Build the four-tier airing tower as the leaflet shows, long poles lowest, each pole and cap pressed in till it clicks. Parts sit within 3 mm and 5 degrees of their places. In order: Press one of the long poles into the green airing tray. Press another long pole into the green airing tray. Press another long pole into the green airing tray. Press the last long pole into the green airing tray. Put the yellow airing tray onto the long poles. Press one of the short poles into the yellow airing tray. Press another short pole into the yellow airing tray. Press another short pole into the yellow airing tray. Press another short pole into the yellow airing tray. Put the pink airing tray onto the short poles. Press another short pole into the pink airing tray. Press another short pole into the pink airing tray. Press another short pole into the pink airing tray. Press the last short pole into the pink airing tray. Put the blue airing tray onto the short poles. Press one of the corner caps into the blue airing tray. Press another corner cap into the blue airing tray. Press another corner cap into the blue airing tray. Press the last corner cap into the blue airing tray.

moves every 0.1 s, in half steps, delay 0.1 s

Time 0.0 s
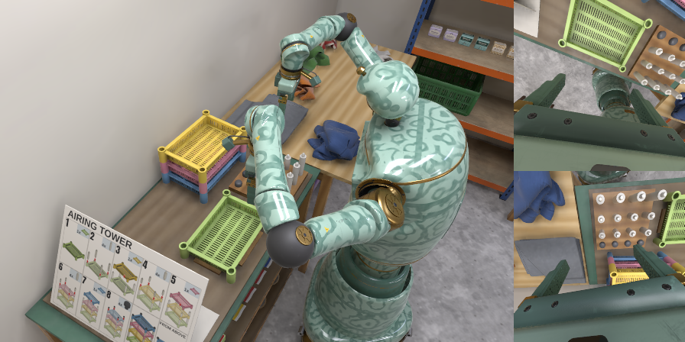C545 R534696515500600500468500405110e580647571 L511693426500600501532499595110e525656358

hold
R501494499 L501494499
R503482500e506486497 L503482500e510474499
R504468499e510470496 L504468499e518454498
R504456499500500503500e513460493 L506456497500500503500e521444498
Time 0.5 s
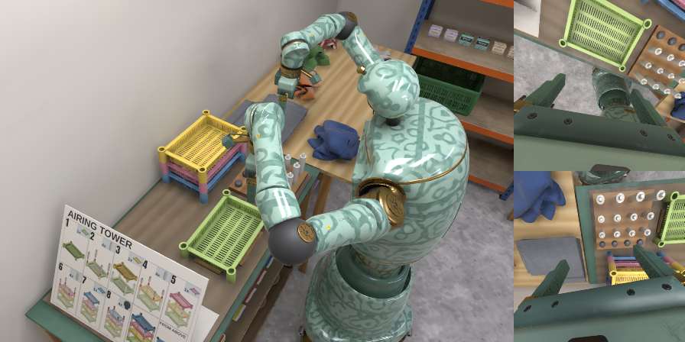C545 R534693515500600500468500405110e581646570 L511691427500600501532499595110e525654358

R504448499e513456490 L504448499e520442500
R503452500e510456490 L501452501e517446503
R500460500e510458490 L500458500e513452501
R500462500e508458491 L500460500e514454500
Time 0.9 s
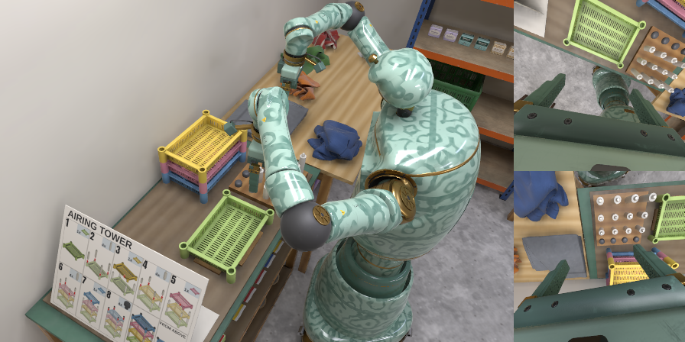C545 R534682515499600500468500405110e584634568 L512679426499600501532500595110e530639358

R501460499e508460491 L501460499e513454501
R500458500e508460491 L503460500e513454501
R501462501e508460491 L500464500e510458501
R501462501e508460491 L500462500e510456501
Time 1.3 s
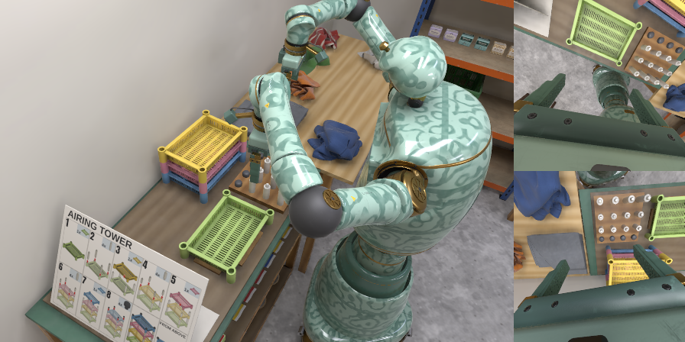C545 R534674515499600500468500405110e585627567 L512671426499600501532500595110e533631358

R500460500e507458490 L500460500e511454503
R500462500e506460491 L500460500e511454503
R500462500e506460491 L500462500e510456501
R499464501500500500500e506460491 L499466501e509456503
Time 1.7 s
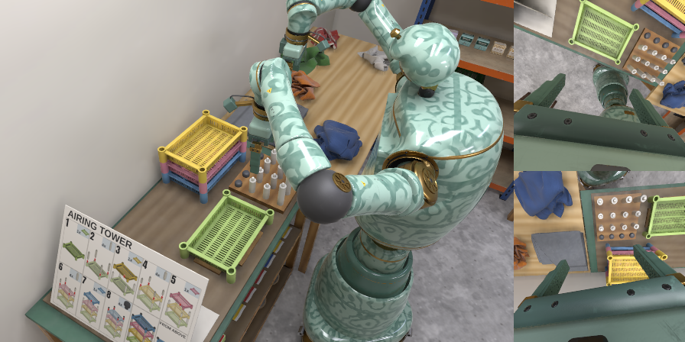C545 R534666515499600500468500405110e587619565 L511663426499600501532500595110e535622359

R500474500e503466494 L499474501e507460501
R500488500e500482497 L499486501501500499500e504474501
R500498500 L500496500
hold
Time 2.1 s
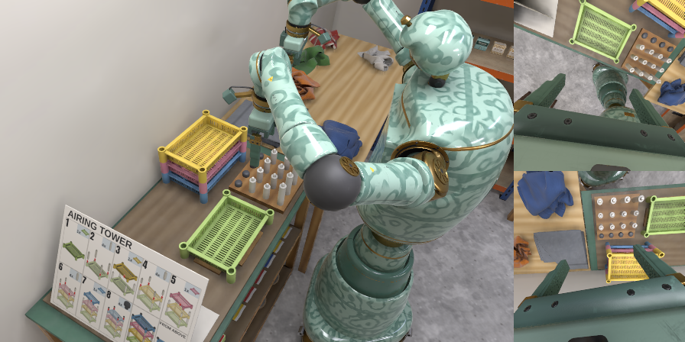C545 R534662515499600500468500405110e588612564 L511659427500600501532499595110e536614359

R500496500500500500500
hold
hold
B500503500
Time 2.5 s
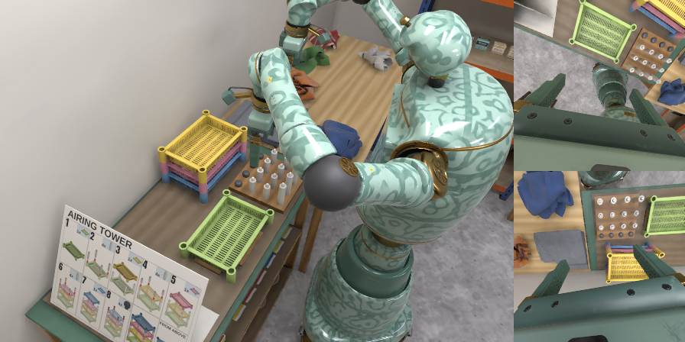C545 R534661515499600500468500405110e588612564 L511659427500600501532499595110e536614359

R500500500 L500500500 B501509501
B502518501
L500500494500500500500 B503526502
B504534503
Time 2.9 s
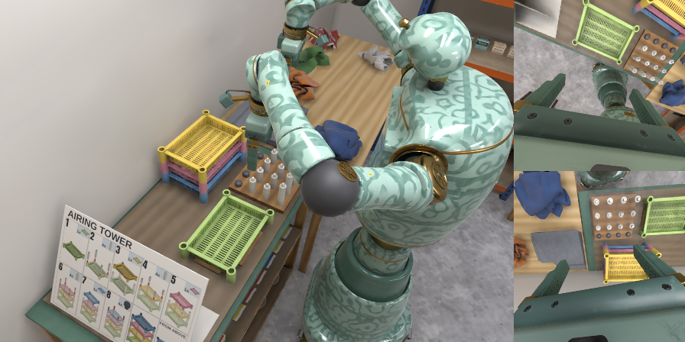C545 R531662508499600500468500405110e585612557 L508659420500600501532499595110e534614353

B505542504
B506548503
L499500496 B506552504
B507556504
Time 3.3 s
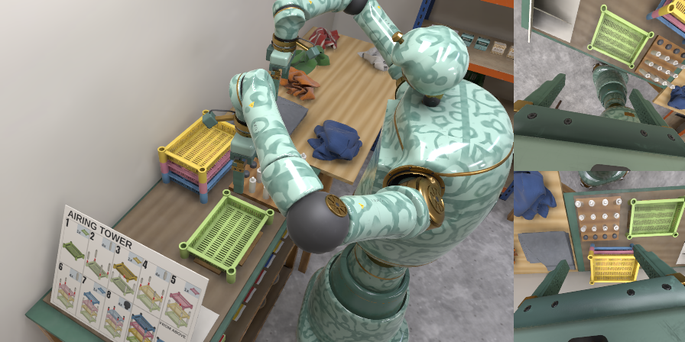C545 R521662489499600500469500405110e575612539 L500659400500600501531499595110e526614333

B507559505
B507560505
B507561505
B507560504
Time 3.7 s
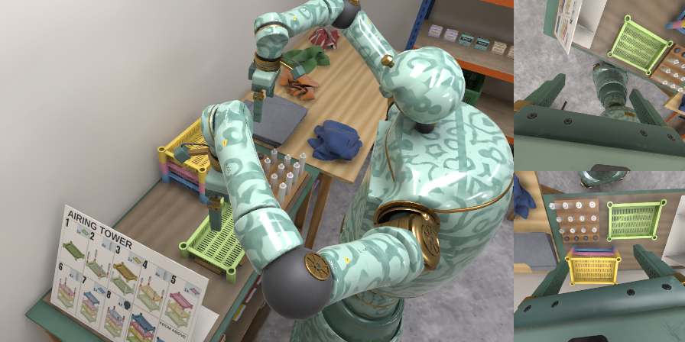C545 R510662463499600500471500404110e562612514 L489659374500600501529499596110e517614308

B507558504
B506554504
B506549504
B505544504
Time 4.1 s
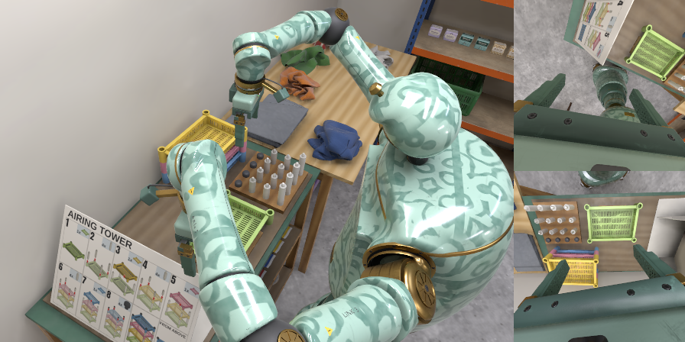C545 R500662442499600500472500404110e554612496 L481659353500600501528499596110e510614290

B504537503
B503530502
B503521502
B502513501
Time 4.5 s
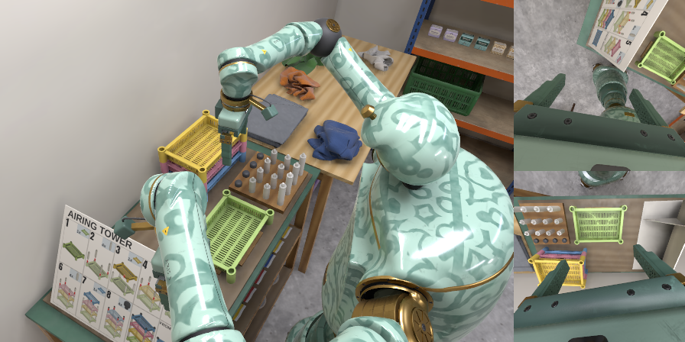C545 R494662427499600501473500404110e546612481 L476659338500600501528499596110e505614274

hold
hold
hold
hold
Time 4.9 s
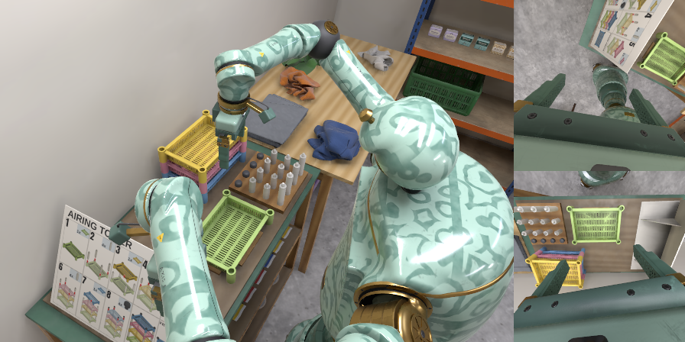C545 R493662426499600500473500404110e545612477 L475659337500600501528499596110e503614271

hold
hold
R501500501500502500500
R503504506500508500500
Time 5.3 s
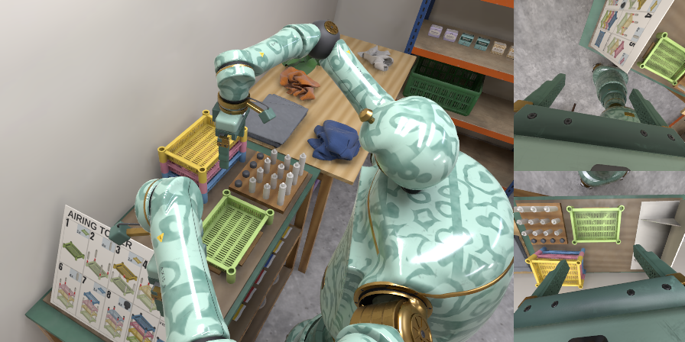C545 R493662426499600500473500404110e545612477 L475659336500600501528499596110e503614271

R503510511500516500500
R504514516500524500500
R504518521500532500500
R506524525500540500500
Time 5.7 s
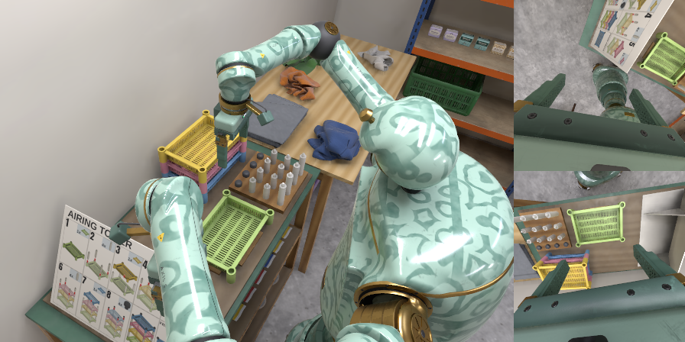C545 R494664428499600500459500409110e546613479 L475659336500600501528499596110e503614271

R509530528497548500500
R511532531497556500500
R514536537500560500500
R517542540500566500500
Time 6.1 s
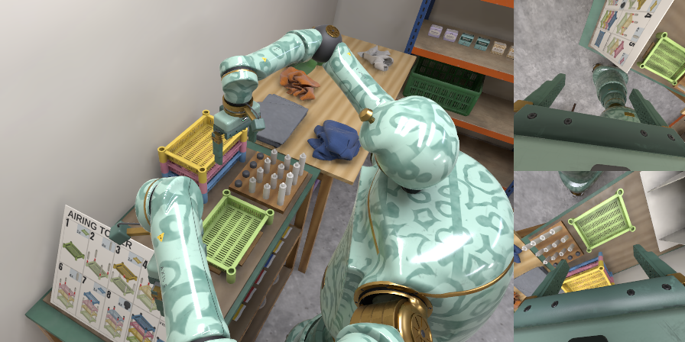C545 R495671435499600499428499430110e549618485 L475659337500600501528499596110e503614271

R520544539499572499500
R523546539499578499500
R526550539500580497500
R530550541500584497500
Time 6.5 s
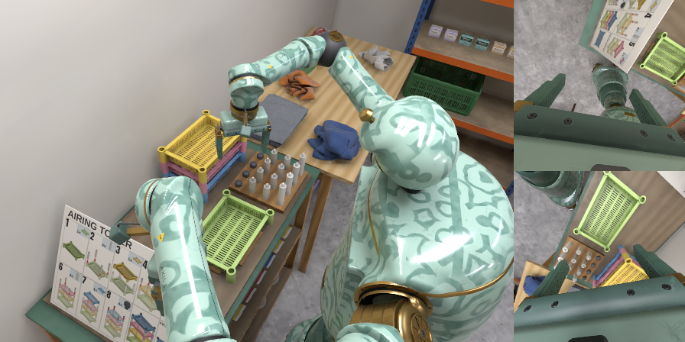C545 R501682445499600499401499486110e556628493 L475659337500600501528499596110e503614271

R534550539501586499500
R537550537500586500500
R538550535500586500500
R543548534500588497500
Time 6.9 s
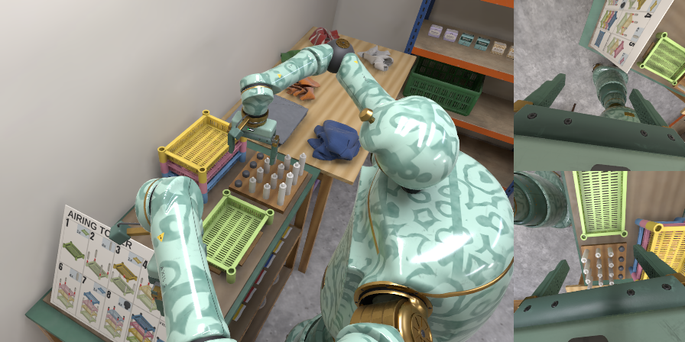C545 R507692452499600498409500541110e563634499 L475659337500600501528499596110e503614271

R543546531500586497500
R544542527501584499500
R545540525501582499500
R544536521501576499500
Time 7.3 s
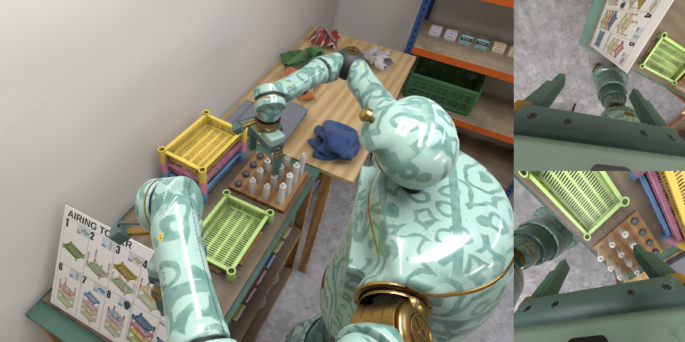C545 R516702459499600499452501588110e573642503 L475659337500600501528499596110e503614271

R541532518501572499500
R540530517501568499500
R537526514501562499500
R534522511501554499500
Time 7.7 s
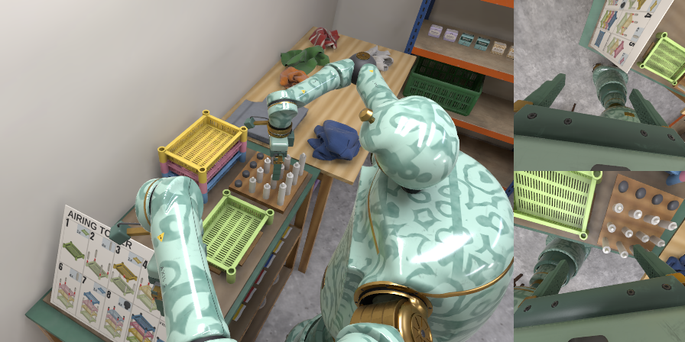C545 R525709463499600499504501600110e583647506 L475659337500600501528499596110e503614271

R531518508501548499500
R527514507501542499500
R523510506500534500500
R517508503500524500500
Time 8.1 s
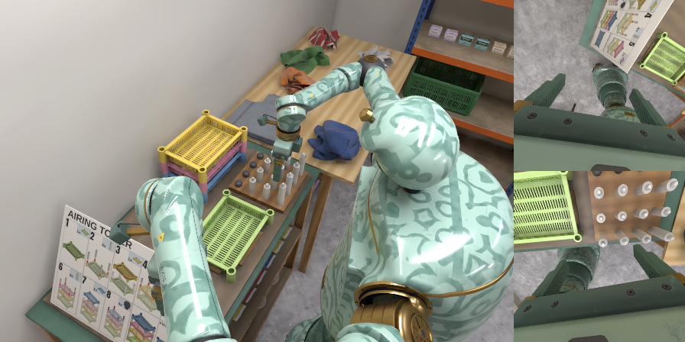C545 R531713465500600500538500593110e590649506 L475659337500600501528499596110e503614271

R511506503500516500500
R504502501500508500500
hold
hold
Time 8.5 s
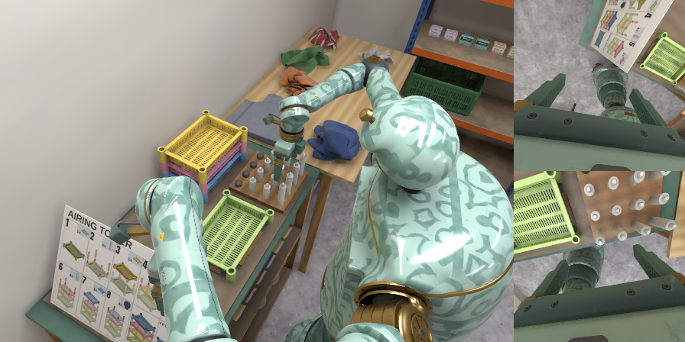C545 R533714465500600500547500588110e593650506 L475659337500600501528499596110e503614271

R503506500500500500460
R503512500500500500460
R503516500501500499460
R503520500501500499470
R503524500
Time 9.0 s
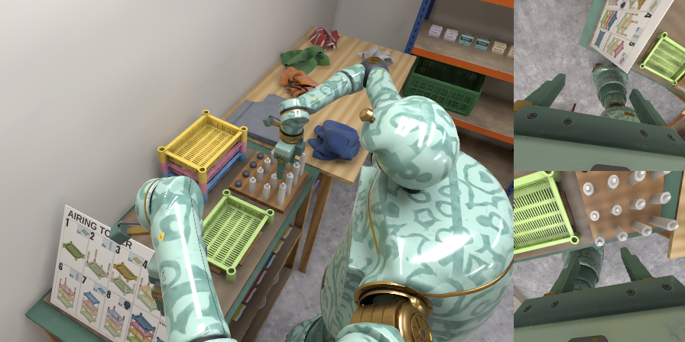C545 R534716465500600500547500588062e593651506 L475659337500600501528499596110e503614271

R503528500
R501530501e494500500
R500530500
R500532500
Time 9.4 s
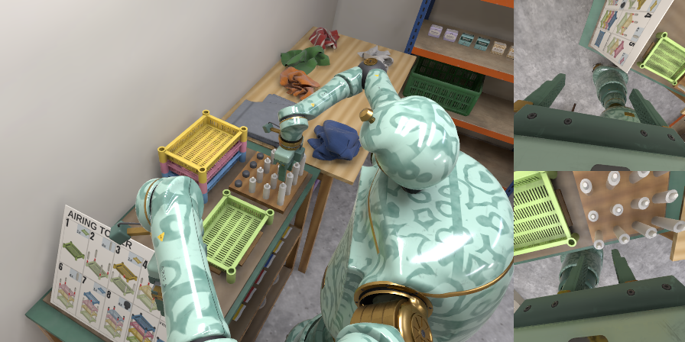C545 R534723466501600500547499588042e592652506 L475659337500600501528499596110e503614271

R503536500
R500546500
R500556500
R501558501
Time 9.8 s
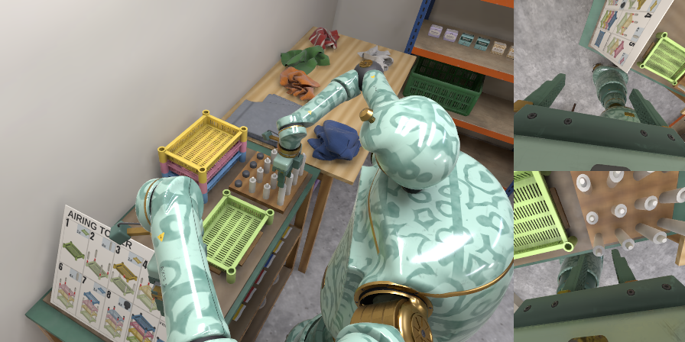C545 R534733465501600500547500588042e589655506 L475659337500600501528499596110e503614271

R501554501
R500544500
R500532500
R500516500
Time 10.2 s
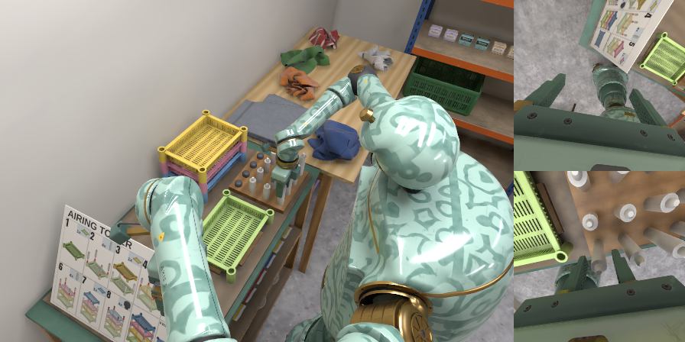C545 R534744465501600500547500588042e586658505 L475659337500600501528499596110e503614271

hold
hold
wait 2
R501500499501500501460
R501500499501500501460
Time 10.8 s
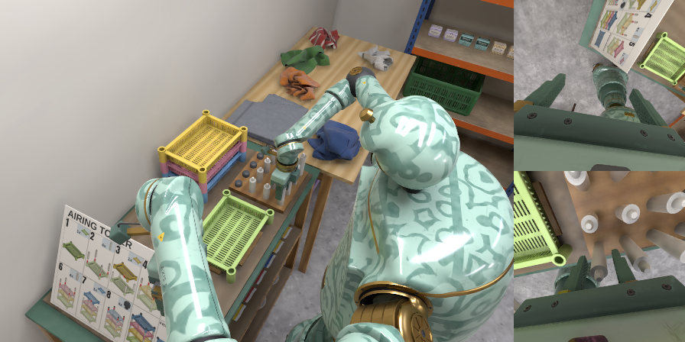C545 R534745465500600500547500588042e586658505 L475659337500600501528499596110e503614271

R501500499500500500460
R500498500
R500486500
R501466499
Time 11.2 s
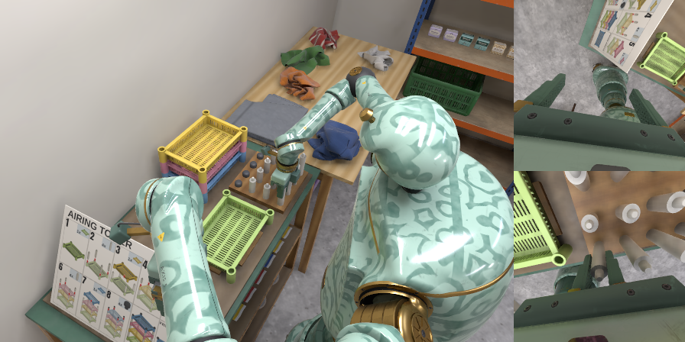C545 R534745465500600500547500588022e586658505 L475659337500600501528499596110e503614271

R496452490
R487446476
R476448453
R461454431e424492489
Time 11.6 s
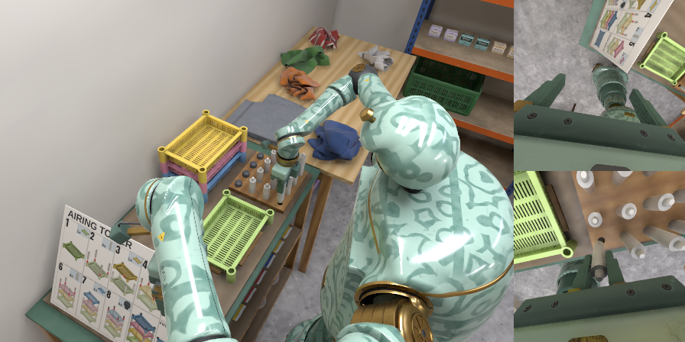C545 R533736463500600500547500588022e586656505 L475659337500600501528499596110e503614271

R453466414e395492478
R447478406e388502468
R447488406
R447496406
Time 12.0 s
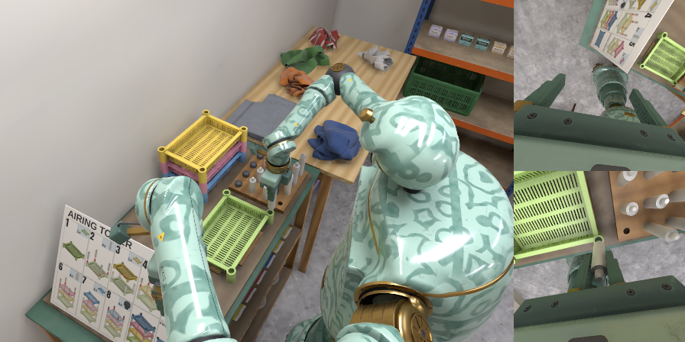C545 R523728446500600501547499588022e566655501 L475659336500600501528499596110e503614271

R447500403500500500500
R447500403
R446500404
R447500406
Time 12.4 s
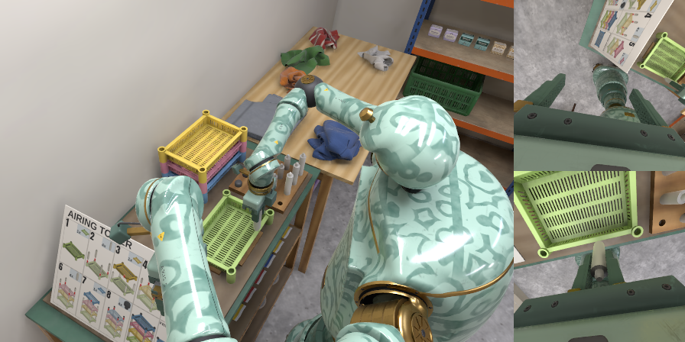C545 R512728425501600501547499588022e544659488 L475659337500600501528499596110e503613271

R447502406
R449502407
R454502418500500503500
R466500438
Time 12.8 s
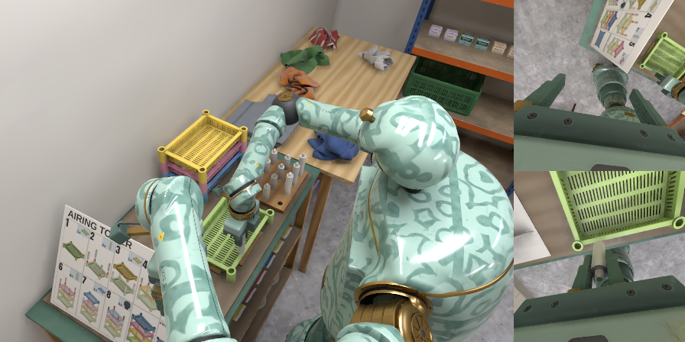C545 R501728404501600501547499588022e528661470 L475659337500600501528499596110e503613271

R479500465
R490500487
hold
hold
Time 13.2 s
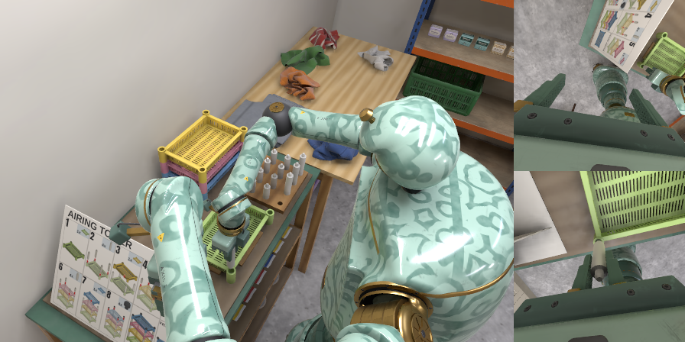C545 R495729394500600501547499588022e523662460 L475659336500600501528499596110e503613271

hold
hold
R504512496
R507524493
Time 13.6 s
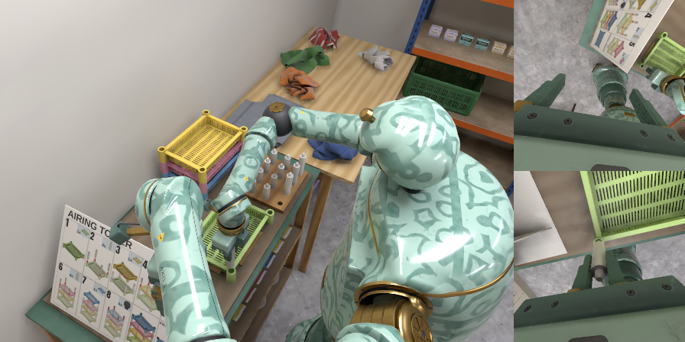C545 R495729394500600500547500588022e523662461 L475659336500600501528499596110e503614271

R506528494
R501526499
R501526501
R501528501
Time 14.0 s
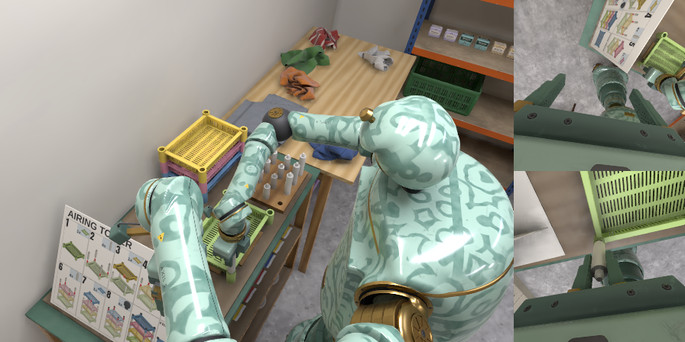C545 R496735394500600501547499588022e523665459 L475659336500600501528499596110e503614271

R500524500
R501526501
R501528501
R500526503
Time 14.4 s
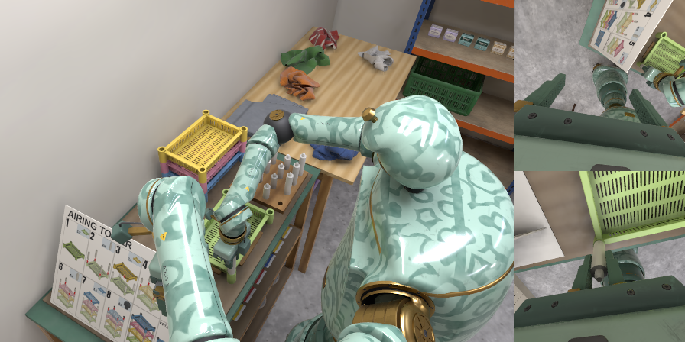C545 R496736393500600500547500588022e524667459 L475659336500600501528499596110e503613271

R500518503
R501512501
R501510501
hold
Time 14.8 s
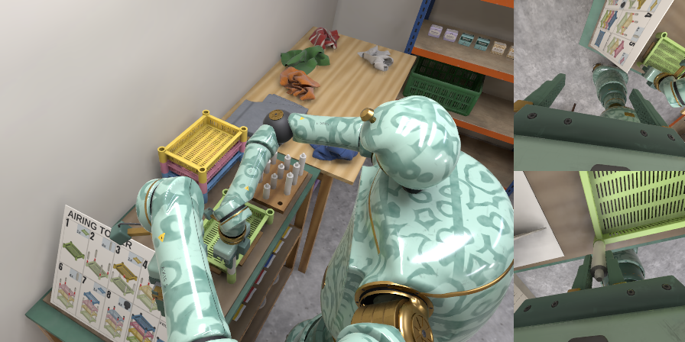C545 R496736393500600500547500588022e524667459 L475659336500600501528499596110e503614271

hold
R501504501500500500520
R501498501
R500478500
R500458500
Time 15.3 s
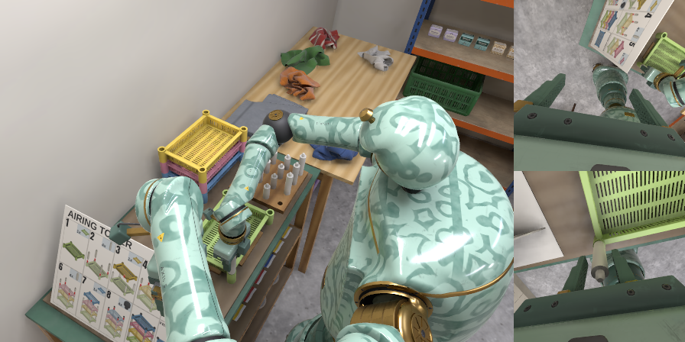C545 R496737394500600500547500588042e524667460 L475659336500600501528499596110e503614271

R501438501
R506428508
R511438525
R521458544
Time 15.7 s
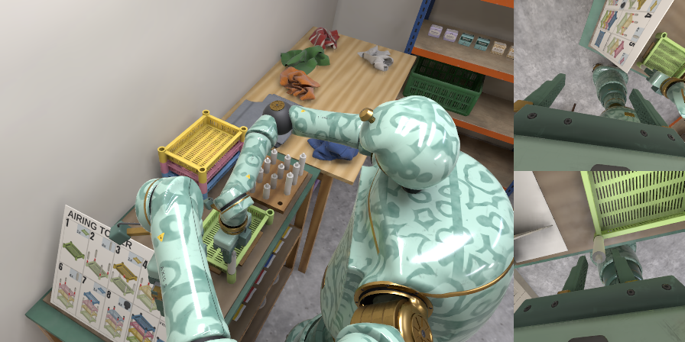C545 R497725394500600500547500588042e523660462 L475659336500600501528499596110e503613271

R536476566
R549492585
R553504594
R554510599
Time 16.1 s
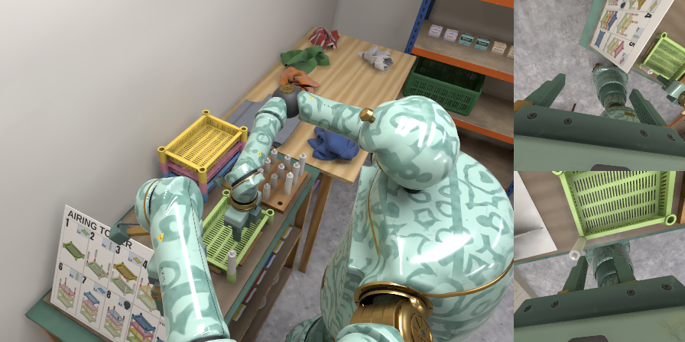C545 R505719410500600500547500588042e535655480 L475659336500600501528499596110e503614271

R556512597
R554514596
R554516596
R554516596
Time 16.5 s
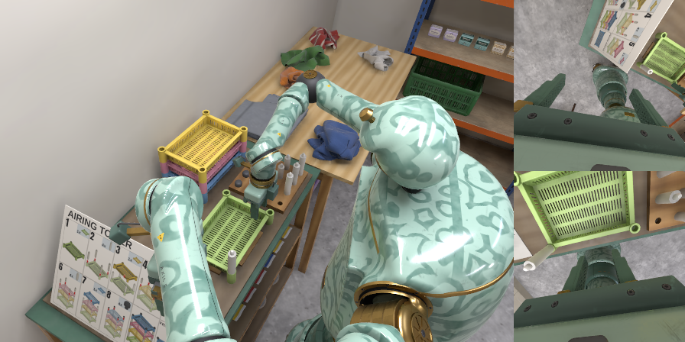C545 R515721429500600500547500588042e549655492 L475659336500600501528499596110e503614271

R554514596
R553514594
R554514596499500499500
R553514594
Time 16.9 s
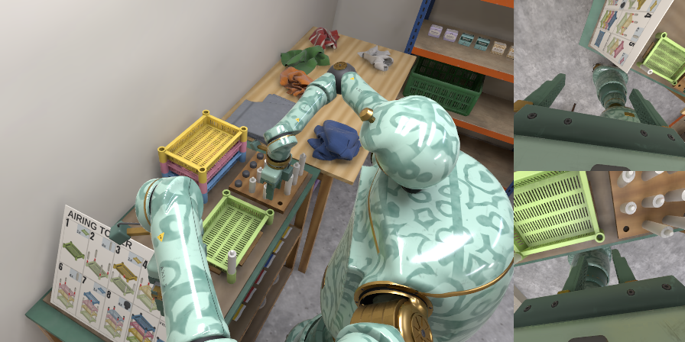C545 R526724450500600500547500588042e573654503 L475659337500600501528499596110e503614271

R551514593
R549514587
R540512570
R527508549
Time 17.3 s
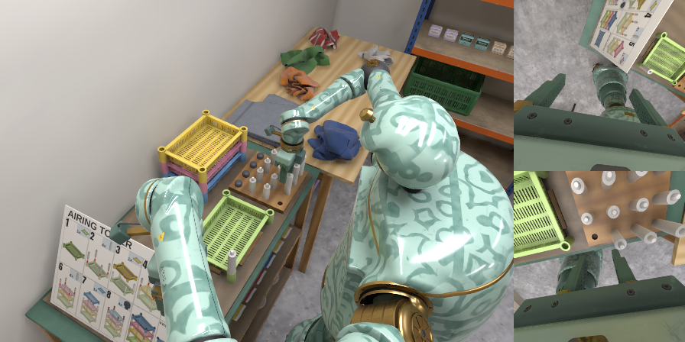C545 R538728473500600499547500588042e601652506 L475659337500600501528499596110e503614271

R513504527
hold
hold
R501498499
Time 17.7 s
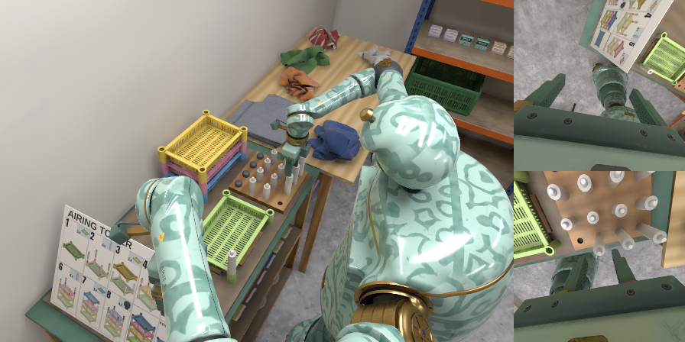C545 R540729478500600500547500588042e604652505 L475659337500600501528499596110e503614271

R501500499
R501508499
R500522500
R500548500
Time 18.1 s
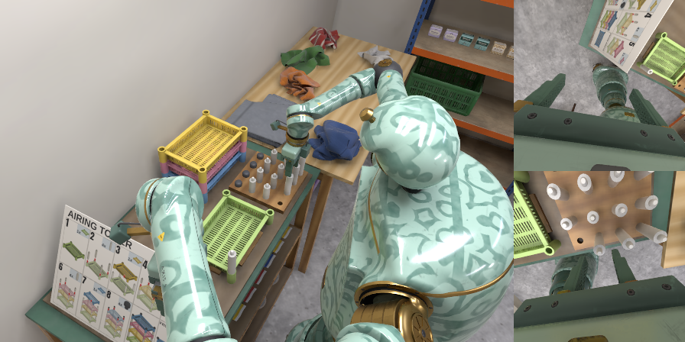C545 R541729477500600500547500588042e604652505 L475659337500600501528499596110e503613271

R500570500
R501564501
R500544500
R500522500
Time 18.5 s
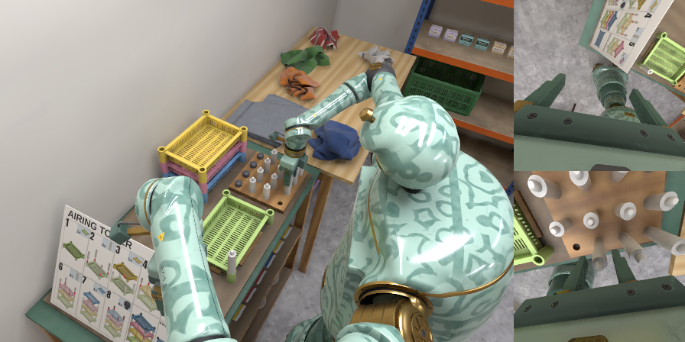C545 R540743478501600500547500588042e598655506 L475659337500600501528499596110e503614271

hold
hold
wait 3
R501498501
hold
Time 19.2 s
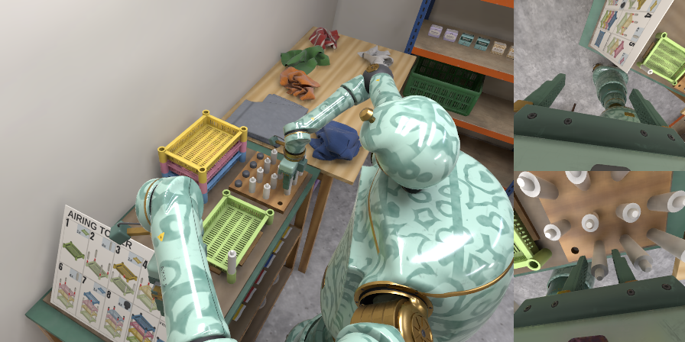C545 R540745477500600500547500588042e598656506 L475659337500600501528499596110e503614271

R501498499
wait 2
R500500500500500500460
R500500500500500500460
R500500500500500500460
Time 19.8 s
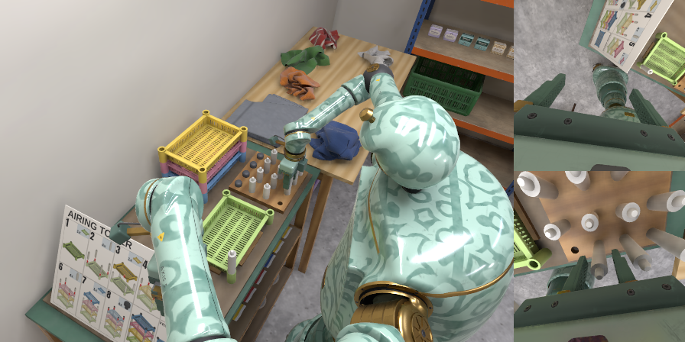C545 R540745477500600500547500588027e598656506 L475659337500600501528499596110e503614271

R500498500500500500490
R501488499500500500490
R501468499500500500490
R494452492
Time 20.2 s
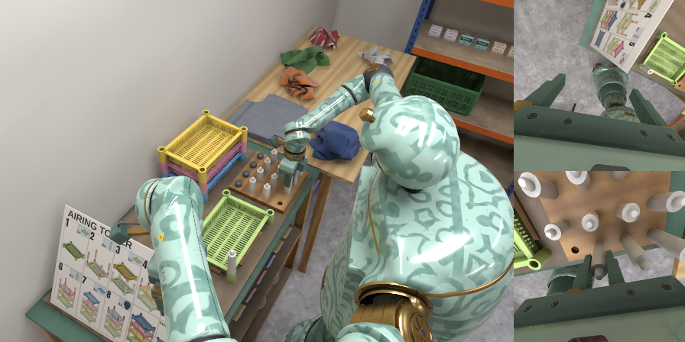C545 R540744477500600500547500588022e599655506 L475659337500600501528499596110e503614271

R483448480
R464456465e460494503
R443464447e425498502
R428470434e401498498
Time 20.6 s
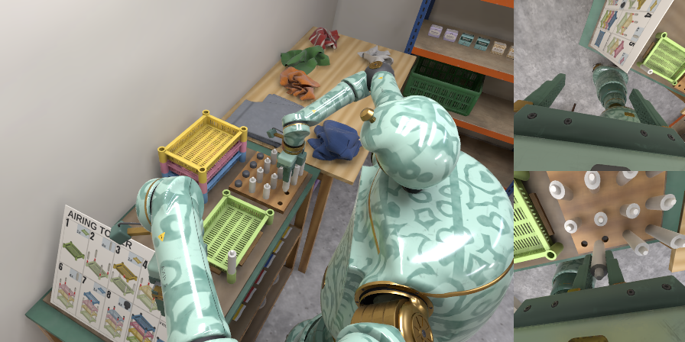C545 R537734473500600500547500588022e596654506 L475659337500600501528499596110e503614271

R420478430
R416484431
R416490431
R415492435501500501500
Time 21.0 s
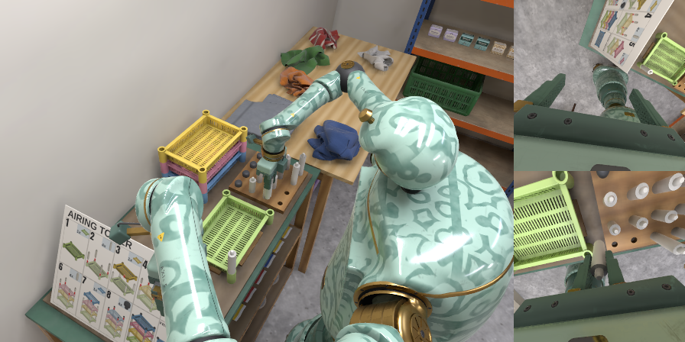C545 R520729459501600500547500588022e573654503 L475659337500600501528499596110e503614271

R415494435
R413496434
R412498435
R412498435
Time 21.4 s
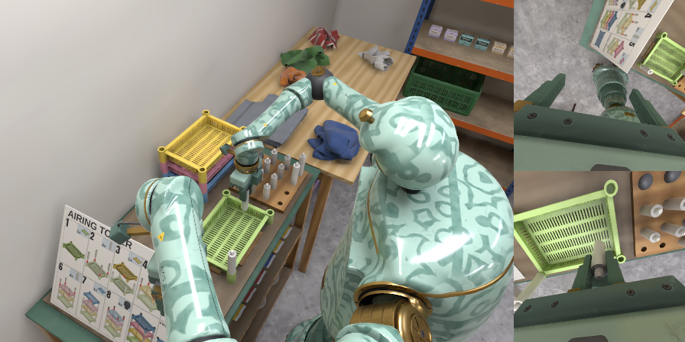C545 R501728444501600501547499588022e551655494 L475659337500600501528499596110e503614271

R412498435
R412498435
R413498437
R413500437
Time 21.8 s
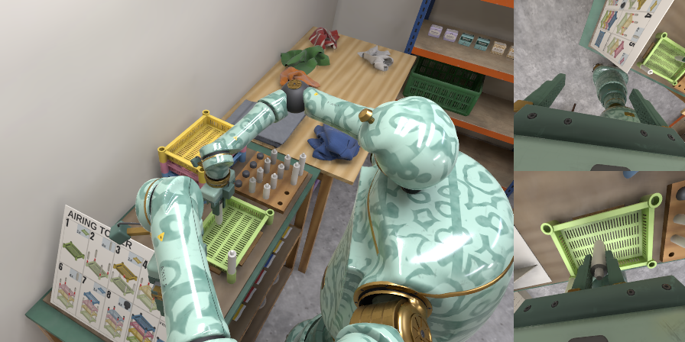C545 R482728430501600500547499588022e533657478 L475659337500600501528499596110e503614271

R415500438
R426500447499500504500
R443500461
R466500478
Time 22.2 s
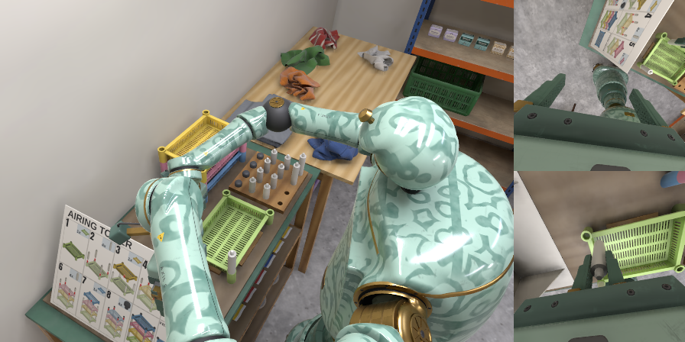C545 R463728415501600500547500588022e520658455 L475659336500600501528499596110e503614271

R484500493
hold
hold
hold
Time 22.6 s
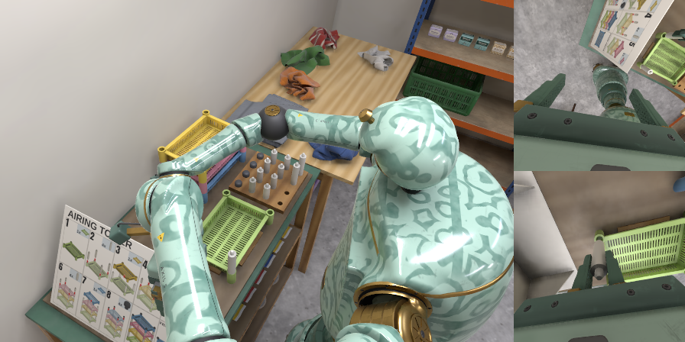C545 R460728413500600500547500588022e519659453 L475659336500600501528499596110e503614271

hold
R501510501
R501522501
R501528499
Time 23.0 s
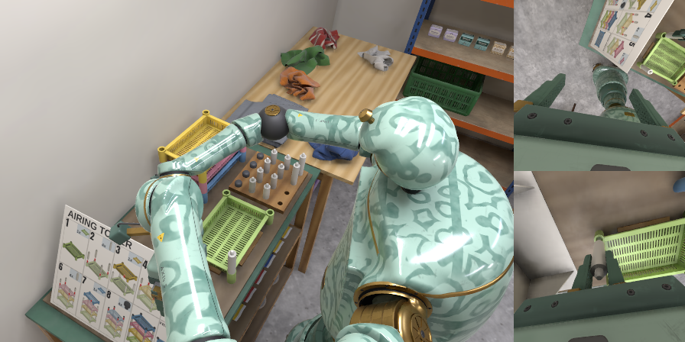C545 R460730413500600500547500588022e519660452 L475659336500600501528499596110e503614271

R501528499
R500526500
R500526500
R500524500
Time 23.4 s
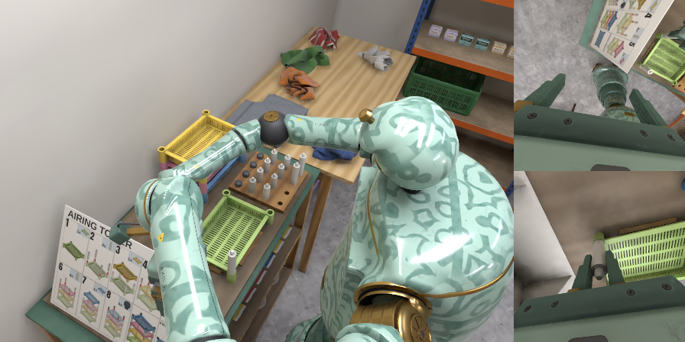C545 R460735413500600500547500588022e520663451 L475659336500600501528499596110e503614271

R503522500
hold
hold
R501514499
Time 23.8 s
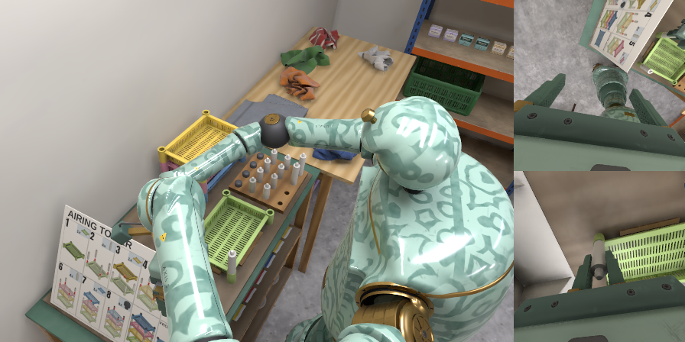C545 R460737413500600499547500588022e520664450 L475659336500600501528499596110e503614271

R501506499
R501504499
hold
hold
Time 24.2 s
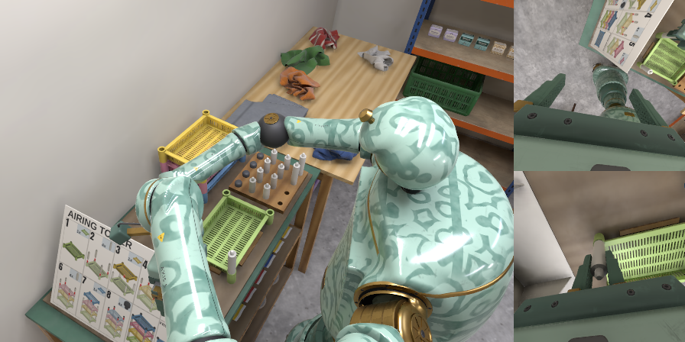C545 R460737413500600500547500588022e520664451 L475659336500600501528499596110e503614271

R501502499500500500520
R501496499
R503480500
R506462500
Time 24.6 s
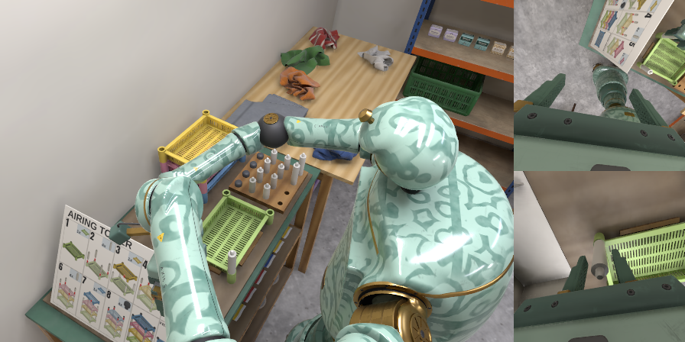C545 R460736413500600500547500588042e519664451 L475659336500600501528499596110e503614271

R517450494
R531446494
R545454505
R558468524501500499500
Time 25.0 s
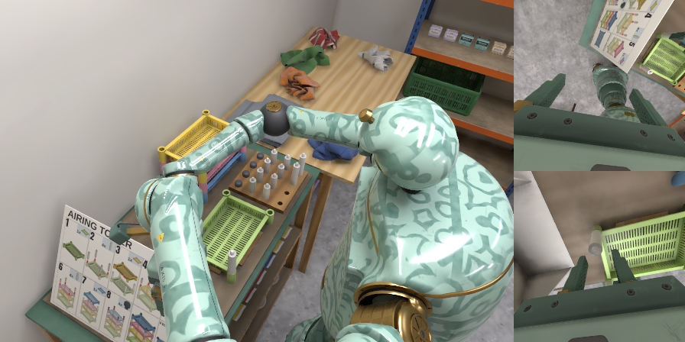C545 R465726412500600500547500588042e520658456 L475659336500600501528499596110e503614271

R570480546
R577490562
R581498572
R578502575
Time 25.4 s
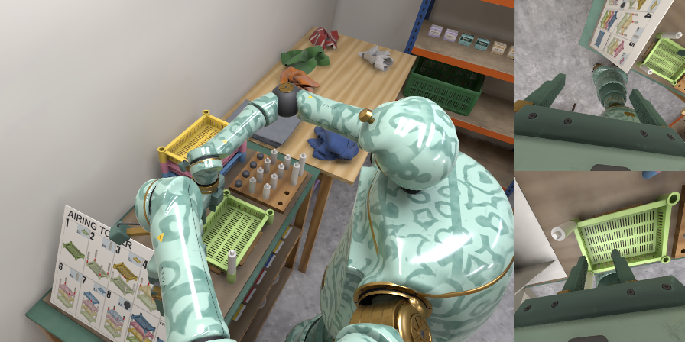C545 R479722423499600500547500588042e528654472 L475659337500600501528499596110e503614271

R577504576
R577506576
R577506576
R577508576
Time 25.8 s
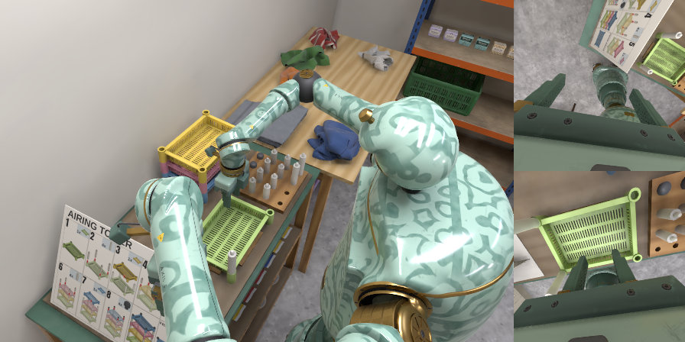C545 R495723439499600500547500588042e543653488 L475659336500600501528499596110e503614271

R577508576
R578508575
R577508573
R577508573
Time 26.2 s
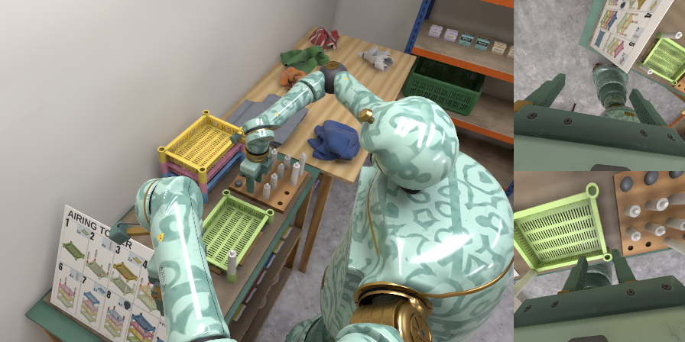C545 R512724455499600500547500588042e563653500 L475659337500600501528499596110e503614271

R577508573
R575510572499500499500
R577510573
R577510570
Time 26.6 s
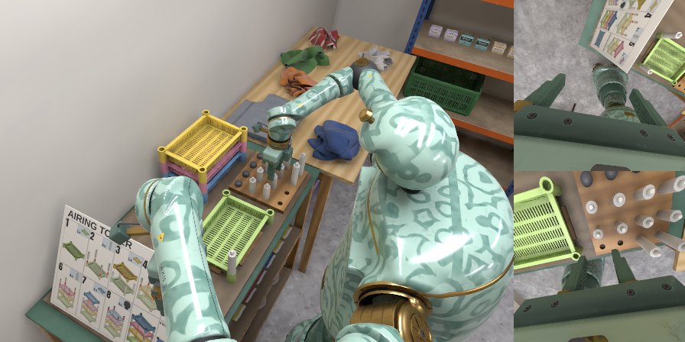C545 R530726473500600500547500588042e592652506 L475659337500600501528499596110e503614271

R575508569
R571508565
R555506552
R540504537
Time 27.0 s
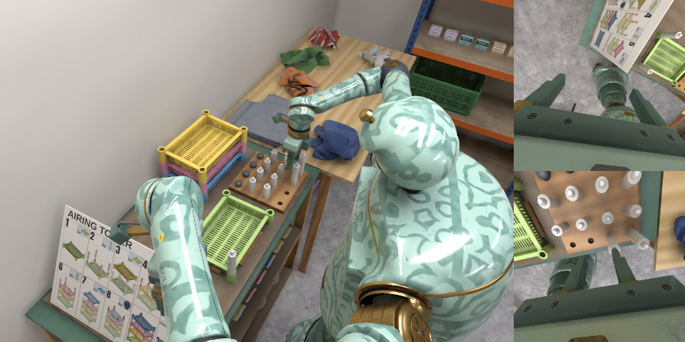C545 R544728487500600500547500588042e612651504 L475659337500600501528499596110e503614271

R520502520
hold
R500500500
hold
hold
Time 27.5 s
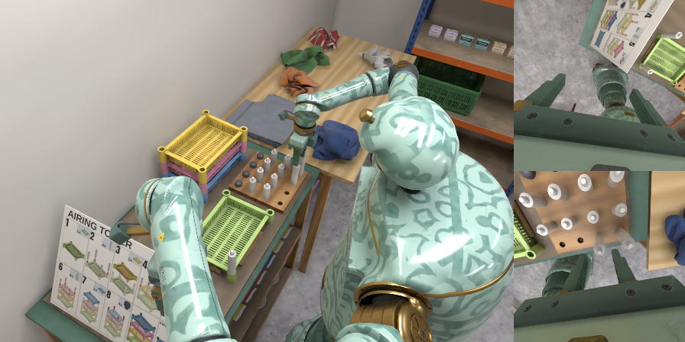C545 R547728490500600500547500588042e615651503 L475659337500600501528499596110e503614271

R500508500
R499522501
R499550501
R501572501
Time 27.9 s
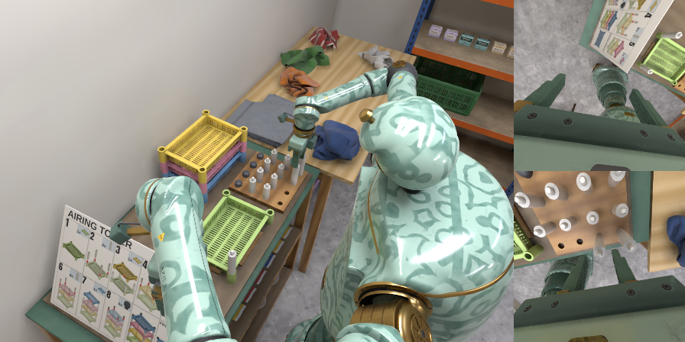C545 R547732490500600500547500588042e614651503 L475659336500600501528499596110e503614271

R501566501
R501544501
R500520500
hold
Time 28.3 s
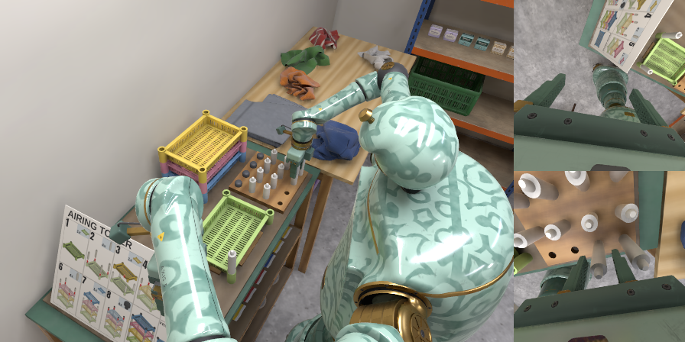C545 R547744490501600500547500588042e608653505 L475659337500600501528499596110e503614271

hold
R501500499500500500460
R500500500500500500460
R500500500500500500473
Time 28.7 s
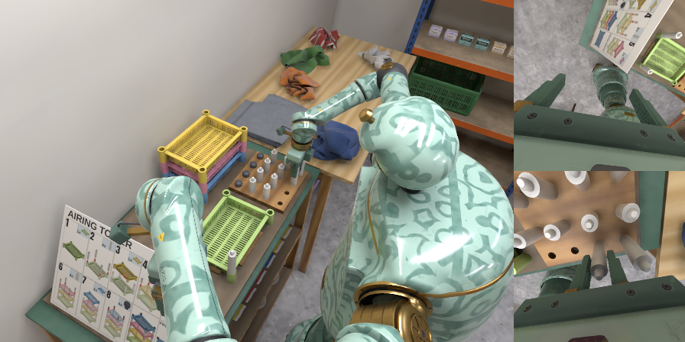C545 R547745490500600500547500588022e608653505 L475659337500600501528499596110e503614271

hold
R501496499
R501480499
R500464497
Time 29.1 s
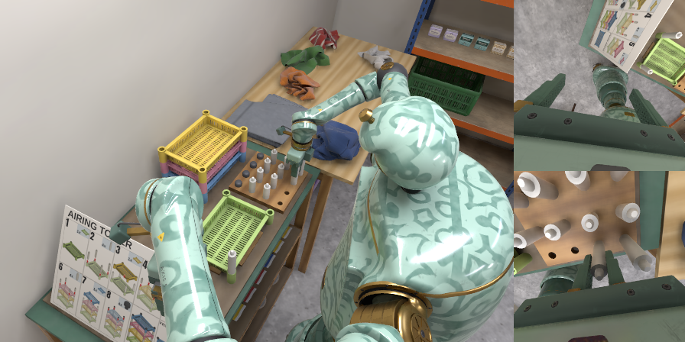C545 R547744490500600500547500588022e608653505 L475659337500600501528499596110e503614271

R494456489
R489454477
R477462455
R466470435
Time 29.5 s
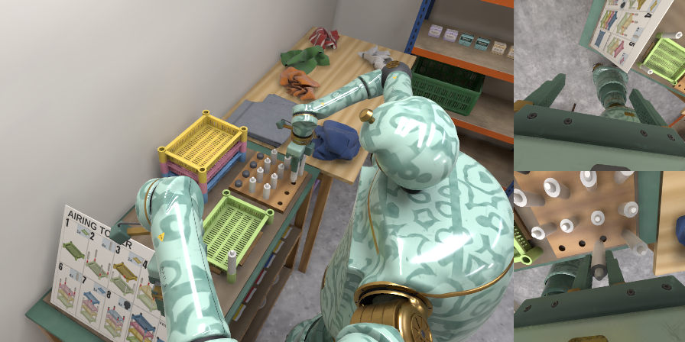C545 R545735486500600500547500588022e610652504 L475659337500600501528499596110e503614271

R459478422e435502512
R456482417e419500508
R456486417e410498503
R457490413500500500500e404504498
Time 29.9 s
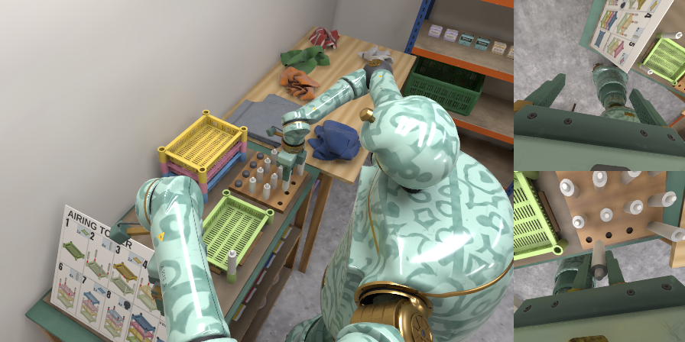C545 R536730469500600500547500588022e597652506 L475659337500600501528499596110e503613271

R457492415
R460494421
R467496439
R479498456
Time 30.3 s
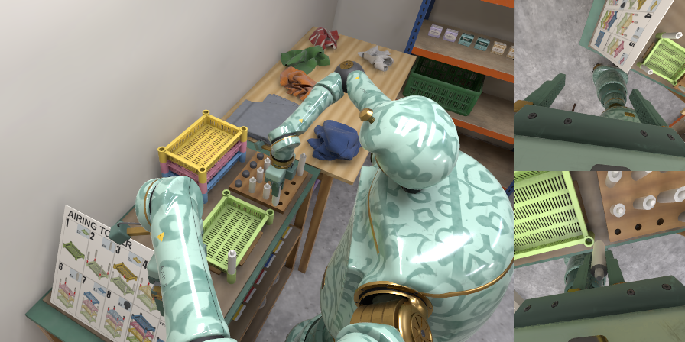C545 R526729450500600500547500588022e572654503 L475659336500600501528499596110e503614271

R491498477
R497498494
hold
hold
R500510503
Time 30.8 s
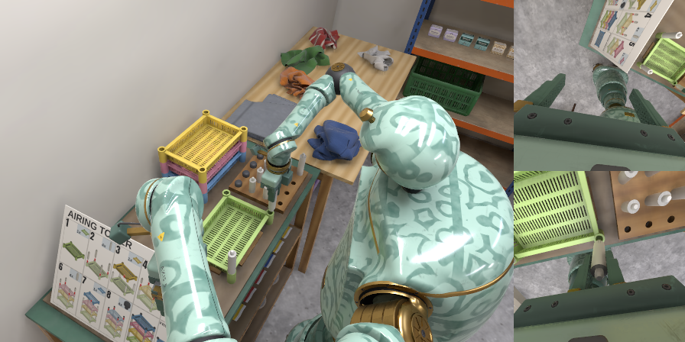C545 R525729448500600500547500588022e569655502 L475659337500600501528499596110e503614271

R497522506
R499526504
R500526500
R500526500
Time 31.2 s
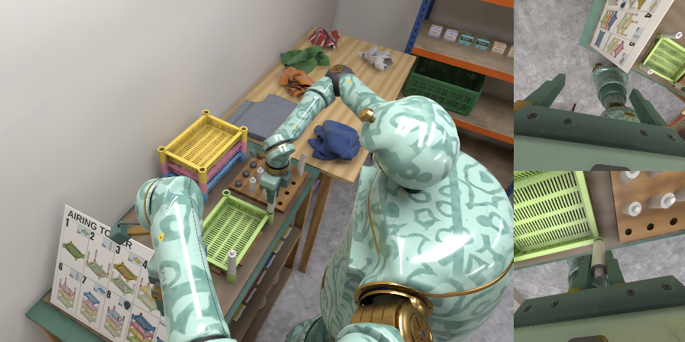C545 R525733448500600500547500588022e569657502 L475659337500600501528499596110e503614271

R500526500
R501524501
R503526500
R503528500
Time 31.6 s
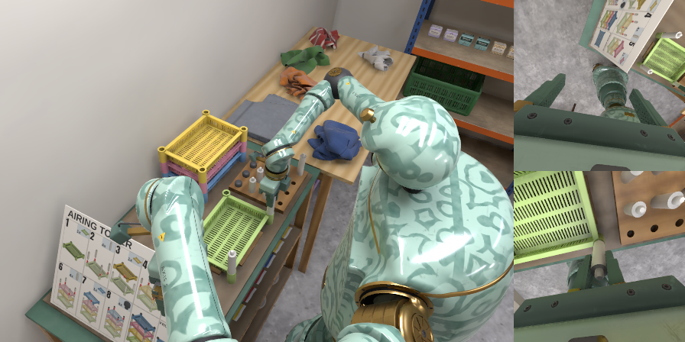C545 R525736448500600500547500588022e569658502 L475659336500600501528499596110e503613271

hold
R503520500
R503512500
R503510500
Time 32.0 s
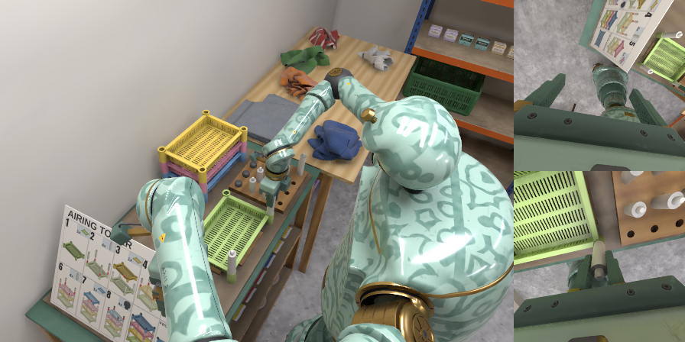C545 R524736448499600500547500588022e569658502 L475659336500600501528499596110e503614271

hold
hold
hold
R503504500501500499520
R503498500
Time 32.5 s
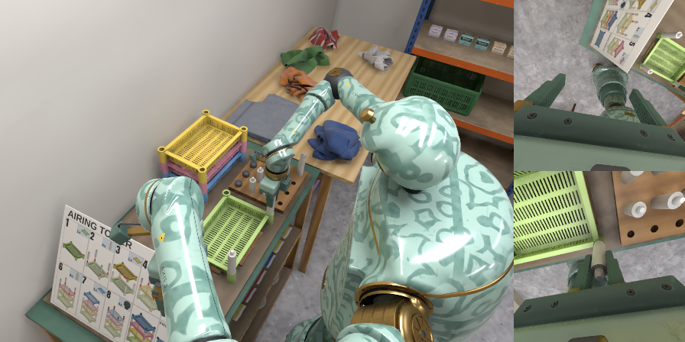C545 R524736448500600500547500588022e569658502 L475659336500600501528499596110e503614271

R501480499
R501458499
R507438501e514468508
R513428507e521458510
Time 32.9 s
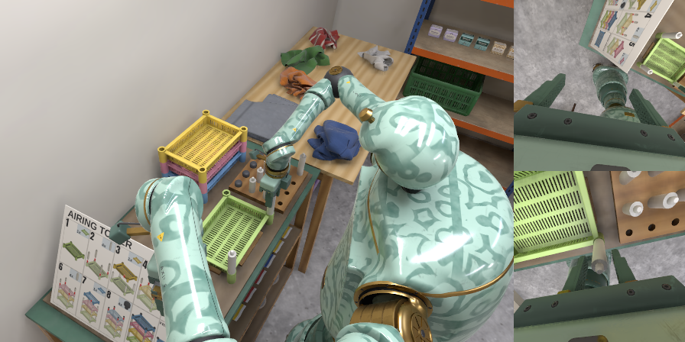C545 R525732448500600500547500588042e569656502 L475659336500600501528499596110e503614271

R521440524e543468514
R530464544499500499500e568484517
R540486568e593494516
R549502587e612498512
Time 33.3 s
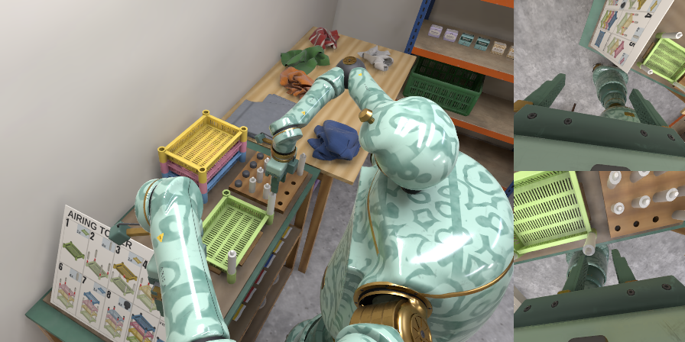C545 R529720454500600500547500588042e578650505 L475659336500600501528499596110e503614271

R553512597500500500500
R551518599
R550522597500500500500
R551522599
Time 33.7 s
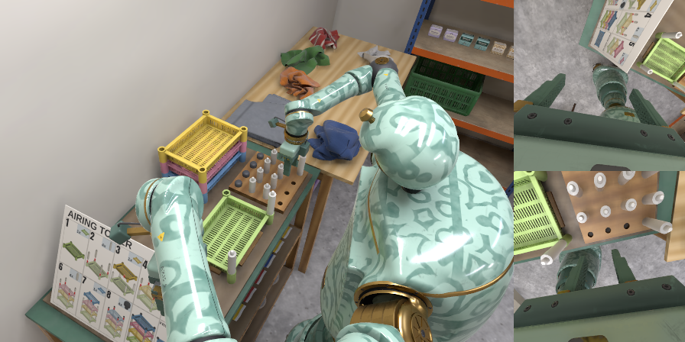C545 R539722474500600500547500588042e603651506 L475659337500600501528499596110e503614271

R550522597
R547522592
R537516573
R527512552
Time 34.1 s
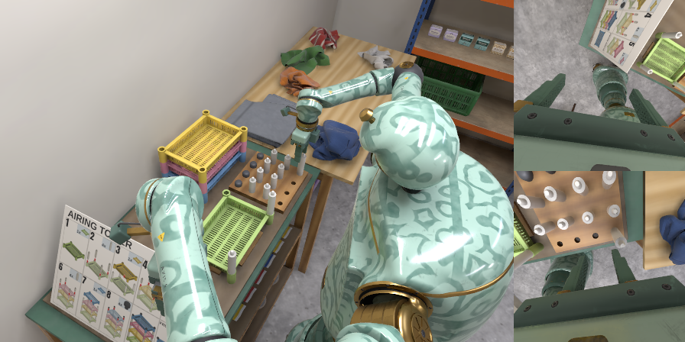C545 R550727495500600500547500588042e619651502 L475659337500600501528499596110e503614271

R514506528
hold
hold
hold
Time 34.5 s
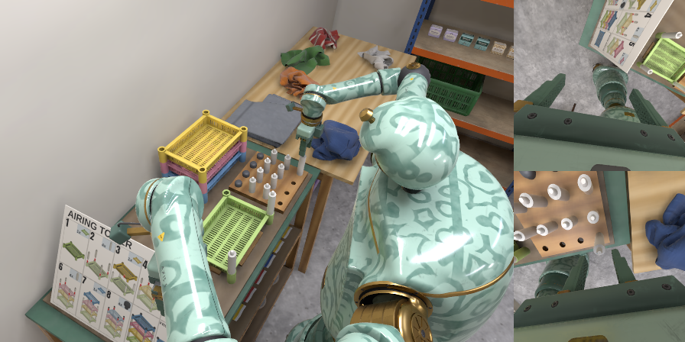C545 R553728502500600500547500588042e622650500 L475659337500600501528499596110e503614271

hold
R500508500
R500522500e496508501 Le500500500
R501550501
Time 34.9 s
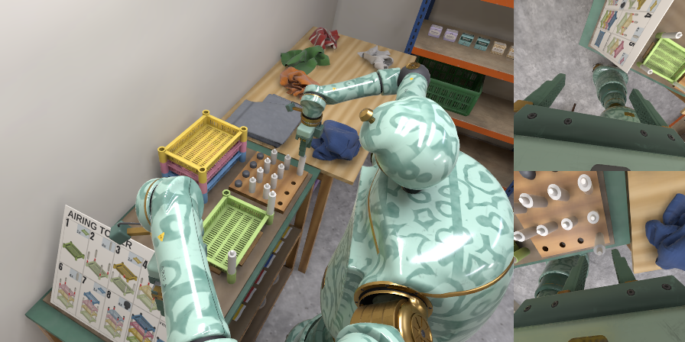C545 R553729502500600500547500588042e622650501 L475659337500600501528499596110e503614271

R499570501
R501564501
R500544500
R501522499
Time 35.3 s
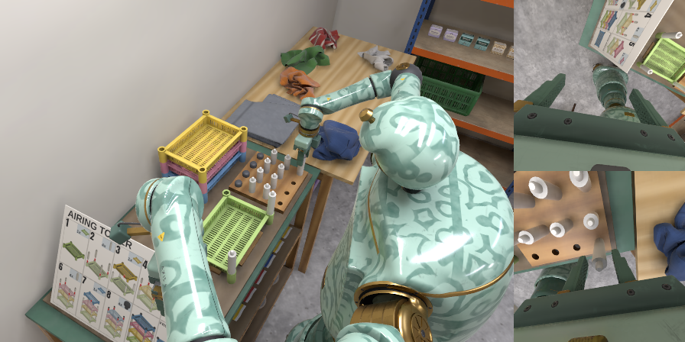C545 R553743502501600500547500588042e616652503 L475659337500600501528499596110e503614271

hold
hold
hold
R500500500500500500460
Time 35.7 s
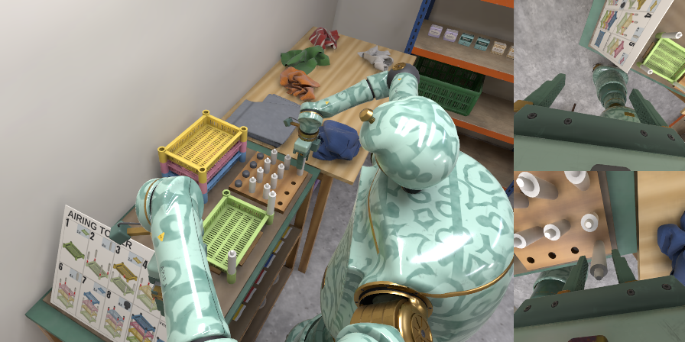C545 R553745502500600500547500588042e616652503 L475659337500600501528499596110e503614271

R500500500500500500460
R500500500500500500467
hold
R501488499
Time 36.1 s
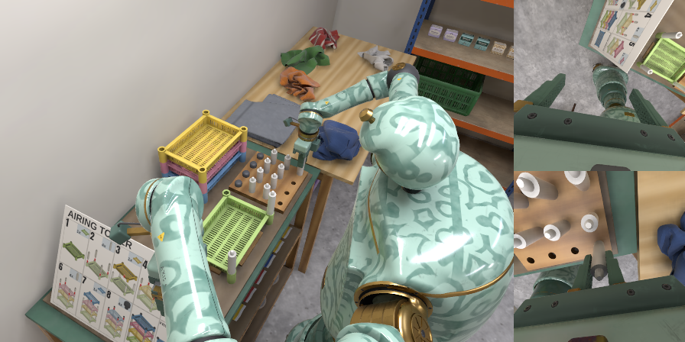C545 R553745502500600500547500588022e616652503 L475659337500600501528499596110e503614271

R501468499
R493450493
R480440483
R464438470
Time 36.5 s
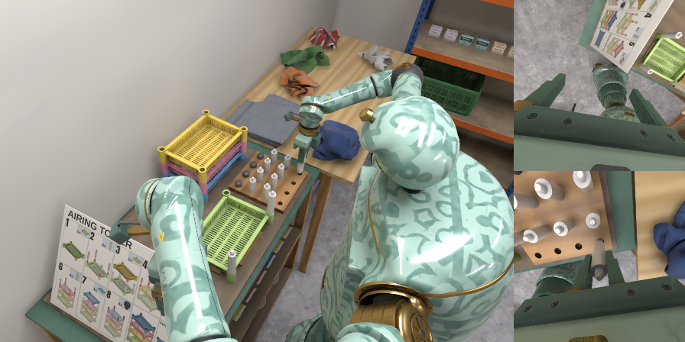C545 R552737501500600500547500588022e618652502 L475659337500600501528499596110e503614271

R445440456
R429444449
R422452448
R416464448
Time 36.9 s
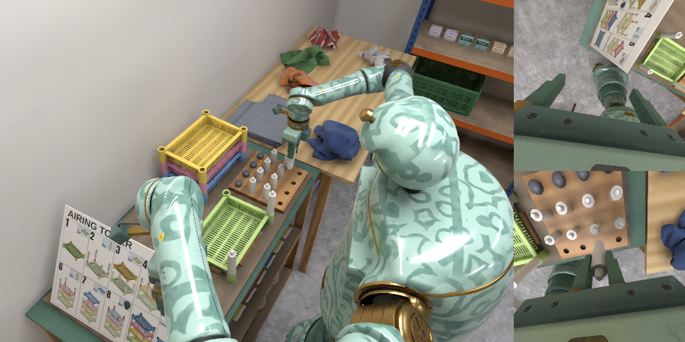C545 R540724492500600500547500588021e611651504 L475659337500600501528499596110e503614271

R409474450e400490510
R406484452e391486502
R406494452
R406506455
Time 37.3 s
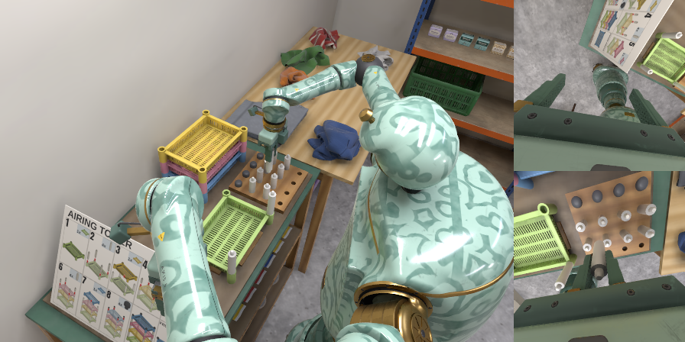C545 R520720481501600500547500588022e589649506 L475659337500600501528499596110e503614271

R405516457
R408524459
R409530464
R422530471
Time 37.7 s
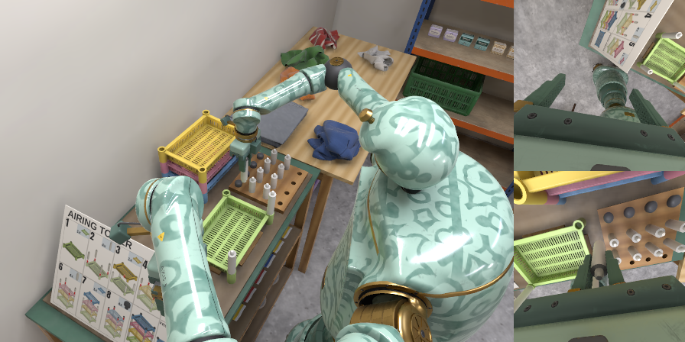C545 R497725470501600500547500588022e561651499 L475659337500600501528499596110e503614271

R443526478
R467516487
R487506496
R499500501501500501500
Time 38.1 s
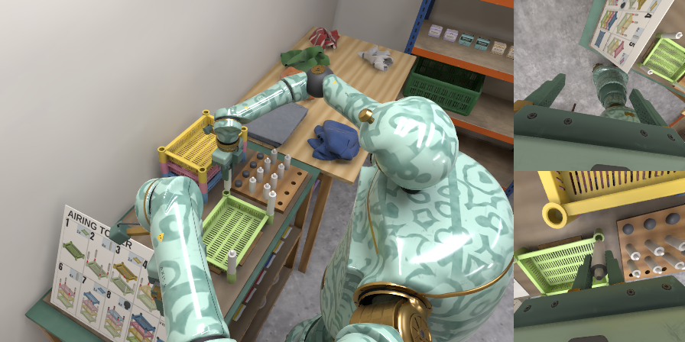C545 R489729467500600500548500588022e553653495 L475659336500600501528499596110e503614271

hold
hold
hold
R499510501
R497522503
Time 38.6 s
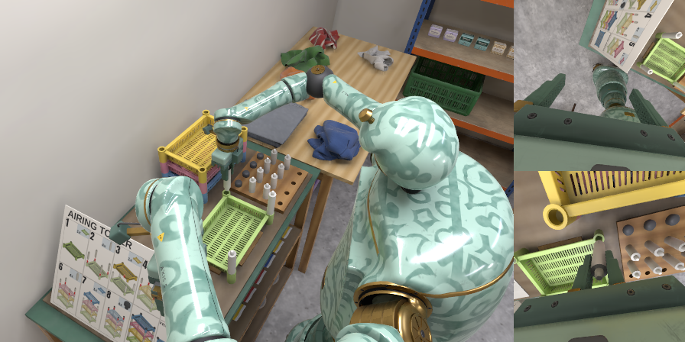C545 R489729467500600500547500588022e553653495 L475659336500600501528499596110e503614271

R499526501
R499526501
R500526500
R500526500
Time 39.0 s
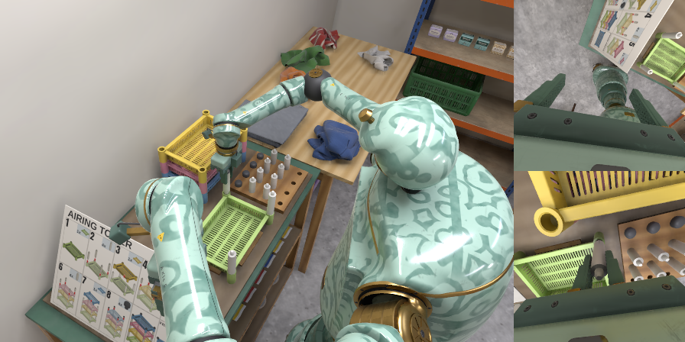C545 R488734467500600500547500588022e552656494 L475659337500600501528499596110e503614271

R500522500
R501524499
hold
hold
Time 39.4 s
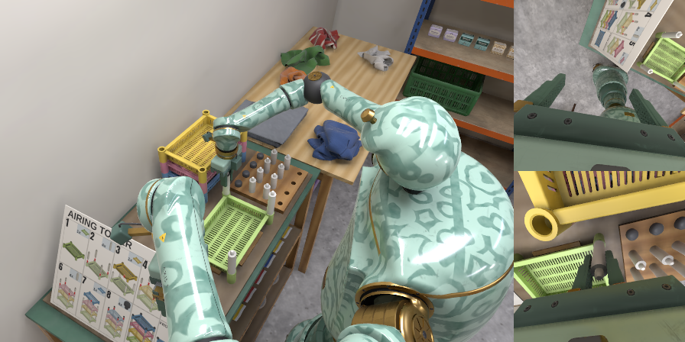C545 R488737467500600500548500588022e551657493 L475659336500600501528499596110e503614271

R501516501
R503510500
R503508500
hold
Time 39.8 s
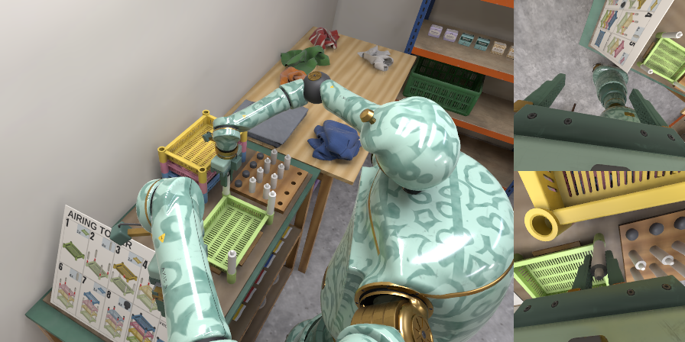C545 R488737467500600500548500588022e551657494 L475659336500600501528499596110e503614271

hold
R500504500500500500520
R500498500
R500480500501500501500
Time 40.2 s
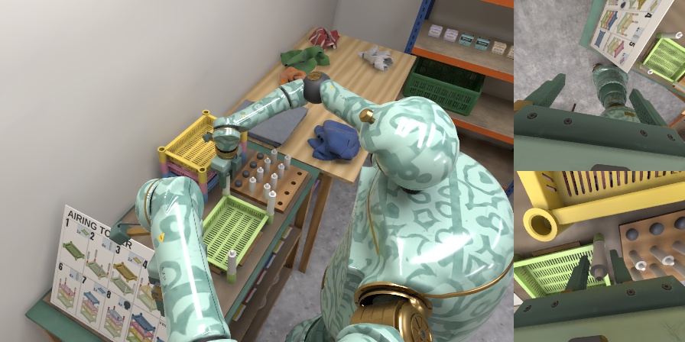C545 R488737467500600500548500588042e551657494 L475659336500600501528499596110e503614271

R499460501503500503500
R487448513503500506500
R476442527504500510500
R473448550506502511500
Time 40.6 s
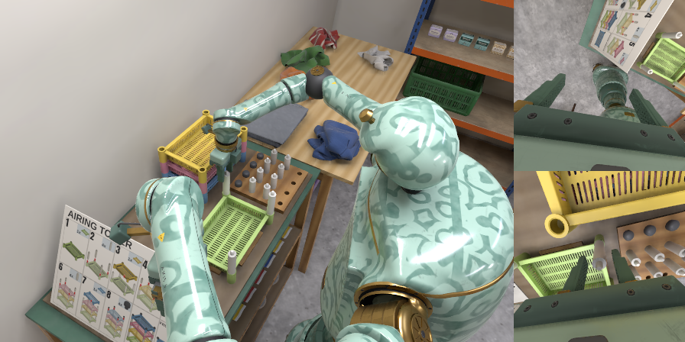C545 R486728469497600502548500588042e552654495 L475659336500600501528499596110e503614271

R479458572507502510500
R486472591507502513500
R491482603509502514500
R495490610509502514500
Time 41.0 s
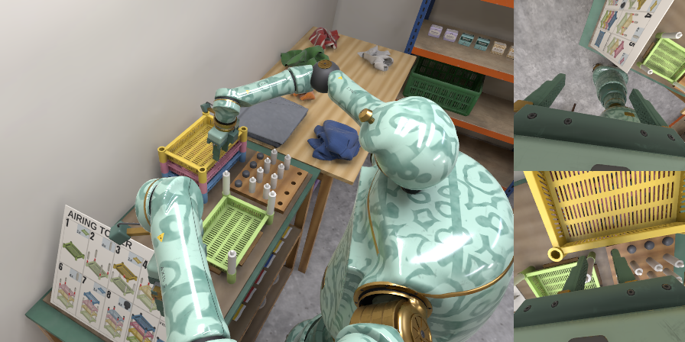C545 R481720486488599507549500587042e557650497 L475659336500600501528499596110e503614271

R496492612509502514500
R498496610510502516500
R498498610510502516500e523502508
R498498607509502517500
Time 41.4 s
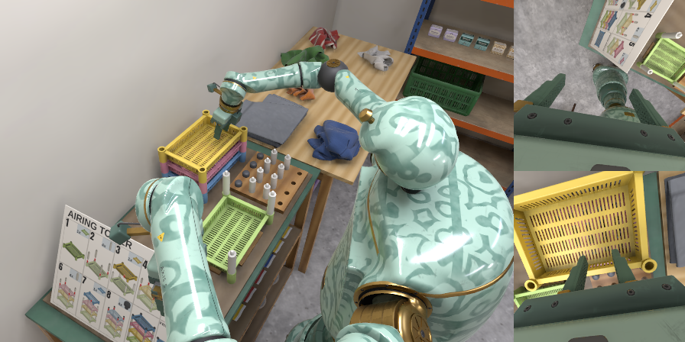C545 R480719510478597513550500587042e563651500 L475659337500600501528499596110e503614271

R498498602507502516500
R499500583506502511500
R497498557506502508500
R499498527
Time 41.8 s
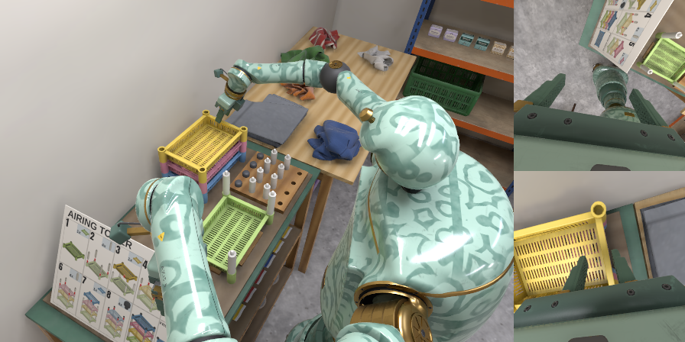C545 R480719530469593518551501586042e565652501 L475659337500600501528499596110e503614271

R500498508
hold
hold
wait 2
R500508497
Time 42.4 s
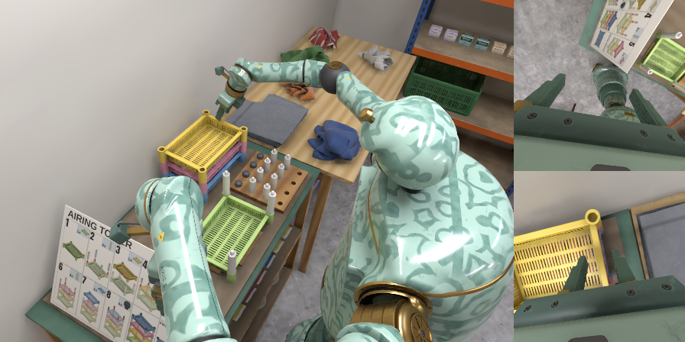C545 R479719533468593519552500586042e565653501 L475659337500600501528499596110e503614271

R499520496
R499544496
R500562500
R500556500
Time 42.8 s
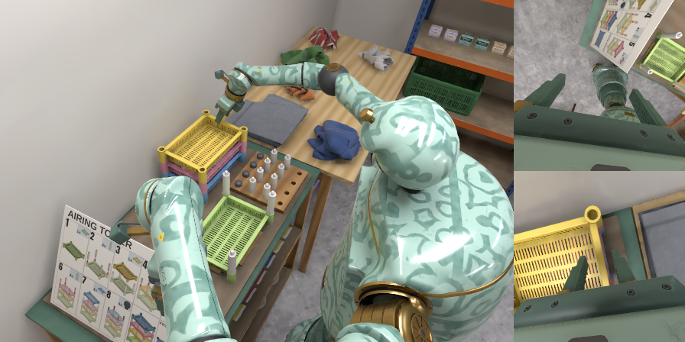C545 R479724532468593519552500586042e564655500 L475659336500600501528499596110e503614271

R500538500
R501518499
R501504499
hold
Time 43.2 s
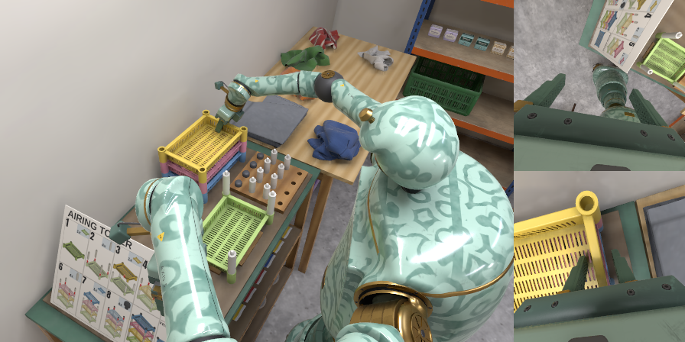C545 R479733532468593519552500586042e562660499 L475659337500600501528499596110e503614271

hold
R500498500501500501460
R500498500501500501460
R501498499500500500470
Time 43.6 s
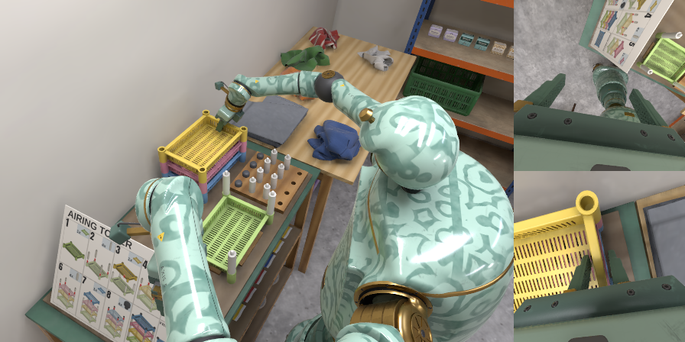C545 R479733532467592519552500586012e563660499 L475659337500600501528499596110e503614271

hold
R501496499
R501482499
R501464496
R506454486
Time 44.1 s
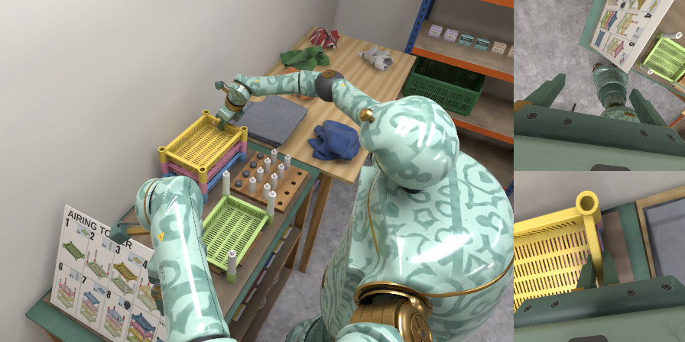C545 R479732532468593520551500586012e563659499 L475659337500600501528499596110e503614271

R511452469
R517456443497498500500
R524462422
R528468407499498499500
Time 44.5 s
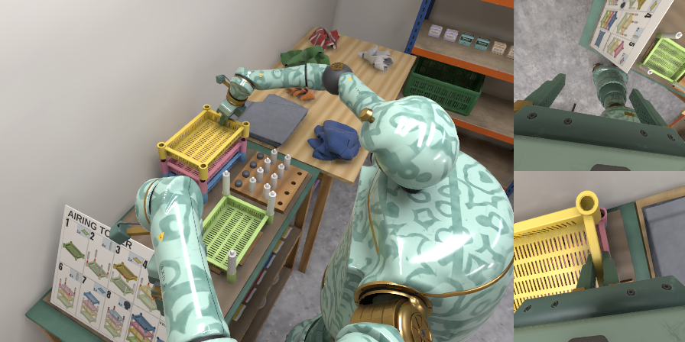C545 R481722525468593519551500586012e569654502 L475659337500600501528499596110e503614271

R532476397499498499500
R535484391497498500500
R535490391497496500500e518490504
R535494391e511490503
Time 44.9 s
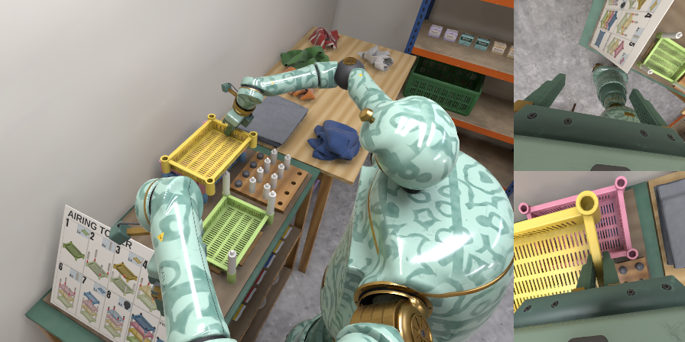C545 R488717504467592519550500587012e576651504 L475659336500600501528499596110e503614271

R536496389
R536498389497498500500
R536500392497496500500
R535500397
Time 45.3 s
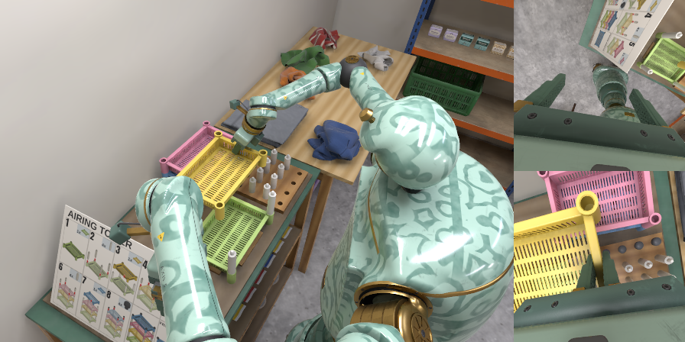C545 R496715478466592518548501588012e576650504 L475659337500600501528499596110e503614271

R531500406499498499500
R522502426
R517504449499498499500
R511502474
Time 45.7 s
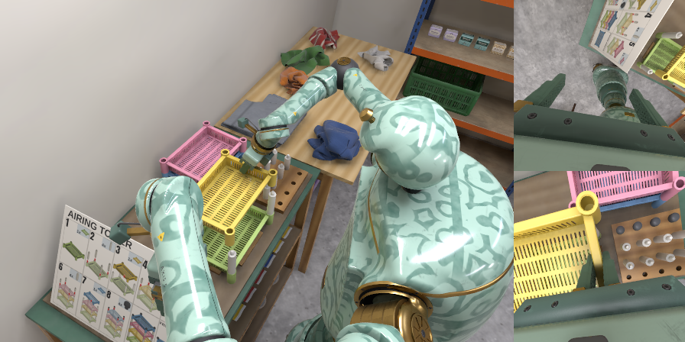C545 R502716460467593517547501588012e569651502 L475659336500600501528499596110e503614271

R504500493
hold
hold
R500506500499500501500
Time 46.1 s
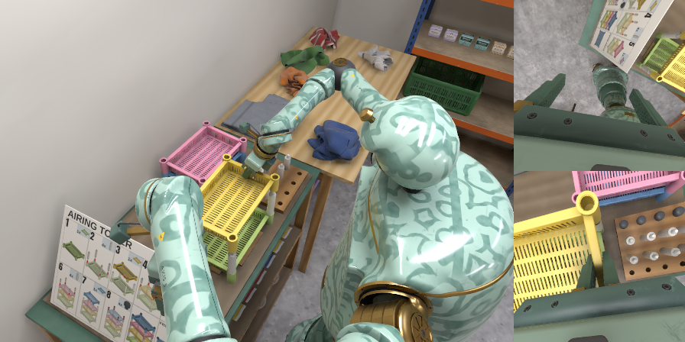C545 R503716458467593517547501588012e569651502 L475659337500600501528499596110e503614271

R500516500499500504500e501504499
R500520500e499502499
R500518500e499508499
R500518500e499510499
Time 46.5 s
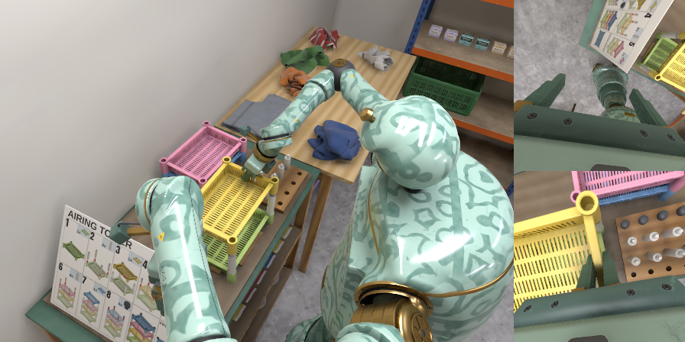C545 R503720458465592516547502588012e569651502 L475659337500600501528499596110e503614271

R500516500
R500512500
R501508499
hold
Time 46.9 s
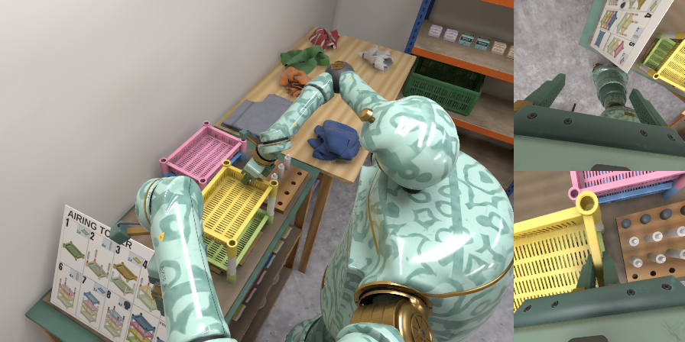C545 R503723458465592516547502588012e568653502 L475659336500600501528499596110e503614271

hold
R501502501500500500529
R501498501
R500480500
R501462499
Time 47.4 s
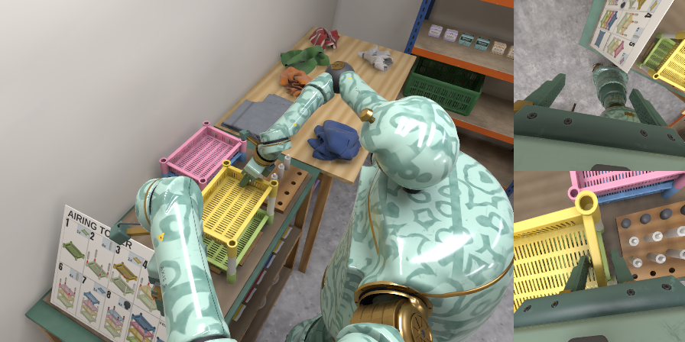C545 R503722458466592516547502588041e569653502 L475659337500600501528499596110e503614271

R504446499499500499500
R506438503499500496500
R514454514497500492500
R526478525494500489500
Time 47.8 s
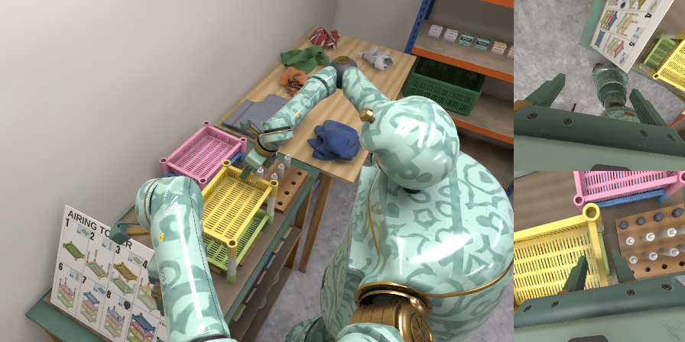C545 R503712459466593516547502588041e570649503 L475659336500600501528499596110e503614271

R538504538491500486500
R546526545490500482500
R547554541490500479500
R543574531489500477500
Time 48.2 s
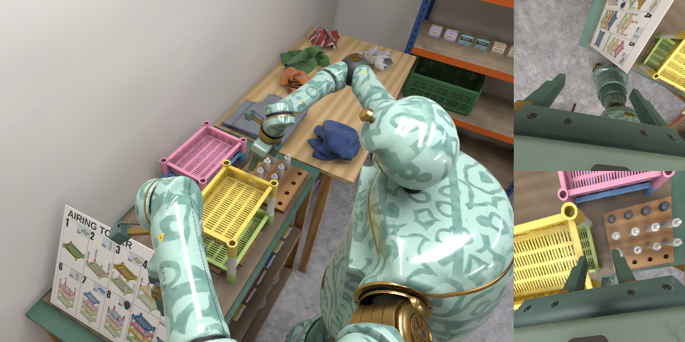C545 R511712466477597511547501588041e580648505 L475659337500600501528499596110e503614271

R540586522489502477500
R535588515489502477500
R528572508493500482500e486514497
R518550504496500487500
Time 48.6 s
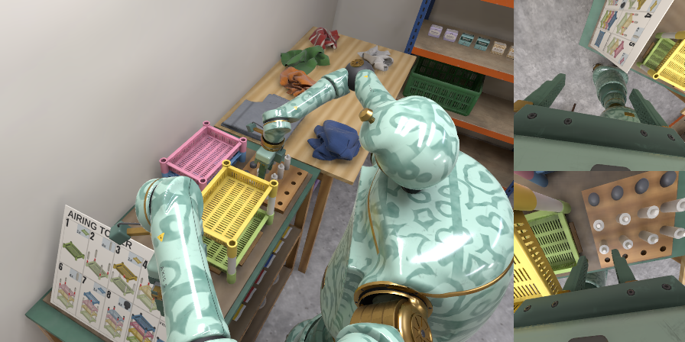C545 R520732472496600502547501588041e582654505 L475659337500600501528499596110e503614271

R509524503497500494500
hold
hold
R501498499
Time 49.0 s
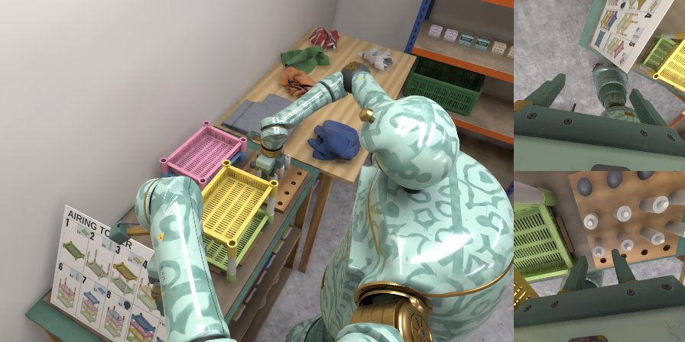C545 R522737472500600500547500588041e581655505 L475659337500600501528499596110e503614271

R501500499
R501508496
R501518493
R501532496
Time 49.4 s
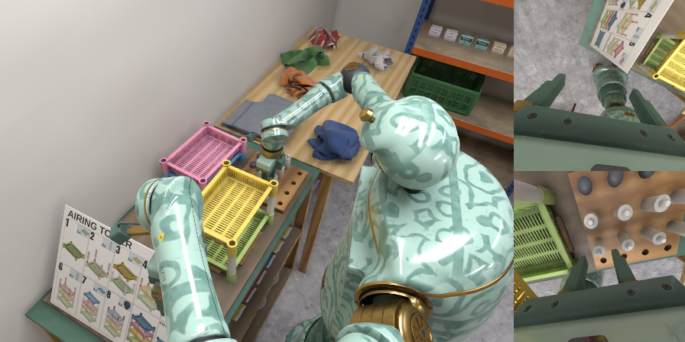C545 R522739472500600500547500588041e581655505 L475659337500600501528499596110e503614271

R501544499
R501552501
R500550500
R500540500
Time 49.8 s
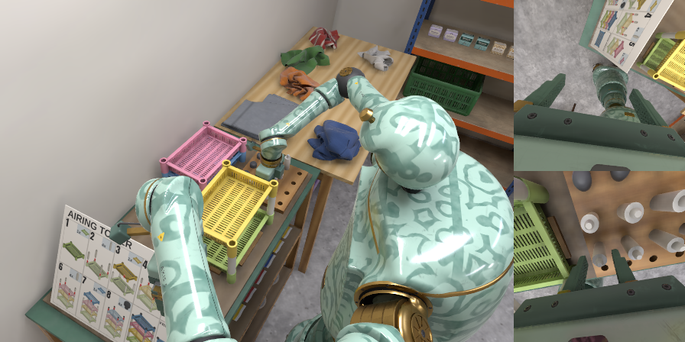C545 R522749471500600500547500588041e578659504 L475659337500600501528499596110e503614271

R500526500
R500512500
hold
hold
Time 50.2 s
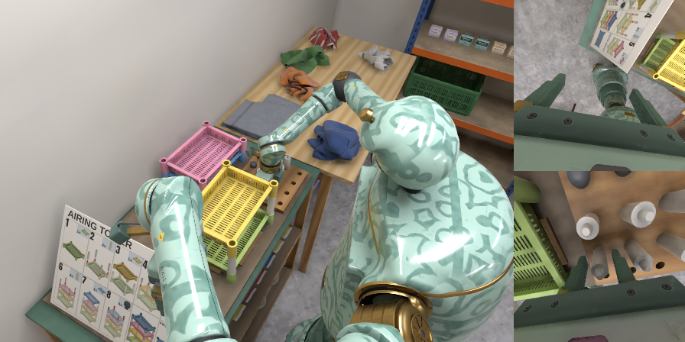C545 R522754471500600500547501588041e576662503 L475659337500600501528499596110e503614271

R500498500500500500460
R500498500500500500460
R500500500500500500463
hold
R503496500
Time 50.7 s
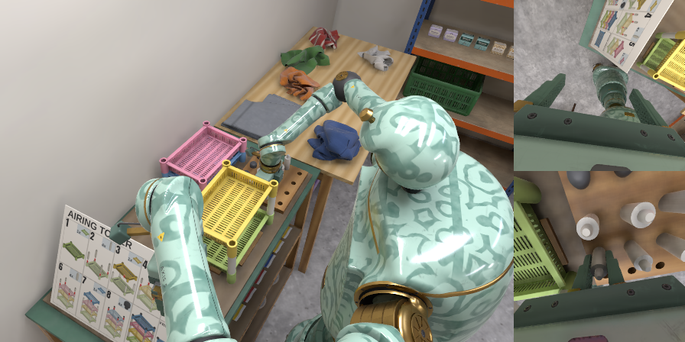C545 R522753471500600500547501588022e576662503 L475659336500600501528499596110e503614271

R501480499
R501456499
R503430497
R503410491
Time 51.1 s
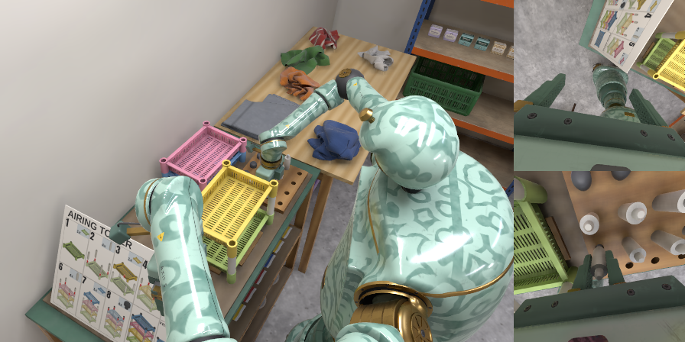C545 R522747471499600500547501588022e578660504 L475659337500600501528499596110e503614271

R501402482
R500400475e503462503
R496402467
R493402462
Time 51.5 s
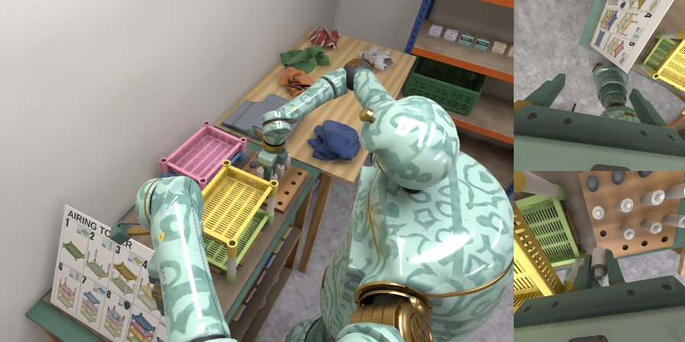C545 R522726467499600500547500588022e582652505 L475659337500600501528499596110e503614271

R491406455
R487412448
R484430439
R478450431
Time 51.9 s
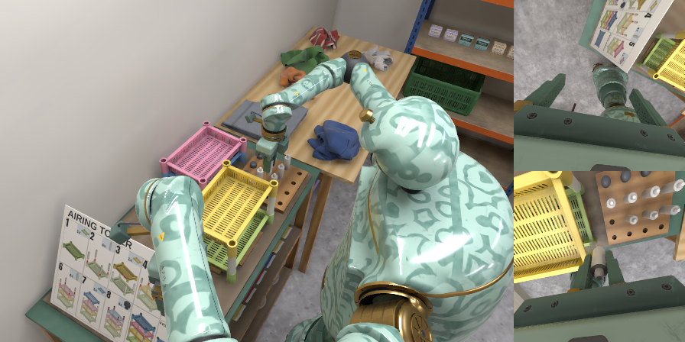C545 R519706457499600500547500588022e577646504 L475659337500600501528499596110e503614271

R470470420
R464484408
R463494404e405492454
R463498404500500500500e406492444
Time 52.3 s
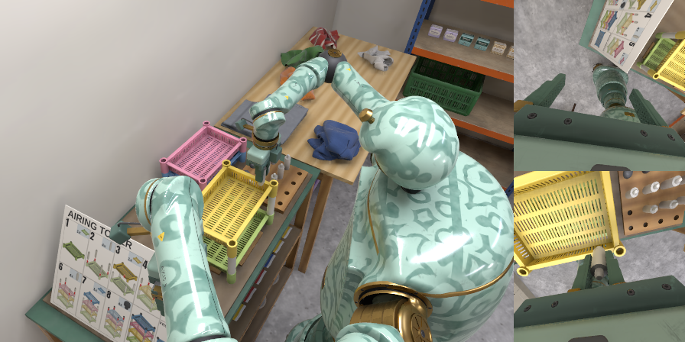C545 R513701439500600500547500588022e560642498 L475659337500600501528499596110e503614271

R463500404
R464502403
R464504403
R461504403
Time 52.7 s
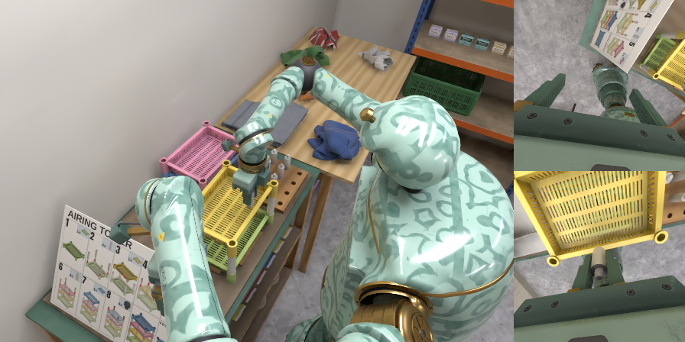C545 R504701416500600500547499588022e536642481 L475659337500600501528499596110e503613271

R463504404
R466504410
R473502431
R481502453
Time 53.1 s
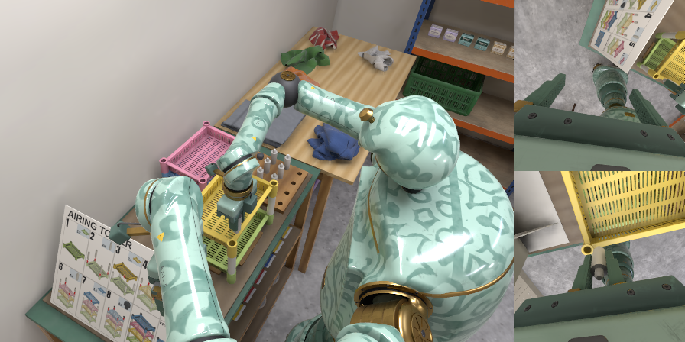C545 R498702398501600500547500588022e526642467 L475659336500600501528499596110e503613271

R490502476
hold
R500500500
hold
hold
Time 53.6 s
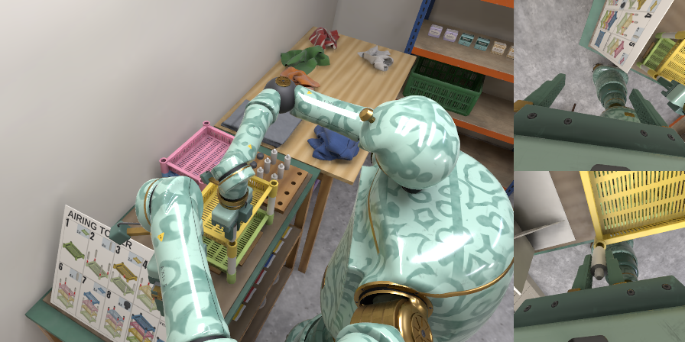C545 R496702393500600500547500588022e523643461 L475659337500600501528499596110e503613271

R503510500
R504520501
R503524500
R500526500
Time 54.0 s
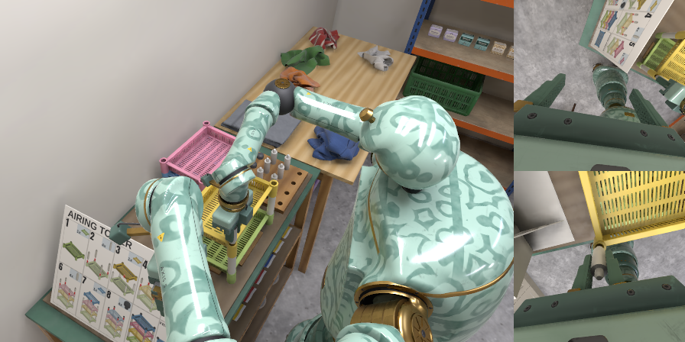C545 R496706393500600499547500588022e522645461 L475659336500600501528499596110e503614271

R501528501
R503526500
R500522500
R500526500
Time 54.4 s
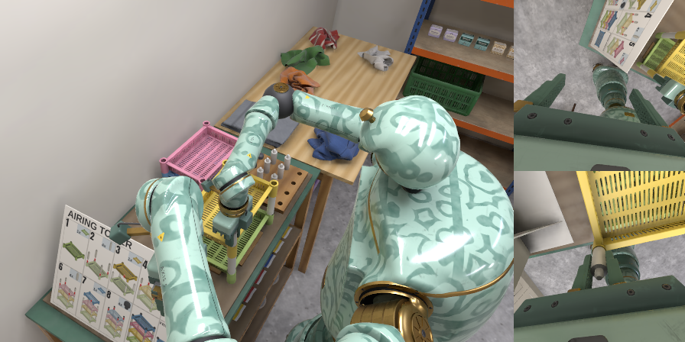C545 R496709393500600499547501588022e522648461 L475659337500600501528499596110e503613271

R500528500
R501526501
R501520501
R501512501
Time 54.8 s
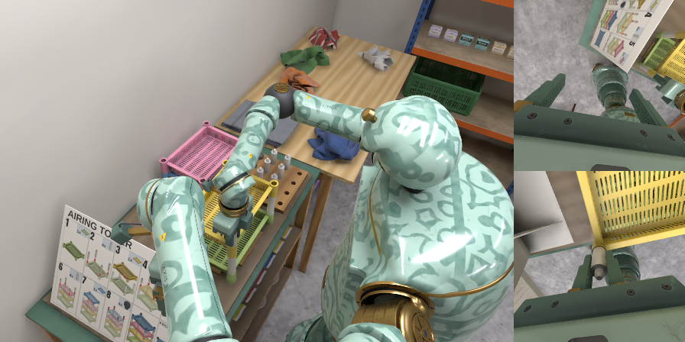C545 R496709393500600499547501588022e522648461 L475659336500600501528499596110e503614271

R500510500
hold
hold
hold
R501506501501500501520
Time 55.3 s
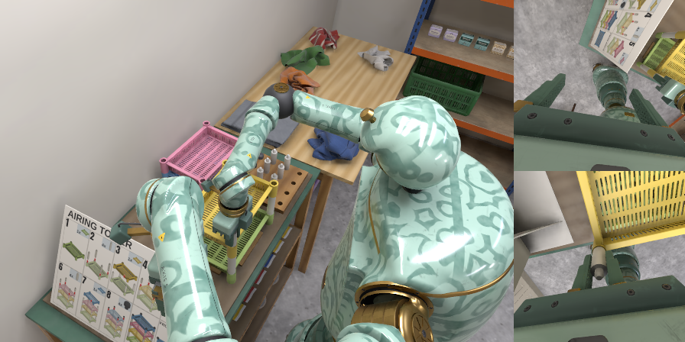C545 R496709393500600499547501588022e522648461 L475659336500600501528499596110e503614271

R500498500
R500480500
R499464501
R487452510
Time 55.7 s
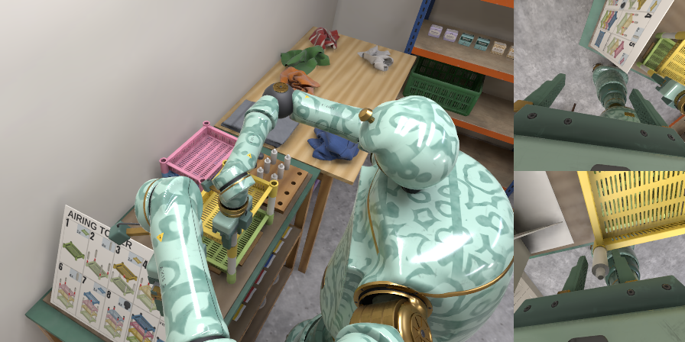C545 R496708394500600500547500588042e522647461 L475659336500600501528499596110e503614271

R477448523
R482458541
R492472559499500499500
R506490579
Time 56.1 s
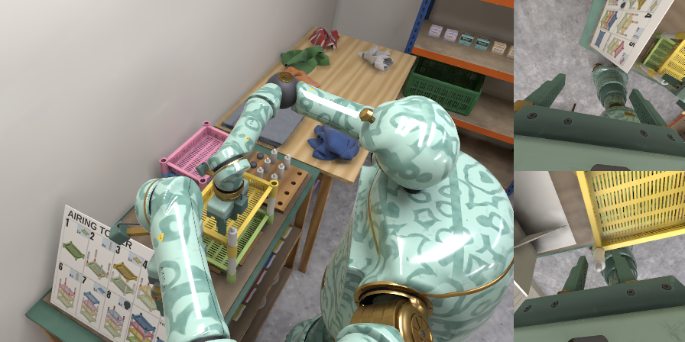C545 R492699399499600500547500588042e524640464 L475659336500600501528499596110e503613271

R519502595
R529512602
R532516602
R533518600
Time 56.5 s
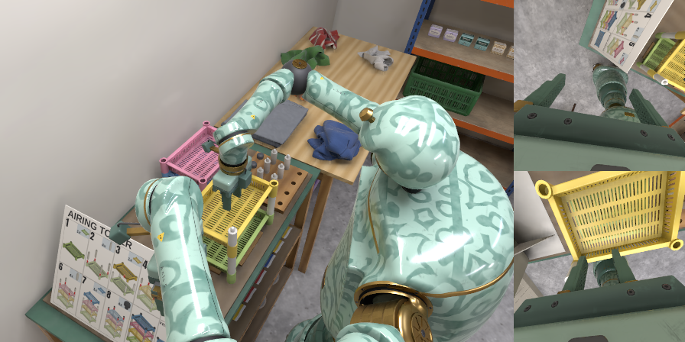C545 R496699421500600499547501588042e539640484 L475659337500600501528499596110e503614271

R533520600
R534520602
R534522602
R534524599
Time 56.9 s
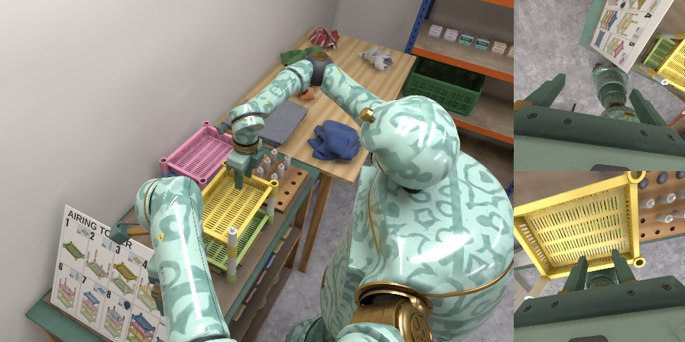C545 R502703440499600500547501588042e552642494 L475659336500600501528499596110e503614271

R532528596
R527534592
R523544585
R516560569
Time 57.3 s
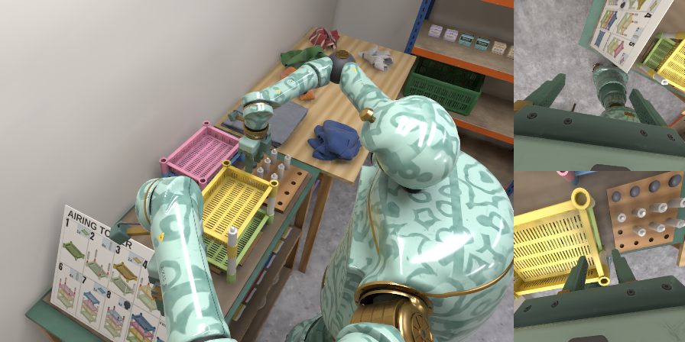C545 R508709461500600500547500588042e569645502 L475659337500600501528499596110e503614271

R507576555
R500588542
R497590534
R497576523
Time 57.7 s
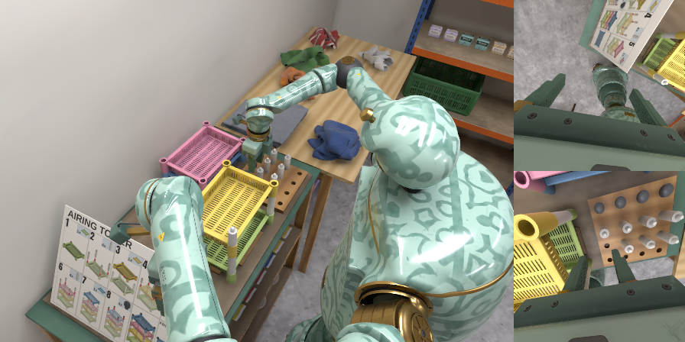C545 R510728475500600500547500588042e574653504 L475659336500600501528499596110e503614271

R497552514
R499526507
hold
hold
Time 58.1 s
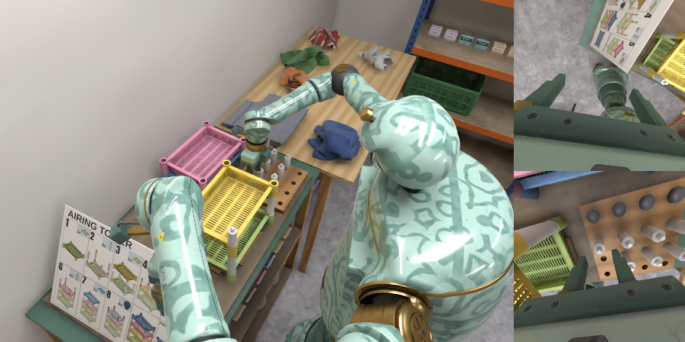C545 R510737478500600500547500588042e573656503 L475659337500600501528499596110e503613271

hold
R499508499
R499518499
R500532500
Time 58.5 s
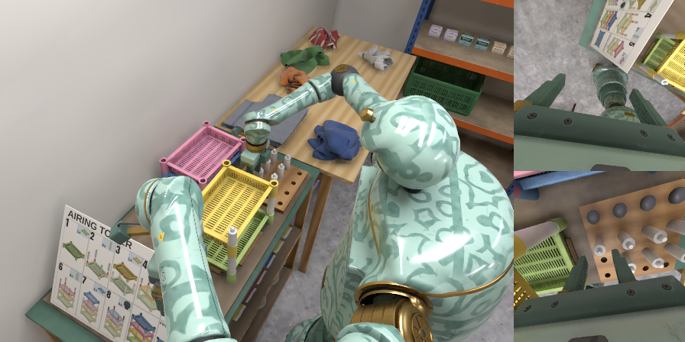C545 R510739478500600500547500588042e573656503 L475659337500600501528499596110e503613271

R500544500e487512496
R500552500
R500550500
R501538501
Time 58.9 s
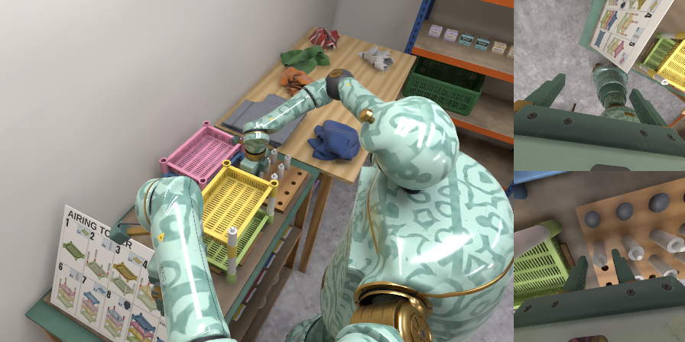C545 R510749478500600500547500588042e570659502 L475659336500600501528499596110e503614271

R501526501
R500512500
hold
hold
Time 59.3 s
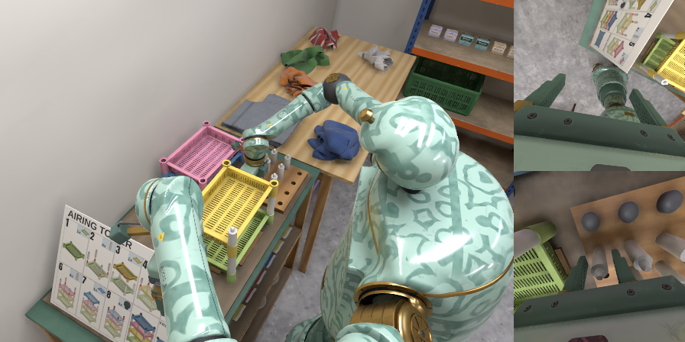C545 R510754478500600500547500588042e569662501 L475659337500600501528499596110e503614271

hold
R500498500500500500460
R501500499500500500460
R501500499500500500460
hold
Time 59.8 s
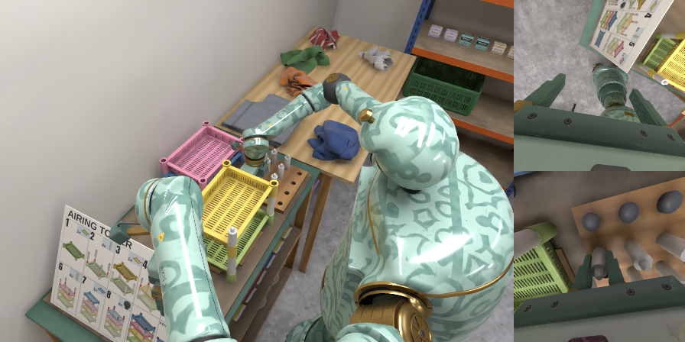C545 R510753478500600500547500588022e569662501 L475659337500600501528499596110e503614271

R500488500
R500470500
R500444500
R497420497
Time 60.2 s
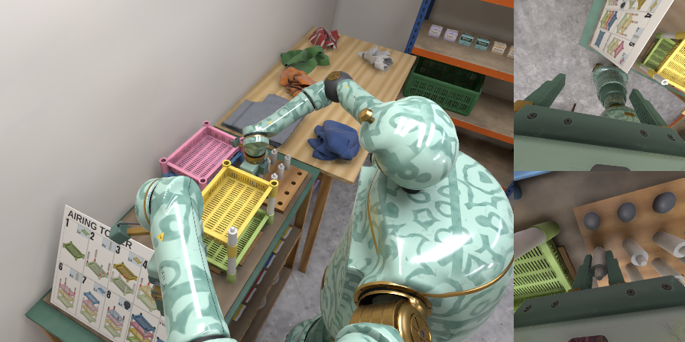C545 R510749478500600500547500588022e569661502 L475659337500600501528499596110e503614271

R490404493
R484400487
R480398480
R476402476
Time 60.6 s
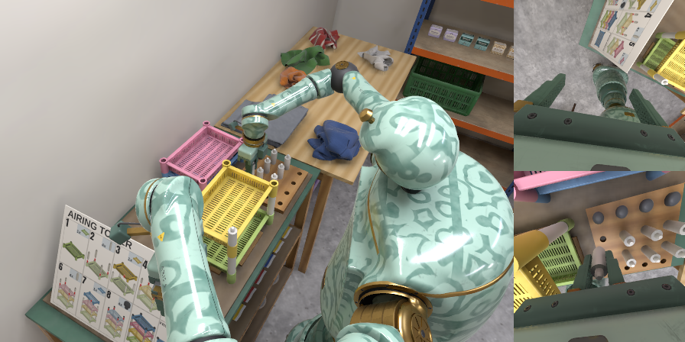C545 R507729476499600500547500588022e572654503 L475659337500600501528499596110e503614271

R470404470e470458490
R466408463e463454486
R464422456
R460440449
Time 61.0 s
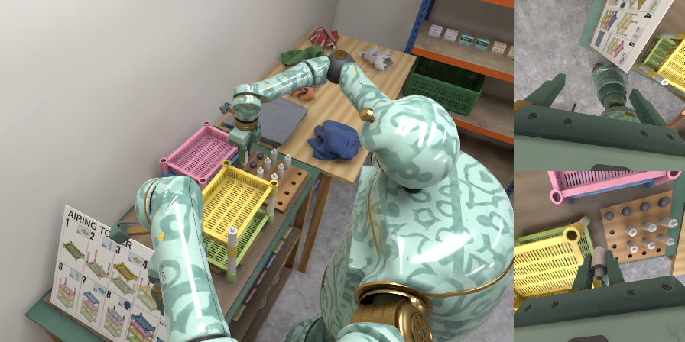C545 R500708469500600501547500588022e566645501 L475659337500600501528499596110e503613271

R453460439
R444476425
R440488418
R440496415
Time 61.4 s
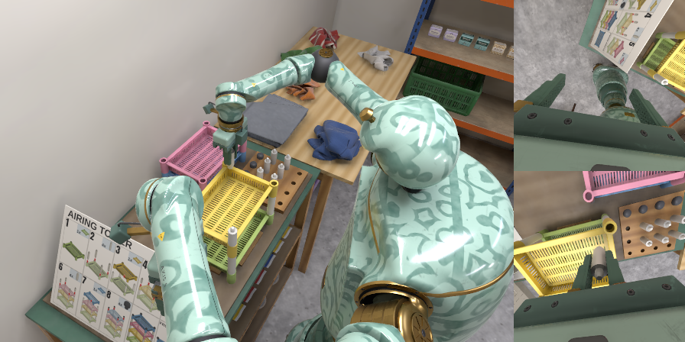C545 R489701455500600500547499588022e553640495 L475659337500600501528499596110e503613271

R440500415
R439500417
R439502417
R440504415
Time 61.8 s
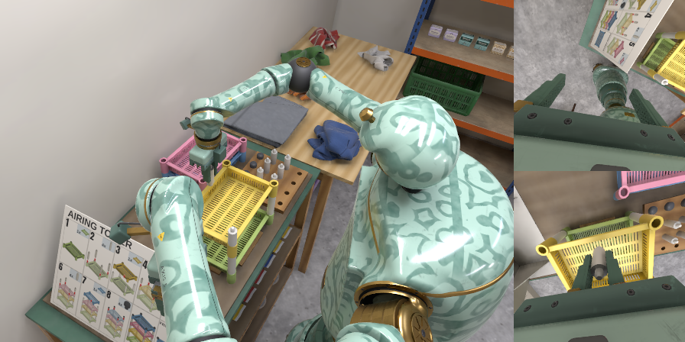C545 R476701437501600500547499588022e536640481 L475659337500600501528499596110e503613271

R439502417
R440502418
R449502430500500503500
R462502448
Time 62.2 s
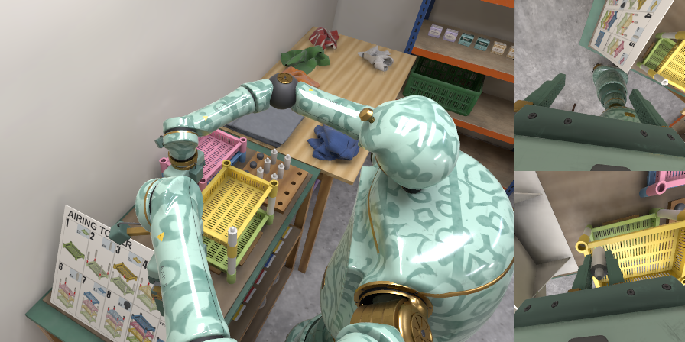C545 R464702419501600500547499588022e524641463 L475659336500600501528499596110e503613271

R477502469
hold
hold
R500498503
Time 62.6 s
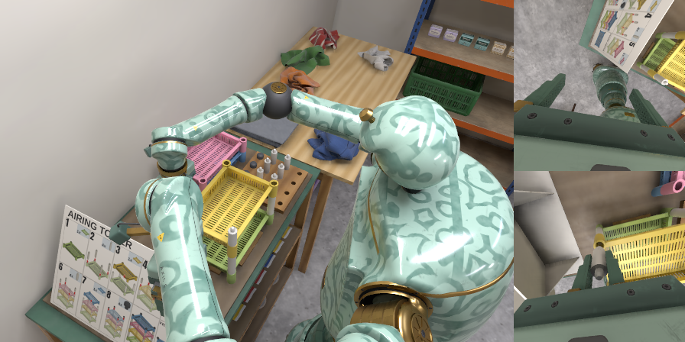C545 R459702413500600500547500588022e519642454 L475659336500600501528499596110e503613271

hold
hold
R501510499
R501520499
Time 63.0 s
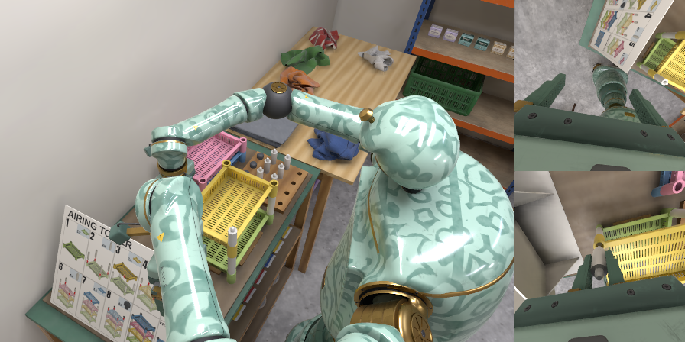C545 R459702413500600500547500588022e520642454 L475659336500600501528499596110e503614271

R501526501
R501526501
R501528499
R501526499
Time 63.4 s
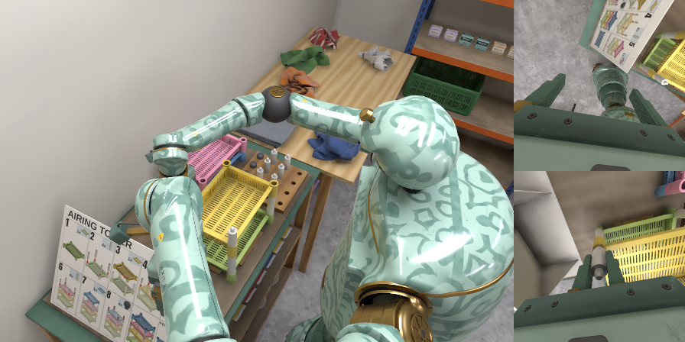C545 R459709413500600500547500588022e519646454 L475659336500600501528499596110e503614271

R500524500
R501524501
R500524500
hold
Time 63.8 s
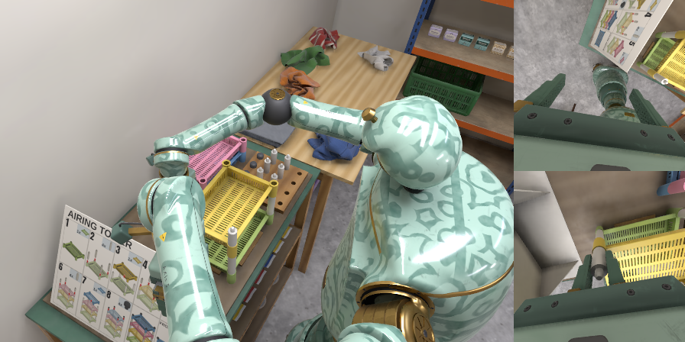C545 R459710413500600500547500588022e519647454 L475659336500600501528499596110e503613271

R500516500
R501508501
hold
R500506500
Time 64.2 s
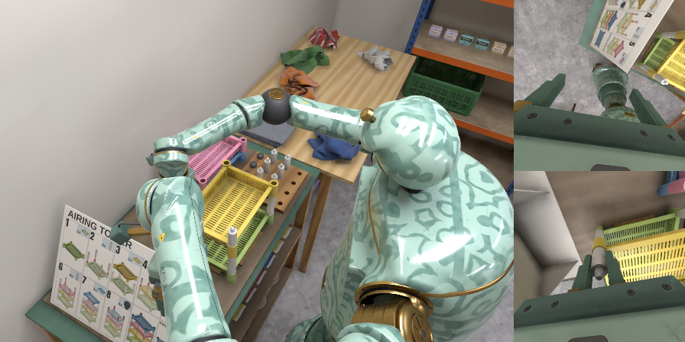C545 R459710413500600500547500588022e519647454 L475659336500600501528499596110e503614271

hold
hold
R500502500500500500520
R500496500
R501480499
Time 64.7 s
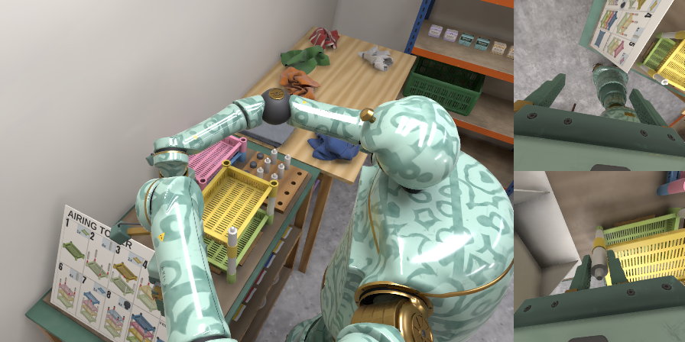C545 R459710413500600500547500588042e519646454 L475659336500600501528499596110e503614271

R506460497
R521448496
R537446494
R550460510
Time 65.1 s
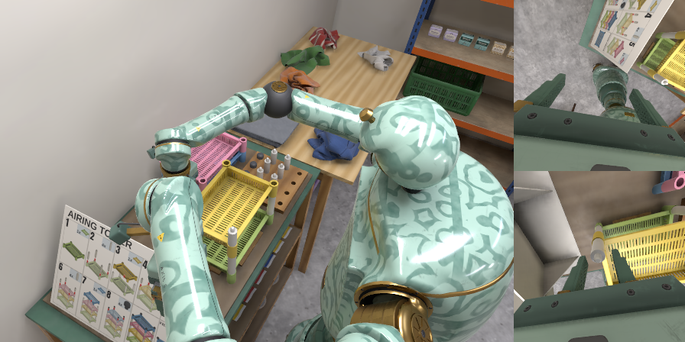C545 R462701412500600500547500588042e520642455 L475659336500600501528499596110e503613271

R558476529
R567492555
R573506575
R575514586
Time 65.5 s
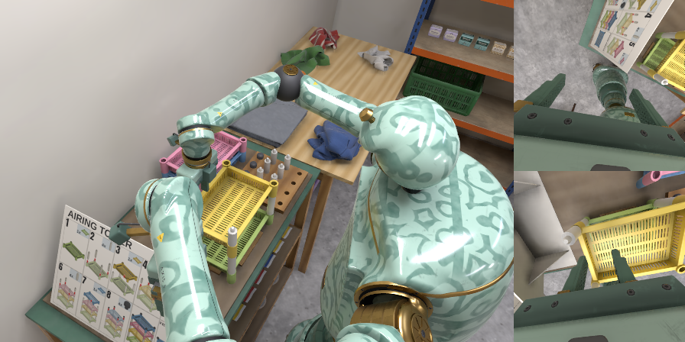C545 R475697420499600500547501588042e527638468 L475659336500600501528499596110e503614271

R574518587
R571522587
R568526587
R570526589
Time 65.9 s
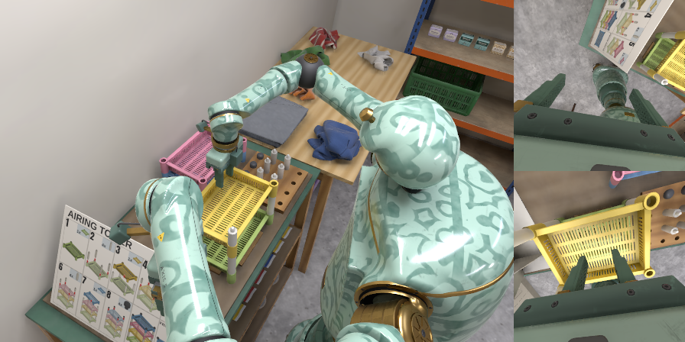C545 R492702441499600500547501588042e546641490 L475659336500600501528499596110e503614271

R571528587
R570530586
R568534584
R567544577
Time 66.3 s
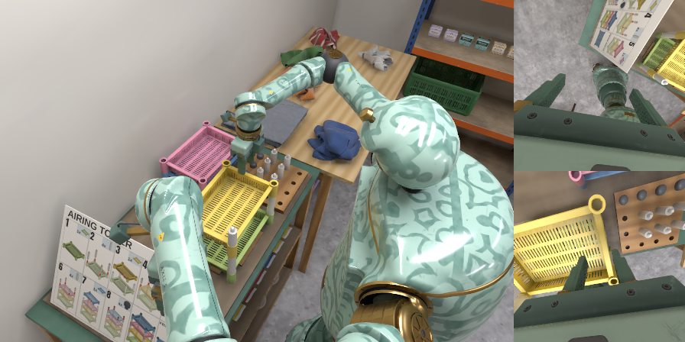C545 R504707458499600500547501588042e561643499 L475659337500600501528499596110e503614271

R564554572
R561568563
R555576558
R553580552
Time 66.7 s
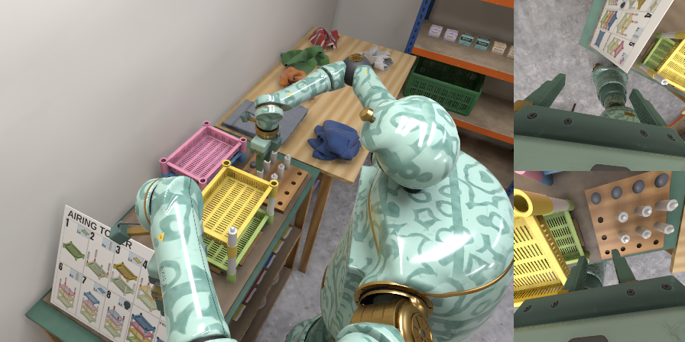C545 R519722474500600500547500588042e583650505 L475659337500600501528499596110e503614271

R550578549
R540564539
R527544527
R514522514
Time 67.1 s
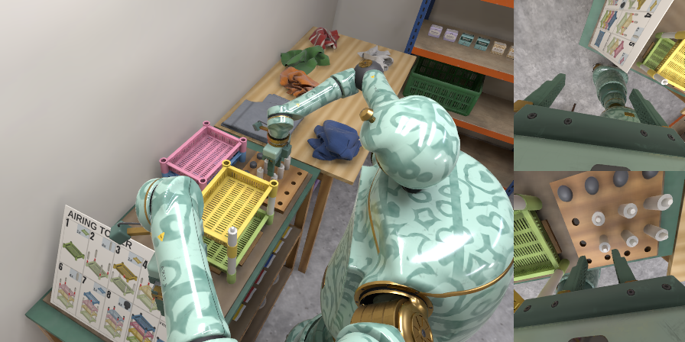C545 R528736483500600500547500588042e591653506 L475659337500600501528499596110e503614271

hold
hold
hold
R500508500
R500522500
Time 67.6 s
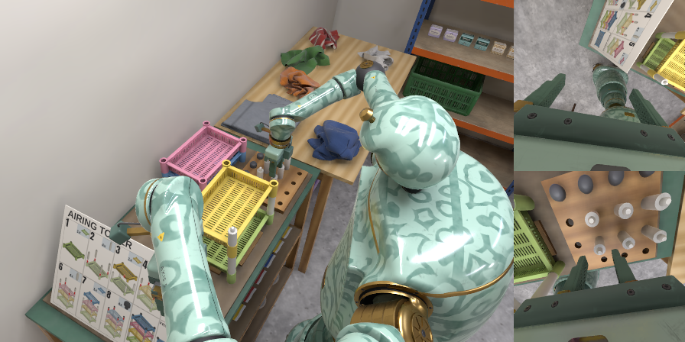C545 R528737484500600500547500588042e592654506 L475659337500600501528499596110e503613271

R500548500
R500570500
R501564501
R500544500
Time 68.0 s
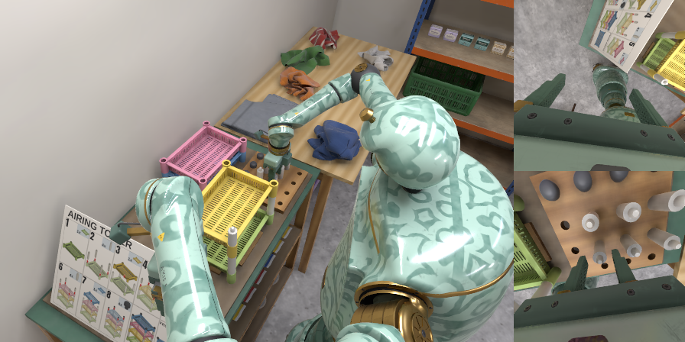C545 R528747484500600500547500588042e588657506 L475659336500600501528499596110e503614271

R500522500
hold
hold
hold
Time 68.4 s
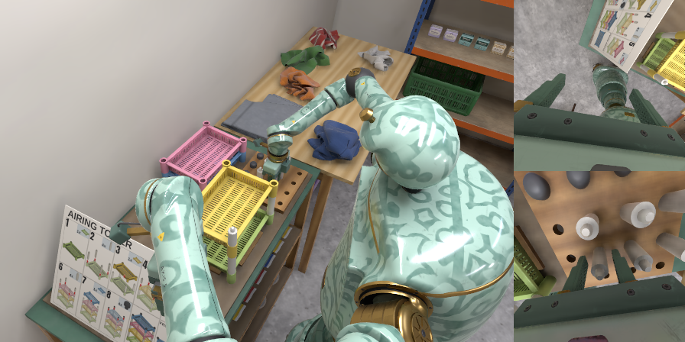C545 R528753484500600500547500588042e586659505 L475659337500600501528499596110e503613271

R500498500500500500460
R500500500500500500460
R500500500500500500470
hold
R503488500
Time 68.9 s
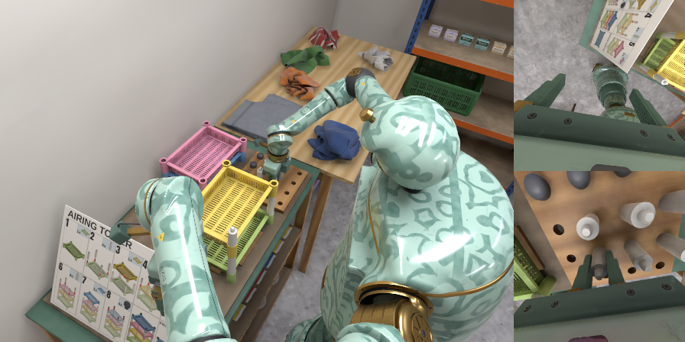C545 R528753484500600500547500588022e586659505 L475659336500600501528499596110e503613271

R501468499
R500444492
R498422479e516472504
R497412466e513470504
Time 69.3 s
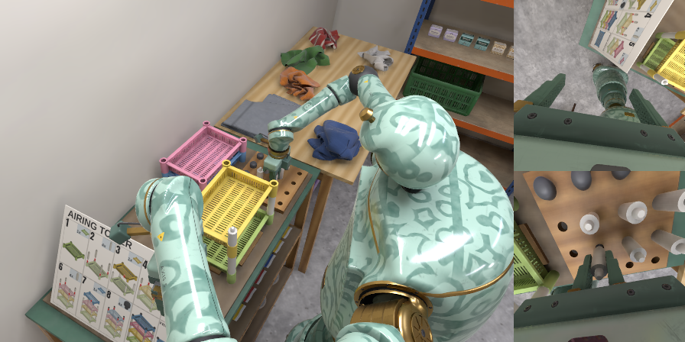C545 R528747483499600500547500588022e588657506 L475659337500600501528499596110e503614271

R496408453
R495410445
R494412441
R494414438
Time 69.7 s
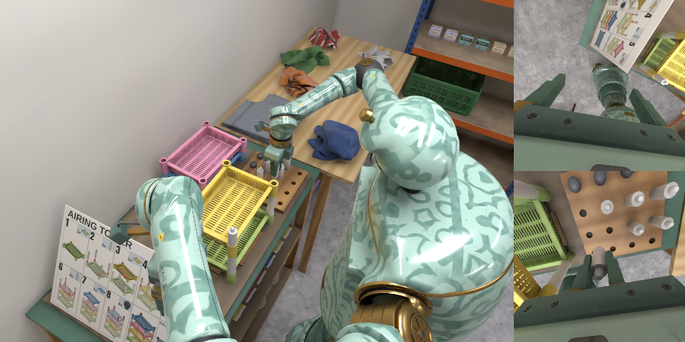C545 R527725473499600500547500588022e589650506 L475659337500600501528499596110e503614271

R493416436
R493422431
R493432425
R491448429e439474488
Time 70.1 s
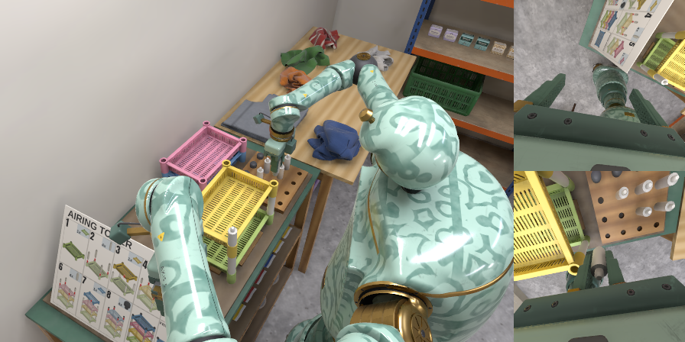C545 R526710461499600500548500588022e583647505 L475659337500600501528499596110e503614271

R493470442e446480486
R496486462e463492489
Re486496494
hold
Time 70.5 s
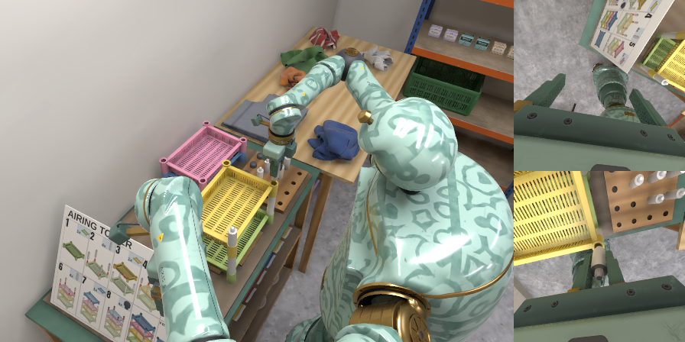C545 R524702448500600500547500588022e572643503 L475659336500600501528499596110e503614271

hold
hold
hold
R501510499
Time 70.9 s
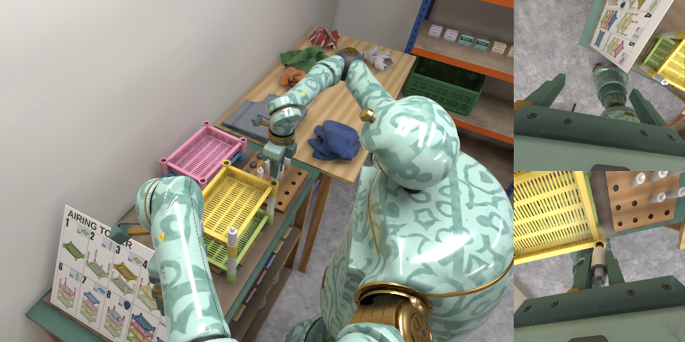C545 R524702448500600500547500588022e572643503 L475659337500600501528499596110e503614271

R503520500
R501526501
R500526500
R500526500
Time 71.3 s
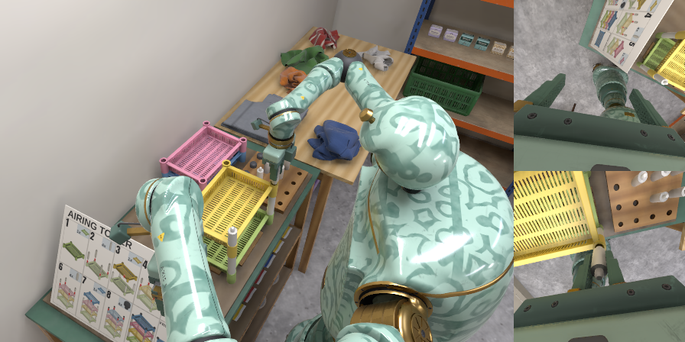C545 R524706448500600500547500588022e572644503 L475659337500600501528499596110e503614271

R500526500
R500524500500500500500
R501528499
hold
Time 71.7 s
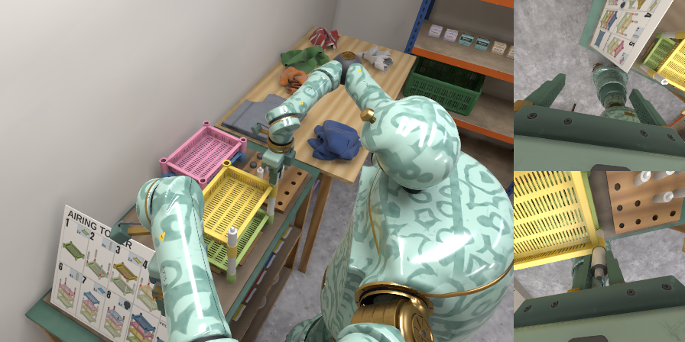C545 R524709448499600500547501588022e572646503 L475659336500600501528499596110e503614271

hold
R500520500
R501512499
R501510499
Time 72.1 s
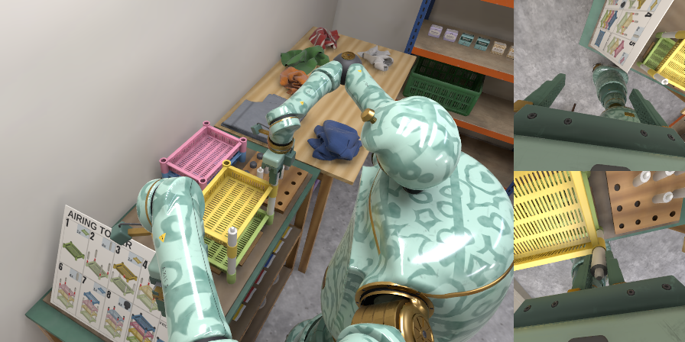C545 R524709448499600500547500588022e572646503 L475659336500600501528499596110e503614271

hold
hold
R501506499500500497520
R501500499
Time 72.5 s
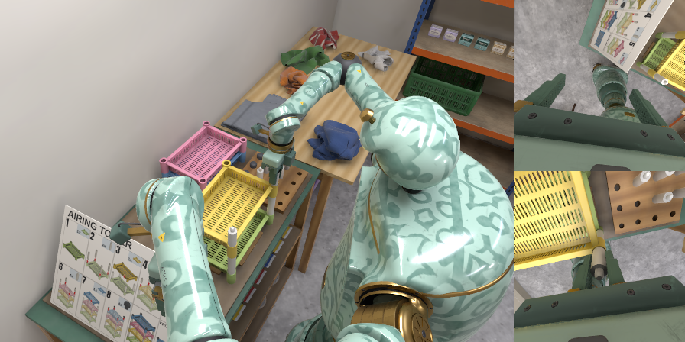C545 R524709448499600500547500588022e572646503 L475659336500600501528499596110e503614271

R499486499500500500500
R497472500
R489468509
R477474517
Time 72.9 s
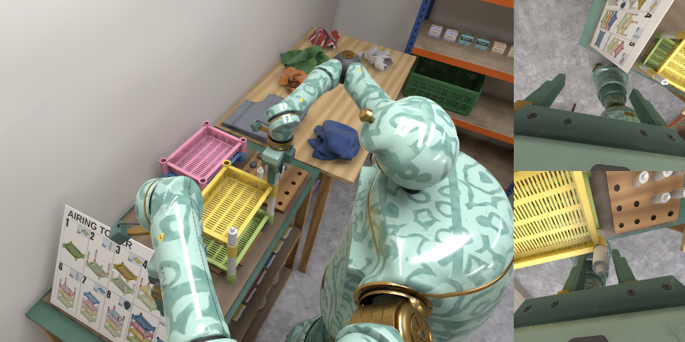C545 R524706448500600500548500588042e571645503 L475659336500600501528499596110e503614271

R469490528
R469510543
R478532560
R486548574500500500500
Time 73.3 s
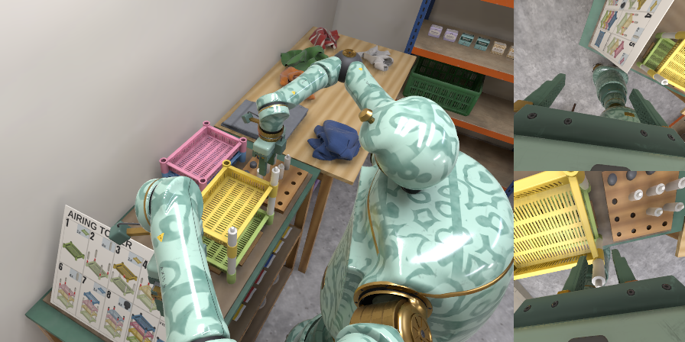C545 R517706456500600500547500588042e572644503 L475659336500600501528499596110e503614271

R493558578
R498564576
R500568574
R503570571
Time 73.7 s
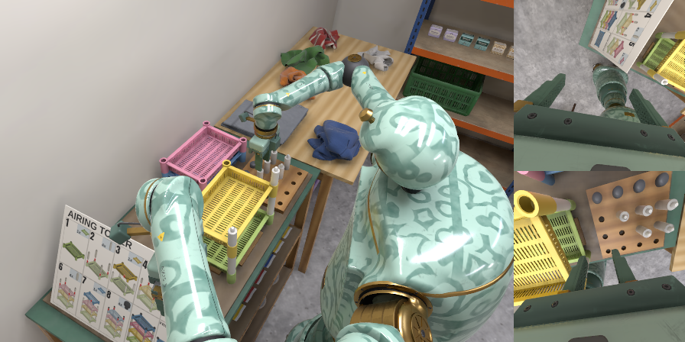C545 R516719473500600500547500588042e578649505 L475659337500600501528499596110e503614271

R503570568
R502566564e510512501
R503552551e503508500
R502536535
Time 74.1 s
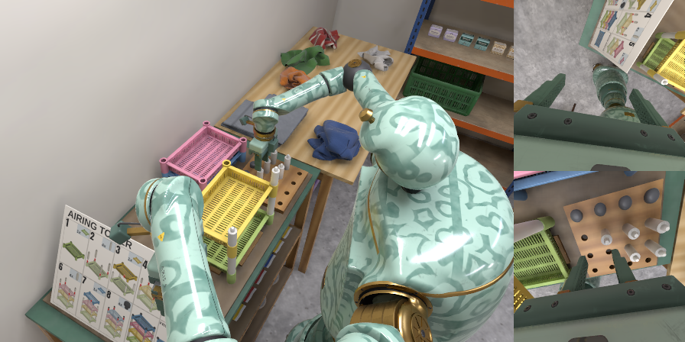C545 R516734487501600500547500588042e582653505 L475659337500600501528499596110e503614271

R502518518
hold
hold
hold
R499508499
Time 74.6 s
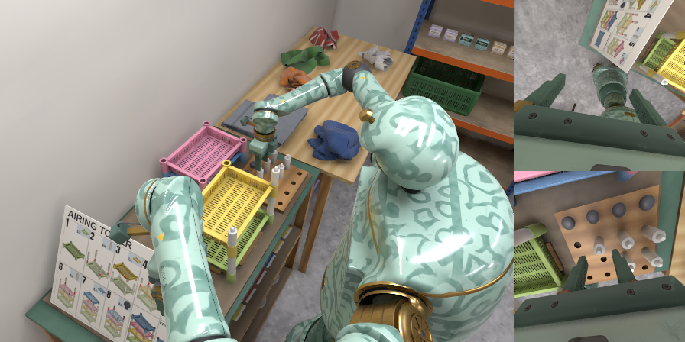C545 R516737490500600500547500588042e582654505 L475659337500600501528499596110e503614271

R499520499
R501534499
R501544499
R500550500
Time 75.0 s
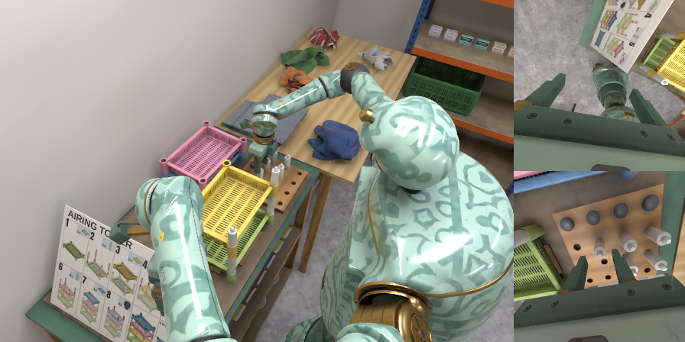C545 R516742490500600500547500588042e580656505 L475659337500600501528499596110e503614271

R500550500
R500540500
R501526501
R501512501
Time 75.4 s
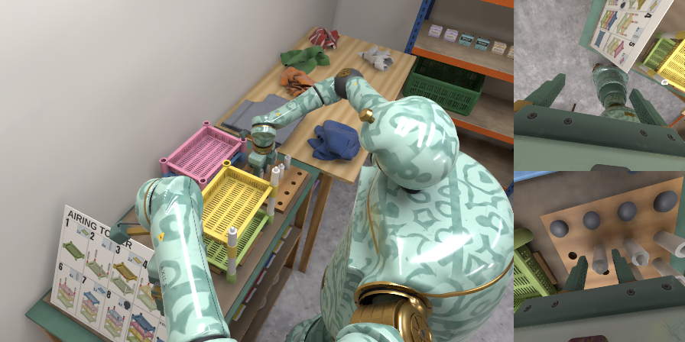C545 R516753490500600500547500588042e577660504 L475659337500600501528499596110e503614271

R500504500
hold
hold
R503498500500500500460
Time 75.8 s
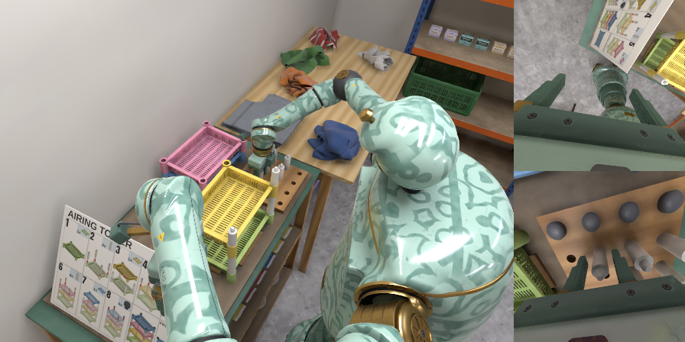C545 R516754490500600500547500588042e577661503 L475659337500600501528499596110e503614271

R503498500500500500460
R500498500500500500463
hold
R500496500
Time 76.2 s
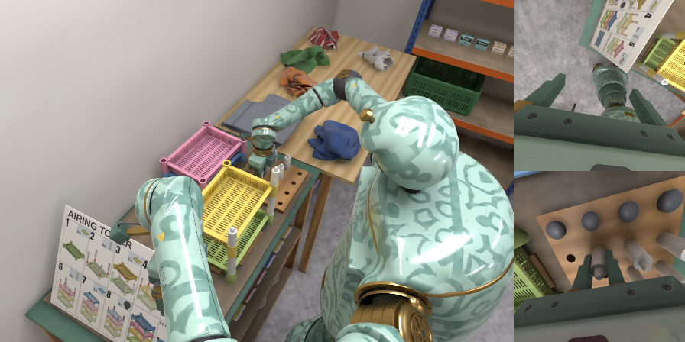C545 R516754490500600500547500588022e577661504 L475659337500600501528499596110e503614271

R501478499
R500456497
R490432490
R480416483
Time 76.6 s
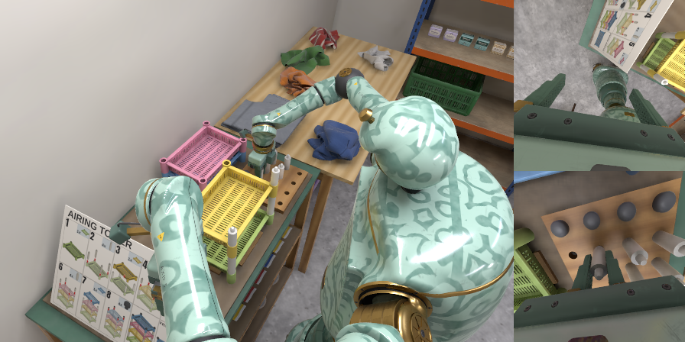C545 R516749490500600500547500588022e578659504 L475659337500600501528499596110e503614271

R469408475
R462410468e477466497
R456412462e465464493
R455414461
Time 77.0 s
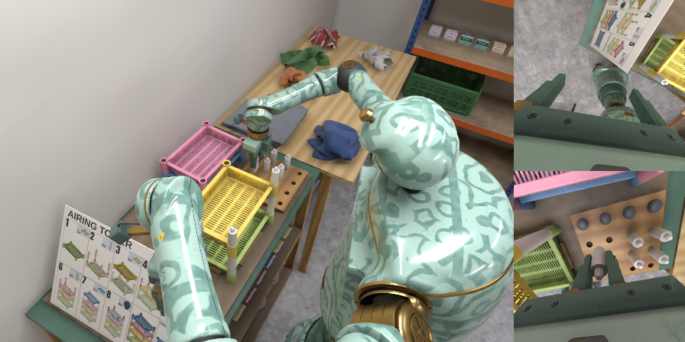C545 R508728484500600500547500588022e574650504 L475659337500600501528499596110e503613271

R450414459
R447418459
R446426455
R445438454
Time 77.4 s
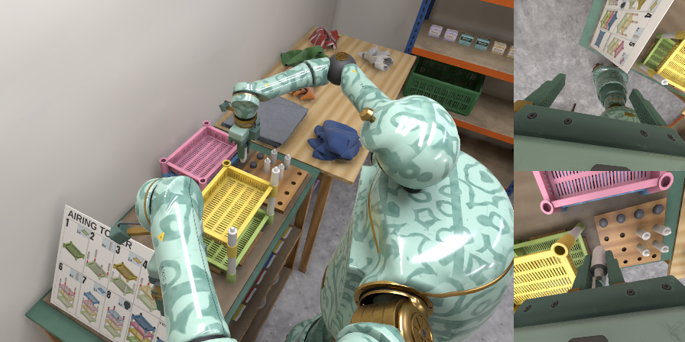C545 R499712476500600500548499588022e566645501 L475659337500600501528499596110e503613271

R452458461
R463478469499500501500
R480492483
hold
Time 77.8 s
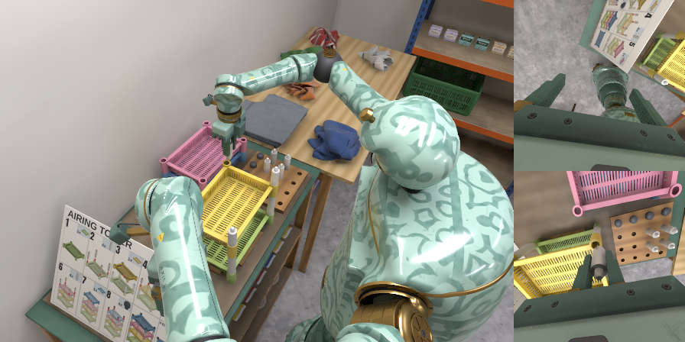C545 R489702468500600500548500588022e555641496 L475659336500600501528499596110e503613271

hold
hold
R500510500
R500520500
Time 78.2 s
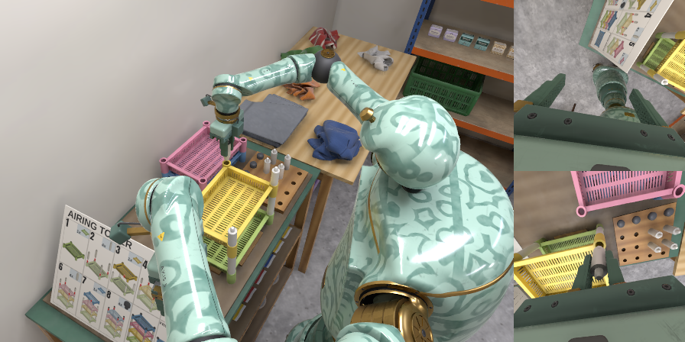C545 R488702467500600500548500588022e555642496 L475659337500600501528499596110e503613271

R500524503
R500526503
R499526501
R500526500
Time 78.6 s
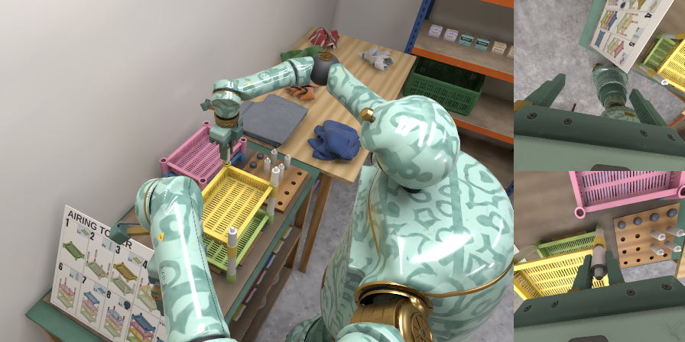C545 R488707468500600500548500588022e554644496 L475659337500600501528499596110e503613271

R500524500
R503524500
R500524500
hold
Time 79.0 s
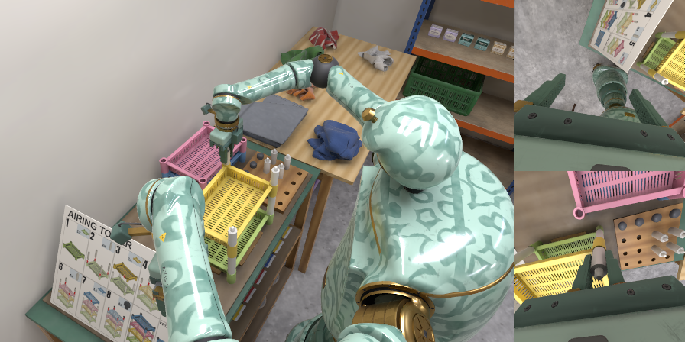C545 R488710468500600500548500588022e554645496 L475659336500600501528499596110e503613271

R500516500
R500510500
R500508500
hold
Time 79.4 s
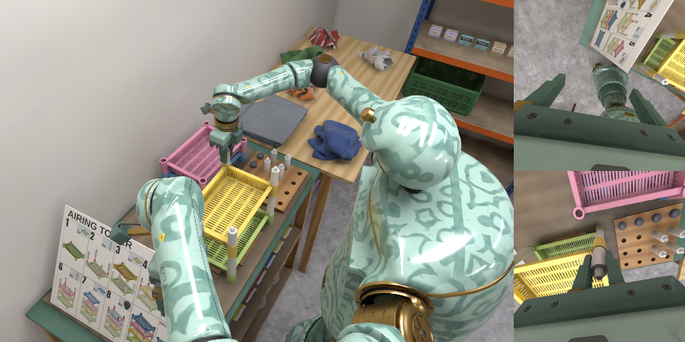C545 R488710468500600500548500588022e554645496 L475659336500600501528499596110e503614271

hold
R500504500500500500520
R500498500
R499484501
R497468503501500501500
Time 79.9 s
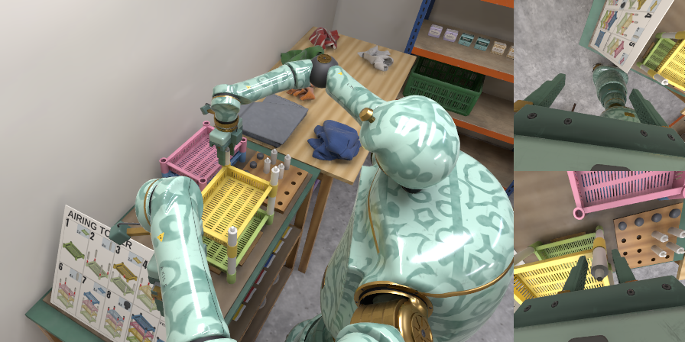C545 R487710468500600500548500588042e554645496 L475659337500600501527499596110e503614271

R486464509503500506500
R475470520503500506500
R468486538504500507500
R471504555506502508500
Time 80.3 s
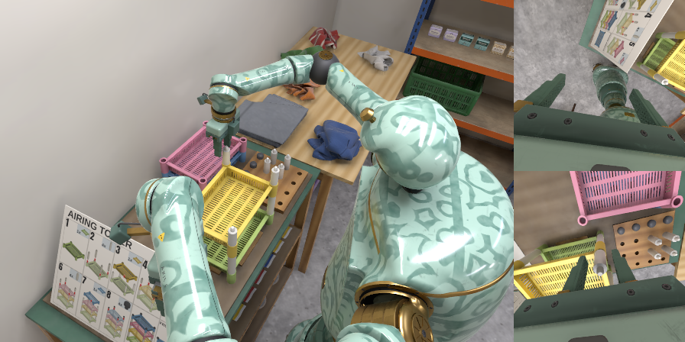C545 R482703472496600502548500588042e553642495 L475659336500600501528499596110e503613271

R478524576506502511500
R486536591507502513500
R493542595509502514500
R499546595509502514500
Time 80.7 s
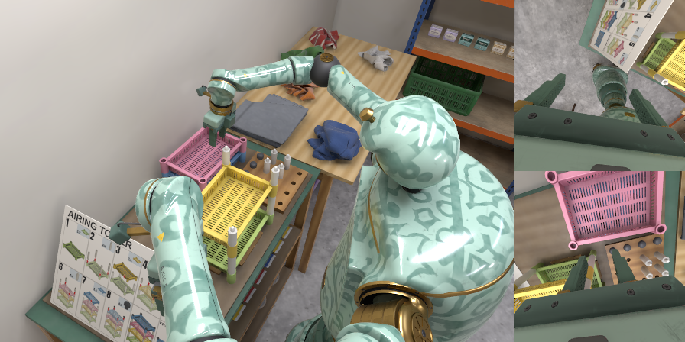C545 R479709488489599506549500587042e555645496 L475659337500600501528499596110e503613271

R501548596509502514500
R502548595510502516500
R503550593510502516500
R505550595509502514500
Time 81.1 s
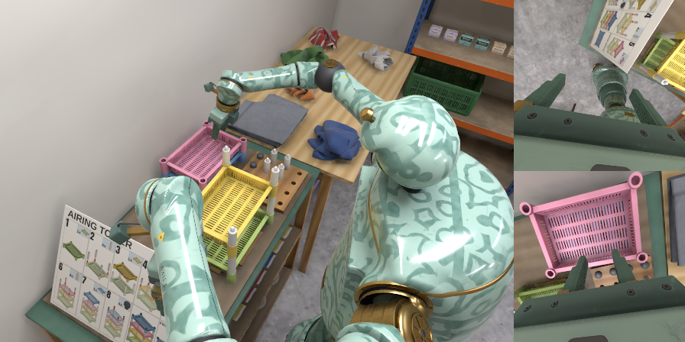C545 R479719508479597512550500587042e561651499 L475659337500600501528499596110e503613271

R502548592509502514500
R502546586509502514500
R503536568506502511500
R503526548506502508500
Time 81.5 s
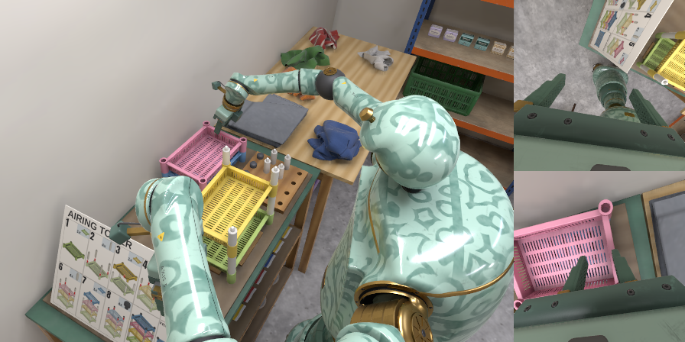C545 R479731529470594518551500586042e563659499 L475659337500600501528499596110e503613271

R500512525
hold
hold
hold
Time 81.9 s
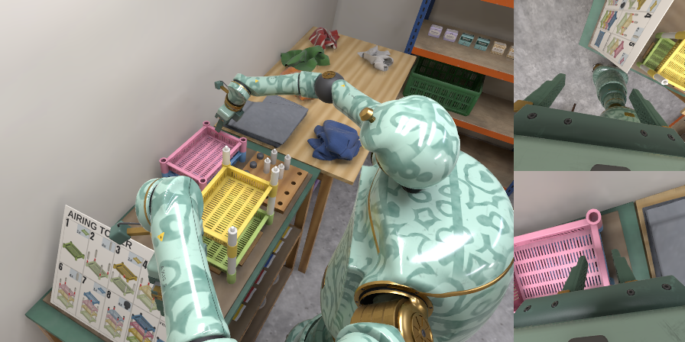C545 R479732532468593520552500586042e563660499 L475659337500600501528499596110e503613271

R501508499
R501520499
R501542499
R500558500
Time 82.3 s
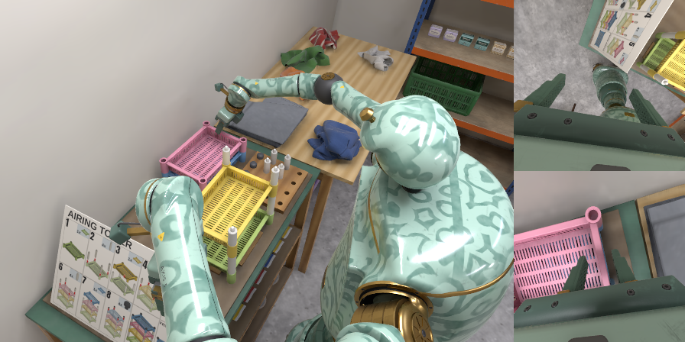C545 R479735532468593520552500586042e562661499 L475659337500600501528499596110e503613271

R500554500
R500536500
R500516500
R501504499
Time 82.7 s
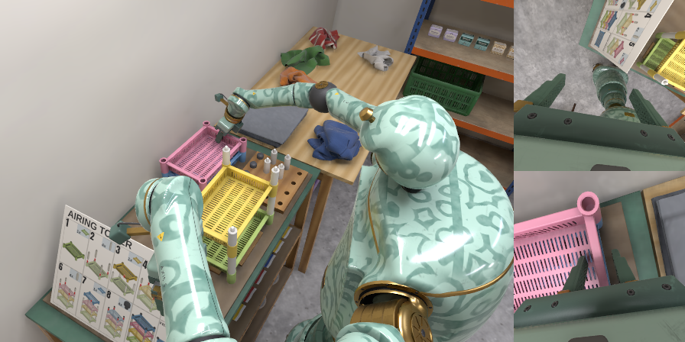C545 R479746532468593519552500586042e559667496 L475659337500600501528499596110e503613271

hold
hold
R501498501500500500460
R501498501499500501460
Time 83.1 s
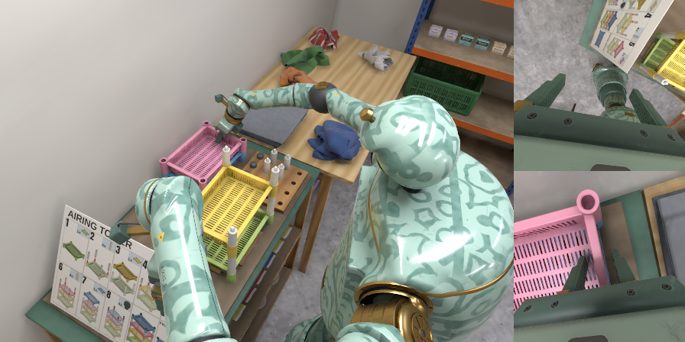C545 R479746532468593520552500586042e559667496 L475659337500600501528499596110e503613271

R500498500499500501463e499494501
hold
R500496500
R501482499
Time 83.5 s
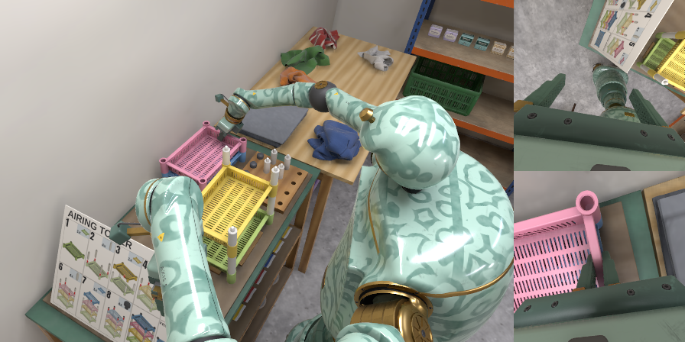C545 R479746532468593519552500586012e559667496 L475659337500600501528499596110e503614271

R501462496
R500438489
R500420480500498500500
R497408469
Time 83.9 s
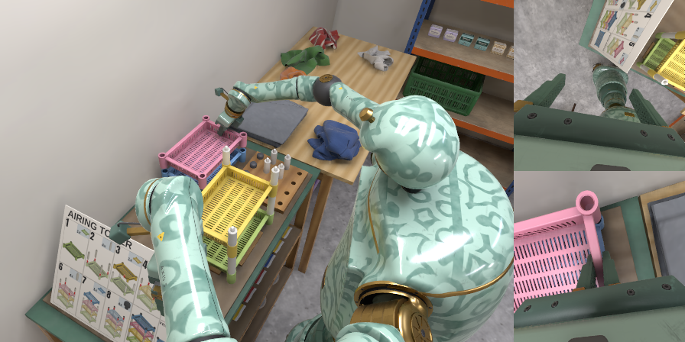C545 R479736530468593520552500586012e562662498 L475659337500600501528499596110e503614271

R496404459497498500500
R496404453
R494404452
R493404448497498500500
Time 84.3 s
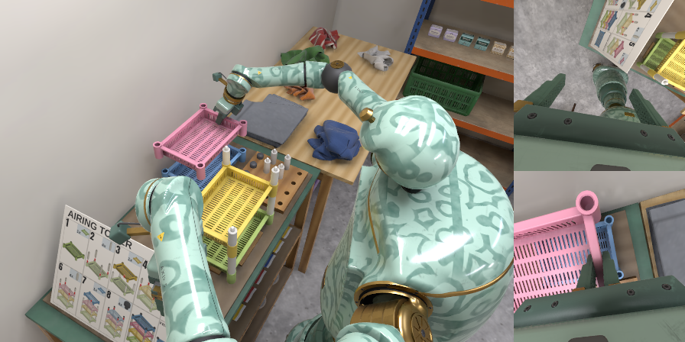C545 R478716522467593519550500586012e567653501 L475659337500600501528499596110e503614271

R495408445
R500416441
R505428441499498499500
R514444438
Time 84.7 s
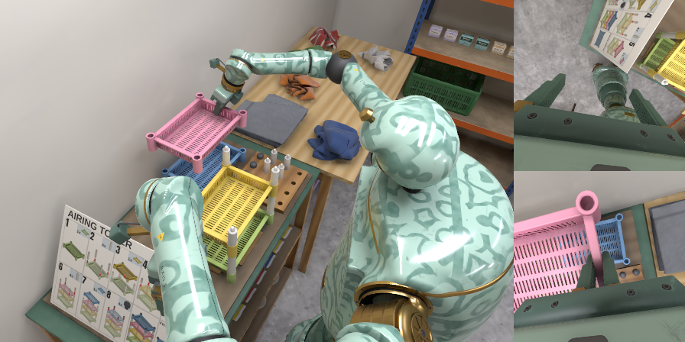C545 R477697510467593519550500587012e568645502 L475659337500600501528499596110e503614271

R524460433499498501500
R536474423
R545482412497498500500e523486506
R549490405
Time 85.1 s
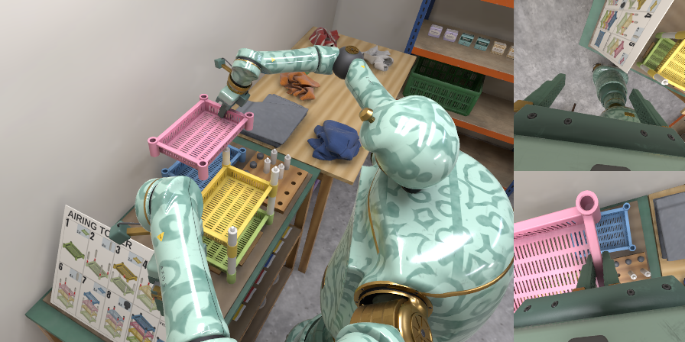C545 R484689495466592518549500587012e572641503 L475659337500600501528499596110e503614271

R549494405499498499500
R550498404
R550500406499498499500
R546502411
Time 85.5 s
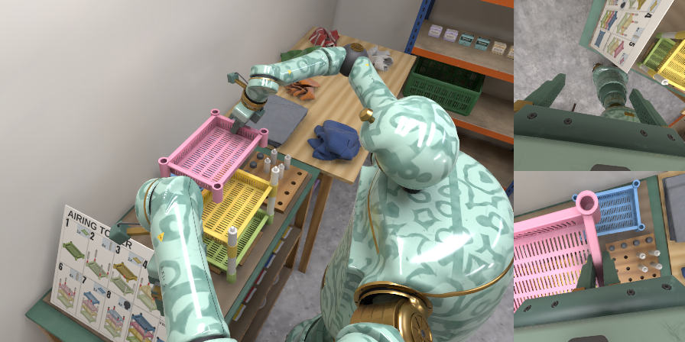C545 R494688475466592518548500588012e575639503 L475659337500600501528499596110e503614271

R541502419
R531502438499498499500
R520504457
R511502477
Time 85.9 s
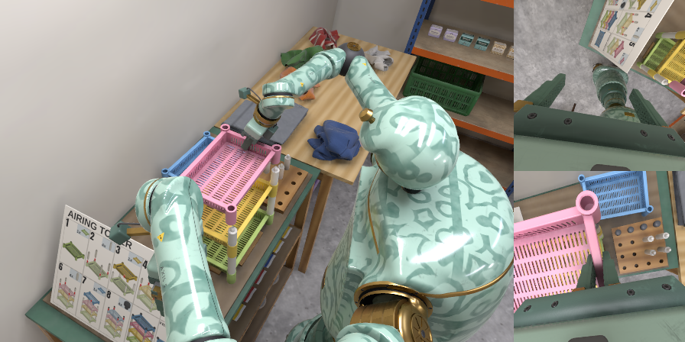C545 R502689460467593518547500588012e572638502 L475659336500600501528499596110e503614271

hold
R501498499497500500500
hold
R500500500499500501500
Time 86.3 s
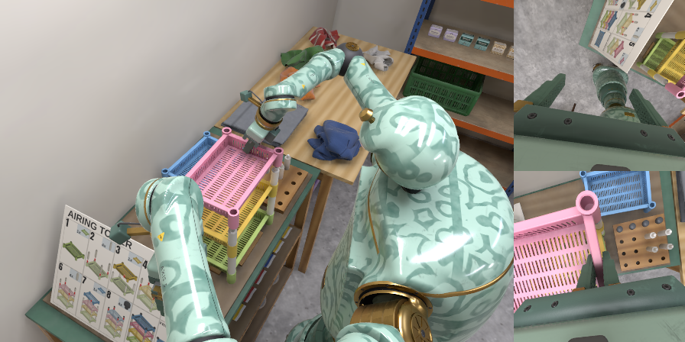C545 R503689458467593517547501588012e571638502 L475659337500600501528499596110e503614271

hold
hold
R501506501
R500516503500500503500
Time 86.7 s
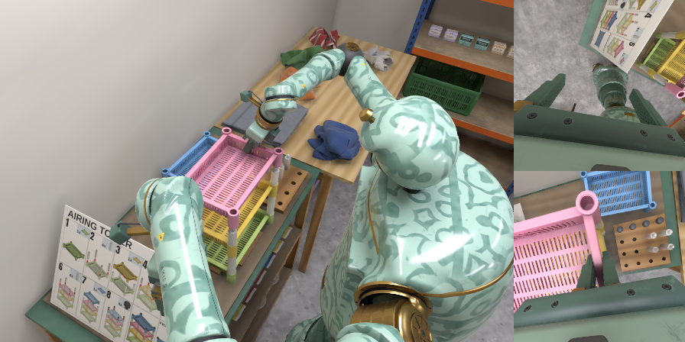C545 R503690458467593517547501588012e571639502 L475659336500600501528499596110e503614271

R499520501
R500518500
R501518499
R500516500
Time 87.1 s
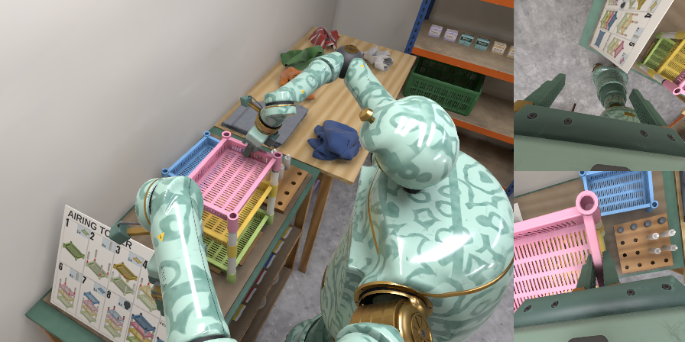C545 R503694458466592517547501588012e571641503 L475659337500600501528499596110e503614271

R500512500
R501508499
R501506499
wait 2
R501502499500500500529
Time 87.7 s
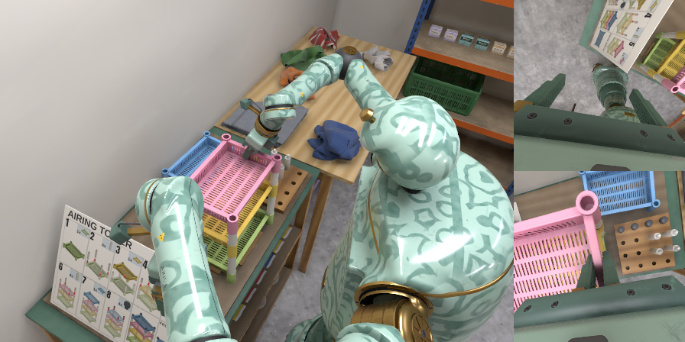C545 R503696459466592517547501589012e571642503 L475659336500600501528499596110e503614271

R501496499
R501482499
R503462500
R503446500499500499500e506472500
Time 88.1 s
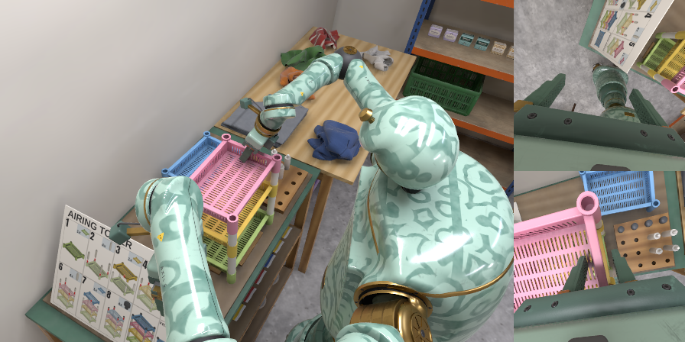C545 R503693458466592517546501589041e571640503 L475659337500600501528499596110e503614271

R504438504e507468496
R513454515499500496500
R524480530497500494500
R536508546494500492500
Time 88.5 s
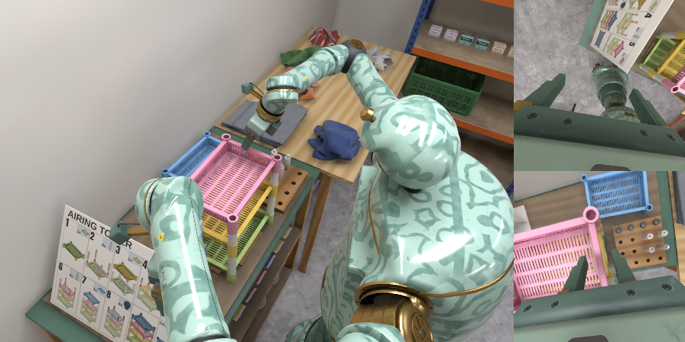C545 R504683460467593516547501589041e573636503 L475659336500600501528499596110e503613271

R546532556494500489500
R548556556494500489500
R546572553493500487500
R544580549494500486500
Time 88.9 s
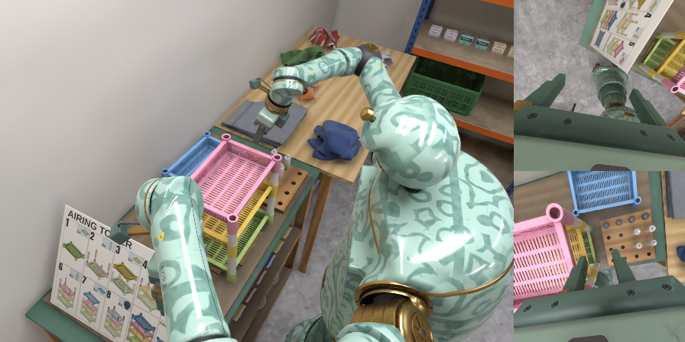C545 R513690471474596512547501588041e587641506 L475659337500600501528499596110e503613271

R543584548494502486500
R541586546493502487500
R541586544493500487500
R541586541496500487500
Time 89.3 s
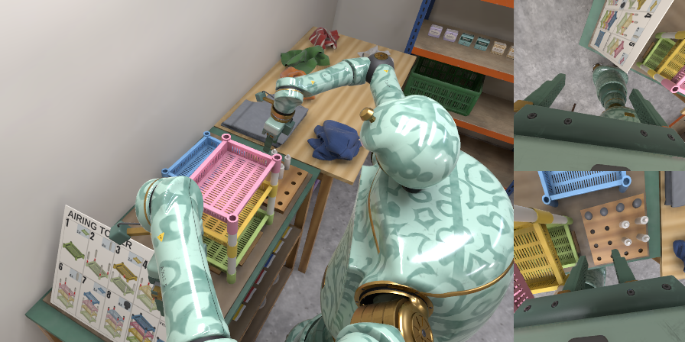C545 R522708482484599507547501588041e597648506 L475659336500600501528499596110e503613271

R540584539496500487500
R537584539493500487500
R536580538494502489500
R530564532496502490500
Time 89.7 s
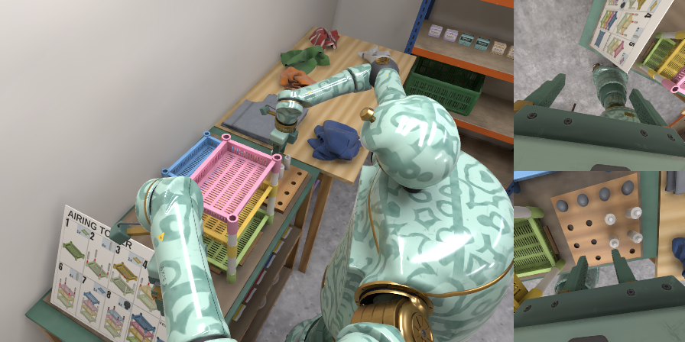C545 R531729492496600501547501588041e601651506 L475659336500600501528499596110e503613271

R520542523497500494500
R510520510
R504504501
hold
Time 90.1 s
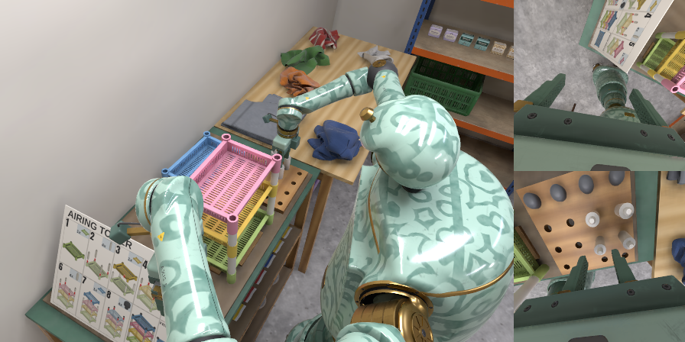C545 R535737496499600500547501588041e601652506 L475659337500600501528499596110e503613271

hold
R499508501501500499500
R500522503
R500550503
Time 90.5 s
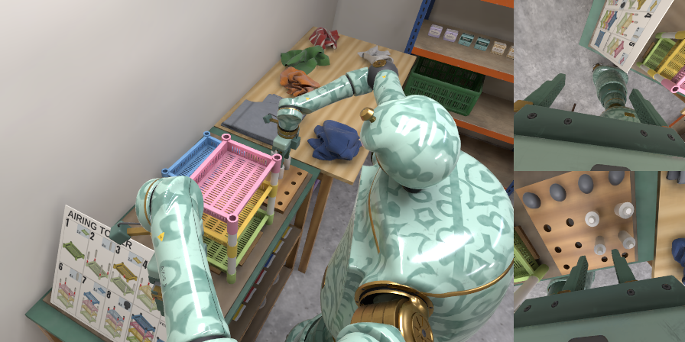C545 R535738496500600500547500588041e600652506 L475659337500600501528499596110e503613271

R500570503e465512502
R500564500
R499542501
R501522499
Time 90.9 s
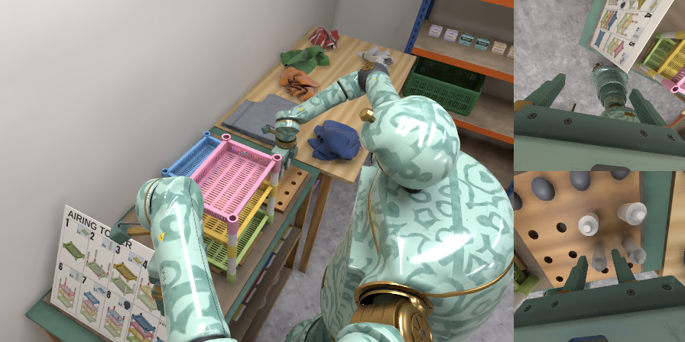C545 R534751496500600500547500588041e594655506 L475659337500600501528499596110e503614271

hold
hold
hold
R501498501500500500460
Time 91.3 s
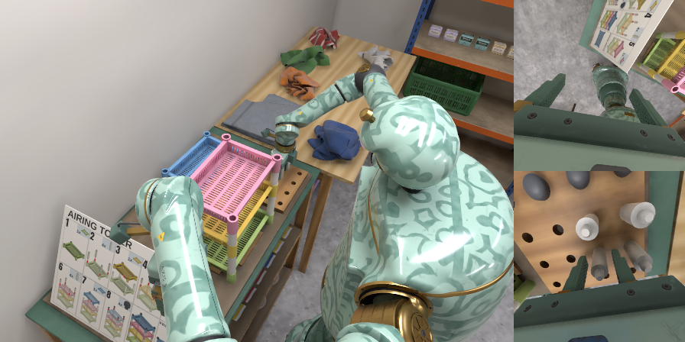C545 R535754496500600500547500588041e593656506 L475659337500600501528499596110e503614271

R501498501500500500460
R500498500500500500467
hold
R501488499
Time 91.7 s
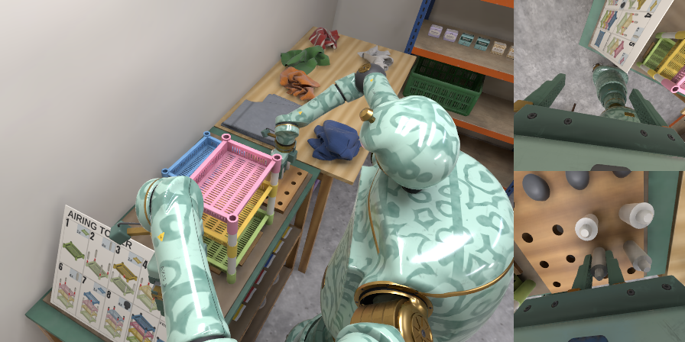C545 R535753496500600500547500588022e593656506 L475659337500600501528499596110e503614271

R501466499
R497438492
R493414479
R489402466
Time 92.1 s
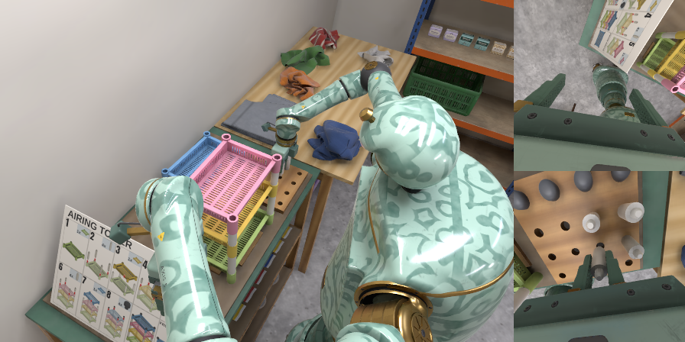C545 R534744495500600500547500588022e596654506 L475659337500600501528499596110e503614271

R486400455
R483402449499500499500
R481402445
R480402444
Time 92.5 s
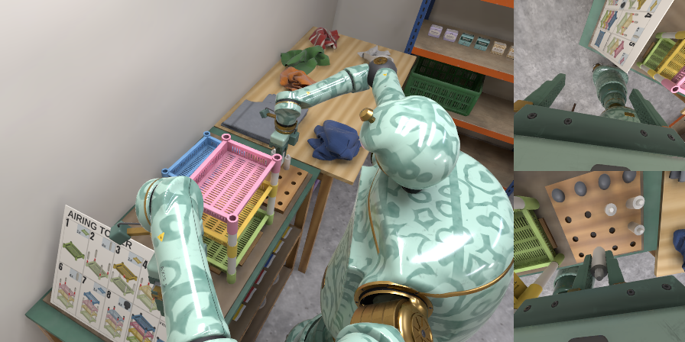C545 R530720484499600500547500588022e598650506 L475659337500600501528499596110e503614271

R480404444
R478404442e459470502
R480404441e455464500
R480406441e448462496
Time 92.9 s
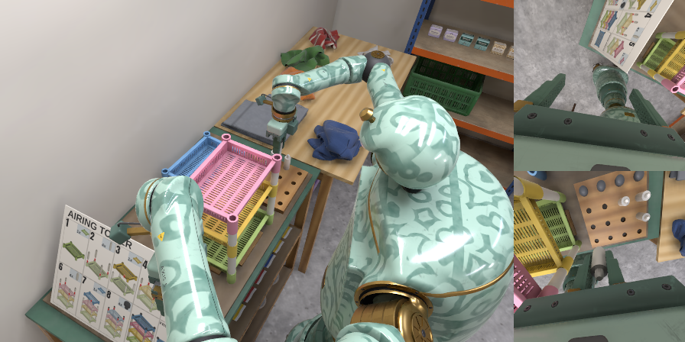C545 R526701474499600501548500588022e593646506 L475659337500600501528499596110e503613271

R480408438e442460490
R477412435e438454486
R476420431e431452479
R470436422
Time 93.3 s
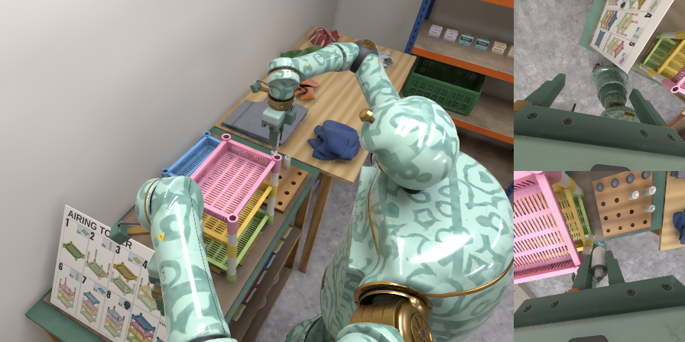C545 R522682460500600501548500588022e581637504 L475659337500600501528499596110e503614271

R466458413
R463480404
R460492398
R458498397500500500500
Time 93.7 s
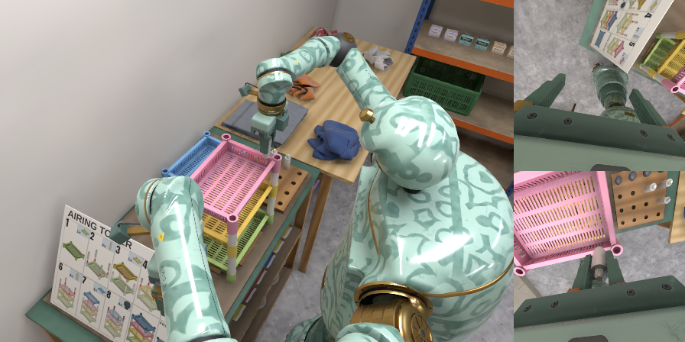C545 R513674438500600500548500588022e557628494 L475659337500600501528499596110e503614271

R457500396
R457502396
R457504396
R458504397
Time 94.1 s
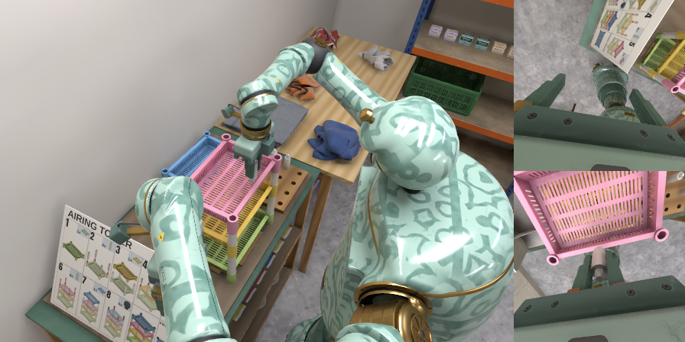C545 R505674418501600501548499588022e542626483 L475659336500600501528499596110e503614271

R460506398
R464504411
R471504432
R481502459
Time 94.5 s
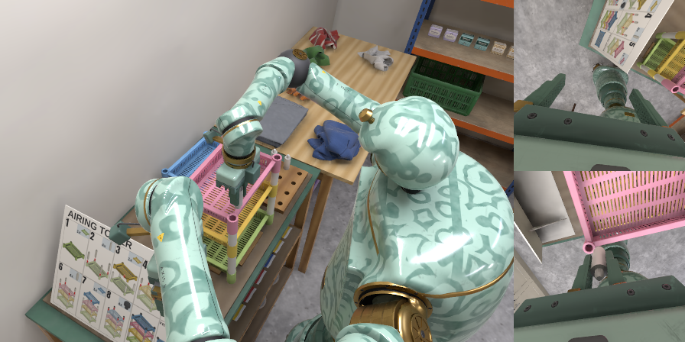C545 R498675397501600500547499588022e528625465 L475659336500600501528499596110e503614271

R493502484
hold
hold
hold
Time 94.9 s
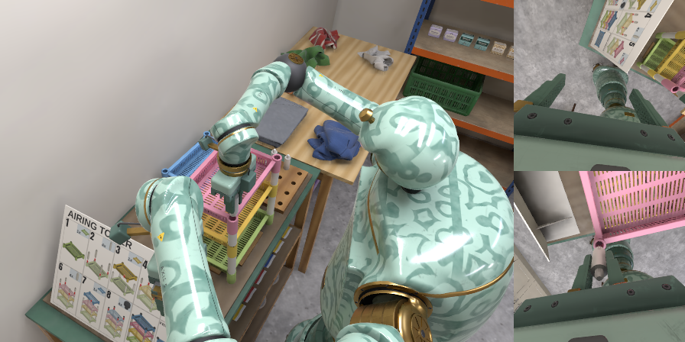C545 R496675394500600500548500588022e525626460 L475659337500600501528499596110e503614271

R499510501
R500520503
R500526503
R500526503
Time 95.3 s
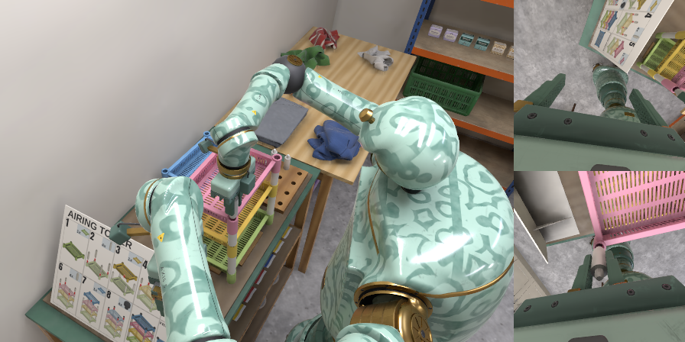C545 R496678394500600500547500588022e525627460 L475659336500600501528499596110e503614271

R501526501501500501500
R500526500
R500524500
R500526500
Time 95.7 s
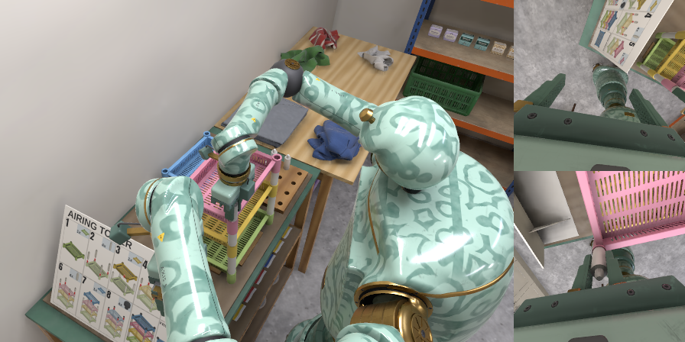C545 R496683394500600500547500588022e524630461 L475659336500600501528499596110e503614271

hold
hold
R499518501
R501510501
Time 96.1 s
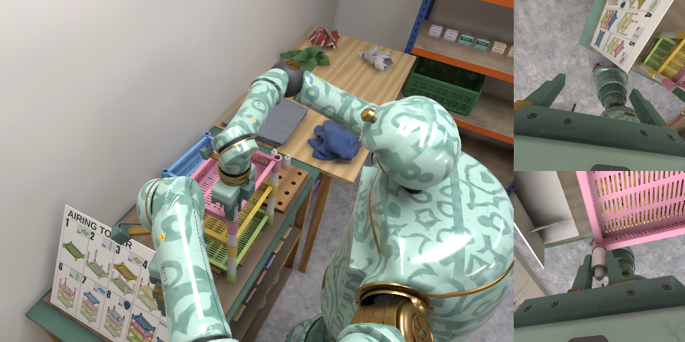C545 R496683394500600500547500588022e524630461 L475659336500600501528499596110e503614271

hold
hold
hold
R500504500501500499520
R500498500
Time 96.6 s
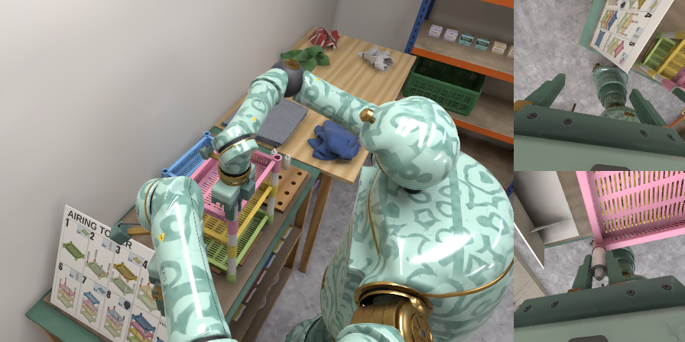C545 R496683394500600500547501588022e525630461 L475659336500600501528499596110e503614271

R499480501
R497462503
R489450511
R480448523
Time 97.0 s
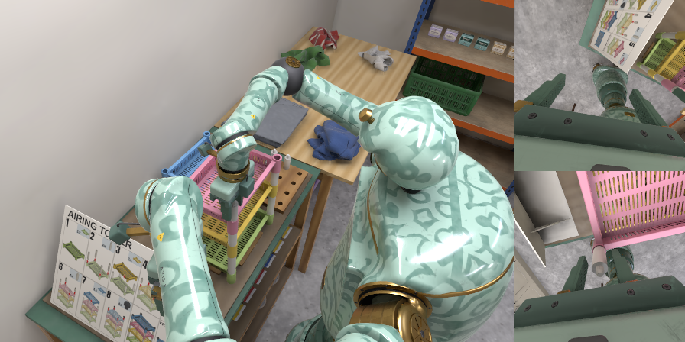C545 R495679394500600500547500588042e525628460 L475659336500600501528499596110e503614271

R482456538
R492472557
R510488578
R525500592
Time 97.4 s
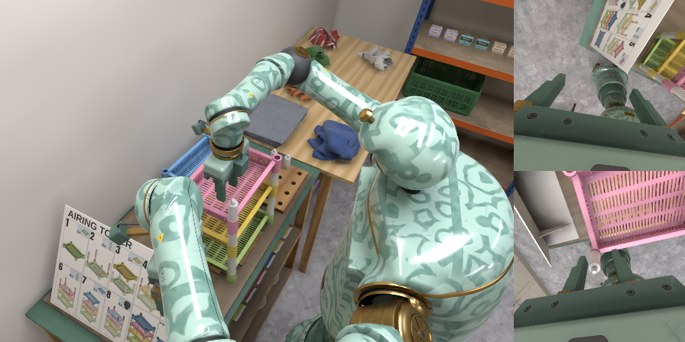C545 R492671402500600500548499588042e529622464 L475659336500600501528499596110e503614271

R533510600
R536516600500500500500
R539518597
R539520597
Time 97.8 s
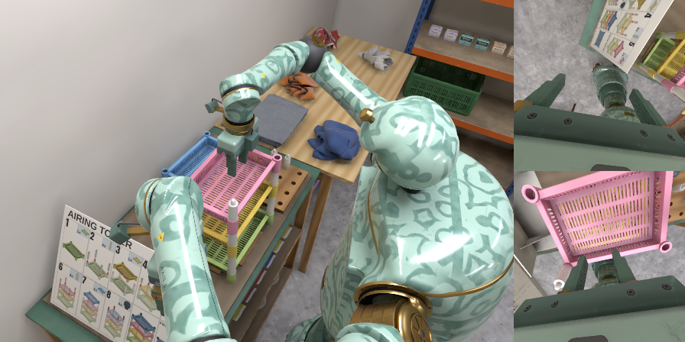C545 R498672423500600500547500588042e541624481 L475659337500600501528499596110e503614271

R539524597500500500500
R539526597
R539526597
R536528597
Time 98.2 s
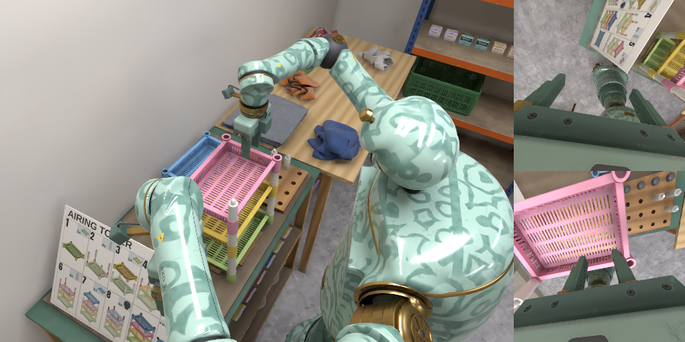C545 R506677445499600500547501588042e558629495 L475659337500600501528499596110e503614271

R534538593
R532548590
R527560580
R522572572500500500500
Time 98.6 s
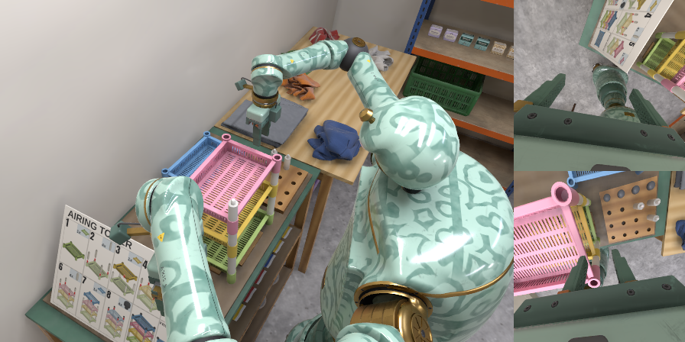C545 R513685465500600500547500588042e575636503 L475659337500600501528499596110e503614271

R519582566
R517586562
R516588561
R514588559
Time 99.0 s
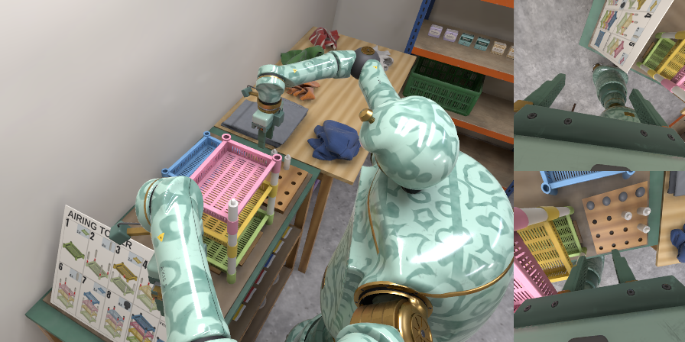C545 R517702480500600500547500588042e585644506 L475659337500600501528499596110e503614271

R514586556
R514588556
R514586556
R513580552e500512500
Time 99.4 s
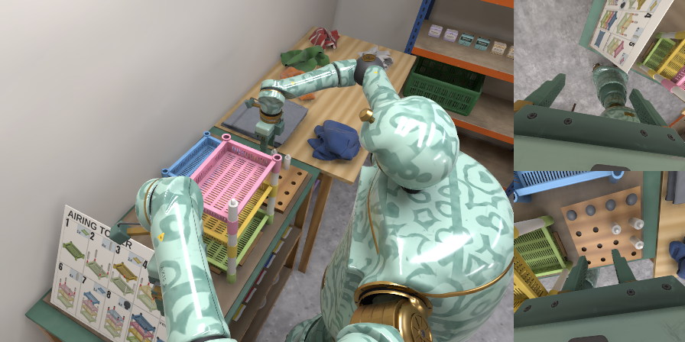C545 R521724494500600500547500588042e590651506 L475659337500600501528499596110e503614271

R510564541
R507544530
R504522516
hold
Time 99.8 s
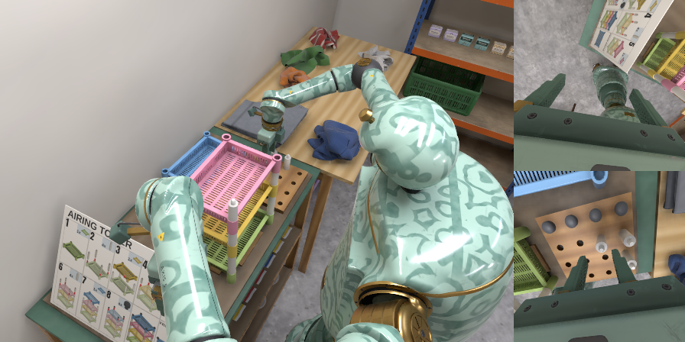C545 R523737502500600500547500588042e589652506 L475659337500600501528499596110e503614271

hold
hold
hold
R500508500
R500520500
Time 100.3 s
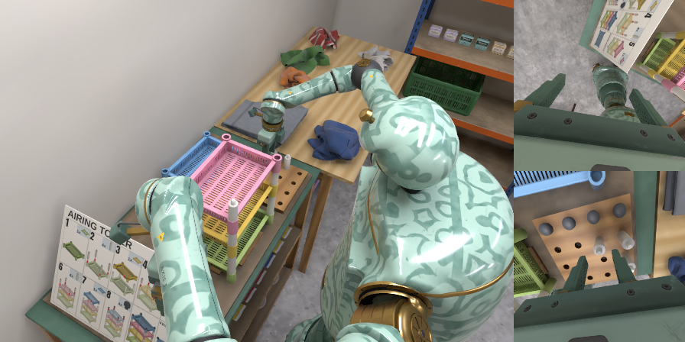C545 R523738503500600500547500588042e589652506 L475659337500600501528499596110e503614271

R500534500
R500544500
R500550500
R501550499
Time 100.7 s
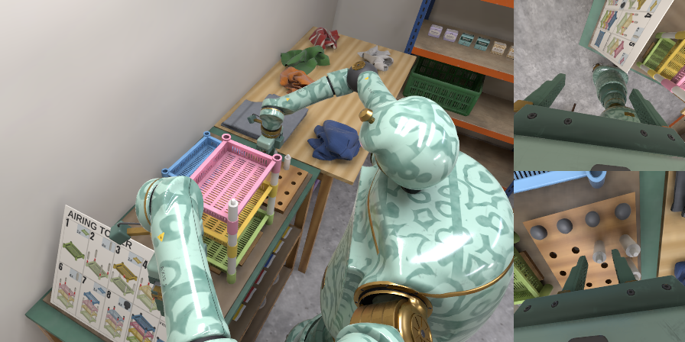C545 R522746503500600500547500588042e586654506 L475659337500600501528499596110e503614271

R501540499
R501526501503500500500
R501512501
hold
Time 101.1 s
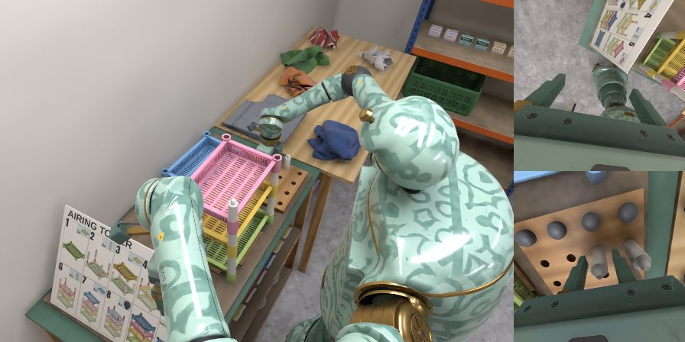C545 R523753503500600500547500588042e583658505 L475659337500600501528499596110e503614271

hold
hold
R500498500499500501460
R500498500499500501460
R501500499500500500473
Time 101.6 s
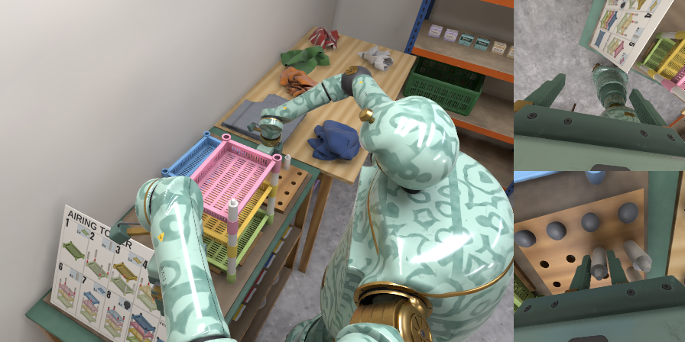C545 R522754503500600500547500588022e583658505 L475659337500600501528499596110e503614271

hold
R501486499
R500466500
R496438493
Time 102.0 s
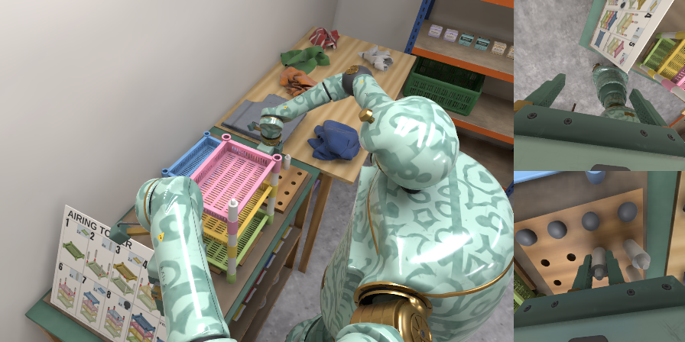C545 R523752503500600500547500588022e584657505 L475659337500600501528499596110e503614271

R489414480
R480402469
R473400462
R469400458499500499500e482470499
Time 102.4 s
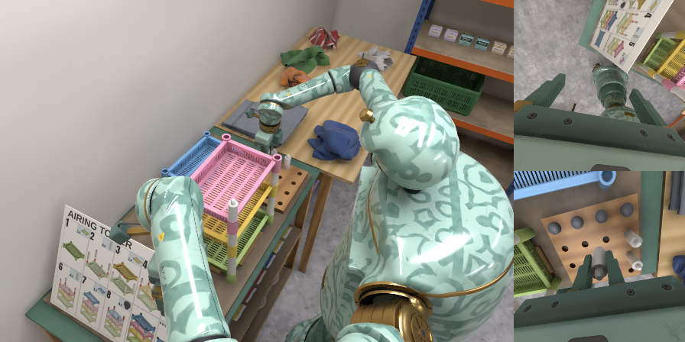C545 R519733498499600501547500588022e587652506 L475659336500600501528499596110e503614271

R467402454e472466497
R466402452
R464404451
R464404451
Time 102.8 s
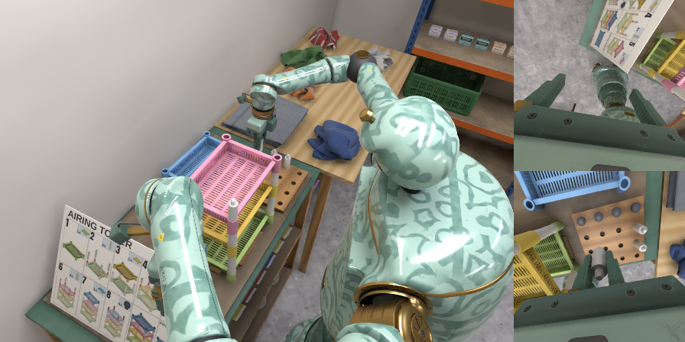C545 R511709487499600500547500588022e581644505 L475659337500600501528499596110e503614271

R464406451
R463406449
R462408448
R460412446
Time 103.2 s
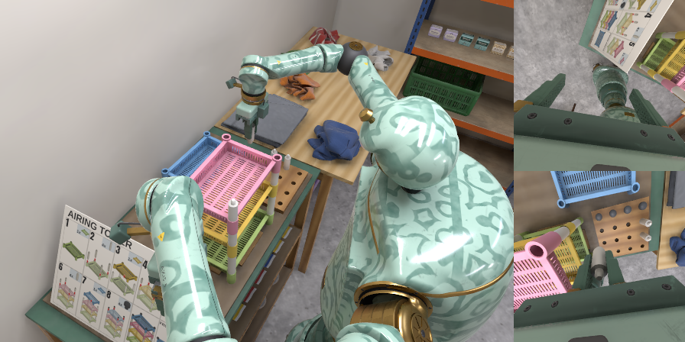C545 R503689476500600500547500588022e571636502 L475659337500600501528499596110e503614271

R457420441
R452436432
R446458424
R440476415
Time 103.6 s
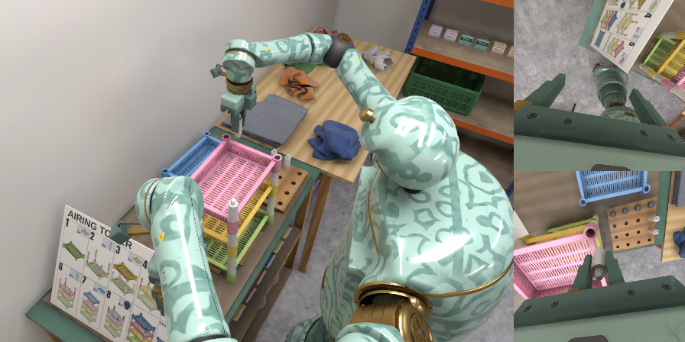C545 R494676464500600500547500588022e561629497 L475659337500600501528499596110e503614271

R439490411
R439498408
R439502408
R436502408
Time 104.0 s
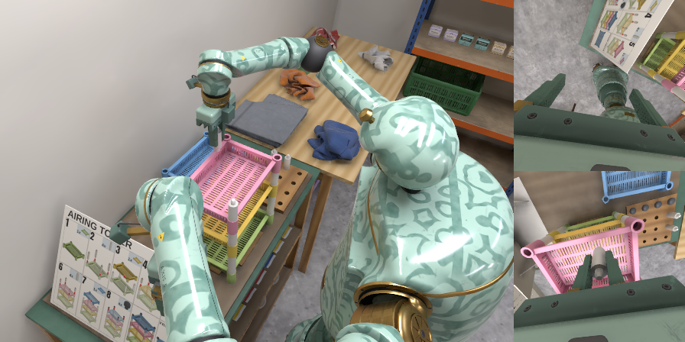C545 R479674442500600500547500588022e540626481 L475659337500600501528499596110e503614271

R436502408
R436502408
R437504410
R446504424
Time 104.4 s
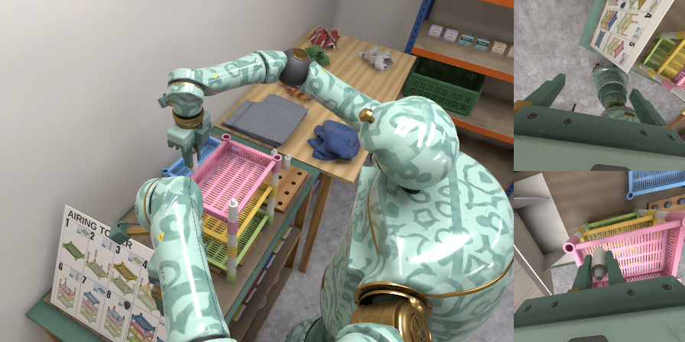C545 R465675422501600500547500588022e526626461 L475659336500600501528499596110e503614271

R459502442
R474502466
R490502487
R497500500
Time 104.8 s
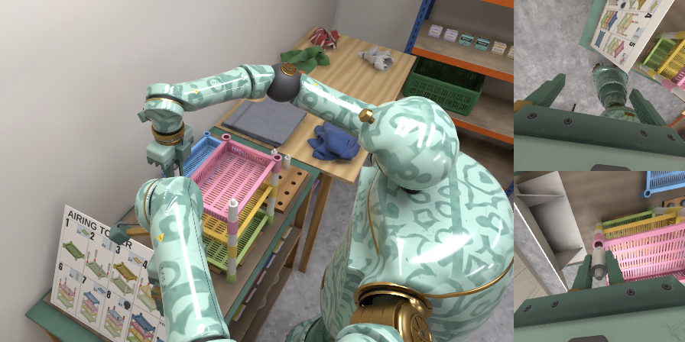C545 R459675413500600500547500588022e522626451 L475659336500600501528499596110e503614271

hold
hold
R500510500
R500522503
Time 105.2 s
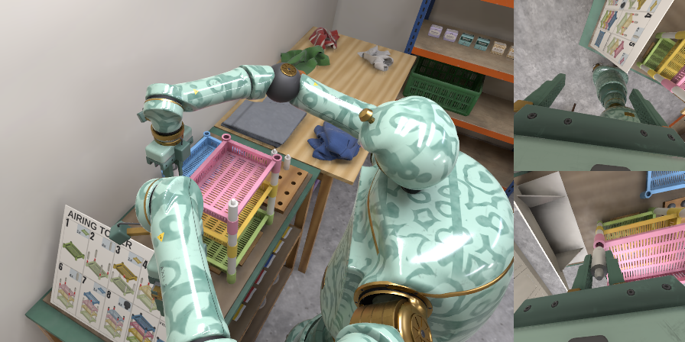C545 R459676413500600500547500588022e521627450 L475659336500600501528499596110e503614271

R503526503
R504526504
R503526503
R501526501
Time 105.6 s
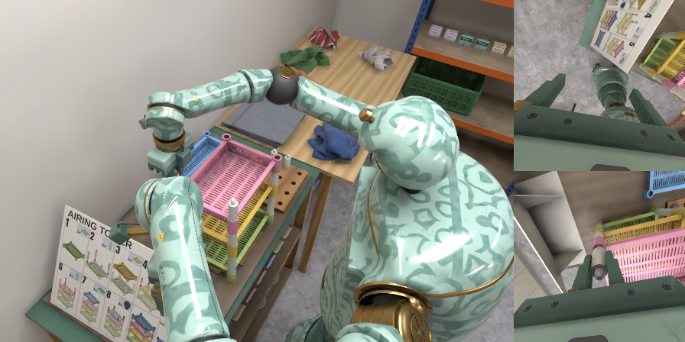C545 R459681414500600500547500588022e521630452 L475659336500600501528499596110e503614271

R501524499
R500524500
R500526500
R500524500
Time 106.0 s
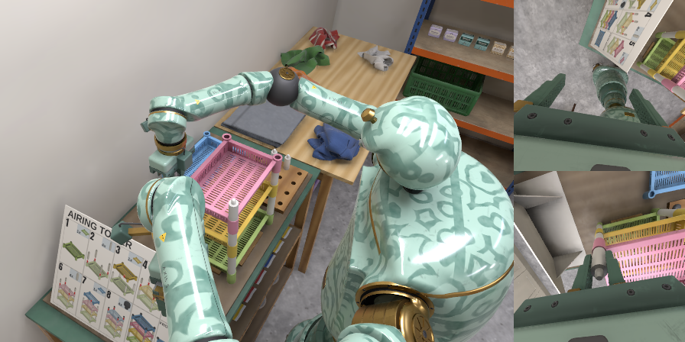C545 R459683413499600500547501588022e521631453 L475659336500600501528499596110e503614271

R500516500
R501508501
R501506501
hold
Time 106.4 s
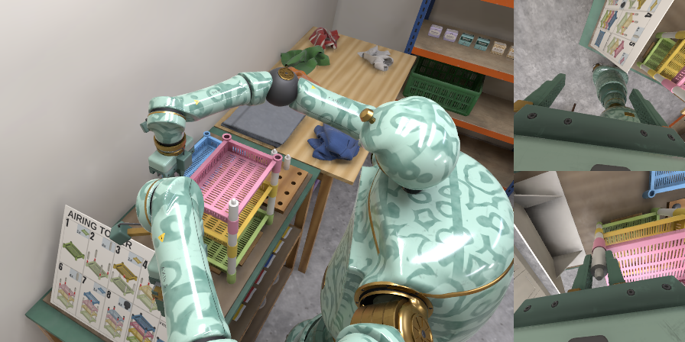C545 R459683414500600500547500588022e521631453 L475659336500600501528499596110e503614271

hold
R501504501501500499520
R500498500
R501482499
R506462497
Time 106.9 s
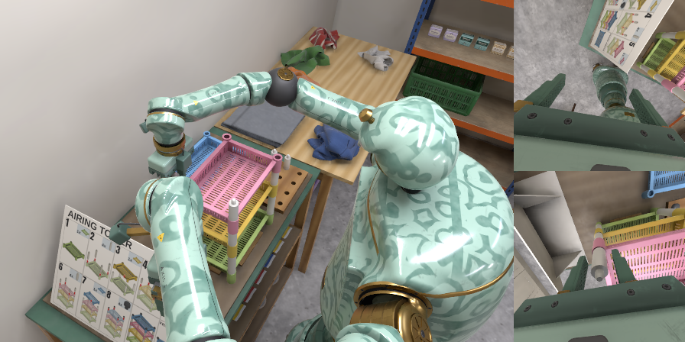C545 R459682414500600500547500588042e521630452 L475659337500600501528499596110e503614271

R518446496
R530440496
R540450508
R548468522
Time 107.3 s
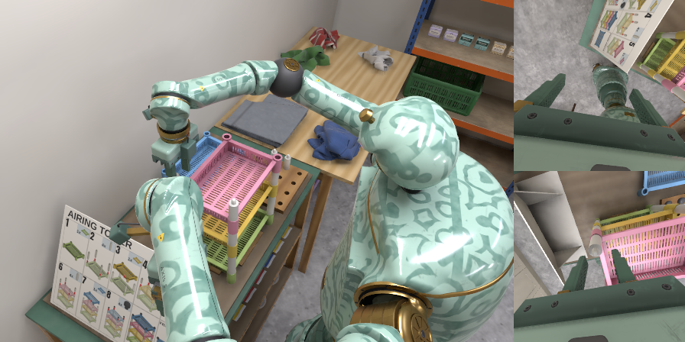C545 R463672413500600501547500588042e523625453 L475659336500600501528499596110e503614271

R558484549
R563496570
R564508580
R564516583
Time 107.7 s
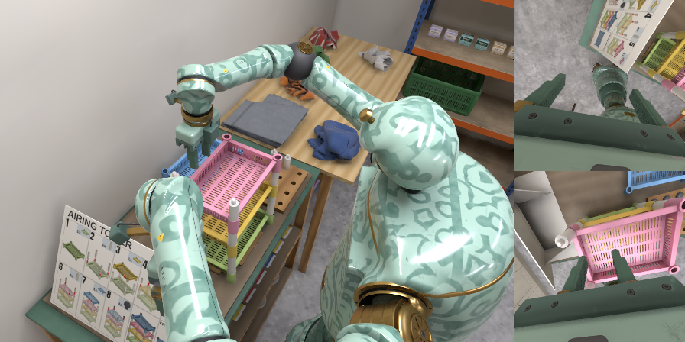C545 R476669425499600501548500588042e531622467 L475659336500600501528499596110e503614271

R564520586
R563524585
R561528583
R563530585
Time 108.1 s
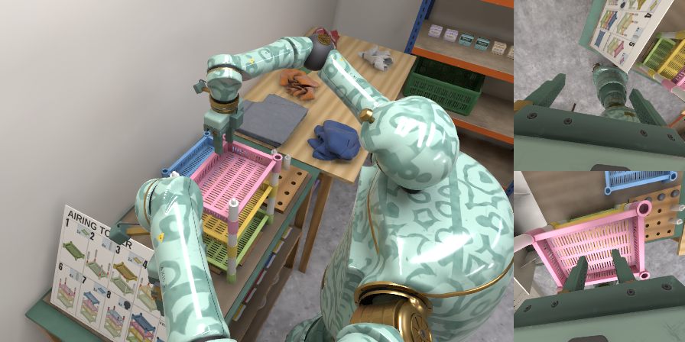C545 R489674443499600500548500588042e545625485 L475659336500600501528499596110e503614271

R564532583
R561532580499498499500
R561538577
R560544576
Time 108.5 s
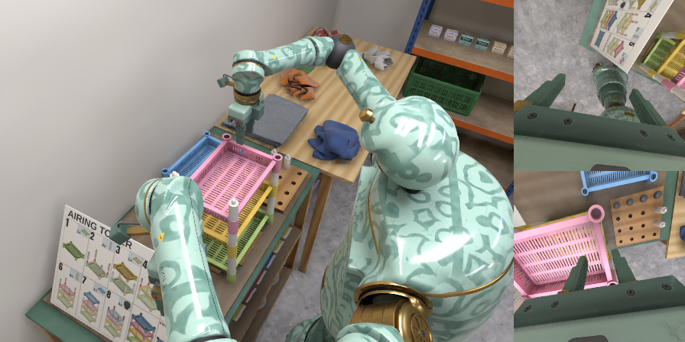C545 R502681461499600500547500588042e562630497 L475659337500600501528499596110e503614271

R558552572
R556558566
R554564562
R553570561
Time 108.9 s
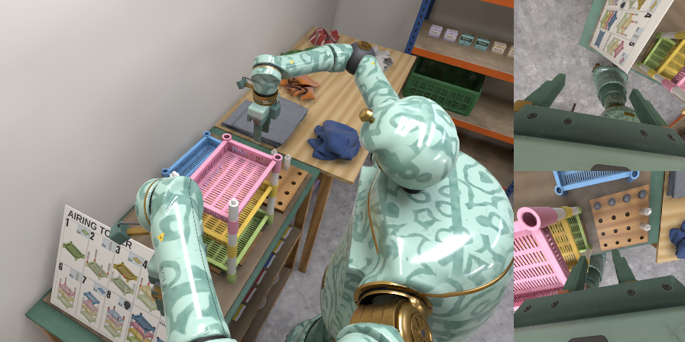C545 R516694478500600500547500588042e583640505 L475659337500600501528499596110e503614271

R550572558
R548574556
R548574556
R547576555
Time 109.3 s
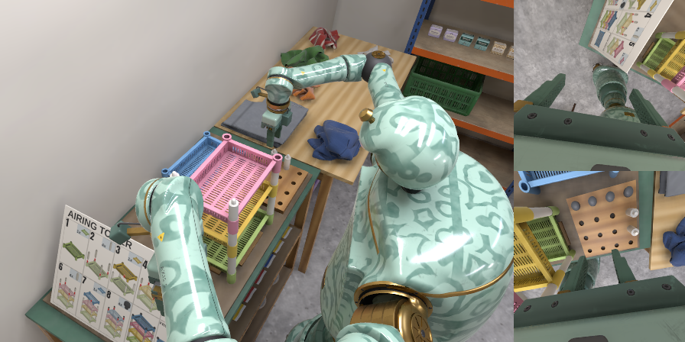C545 R525708489500600500547500588042e594646506 L475659337500600501528499596110e503614271

R547578555
R546578553
R543576551501502501500
R541572546
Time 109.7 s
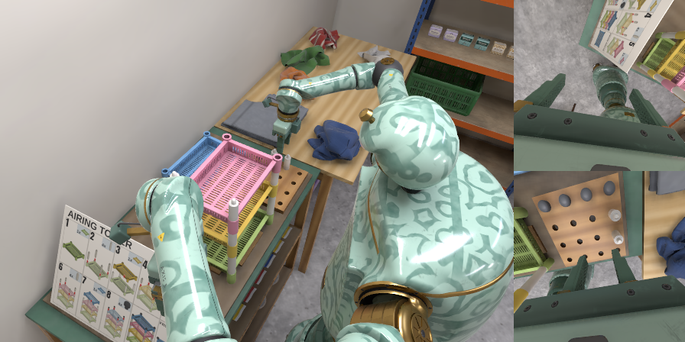C545 R535726501500600500547500588042e604650505 L475659337500600501528499596110e503614271

R533558538
R523542525
R511522511
R504504504
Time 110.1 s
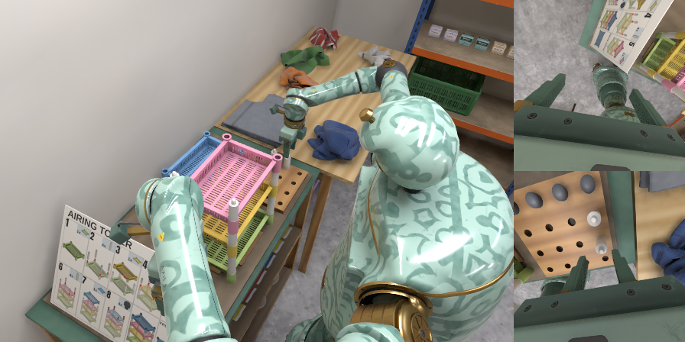C545 R541738508500600500547500588042e607652505 L475659337500600501528499596110e503614271

hold
hold
R499508501
R499522501
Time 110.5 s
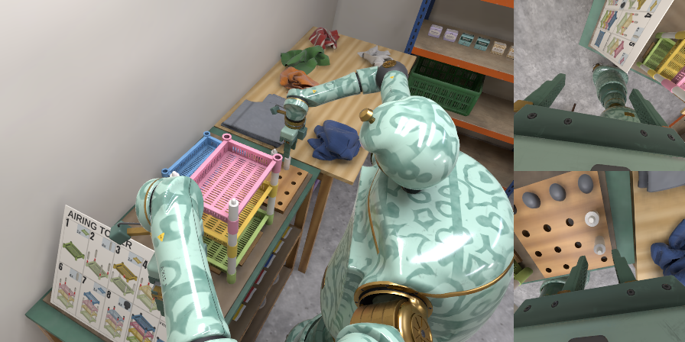C545 R541737508500600500547500588042e608652505 L475659337500600501528499596110e503614271

R499550501
R500570503
R501566501
R500544500e472504503
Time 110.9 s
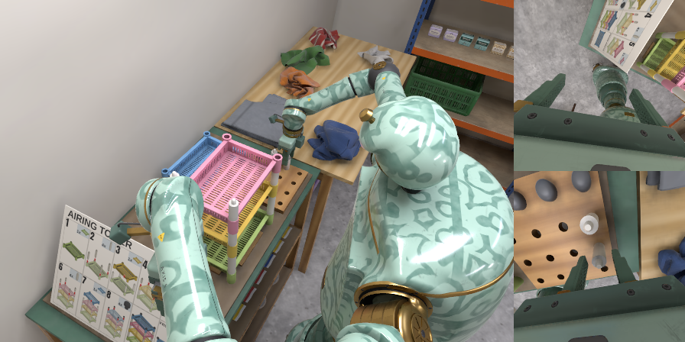C545 R541751509500600500547500588042e601654506 L475659337500600501528499596110e503614271

R501520499
hold
hold
hold
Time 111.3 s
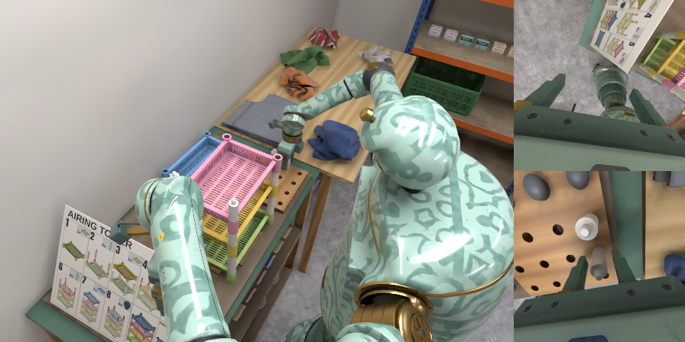C545 R541753509500600500547500588042e599654506 L475659337500600501528499596110e503614271

R500500500500500500460
R500500500500500500460
R500500500500500500478
hold
R501496499
R501478499
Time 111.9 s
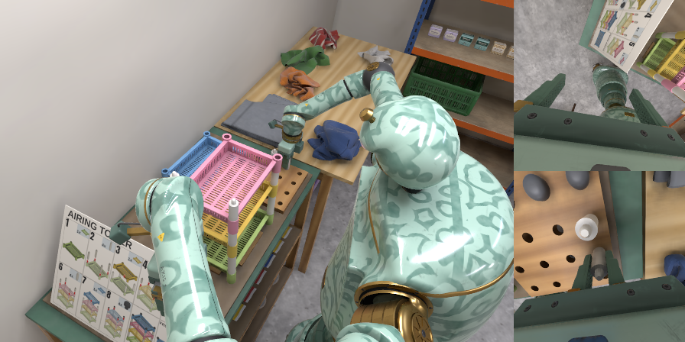C545 R541753509500600500547500588022e599654506 L475659336500600501528499596110e503614271

R500454497
R496430484
R493414470
R488408458
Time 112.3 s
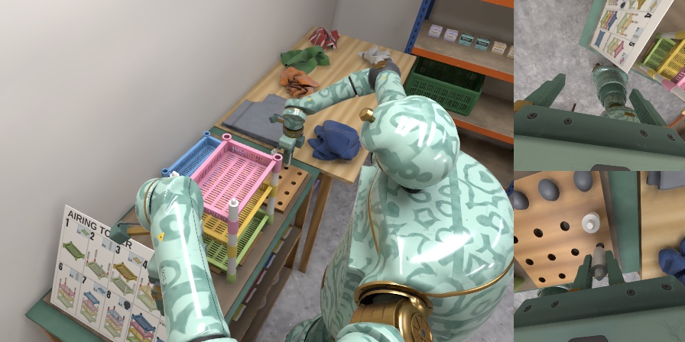C545 R540742506499600500547500588022e606652505 L475659337500600501528499596110e503614271

R486408446
R484410439
R481414436
R481414434
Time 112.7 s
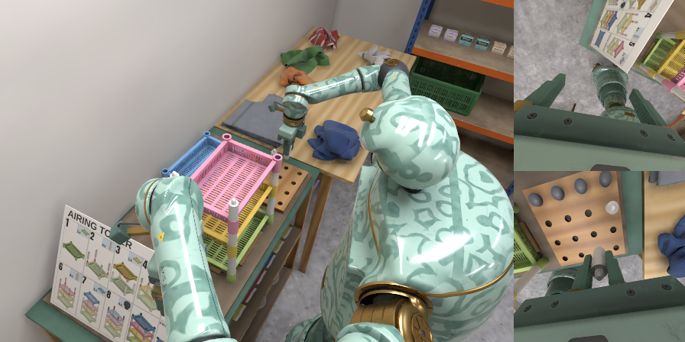C545 R538725497499600501547500588022e608651505 L475659337500600501528499596110e503614271

R481414434
R481414434
R481416434
R480416429499498499500e448468505 Le501500499
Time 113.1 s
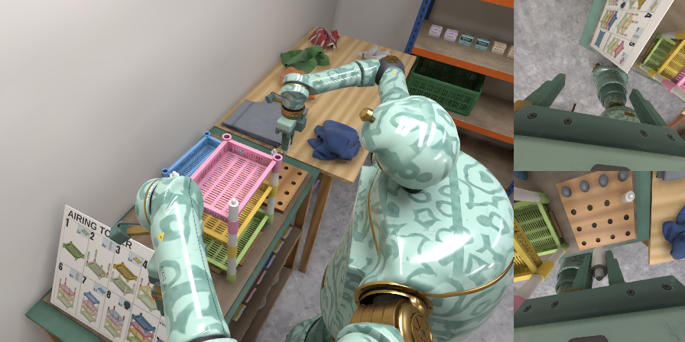C545 R534706483499600501548500588022e603648505 L475659337500600501528499596110e503614271

R481418428
R480420429499500499500
R478424425
R477430421
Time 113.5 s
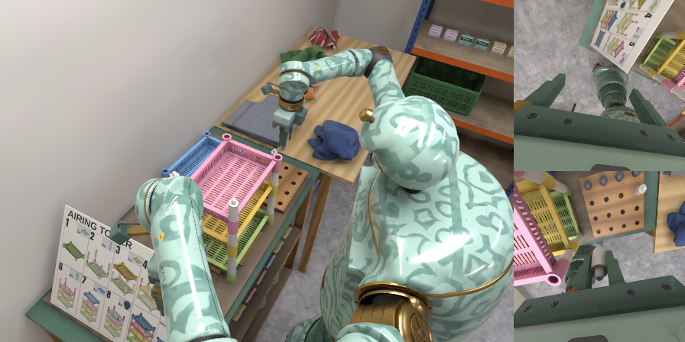C545 R530689468499600501547500588022e591641506 L475659337500600501528499596110e503613271

R478440420
R483460432
R486480449
R493492473
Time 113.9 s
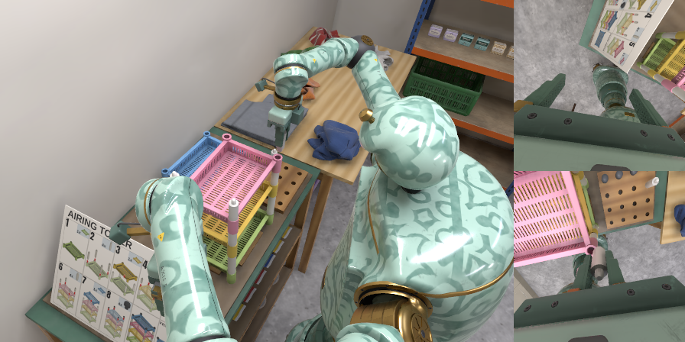C545 R525676452500600501547500588022e576632503 L475659336500600501528499596110e504613271

R499498490
R501500499500500500500
hold
R500502500
R500510503
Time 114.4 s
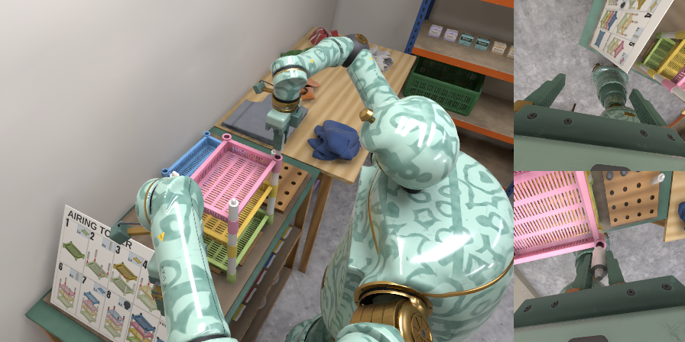C545 R524675448500600500547500588022e573631501 L475659337500600501528499596110e503613271

R501520504
R503524503
R501526501
R500526500
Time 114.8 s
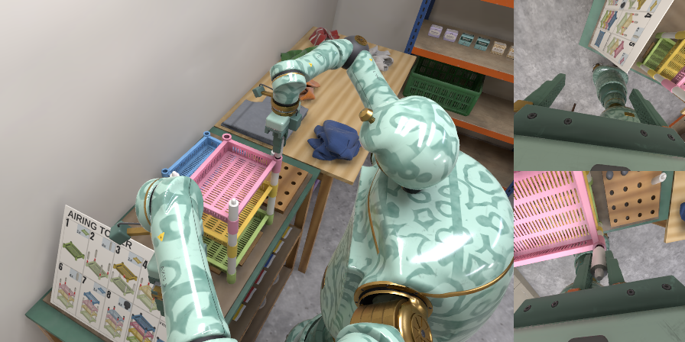C545 R524679449500600500547500588022e573633502 L475659337500600501528499596110e504613271

R500526500
R501524499e500504500
R501528501
R501530501
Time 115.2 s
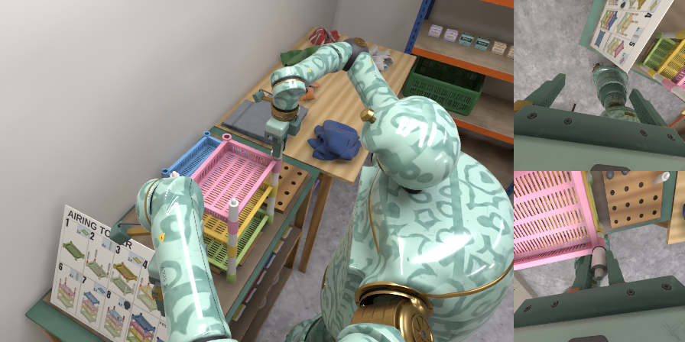C545 R524683449499600501547500588022e574634502 L475659336500600501528499596110e503613271

R500526500
R500520500
R500512500
R500510500
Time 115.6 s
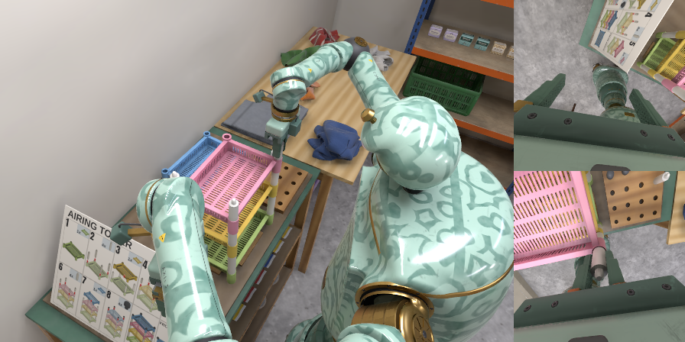C545 R524683449499600500547500588022e573634502 L475659336500600501528499596110e503614271

hold
hold
R500506500500500500520
R500500500
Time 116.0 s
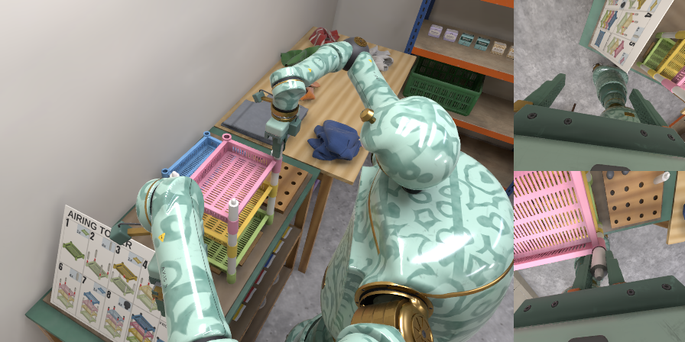C545 R524683449499600500547500588036e573634502 L475659336500600501528499596110e504614271

R500484500
R499470501
R487468507
R475474517
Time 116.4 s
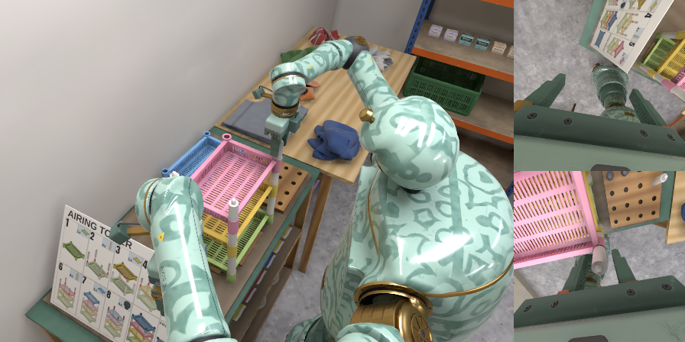C545 R523678450499600500547500588042e573632502 L475659336500600501528499596110e504613271

R470492533
R473512547
R486534565
R499550578500500500500
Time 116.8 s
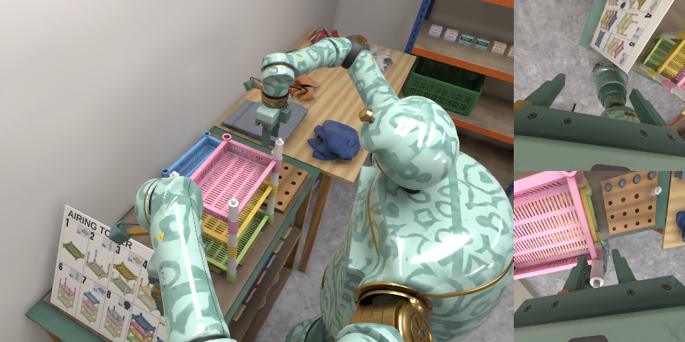C545 R517679457500600500547500588042e574632502 L475659336500600501528499596110e504613271

R509560582
R515564579
R519566578
R519568578
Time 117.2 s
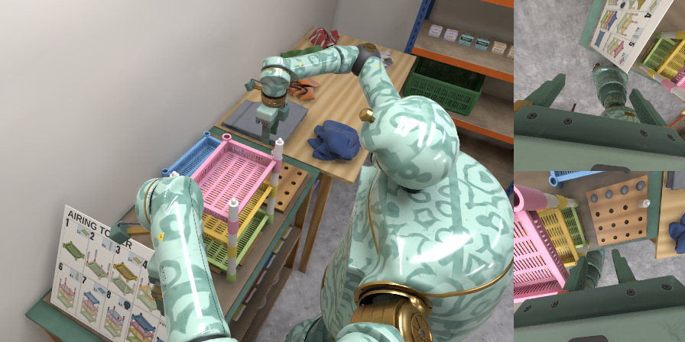C545 R520694477500600500547500588042e587642506 L475659337500600501528499596110e504613271

R519572575
R519574572
R519574569
R519574569
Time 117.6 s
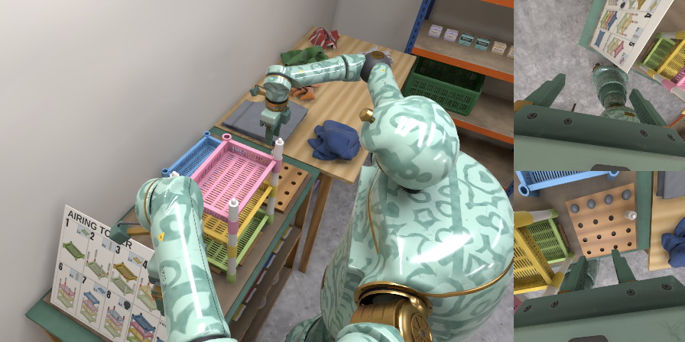C545 R523708491500600500547500588042e593646506 L475659337500600501528499596110e504613271

R517578568
R516580566
R514578562
R513572558
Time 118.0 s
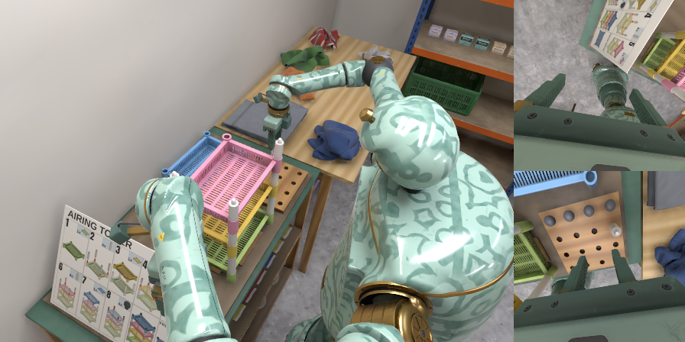C545 R527728508501600500547500588042e596651506 L475659337500600501528499596110e504613271

R510558547
R507540532e492504500
R503520517e494498500
Re500496500
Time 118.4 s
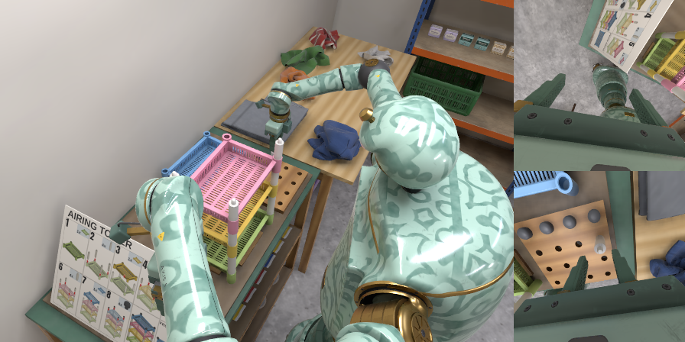C545 R529737515501600500547500588042e595652506 L475659337500600501528499596110e504613271

hold
hold
R500508497
R500518497
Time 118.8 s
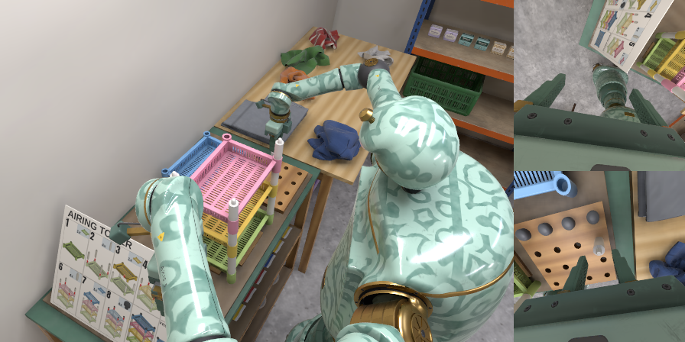C545 R529737515500600500547500588042e594652506 L475659337500600501528499596110e504613271

R501532499500502500500
R500544500
R500552500
R500550500
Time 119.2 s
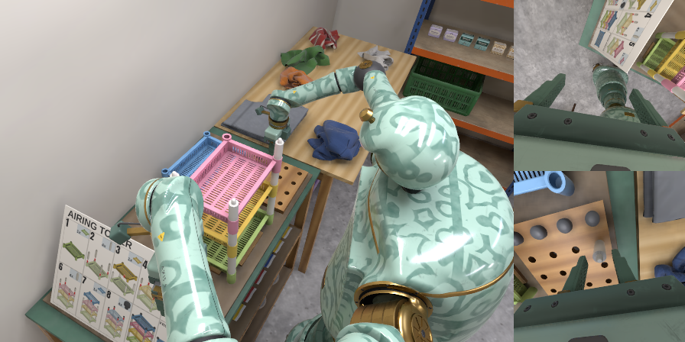C545 R529747515500600500548500588042e590654506 L475659337500600501528499596110e504613271

R500540500
R500526500
R500512500
hold
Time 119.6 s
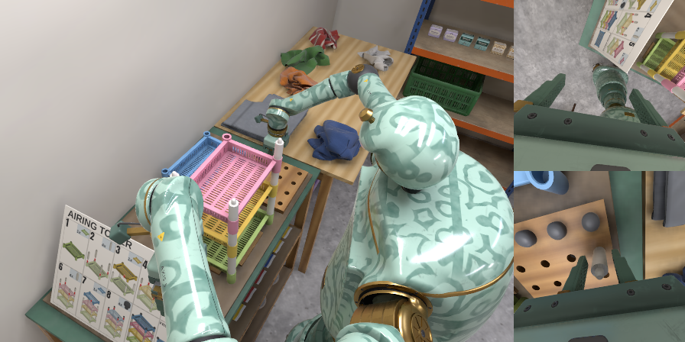C545 R529754515500600500547500588042e587657506 L475659337500600501528499596110e504613271

hold
R503498500500500500460
R503500500500500500460
R501500499500500500460
hold
R500498500
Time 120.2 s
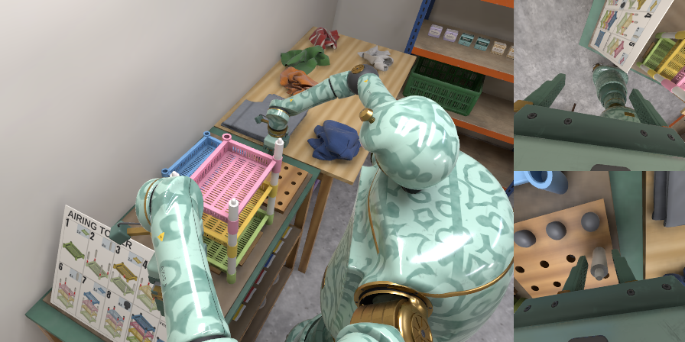C545 R529754515500600500547500588027e588657506 L475659337500600501528499596110e504613271

R500498500500500500490
R500496500500500500490
R500478500500500500490
R500454497
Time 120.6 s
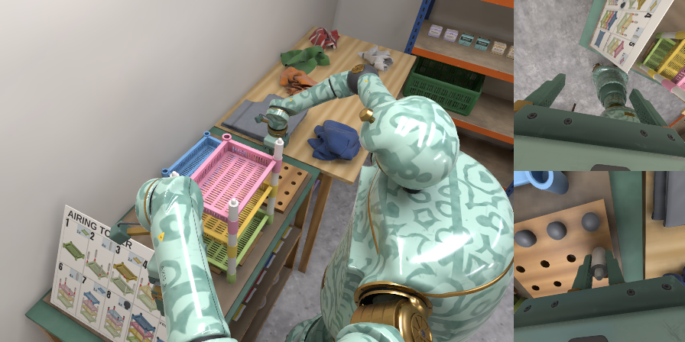C545 R529753515500600500547500588022e588656506 L475659337500600501528499596110e504613271

R491430489
R481414476
R470408465
R463408458
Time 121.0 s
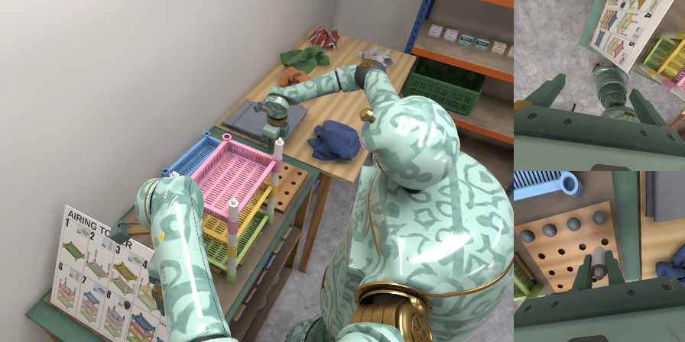C545 R525735511500600501548500588022e592652506 L475659337500600501528499596110e504613271

R459410454e480476500
R459412451e473474499
R457414449e470472499
R454414449e459470496
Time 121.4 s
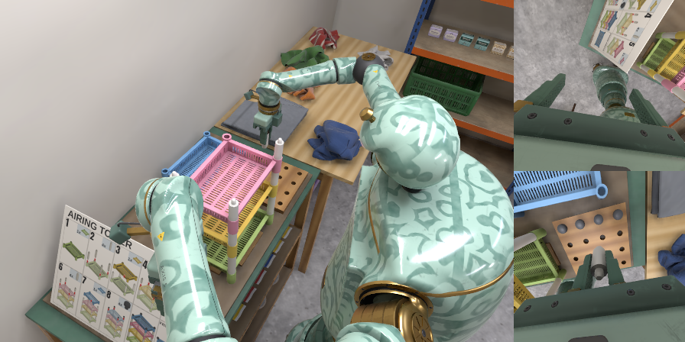C545 R517718502500600501548500588022e589648506 L475659337500600501528499596110e503613271

R453416448
R453416448
R454418447499498501500
R453418445
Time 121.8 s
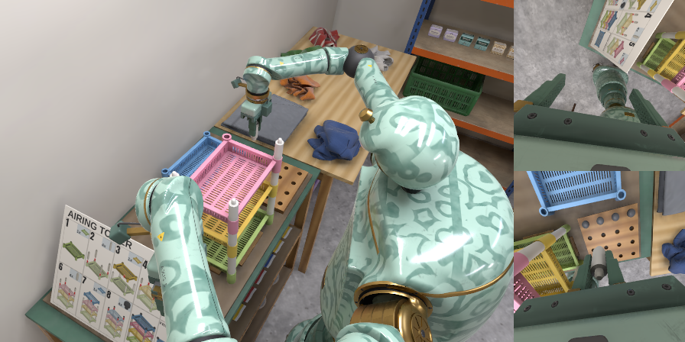C545 R507699490500600501548499588022e580641505 L475659337500600501528499596110e503613271

R453422445
R449422444
R447430439
R447440439500500500500
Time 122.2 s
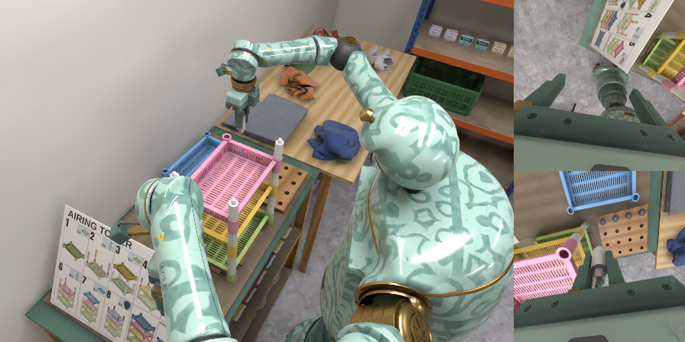C545 R496683478500600500547500588022e568633500 L475659337500600501528499596110e504613271

R456462448
R467478462
R483492480
R494498494
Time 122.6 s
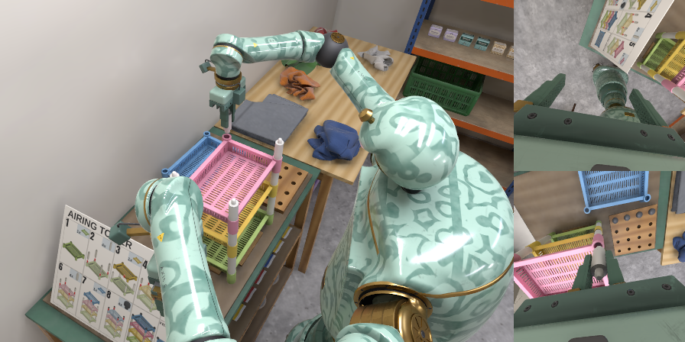C545 R487675468500600500547500588022e556627494 L475659336500600501528499596110e503613271

hold
hold
R503510500
R506520500
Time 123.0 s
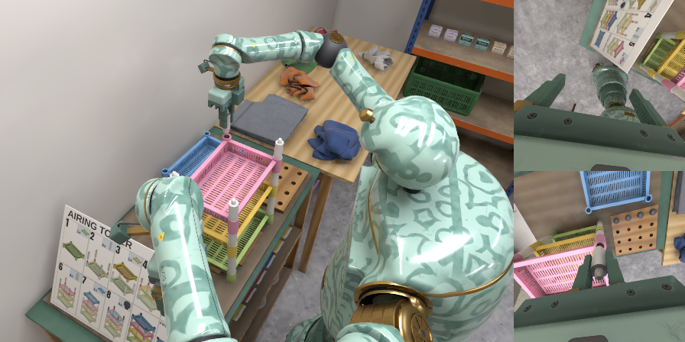C545 R487676468500600500547500588022e555627493 L475659337500600501528499596110e504613271

R504526501
R503526500
R500526500
R501526499
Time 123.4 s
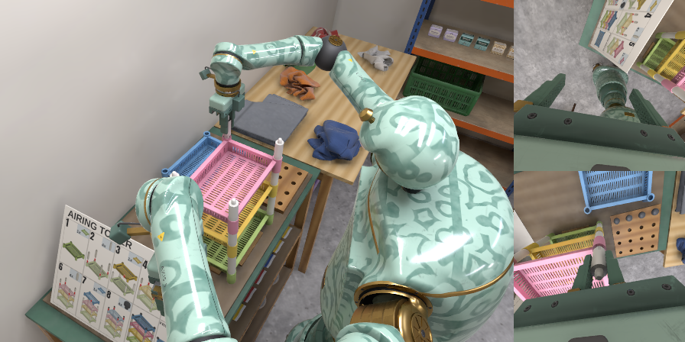C545 R488682468500600500547500588022e556631494 L475659337500600501528499596110e504613271

R501524499
R503526500
R501528501
R500524500
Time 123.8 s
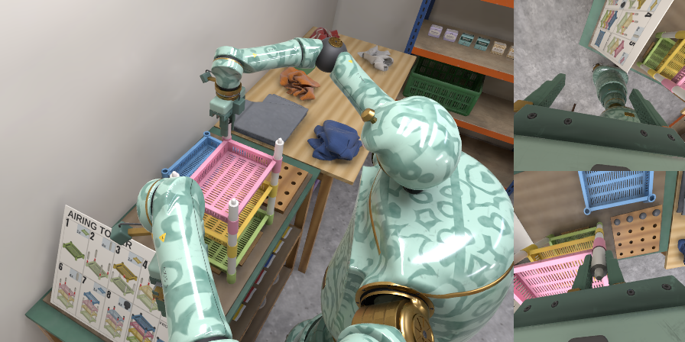C545 R488683468499600500547500588022e556631494 L475659336500600501528499596110e503613271

R501518499
R501510499
R501508499
hold
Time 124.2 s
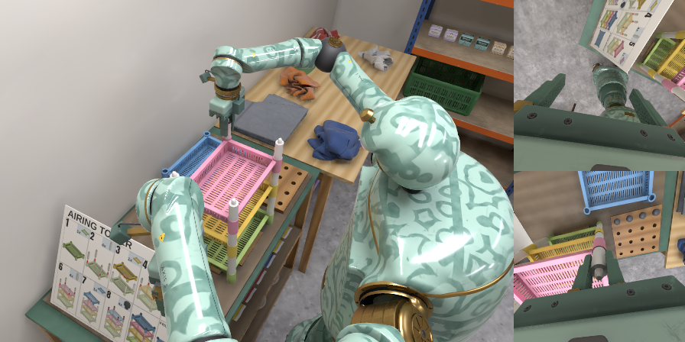C545 R488683468499600500547500588022e556631494 L475659336500600501528499596110e503614271

hold
R500504500499500499520
R500498500
R500482500
R499468501501500501500
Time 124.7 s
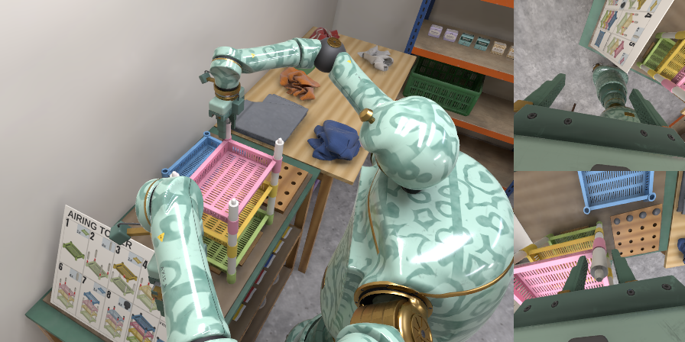C545 R488683468500600500547500588042e555631494 L475659337500600501528499596110e504614271

R486468509501500504500
R473478519501500504500
R466500534503502506500
R468522550504502507500
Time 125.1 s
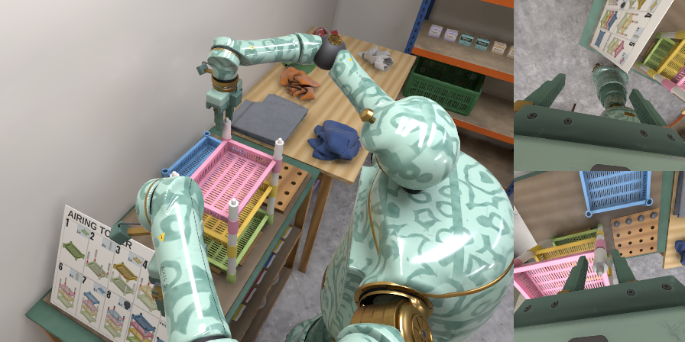C545 R484678470498600501547500588042e554629493 L475659336500600501528499596110e504613271

R476544567506500508500
R488560578507502510500
R495570582506502511500
R498572579506502511500
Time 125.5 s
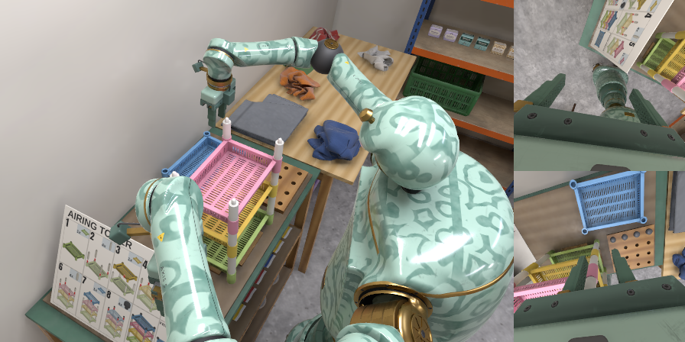C545 R479688486492600505549500587042e556636496 L475659337500600501528499596110e504613271

R502574578507502513500
R503576574509502511500
R503580571507502510500e520534511
R503582571506502511500
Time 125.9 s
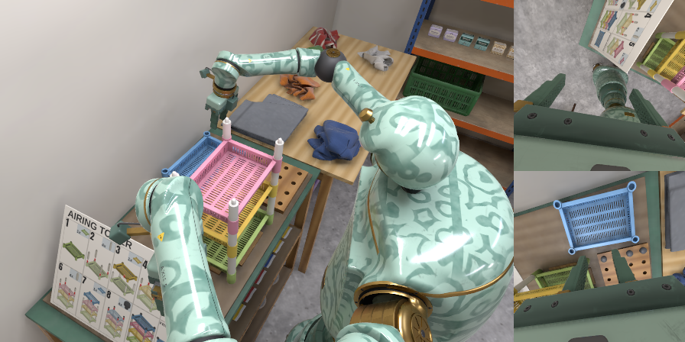C545 R479702500485598509549500587042e560643498 L475659337500600501528499596110e504613271

R503582568506502511500
R503582565507502513500
R502584564507502513500
R502586564506502511500
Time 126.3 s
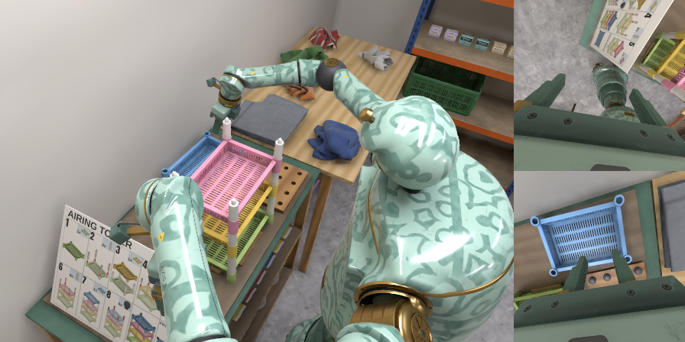C545 R479723517477596514551500586042e562654500 L475659337500600501528499596110e504613271

R500586559507502510500
R500580554507502510500
R500564542507500510500
R500546531504500507500
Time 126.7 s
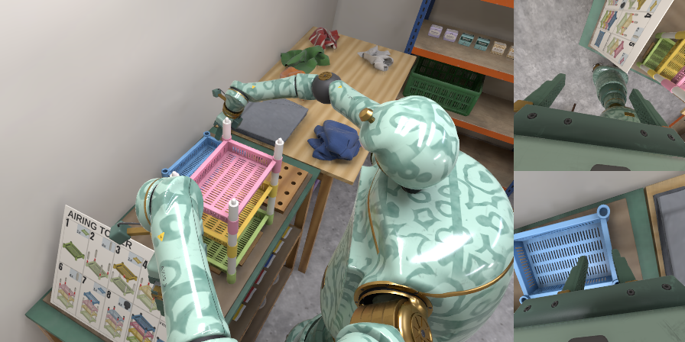C545 R479741529471594518552500586042e560664497 L475659337500600501528499596110e504613271

R501522516
R500506503
R499498499501500501500
hold
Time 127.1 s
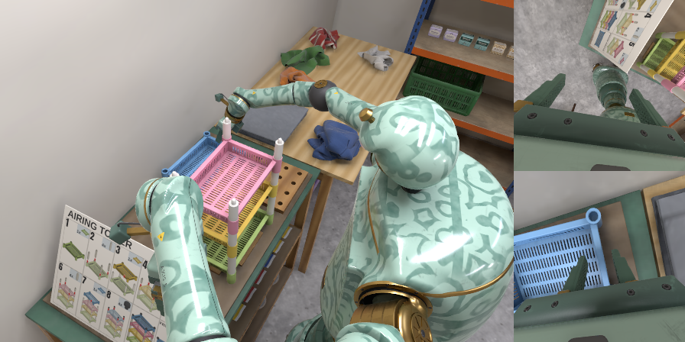C545 R479745532469593519552500586042e559666496 L475659337500600501528499596110e504613271

hold
R500508500
R500520500
R501542499
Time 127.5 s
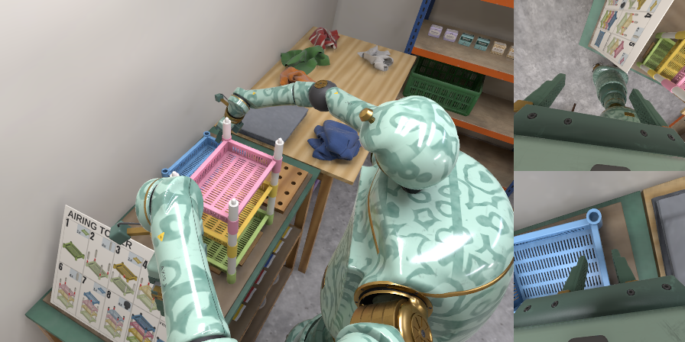C545 R479746532468593519552500586042e559666496 L475659337500600501528499596110e504613271

R501560501
R500554500
R500536500
R500516500
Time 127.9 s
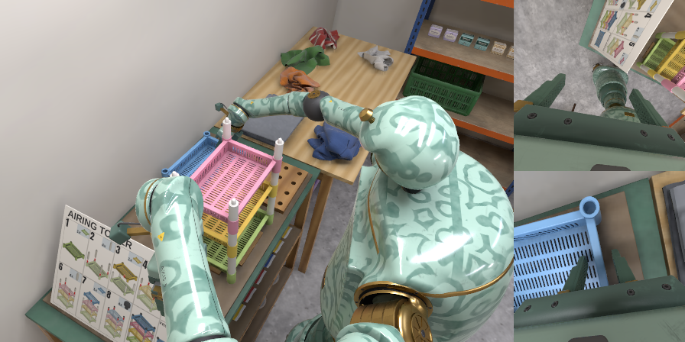C545 R479757532468593519552500586042e555673492 L475659337500600501528499596110e504613271

R501504499
hold
hold
R500498500500500500460
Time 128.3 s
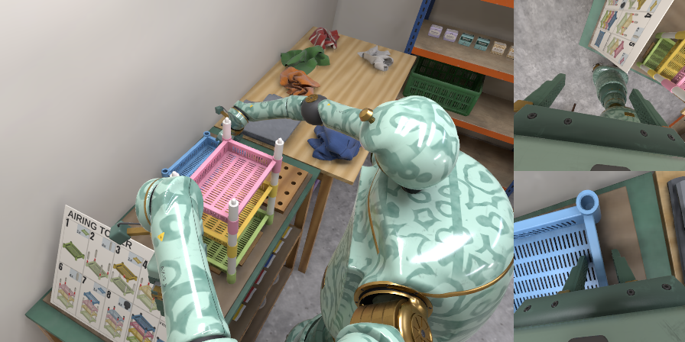C545 R479759532468593519552500586042e554675490 L475659337500600501528499596110e504613271

R500500500500500500460
R500500500500500500460
hold
R501496499
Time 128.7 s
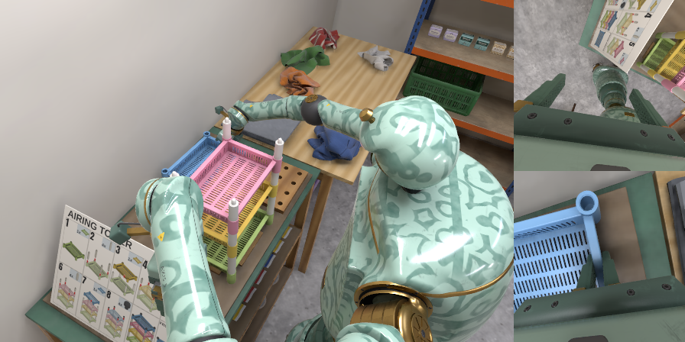C545 R479759532468593519552500586012e554675490 L475659336500600501528499596110e504613271

R501482499
R501460499
R503436494499500501500
R501414490
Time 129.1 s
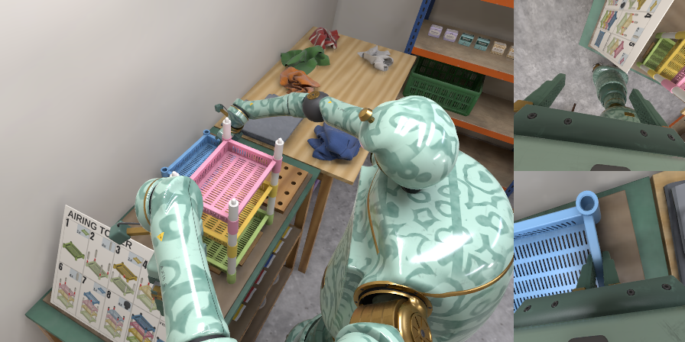C545 R479755532469593520552499586012e556672493 L475659337500600501528499596110e504613271

R499402484
R497396480497498500500
R496392476
R496392476
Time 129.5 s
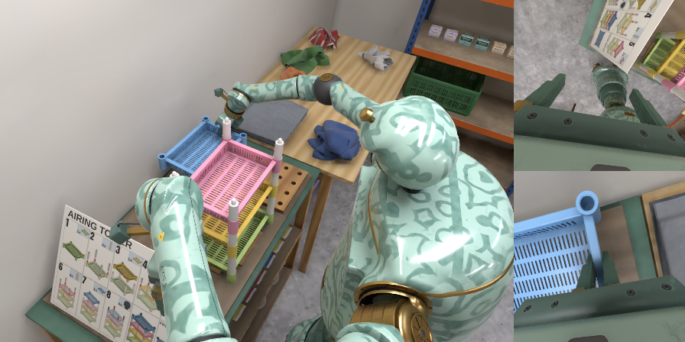C545 R479735529468593519551500586012e563660499 L475659337500600501528499596110e504613271

R494392475
R494392472497498500500
R493394470e506452503
R493394470e500452500
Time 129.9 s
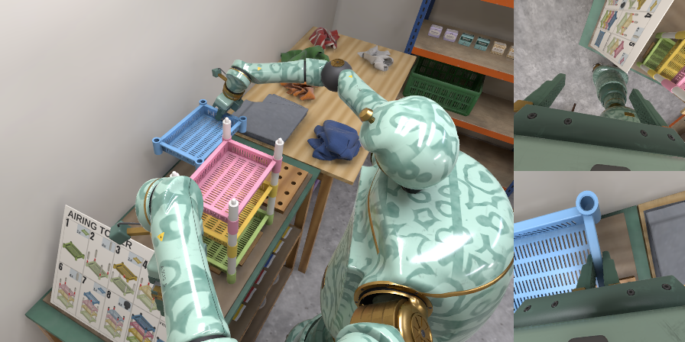C545 R478710523468593519550500587012e567647502 L475659337500600501528499596110e503614271

R493394468500498500500e500454497
R493394465
R494396460497498500500
R494398458
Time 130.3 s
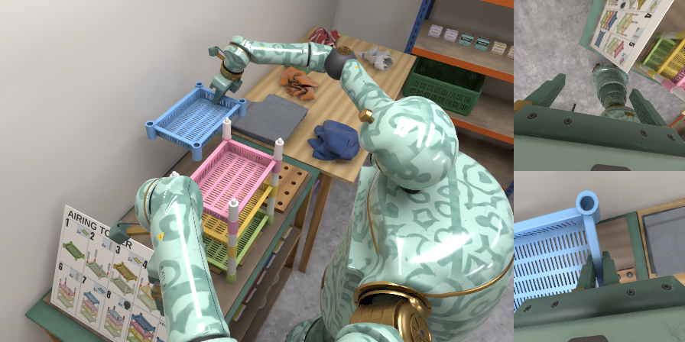C545 R476687516467593519549500587012e566638501 L475659337500600501528499596110e504614271

R498406453
R505418449
R515436448
R525454443499498501500
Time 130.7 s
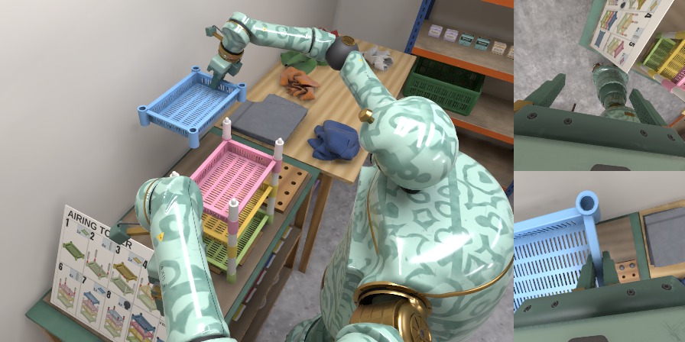C545 R476670507468593518549500587012e566632499 L475659337500600501528499596110e503614271

R536470432
R548480421499498499500
R553488412
R556494406
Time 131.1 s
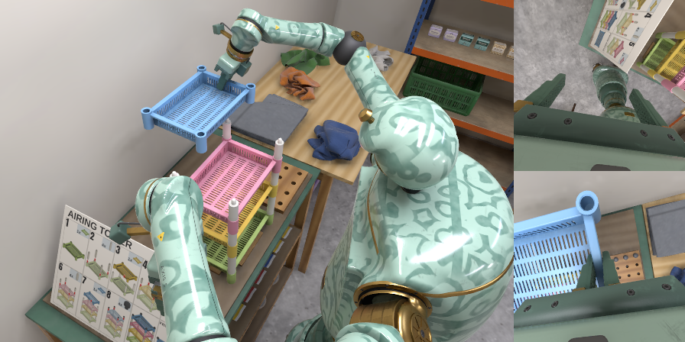C545 R483663493467593518548500588012e571628500 L475659337500600501528499596110e504614271

R555496405
R553500406497498500500
R550502412
R546502419499498499500e497484494
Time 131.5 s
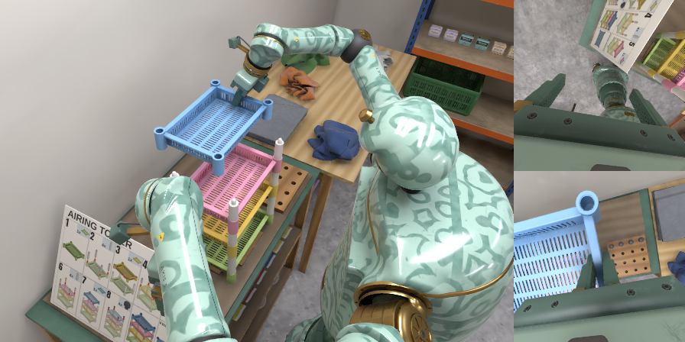C545 R495662473467593518548500588012e574627501 L475659337500600501528499596110e504614271

R536504438
R524504456
R511504477
hold
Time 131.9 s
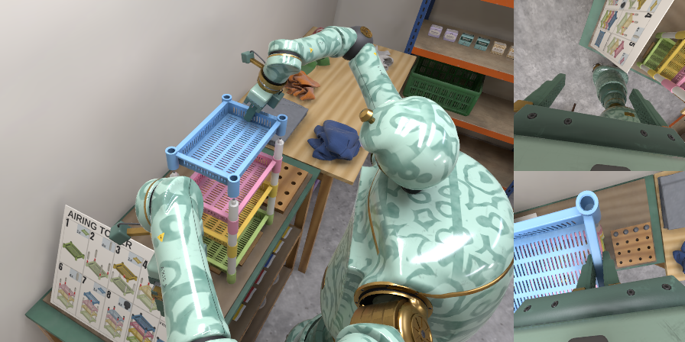C545 R503662460467593518547500588012e573625500 L475659336500600501528499596110e503613271

hold
hold
R500506500
R497514500499500501500
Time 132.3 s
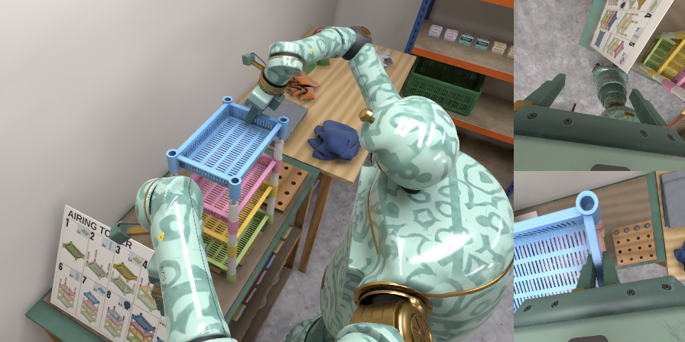C545 R503663459467593517547500588012e572625500 L475659336500600501528499596110e504614271

R497518500
R500518500
R503518500
R501516499
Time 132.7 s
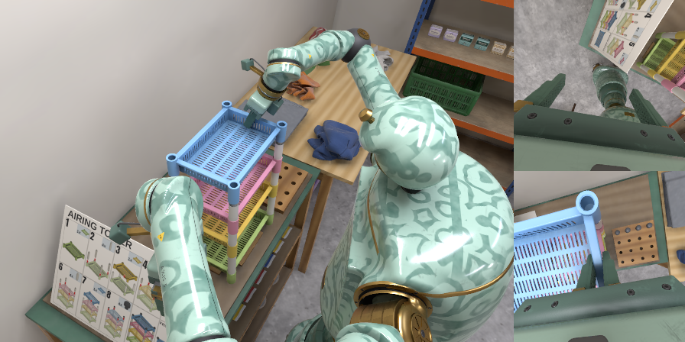C545 R503667459467593517547501588012e572627500 L475659337500600501528499596110e504614271

R501514499
R500510500
hold
hold
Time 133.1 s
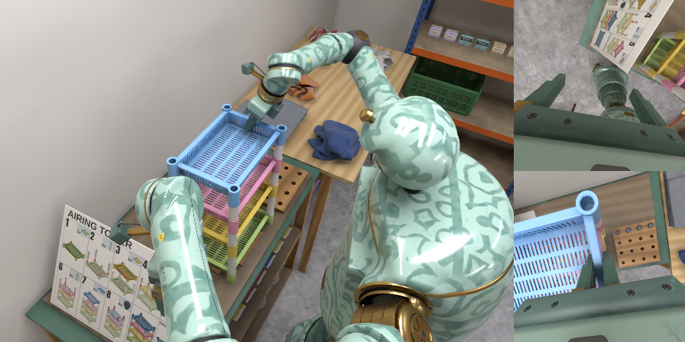C545 R503669459466593517547501588012e572628500 L475659336500600501528499596110e504613271

hold
R501502501500500500529
R501496501
R500478500
R501458499
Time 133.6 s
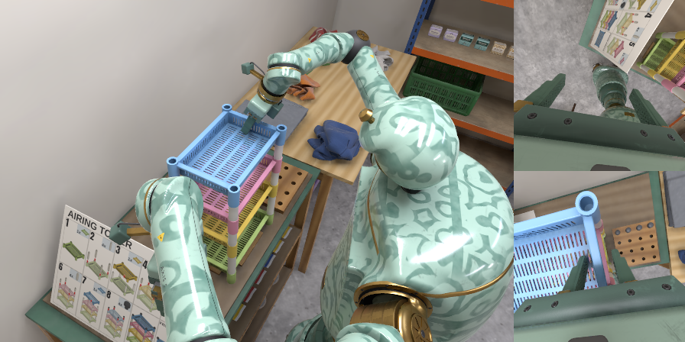C545 R503669459466593517547501588041e572628500 L475659337500600501528499596110e504614271

R503442500499498499500
R504438507499496499500
R509456525499492496500
R513484544500488494500
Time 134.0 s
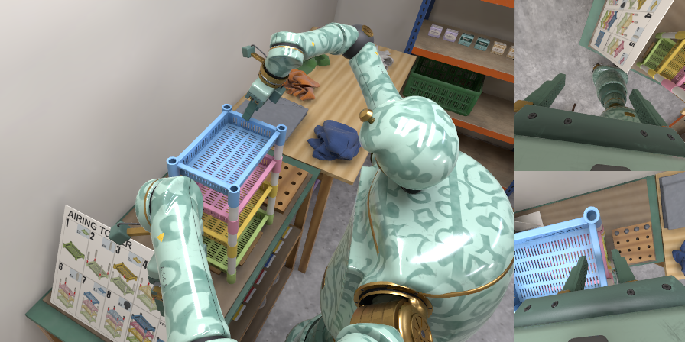C545 R503657460467593516545501589041e573624499 L475659336500600501528499596110e504613271

R514516559499486493500
R513542564500482492500
R507570558499480490500
R500590548499480490500
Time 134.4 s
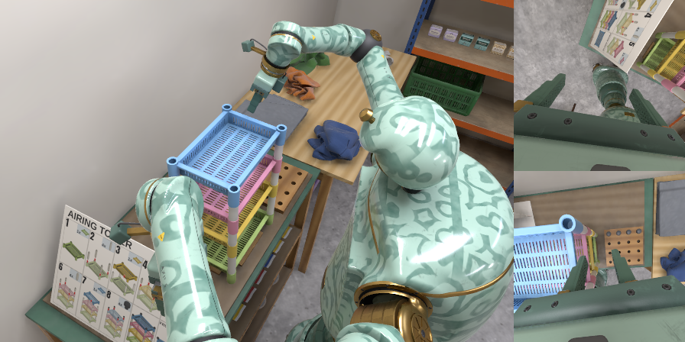C545 R506662473471595511534499594041e581628502 L475659337500600501528499596110e504614271

R495602537500478489500
R492606528500478489500
R490608521500478489500e492528503
R489608514500478489500e484522501
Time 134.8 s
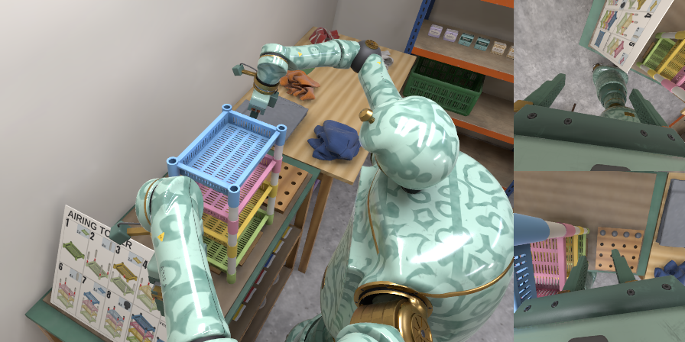C545 R504685481478597506518497598041e583637505 L475659337500600501528499596110e504614271

R487608510499478490500e476522499
R486610509500478492500
R484610507501476490500
R486608506500476489500
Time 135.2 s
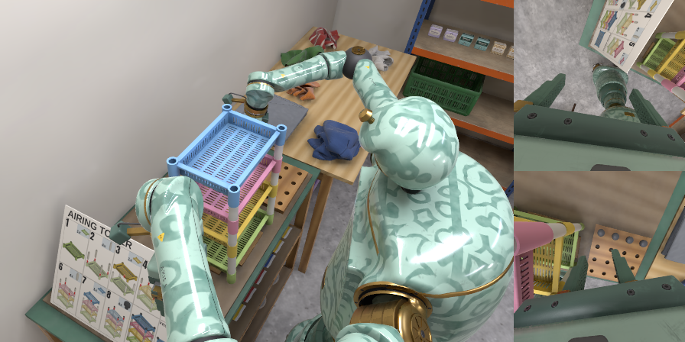C545 R502709483486599503500497600041e579642505 L475659337500600501528499596110e504614271

R489610506499478490500
R489610506499478490500
R489608506499478490500
R489602506500480492500
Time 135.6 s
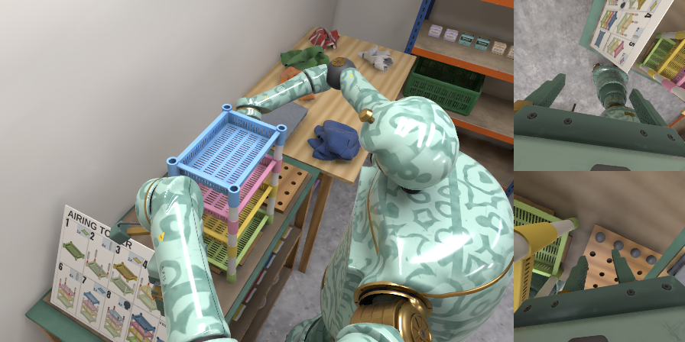C545 R499734484495600500482499598041e569650502 L475659337500600501528499596110e504614271

R492582503501482493500
R493558501500488494500
R494528500499494499500
hold
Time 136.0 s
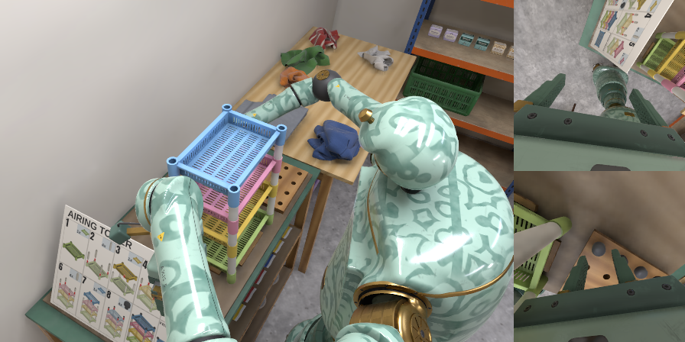C545 R498750485501600499472501596041e560658498 L475659337500600501528499596110e504614271

R501498499501500501500
hold
hold
R500508497
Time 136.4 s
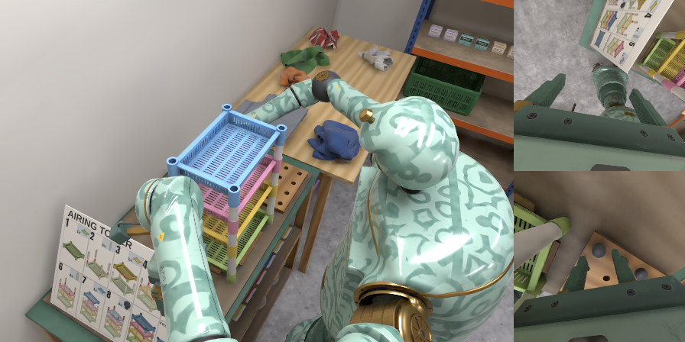C545 R498750485500600500471500596041e560659498 L475659337500600501528499596110e504614271

R501518496
R501526499
R500526500
R500522500
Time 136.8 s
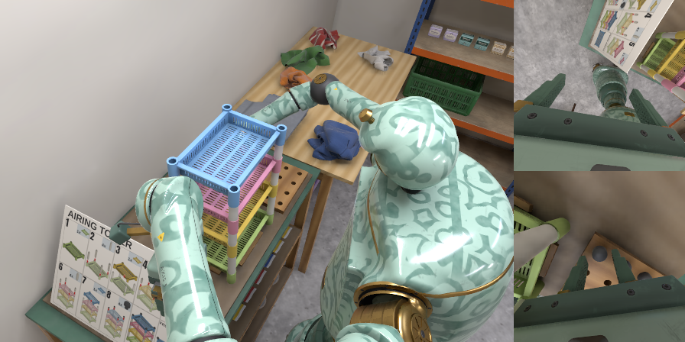C545 R498755484500600500471500596041e558662497 L475659337500600501528499596110e504614271

R500516500
R500508500
Re496494499
hold
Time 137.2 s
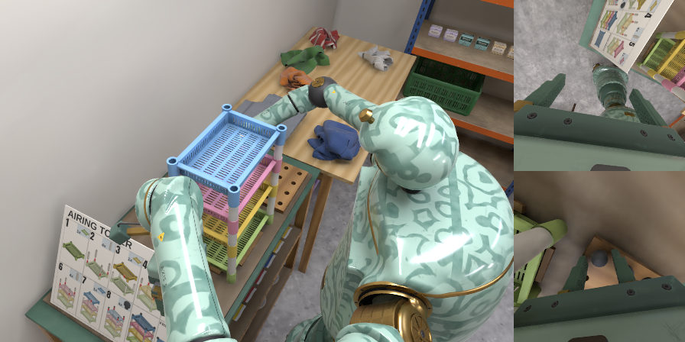C545 R498758484500600500471500596041e558663496 L475659337500600501528499596110e504614271

hold
R501498499500500500460
R500498500500500500460
R501500501500500500460
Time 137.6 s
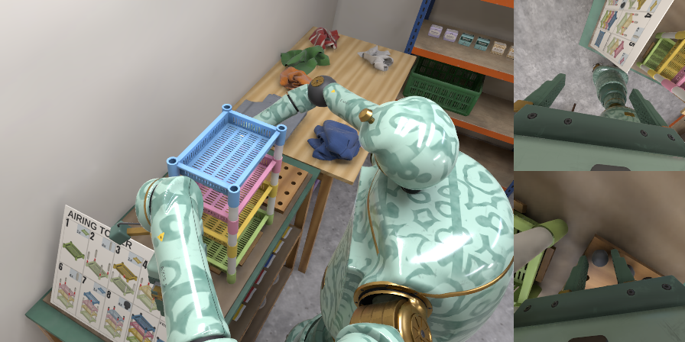C545 R498757484500600500471500596026e557662496 L475659337500600501528499596110e504614271

hold
R501496499
R501476499
R500452500
R506424500
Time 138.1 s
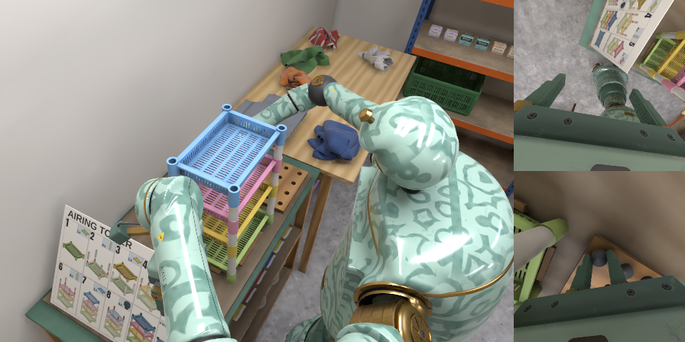C545 R498755484500600500471500596025e558661497 L475659337500600501528499596110e504614271

R508402497
R510392496
R511388494
R513388493
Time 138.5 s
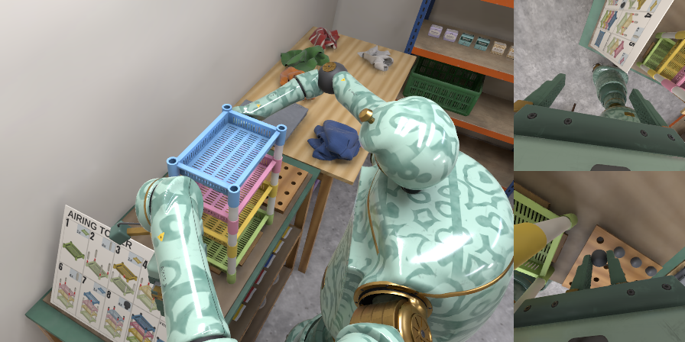C545 R499736484499600500471500596025e564651500 L475659337500600501528499596110e504614271

R514388491
R514388491499500499500
R514388491
R516390490e518454498
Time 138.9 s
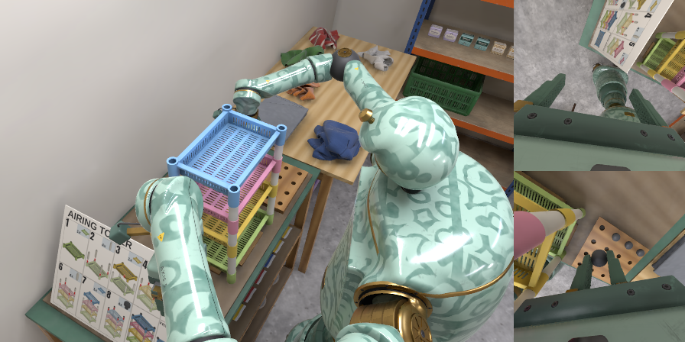C545 R502709483499600500471500596025e572640503 L475659337500600501528499596110e503614271

R515388487e516450496
R515388482
R514392477
R508392469499498499500
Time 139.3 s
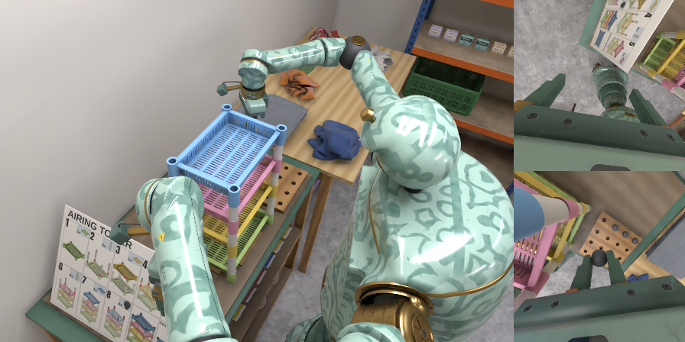C545 R505688480499600500471500596025e575632502 L475659336500600501528499596110e503613271

R507396459
R505398449499502499500
R501404442500506500500
R498422431501516499500
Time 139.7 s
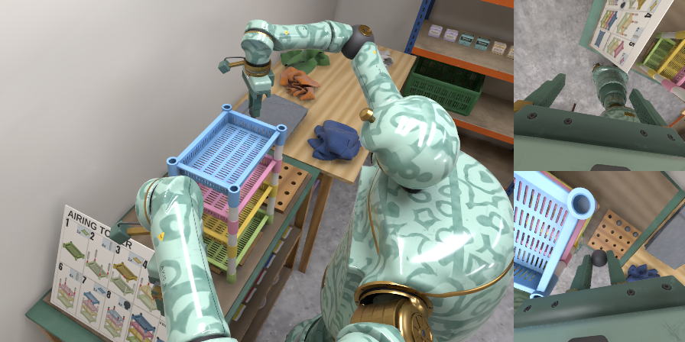C545 R506665472500600500472500596025e573622499 L475659337500600501528499596110e503613271

R492442419500524500500
R485462407499530499500
R482480398499532499500
R482492393500532500500
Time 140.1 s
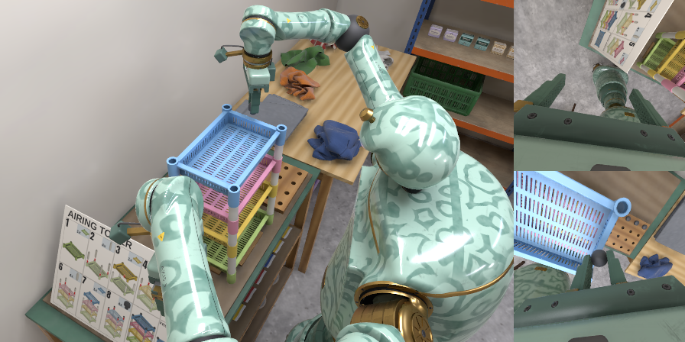C545 R504652455500600500488500599025e565614492 L475659337500600501528499596110e503613271

R482498390500530500500
R482500390500532500500
R482502390499532501500
R485504390499532501500e442488437
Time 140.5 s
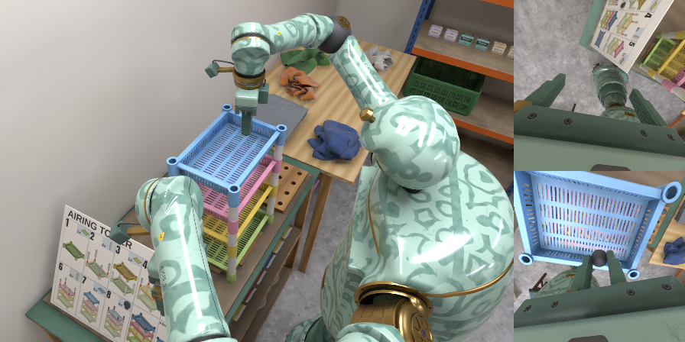C545 R500651428500600501515499599025e547611479 L475659337500600501528499596110e503613271

R485504390500532500500e443490430
R485502393500532500500
R484504397499530501500
R488504415499524501500
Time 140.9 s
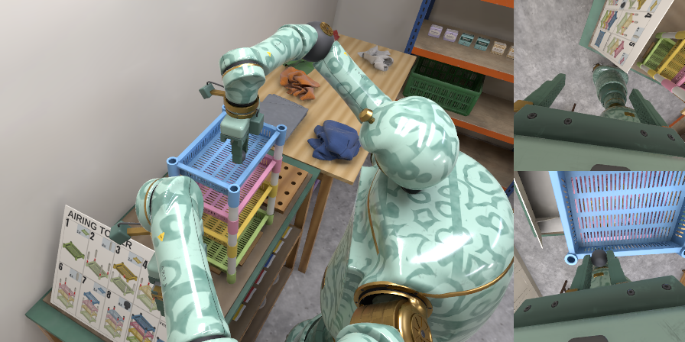C545 R498652408501600501535499594025e538609466 L475659336500600501528499596110e503614271

R493502442499516501500
R497500472499508501500
hold
hold
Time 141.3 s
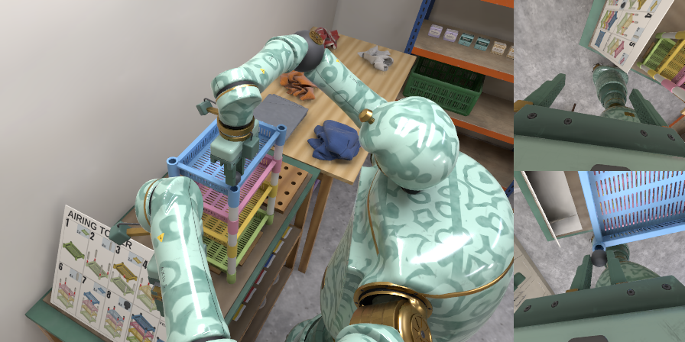C545 R496652394500600500547500588025e532609456 L475659336500600501528499596110e504614271

hold
R500510500
R500520500
R501526501
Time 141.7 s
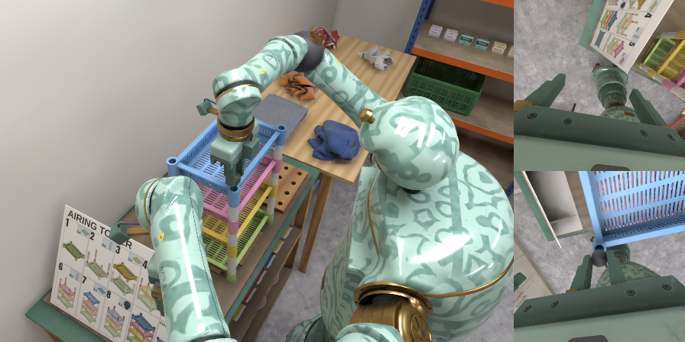C545 R496654394500600500547500588025e531610457 L475659336500600501528499596110e504614271

R501528501
R500528500
R501526499
R503524500
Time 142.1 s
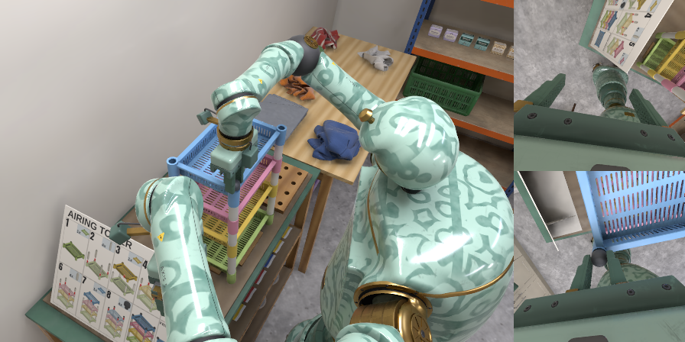C545 R496659394500600500547500588025e530613458 L475659337500600501528499596110e504614271

R501526501
R500528500501500499500
R499526501
R499516501
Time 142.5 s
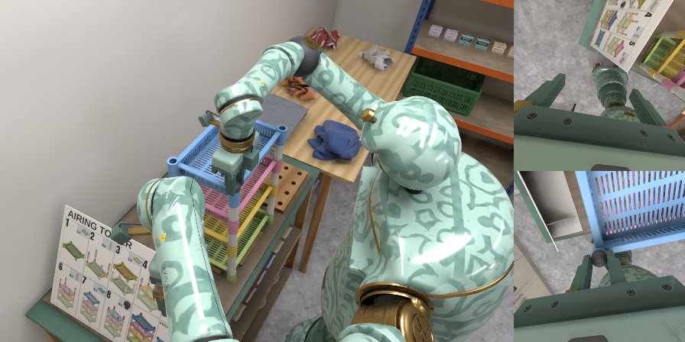C545 R496660394499600499547501588026e530614458 L475659336500600501528499596110e503614271

R500506500
R500504500
hold
hold
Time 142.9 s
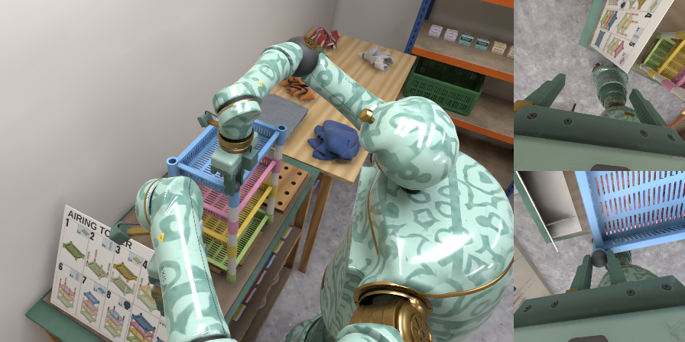C545 R496660394500600499547501588025e530613458 L475659336500600501528499596110e503614271

hold
R500502500500500500516
R500496500
R501480501
R503464503
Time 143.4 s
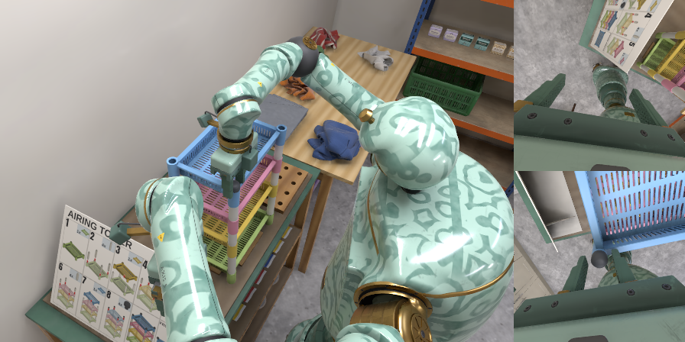C545 R496660394500600499547501588041e531613458 L475659336500600501528499596110e504614271

R507460518
R509462540
R510474569
R513486592
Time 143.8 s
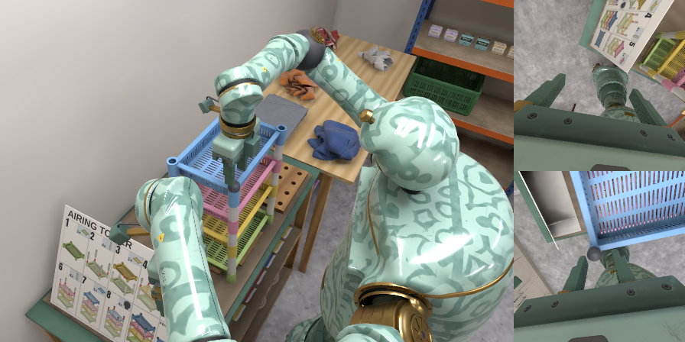C545 R496652398500600500547500588041e534609460 L475659336500600501528499596110e504614271

R518496605
R519502606
R520506607
R519506609
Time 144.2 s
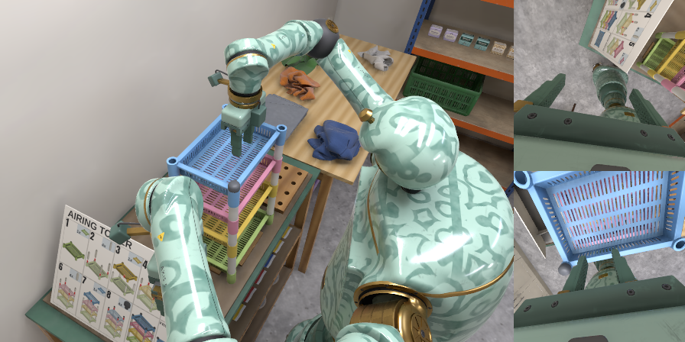C545 R499651420499600499547501588041e545610476 L475659337500600501528499596110e504614271

R520506607
R520508607500500500500
R520512607
R520514607
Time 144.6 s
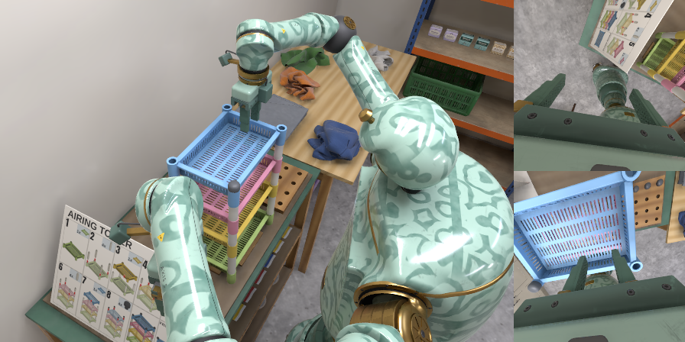C545 R503653443499600499547501588041e559614489 L475659336500600501528499596110e504614271

R519520603
R517528596
R512546582
R505564566
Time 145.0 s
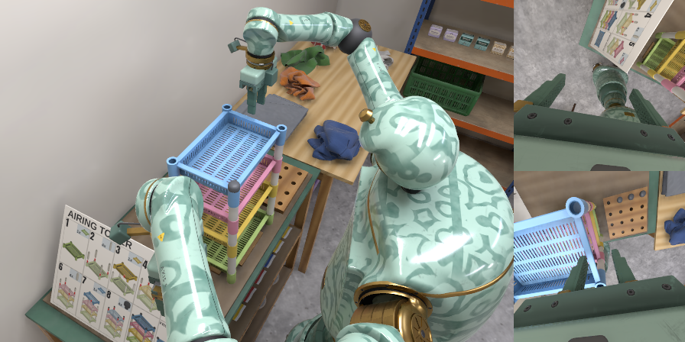C545 R507657465500600499547501588041e571619497 L475659337500600501528499596110e504614271

R499584552
R493594544
R493602538
R495602534
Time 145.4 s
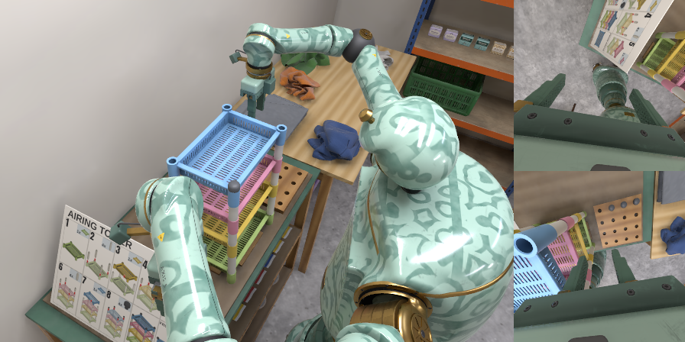C545 R507677479500600500547500588041e576631502 L475659336500600501528499596110e504614271

R495602531
R493602530
R494604528
R496604527
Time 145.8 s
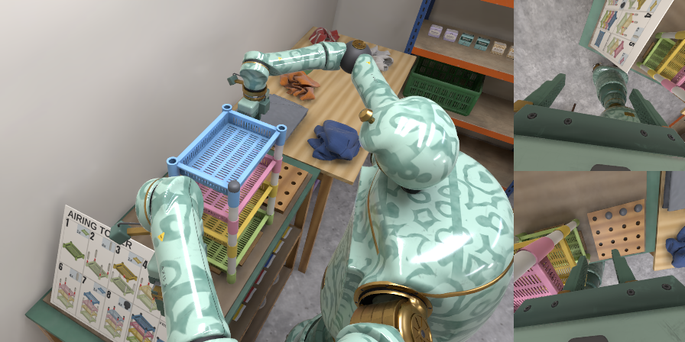C545 R506697485500600500547500588041e576638504 L475659337500600501528499596110e504614271

R497604525e489532500
R496604524e487532499
R496604524e483538497
R496604524e477538494
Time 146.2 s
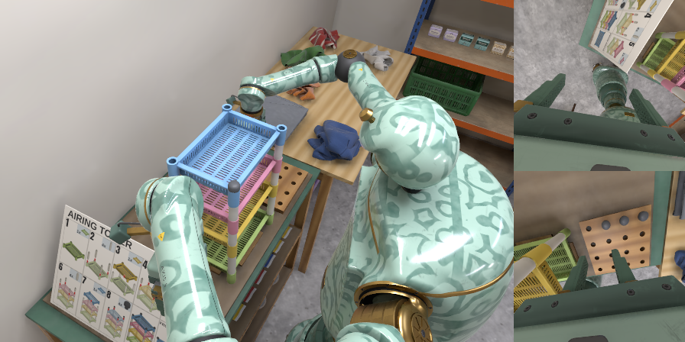C545 R505720490500600499547500588041e574646504 L475659337500600501528499596110e504613271

R497602523
R499598521
R499578516501500501500
R497552511
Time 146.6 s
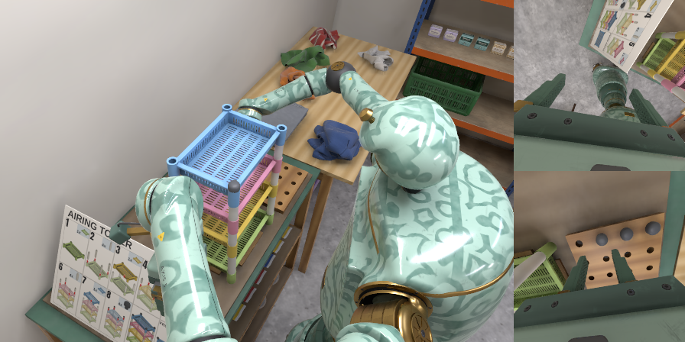C545 R505743495500600499547501588041e569655502 L475659337500600501528499596110e504613271

R497526506
hold
hold
R500498500
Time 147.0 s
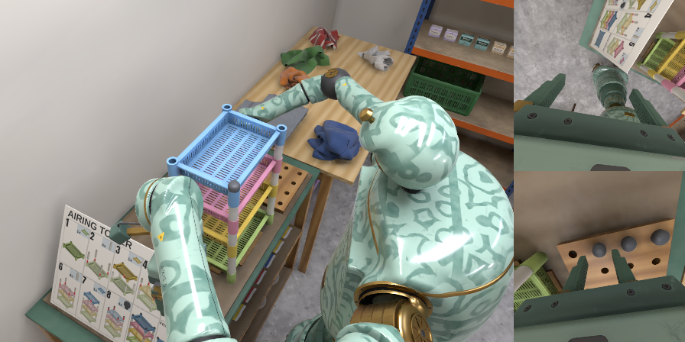C545 R504750496500600500547500588041e567658501 L475659337500600501528499596110e504613271

R500500500
R500508500
R500516500
R500524500
R500528500
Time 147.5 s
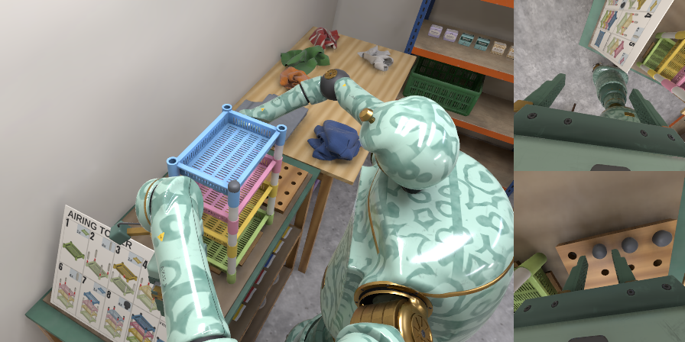C545 R504752497500600500547500588041e566659501 L475659337500600501528499596110e504613271

R500524500
R500514500
R500508500
hold
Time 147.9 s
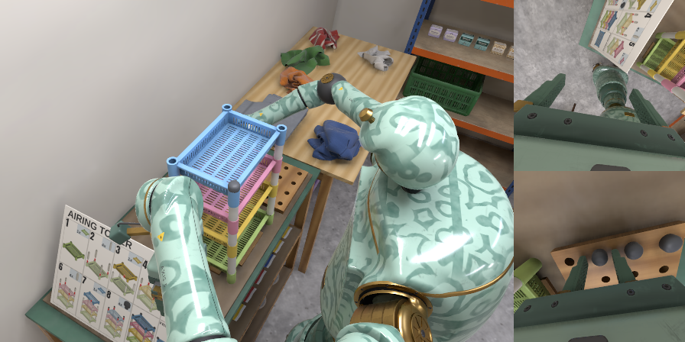C545 R504757497500600499547500588041e565662500 L475659337500600501528499596110e504613271

hold
R503498500
hold
R500498500501502501460
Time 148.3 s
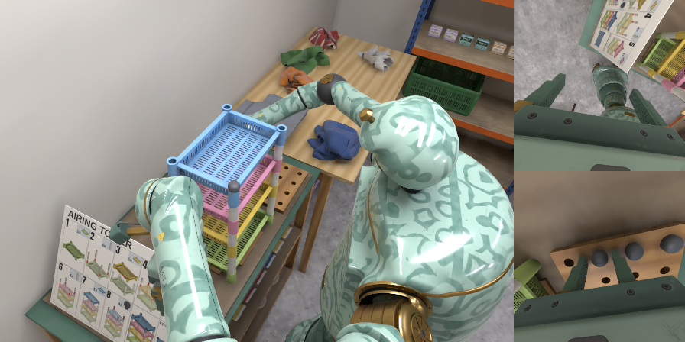C545 R504757497500600500547500588041e565662500 L475659337500600501528499596110e504613271

R500498500501500501460
R500498500500500500470
hold
R501496499
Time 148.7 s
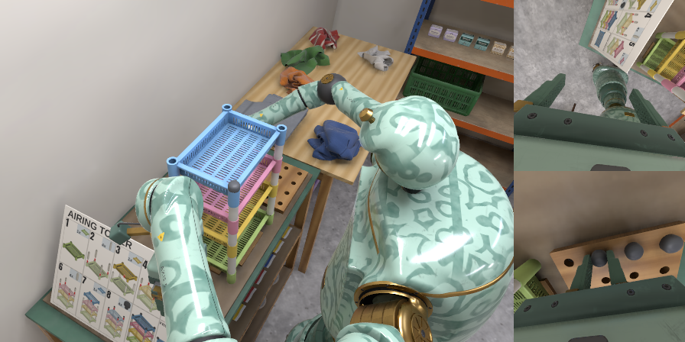C545 R504757497500600500547500588025e565662500 L475659337500600501528499596110e504613271

R501478499
R501454499
R500426494
R499404490
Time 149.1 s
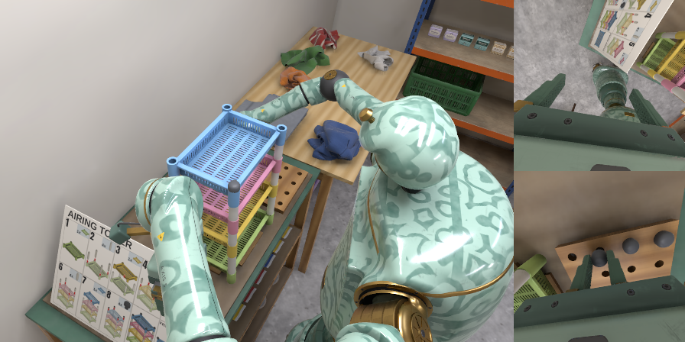C545 R504748496499600500547500588025e568657501 L475659337500600501528499596110e504613271

R497394486
R496392484
R494392480e513452504
R496392479
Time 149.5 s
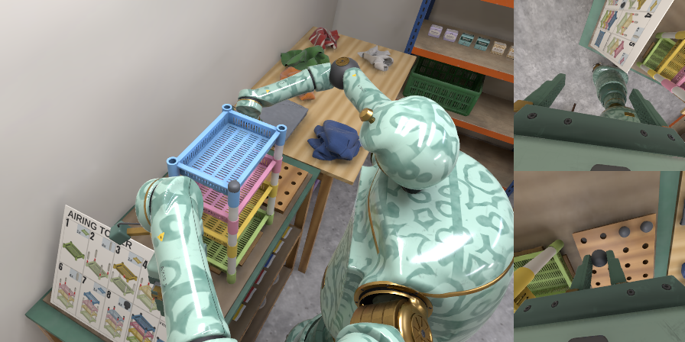C545 R503728494499600500547500588025e572650503 L475659337500600501528499596110e503613271

R496392479
R496390479499500499500
R496390479
R496392476
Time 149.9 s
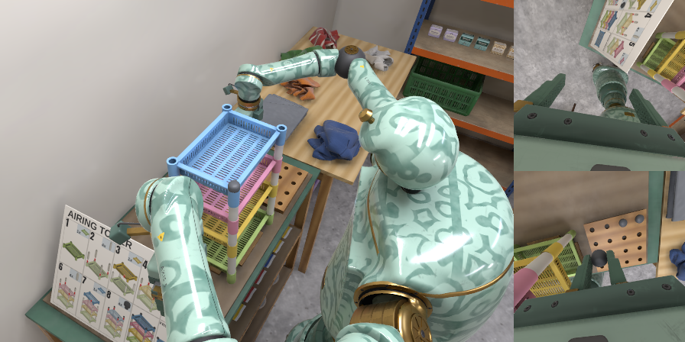C545 R502704489499600500548500588025e573641503 L475659337500600501528499596110e504614271

R496392473
R497392472
R496394467499500499500
R493396462e481444479
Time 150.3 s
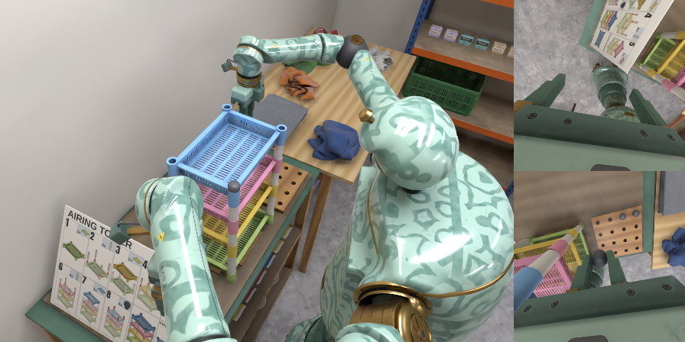C545 R501681484499600500548500588025e572632502 L475659337500600501528499596110e504614271

R488400455
R483404449
R476418442
R466434435
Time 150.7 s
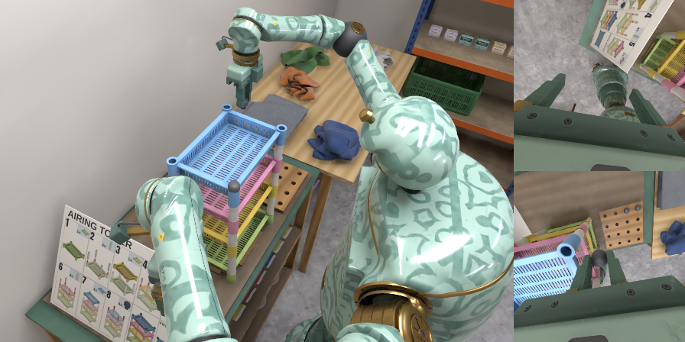C545 R497658472500600500548500588025e565618494 L475659336500600501528499596110e504614271

R453456425
R444474417
R440488413
R440494410
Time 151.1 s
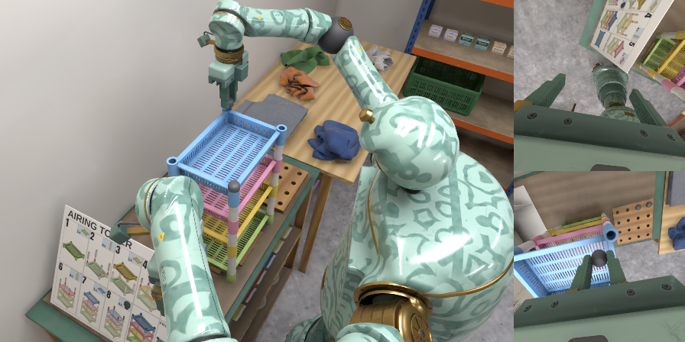C545 R485651455500600500548500588025e551612483 L475659336500600501528499596110e504614271

R440498410
R440502410
R440502410
R440502410
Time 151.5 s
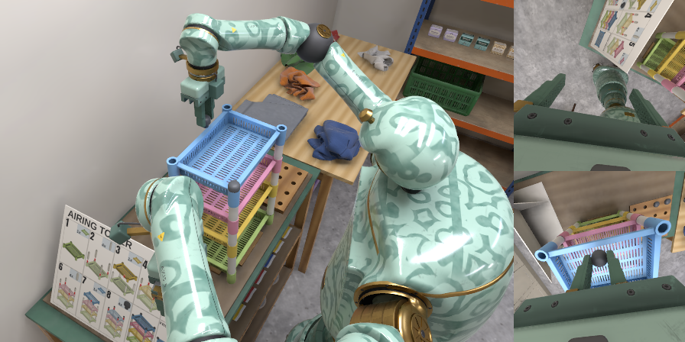C545 R474651437501600500548500588025e540611471 L475659337500600501528499596110e504614271

R442504411
R446504415
R456502431
R469502452
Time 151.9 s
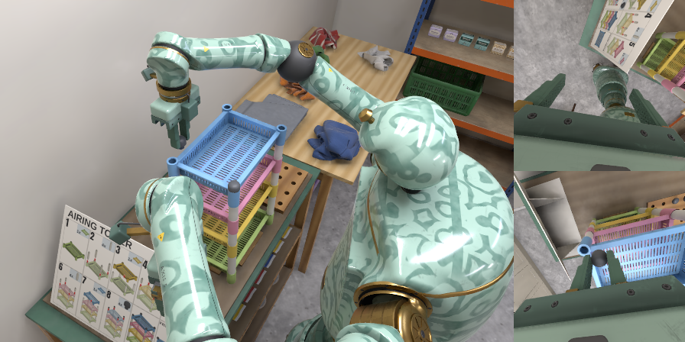C545 R462652418501600500548500588025e528612450 L475659336500600501528499596110e504614271

R484500476
hold
hold
hold
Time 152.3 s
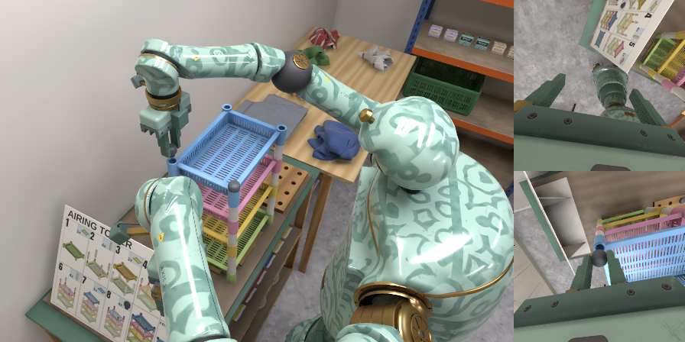C545 R459652413500600500548500588025e524613441 L475659337500600501528499596110e504614271

R501512501
R501522501
R501526504
R503526503
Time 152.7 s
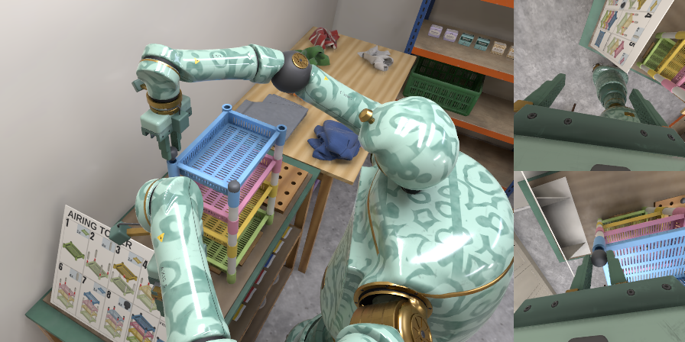C545 R459656413500600500548500588025e524615443 L475659336500600501528499596110e504614271

R503528503
R501528501
R500524500
R500526500
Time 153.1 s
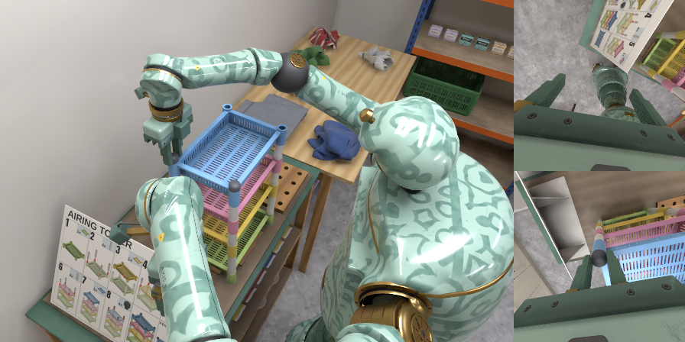C545 R460660414499600499548501588025e524617446 L475659336500600501528499596110e504614271

R500528500
R500524500
R501516501
R501508501
R501506501
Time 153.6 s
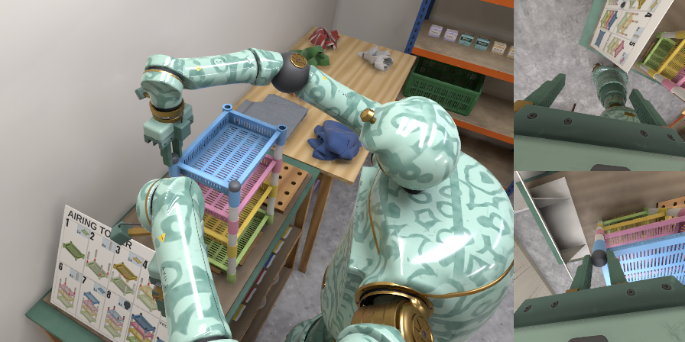C545 R460660414499600499548501588025e524617447 L475659336500600501528499596110e503614271

R501504501501498499500
hold
hold
R501502501501500499516
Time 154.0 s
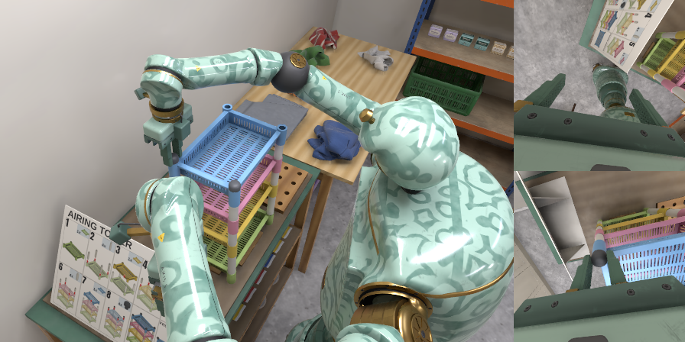C545 R460660414499600500547501588025e524617447 L475659336500600501528499596110e504614271

R501496501
R501480501
R506464503500500500500
R513460515
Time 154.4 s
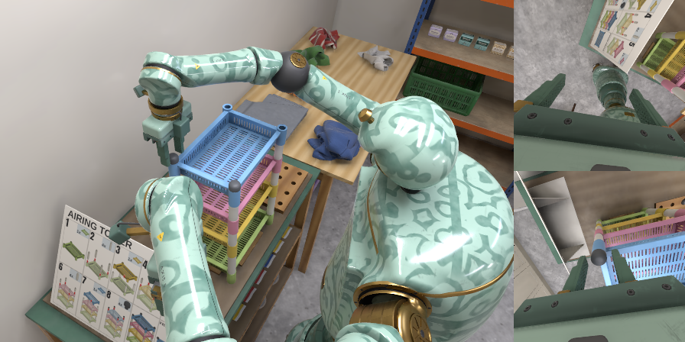C545 R459658414500600500547500588041e524616446 L475659337500600501528499596110e504614271

R521464532
R534476559
R547486580
R556496592
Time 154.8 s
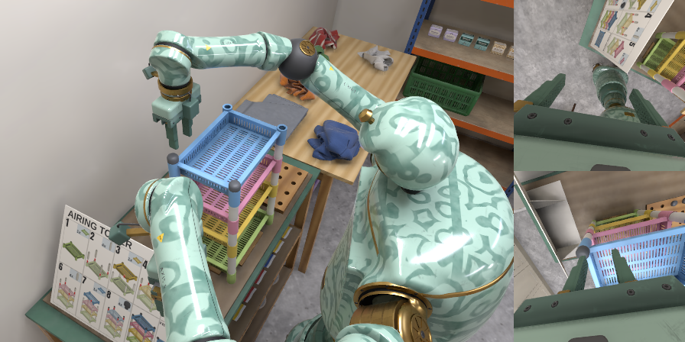C545 R465651423499600500547500588041e528612452 L475659336500600501528499596110e504614271

R557502593
R557506593
R557508593
R558508592
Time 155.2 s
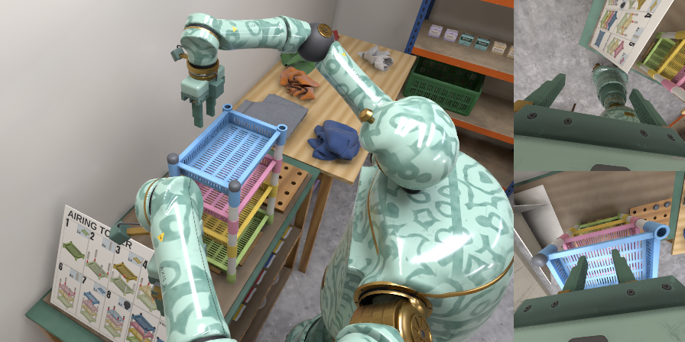C545 R477652444499600500547500588041e540611472 L475659336500600501528499596110e504614271

R560510593
R560512590499500499500
R558516589
R556524586
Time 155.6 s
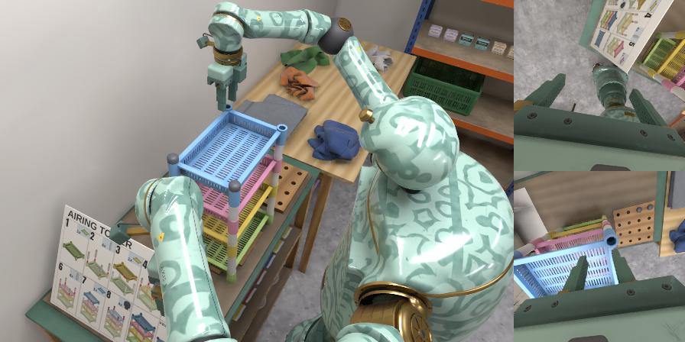C545 R489654464499600499547501588041e555614486 L475659337500600501528499596110e504614271

R551536579
R540554568
R529572559
R521586552
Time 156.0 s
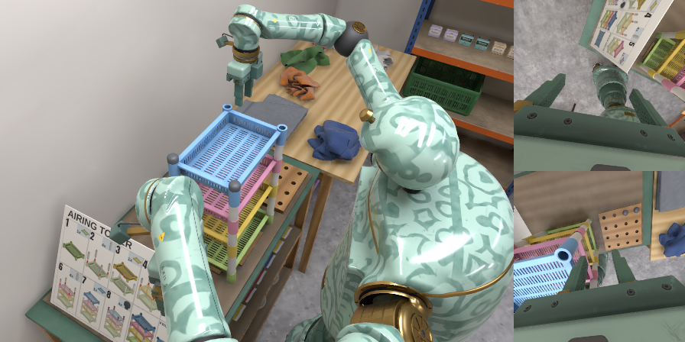C545 R499666481499600500547501588041e570623498 L475659336500600501528499596110e504614271

R516594547
R514598542
R514598540
R514598537
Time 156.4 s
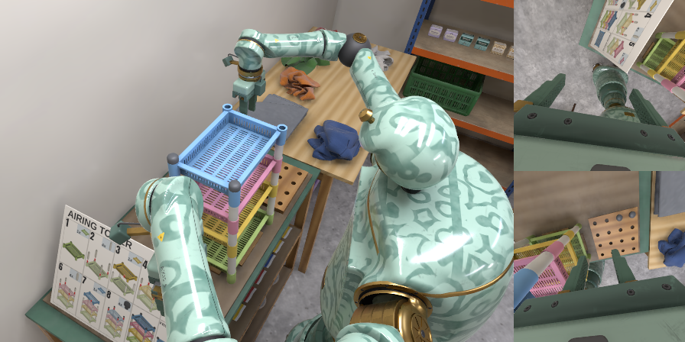C545 R502685490500600500547500588041e574631502 L475659337500600501528499596110e504614271

R514600534
R513600532
R513600532
R513600530
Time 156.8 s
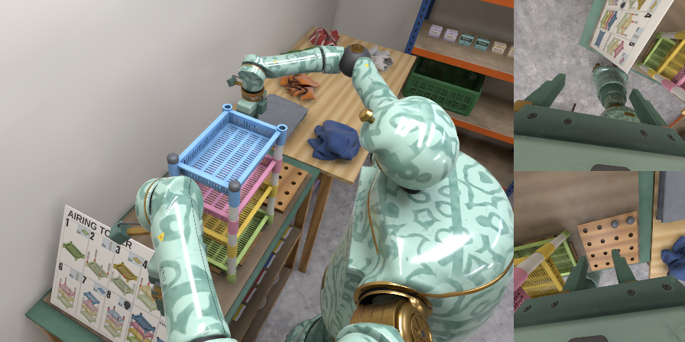C545 R505710498500600499547501588041e577642504 L475659337500600501528499596110e504614271

R514602528
R514602528
R514600528501500501500
R513600527e484530496
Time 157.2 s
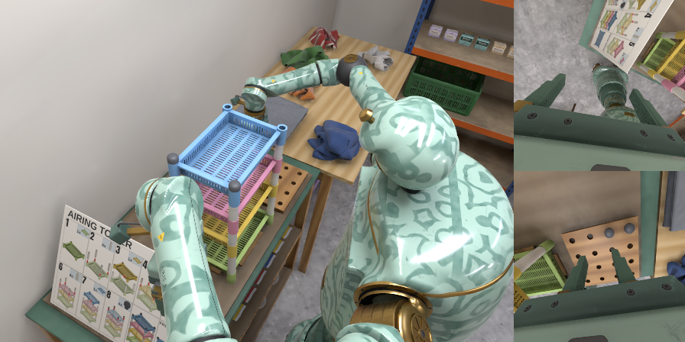C545 R508729504500600499547501588041e577649504 L475659337500600501528499596110e504614271

R510594524
R507574518501500501500
R507554513
R504526507
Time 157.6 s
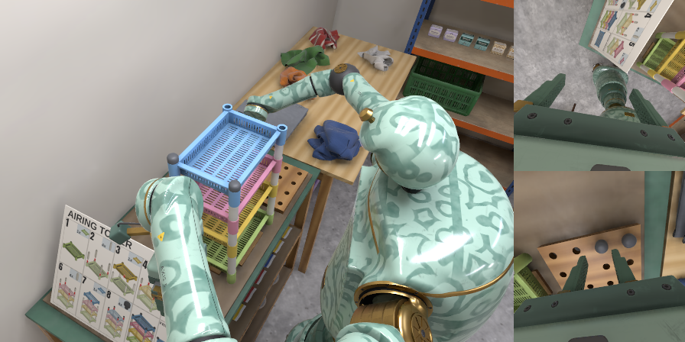C545 R510748508500600499547500588041e573655503 L475659337500600501528499596110e504613271

hold
hold
hold
hold
R500508500
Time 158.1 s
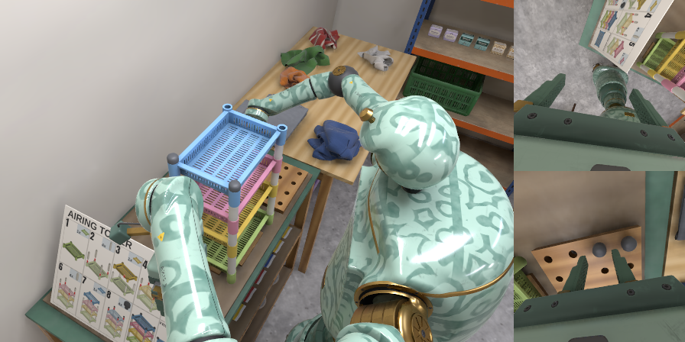C545 R511750509500600500547500588041e573657503 L475659337500600501528499596110e504613271

R499516501
R499524501501500499500
R500528500
R501524499
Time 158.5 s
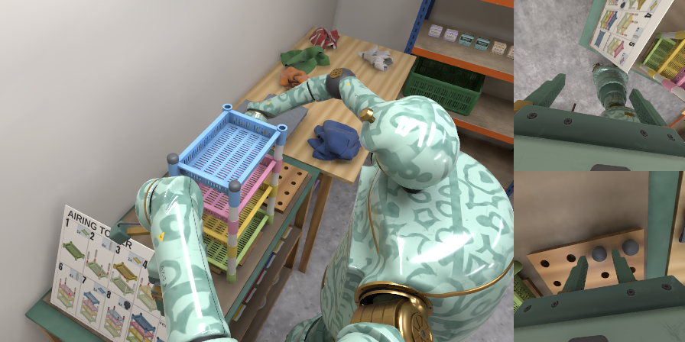C545 R510754509500600500547500588041e571659502 L475659337500600501528499596110e504613271

R500516500
hold
hold
hold
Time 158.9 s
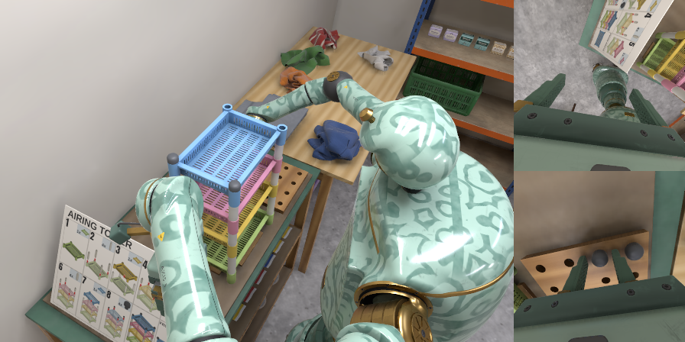C545 R510757509500600500547500588041e570661502 L475659337500600501528499596110e504613271

R503500500500500500460
R501500499500500500460
R500498500500500500467
R500498500
R500488500
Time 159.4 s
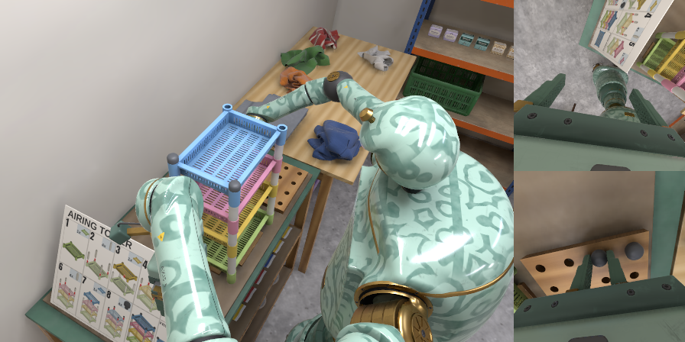C545 R510757509500600500547500588025e570661502 L475659337500600501528499596110e504613271

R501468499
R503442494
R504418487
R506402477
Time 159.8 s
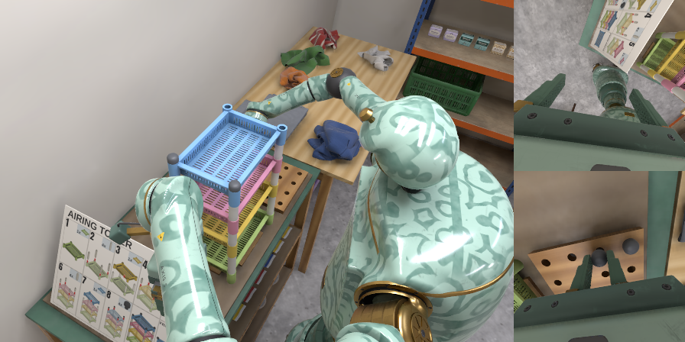C545 R510751509500600500547500588025e572657503 L475659337500600501528499596110e504613271

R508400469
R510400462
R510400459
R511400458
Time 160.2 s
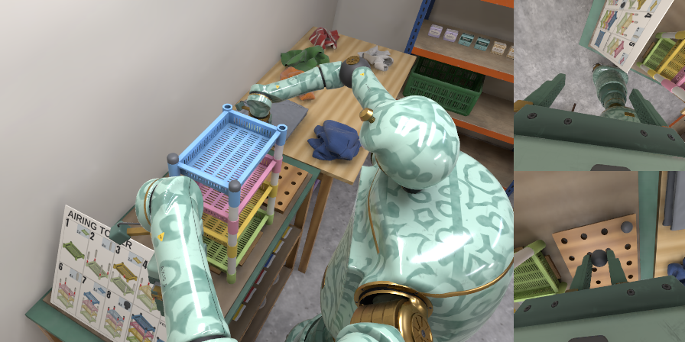C545 R512729503499600501547499588026e581649505 L475659337500600501528499596110e503613271

R511400455
R511402452497500500500e514468500 Le500500500
R511404452
R512406450
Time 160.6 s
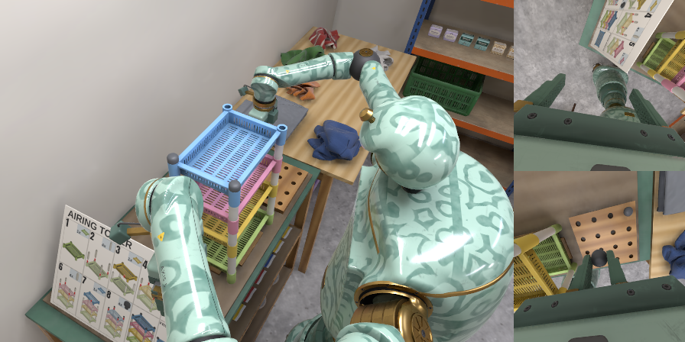C545 R514705492499600501547500588025e586641506 L475659337500600501528499596110e503613271

R512406448
R512406445
R515408442
R515410439
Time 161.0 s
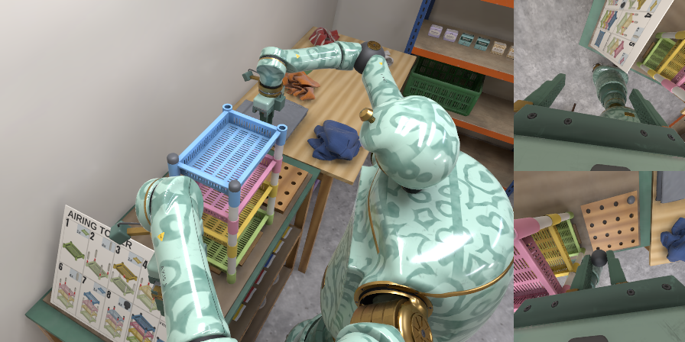C545 R516688483499600501547500588025e586637505 L475659337500600501528499596110e503613271

R514410438
R515412436
R517414432e476448482
R517422429
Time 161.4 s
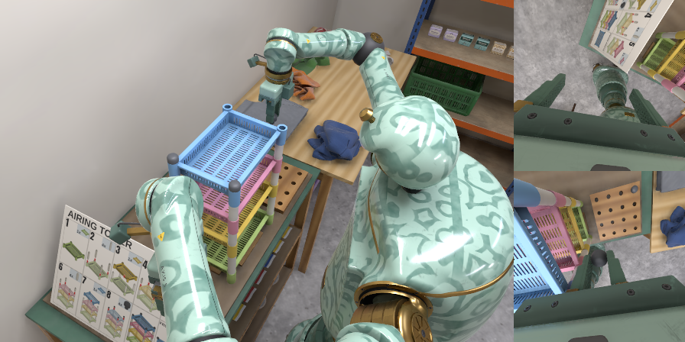C545 R520669470499600501547500588025e583630503 L475659337500600501528499596110e503613271

R517430424
R515448428
R512470439
R508488460499500499500
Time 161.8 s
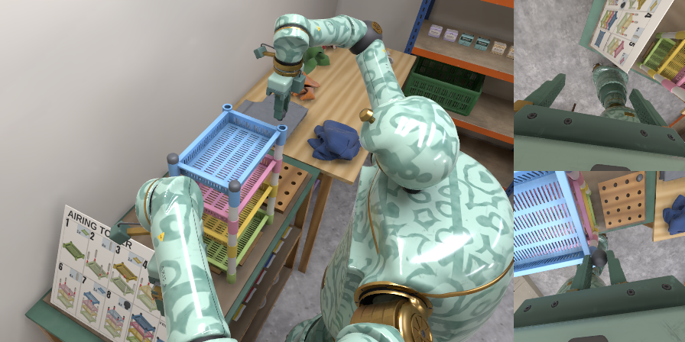C545 R523654454499600501548500588025e577620499 L475659336500600501528499596110e504613271

R503496483
hold
hold
hold
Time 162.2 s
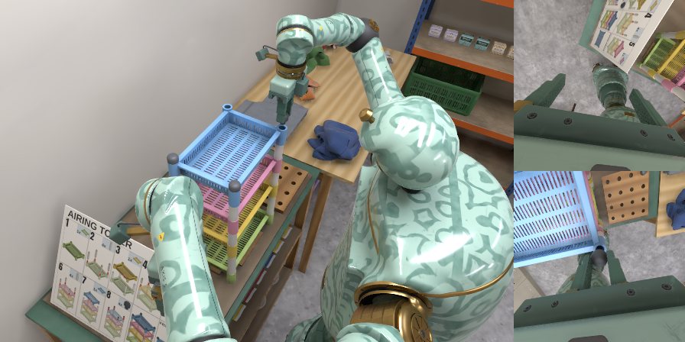C545 R524652449499600500548500588025e575618497 L475659337500600501528499596110e503613271

R501510499
R504520499
R503526500
R501526501
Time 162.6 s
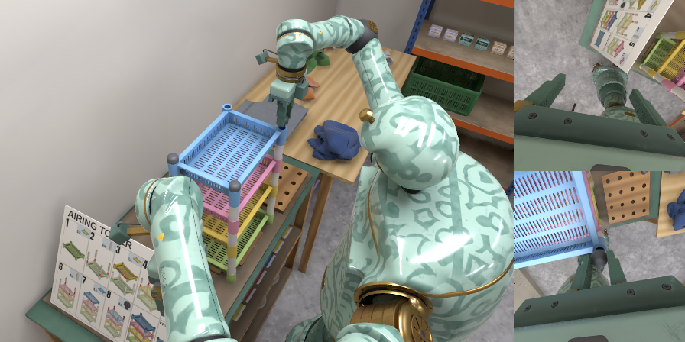C545 R524655449499600500547500588025e575619498 L475659336500600501528499596110e504614271

R500526500
R501526499
R501524499
R500528500
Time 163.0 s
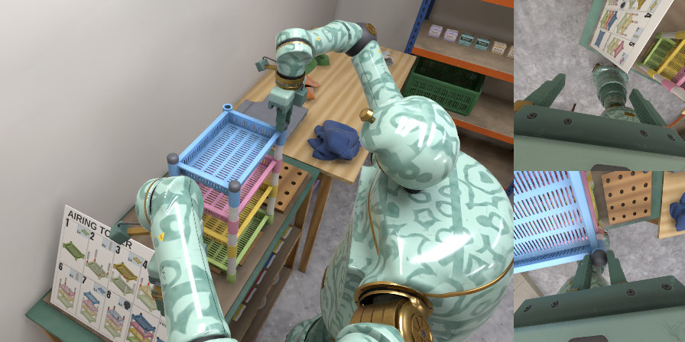C545 R524660449499600500548500588025e575622499 L475659336500600501528499596110e504613271

R500530500
R499526501
R500514500
R500506500
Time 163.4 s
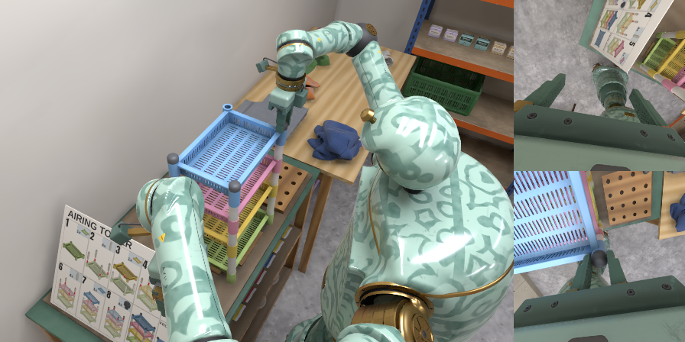C545 R524660449499600501548500588025e575622499 L475659336500600501528499596110e503614271

R500504500
hold
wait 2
R501502499500500497516
R501496499
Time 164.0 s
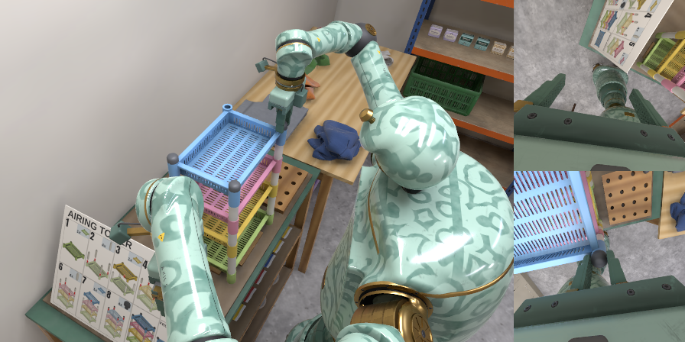C545 R524660449499600500548500588025e575622499 L475659336500600501528499596110e504614271

R500480500
R501464504
R499464518
R493474535499500501500
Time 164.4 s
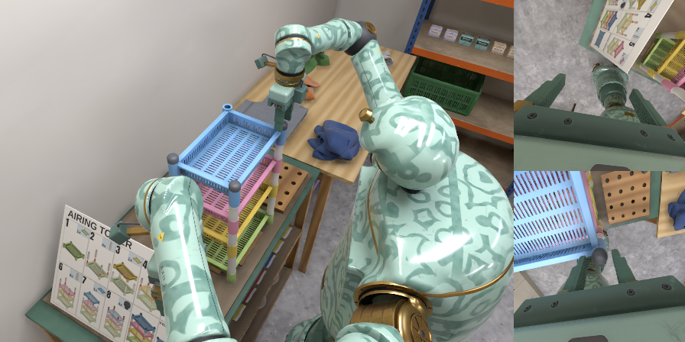C545 R524657449500600500548500588041e574620498 L475659336500600501528499596110e504613271

R489496557
R486520574
R489544582
R492562582
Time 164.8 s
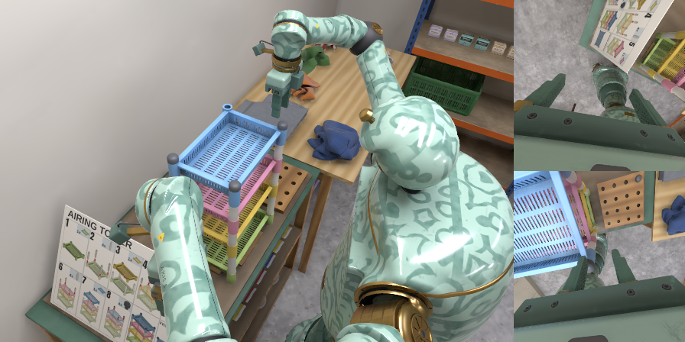C545 R522657463500600500548500588041e581624501 L475659337500600501528499596110e504613271

R493574578
R495580576
R496584572
R496586569
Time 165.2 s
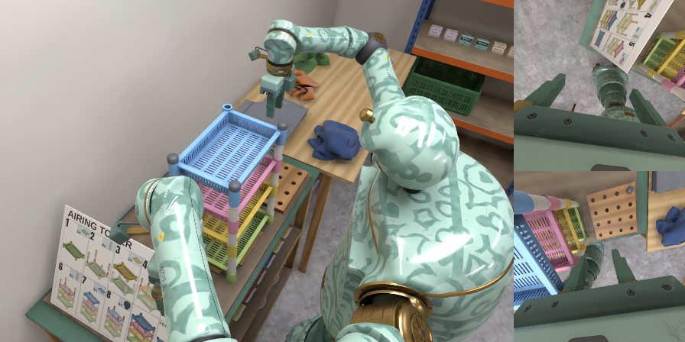C545 R520670478500600500547500588041e586632504 L475659337500600501528499596110e504614271

R496588566
R496590564
R496592561e510524501
R496594558e506518503
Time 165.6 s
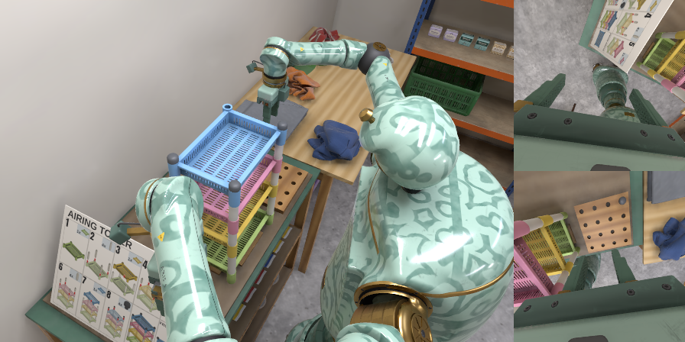C545 R519689492500600500547500588041e591640506 L475659337500600501528499596110e504614271

R496596555
R496596552
R496598550
R496598547
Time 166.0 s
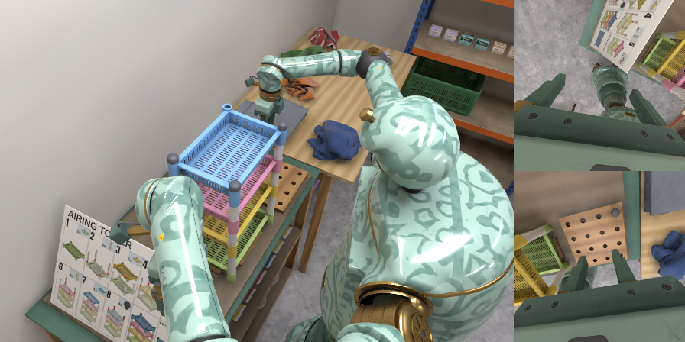C545 R518713506501600500547500588041e589645506 L475659337500600501528499596110e504613271

R496600544
R495602542
R495600540
R495594537
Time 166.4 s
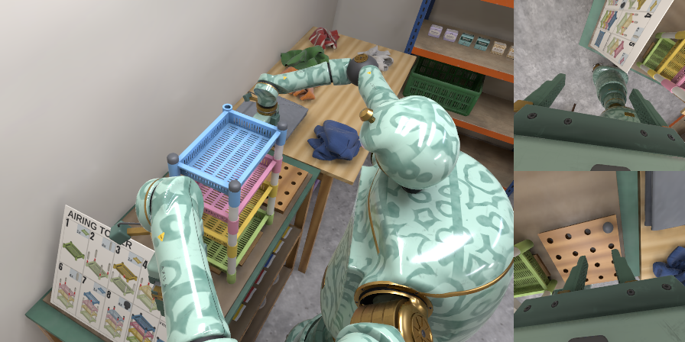C545 R518732514501600499547500588041e584650506 L475659337500600501528499596110e504613271

R496574527
R496554518503500503500
R497528509
hold
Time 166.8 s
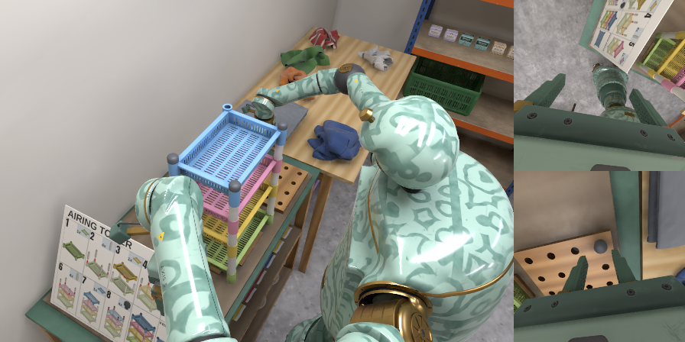C545 R517749521500600500547500588041e577656504 L475659337500600501528499596110e504613271

hold
hold
R500508500
R500518500
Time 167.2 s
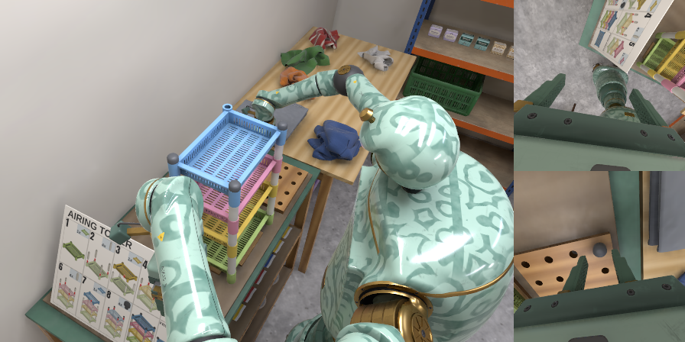C545 R517750521500600500547500588041e577657504 L475659337500600501528499596110e504613271

R500526500e484508496
R499528501
R499522501
R503516500
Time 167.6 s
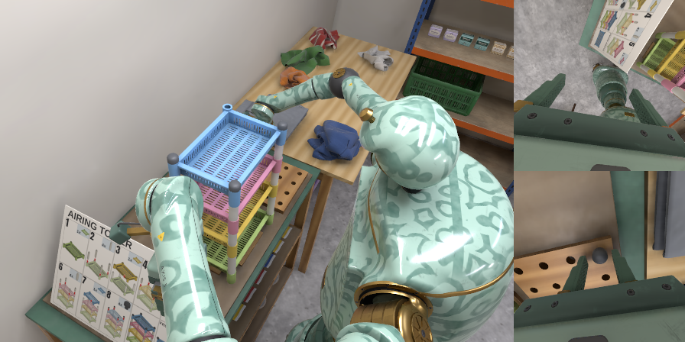C545 R517756521500600500547500588041e573659503 L475659337500600501528499596110e504613271

hold
R500500500
hold
hold
R501500499500500500460
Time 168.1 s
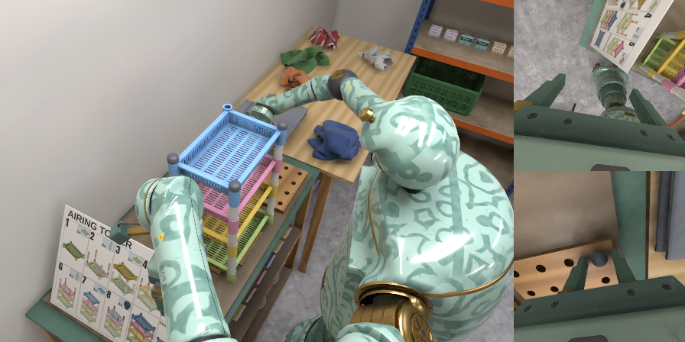C545 R517757521500600500547500588041e573660503 L475659337500600501528499596110e504613271

R501500499500500500460
R500500500500500500460
R500498500
R501496499
R501478499
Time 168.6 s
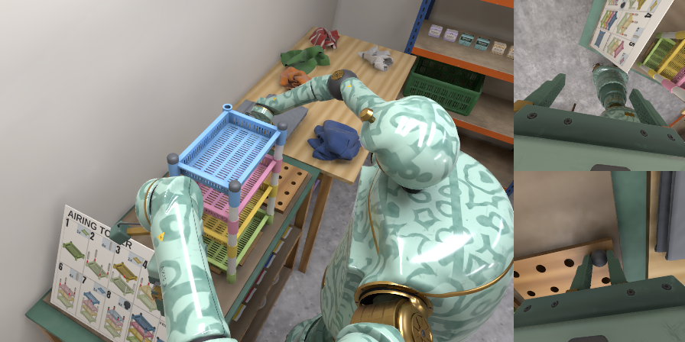C545 R517757521500600500547500588025e573660503 L475659337500600501528499596110e504613271

R501456499
R497428492
R493408484499500499500
R490400476
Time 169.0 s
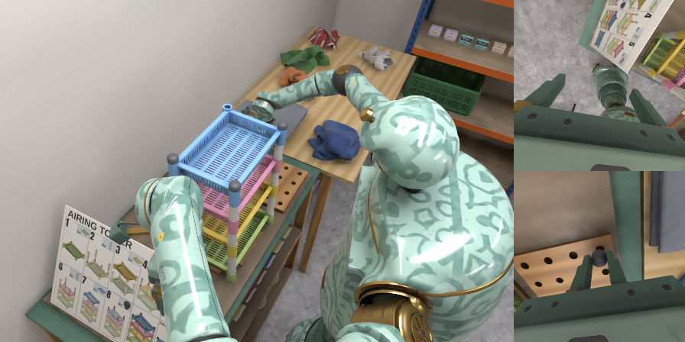C545 R516746520499600501547500588025e579653505 L475659337500600501528499596110e503613271

R486400469
R483400466
R480400463
R480400461e499460499
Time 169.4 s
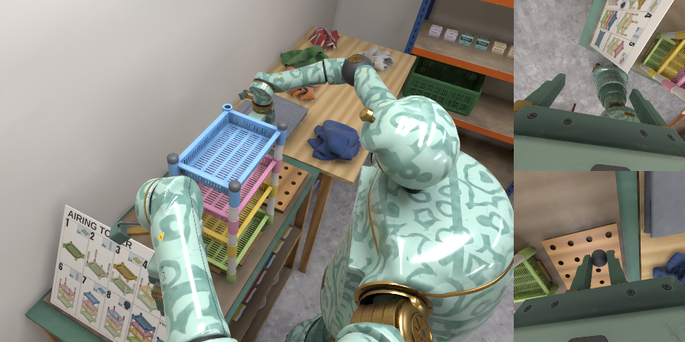C545 R513727515500600501547500588025e582648505 L475659337500600501528499596110e503613271

R479402459e491460497
R477402458
R476404456
R474404455
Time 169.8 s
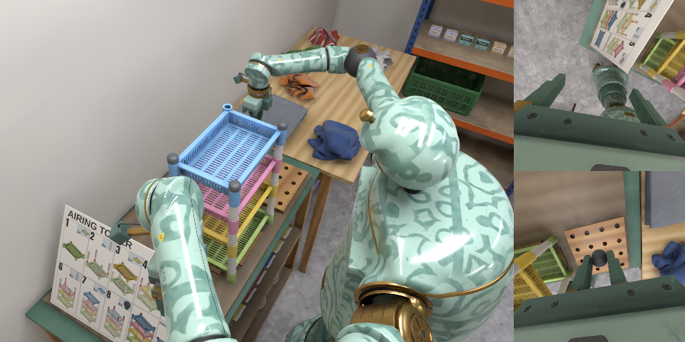C545 R508703505500600501547499588025e580638504 L475659337500600501528499596110e503614271

R474406452
R474408449
R474410449
R473410448
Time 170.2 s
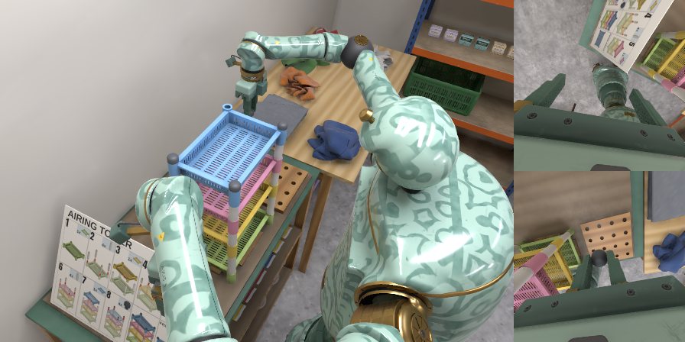C545 R503685496500600501547499588025e576632502 L475659337500600501528499596110e504614271

R470412445
R469416444
R469418441
R466426435
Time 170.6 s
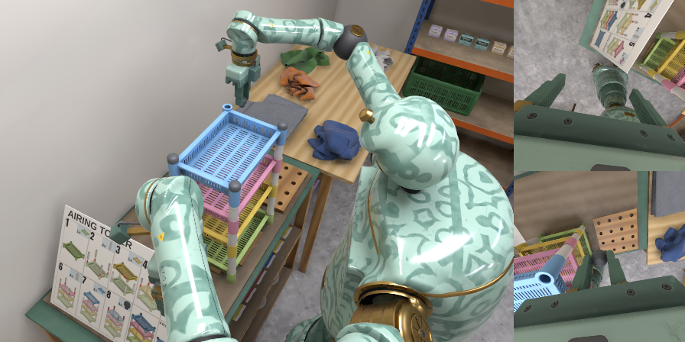C545 R497666485500600501548499588025e567622497 L475659337500600501528499596110e503614271

R464438434
R469460444
R477478458499498501500
R489492477
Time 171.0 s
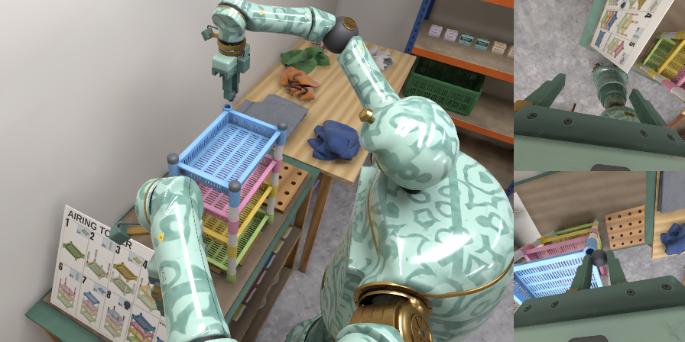C545 R489653471501600501547499588025e558614488 L475659336500600501528499596110e504614271

hold
hold
hold
R503510500
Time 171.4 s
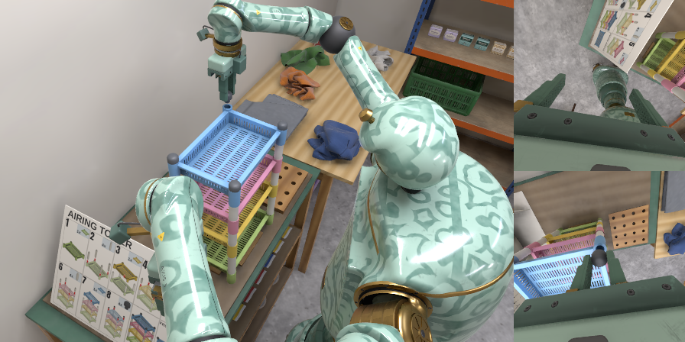C545 R487652468500600500547500588025e556613487 L475659337500600501528499596110e503614271

R504522499
R504526501
R501526501
R500526500
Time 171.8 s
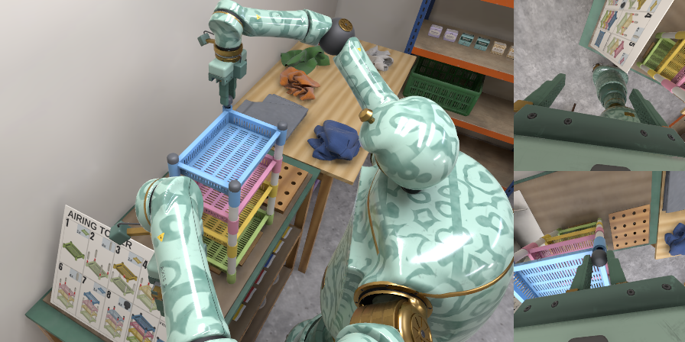C545 R488656468500600500547500588025e557615488 L475659337500600501528499596110e504614271

R501528499
R503524500
R501528501
R501530501
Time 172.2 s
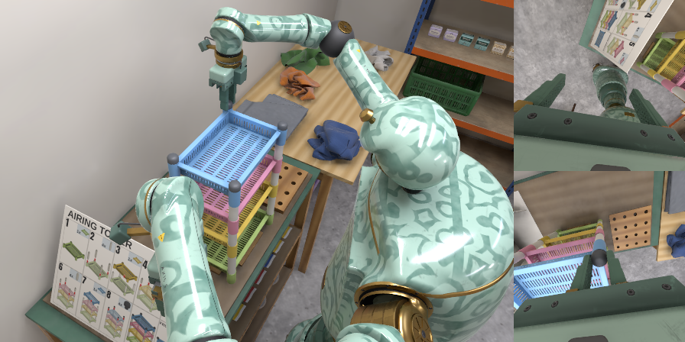C545 R488660468499600500547500588025e557617490 L475659336500600501528499596110e503613271

R501526499
R503516500
R503508500
R503506500
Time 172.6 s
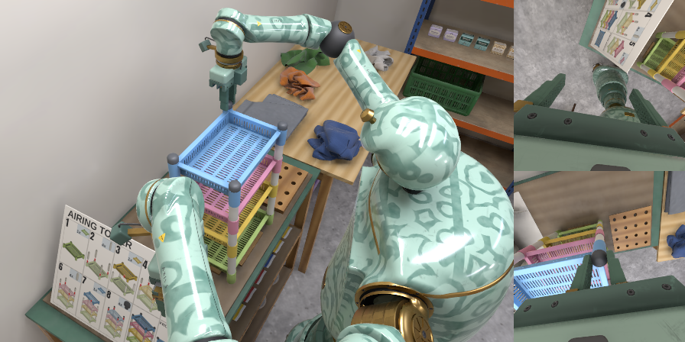C545 R488660468499600500547500588025e557618490 L475659336500600501528499596110e503614271

hold
hold
hold
R501502499500500497516
R501496499
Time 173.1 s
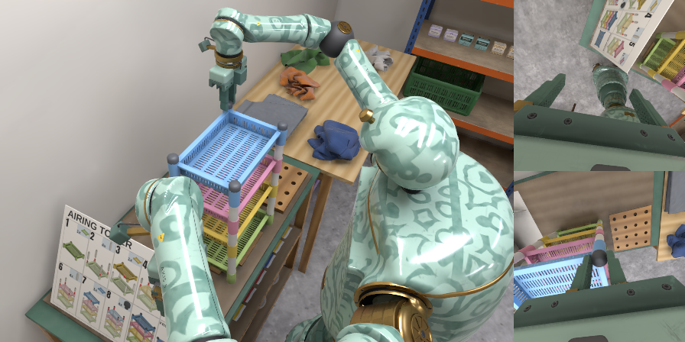C545 R488660468499600500547500588025e557617490 L475659336500600501528499596110e504614271

R501480501
R506466503
R517458511
R533456521
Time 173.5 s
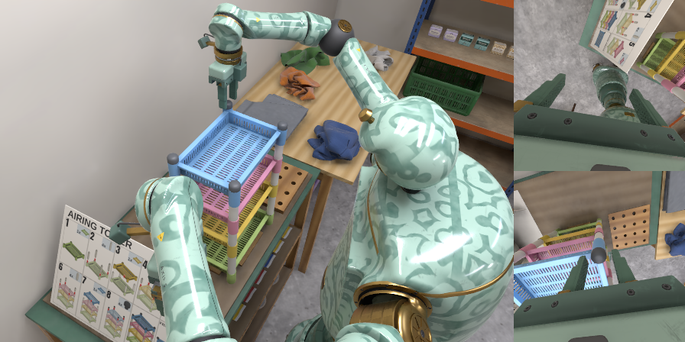C545 R488656468500600500547500588041e557615489 L475659337500600501528499596110e504614271

R553460538
R571466553
R581474560499500501500
R584480560
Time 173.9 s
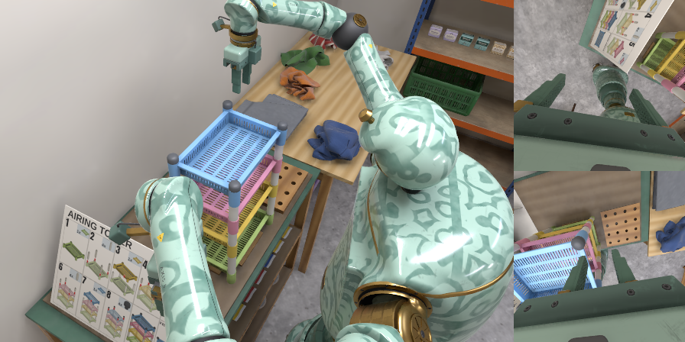C545 R499648476500600500547500588041e567612492 L475659336500600501528499596110e504614271

R584484560
R578486558
R564488546500500497500
R545492534
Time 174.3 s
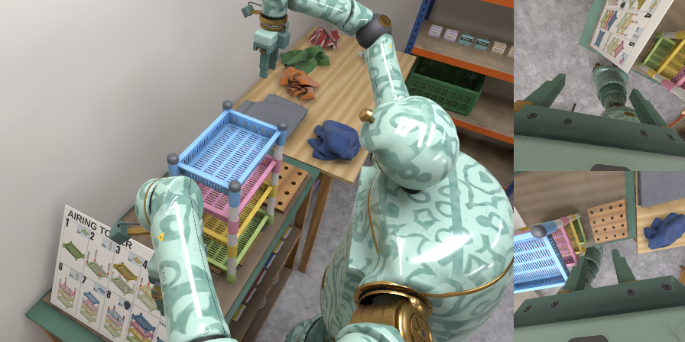C545 R516644490499600500547501588041e584615498 L475659337500600501528499596110e504614271

R523496517
hold
hold
hold
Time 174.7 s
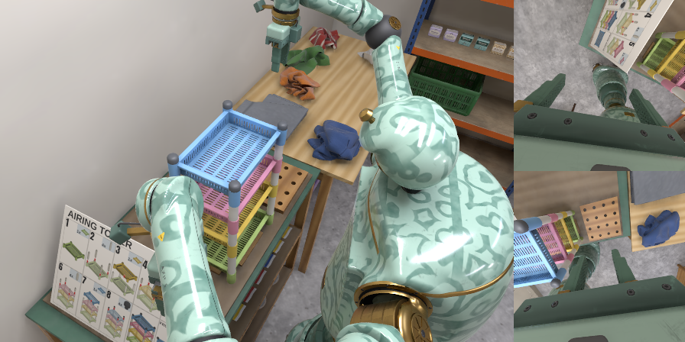C545 R522643494500600500547500588041e589616499 L475659337500600501528499596110e504614271

hold
hold
hold
hold
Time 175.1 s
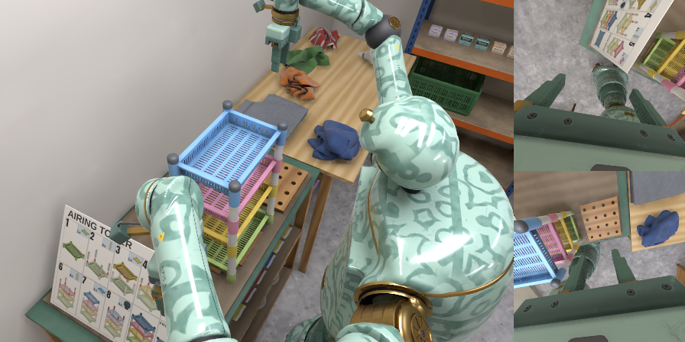C545 R522643494500600500547500588041e589615499 L475659337500600501528499596110e504614271

hold
hold
hold
hold
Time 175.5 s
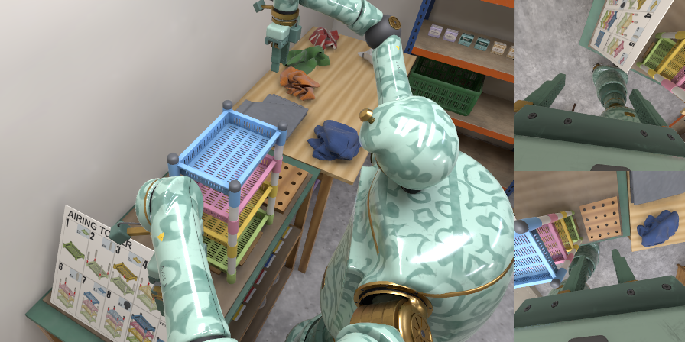C545 R522643494500600500547500588041e589615499 L475659337500600501528499596110e504614271

done
